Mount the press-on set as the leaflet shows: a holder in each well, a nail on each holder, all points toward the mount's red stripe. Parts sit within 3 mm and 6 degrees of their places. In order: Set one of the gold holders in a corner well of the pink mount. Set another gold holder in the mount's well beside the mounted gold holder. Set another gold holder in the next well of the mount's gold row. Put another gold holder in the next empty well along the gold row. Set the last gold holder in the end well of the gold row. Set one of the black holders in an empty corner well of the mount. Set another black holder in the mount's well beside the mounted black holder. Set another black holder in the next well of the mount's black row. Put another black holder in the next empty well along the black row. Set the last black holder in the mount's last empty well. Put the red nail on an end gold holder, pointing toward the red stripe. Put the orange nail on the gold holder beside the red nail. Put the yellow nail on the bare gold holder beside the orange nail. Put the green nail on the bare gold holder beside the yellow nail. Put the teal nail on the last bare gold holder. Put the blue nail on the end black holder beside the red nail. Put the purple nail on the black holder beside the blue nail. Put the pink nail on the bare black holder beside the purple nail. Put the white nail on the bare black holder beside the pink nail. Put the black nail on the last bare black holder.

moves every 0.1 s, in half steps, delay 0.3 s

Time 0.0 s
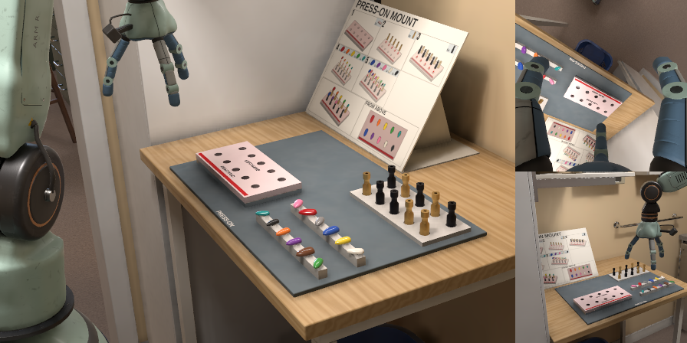C524 R453596580500600500452500588142t500418647i571541647m429541647e433503501

hold
B503503498
B510510494
B518518488
B524523485
B525524484
B521521486
B513513491
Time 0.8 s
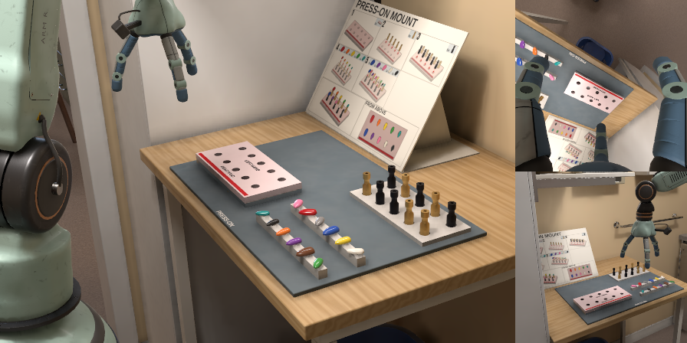C524 R459596588500600501455500589142t500418647i571541647m429541647e437503509

hold
hold
hold
hold
hold
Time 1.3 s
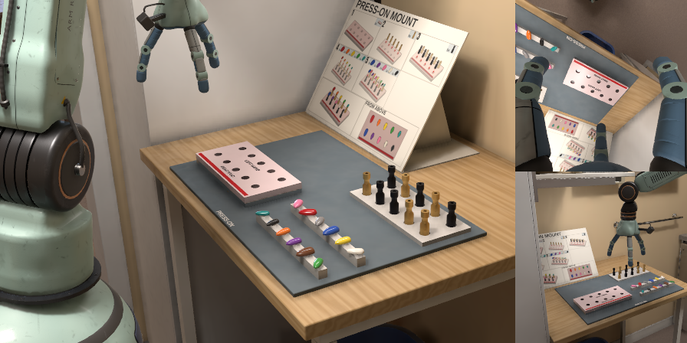C524 R464596595500600500458500591142t500418647i571541647m429541647e440503518

hold
hold
hold
hold
R513504500500504500500t500508500i493496500m507496500
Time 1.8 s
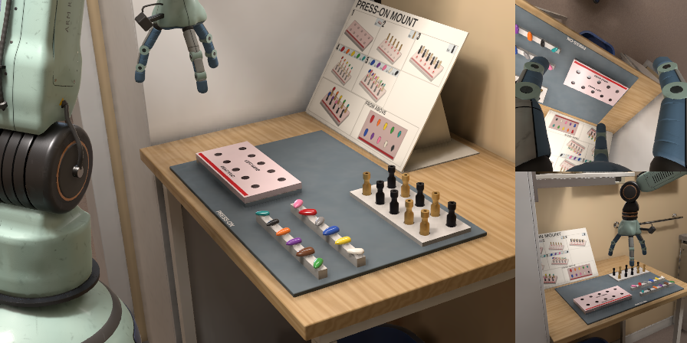C524 R464596595500600500458500591142t500418647i571541647m429541647e440503517

R530510497500510500500t500512500i490494500m510494500
R549518497500512500500t500511500i490494500m510494500
R564522496500514500500t500509499i491495499m509495499
R573524496500514500500t500506500i491495500m509495500
R575524495500514500500t500505500i490495500m510495500
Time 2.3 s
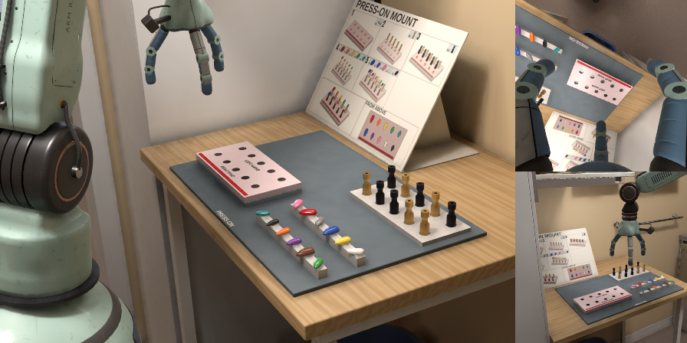C524 R470598595500600500463500593126t500429647i561535647m439535647e442504519

R577526494500516500500t500505500i490494500m510494500
R577526494499516498500t500507500i490494500m510494500
R579528494499516498500t500508500i490494500m510494500
R577526494501516497500t500508500i490494500m510494500
R577526494501516497500t500508500i490494500m510494500
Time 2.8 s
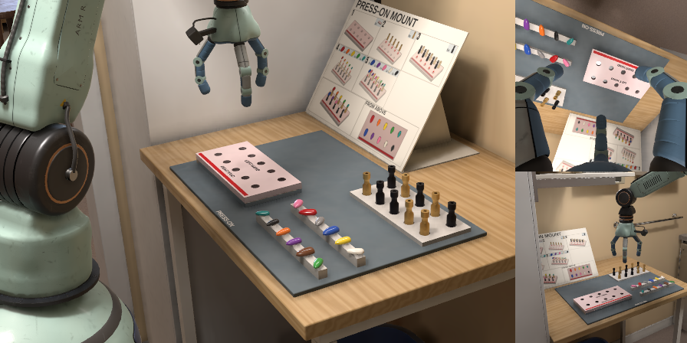C524 R492605593499600500477500597099t500438647i548528647m452528647e451509525

R577526494500516500500t500508500i490494500m510494500
R578526496500516500500t500509500i489494500m511494500
R575528495499516498500t500511500i489494500m511494500
R575530495499516498500t500512500i489494500m511494500
R573532496501514497500t500512500i490494500m510494500
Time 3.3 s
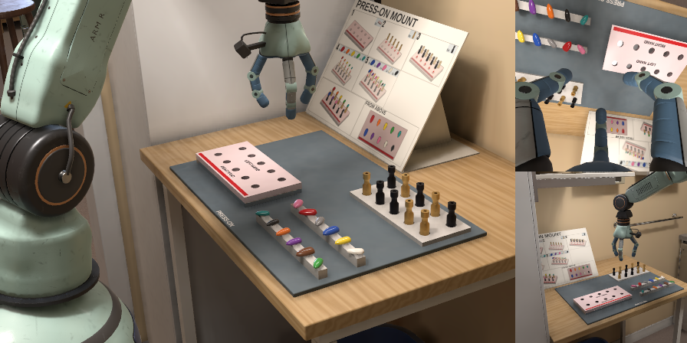C524 R513612592499600500492500600068t500451647i533519647m467519647e462516531

R573536494501514497500t500512500i495497500m505497500
R568542494502512499500t500513500i496497500m504497500
R563550497500510500500i499499500m501499500
R558558497499508498500t500508497i487493495m513493495
R543562497t500504500i499500500m501500500
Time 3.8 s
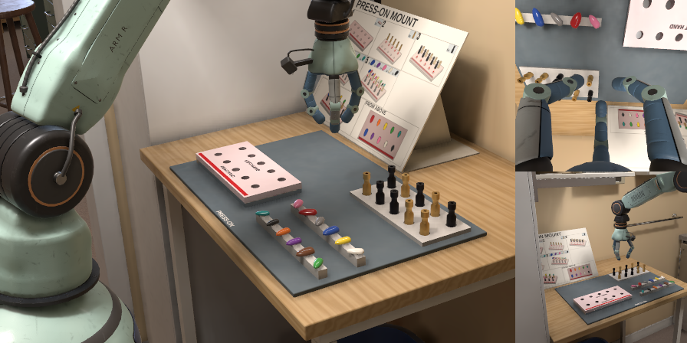C524 R533621590499600500505500600038t500469647i522513647m478513647e474527536

R530564497t500508497i490494495m510494495
R517552499t500501501i505503502m495503502
R506536499
R500518500
hold
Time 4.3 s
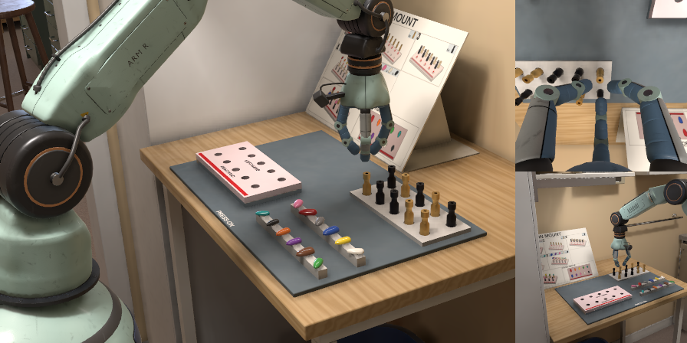C524 R544638590500600500509500600019t500480645i514508644m486508644e484538540

R500500500
hold
R500502500t500504500i496497500m504497500
R500516500
R502532499t500504500i495497500m505497500
R502540499t500504501i495497500m505497500
R500538500t500504501i495498500m505498500
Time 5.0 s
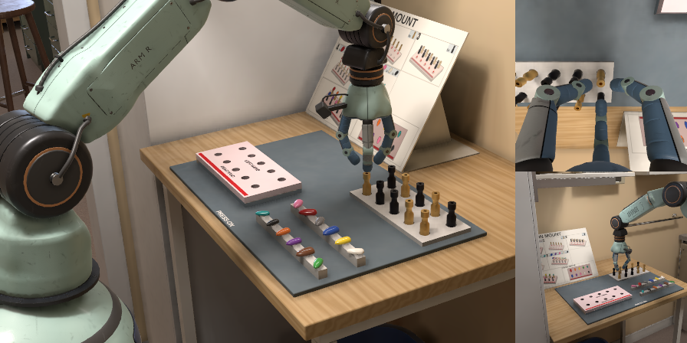C524 R544640590500600500509500600026t500479646i518511647m482511647e484540541

R500526500t500505500i495497500m505497500
R500516500t500506500i495497500m505497500
Rt500506500i495497500m505497500
Rt500505500i495497500m505497500
R500502500t500503498i496498498m504498498
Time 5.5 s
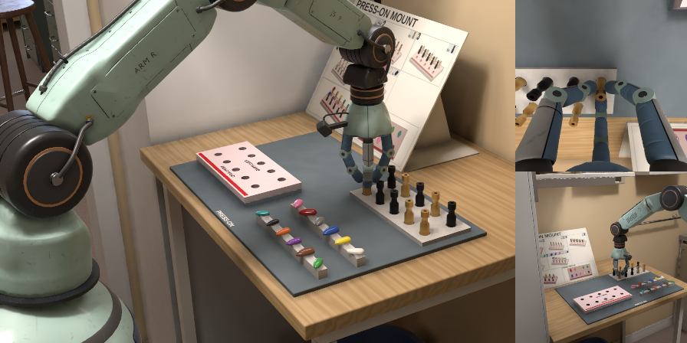C524 R544649590500600500509500600011t500486647i512507647m488507647e487544542

Rt500506496i492495495m508496495
Rt500507495i490494493m509495493
R500498500t500508495i490494493m510494493
R500478500t500509496i489494493
R497456504m510494494
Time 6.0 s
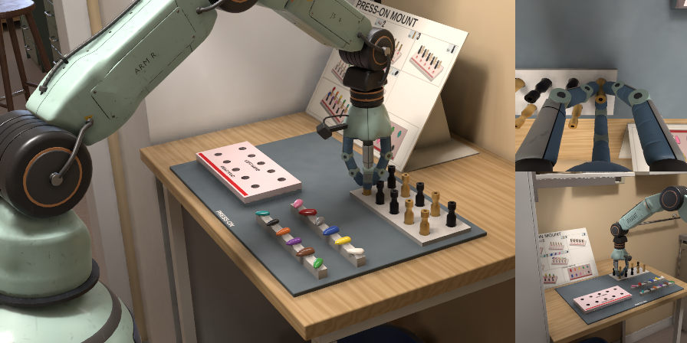C524 R544650589500600500509500600006t500488647i509505647m491505647e487544542

R486436513
R471430527
R451446545
R435472559
R425490571
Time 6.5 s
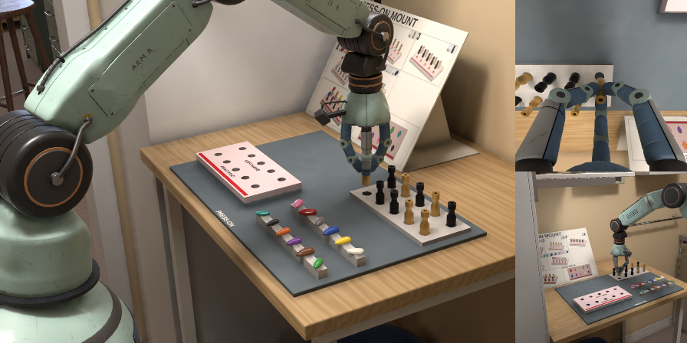C524 R542639591500600500509500600005t500489647i509505646m491505646e482538541

R423498572
R422500570
R422500570
R422500573
R425500571
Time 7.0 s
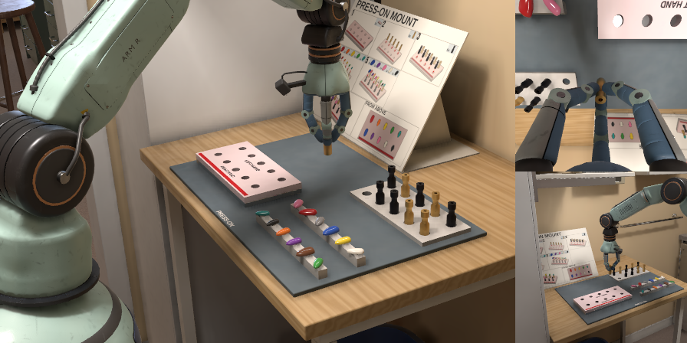C524 R521633611500600500509500600005t500489647i509505646m491505646e473535549

R423500572
R422500570
R422502570
R426500568
R442500554
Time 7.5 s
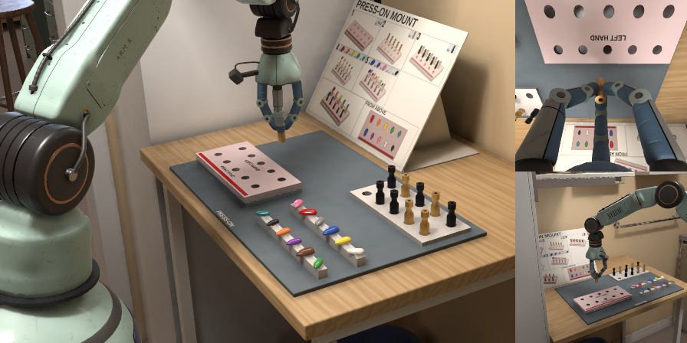C524 R502633629500600500509500600005t500489647i509505646m491505646e463539559

R459500539
R478500519
R494502505
R500500500
hold
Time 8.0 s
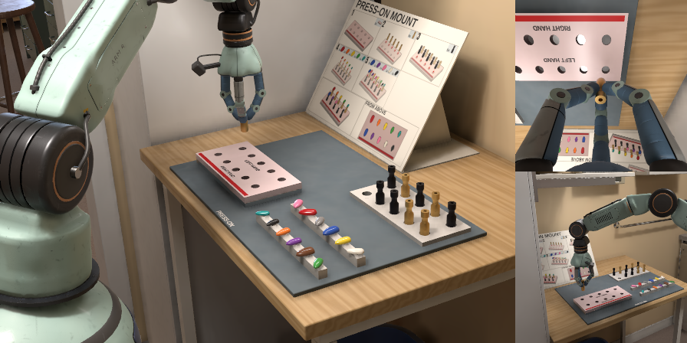C524 R486633644500600500509500600005t500489647i509505646m491505646e457545567

R500502500
R500512500
R500524500
R500540500
R500550500
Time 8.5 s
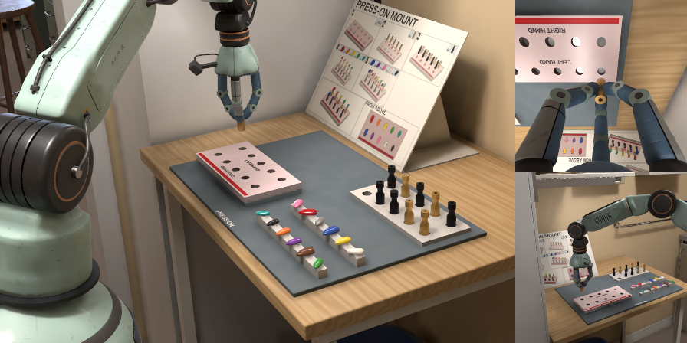C524 R486634644500600500509500600005t500489647i509505646m491505646e457545567

R500540500
R500526500
R500516500t500509495m509494495
R500516500
hold
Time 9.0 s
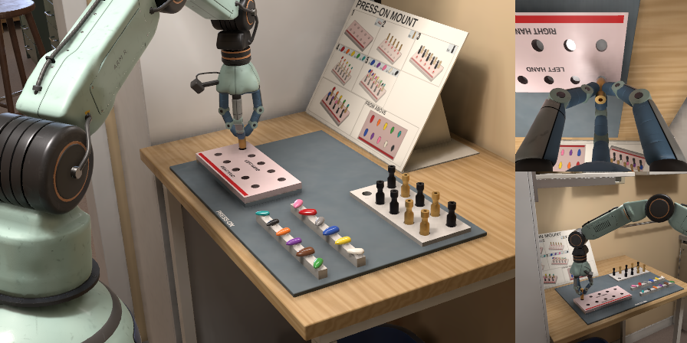C524 R486644644500600500509500600005t500489647i509505646m491505646e458549569

R500502500
hold
hold
R500502500t500504498i494497497m505496497
Rt500500499i499500500m501500500
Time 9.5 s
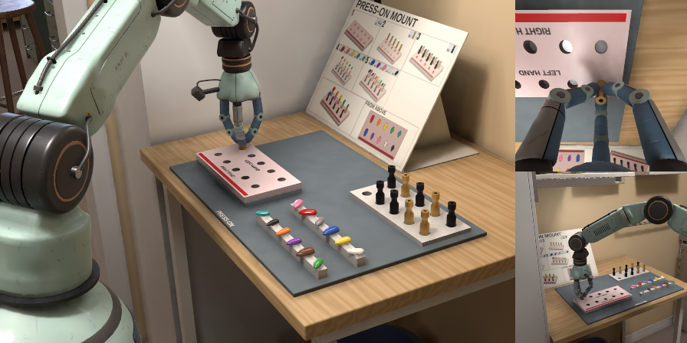C524 R486647644500600500509500600005t500489646i509505646m491505647e458550569

R500500500t500498500i502501500m498501500
R500494500t500496500i504502500m496502500
R500476500t500490500i510506499m490506499
R505458497t500489500i510506500m490506500
R526460481t500493500i507504500
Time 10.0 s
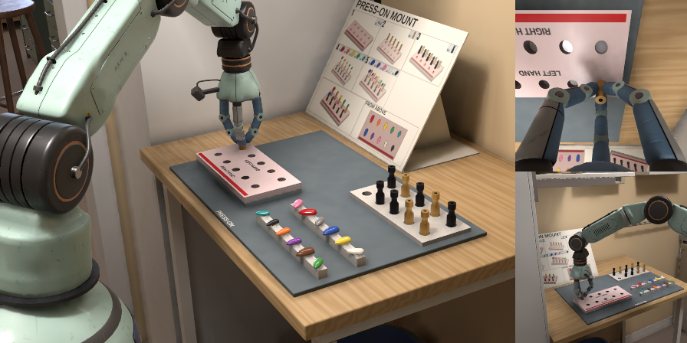C524 R486647644500600500509500600008t500487646i510506647m490506647e458550569

R548470462m496502500
R569484445
R582494439
R586500435
R585500433
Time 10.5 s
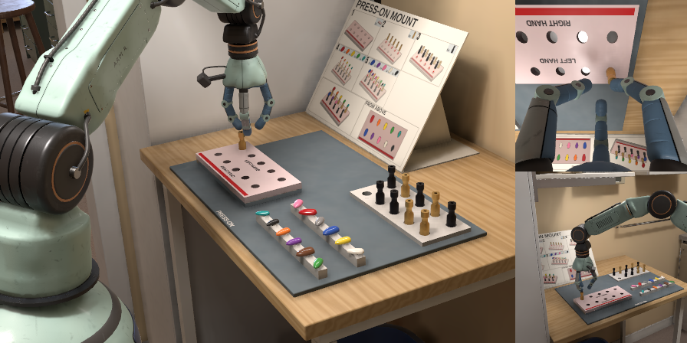C524 R493638638500600500509500600030t500477646i520511647m480512646e462543563

R585498436
R585500436
R585502436
R585500433
R585500433
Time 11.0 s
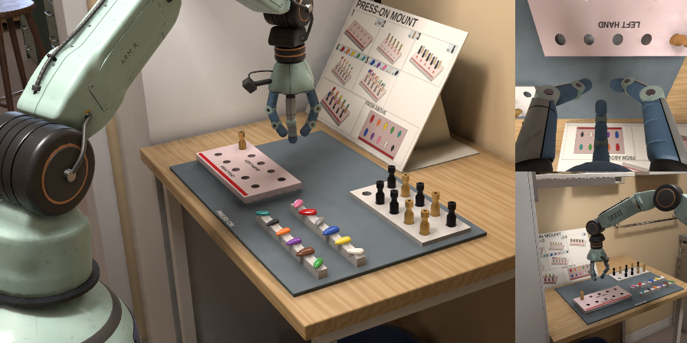C524 R517638620500600500509500600030t500477646i520511647m480512646e473541554

R585500436
R585500436
R585500433
R585504436
R579508438500500500500
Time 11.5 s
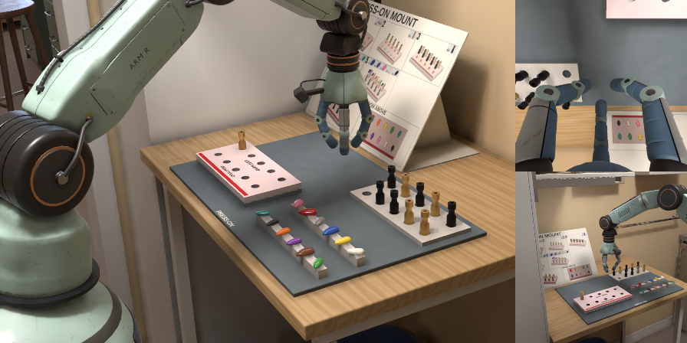C524 R540638602500600500509500600030t500477646i520511647m480512646e484543545

R560516454
R539522470
R518516487
hold
hold
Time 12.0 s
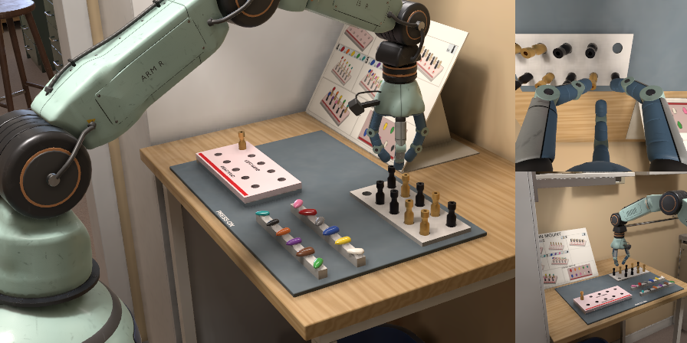C524 R560640586499600500509500600030t500477646i520511647m480512646e493551539

hold
R500514500t500505500i496498500m504498500
R500528500
R500532500i496497500
R500530500t500505500i496497500m504498500
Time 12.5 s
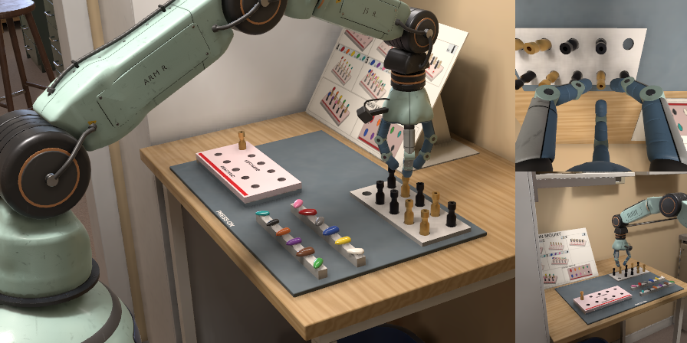C524 R561642585500600500509500600030t500477646i520511647m480512646e494552539

R500522500i496497500m504498500
R499516498t500504500i495498500
Rt500505500i495498500m504498500
R500502500i495498500m504498500
Rt500505500i495497500m504498500
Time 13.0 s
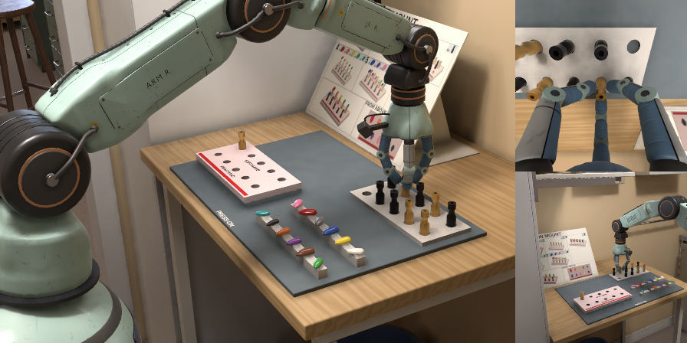C524 R562649585500600500509500600016t500485646i514508647m485509646e495555540

Rt500499500i500499500m504497500
Rt500501499i497498498m501499499
R500498500t500505498i493496496m505497497
R498478501t500507497i491496495m506497496
R495452504t500507497i492496496m507496496
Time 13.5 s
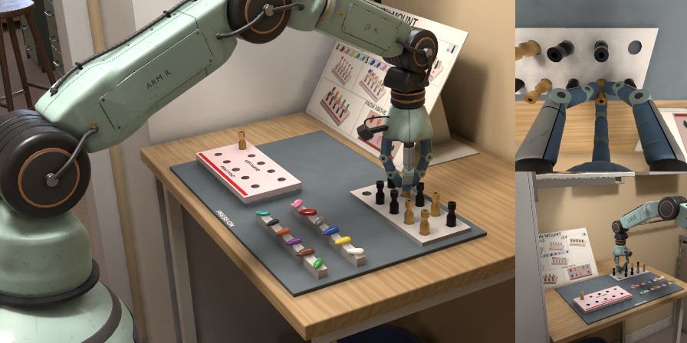C524 R561650585500600500509500600008t500488647i510506648m489506647e495555540

R482432513
R462428527i493495496
R436448543
R418476556
R412494562
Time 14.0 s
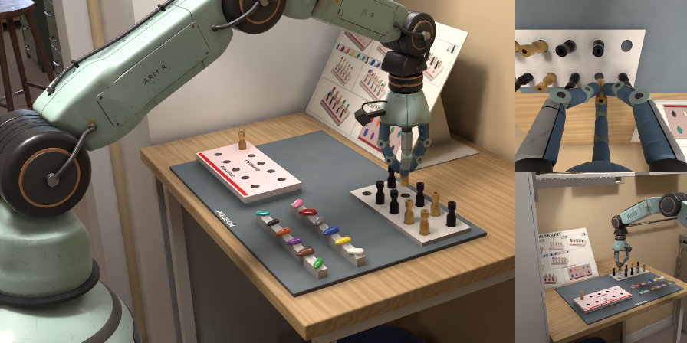C524 R559639587500600500509500600006t500489646i509505646m490506646e490547540

R410498563
R407498562
R407500562500500500500
R410500563
R408500563
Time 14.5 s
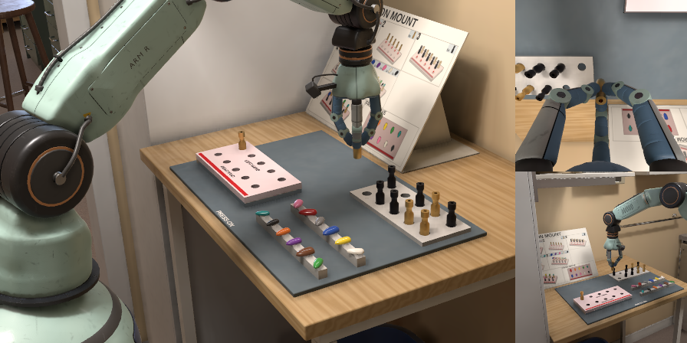C524 R535633603500600500509500600006t500489646i509505646m490506646e478538546

R408500563
R408500563
R409500561
R411500560
R428500549
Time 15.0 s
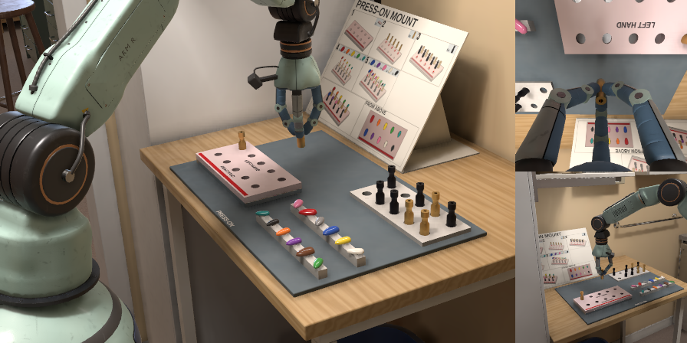C524 R510634620501600500509500600006t500489646i509505646m490506646e467536554

R448500536
R473500517i493496496m505495497
hold
hold
hold
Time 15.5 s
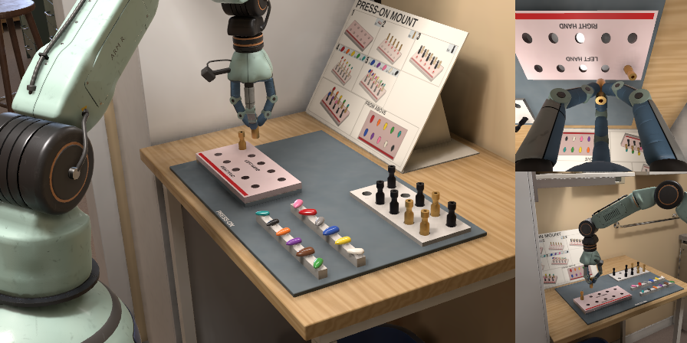C524 R491634634500600500509500600006t500489646i509505646m490506646e459538560

R499512498
R496524497
R497540499
R500548500
R500542500
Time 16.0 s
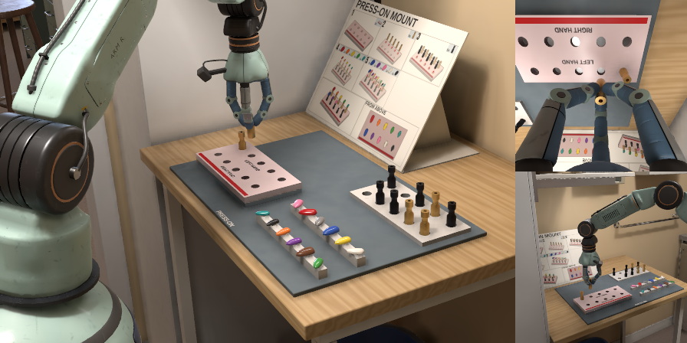C524 R490635634500600500509500600006t500489646i509505646m490506646e459538561

R500528500
R500516500
R500514500
hold
hold
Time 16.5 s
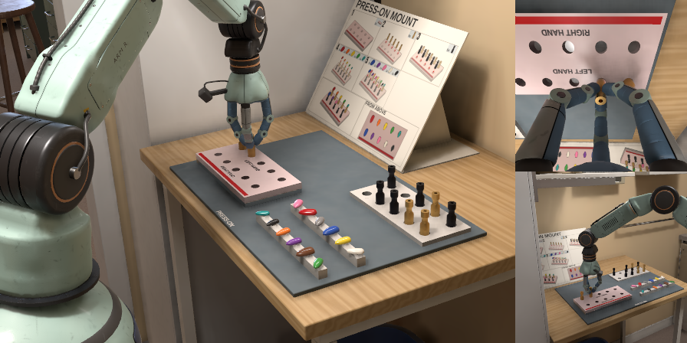C524 R490645634500600500509500600006t500489646i509505646m490506646e461542563

hold
hold
R500502500t500503498i497498498m503498498
Rt500499500i499500500m501500500
R500500500t500498500i502501500m498501500
R500494500t500496500i504502500m496502500
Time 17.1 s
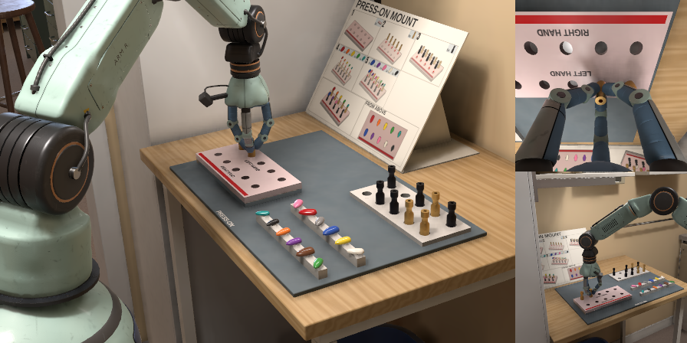C524 R490647634500600500509500600006t500489646i509505646m490506646e461543564

R500476500t500489500i510506500m490505500
R503458496i510506500m491505500
R519460480i508504500m494504500
R537470461i504502500
R552484442
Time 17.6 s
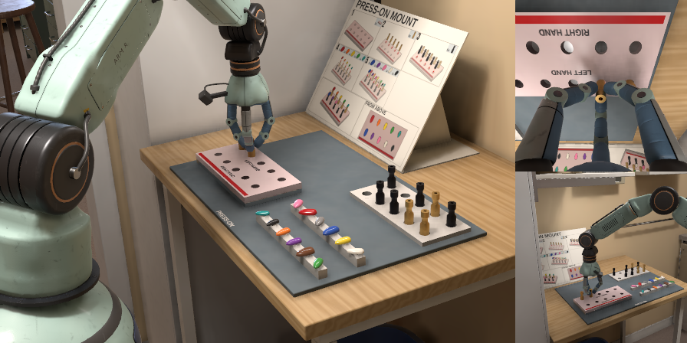C524 R490643634500600500509500600019t500482646i514509646m484509646e460540562

R564494430
R570498425
R569498425
R569500425
R569500425
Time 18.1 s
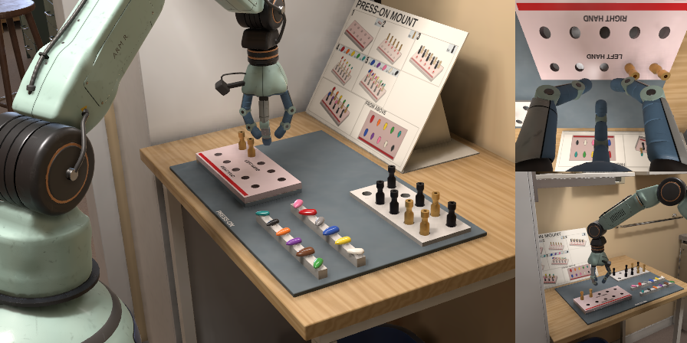C524 R503638619500600501509500600030t500477647i520512646m480512646e466533552

R570500425
R570500425
R569500425
R569500425
R569500425
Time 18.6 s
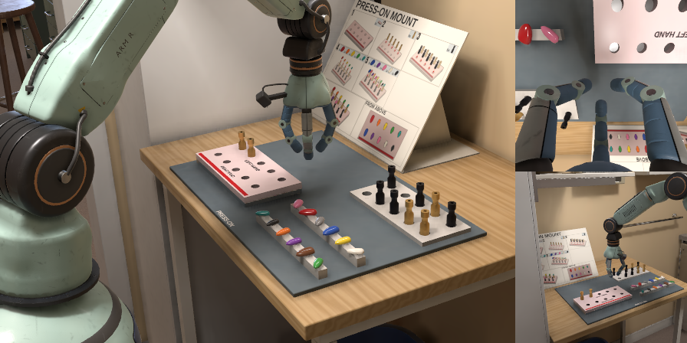C524 R522638598500600500509500600030t500477647i520512646m480512646e474530542

R570500425
R570500425
R570500427
R567504426
R562508431
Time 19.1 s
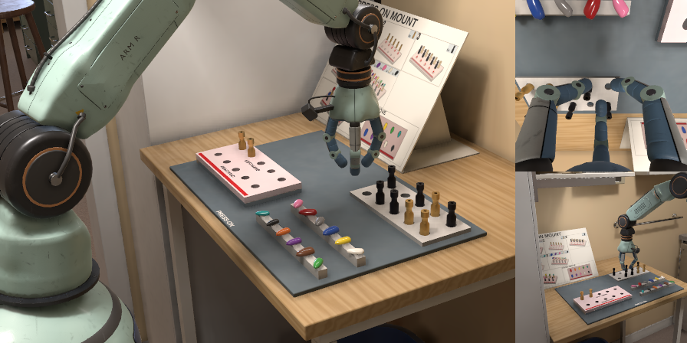C524 R542638577500600500509500600030t500477647i520512646m480512646e482531532

R547516449
R530522470
R514516487
R503504496
hold
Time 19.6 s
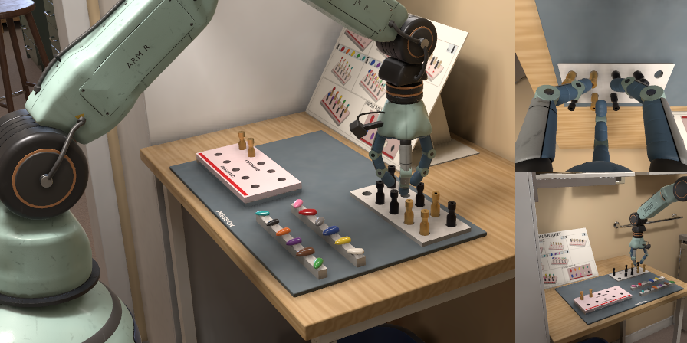C524 R557640560500600500509500600030t500477647i520512646m480512646e490536526

R500500500
R500502500t500505500i496498500m503498500
R500514500
R500526500t500505500i496498500
R497532499t500505500i496497500m503498500
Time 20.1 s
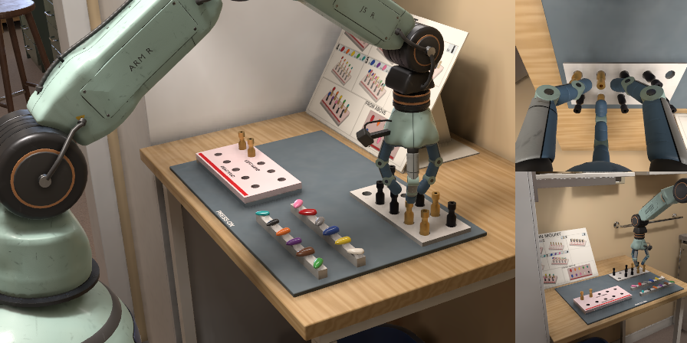C524 R558642559500600500509500600030t500477647i520512646m480512646e491536526

R497532499t500505500i496497500m503498500
R500524500t500505500i496497500m503498500
R500514500t500505500i495498500m504498500
R500506500t500505500i495498500
Rt500505500i495498500m504498500
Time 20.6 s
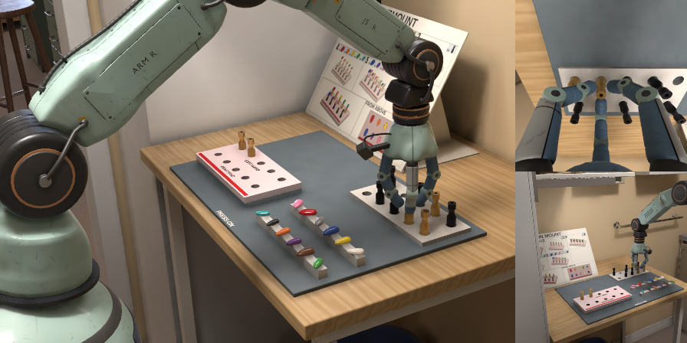C524 R558649559500600500509500600015t500486647i514508647m485509646e493540527

Rt500500499i495497500m504498500
Rt500499500i500499500
R500502500t500504498i496497497m503499498
R500498500t500508497i492496495m506497496
R500480500t500509496i489495494m507496495
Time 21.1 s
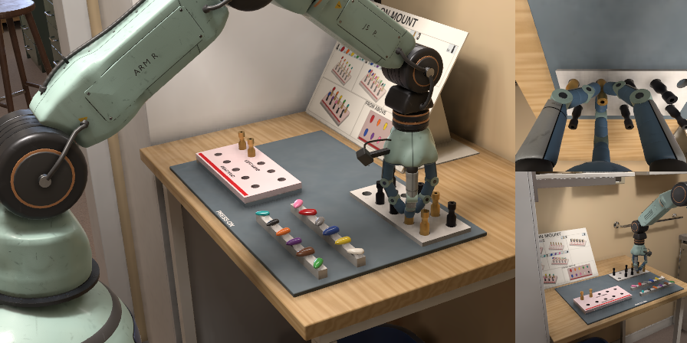C524 R558650559500600500509500600008t500489647i510506648m488507647e493540527

R497458504t500506497i492496495m506496496
R489436514i492496496
R473428528t500505498m507495497
R453448546
R439472562
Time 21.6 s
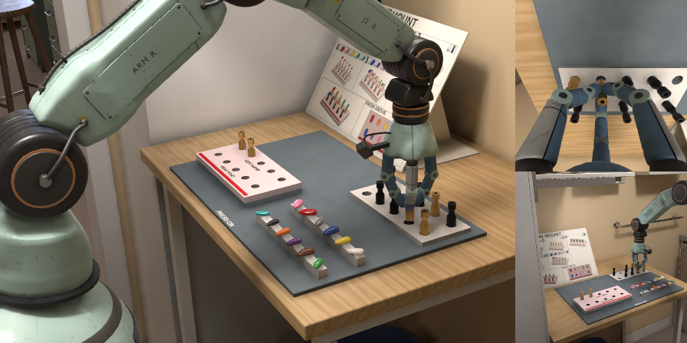C524 R558643559500600500509500600005t500492646i509505646m488507646e490536527

R431488570
R429496574
R429500574
R430500573
R429500574
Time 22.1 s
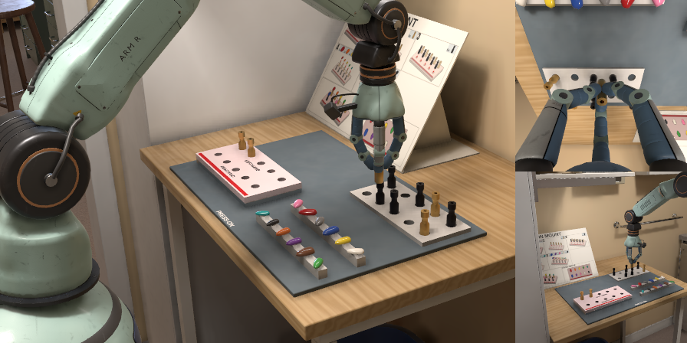C524 R540633577501600500509500600005t500491646i509505647m488506646e479529532

R427500575
R428500572
R426500573i492497496m507496496
R427500575
R427500575
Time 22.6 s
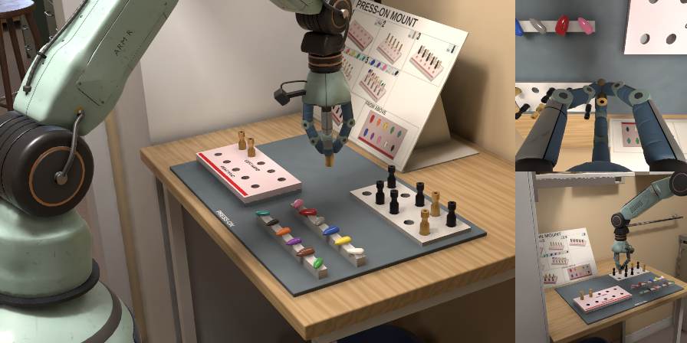C524 R523633595501600500509500600005t500491646i509505647m488506646e471528541

R429500574
R431500570
R443502558
R462500540
R481500520
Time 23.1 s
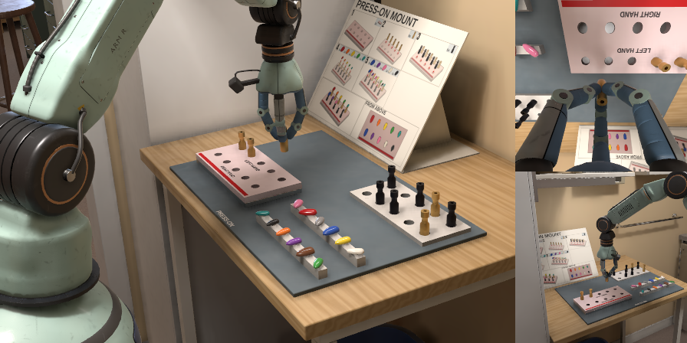C524 R503633616500600500509500600005t500492646i509505647m488506646e463531551

R494500505
hold
hold
R497510499
R496524495
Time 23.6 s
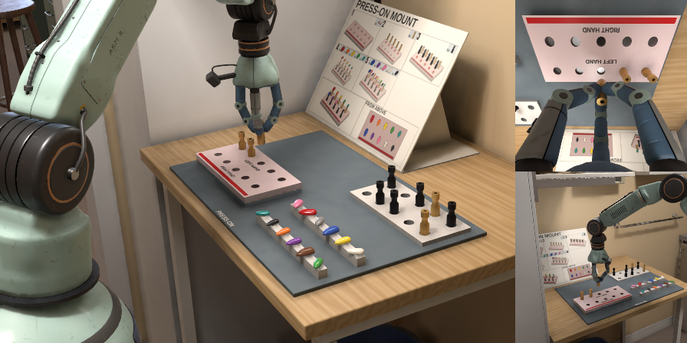C524 R495634623500600500509500600005t500492646i509505647m488506646e461532554

R496540495
R499550498
R500542500
R500526500i492498496m508495495
R499518498
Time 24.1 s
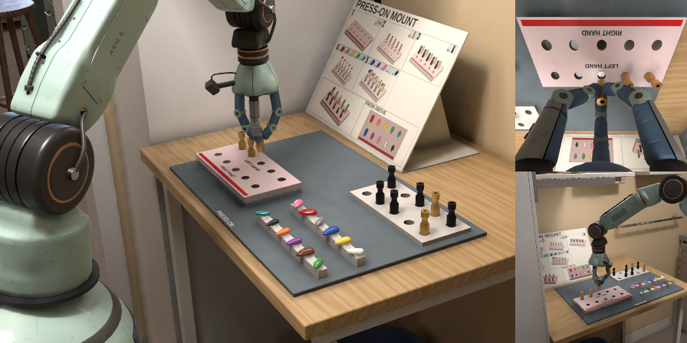C524 R494640623500600500509500600005t500492646i509505647m488506646e462535556

R500514500
hold
hold
R500500500
hold
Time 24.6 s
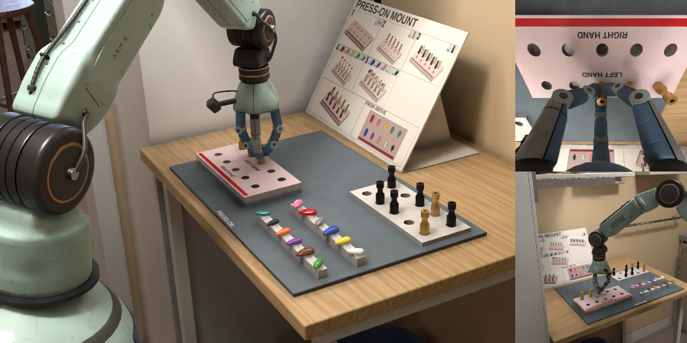C524 R495647623500600500509500600005t500492646i508506647m488506646e463537558

Rt500504498i494498497m506497497
Rt500501499i498499499m502499499
R500502500t500499500i501501500m499500500
R500500500t500497500i503502500m497501500
R500494500t500495500i504503500m496502500
R500474500t500486500i511506500m489507500
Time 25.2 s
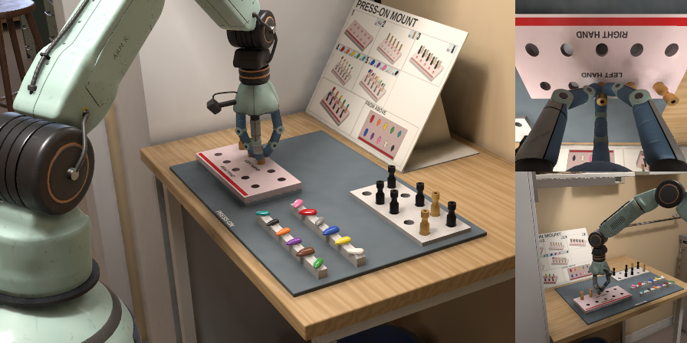C524 R495647623500600500509500600006t500491646i509506647m488507646e463537558

R505458496t500488500i509505500m492505500
R526460481i507503500m496503500
R549470463
R569484450
R582494439
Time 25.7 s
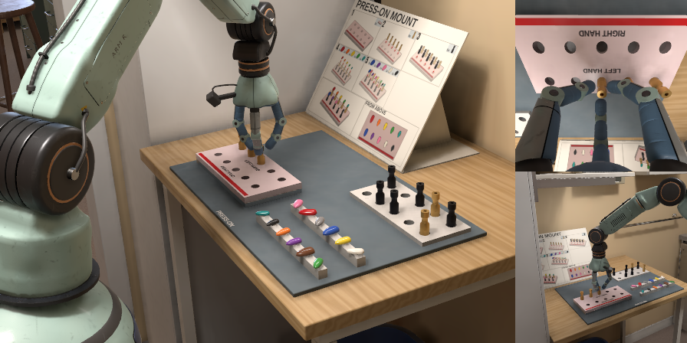C524 R496641622500600500509500600029t500478646i518511647m479512646e463533554

R586500435
R585502436
R585500436
R586500435
R586500435
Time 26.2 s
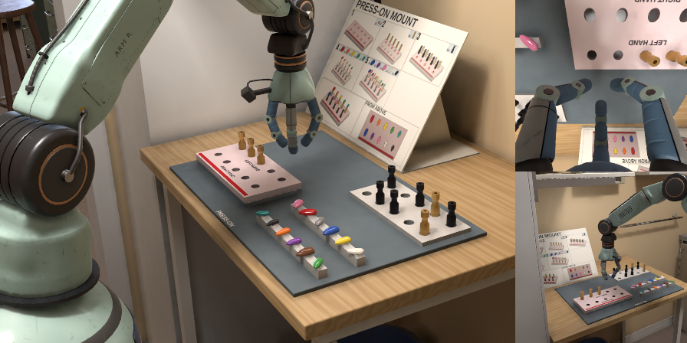C524 R516638606500600500509500600030t500477646i520512647m479512646e472532546

R586500435
R585500437
R585502436
R586502435
R585500436
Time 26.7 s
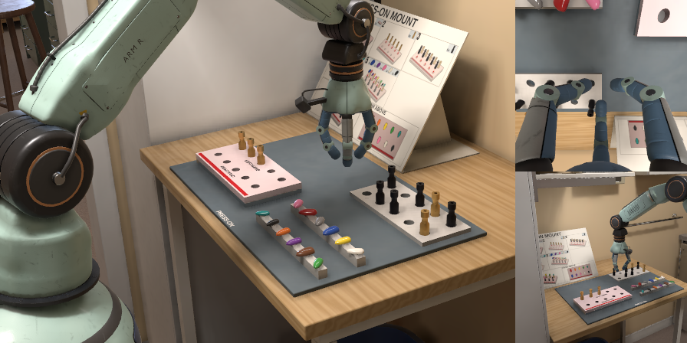C524 R540637588500600500509500600030t500477646i520512647m479512646e483536538

R585502436
R580508440
R561516456
R536522474
R516516488
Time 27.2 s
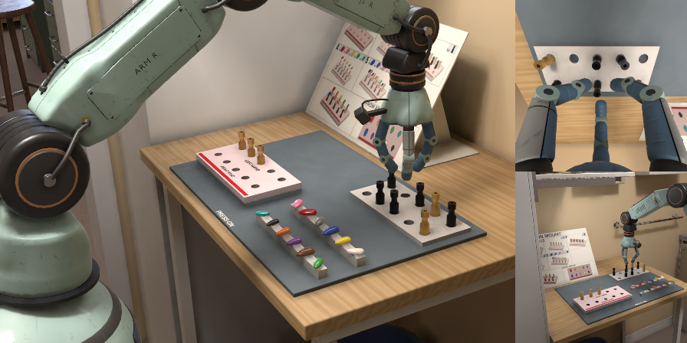C524 R566638568500600500509500600030t500477646i520512647m479512646e494545531

hold
hold
hold
R500514500t500504500i496497500m503498500
R502528499
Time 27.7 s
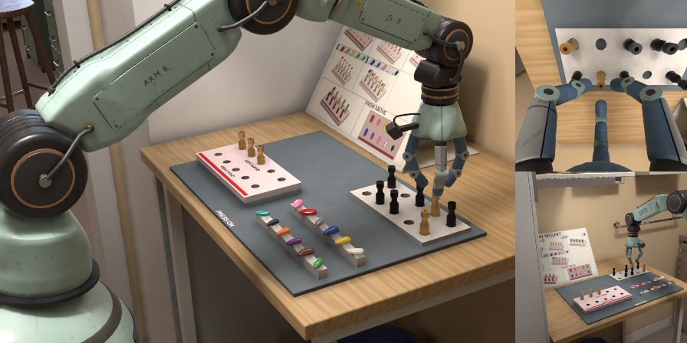C524 R571642564500600500509500600030t500477646i520512647m479512646e498549529

R500534500t500504500i496497500m503498500
R500530500t500504500i495498500m503498500
R500522500t500504500i495498500m503498500
R500514500t500504500i495498500m503498500
Rt500504500i495497499m504498500
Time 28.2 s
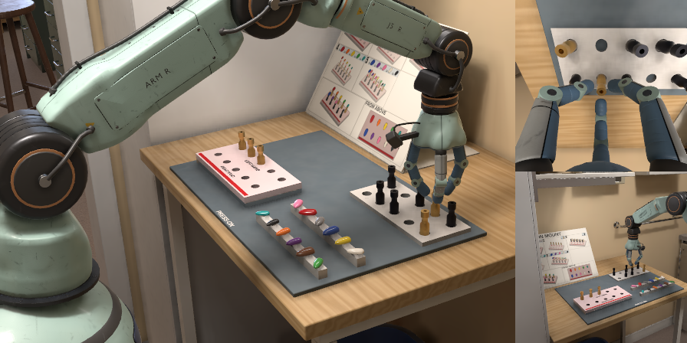C524 R571647564500600500509500600022t500481646i516509647m482510646e499552530

Rt500504500i495497499
Rt500504500i496497500m504498500
Rt500504500i496498500m504498500
R500502500t500499500i501500500
R500498500t500501499i498499498m501499499
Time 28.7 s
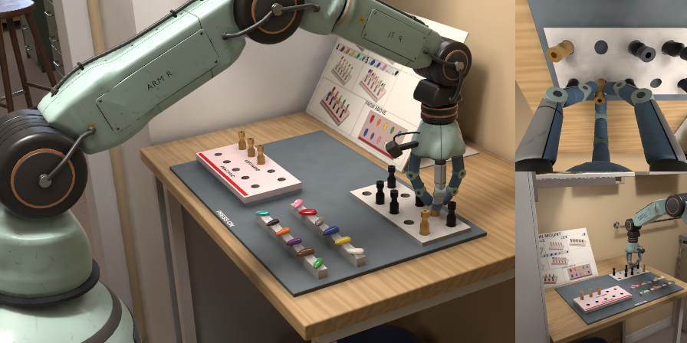C524 R571650564500600500509500600010t500487646i509506646m487507646e499553530

R500478500t500505497i494496496m505497497
R496452502t500509496i490494494m508495495
R480432514t500507497i492495496m506496496
R462430527
R438448543i494496497
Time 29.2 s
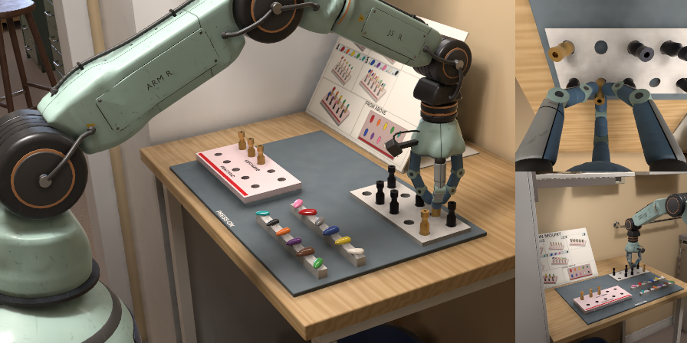C524 R571644565500600500509500600006t500489646i507505646m489506646e498550530

R419478554
R409492561
R409498561
R408500563t500507497i492494495m507495496
R408500563t500506497i493495496m506496497
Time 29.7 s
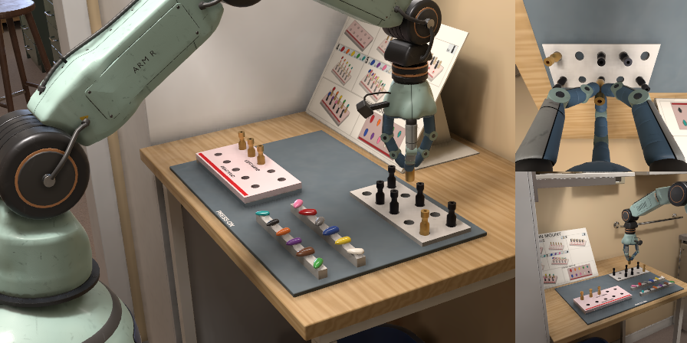C524 R555634575501600500509500600005t500489646i507505646m489506645e486536533

R407498562t500507497m507495497
R409498561t500506497i494495496m506496497
R409500561m507496496
R408500563t500507497i493494496m508495496
R408500563i492494495m508495495
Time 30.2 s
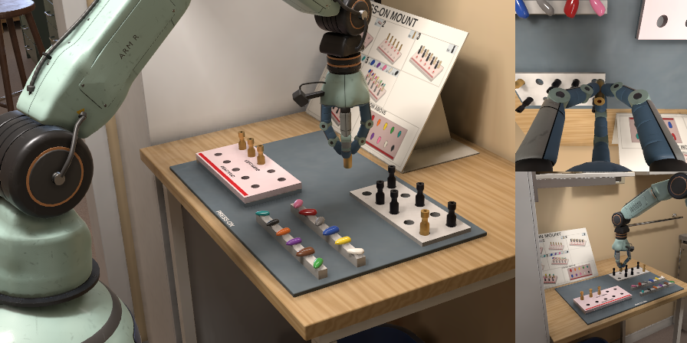C524 R530633593501600500509500600005t500489646i507504646m489506646e474529540

R411500560
R427500548t500508496i491494495m509495495
R449500533t500507496i493495495m507496496
R473500517t500506497i494495496m506496497
R492500506i495496497m505496497
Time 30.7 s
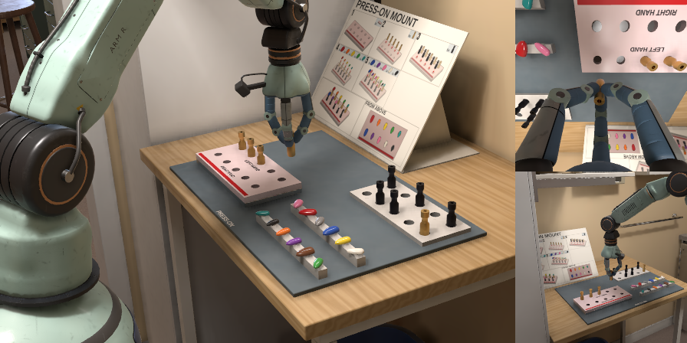C524 R503633611501600500509500600005t500489646i507504646m490506645e464527547

hold
hold
R498512501
R496526500
R497540499
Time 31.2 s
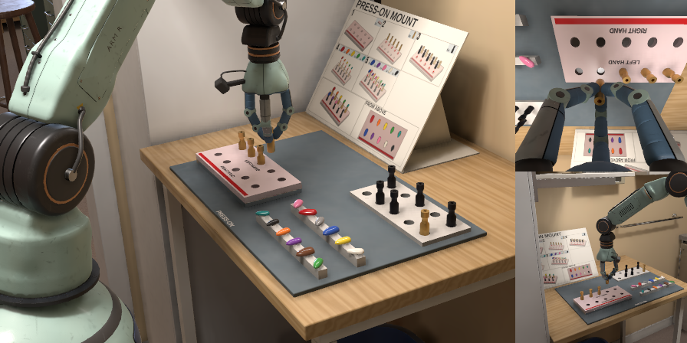C524 R500634613500600500509500600005t500489646i507504646m489506646e463527548

R500548500
R500540500
R500526500
R500518500
R500514500
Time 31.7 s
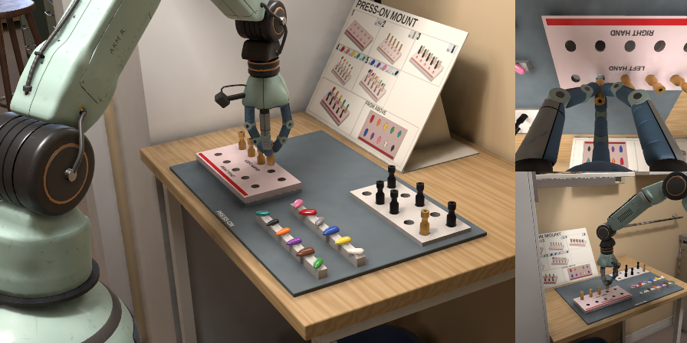C524 R499643613500600500509500600005t500489646i507504646m489506646e465532551

hold
R500502500
hold
hold
R500502500t500503499i497498499m503498499
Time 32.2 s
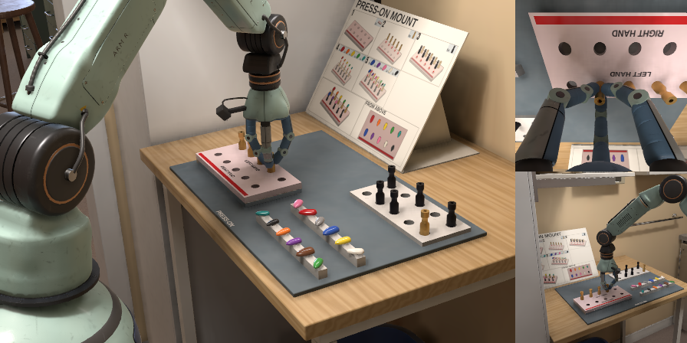C524 R499647613500600500509500600005t500489646i507504646m489506646e465533552

Rt500500499i499500500m501500500
R500500500t500498500i502501500m498501500
R500494500t500496500i504502500m496502500
R500476500t500489500i512507500m490505500
R503458496i512507500m491505500
R519458480t500493500i509505500m494504500
R537470462i504502500m499501500
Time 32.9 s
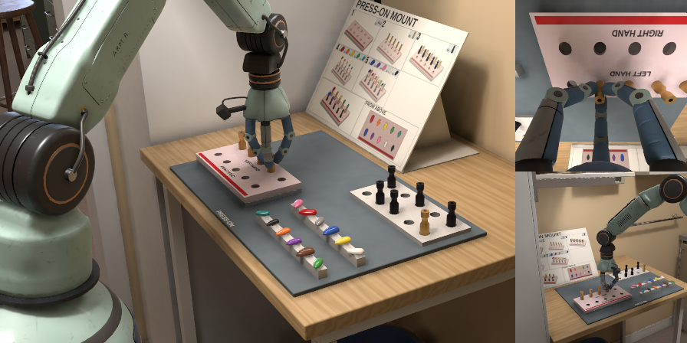C524 R499645613500600500509500600015t500484646i511507646m485508646e465532552

R556484445
R569494432
R574498427
R573500425
R572500428
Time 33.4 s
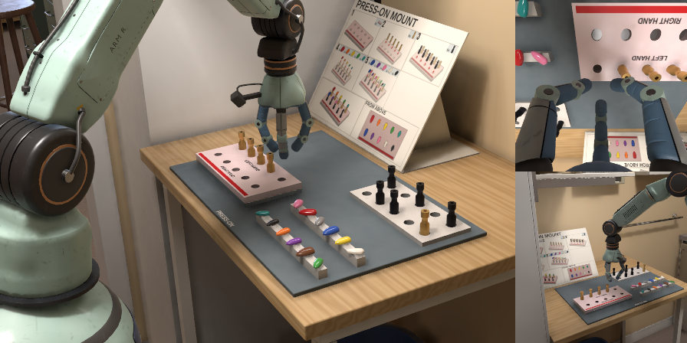C524 R511638601500600500509500600030t500477646i520511646m480511646e468527543

R572500428
R572500428
R574500427
R574500427
R572500428
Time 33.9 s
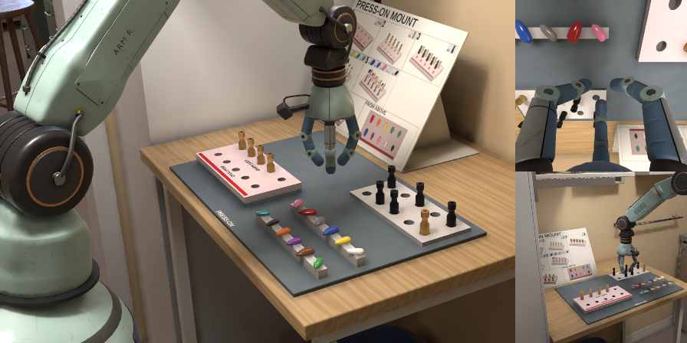C524 R531638581500600500509500600030t500477646i520511646m481511646e476527534

R571500426
R572500428
R570504429
R566510433
R551516449
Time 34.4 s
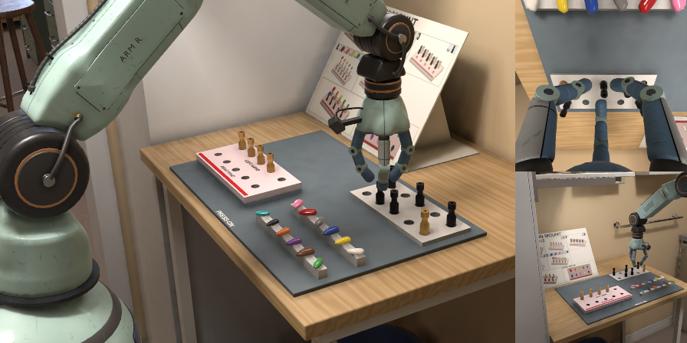C524 R551637560500600500509500600030t500477646i520511646m481511646e486531526

R530522470
R515516484
hold
hold
hold
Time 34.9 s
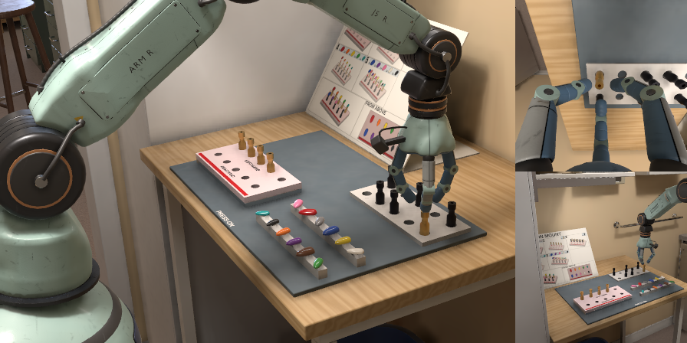C524 R563641548500600500509500600030t500477646i520511646m481511646e493537521

R499514503t500505500i496498500m503498500
R499528503
R498534501i496498500
R500530500t500505500i496498500m503498500
R500522500t500505500i496498500m503498500
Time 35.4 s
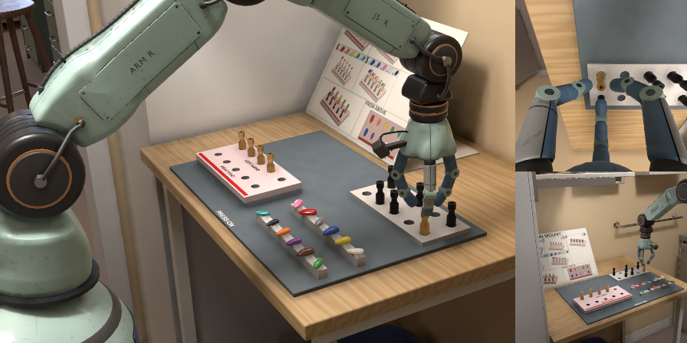C524 R563645549500600500509500600023t500481646i517510646m483510646e494538522

R500516500i496498500m503498500
Rt500505500i496497500m504498500
Rt500505500i496497500
Ri496497500m504498500
Rt500499500i495497500m504498500
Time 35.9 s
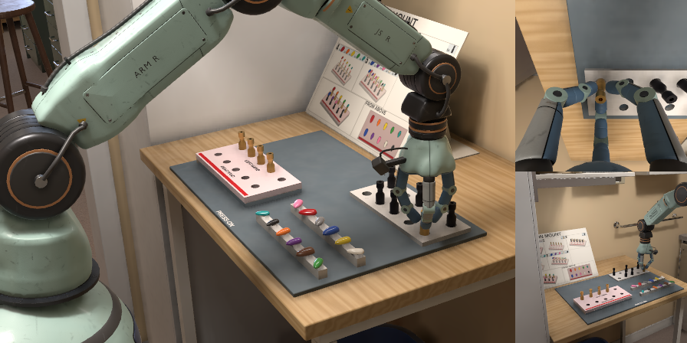C524 R563650549500600500509500600013t500486646i513507647m486508646e495541523

Ri500500499m504498500
R500498500t500504498i496498497m503499498
R500480500t500508497i492496495m507496496
R497456504t500509497i490495495m507496495
R486436513t500506498i492495496
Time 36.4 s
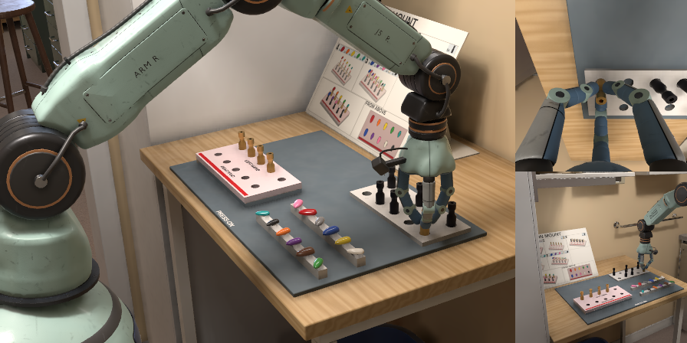C524 R563650549500600500509500600008t500488647i510505647m490506647e495540523

R473430526
R450448544m507497496
R433472560
R428488567
R425496571501500502500
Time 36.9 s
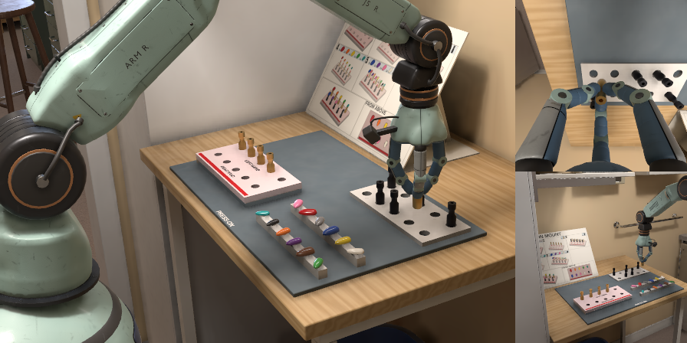C524 R557635554501600500509500600005t500490647i509506646m490506646e487531523

R424500569
R424500569
R422500570
R422500573t500507496i492494495
R425500571m508496496
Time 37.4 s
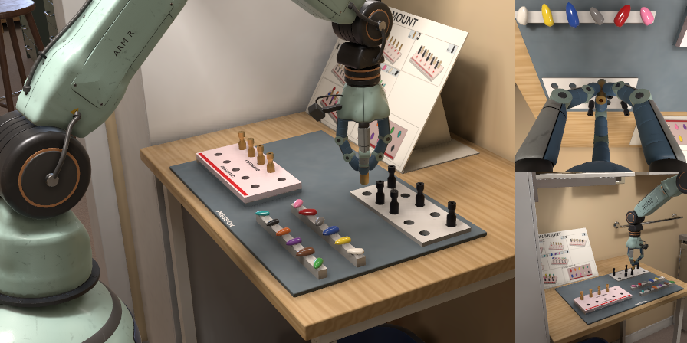C524 R536634574500600500509500600005t500490647i509506646m490506646e477525530

R424500569t500508496i491494495
R424500569i490493494m509496495
R427500566
R440500555t500508496m510495495
R459500539
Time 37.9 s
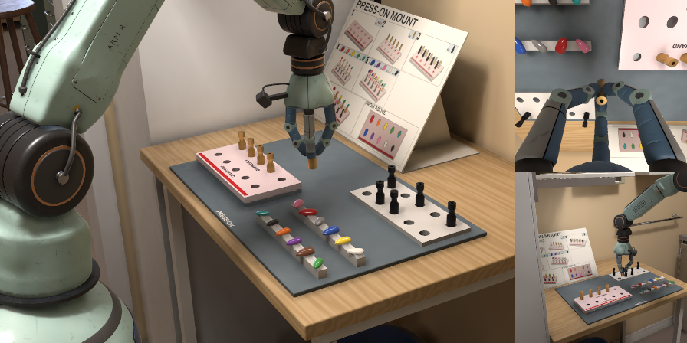C524 R515634594500600500509500600005t500491646i509506646m490506646e468524538

R478500519
Rm509496495
R500500500
hold
R500502500
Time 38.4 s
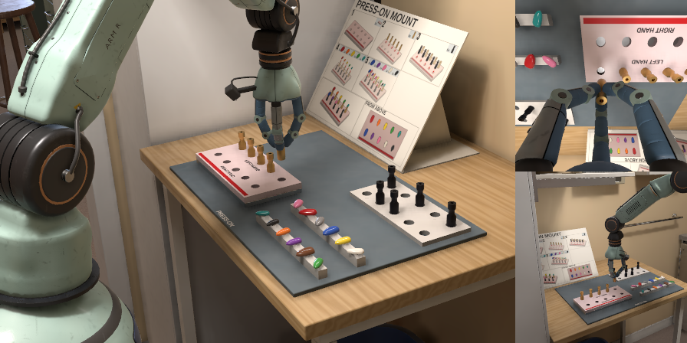C524 R505634603500600500509500600005t500491646i509506646m490506646e464524542

R499510498
R497524495
R500540496
R502548499
R500540500
R499526498
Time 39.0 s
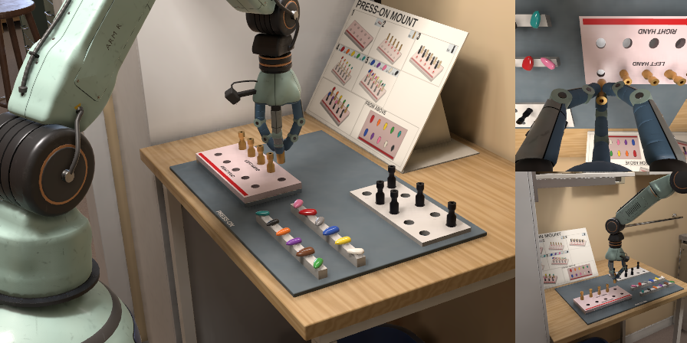C524 R505637602500600500509500600005t500491646i509505646m490506646e466526544

R499520498
R500514500
R500508500
hold
hold
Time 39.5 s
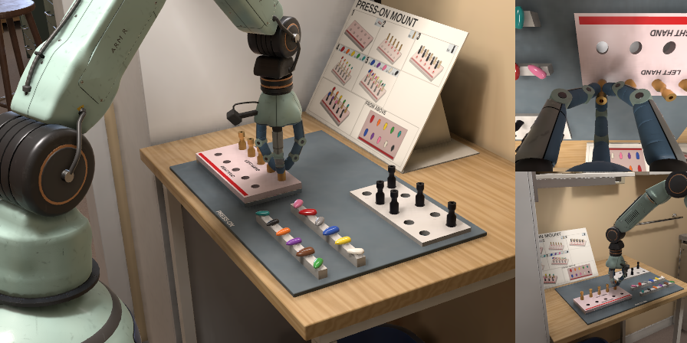C524 R505646602500600500509500600005t500491646i509505646m490506646e467529546

hold
R500502500t500504498i494497497m505498498
Rt500501500i499500500m501500500
R500500500t500498500i502501500m498501500
R500494500t500495500i504502500m497502500
R500476500t500488500i509505500m491505500
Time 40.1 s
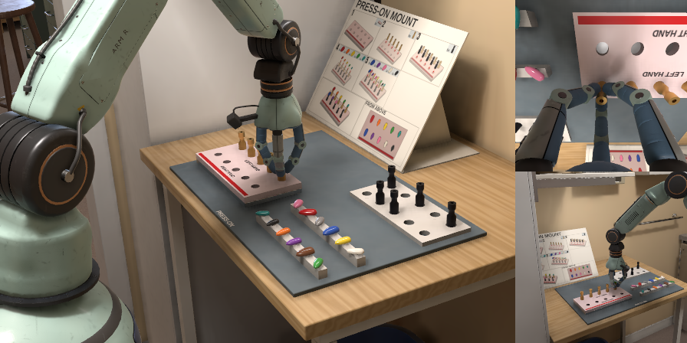C524 R505647602500600500509500600006t500490646i509506646m490507646e468529546

R504460500t500488500i510505500m490506500
R521460499i507504500m492504500
R544470495t500497500m497501500
R572482493
R590492488
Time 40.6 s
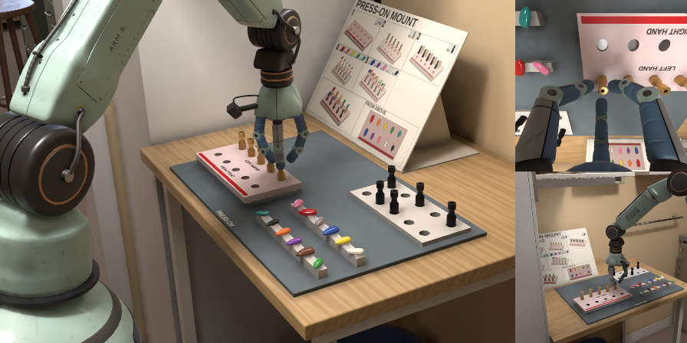C524 R508639601500600501509499600030t500477646i519511646m480512646e467527544

R598500487
R600502488
R599502489
R598500487
R596504488
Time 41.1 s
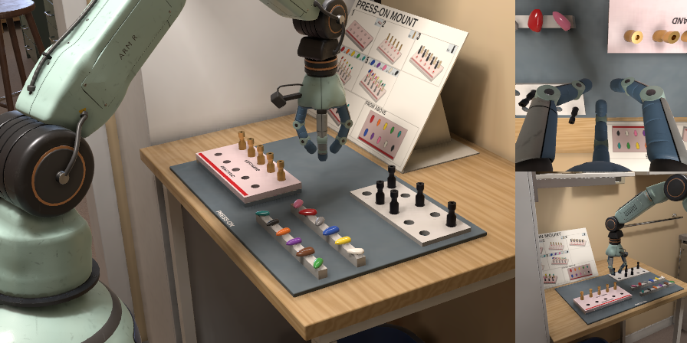C524 R530637599499600500509500600030t500477647i520512646m480512646e477535543

R588510489
R565518493
R538524495
R518516496
R504506500
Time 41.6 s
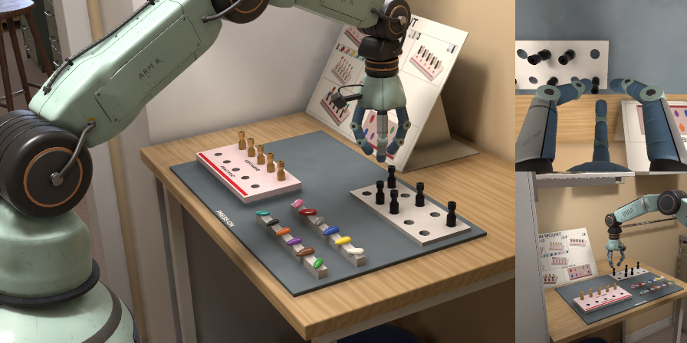C524 R554639596499600500509500600030t500477647i520512646m480512646e490551544

hold
hold
R500512500t500505500i496497500m503498500
R501528502
R501534502t500505500m504498500
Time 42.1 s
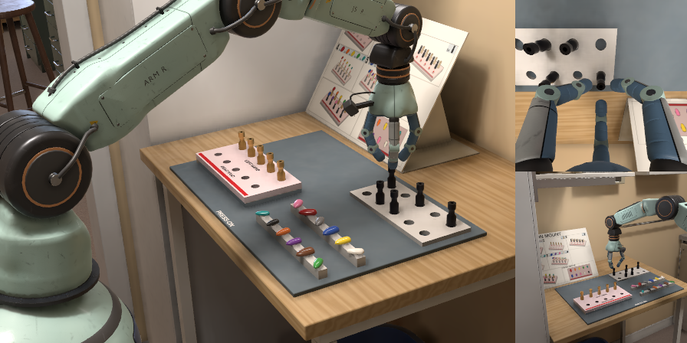C524 R557642595500600500509500600030t500477647i520512646m480512646e491554544

R500530500t500505500i496497500m504498500
R499522498t500505500i496498500m504498500
R500514500t500505500i496498500m504498500
R500508500t500505500i496498500m504498500
Rt500505500i496497500m504498500
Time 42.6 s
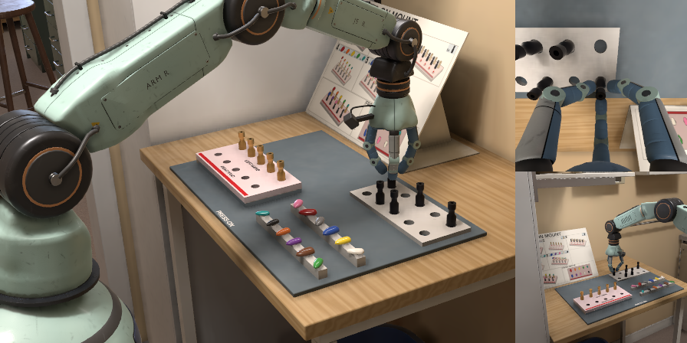C524 R557649595500600500509500600015t500486647i514508647m485509646e492557545

Rt500500499i496497500m504498500
Rt500499500i500500499m504497500
Rt500502499i497499498m501499499
R501498502t500507498i493497497m504497497
R501478502t500508497i492496497m505498497
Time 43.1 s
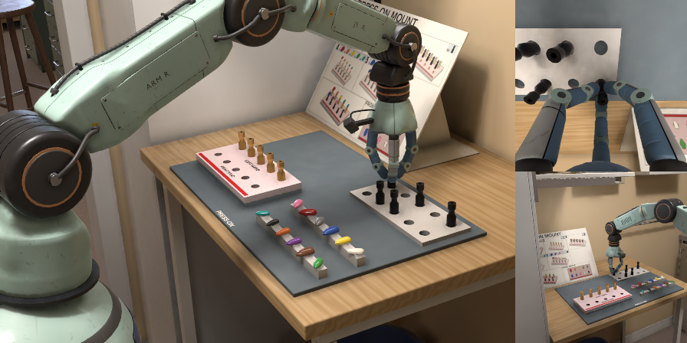C524 R557650595500600500509500600009t500488646i511506647m489506647e493557545

R496454502t500507497i493495496m506497496
R480432509i493494496m507497496
R462428518
R439448531
R419474543i493495496
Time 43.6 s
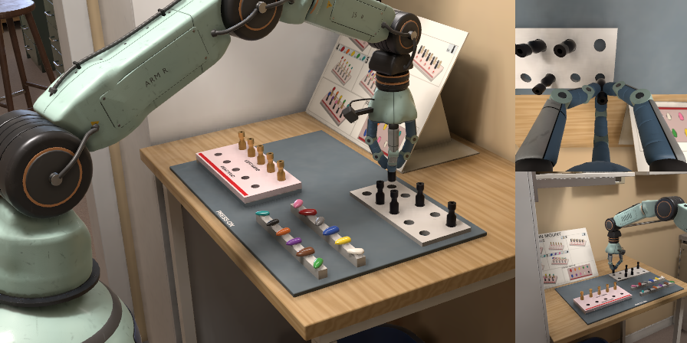C524 R555641596500600500509500600005t500491646i509506646m490506646e490552545

R410490547
R405496547
R403498548
R403500548
R404500550
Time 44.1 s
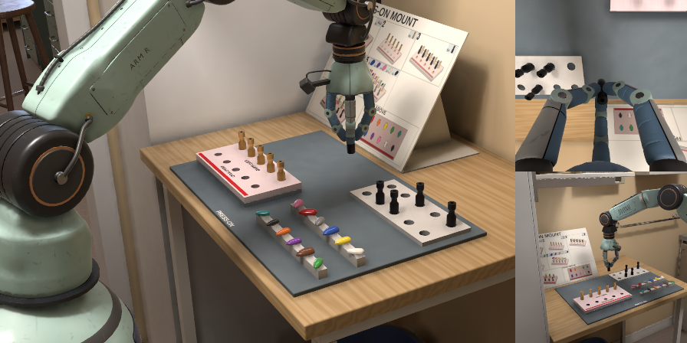C524 R530633609500600500509500600005t500491646i510506647m490506646e478540548

R402500551
R405500547
R403500548
R406498549
R405500547
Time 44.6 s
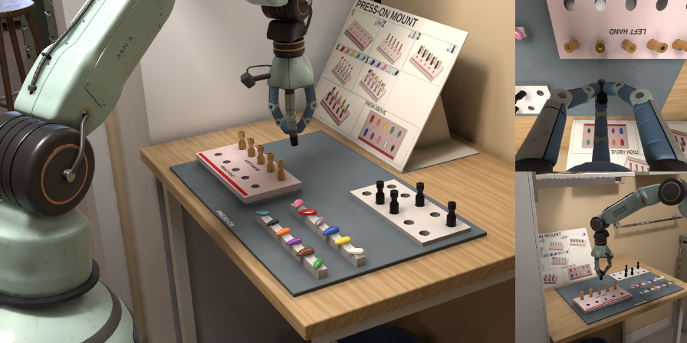C524 R506633621500600500509500600005t500491646i510506647m490506646e466535553

R405500547
R407500546500500500500
R425500538
R448500527
R474500515
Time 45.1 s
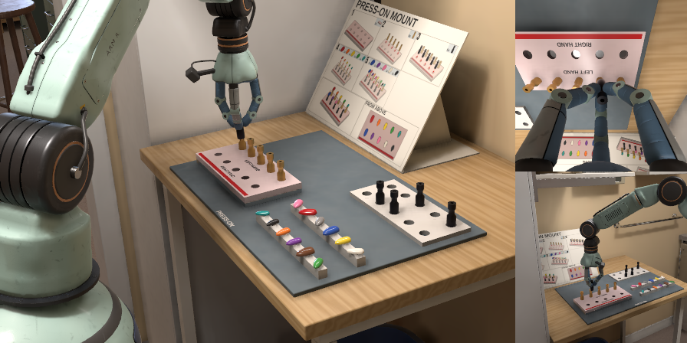C524 R480633635500600500509500600005t500491646i510506647m490506646e454534560

R491500504
hold
hold
R499512498
R496526497i493494495m506497497
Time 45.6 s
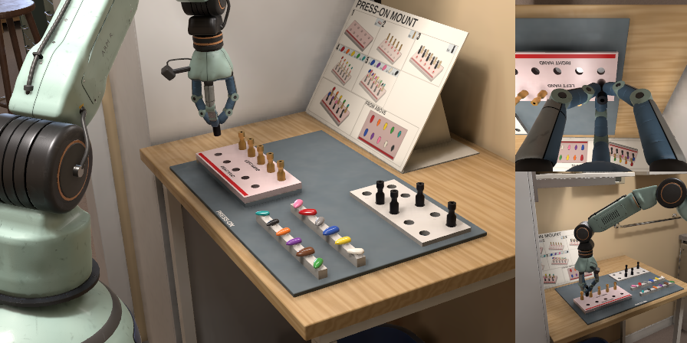C524 R473633638500600500509500600005t500491646i510506647m490506646e451535562

R497542499
R498550501
R500542500
R499526498
R499518498
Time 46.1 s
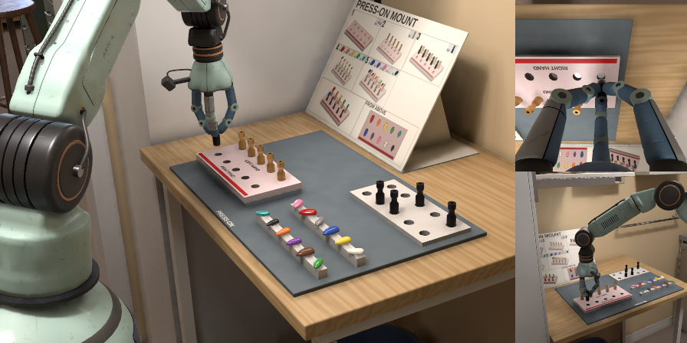C524 R472642638500600500509500600005t500490646i510505646m490506646e452538564

R500514500
hold
hold
R500500500
Ri494494496
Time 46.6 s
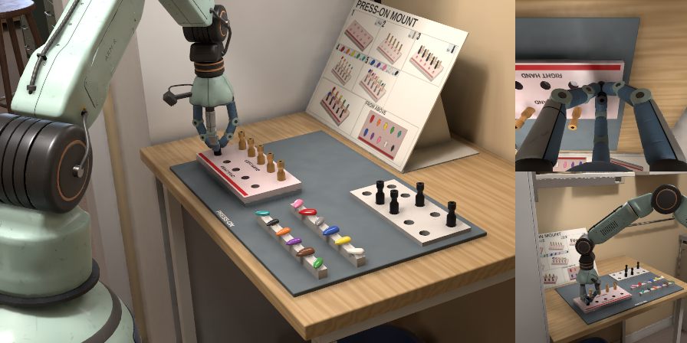C524 R472647638500600500509500600005t500490646i510505646m490506646e452541566

Rt500505498i495496497m505498498
Rt500502499i498499499m502499499
R500502500t500499500i501501500m499501500
R500500500t500497500i503502500m497502500
R500494500t500495500i504502500m496503500
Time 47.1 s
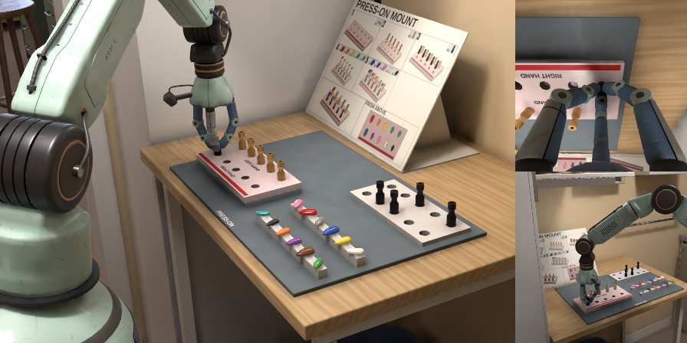C524 R472647638500600500509500600006t500490646i510505646m490506646e452541566

R500474500t500486500i510506500m489506500
R505456496t500489500i508504500m493504501
R525458482
R549472463
R570486447
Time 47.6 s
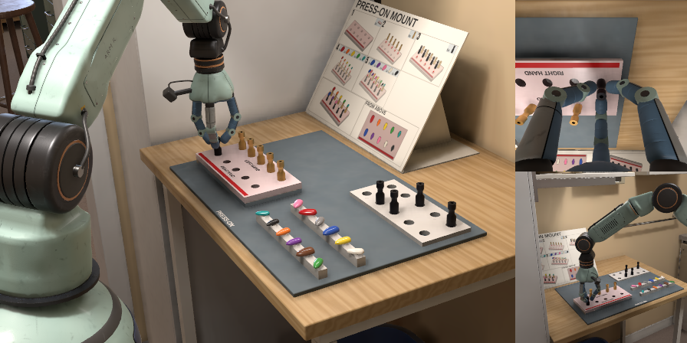C524 R473642638500600500509499600026t500479647i518510646m482511646e452538564

R584494438
R588498434
R586500435
R586500435
R585500436
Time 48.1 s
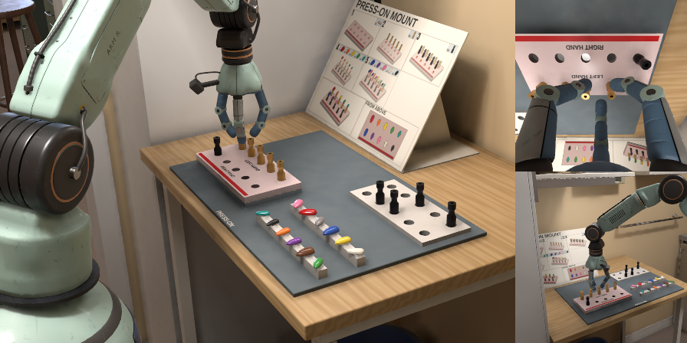C524 R492637623500600501509499600030t500477646i520511646m480511647e460532555

R585500436
R586500435
R586500435
R588500434
R586500435
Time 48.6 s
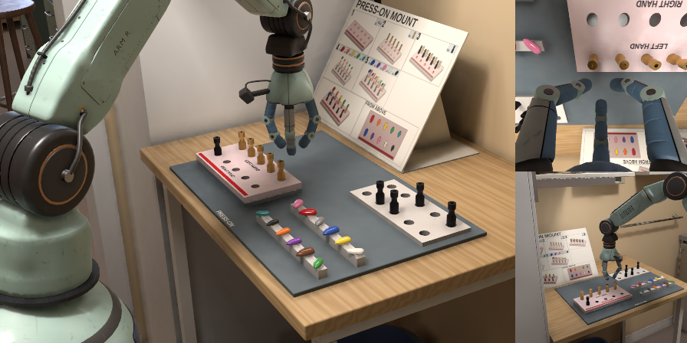C524 R515638605500600501509499600030t500477646i520511646m480511647e470531546

R586500435
R585504436
R579508438
R560516454
R537524471
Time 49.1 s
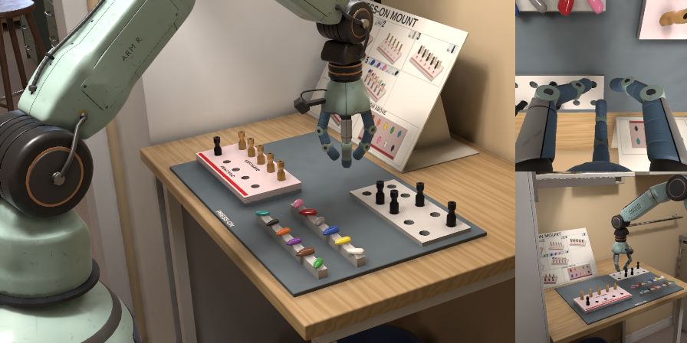C524 R539638586500600500509500600030t500477646i520511646m480511647e481534538

R518518487
hold
R500500500500500500500
hold
R500502500t500505500i496498500m504497500
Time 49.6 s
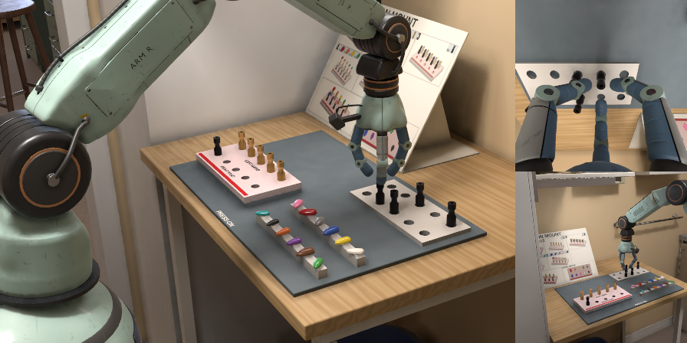C524 R549642579500600500509500600030t500477646i520511646m480511647e487538536

R498514501
R498526501t500505500m505497500
R500532500t500505500i496498500m505497500
R500530500t500505500i496498500m505498500
R500522500t500505500i496498500m505497500
R500514500t500505500i496498500m505497500
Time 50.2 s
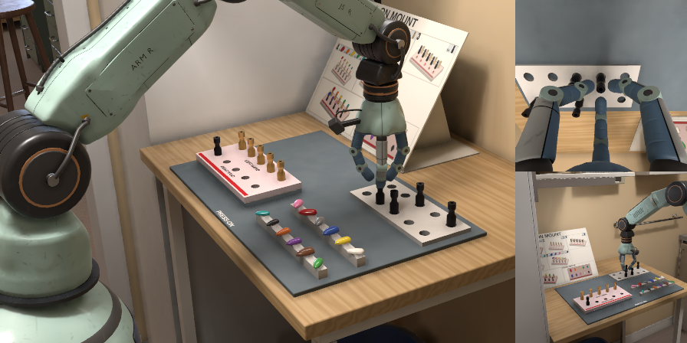C524 R549645579500600500509500600021t500482646i517509646m484509647e488540536

Rt500505500i496498500m505497500
R500502500t500505500i496498500m505497499
Rt500501500i499500500m502499499
Rt500503497i495497497m506497496
Rt500506496i491495495m510495494
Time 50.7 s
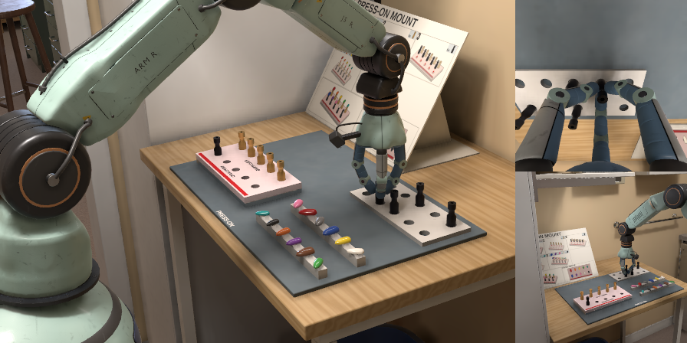C524 R549650579500600500509500600008t500489647i512507647m490505648e489542537

R500498500t500509495i489493493m512493493
R500476500t500507497i491495495m509495495
R497450504t500505498i493496496m507496496
R481432516
R460430528
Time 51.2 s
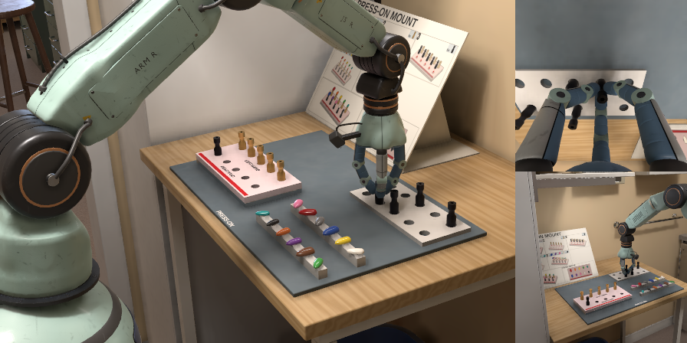C524 R549649579500600500509500600005t500490646i511506646m492504646e488541537

R437452541
R417476555
R410492563
R407496564
R407500562
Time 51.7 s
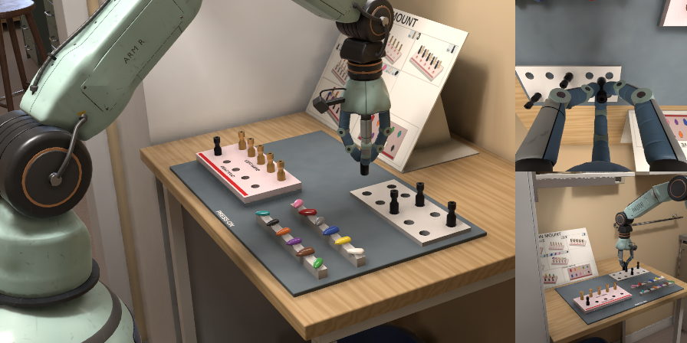C524 R538634586500600500509500600005t500489646i511506646m492504646e478531538

R409500561
R407500564t500506497
R408500563i492495496
R407500562i493496496m507497497
R407500562
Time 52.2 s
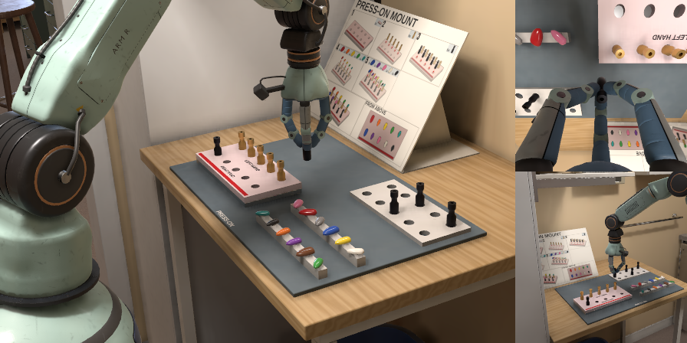C524 R513633604500600500509500600005t500489646i511506646m492504646e467527545

R407500564
R411500560
R428500549
R450500535
R473500517
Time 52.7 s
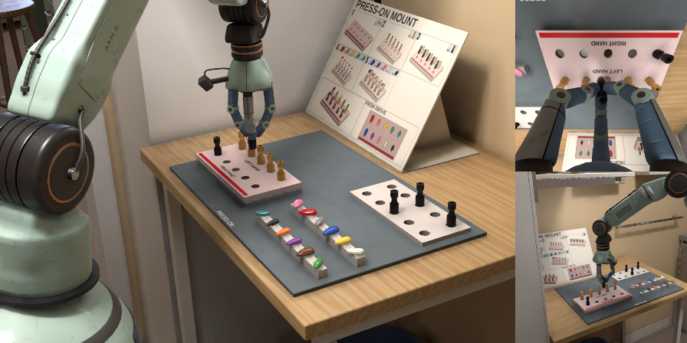C524 R487633622500600500509500600005t500490646i511506646m492504647e456528553

R492500506500500500500
hold
R502500499
hold
hold
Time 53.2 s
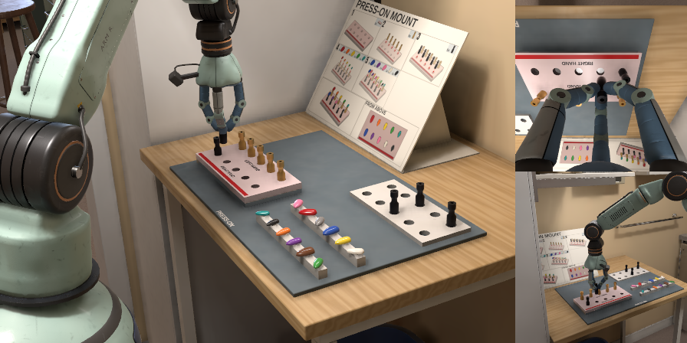C524 R477633628500600500509500600005t500490646i511506646m492504647e453530556

R504512498
R505526497
R504540500
R500548500
R500540500
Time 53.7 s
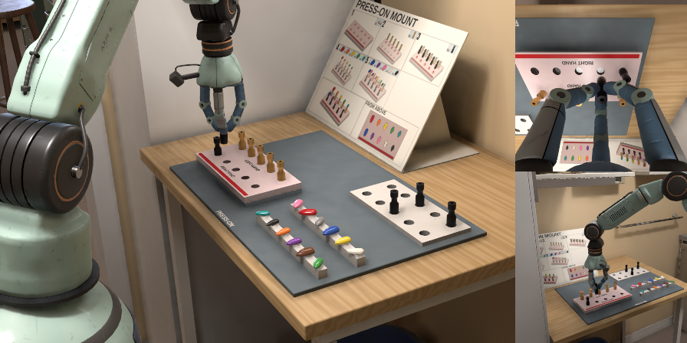C524 R478635628500600500509500600005t500490646i511506646m492504647e454531557

R500526500
R500516500
R499514498
R500508500
hold
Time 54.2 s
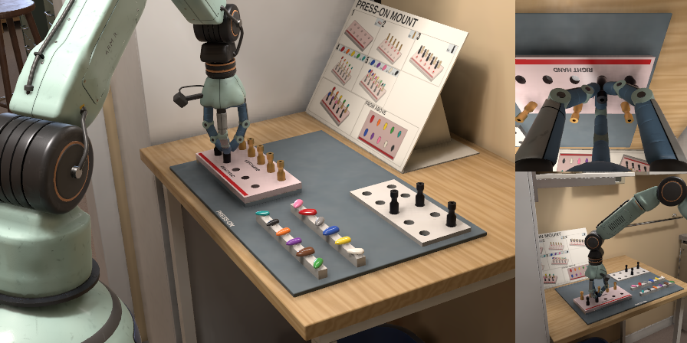C524 R478645628500600500509500600005t500490646i511506646m492505647e455535560

R500500500
hold
Rt500504498i495496497m506497497
R500502500t500501499i498499499m502499499
Rt500499500i501501500m499501500
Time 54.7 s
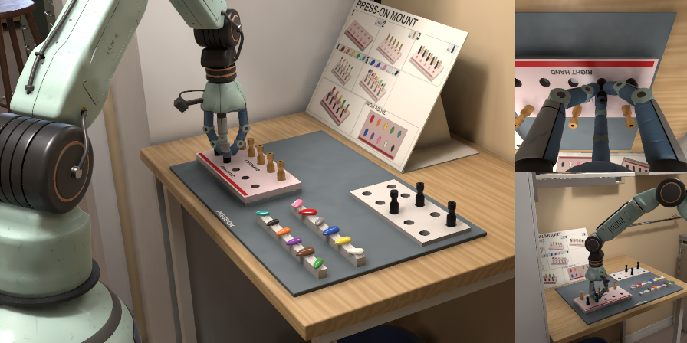C524 R478647628500600500509500600005t500490646i511506646m492504647e456535560

R500500500t500497500i503502500m497502500
R500494500t500495500i504503500m495503500
R500474500t500488500i510506500m488507499
R505458496t500490500i507504500m490506500
R524460480t500494500i504503500m493504500
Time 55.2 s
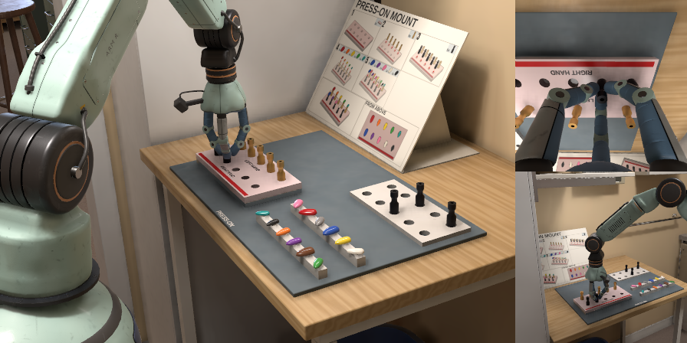C524 R478647628500600500509500600010t500487646i513507646m490506647e456535560

R547470464
R568484448
R581494437
R586498435
R586500435
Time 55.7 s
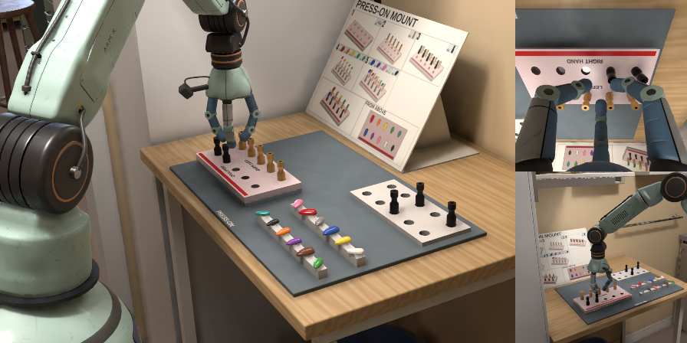C524 R485638622500600500509500600030t500477646i520512646m480511647e458529553

R583502436
R585500436
R585500436
R584500434
R585500433
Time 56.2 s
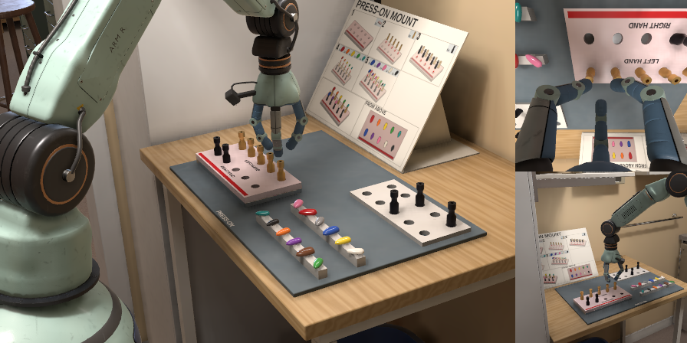C524 R509638604500600500509500600030t500477646i520512646m480511647e468528544

R585500433500500500500
R585500436
R585500436
R585504436
R581508437
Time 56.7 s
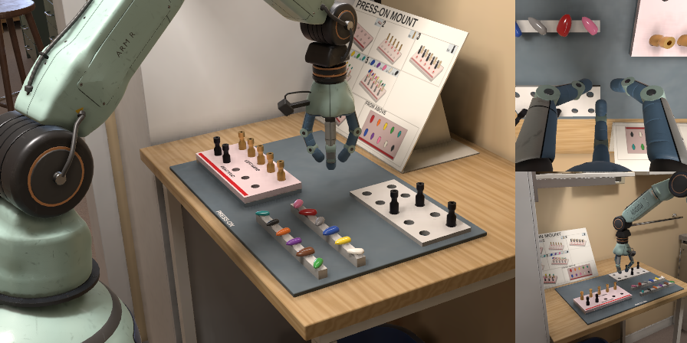C524 R532637585499600500509500600030t500477646i520512646m480511647e479530536

R561516451
R537522471
R516518488
R505506497
hold
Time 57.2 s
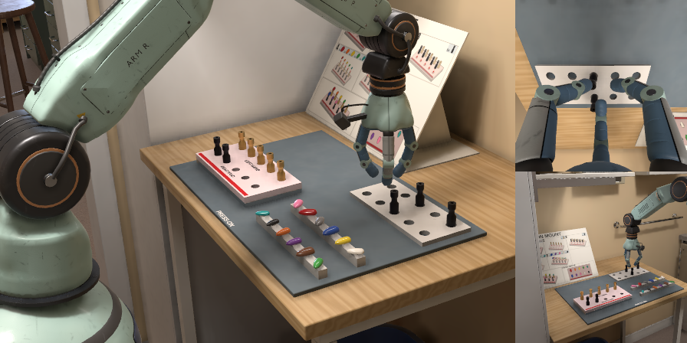C524 R552640570499600500509500600030t500477646i520512646m480511647e488536531

hold
R500514500t500504500i497498500m505498500
R500528500
R500534500t500504500i497498500m505497500
R500528500t500504500i496498500m505497500
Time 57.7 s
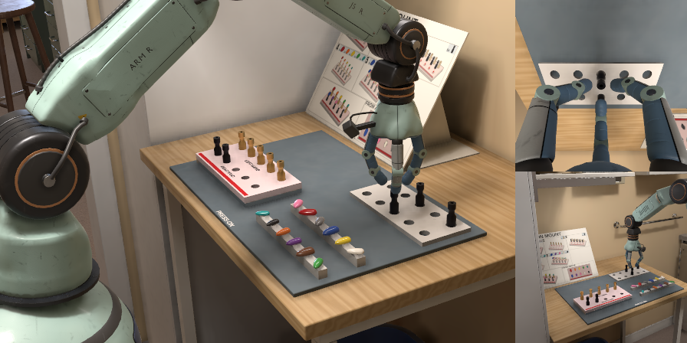C524 R554643569500600500509500600029t500478646i519512646m481511647e489537531

R500522500t500504500i496498500m504497500
R500516500t500504500i496498500m505497500
Rt500504500i496497500m505497499
Rt500504500i496497500m505497499
Rt500504500i496497500m505497500
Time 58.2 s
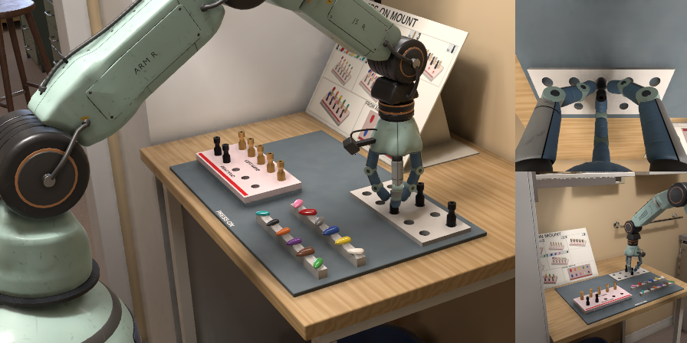C524 R554650569500600500509500600015t500485646i514509646m488507647e491541532

Rt500504500i496498500
Rt500502499i497498498m503498498
R500498500t500505497i493496495m507496495
R498476501
R495452503t500508496i491494495m509495495
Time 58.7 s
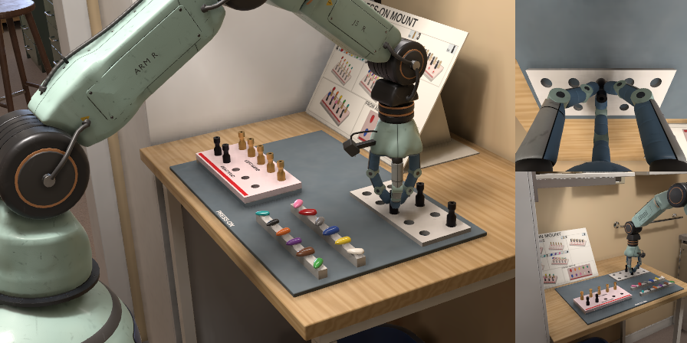C524 R554650569500600500509500600007t500488647i511507647m492505648e491541532

R479434512i490494495m509495495
R462430527t500509496i489493494m510494494
R438450543
R420476556
R409492561
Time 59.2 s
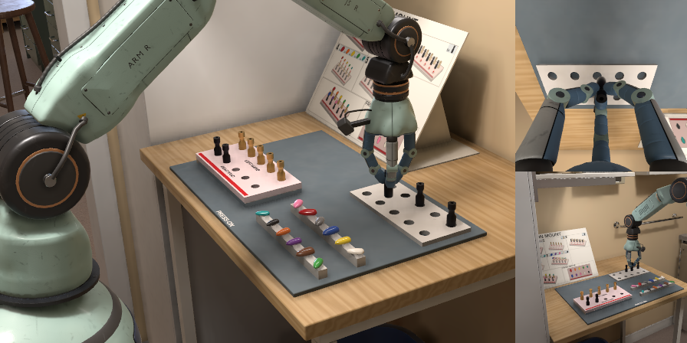C524 R549637572500600500509500600005t500489646i510506646m493504646e485533531

R409498561
R407500562
R408500563
R407500562
R409500561
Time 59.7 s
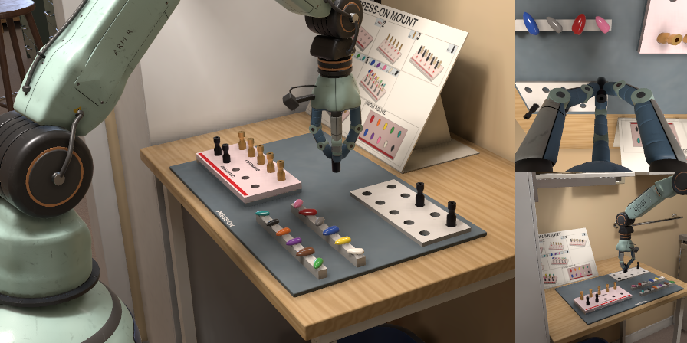C524 R525633588500600500509500600005t500489646i510506646m493504646e473526537

R408498563
R407500564
R407500562
R411500560
R430500549
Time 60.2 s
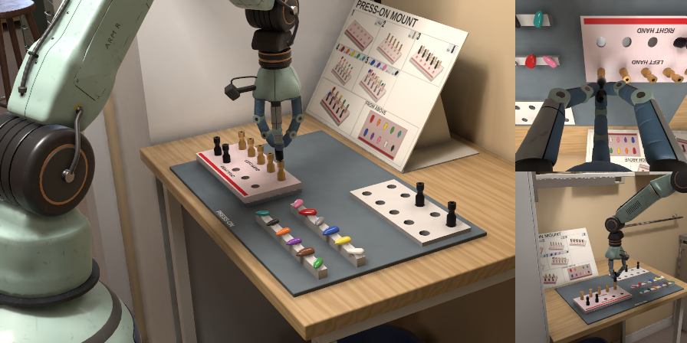C524 R500633606500600500509500600004t500489646i510506646m493504646e462524544

R446500536
R473500517t500509496i489492494m511495494
hold
hold
hold
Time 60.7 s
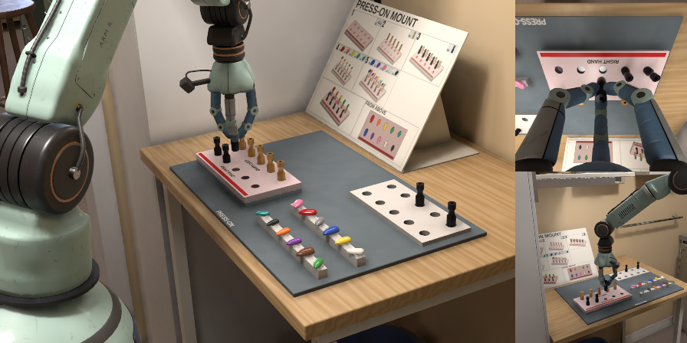C524 R482633618500600500509500600004t500489646i510506646m493504646e455525550

R502512499
R502526499
R502540499
R502550499
R500542500
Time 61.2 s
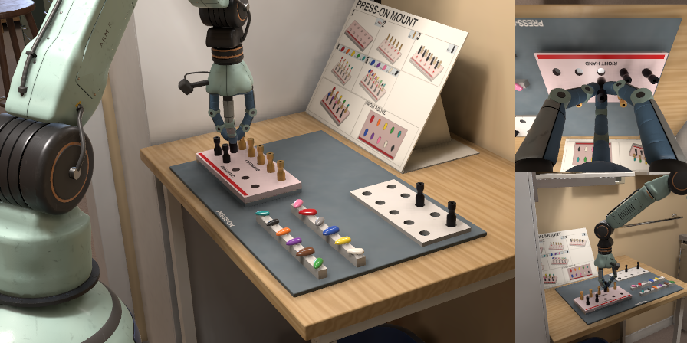C524 R483636617500600500509500600004t500489646i511506647m494504646e456526550

R500526500m509495495
R499518498
R500514500
R500508500
R500502500
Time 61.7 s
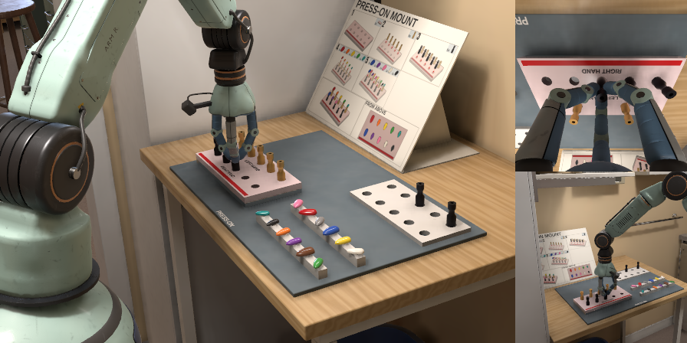C524 R483646617500600500509500600004t500489646i511506647m494504646e458530554

hold
hold
R500502500t500505498i494496497m505497497
Rt500501500i499500500m501500500
R500500500t500498500i502501500m498501500
R500494500t500496500i504502500m496502500
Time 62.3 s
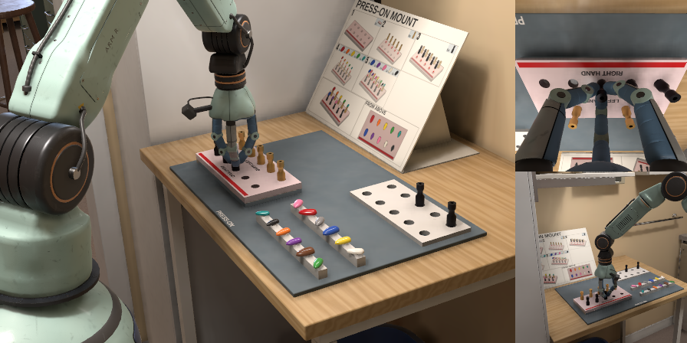C524 R483647617500600500509500600005t500489647i511506647m493504646e458530554

R500476500t500489499i509505499m489506499
R504458498t500488499i510506499m488507500
R525458488t500492500i507504500
R552470473t500497500i502501500
R575484462m498501500
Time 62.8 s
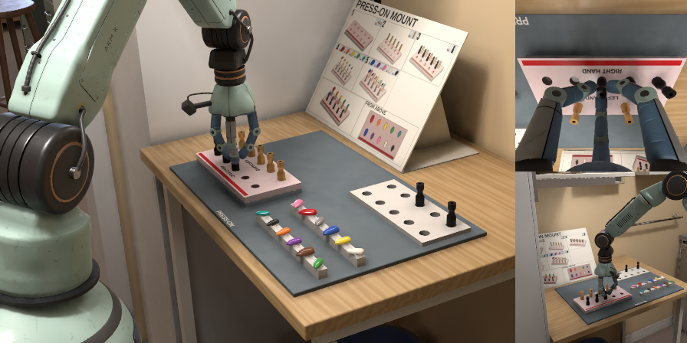C524 R483642617500600501509499600023t500479646i518510646m485509646e457528552

R588494456t500501500
R595498453i499500500
R595500453
R593500454
R595500453
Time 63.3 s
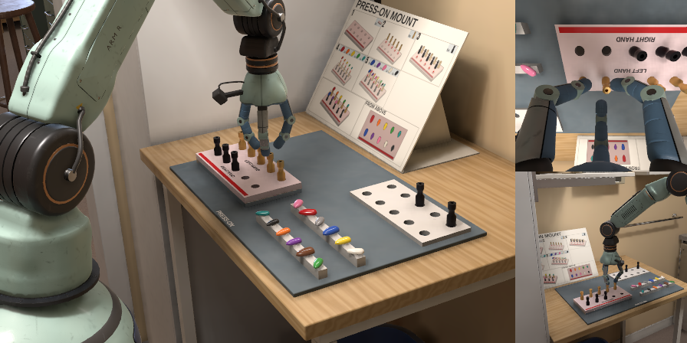C524 R504637607499600501509499600030t500477646i520511646m480512646e465527546

R593500454
R592502452
R594502451
R595500453
R595500453
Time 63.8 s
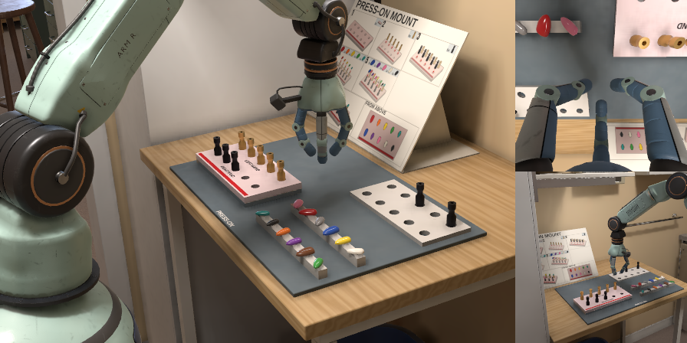C524 R530638593499600500509500600030t500477646i520512646m480512646e477532541

R593502454
R593504454
R588508456
R568518466
R541524478
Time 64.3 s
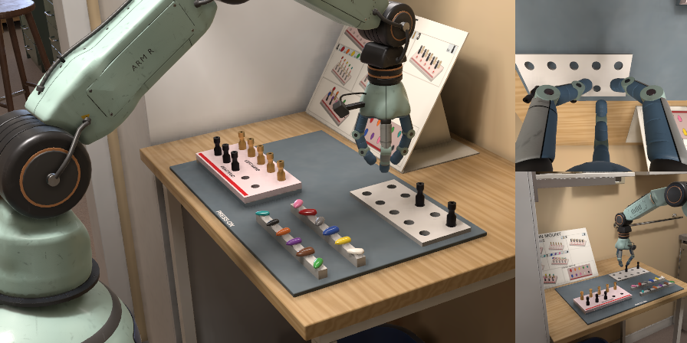C524 R556638580499600500509500600030t500477646i520512646m480512646e490542536

R518516491
R504504498
hold
hold
R500514500t500504500i496498500m503498500
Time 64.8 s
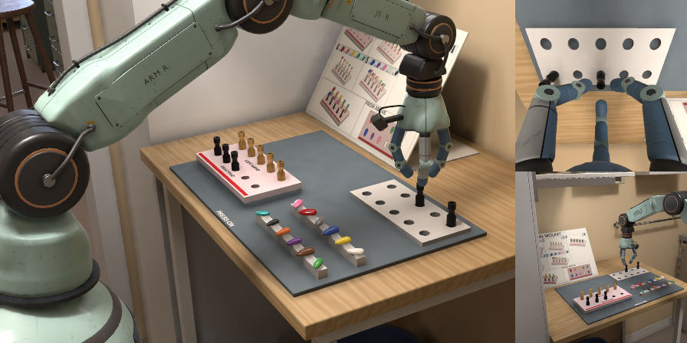C524 R566641575500600500509500600030t500477646i520512646m480512646e496550534

R500528500
R500534500t500504500i496498500
R498530501t500504500i496498500m503498500
R498522501t500504500i496498500m503498500
R499516498t500504500i496498500m503498500
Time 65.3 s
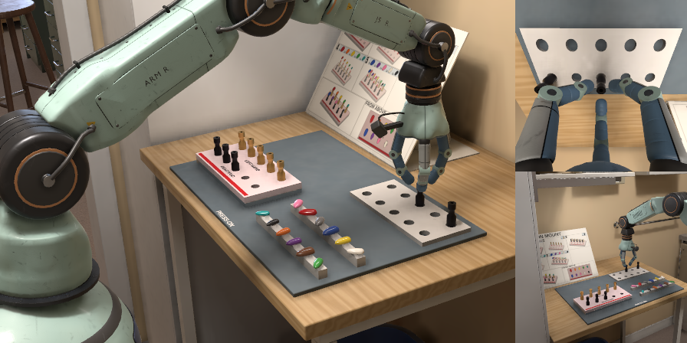C524 R566646575500600500509500600023t500481646i517510646m482510646e496552535

Rt500504500i496497500m504498500
Rt500504500i496497500m504498500
Rt500504500i496497500m504498500
Rt500504500i496497500m504498500
Rt500501500i499500500m504498500
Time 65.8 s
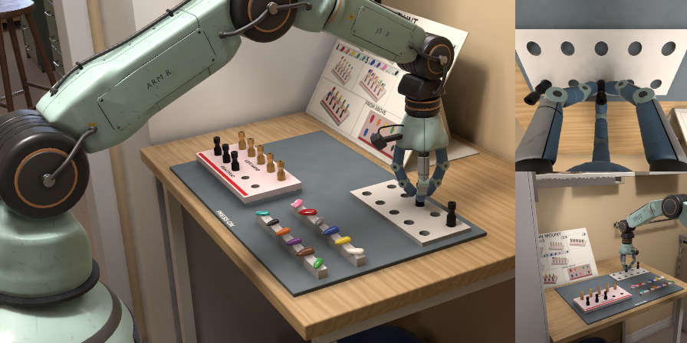C524 R566650575500600500509500600012t500487646i511507647m487508646e497553535

R501498502t500502499i497498498m502498499
R501478502t500505497i492496495m506496496
R495454503t500506497
R477434508t500507497i492495496m507496496
R459428517
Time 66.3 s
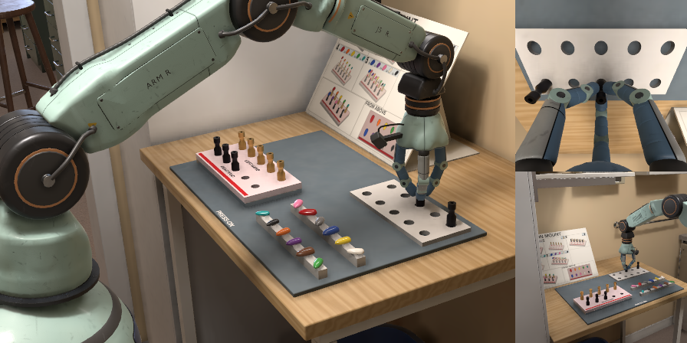C524 R566648575500600500509500600007t500489647i509505646m489506647e497552535

R431450528
R411476536i492495496m508495496
R400490541
R398496542t500507497i491495495m509494495
R396498543t500508496i490494494m510494494
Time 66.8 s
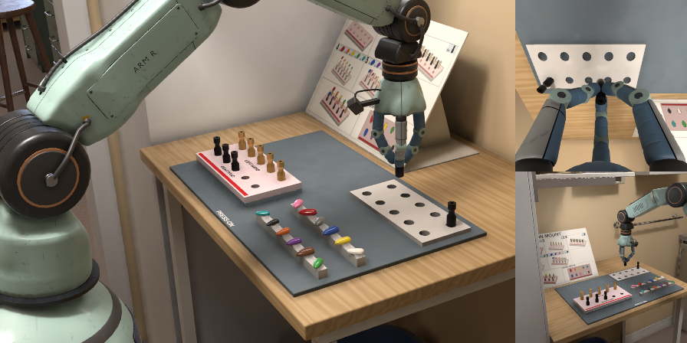C524 R551634581500600500509500600005t500490646i509505646m490506646e486537535

R398500542i489494494
R398500542
R400500541
R400498541
R397500540
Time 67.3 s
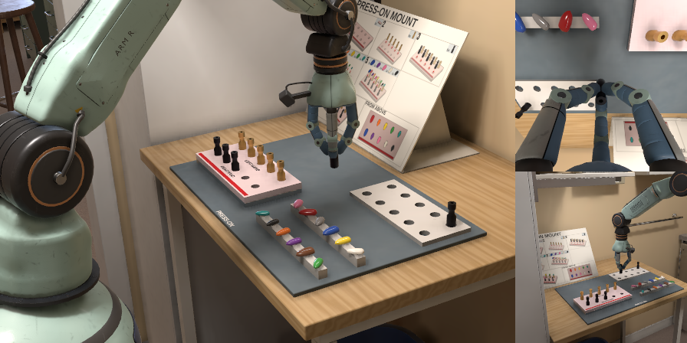C524 R523634592501600500509500600005t500490646i508505646m490506646e472526539

R398500542
R403500539
R421498533
R442498523
R470500512
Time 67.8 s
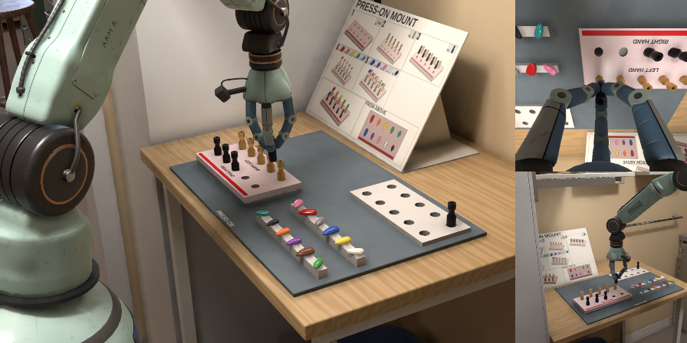C524 R495634604500600500509500600005t500490646i508505646m490506646e460521542

hold
R500502500
hold
hold
hold
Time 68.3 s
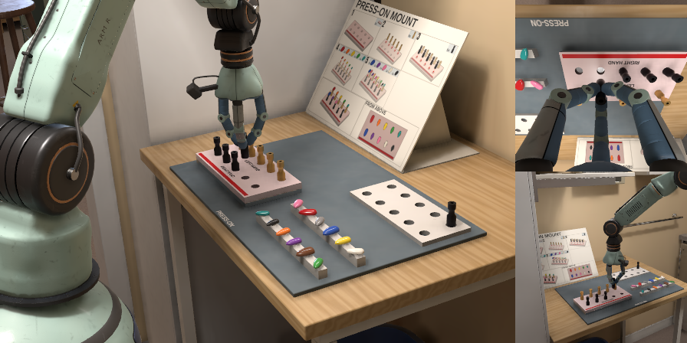C524 R487634607500600500509500600005t500490646i508505646m490506646e457521544

R497510499
R495524498
R496540500
R498548501
R500542500
R501528497
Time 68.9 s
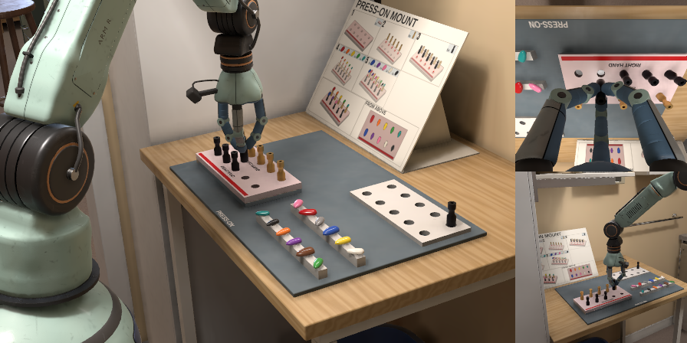C524 R487637607500600500509500600005t500490646i508505646m490506646e458523546

R499518498
R500514500
hold
hold
hold
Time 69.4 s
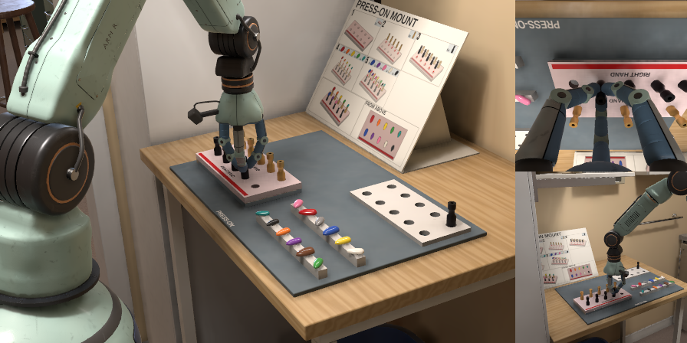C524 R487646607500600500509500600005t500490646i508505646m490506646e460526549

R500502500t500506497i492496496m507495496
Rt500502499i497499499m503498499
R500500500t500499500i501500500m499501500
R500494500t500497500i503501500m497502500
R500476500t500495500i504502500m496503500
R504458498t500487500i512507500m489506500
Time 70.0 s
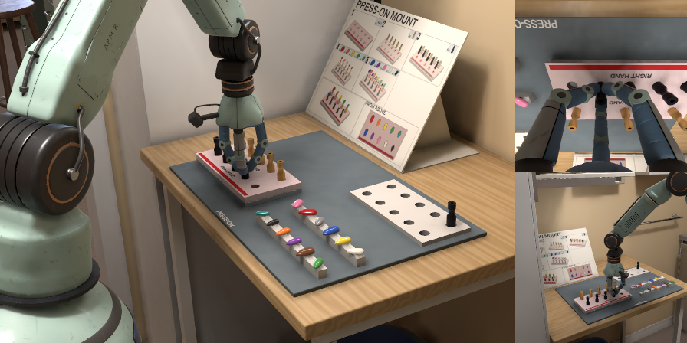C524 R487647607500600500509500600006t500489646i509505647m489506647e460526549

R523458487t500490500i510506500m491505500
R546470471i507505500m495503500
R572482459m499500500
R583494452
R591498448
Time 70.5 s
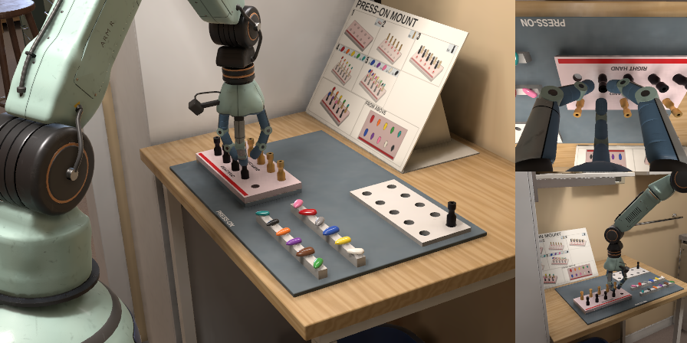C524 R492638604500600501509499600030t500477647i520511647m479512646e460522544

R591500448
R590502446
R590502446
R589500449
R589500449
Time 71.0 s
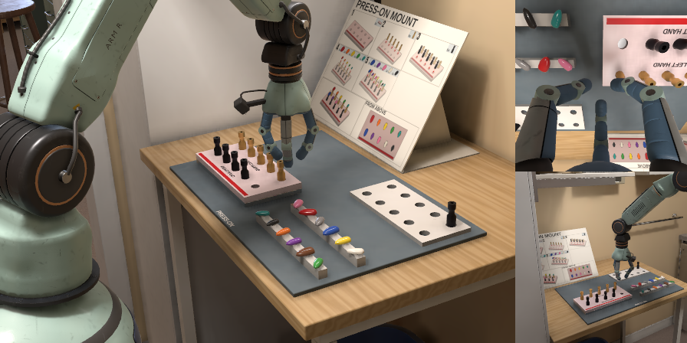C524 R514637591499600501509500600030t500477647i520512647m480511646e470524537

R589502449
R590500446
R588500447
R591500448
R591502448
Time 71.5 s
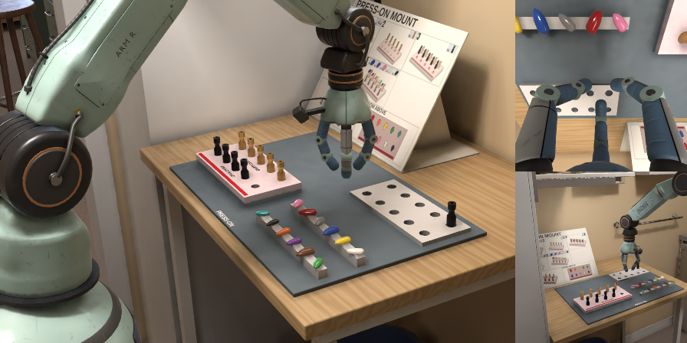C524 R539638576499600500509500600030t500477647i520512647m480511646e481530532

R591502448
R588504447
R583508452
R562518464
R538524478
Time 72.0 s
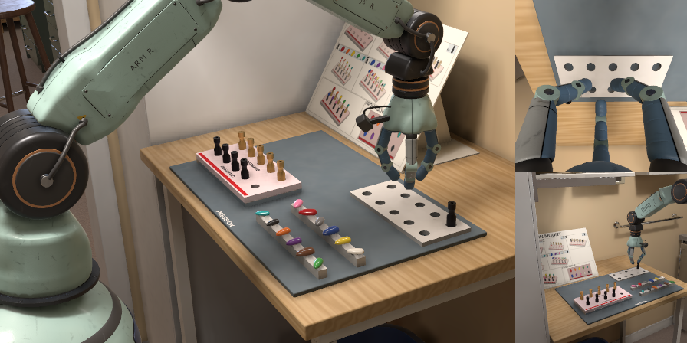C524 R563638561499600500509500600030t500477647i520512647m480511646e494541527

R517516490
hold
hold
hold
R499514503t500505500i495497500m504498500
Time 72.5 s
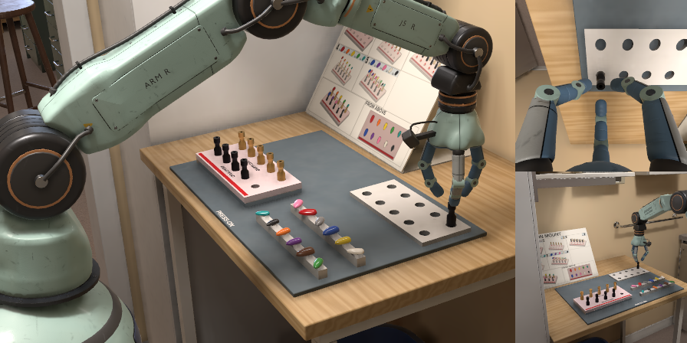C524 R576642554499600500509500600030t500477647i520512647m480511646e500549524

R499528503
R500532500t500505500m504498500
R500530500t500505500i495497499m504498500
R500522500t500505500i495497500m504498500
R500514500t500505500m504498500
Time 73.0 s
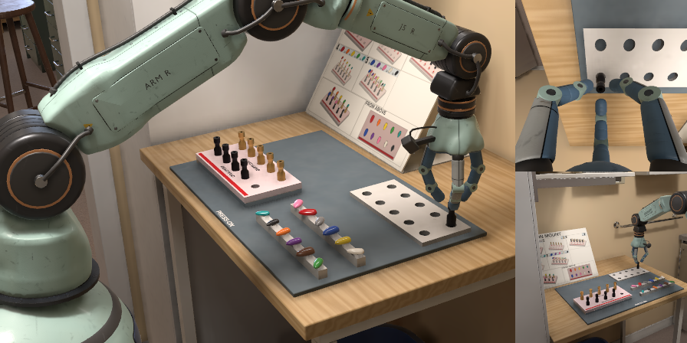C524 R575646554500600500509500600023t500481647i516510647m483510646e501551525

Rt500505500i496497500m504498500
R500502500t500505500i495497500m504498500
Rt500499500i495497500m504497500
Rt500499500i500500499m504497500
Rt500504498i495497497m504498498
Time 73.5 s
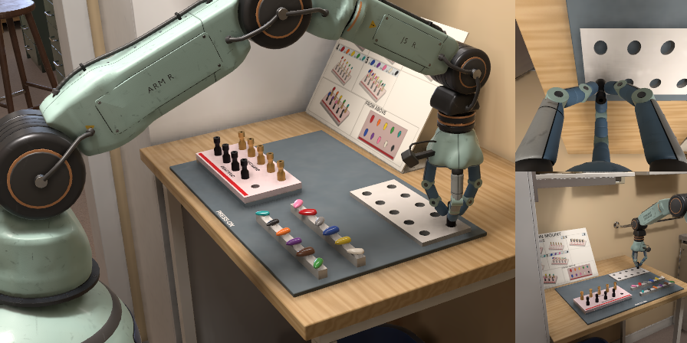C524 R576650554500600500509500600010t500488647i511506647m488507647e502553525

R500498500t500509497i493496495m506497496
R500478500
R496454502t500507497i492495496m506496496
R482434509m507496496
R462430518
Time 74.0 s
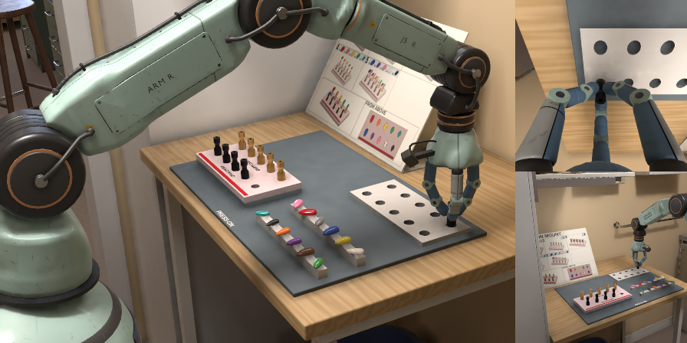C524 R575649554500600500509500600006t500489647i509506647m490506647e501552525

R438448532
R418474541
R409490546
R406496549t500507496i491493494m508495495
R405498547t500508496i490493494m510494494
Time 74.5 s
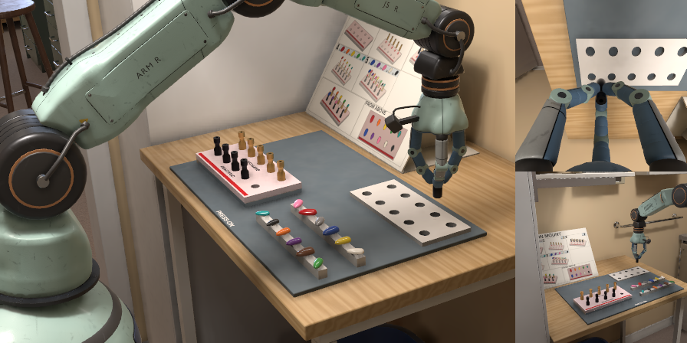C524 R565634560500600500509500600006t500490647i509506647m490506646e491537526

R405500547
R403500548i490493494
R405498547
R405498547
R407500546
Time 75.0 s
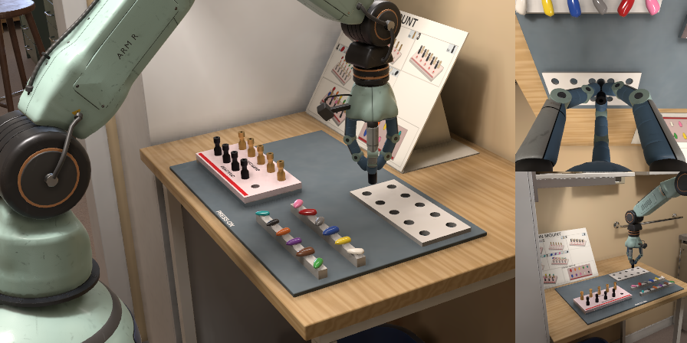C524 R539634573501600500509500600005t500490646i509505647m490506646e477525531

R406500549t500507496i492494495m508495495
R403500548t500506497i493495496m507495496
R407498546500500500500
R409500546m506496497
R427500537m507495496
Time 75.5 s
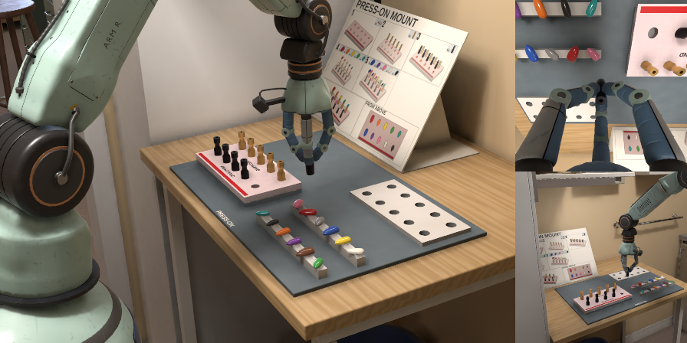C524 R512634587500600500509500600005t500490646i509505647m490506646e465519535

R448500527m506496496
R474500515
R493500503
hold
hold
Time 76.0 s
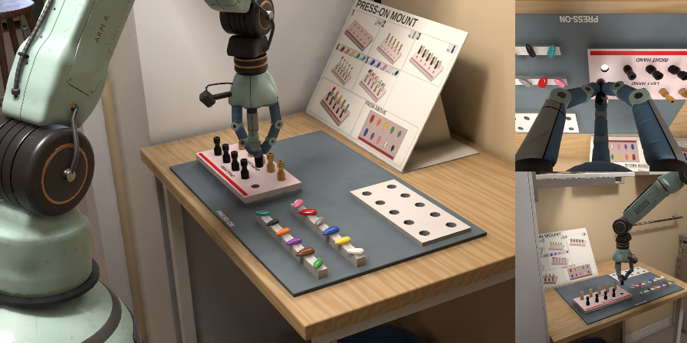C524 R492634596501600500509500600006t500489646i509505647m490506646e458518538

R497512499
R496526497
R497540499
R499550498
R499540498
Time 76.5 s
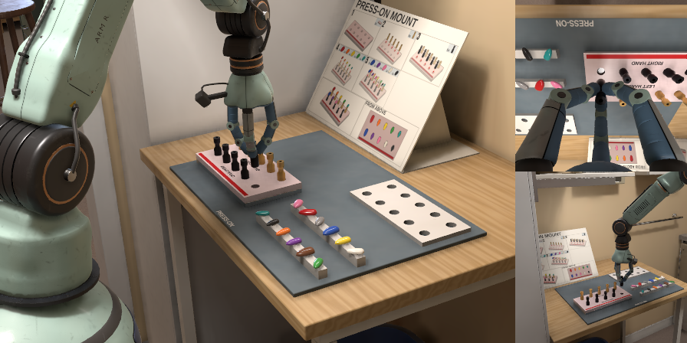C524 R492635596500600500509500600006t500489646i509505647m490506646e459518539

R500526500
R500518500
R500514500
R500508500
hold
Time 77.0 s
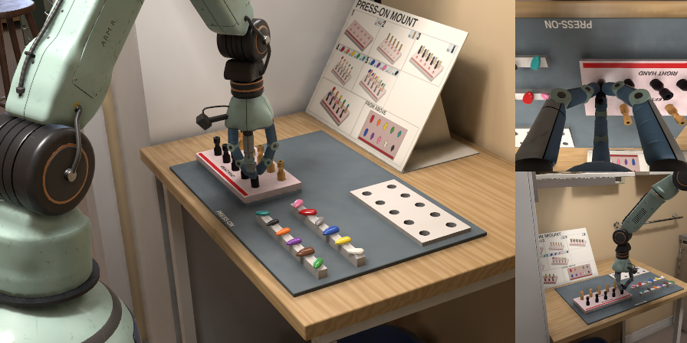C524 R491646596500600500509500600006t500489646i509505647m490506646e461523543

hold
R500500500t500505498i495496497m504497498
R500502500t500502499i498499499m502499499
R500500500t500499500i501501500m499501500
R500494500t500497500i503502500m497502500
R500482500t500495500i505502500m496502500
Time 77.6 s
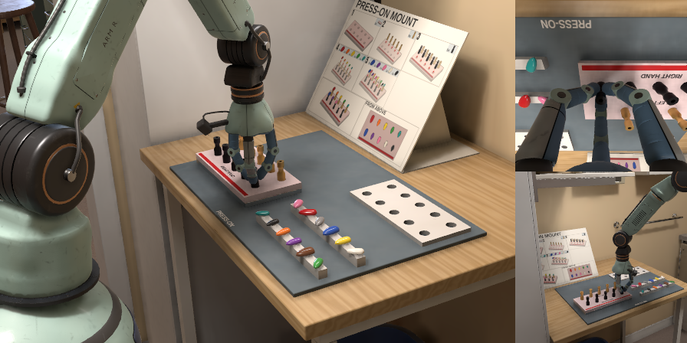C524 R491647596500600500509500600006t500489647i509505647m490506646e462523543

R500470500t500488500i511506500m490506500
R500462500t500490500i509505500
R500460500m495503501
R500474500t500498500
hold
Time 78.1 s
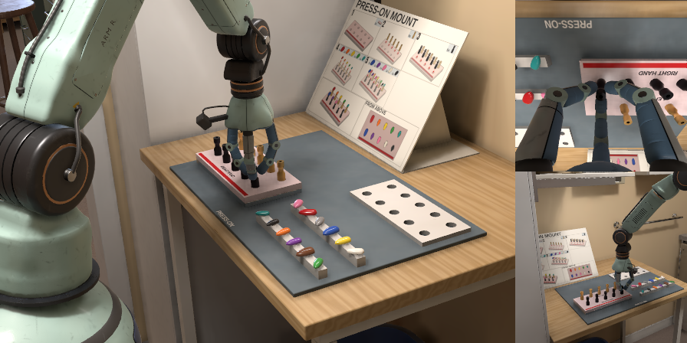C524 R491641596500600500509500600026t500479647i518510647m482511646e460520541

hold
hold
hold
Rt500492503i507504503m493504503
Rt500473505i523514505m476514505
Rt500454503i540523503m459523503
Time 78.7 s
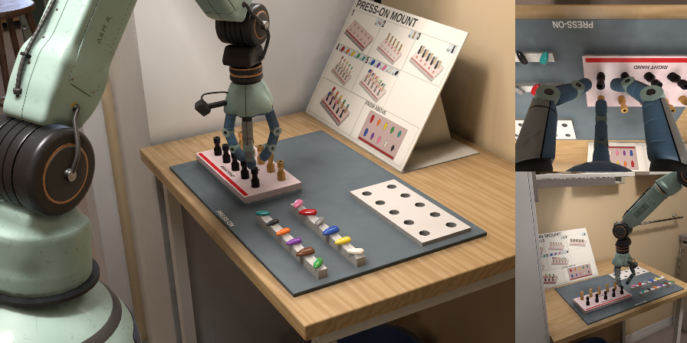C524 R491638596500600500509500600031t500476647i520512647m480512647e459519539

Rt500452498i543525498m456525497
Rt500468495i532518494
Rt500482495i517510495
Rm494504497
hold
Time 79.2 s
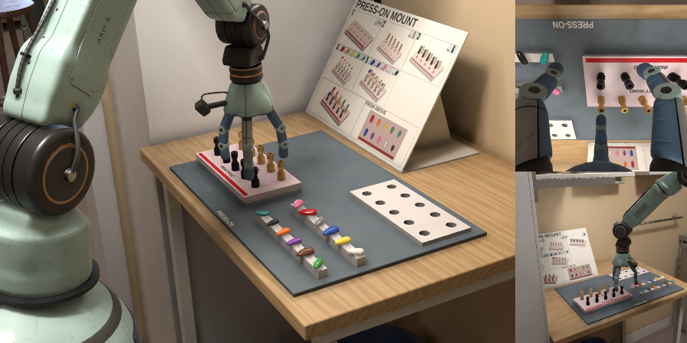C524 R491638596500600500509500600134t500424649i565537649m435537649e459519539

Rt500503500i497498500m502499499
R501500497t500514500i489494500m510494500
R506500493t500513500m510494500
R510500489t500511499i491495499m510494499
R515500484500502500500t500506499i491495499m509495499
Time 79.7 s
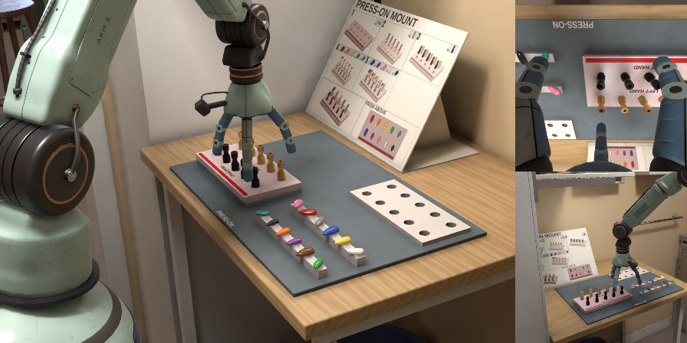C524 R492638596500600500509500600139t500422647i567539647m433539647e459519539

R519500480500506500500t500505500i491494500m510494500
R522498476501510502500t500505500i490494500m511494500
R525498473501514502500t500506500i489494500m511493500
R527500469500516500500t500507500i490494500m511494500
R527500469500516500500t500508500i490494500m511494499
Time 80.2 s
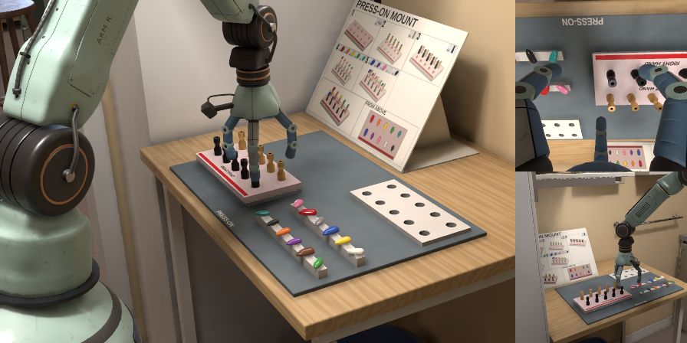C524 R496638591500600500513500599106t500436647i552530647m449530646e461518537

R527500469500516500500t500509500i490494496m511494495
R527500469501518502500t500509500i490494493m510494491
R527500469501518502500t500509500i489494488m511493487
R527502469500518500500t500510498i489494489m510494491
R527502469500518500500t500512493i490494493m510494495
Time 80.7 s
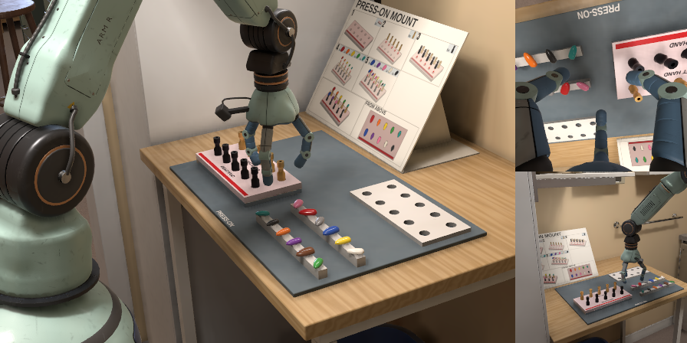C524 R503638583499600501529499596073t500448647i536521643m466520642e463517532

R527504469502518499500t500512490i490494497m509495498
R526506470503518501500t500512488i495497499m505497499
R526508470501518502500t500511492i495497499m503498499
R527512472500518500500t500509496
R522516476500516500500t500507499i498499500
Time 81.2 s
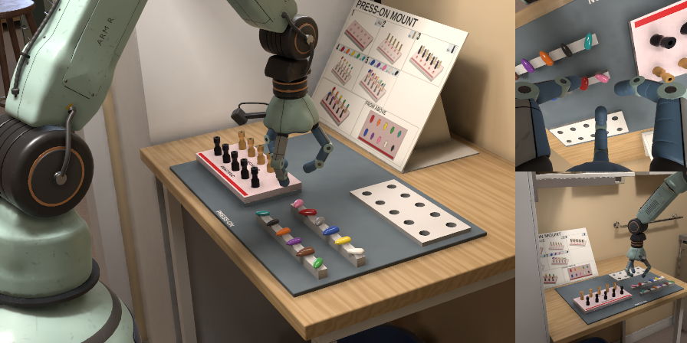C524 R511639574498600503545498589039t500465637i522512633m479512633e466517529

R516520482501516502500t500505499m501500500
R512522488500516500500t500502500m500501500
R507522492500514500500t500503500m501500500
R503516496500512500500
R501512497500510500500
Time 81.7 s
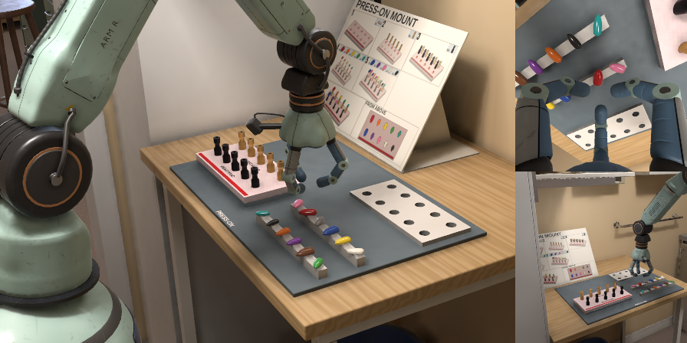C524 R516643568498600504559498581030t500476632i519511633m481511632e471519528

hold
R500502500
hold
hold
R500514500
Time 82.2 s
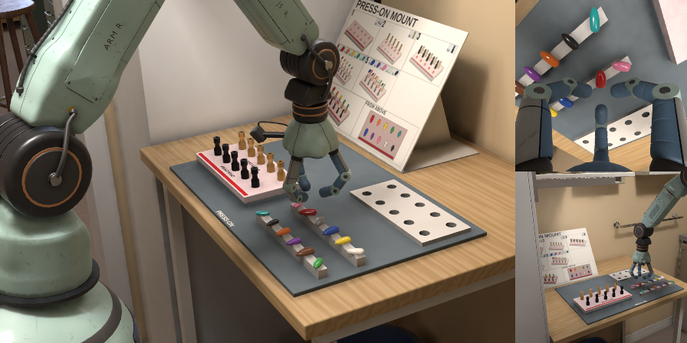C524 R517646567498600504564498577028t500478633i519511633m481511632e472520528

R501528502
R501536502
R500536500502500499500
R499526498
R500516500
R500508500
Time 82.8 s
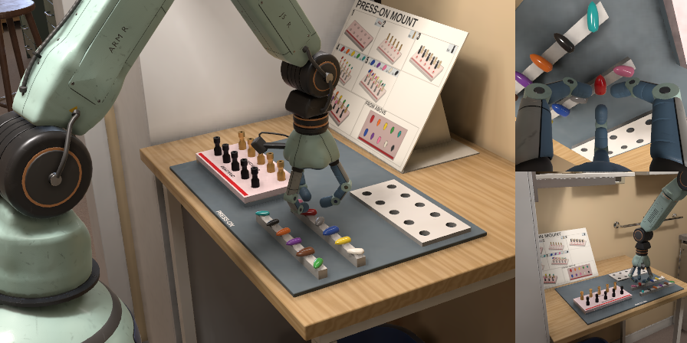C524 R517653568498600504564498577028t500478633i519511633m481511632e475524531

hold
hold
Rt500504500i496497500m504498500
hold
Rt500504500i495497500m504498500
Rt500504500i495498500m504497500
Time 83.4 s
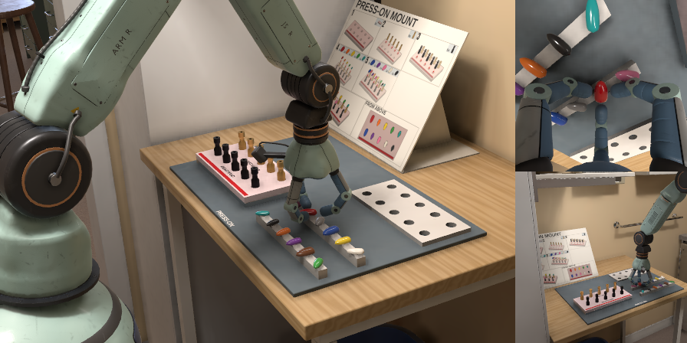C524 R517656568498600505564497577027t500479633i519511633m482511632e476525531

Rt500504500i496498500m504497500
Rt500500499i499499499m500499500
Rt500501498i497497497m502499498
Rt500500498i497498497m501499498
R500498500t500502499i497497498m503499498
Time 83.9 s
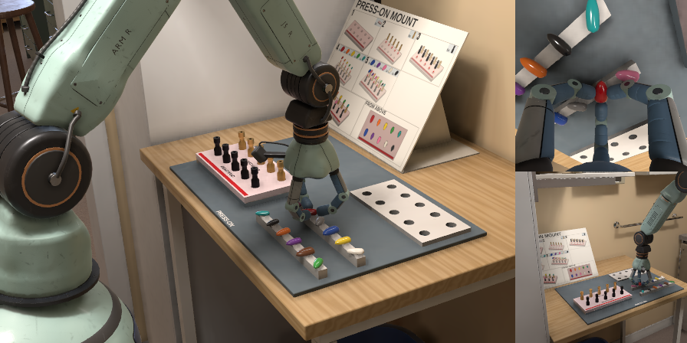C524 R517655568498600505564497577016t500483633i514509634m486508633e476525531

R500486500m502499500
R499468503
R495444509m501499500
R492430520
R484432541498492501500
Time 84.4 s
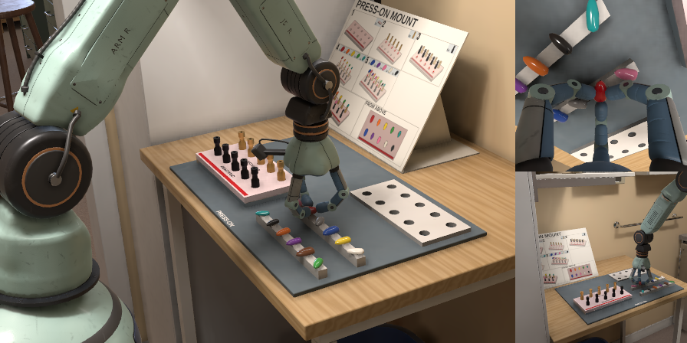C524 R517652568498600505564497577015t500483632i513507632m488507632e475523530

R477444564498486501500
R470468581498482501500t500503499m501499499
R463488590500480500500t500502499i498498499
R460496597499480498500
R462498598499478498500
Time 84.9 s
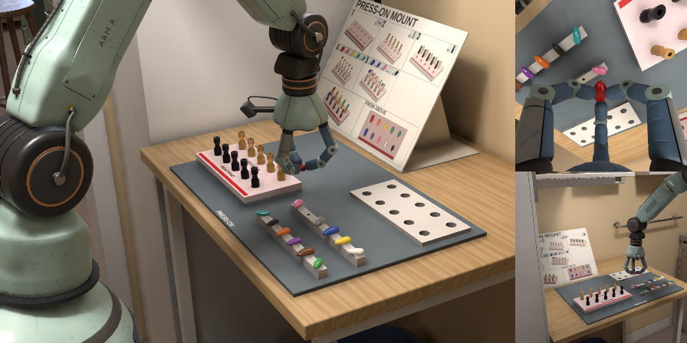C524 R512636581498600504557498582015t500483632i513507632m488507632e467519531

R460500598500476500500
R463502595500476500500
R461502596500476500500
R460502594500478500500
R461502596499478498500
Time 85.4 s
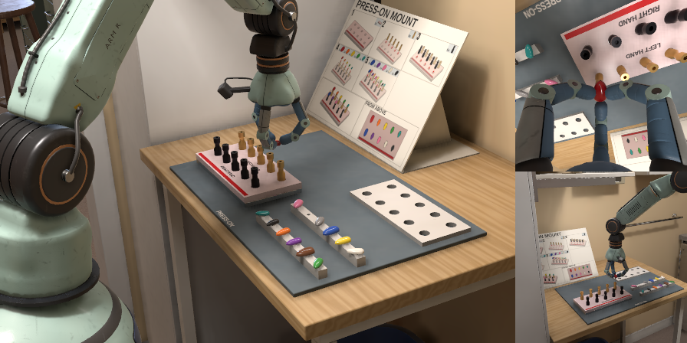C524 R501635608499600502538499593015t500483632i513507632m487507632e464526546

R463500595499478498500
R464500592500480500500
R467502584502482499500
R475502563502484499500t500503499m501498499
R482500542500488500500
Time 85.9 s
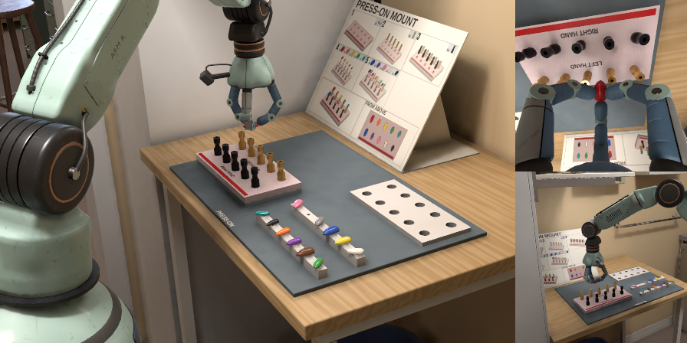C524 R491635635499600500518501598015t500483632i513507632m487507632e460540562

R492500520500494500500
R498500505502498499500t500502499i499498499m501499499
hold
hold
R501510502500498500500
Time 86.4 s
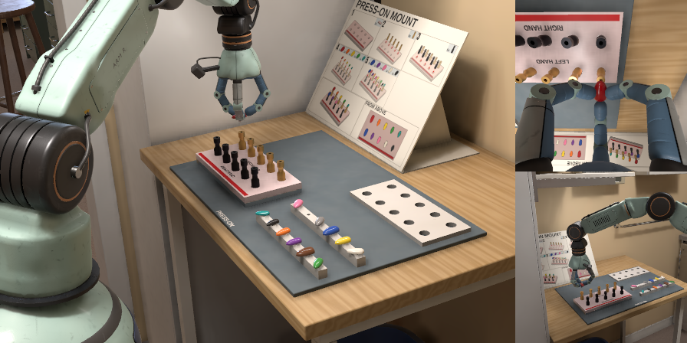C524 R486636645500600500509500600014t500484633i513507633m487506632e458547568

R504522503
R504526503500498500500
R503522501
R500518500
R499516498
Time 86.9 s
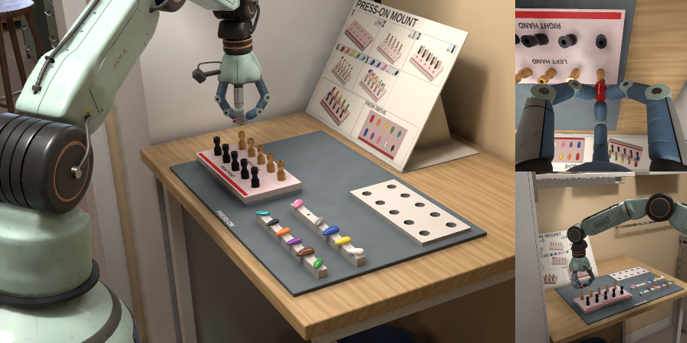C524 R487639645500600500507500600014t500484633i513507633m487506632e458549569

R500508500
hold
R500500500
hold
hold
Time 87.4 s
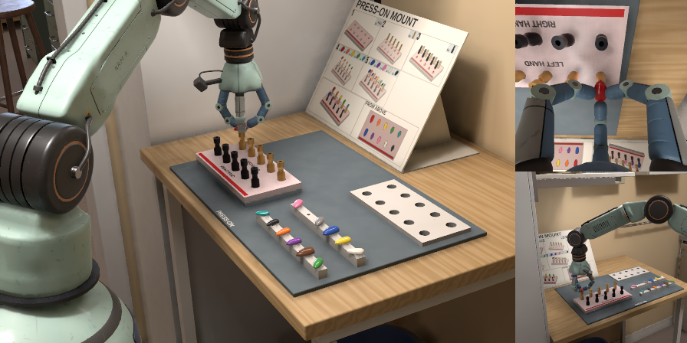C524 R487642645500600500507500600015t500484633i513507633m487507632e458550569

R500506500
R500510500
R500508500
hold
Rt500502499i498497499
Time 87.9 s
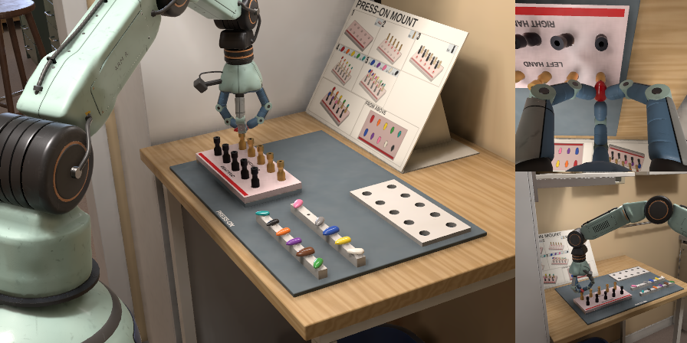C524 R487643645500600500507500600014t500484632i513507632m487506632e458550569

Rm502499499
Ri498498499
R500502500t500501500i499499500m501500500
Rt500499500i501501500m499501500
Rt500496500i503502500m497502500
Rt500494500i505503500m495503500
hold
Rt500498500
Ri502501500m498501501
Rm498501501
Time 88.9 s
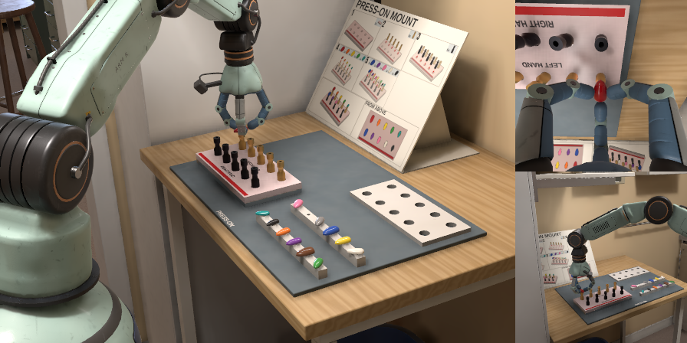C524 R487644645500600500507500600022t500479632i517509632m484509632e458551569

R500496500m499501501
R501490497
R502482490
R504476476
R511480444
R517492414498498501500
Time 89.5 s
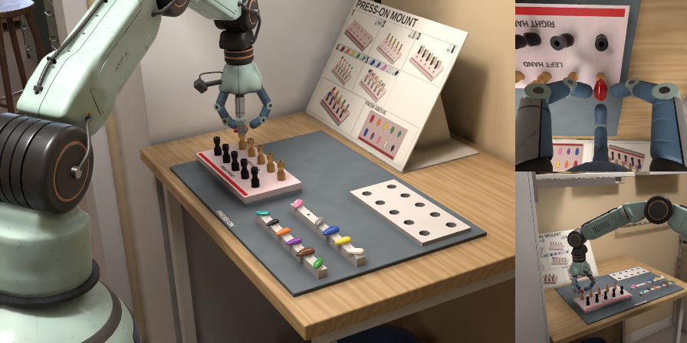C524 R487642645500600500507500600027t500478632i519511633m481510633e458549568

R521496399498496501500
R520498398498496501500
R519498396498496501500
R520500398496494500500
R521500395496494500500
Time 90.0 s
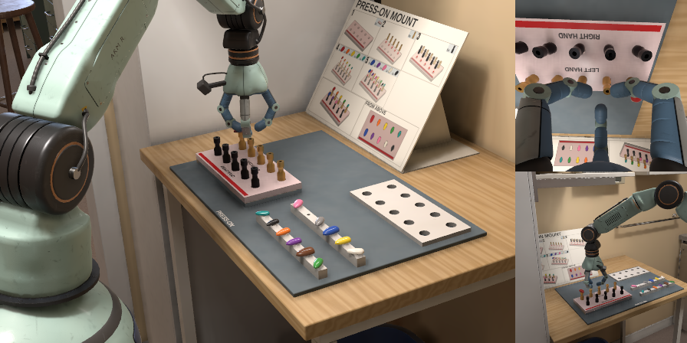C524 R491639624500600500505500600027t500478632i519511633m481510633e460532555

R521500395496494502500
R522498397496494502500
R522498397496494500500
R520500398496494500500
R519500396497494499500
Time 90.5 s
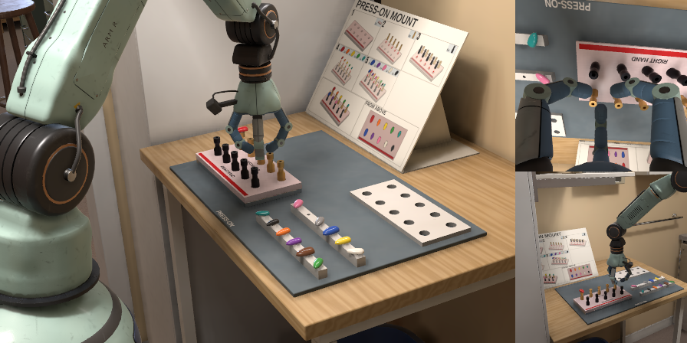C524 R496639595499600498500502600027t500478632i519511633m481510633e462520539

R520502398497494499500
R519508400496494500500
R517526410496494502500
R515544424496494502500
R511552453497496499500
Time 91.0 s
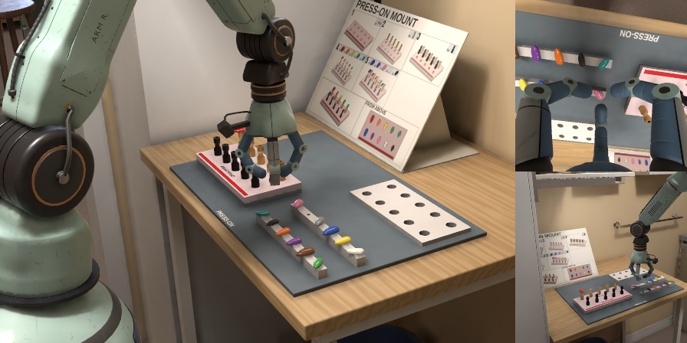C524 R502640566500600496494504600027t500478632i519511633m481510633e462513525

R505548478497498499500
R499530494
hold
hold
hold
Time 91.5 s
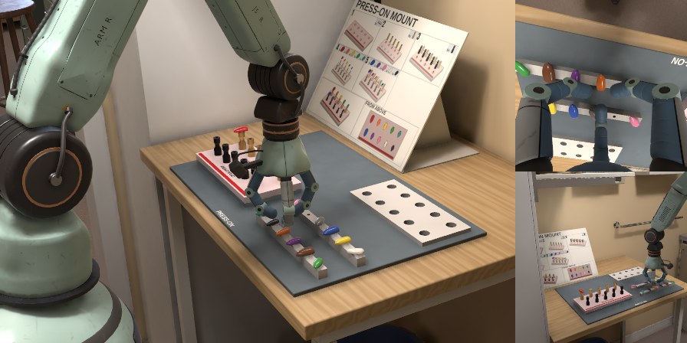C524 R505651552499600494490506599027t500478632i519511633m481510633e468517525

R500510500502502499500i499500500m501500500
R500518500502504499500t500503499i497498498m504498498
R502518499t500501500i499500500m501500500
R500514500500502500500t500502499i497499498m503498498
R500508500t500499501i501501501m499500501
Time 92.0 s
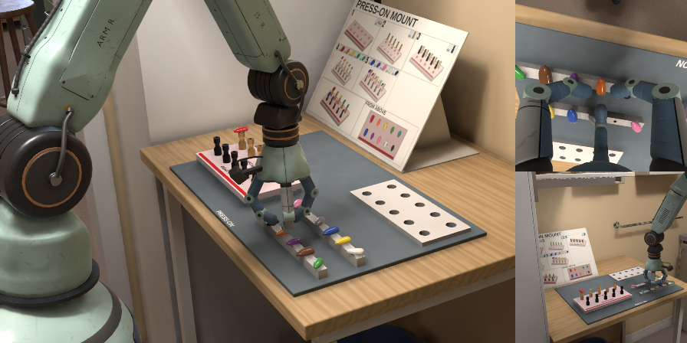C524 R505654552500600495492505600026t500479632i518510632m482510632e469518526

Rt500500501i500500501
Rm499501501
hold
Rt500505500i496497500m504498500
hold
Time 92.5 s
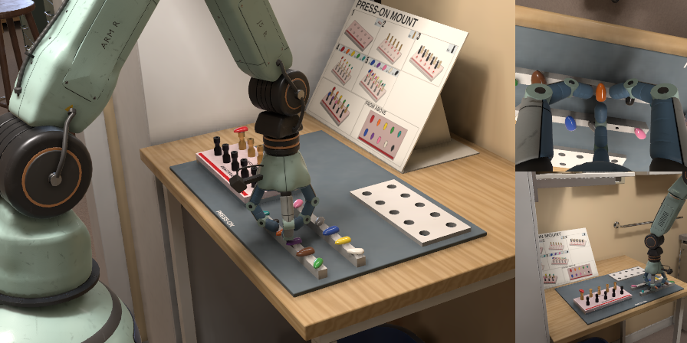C524 R505655552500600495492505600024t500480633i518510633m483510632e471519527

Rt500505500i496497500
Rt500504500i495498500m504497500
Rt500504500i496498500m504498500
Rt500501499i498499499m502499499
R500498500t500501498i497498497m503498497
R500486500
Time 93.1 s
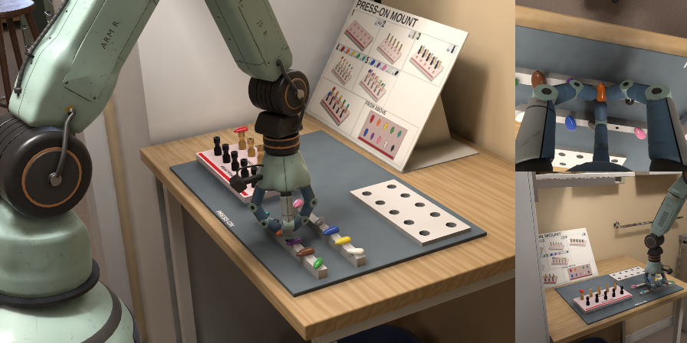C524 R505655552500600495492505600012t500486633i512507633m488507633e470519527

R498470501t500503498i496497498m504498498
R497446508
R497428521
R493430545500502500500
R491444569500504500500
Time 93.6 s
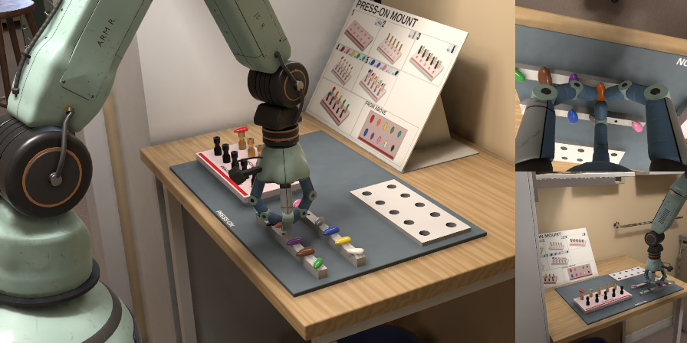C524 R504648553500600495492505600011t500486632i512507632m489506632e466515524

R487468588500504500500
R485486598503504501500
R484496603503506501500
R483500603503506501500
R483502603504506500500
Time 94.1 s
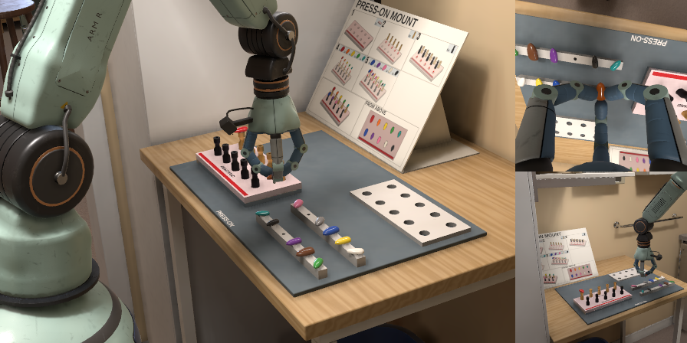C524 R501636572500600495495505600010t500486632i512507633m489506632e460514528

R484502601504506498500
R484502601502506499500
R484502601504506500500
R483502603504506500500
R483500603504506500500
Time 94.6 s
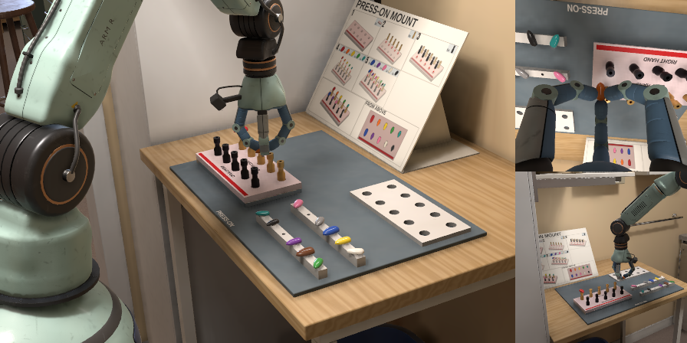C524 R497635601500600497502503600010t500486632i512507633m489506632e461522543

R485500598504506500500
R487502588t500503499i497496497m503498498
R490502567502504499500
R492500544502504499500
R495500522
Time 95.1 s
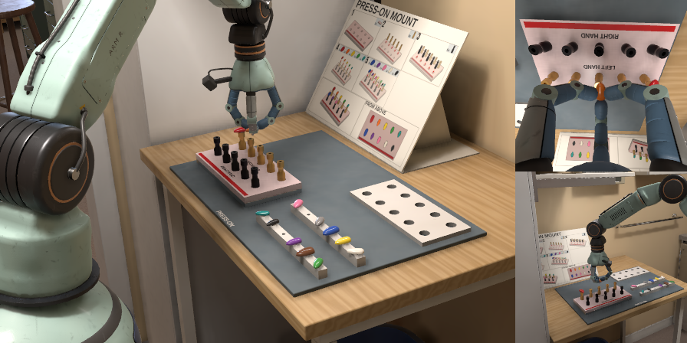C524 R492635628500600499507501600010t500486632i512506633m489506632e460536558

hold
hold
hold
R502510499500506500500
R504520498500510500500
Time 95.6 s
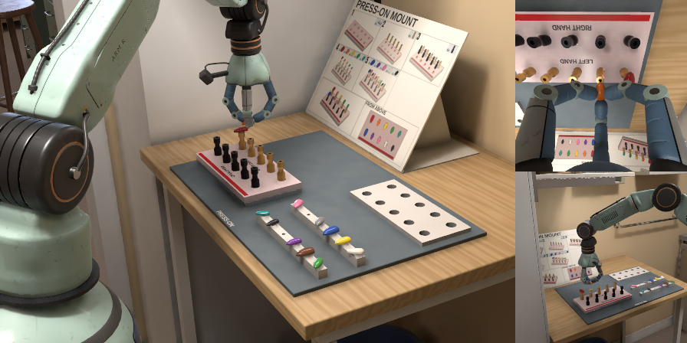C524 R491636634500600500508500600010t500486633i512506633m489506632e460539561

R504524498500508500500
R502524499
R500520500
R500514500
R500508500m502497498
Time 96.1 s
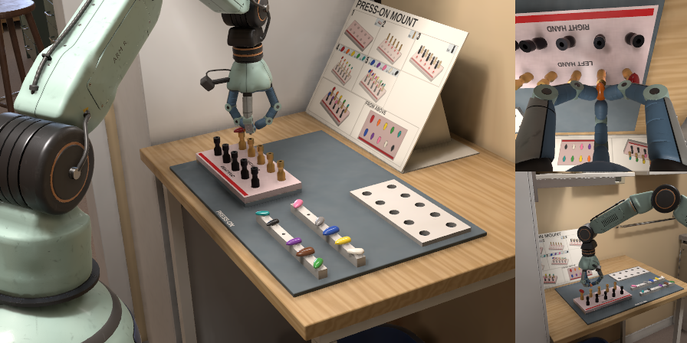C524 R492640634500600500514500599010t500486633i512506633m489506632e461541562

hold
hold
hold
R500504500501500502500
R500510500504500503500
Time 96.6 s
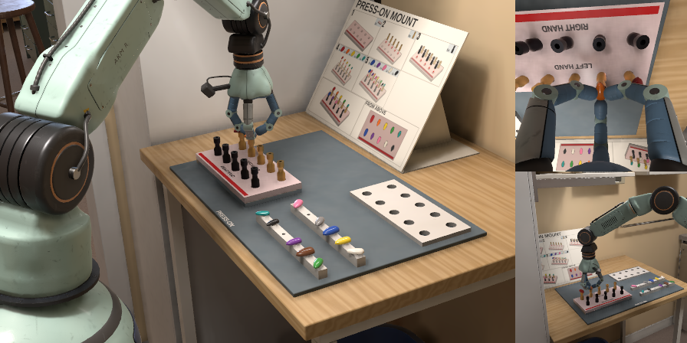C524 R492643634500600500514500599010t500486633i512506633m489505632e461542563

hold
hold
hold
R500504500500512500500
R502504499500522500500
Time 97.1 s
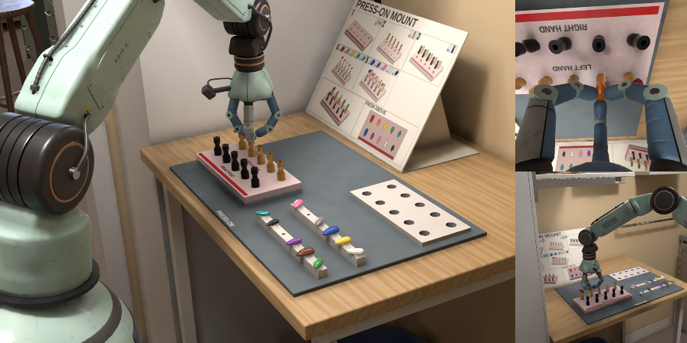C524 R492643634499600501514499599010t500486633i512506632m489505632e461542563

R502502499500516500500
Rm502499499
hold
hold
Rt500501499i498498499m501499499
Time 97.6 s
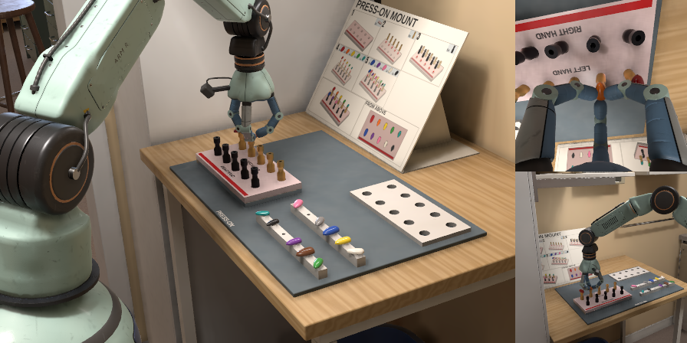C524 R492643634499600501524499597010t500486632i512506632m489505632e461542563

Rt500499500i499500500m500499500
R500502500t500498500i502501500m498501500
Rt500496500i504502500m496502500
Rt500493500i506504500m493505500
Ri506504500m495504500
Rt500497500i503503500
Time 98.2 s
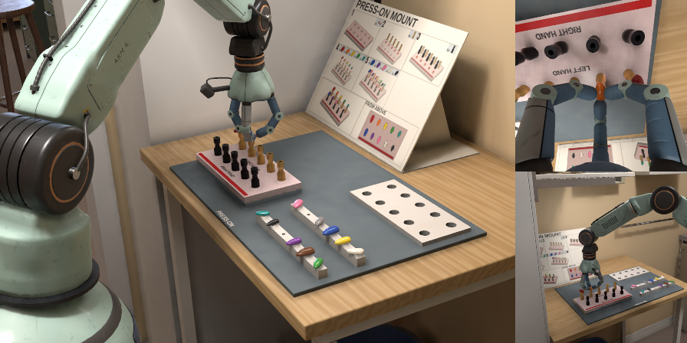C524 R492644634499600501524499597014t500484632i513507632m487506632e461542563

Ri501501500
R500498500
R500494500
R502486495
R508478483
R518478458
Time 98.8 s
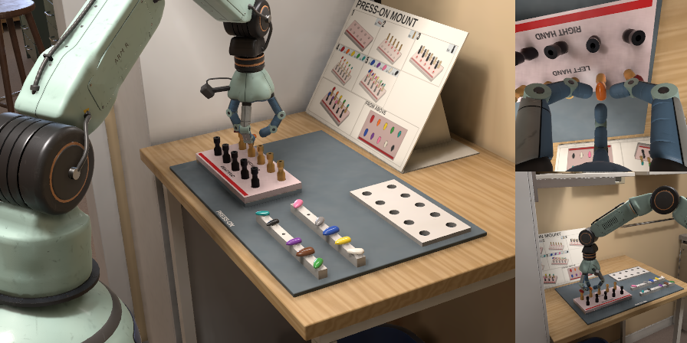C524 R492643634499600501524499597025t500479632i518510632m483510632e461542562

R529486426
R538494407499498503500
R542498398499496503500
R542500398498494501500
R541500399498494501500
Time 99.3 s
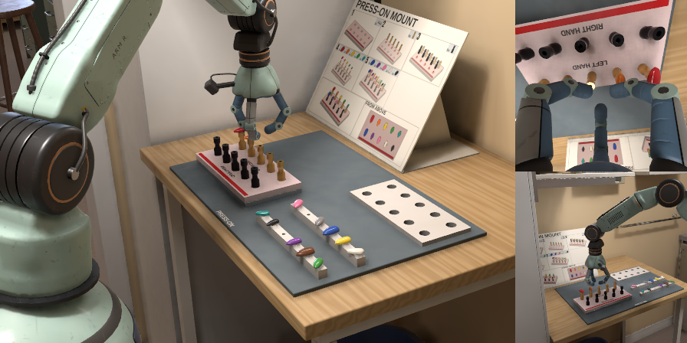C524 R497639622499600502524499597025t500479632i518510632m482510632e464532553

R542500396498494501500
R542498396498494501500
R541498399496494502500
R542500398496494502500
R543500400498494501500
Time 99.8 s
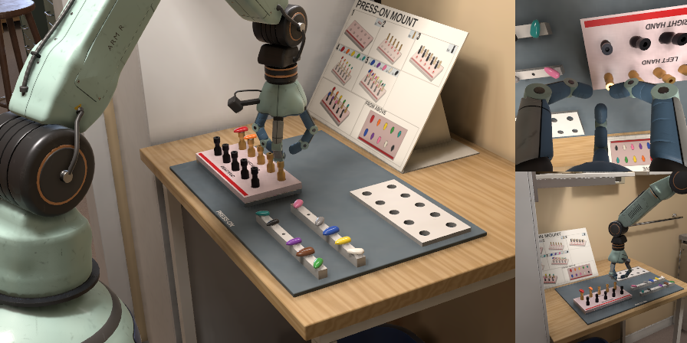C524 R508639593497600501519499598025t500479632i518510632m482510632e468523538

R542500398498494501500
R542500396498494501500
R541502399498494501500
R539516404498494501500
R537536414498494501500
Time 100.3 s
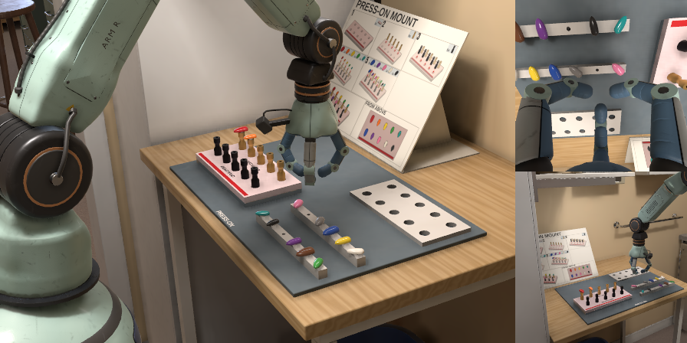C524 R520639564496600500513500599025t500479632i518510632m482510632e471518525

R527550436498496501500
R514554465498498501500
R505540487497498499500
R501520497
hold
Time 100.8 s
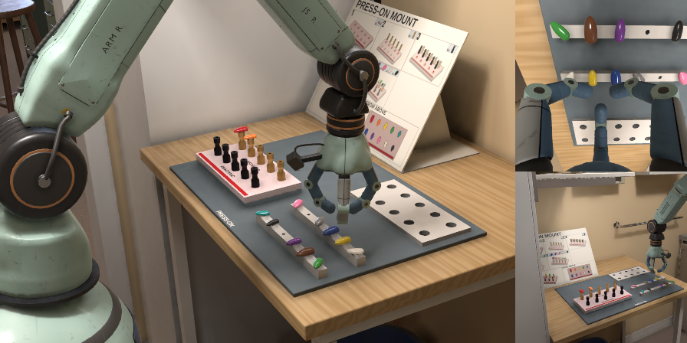C524 R529648542494600500508501600025t500479632i518510632m482510632e480522519

R500500500500500500500
hold
hold
R500508500
R499518498
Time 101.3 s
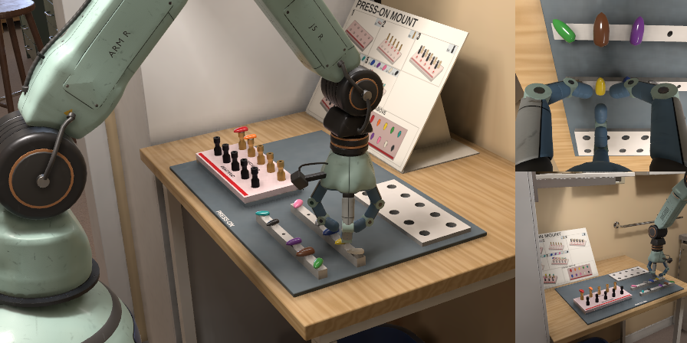C524 R529652541495600499507501600025t500479632i518510632m482510632e481523519

R502520499
R502514499
R500506500
hold
hold
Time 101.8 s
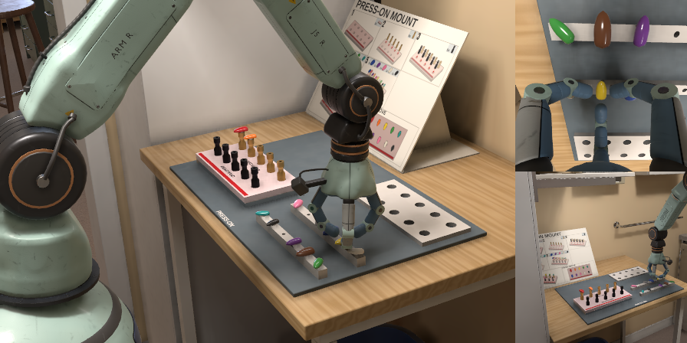C524 R529655541495600499507502600025t500479632i518510632m482510632e483525520

hold
Rt500505500i496498500m504498500
hold
Rt500505500i496498500
Rt500504500i496498500m504498500
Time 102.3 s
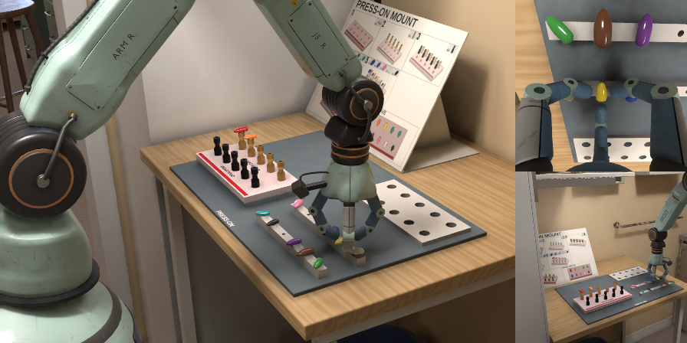C524 R529655541495600499507501600025t500479632i518510632m483510632e483526520

Rt500504500i496498500m504498500
Rt500499500i499499500m501500500
Rt500501499i497498498m503498498
Rt500501498i497498497
R500492500t500503499i497498498
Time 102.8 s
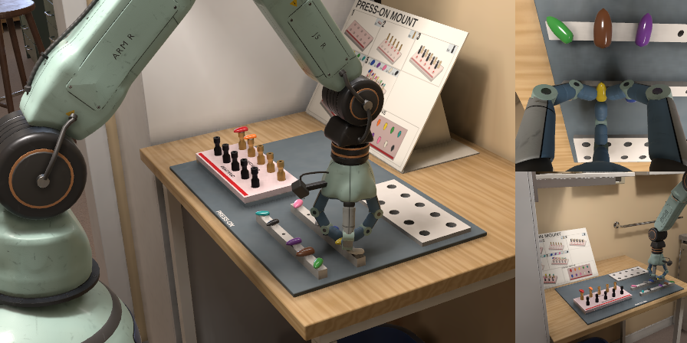C524 R529655541495600499507501600013t500486633i513508633m488507633e483525520

R500476500t500502499m502499499
R498454505
R494430516
R487424537
R475438563t500502499
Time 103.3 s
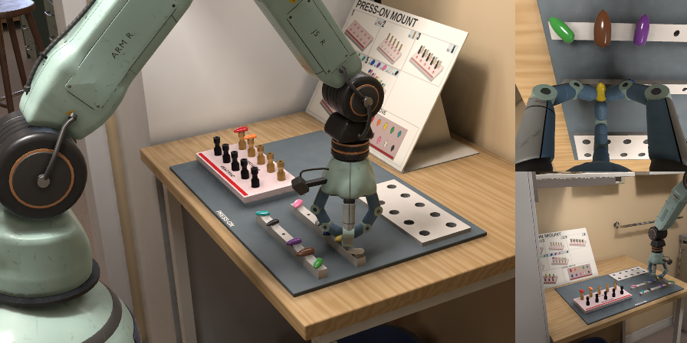C524 R529652541495600499507501600012t500486632i512507632m488507632e480523519

R466462582
R463482595499500498500m502498499
R459494601
R459500601502500499500t500503498
R459502601
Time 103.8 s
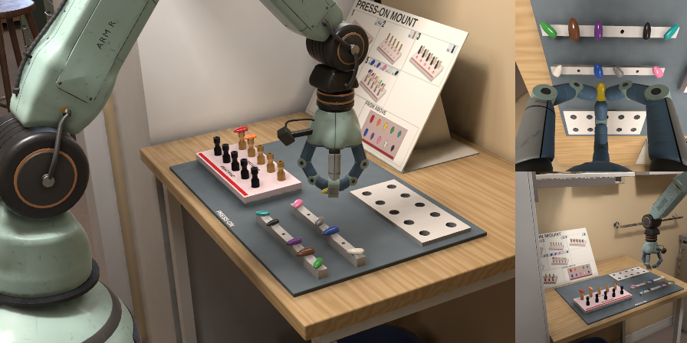C524 R523636557495600499507502600012t500486632i512507632m488507632e470517523

R459502599502500499500
R458500602503500496500
R459500599
R459500601502502499500
R461500600502502499500
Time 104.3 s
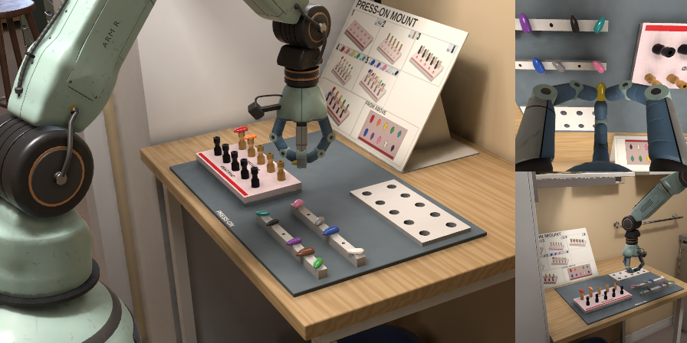C524 R512636585497600499507502600012t500486632i512507632m488506632e467521536

R460502598
R460502594502500499500
R469502579503500496500
R478500557
R487500533
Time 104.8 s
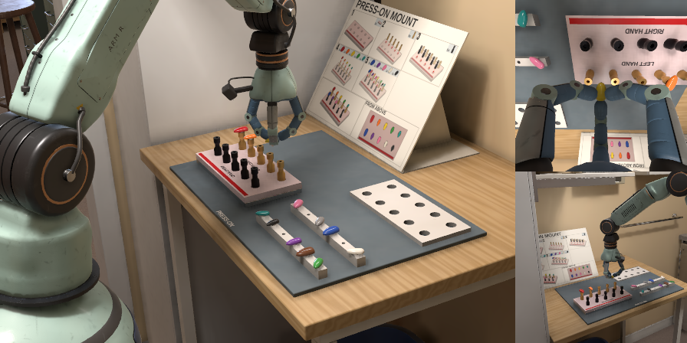C524 R500636613499600499508501600012t500486632i512507632m488506632e463530551

R494500512
Rt500502499i498497499
hold
hold
R503510501500498500500
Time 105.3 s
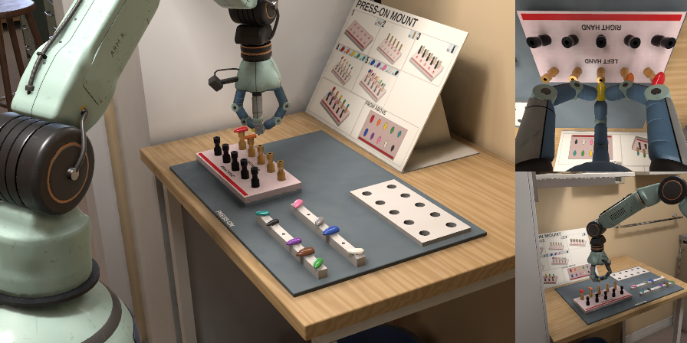C524 R496636624500600500508500600012t500486632i512507632m488506632e462534555

R503520501500496500500
R502524499
R500522500
R500520500
R500516500
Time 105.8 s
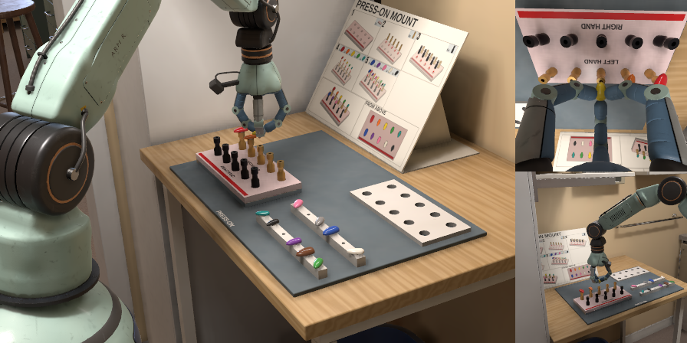C524 R497639624500600500507500600012t500486632i512507633m488506632e463535556

R500508500
hold
hold
R500504500
R500510500
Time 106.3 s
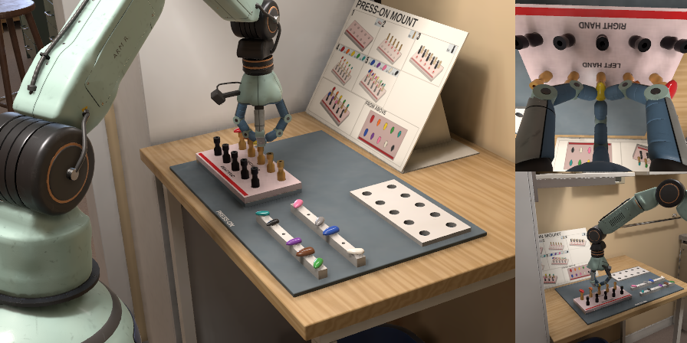C524 R497643624500600500507500600012t500486632i512507633m488506632e463537557

R500508500
hold
hold
Rt500501499i499499499m501499499
Rt500500501i499500500m501500500
Rt500498500i502501500m498501500
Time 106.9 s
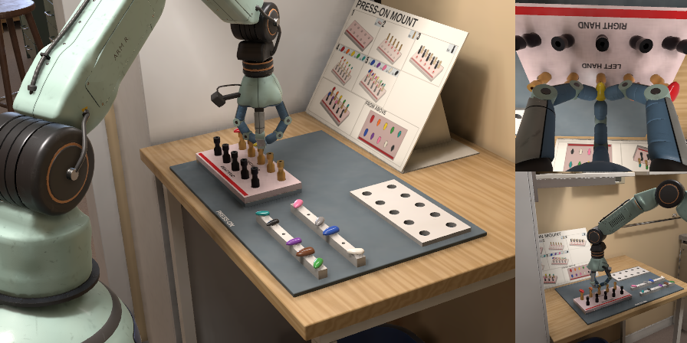C524 R497644624500600500507500600012t500485632i512507632m488506632e463537557

Rt500496500i504502500m496502500
Rt500494500i506503500m494504500
Rt500495500i505503500
Ri503502500
Rt500499500i501501500
R500498500
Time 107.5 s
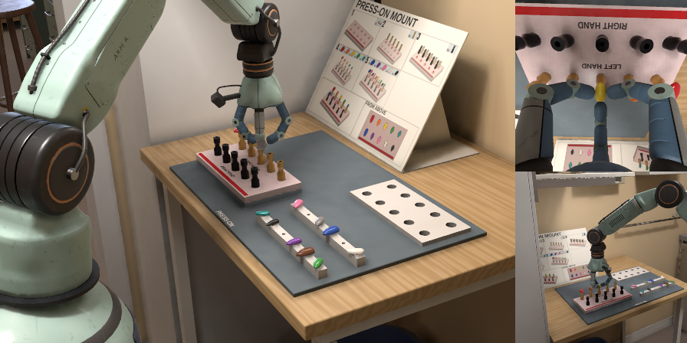C524 R497644624500600500507500600023t500480632i517509632m484509632e463537557

R500494500
R500486496
R503476488
R508476465500498500500
R513488434500496500500
R518496412500492500500
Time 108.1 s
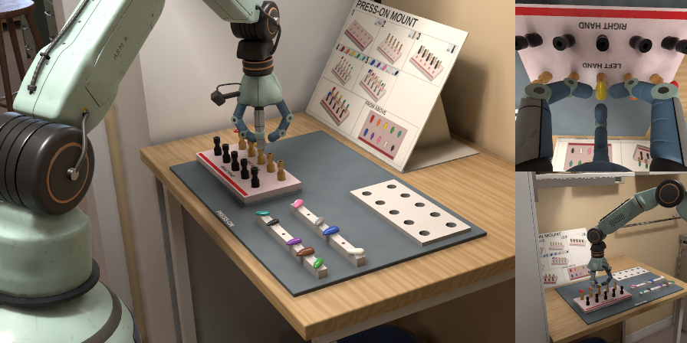C524 R497642623500600500507500600025t500479632i518510632m482510632e463535556

R522498401500486500500
R522498401498480501500
R521498399498478501500
R522498401500478500500
R523500398498476501500
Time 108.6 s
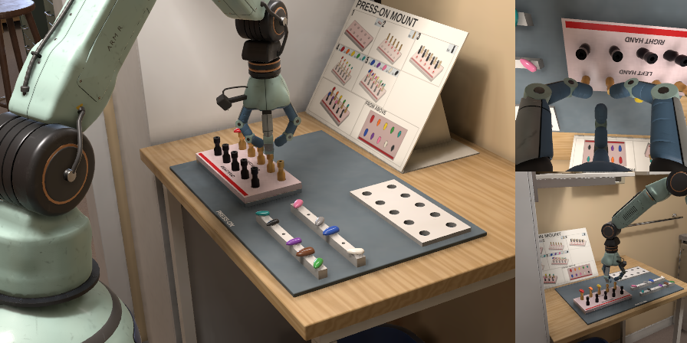C524 R501639602500600501498499600025t500479632i518510632m482510632e464524542

R521500399498474501500
R520500402498474501500
R522500401499474498500
R520500402499476498500
R521498399498474501500
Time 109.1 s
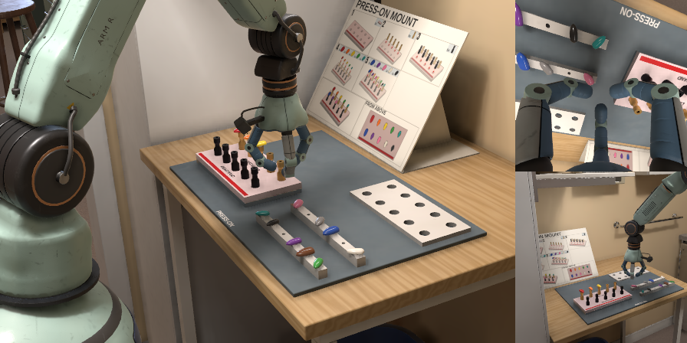C524 R507639574500600501475499597025t500479632i518510632m482510632e464516528

R523498398498474501500
R522502401497476499500
R521506404497476499500
R518520407498476501500
R517538419500478500500
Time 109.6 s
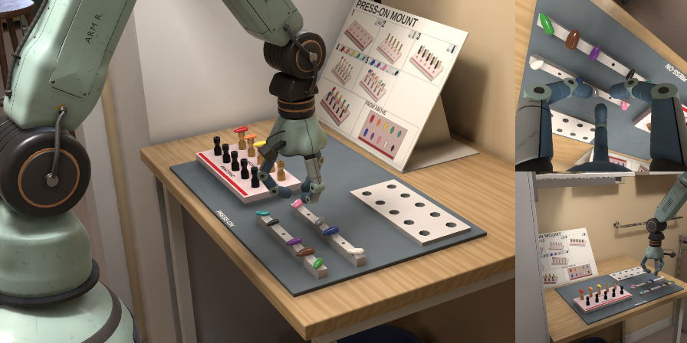C524 R512639547500600501452499588025t500479632i518510632m482510632e464511516

R513550443499482498500
R506552471497486499500
R502538490497490499500
R501516497
hold
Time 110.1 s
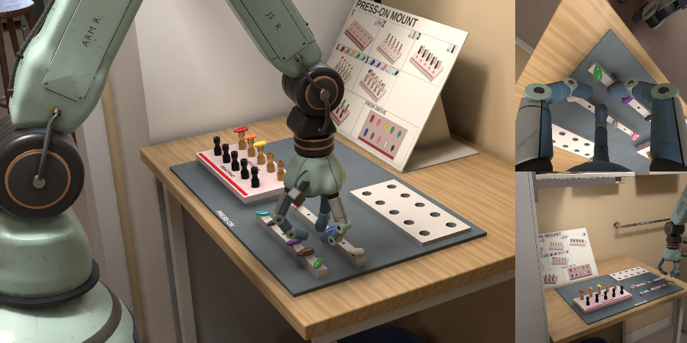C524 R517648526500600501436499576025t500479632i518510632m482510632e472514511

hold
hold
R501510502500504500500
R500518500500508500500
R500520500
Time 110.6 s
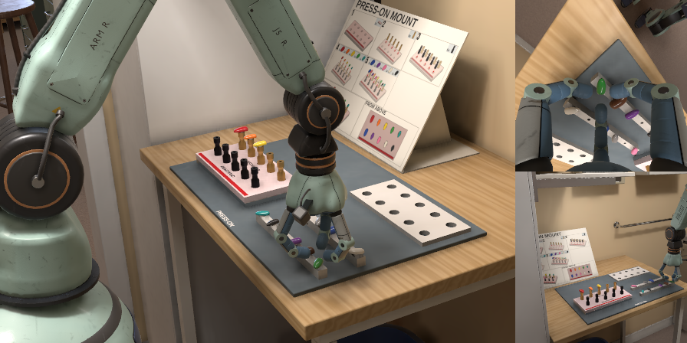C524 R517651525500600500433500574025t500479632i518510632m482510632e473515512

R500516500
hold
hold
hold
Rt500506500i491495500m504498500
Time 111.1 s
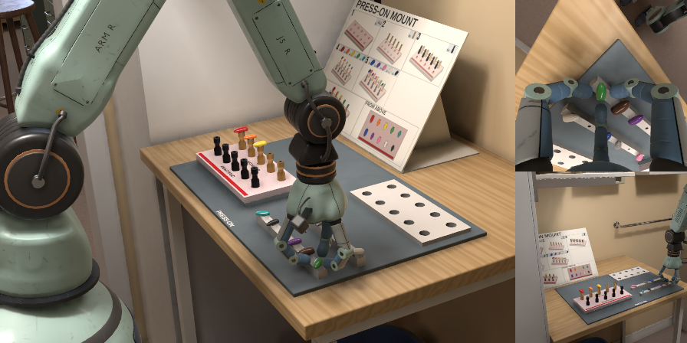C524 R517656525500600500436500577025t500479632i518510632m482510632e476518513

hold
Ri496498500
Rt500504500i497498500m504498500
Rt500504500i500500499m504498500
Rt500501500
Rt500500499i498498498m501499499
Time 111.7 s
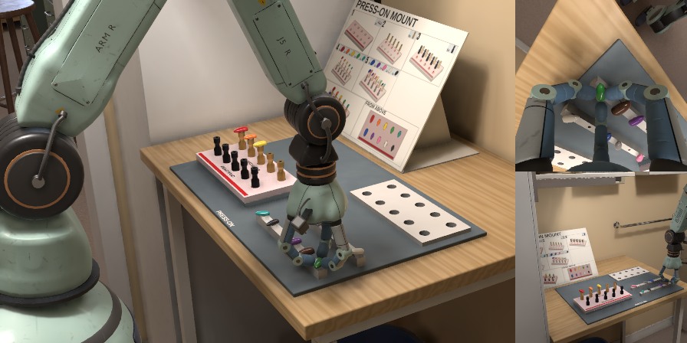C524 R517655525500600500436500577014t500485633i512507633m486508632e476518513

Rt500501498i496497497m501499498
R500492500t500501499i496498499
R500476500t500502499i497498499
R498454505
R497430517m502500500
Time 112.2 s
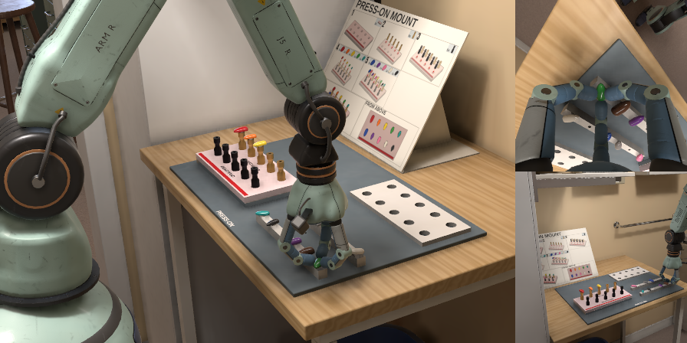C524 R517655525500600500436500577011t500486632i511507632m488507632e476517513

R494424538500506500500
R487438566500514500500
R485458589500520500500i497497498m502499499
R482482602501524502500t500502499
R480496607501526502500
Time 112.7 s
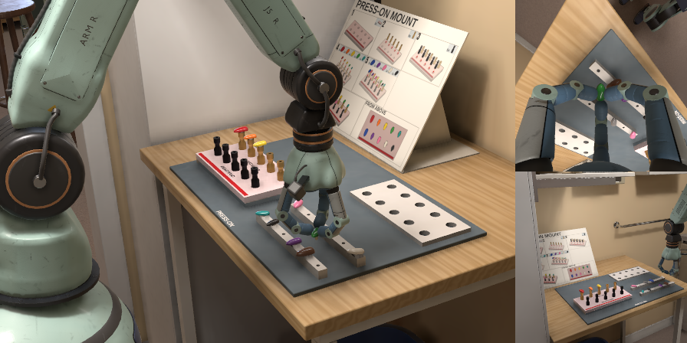C524 R516640531501600500439500579011t500486632i511507633m489507632e463510512

R481500609501528502500
R480502607501528502500
R480502607502530499500
R481502609502530499500
R481502609503530501500
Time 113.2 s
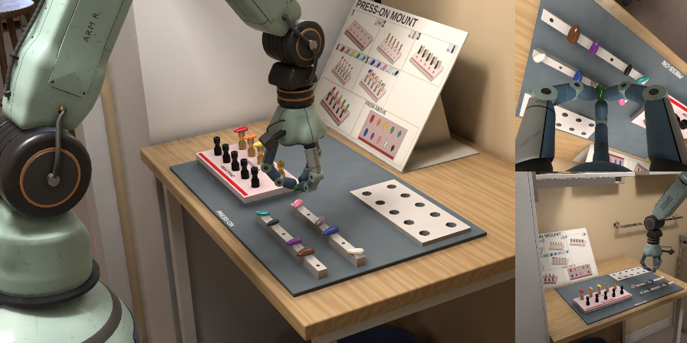C524 R511635560500600499459501591010t500486632i511506633m489507632e463513523

R480502611503530501500
R479502610500528500500
R481502604500528500500
R483502599503526501500
R485500585503522501500
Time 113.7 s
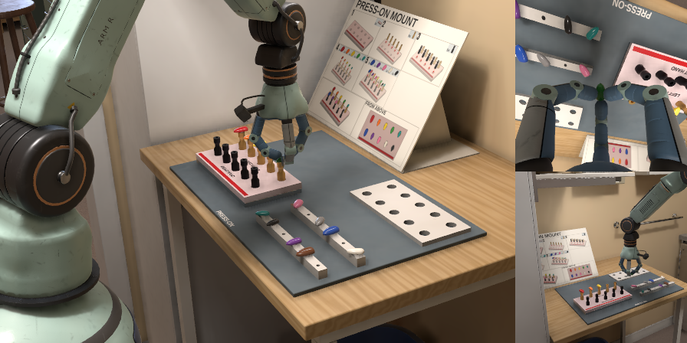C524 R505635590500600499487501599010t500486632i511506632m489507632e464521538

R489500561502518499500
R494500534502512499500m501498499
R498500514i498498499
R499500503m501499499
hold
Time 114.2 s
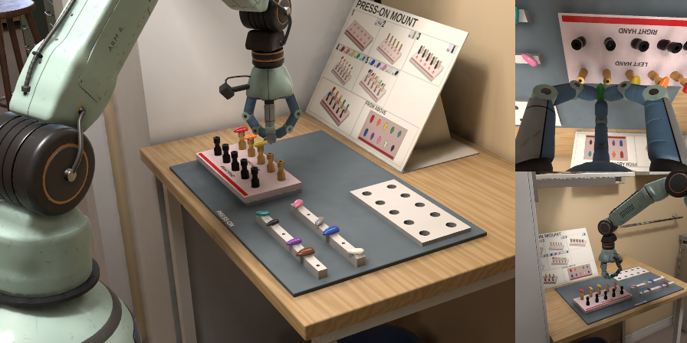C524 R501636613500600499508501600010t500486632i511506632m489507632e464529549

hold
R502510499500498500500
R502522499500496500500
R500526500
R499524498
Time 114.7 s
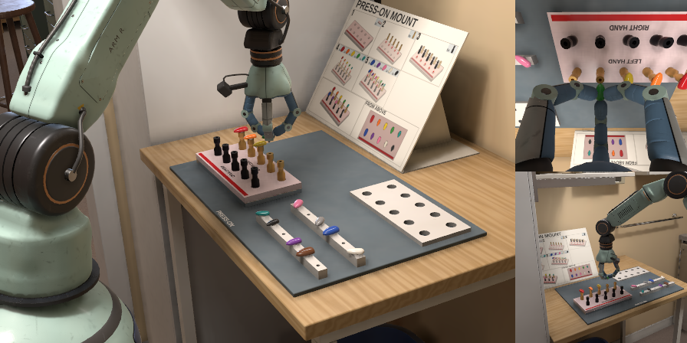C524 R501636614500600500509500600010t500486632i511506633m488506632e464529549

R499518498
R500514500
R500508500
hold
hold
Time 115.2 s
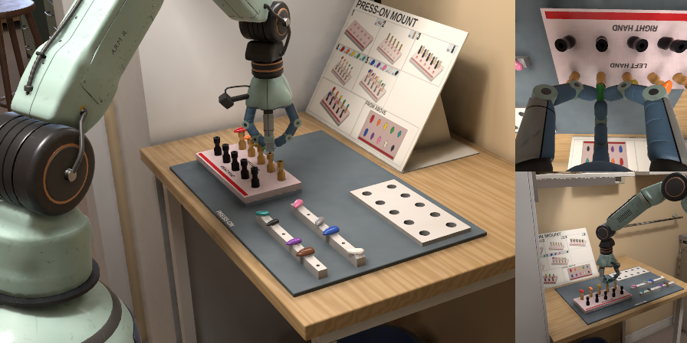C524 R501642613500600500508500600010t500486632i511506633m488506632e465532551

R500506500
R500510500
R500508500
hold
Ri498497498
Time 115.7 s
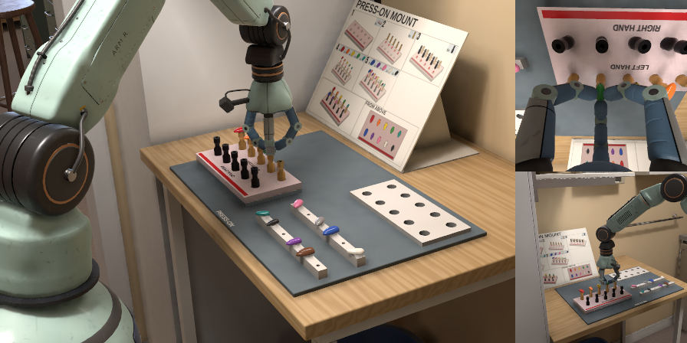C524 R501644613500600500508500600010t500486632i511506633m488506632e465532552

hold
hold
Rt500501500i499499500m501500500
Rt500499500i501501500m499501500
Rt500496500i503502500m497502500
Rt500494500i505503500m495503500
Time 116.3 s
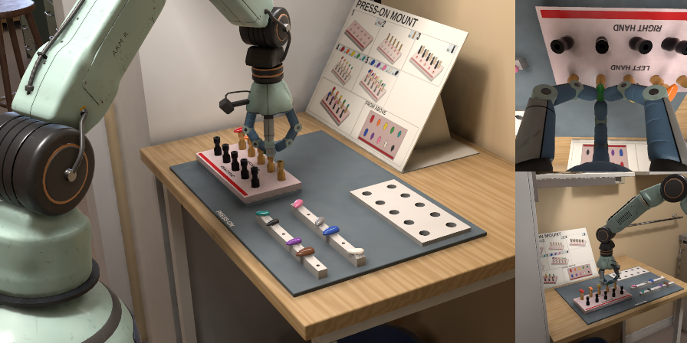C524 R501644613500600500508500600010t500486632i511506632m488506632e465532552

R500500500m496502500
Rt500498500i504502500
hold
Rm499501501
R500496500
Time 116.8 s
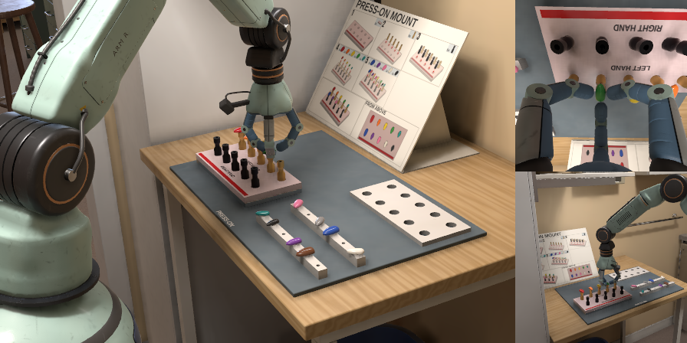C524 R501644613500600500508500600022t500480632i516509632m484509632e465532552

R500490500
R498482492
R499476479500504500500
R495482447500514500500
R493492419500524500500
R490496405500532500500
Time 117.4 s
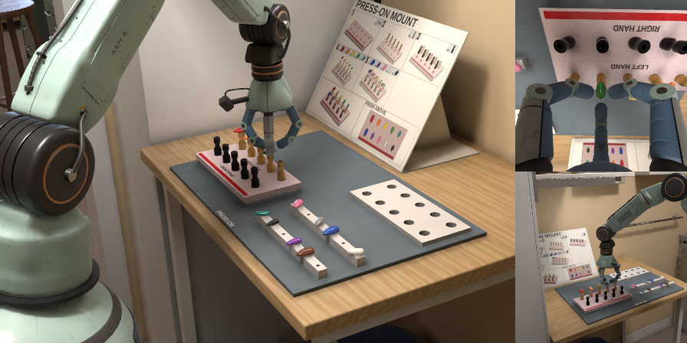C524 R501641612500600500508500600023t500481632i517510632m483510633e464529549

R490498399498536501500
R490502399498536501500
R491510402498536501500
R492528413498536501500
R493546428498534501500
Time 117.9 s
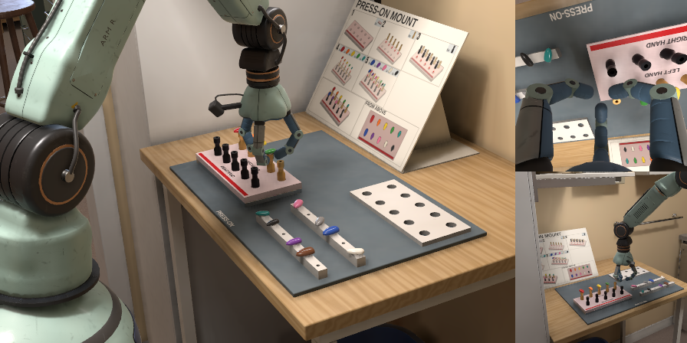C524 R498639588500600501534499594023t500481632i517510632m483510633e461517534

R496552455498530501500
R500544480499524498500
R497526495499512498500
hold
hold
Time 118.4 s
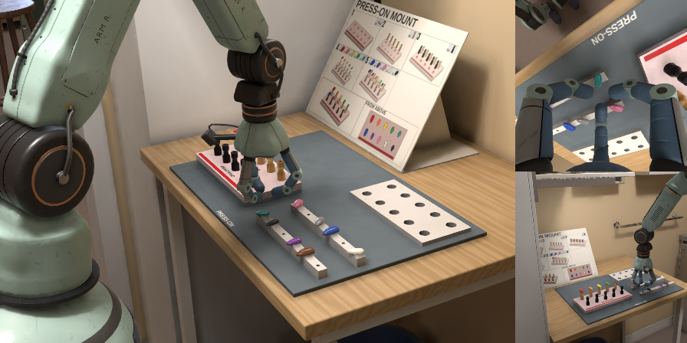C524 R497649570500600500562500579023t500481632i517510632m483510633e464517531

R500500500
R500502500
R500510500
R500518500
R503520501
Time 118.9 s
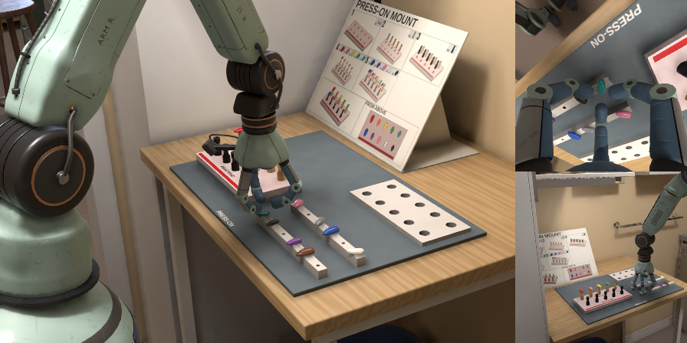C524 R496652569500600500564500577023t500481632i517510632m483510633e465518532

R503514501
R500508500
hold
hold
hold
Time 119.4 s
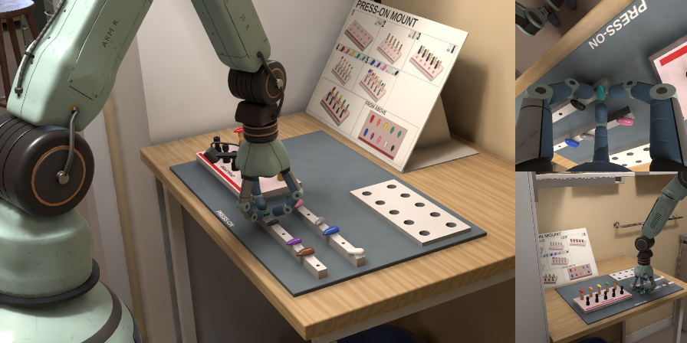C524 R496656569500600500564500577023t500481632i517510632m483510633e467520534

Rt500505500i496498500m504497500
hold
Ri496498500m504497500
Rt500504500i496497500m505498500
Rt500504500i496497500m505498500
hold
Rt500500499i498499498m502499498
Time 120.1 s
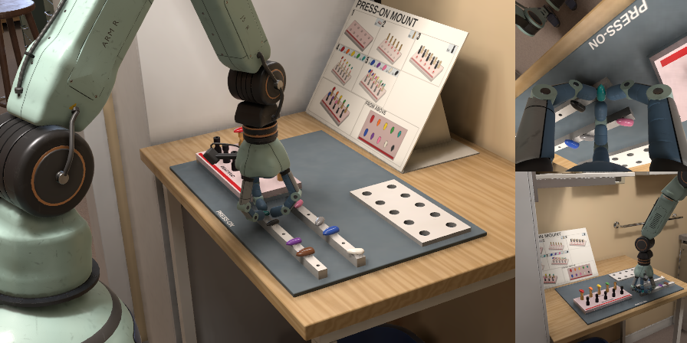C524 R496656569500600500564500577013t500486632i513508632m487507633e467520534

Rt500501498i497498497m503498497
R500496500
R500484500t500503499i497498498m503498498
R499468503500496500500
R500450504500490500500
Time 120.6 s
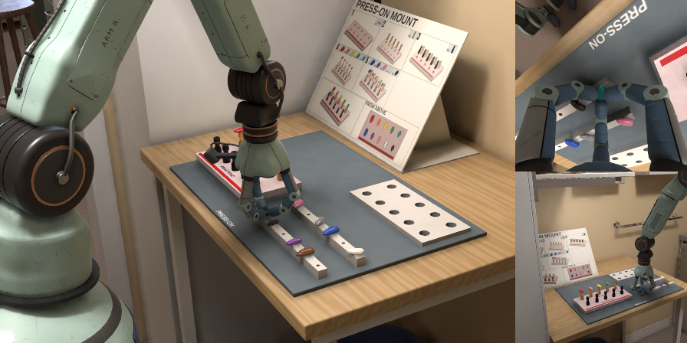C524 R497655569500600500564500577009t500487632i511507632m490506632e466520534

R505440515500484500500i497497499
R510438531500476500500
R514446549500472500500
R518460567499470503500i498497498m501499499
R521478576499468503500t500501499m501499500
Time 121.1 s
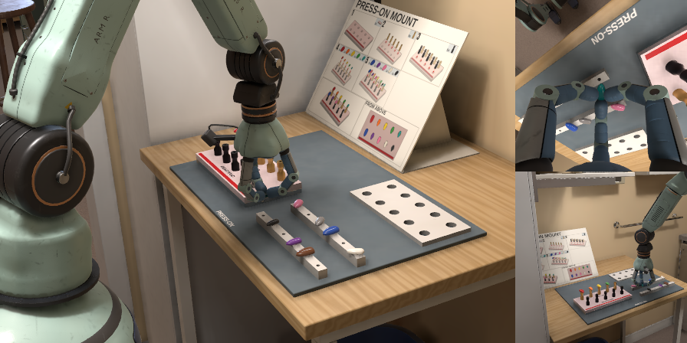C524 R497642573501600500554499584008t500487632i510507632m491505632e461514529

R523492582500466500500
R522500578502468499500
R519502573502468499500
R514502558500472500500
R512500539500478500500
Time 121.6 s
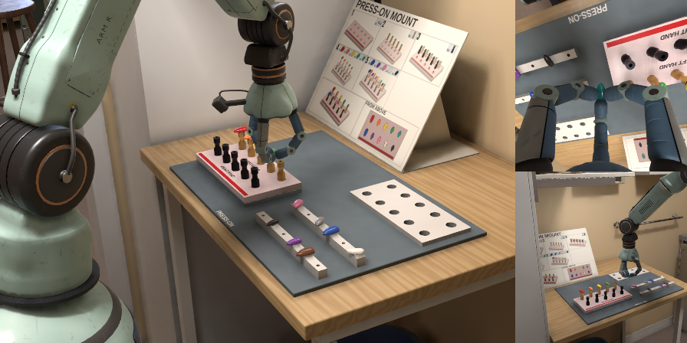C524 R503636591500600500529500596008t500487632i511506632m490505632e463520538

R507500523502486499500
R502500508502494499500
hold
hold
R500510500
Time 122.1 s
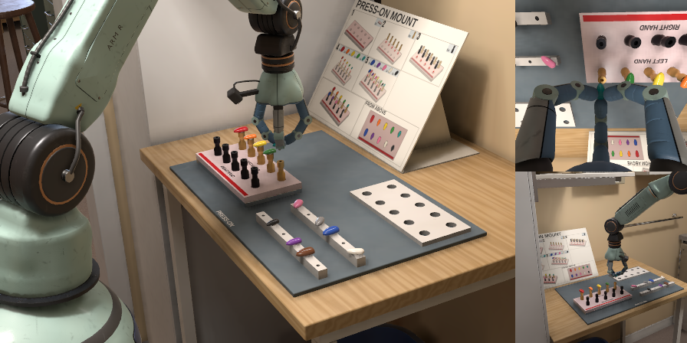C524 R506636603500600500509500600008t500487632i511506632m491505632e465525544

R501522502500498500500
R501526502
R501522502
R500518500
R499514498
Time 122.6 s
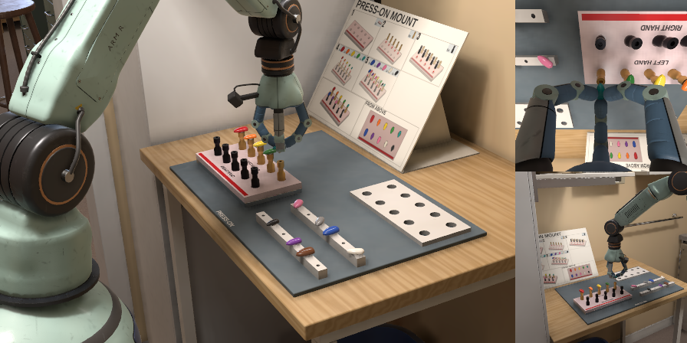C524 R506639603500600500508500600008t500487632i511506632m491505632e466527545

R500508500
hold
R500500500t500503498m500499500
hold
hold
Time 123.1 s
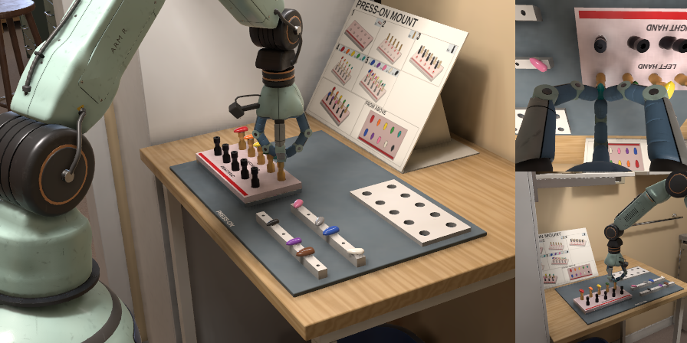C524 R506643603500600500508500600008t500487632i511506632m491505632e467528546

R500506500
R500510500
hold
hold
Rt500502499i499498499
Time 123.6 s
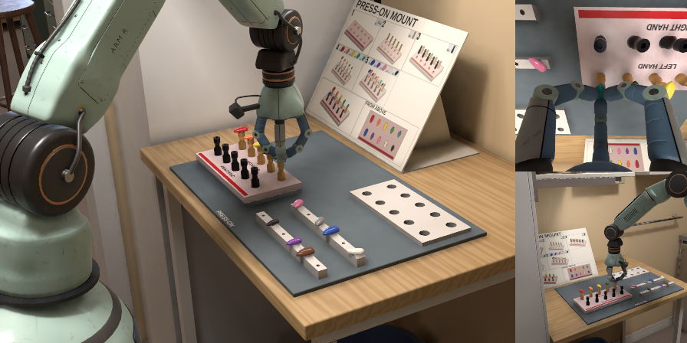C524 R506643603500600500508500600008t500487632i511506632m490505633e467529546

Rt500501500i500499500
Rt500499500i501501500m499501500
Rt500497500i503502500m497502500
Rt500494500i505503500m495503500
Rt500490500i508504500m491506500
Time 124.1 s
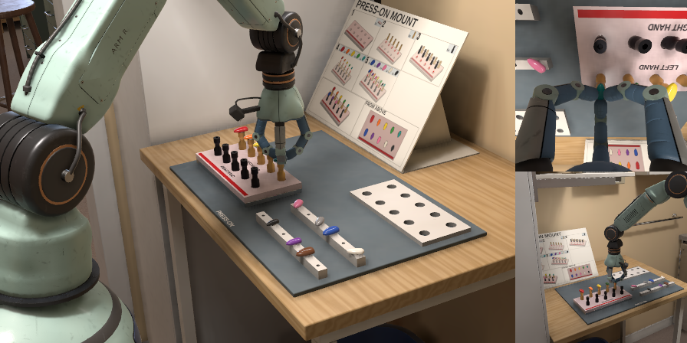C524 R506644603500600500508500600008t500487632i511506632m490505632e467529546

Rt500494500m493505500
Rm495503500
hold
hold
hold
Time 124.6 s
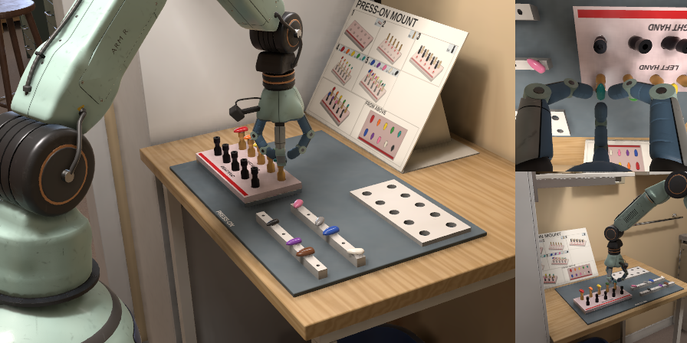C524 R506644603500600500508500600026t500478632i518510632m482510632e467529546

R500496500
R501490497
R503482492
R508476479
R519482451500498500500
R528492425500494500500
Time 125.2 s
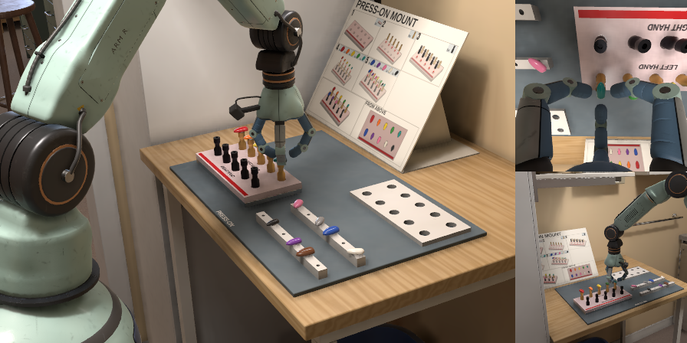C524 R506642603500600500508500600028t500478632i519511632m481511632e467528545

R534496409500492500500
R537498405500490500500
R535500406498490501500
R534500404498490501500
R536504403500490500500
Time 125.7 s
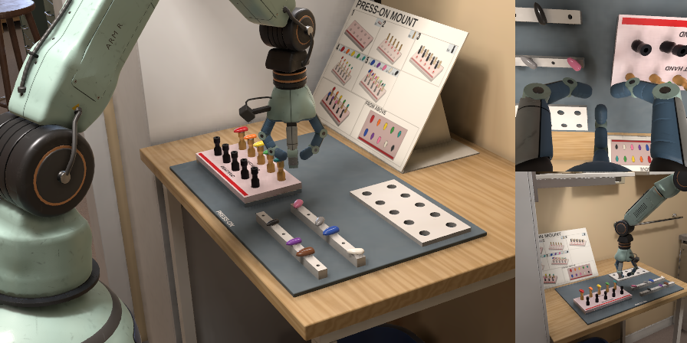C524 R513639585500600500503500600028t500478632i519511632m481511632e468521534

R535510406500490500500
R529528417497490499500
R525546431497492499500
R515552457500492500500
R507546481500494500500
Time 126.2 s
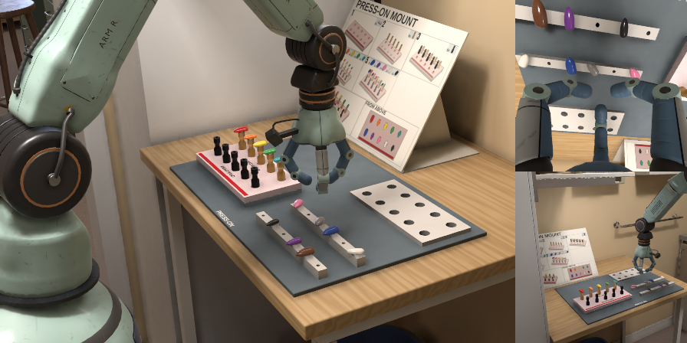C524 R522641559500600501493499600028t500478632i519511632m481511632e472518523

R502528495
hold
R500500500499500498500
hold
hold
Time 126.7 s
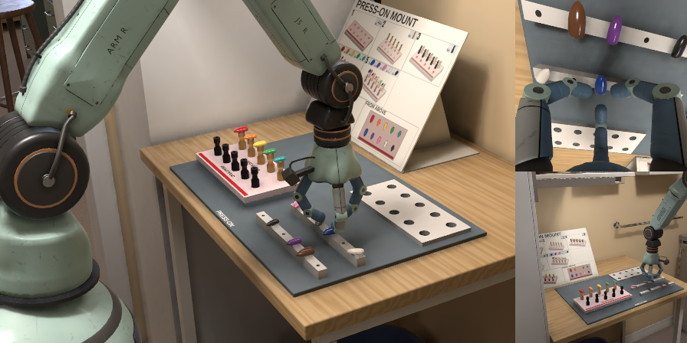C524 R525652551499600500488500599028t500478632i519511632m481511632e478522523

R500510500500506500500
R500518500500512500500
R500518500
R500514500
hold
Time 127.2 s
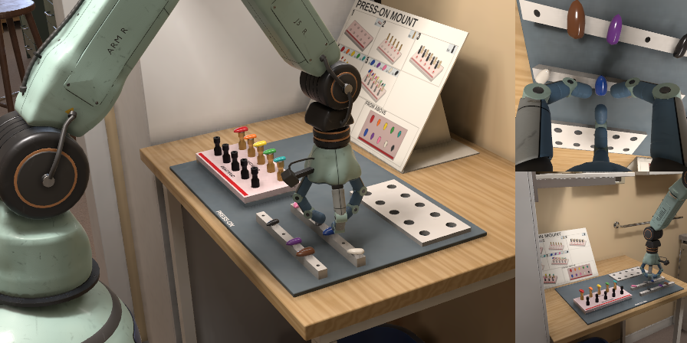C524 R525653551500600500491500600028t500478632i519511632m481511632e479523524

hold
hold
Rt500505500i496498500m504498500
hold
Rt500505500m504498500
Rt500504500i496498500m504498500
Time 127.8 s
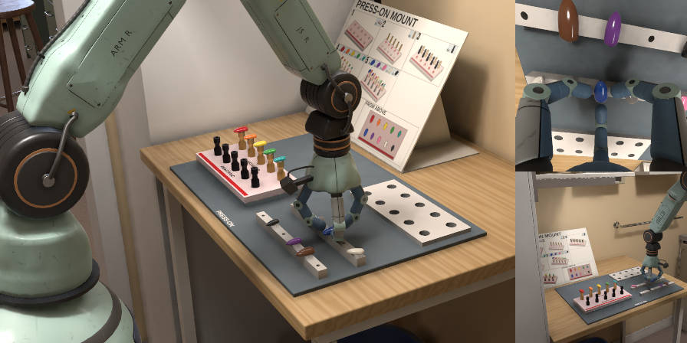C524 R525655551500600500493500600027t500479632i519511632m481510632e479524524

Ri496498500m504498500
Rt500498500i498499500m501499500
Rt500500499i498498498m502499498
Rt500501498i497498497
R500492500t500504499i497498498m503498498
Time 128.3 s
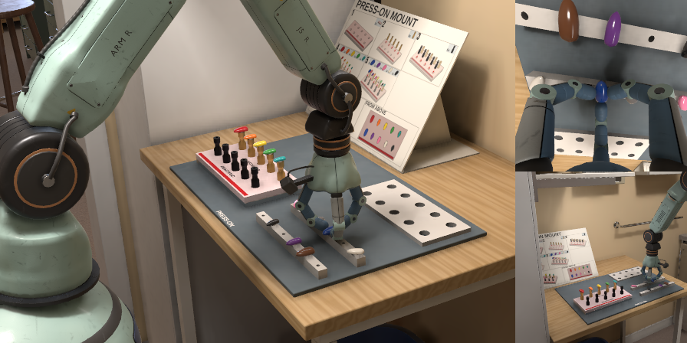C524 R525655550500600500493500600016t500484633i515509633m487508633e479524524

R500476500t500503499
R498454505i498498499
R492430515
R481426534
R467438557500502500500
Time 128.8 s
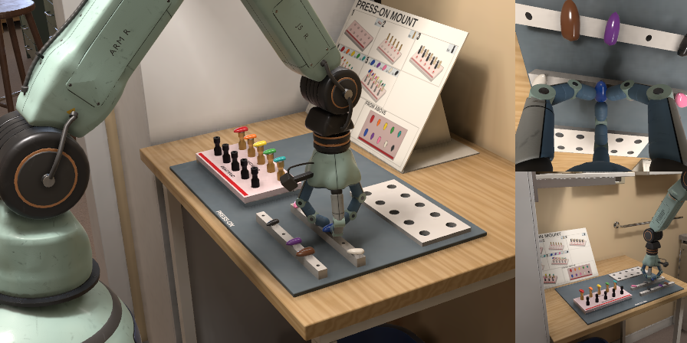C524 R525652551500600500493500600015t500484632i514508632m488507632e476521523

R455458577500504500500
R447482589499504503500
R445496595501504502500
R444500597500504500500
R443500595501504502500
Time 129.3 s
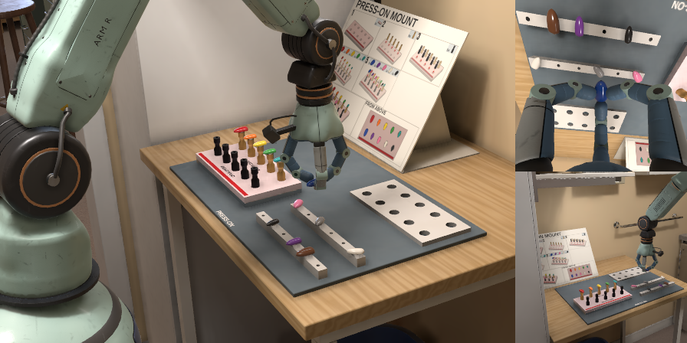C524 R517636565501600500495500600015t500484632i514508632m488507632e466516526

R444500593501504502500
R443500595503506501500
R444500597502506499500
R445502595500504500500
R443502595501504502500
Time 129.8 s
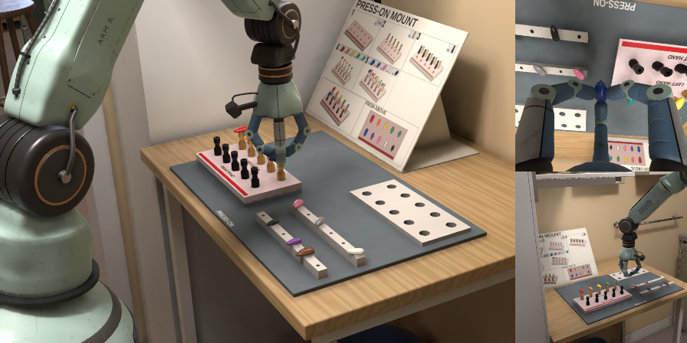C524 R501636591500600499499501600015t500484632i514508632m488507632e462520538

R445500595503506501500
R445500595
R446502592502504499500
R448502587500504500500
R456500574501504502500
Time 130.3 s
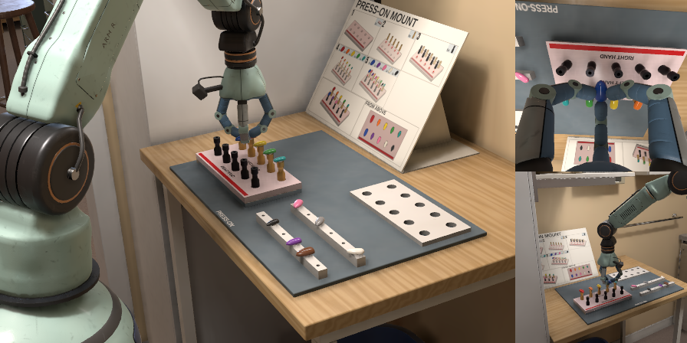C524 R484636621500600500505500600015t500484632i514508632m488507632e456528553

R468500555m501498499
R481500534
hold
hold
hold
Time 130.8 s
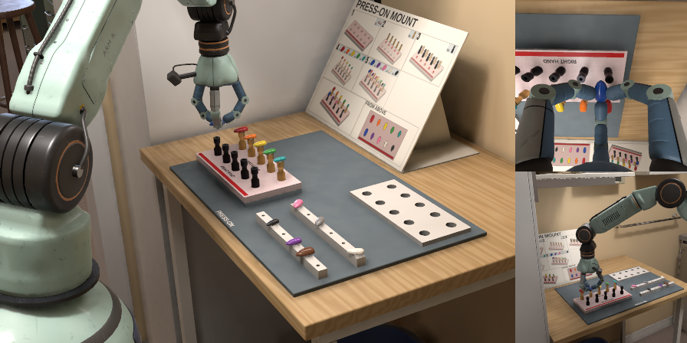C524 R474636638500600499508501600015t500484632i514508632m488507632e452537563

hold
R503510501500502500500
R503520501500504500500
R503524501
R502524499i499497499
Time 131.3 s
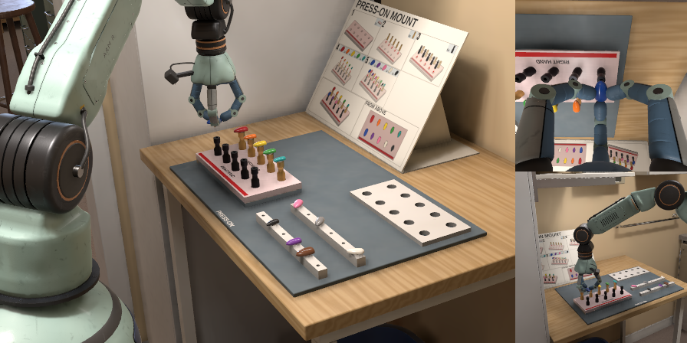C524 R474636639500600500508500600015t500484632i514508632m487506632e452538564

R500520500
R500516500
hold
hold
hold
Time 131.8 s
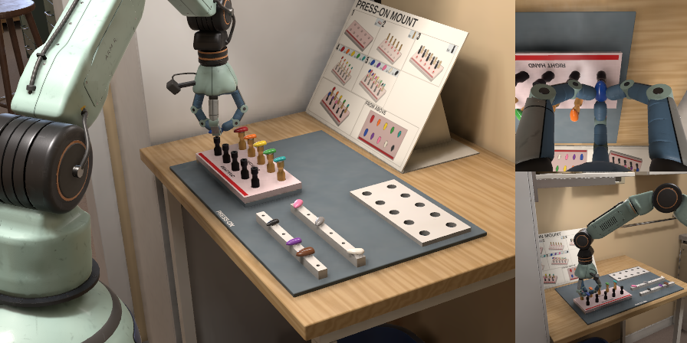C524 R474642639500600500509500600015t500484632i514508632m487506632e453540565

R497504499502500490500
R497510499505500482500
R497506499505500487500
hold
hold
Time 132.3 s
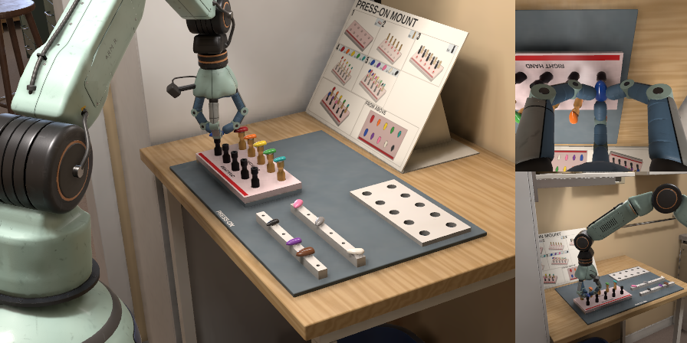C524 R474643639505600501509498600015t500484632i514508632m487506632e451539565

Rt500503498m501500500
Rt500502499
Rt500501500i499499500
Rt500499500i501500500m499500500
Rt500497500i503501500m497501500
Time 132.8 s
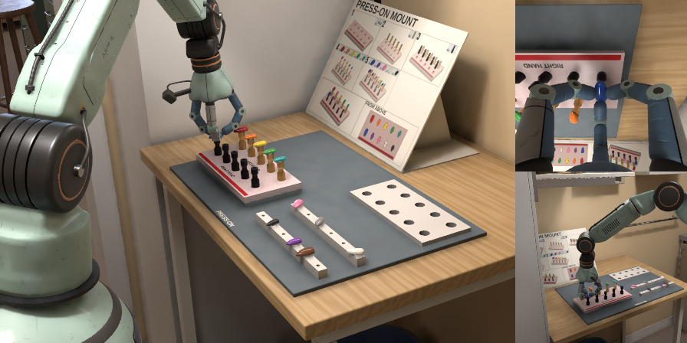C524 R474643639508600503509497600015t500484632i514508632m487506632e451538565

Rt500495500i505502500m495502500
Rt500495500i504502500
Rt500497500m496503500
hold
Ri500501501m498502501
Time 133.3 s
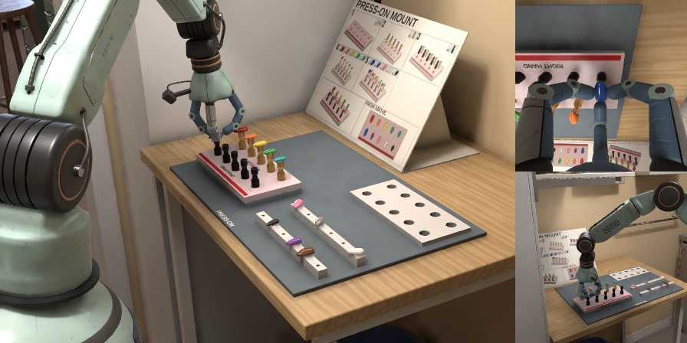C524 R474644639508600502509497600023t500480632i518509632m484508632e451538565

R500496500
R500492500t500500501m499501501
R503484492
R508476483m500501500
R517480457
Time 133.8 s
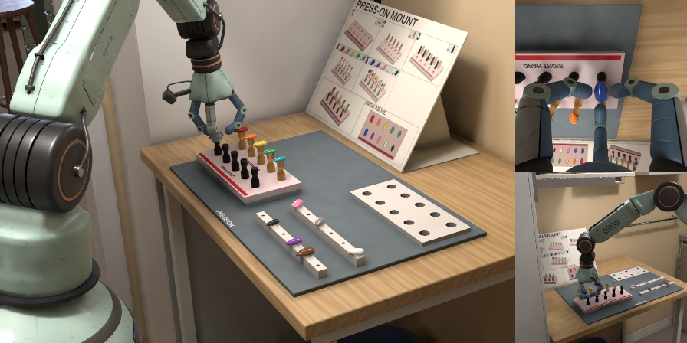C524 R474643639508600503509497600027t500478632i519511633m481510633e451538564

R527490427
R532496409498500501500
R534498404497500504500
R534500404
R536500403496500502500
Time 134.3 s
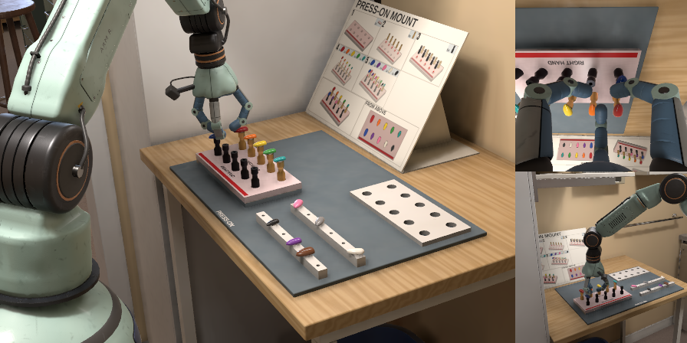C524 R479639627508600503509496599027t500478633i519511633m481511633e453528554

R536500403496500502500
R536500403497500504500
R536498403497500504500
R536498403495498503500
R535500406495498503500
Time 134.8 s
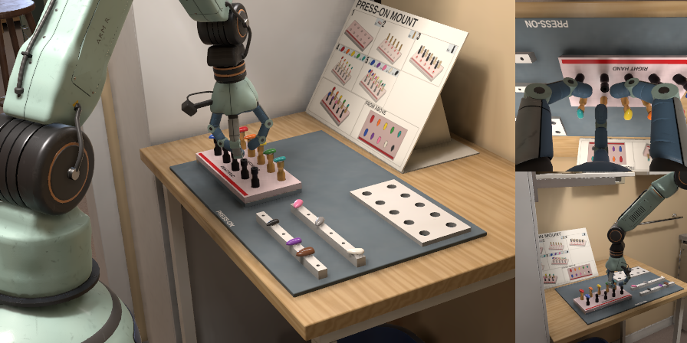C524 R488639600506600501509498600027t500478633i519511633m481511633e457518540

R535500406
R536500403497500504500
R536500403
R535504406496500502500
R535508406495500503500
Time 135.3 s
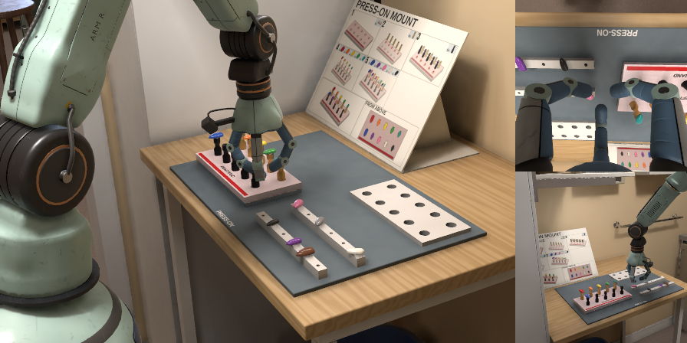C524 R498639573503600499508500600027t500478633i519511633m481511633e460513526

R530524415
R527542427496500502500
R517552452
R509548478498498501500
R503532492
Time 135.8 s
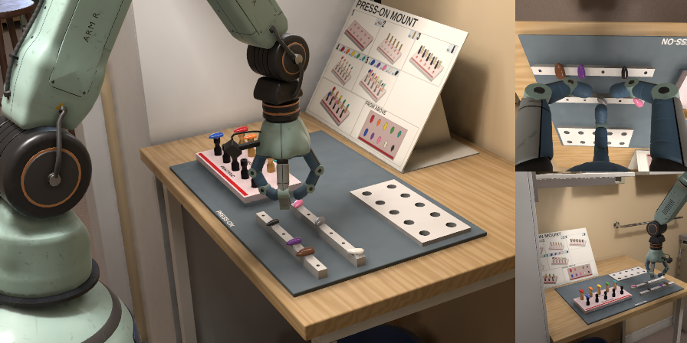C524 R507643548500600497508503600027t500478633i519511633m481511633e465513519

hold
hold
hold
R499510503500504500500t500502500i499499500m502499500
R499520503500506500500t500502498i497498498m503498498
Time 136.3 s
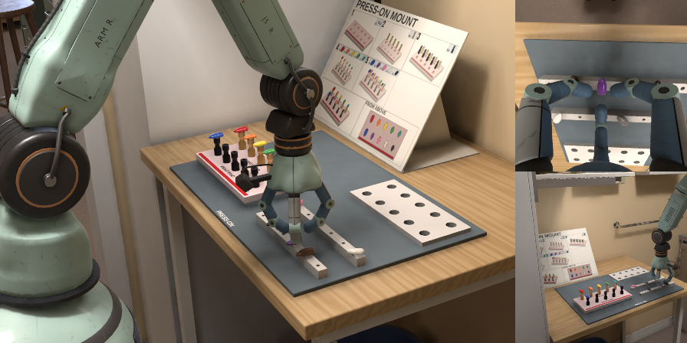C524 R509652543499600496507504600027t500478633i519511633m481511633e470516520

R500520500t500500499i499500500m501500500
R500514500t500501500i499500500m501500500
Rt500500501m500500501
R500502500
hold
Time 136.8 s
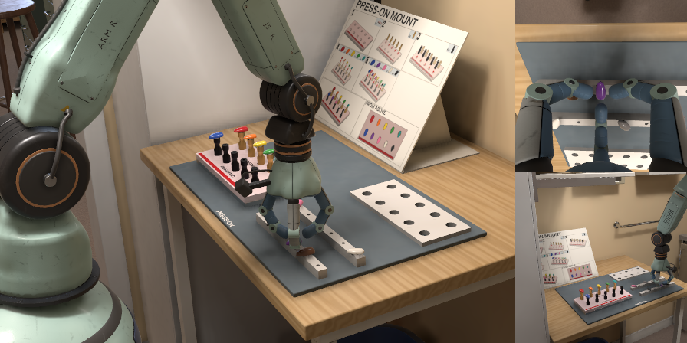C524 R509655543499600496510504599024t500480632i517510632m483510632e472518522

hold
Rt500505500i496497500m504497500
hold
Rt500505500i496497500m504497500
Rt500504500i496498500m505498500
Rt500504500i496498500m504498500
Rt500500499i498499498m502499498
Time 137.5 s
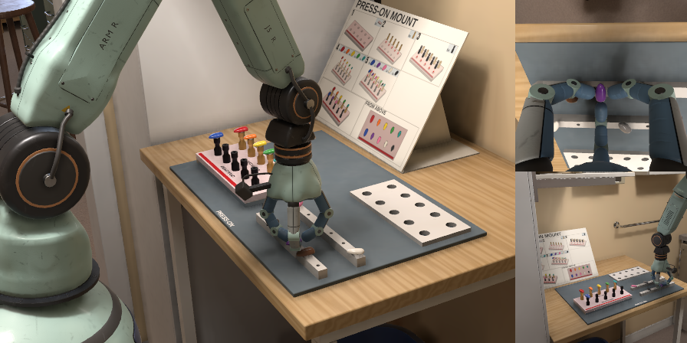C524 R509656543499600496510504599016t500484633i514508633m486508633e473518522

Rt500500498i497498497m503498497
Rt500501498
R500492500t500503498i497497498m503498498
R500476500m503498499
R498452505
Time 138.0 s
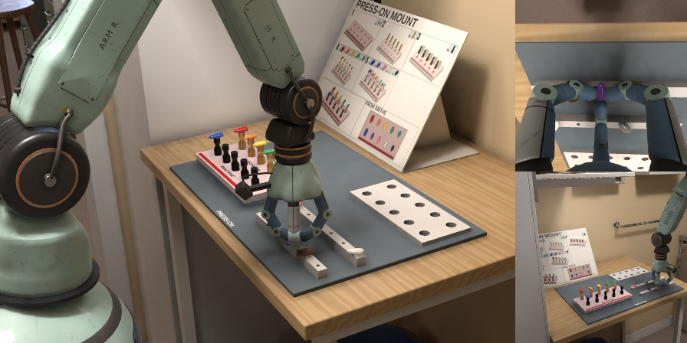C524 R509656543499600496510504599011t500485632i512507632m489506632e473518522

R494428516t500503499
R487424537
R477438564
R470460585502500499500
R466482600
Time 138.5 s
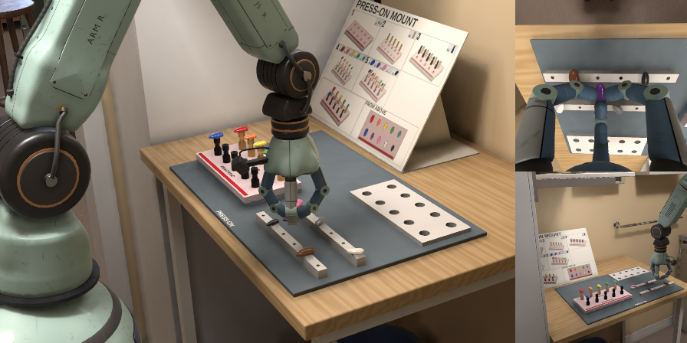C524 R507641547500600496510504599010t500486632i512506632m489506632e463511518

R463496604
R464500606
R461502605503500501500
R463502604
R464502606503498501500
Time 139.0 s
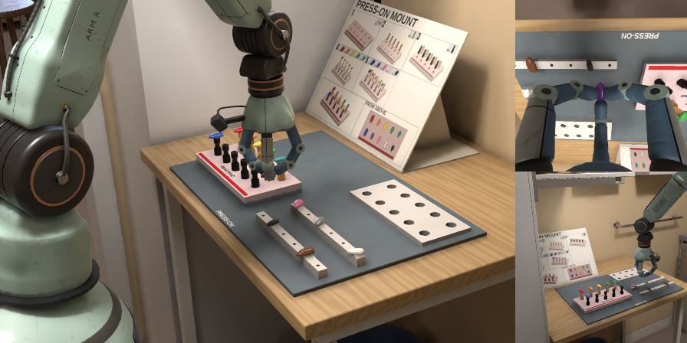C524 R498635574501600497510503599010t500486632i512507632m489506632e459513527

R463502604
R462502607504500500500
R463502604i498497499m502498499
R462500602i497497498
R466500596503500501500
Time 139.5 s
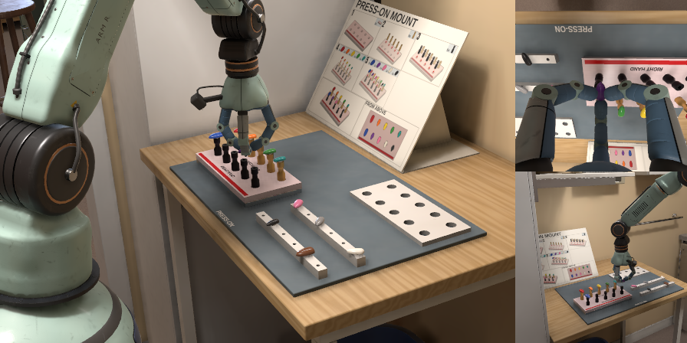C524 R488636603500600498509502600010t500486632i512507632m489506632e457520543

R471502583m502498498
R479502559503498501500
R489500534i498497499m501498499
R495500513m501499499
Ri498498499
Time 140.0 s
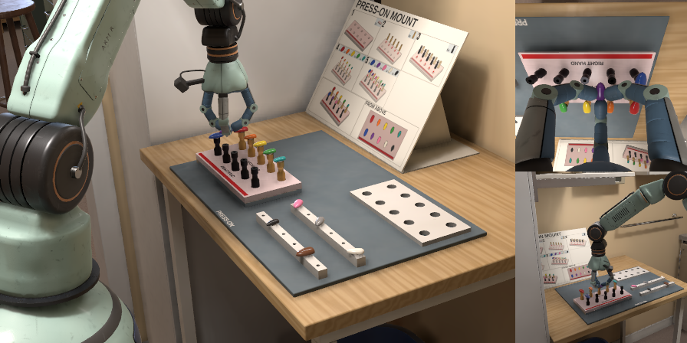C524 R479636627500600499509501600010t500486632i512506632m489506632e454530556

hold
hold
R502510499
R503520501
R503524501
R500524500
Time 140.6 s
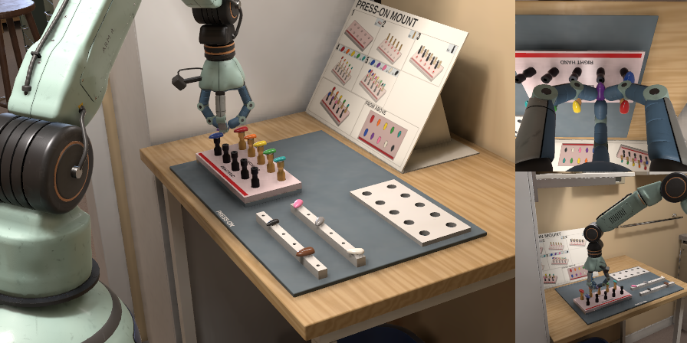C524 R479636628500600500508500600010t500486633i511506633m489506632e454531557

R499520498
R500514500
R500508500
hold
hold
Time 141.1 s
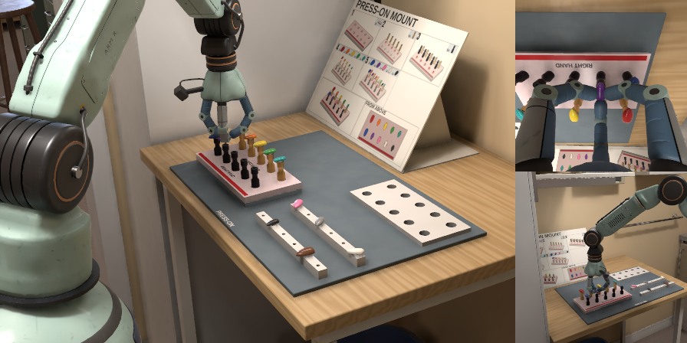C524 R479642628500600500508500600010t500486632i511506633m489506632e455534559

hold
R499504498509500496500
R499510498516500492500
R497506499511500495500
hold
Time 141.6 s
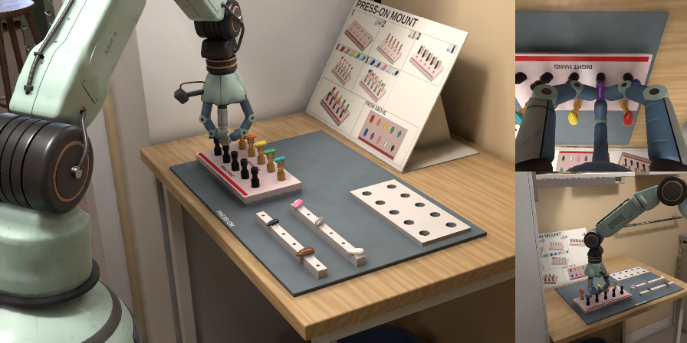C524 R479643628500600501508499600010t500486632i511506633m489506632e455533558

hold
hold
Rt500501499
R502502499t500501500i499499500m500499500
Rt500499500i501501500m499501500
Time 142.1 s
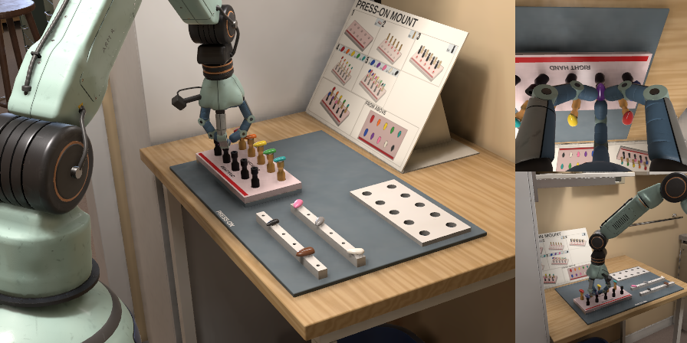C524 R479644628503600507508492599010t500486632i511507633m489506633e454531557

Rt500497500i503502500m497502500
Rt500494500i505503500m495503500
Rt500493500i507503500m494504500
Rt500496500i505502500
hold
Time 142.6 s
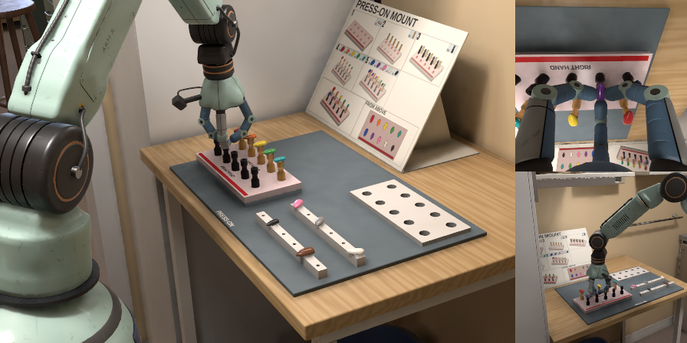C524 R479644628503600507508492599014t500485632i513508632m487507633e455531557

Rt500500501
R500496500
R500490500
R504482494
R510478484500498500500
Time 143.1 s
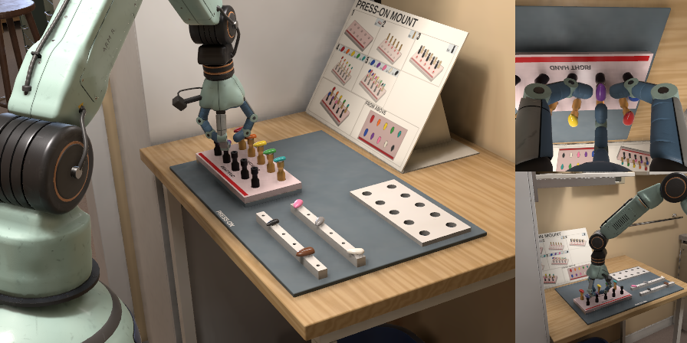C524 R479644628503600507508493599025t500479632i518510633m482510633e454531557

R526484461499492498500
R541490441497484499500
R550496428496476502500
R552498422496470502500
R552500422496468500500
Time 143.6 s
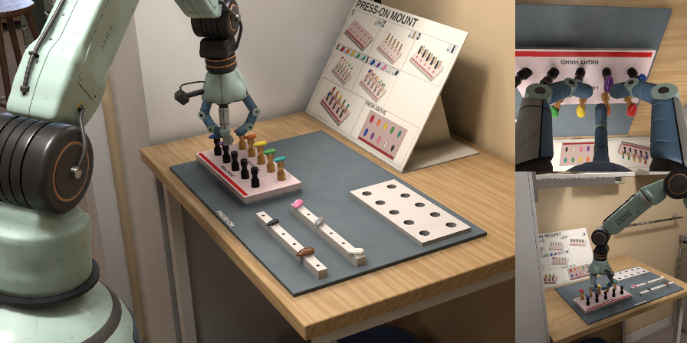C524 R483639622504600507504493600026t500479633i518510633m482510633e456526551

R551500421496466500500
R552500422496466500500
R552500422496464500500
R550506423496464500500
R551514425496466500500
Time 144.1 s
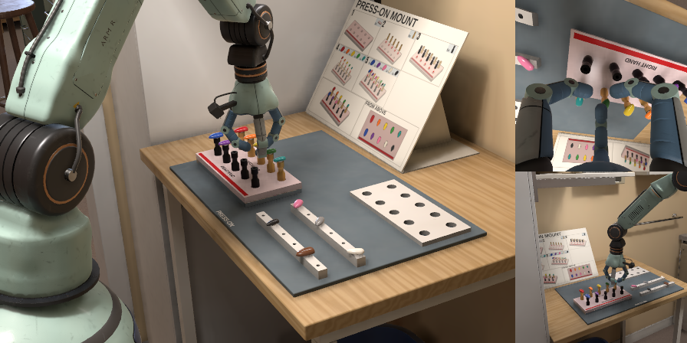C524 R497639601501600505474496597026t500479633i518510633m482510633e462521540

R543532437496468500500
R532548451496470500500
R519550471496474500500
R509542487497480499500
R502522495499490498500
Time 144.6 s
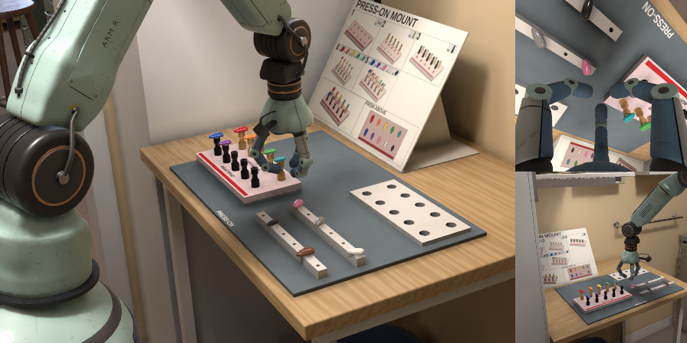C524 R510644581500600502445498583026t500479633i518510633m482510633e469522534

R499508498500496500500
hold
hold
R501508502499504498500
R499518503499506498500
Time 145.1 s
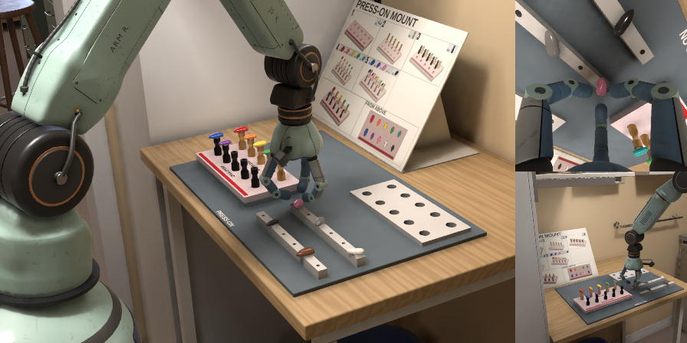C524 R512652578500600500434499575026t500479633i518510633m482510633e472525536

R498520501500504500500
R500514500
R502506499
R500502500
hold
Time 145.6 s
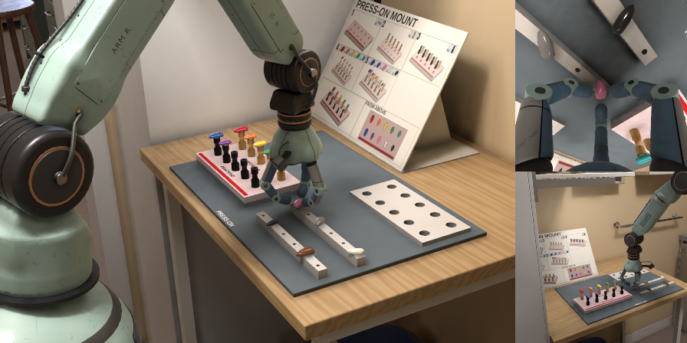C524 R512655578500600500437500577026t500479633i518510633m482510633e473527538

hold
Rt500506500i496498500m504497500
hold
Ri496498500m504497500
Rt500504500i496498500m505498500
Rt500499500i496497500m504498500
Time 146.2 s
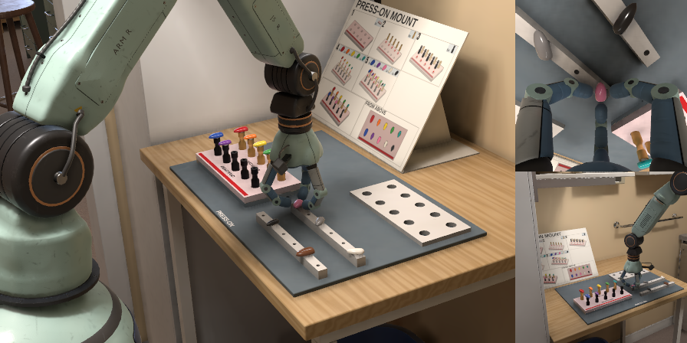C524 R512656578500600500437500577022t500482633i517510633m483509633e473527538

Rt500500499i499499499m501500499
Rt500502498i498498498m502499498
Rt500503498i498499498
R500498500t500503499m502499499
R500490500
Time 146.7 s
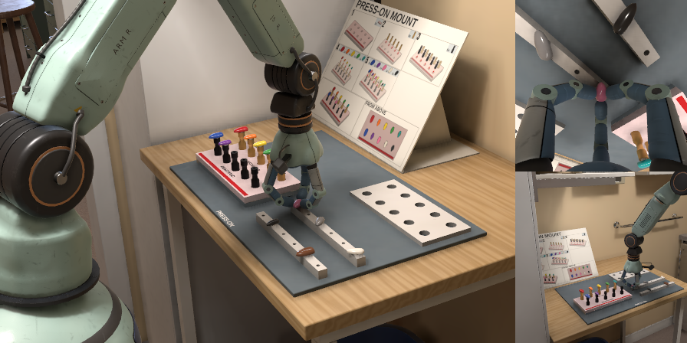C524 R512655578500600500437500577013t500485633i513507632m488507632e473527538

R500476500
R497454504500504500500
R494440510500510500500i498498499
R483434524500518500500
R472440540498526501500
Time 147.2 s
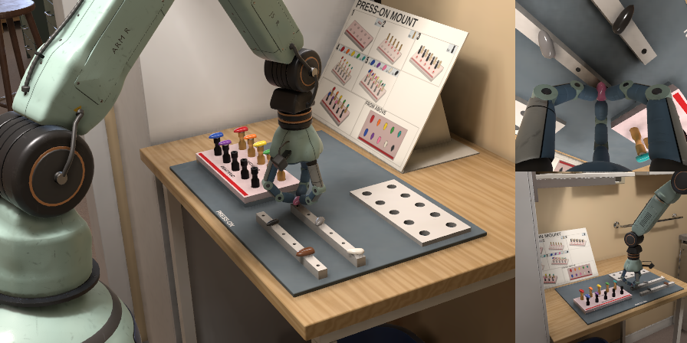C524 R512651578500600500437500578012t500486632i513508632m489507632e471524536

R462456556498532501500
R453476569500536500500t500502499m502498498
R448490573500536500500i497498498m503498498
R447498574501536502500
R447500576501538502500
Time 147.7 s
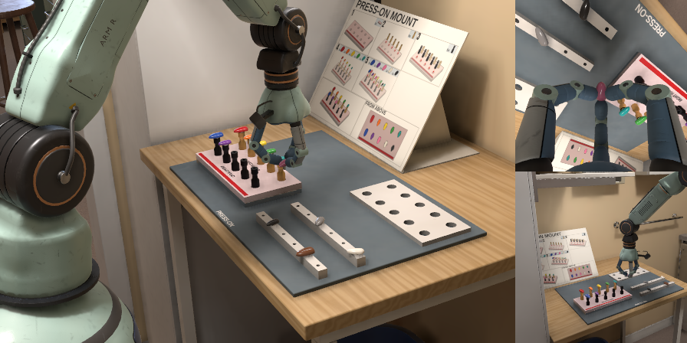C524 R504637589500600500456500590011t500486632i513507632m489507632e463519536

R447500574500538500500
R450500568502534499500
R458500560502532499500
R469500546501528502500
R477502531501520502500
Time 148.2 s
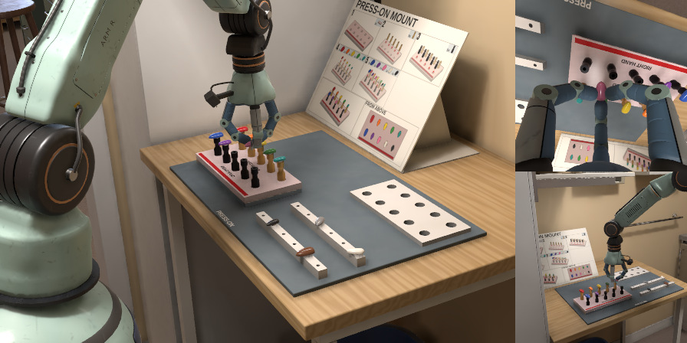C524 R490636609500600499490501600011t500486632i513507632m489506631e458524547

R489500514502510499500
hold
R500500500501500502500
hold
hold
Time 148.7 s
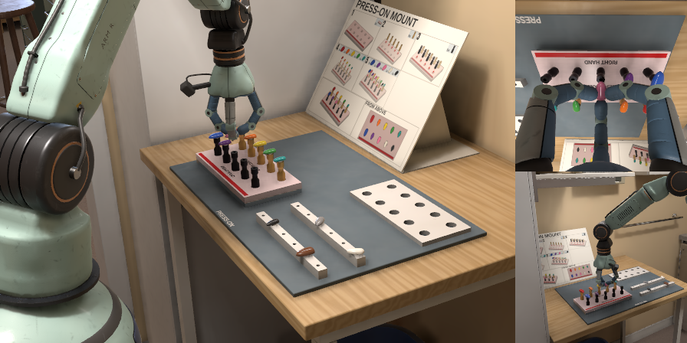C524 R483636618501600500509500600011t500486632i513507632m489506631e456526551

R502510499
R504520498500502500500
R502524499
R500524500
R500520500
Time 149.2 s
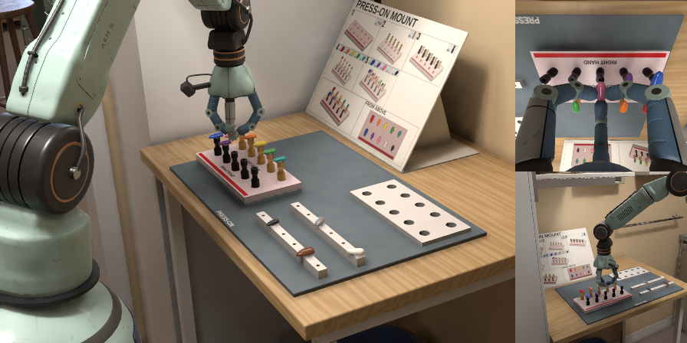C524 R483637618500600500509500600011t500486632i513507632m489506631e457527552

R500514500
R500508500
hold
hold
hold
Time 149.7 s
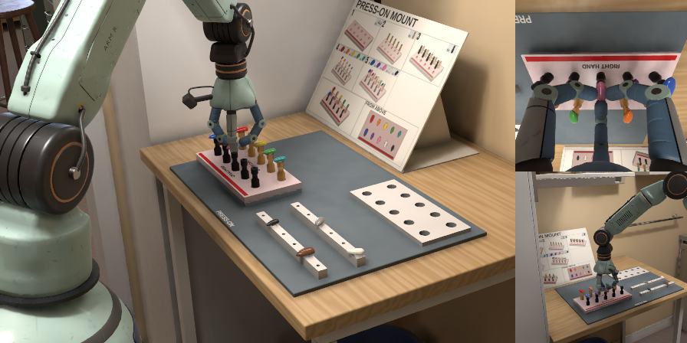C524 R484642618500600500510500600011t500486632i513507632m489506631e458529553

R500504500503500492500
R497508499507500486500
R496506497
hold
R501502502
hold
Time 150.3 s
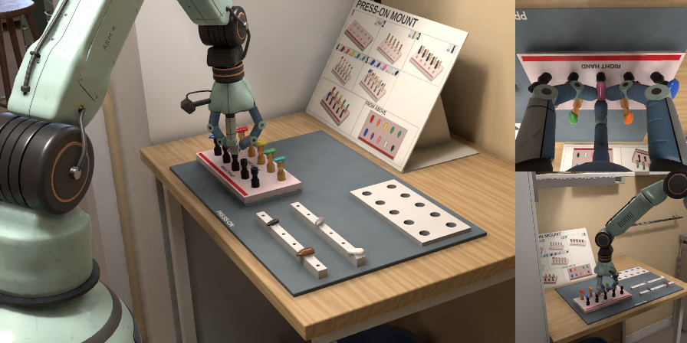C524 R483644618506600503510497599011t500486632i512507632m489506631e456528553

hold
hold
Rt500501500i498498499m503498498
Ri499499500m501499499
Rt500499500i501500500m499500500
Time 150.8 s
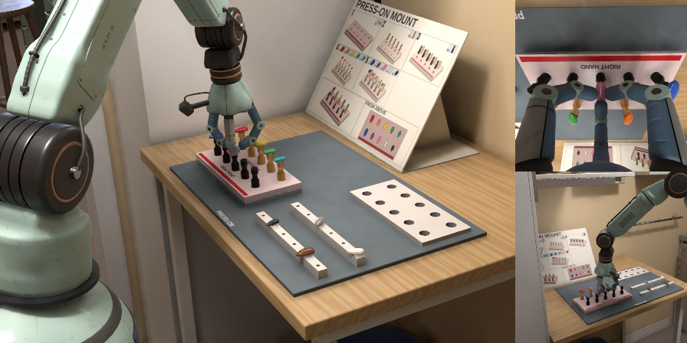C524 R484644618506600503510496599011t500486632i512507632m489506632e456528553

Rt500497500i503502500m497502500
Rt500495500i504503500m495503500
Rt500494500i506503500m495503500
R502500499i503502500m496503501
hold
Ri500500501m498501501
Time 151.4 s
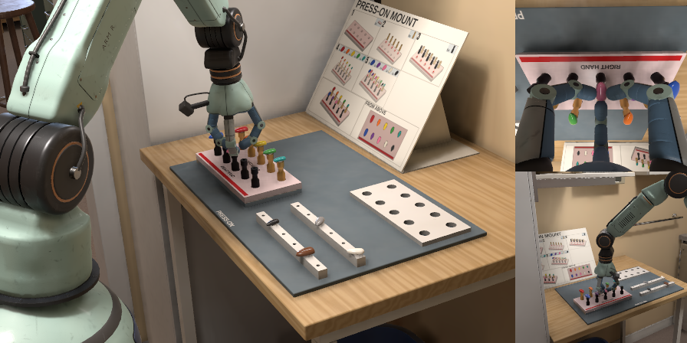C524 R484644618506600503510497599018t500483632i515509632m486508631e456528553

R500496500
R500492500
R505484491
R510476480
R527480454500502500500
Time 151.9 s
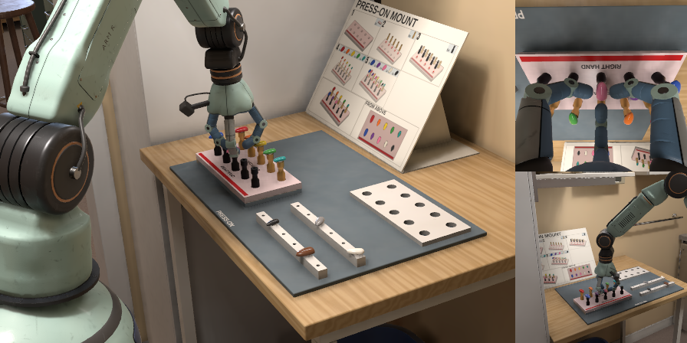C524 R484643618506600503510496599025t500479632i518511633m483510632e456527552

R544490424500506500500
R554496408500510500500
R557498405498514501500
R557500405499518503500
R555500405499520503500
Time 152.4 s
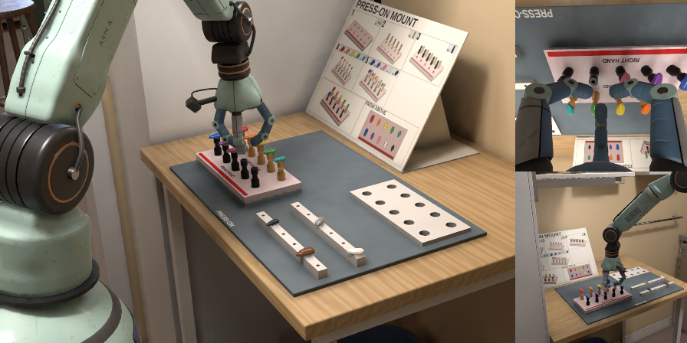C524 R493639603506600503514496599025t500479632i518510633m482510632e458521542

R556500403498520501500
R556500403496520502500
R556500407497522504500
R557500405499522503500
R555500405498522501500
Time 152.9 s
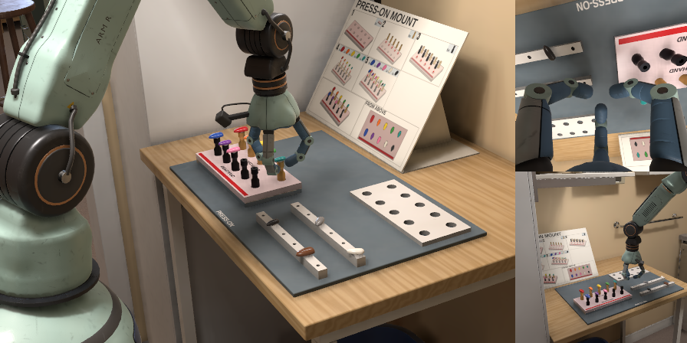C524 R506639578504600502530497595025t500479632i518510633m482510632e464516529

R555500405498522501500
R556502407498520501500
R557506405499520503500
R550522414499518503500
R544540424496518502500
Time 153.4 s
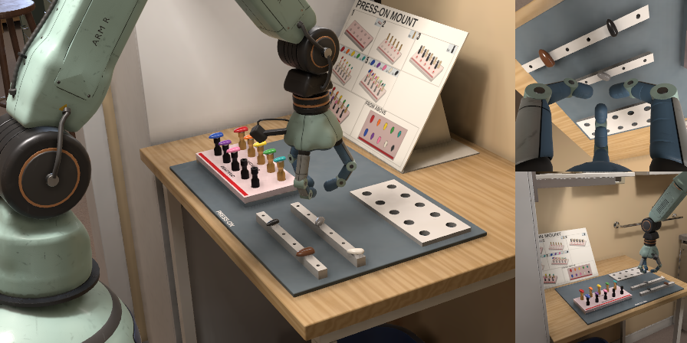C524 R522639552502600501549498587025t500479632i518510633m482510632e470515518

R531552448496516500500
R515552475498512501500
R505536491
R502514499499502498500
hold
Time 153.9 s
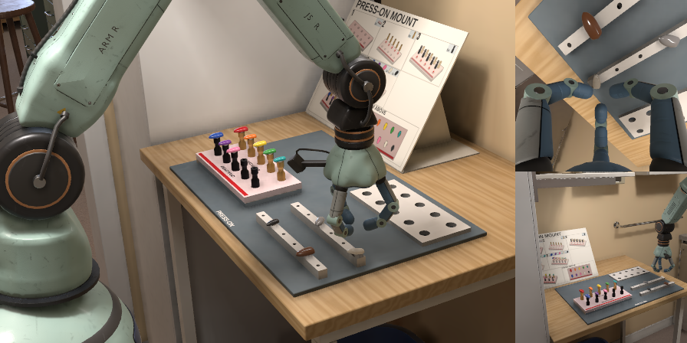C524 R533650532499600500564500577025t500479632i518510633m482510632e480521514

hold
R500510500500498500500
R500518500500494500500
R500518500
R500514500
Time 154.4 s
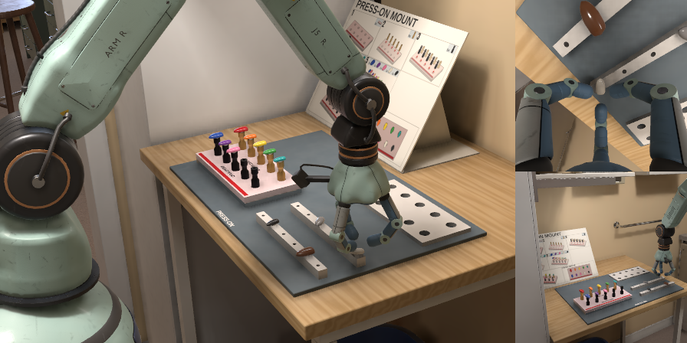C524 R533652532500600500564500577025t500479632i518510633m482510632e482523515

hold
R500502500
hold
hold
Rt500505500i495497499m504498500
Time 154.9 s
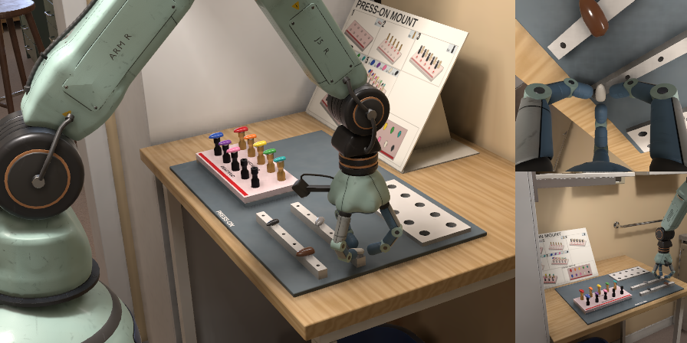C524 R533655531500600500562500578025t500479632i518510633m482510632e483524515

hold
Ri496497500m504498500
Rt500504500i496497500m504498500
Ri496498500m504498500
Rt500503500m504498500
Rt500500499i498499499m501499499
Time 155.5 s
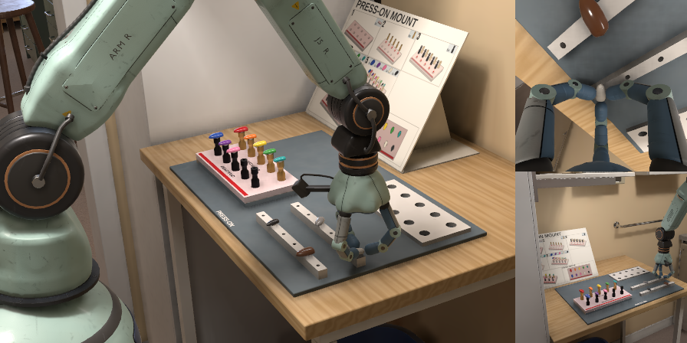C524 R533655531500600500562500578015t500485632i513507633m486508633e483524515

Rt500501498i497498497m503498497
R500494500
R500478500t500503499i497497498m503498498
R495454504
R491428513
R481424534500496500500
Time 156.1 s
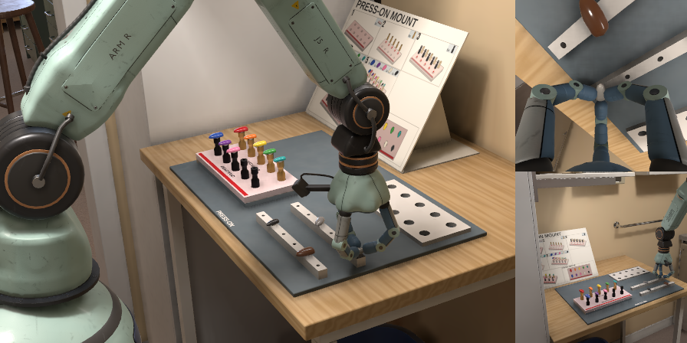C524 R533654532500600500562500578011t500485632i511507632m489506632e482523515

R467438556500490500500
R456460574500484500500
R449480588501482502500
R446494592501482502500
R446500592501480502500
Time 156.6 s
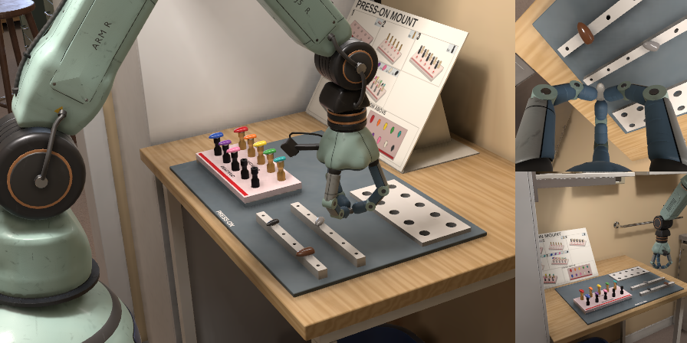C524 R528637541501600500558500581010t500486632i511506632m489506632e469514516

R444500593501478502500
R443500594500478500500
R444502593500478500500
R443502595503478501500i498496498m502499499
R444500593503478501500
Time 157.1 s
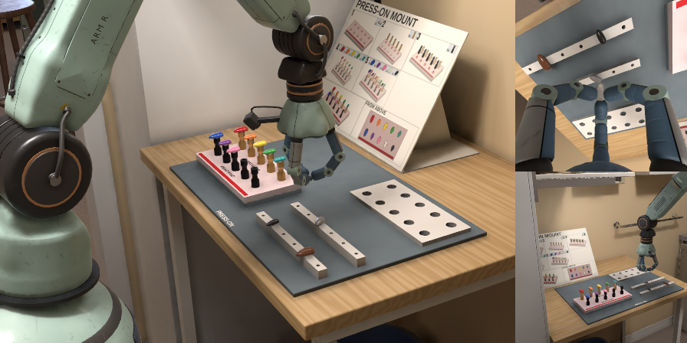C524 R513636566500600499542500591010t500486632i511506632m489506632e464515526

R444500593501478502500
R445500590501480502500
R449502588503480501500
R457500573503484501500
R469500552501488502500
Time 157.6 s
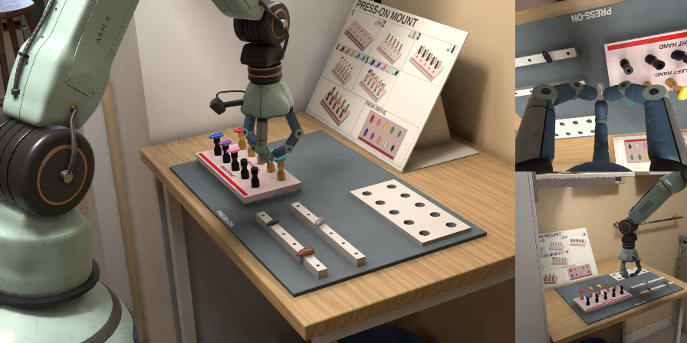C524 R497636593500600499521501598010t500486632i511506632m489506632e460519538

R481500529500492500500
R494500512502496499500
hold
hold
R500500500t500503498m501499500
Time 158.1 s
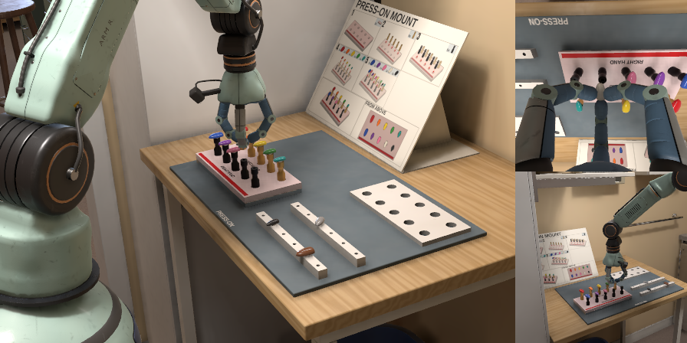C524 R488636608500600499510501600010t500486632i511506632m489506632e458522545

R500506500
R502516499500504500500
R502522499
R500524500500502500500
R500520500
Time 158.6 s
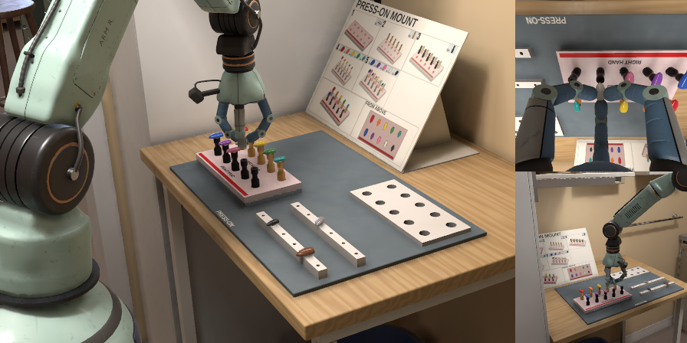C524 R488637608500600500510500600010t500486632i511506632m489506632e458523546

R500516500
R499512498
hold
hold
hold
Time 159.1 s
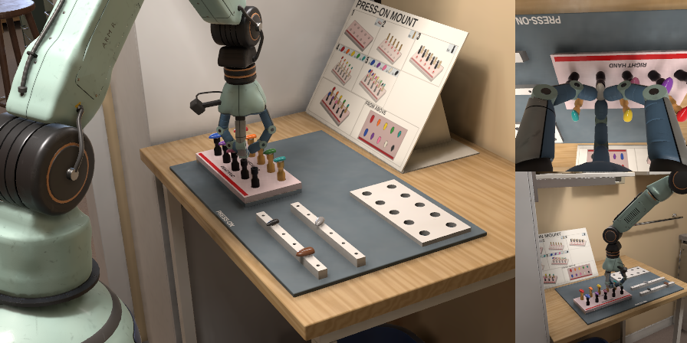C524 R488642608500600500511500599010t500486632i511506632m489506632e459525547

R500506500504500494500
R500510500508500489500
R497506499
R499502498503500496500
hold
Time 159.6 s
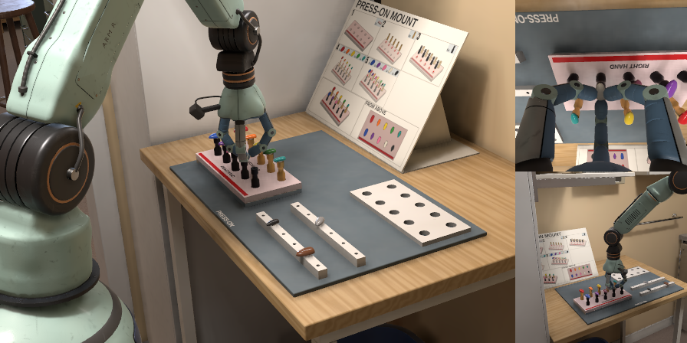C524 R488644608504600503511497599010t500486632i511506632m489506632e458524547

hold
Ri498498499m500499500
Rt500501500i499499500
Rt500499500i501500500m499501500
Rt500496500i503501500m497502500
Rt500494500i505502500m495503500
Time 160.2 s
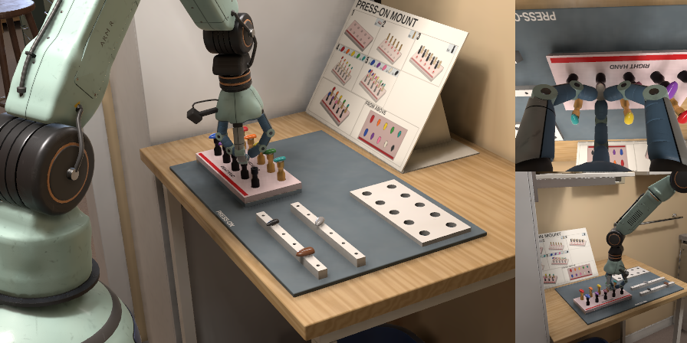C524 R488644607506600504511495599010t500486632i511506632m489506632e458523546

R501500502
Rt500498500i504502500m496502500
hold
Ri502501500
R500496500
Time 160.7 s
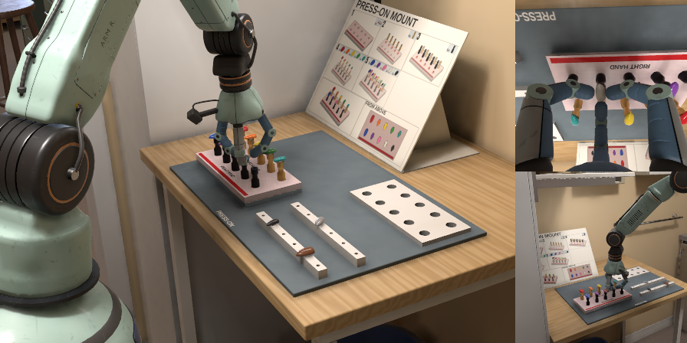C524 R488644608506600504511495599020t500480632i515508632m485509632e458524547

R501490497
R502482490
R506476475
R515482444499496503500
R522492416497492504500
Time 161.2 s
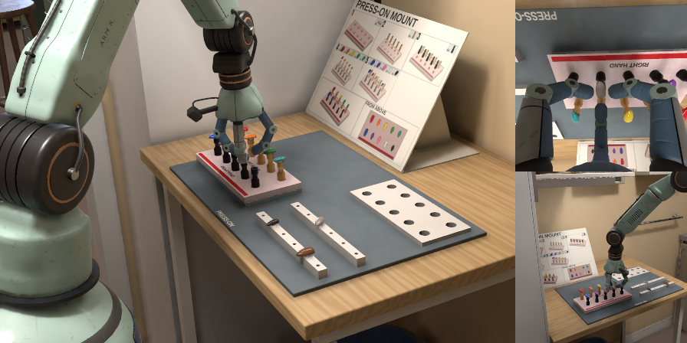C524 R489642607506600504511495599023t500481632i517509632m483510632e458522545

R528498400497492504500
R528500396496490502500
R526502397496490502500
R525508399495490504500
R525526408495488504500
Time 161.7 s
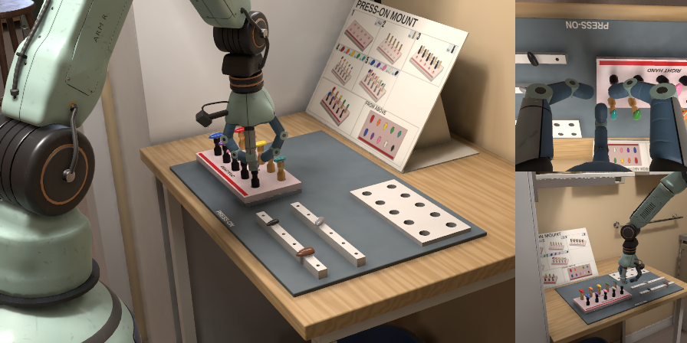C524 R495639584504600503505497600023t500481632i517509632m483510632e459515532

R521544424496490502500
R514552451496492502500
R506548480496494502500
R501530493
hold
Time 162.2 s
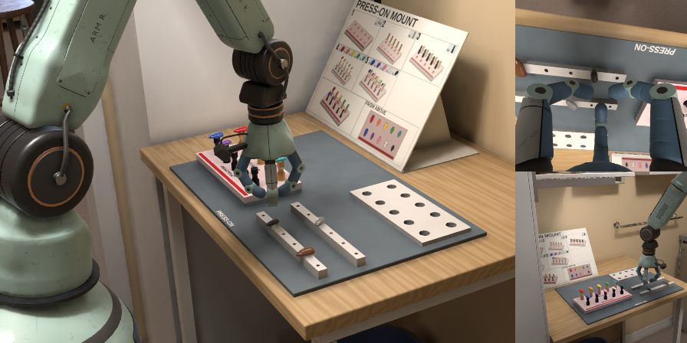C524 R500648562500600501495499600023t500481632i517509632m483510632e464515526

hold
hold
R501510502500498500500
R501518502500496500500
R500518500
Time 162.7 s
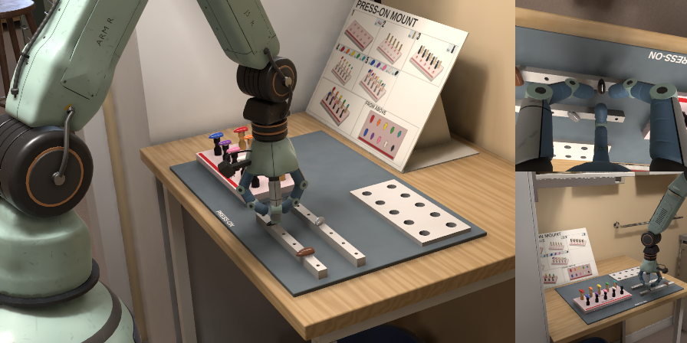C524 R500651561500600500494500600023t500481632i517509632m483510632e466517528

R500514500
R500508500
hold
hold
Rt500505500i496498500m504498500
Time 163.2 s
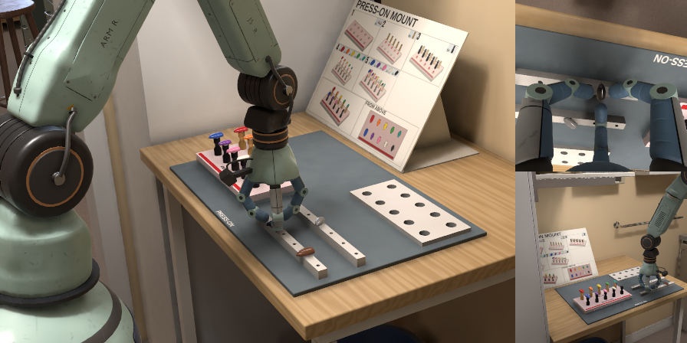C524 R501655561500600500492500600023t500481632i517509632m483510632e469519530

hold
Ri496498500m504498500
Rt500504501i496498500m504498500
Ri496498500m504498500
Rt500504500i496498500m504498500
Rt500500499i498499499m502499499
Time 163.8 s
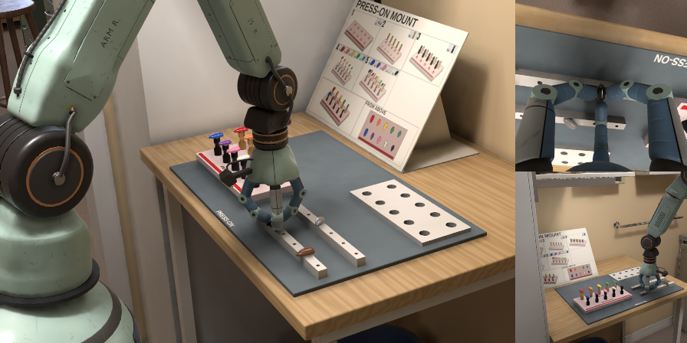C524 R501655561500600500492500600013t500486632i513507632m487508633e469519530

R500502500t500501498i497498497m503498497
R500500500
R500486500t500503499i496497498m504498498
R498468501m503498499
R497446508500502500500
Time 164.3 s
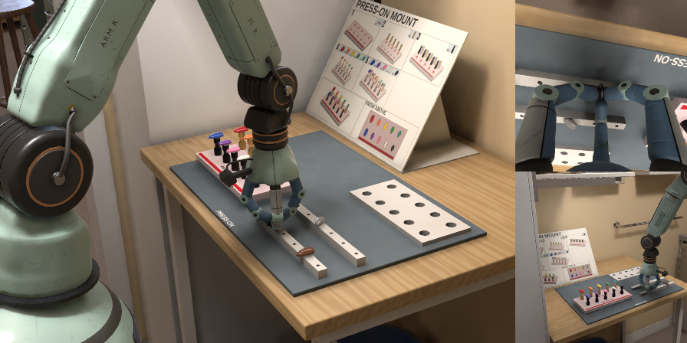C524 R501655561500600500492500600009t500487632i511506632m490506632e468519530

R497430521500506500500
R492430544500508500500t500503498
R486444569500510500500
R483468586498510501500
R481486595500510500500
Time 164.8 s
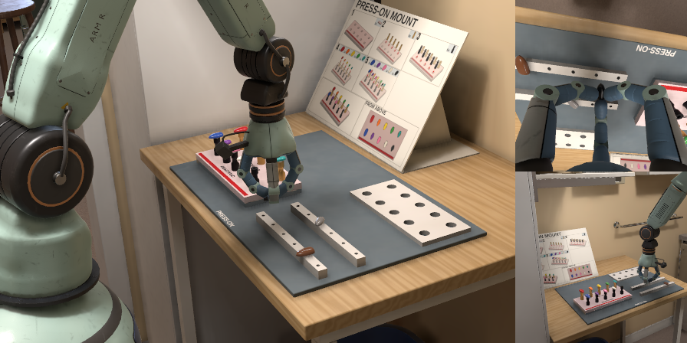C524 R499640566501600500496500600008t500487633i511506633m490506633e460512525

R479498596501510502500
R482500588501510502500
R486500569502508499500
R490500545502506499500
R494502520
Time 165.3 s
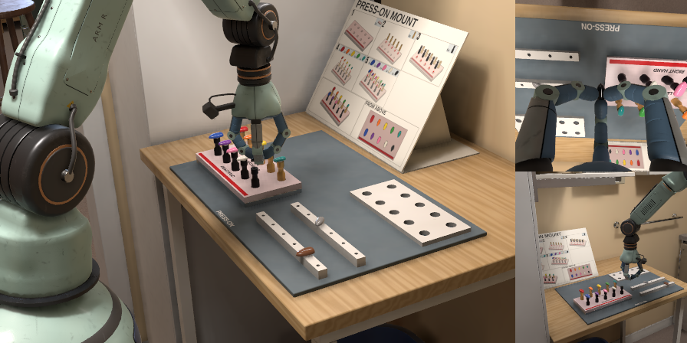C524 R494636591500600499506501600008t500487633i511506633m490506633e459517536

Ri497496497
R500500500
hold
R500502500
R502510499
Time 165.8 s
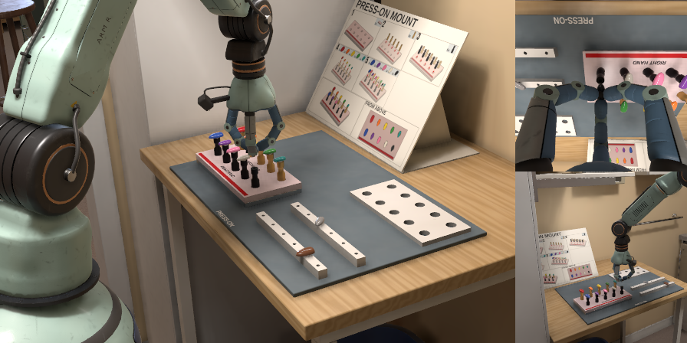C524 R493636597500600500509500600008t500487633i511506633m490506632e459519539

R504520498500502500500
R504524498
R502522499
R500518500
R500514500
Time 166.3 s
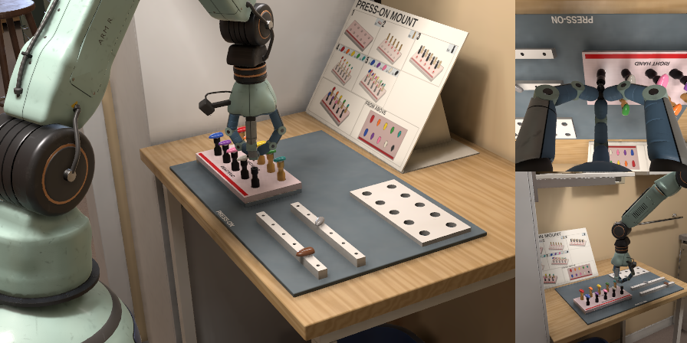C524 R493639597500600500509500600008t500487633i511506632m490506632e460520540

R500508500
hold
hold
R500506500502500495500
R500510500502500490500
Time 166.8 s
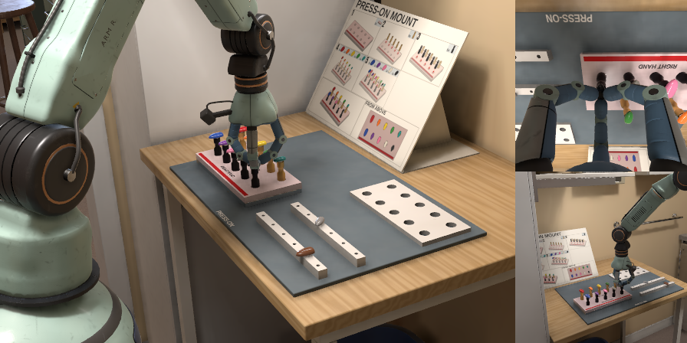C524 R493643597500600500509500600008t500487633i511506632m490506632e461522542

R498506501503500492500
hold
hold
Rt500502499i498497499m501499499
Rt500501500i499499500
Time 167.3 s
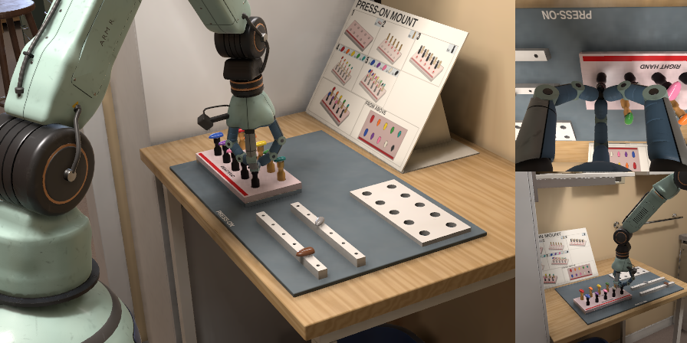C524 R493644597505600502510498600008t500487632i511506632m490506632e460521542

Rt500499500i501501500m499501500
Rt500497500i503502500m497502500
Rt500494500i505503500m495503500
Rt500493500i506503500m494503500
Rt500496500i504502500
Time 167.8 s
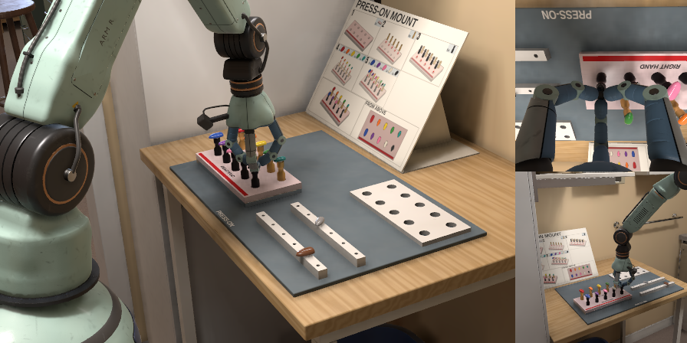C524 R493644597505600502509498600010t500486632i512507632m489506632e460521542

Rt500499500
R500498500
R500496500
R500490500
R500472500
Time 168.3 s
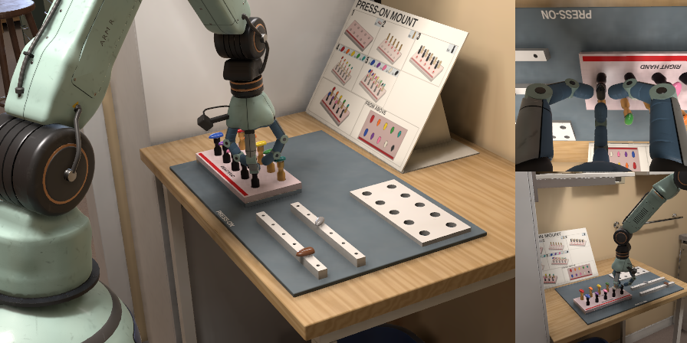C524 R493644597505600502509498600022t500481632i517510632m483509633e460521542

R500452500
R504430505499500503500
R510420511498500505500
R517438523498498505500
R524464533498498505500
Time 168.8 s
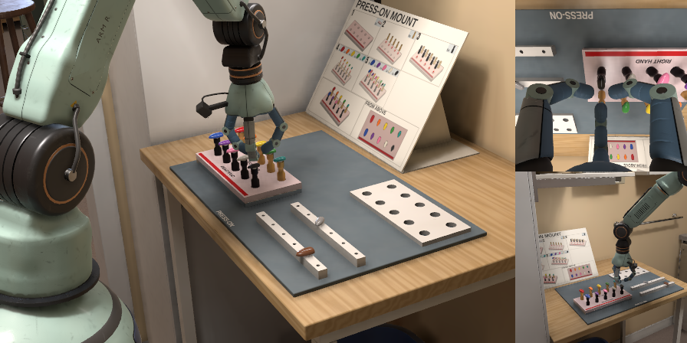C524 R494633597505600502509498600022t500481632i517510632m483509633e457517537

R529484537498500505500
R527496534
R516502519
R504502505500500500500
hold
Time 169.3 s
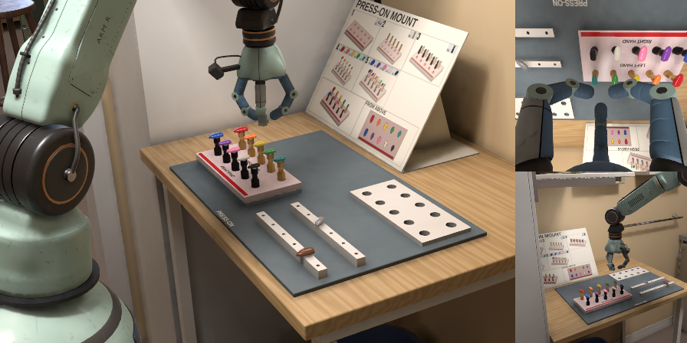C524 R500623605500600500509500600022t500481632i517510632m483509633e460520540

hold
hold
hold
hold
hold
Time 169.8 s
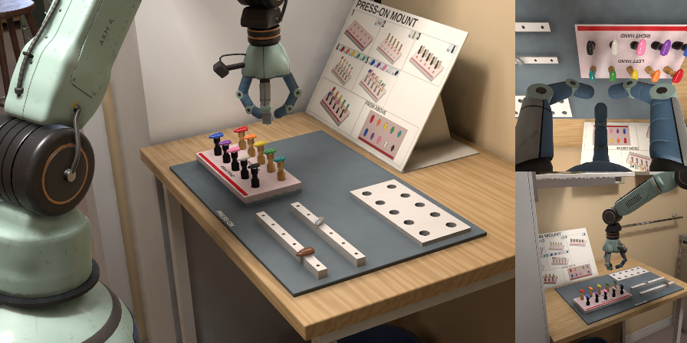C524 R500624606500600500509500600022t500481632i517510632m483509633e460521541

hold
hold
hold
hold
hold
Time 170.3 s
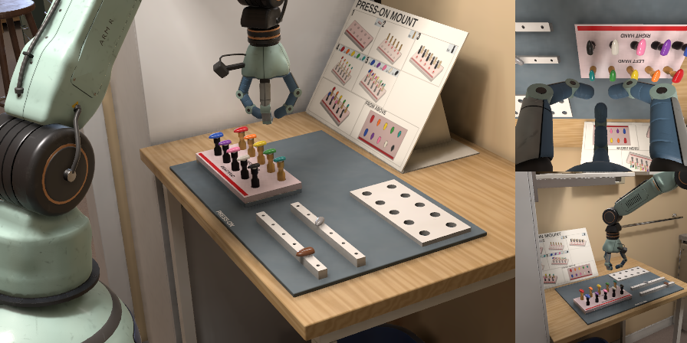C524 R500624606500600500509500600022t500481632i517510632m483509633e460521541

done
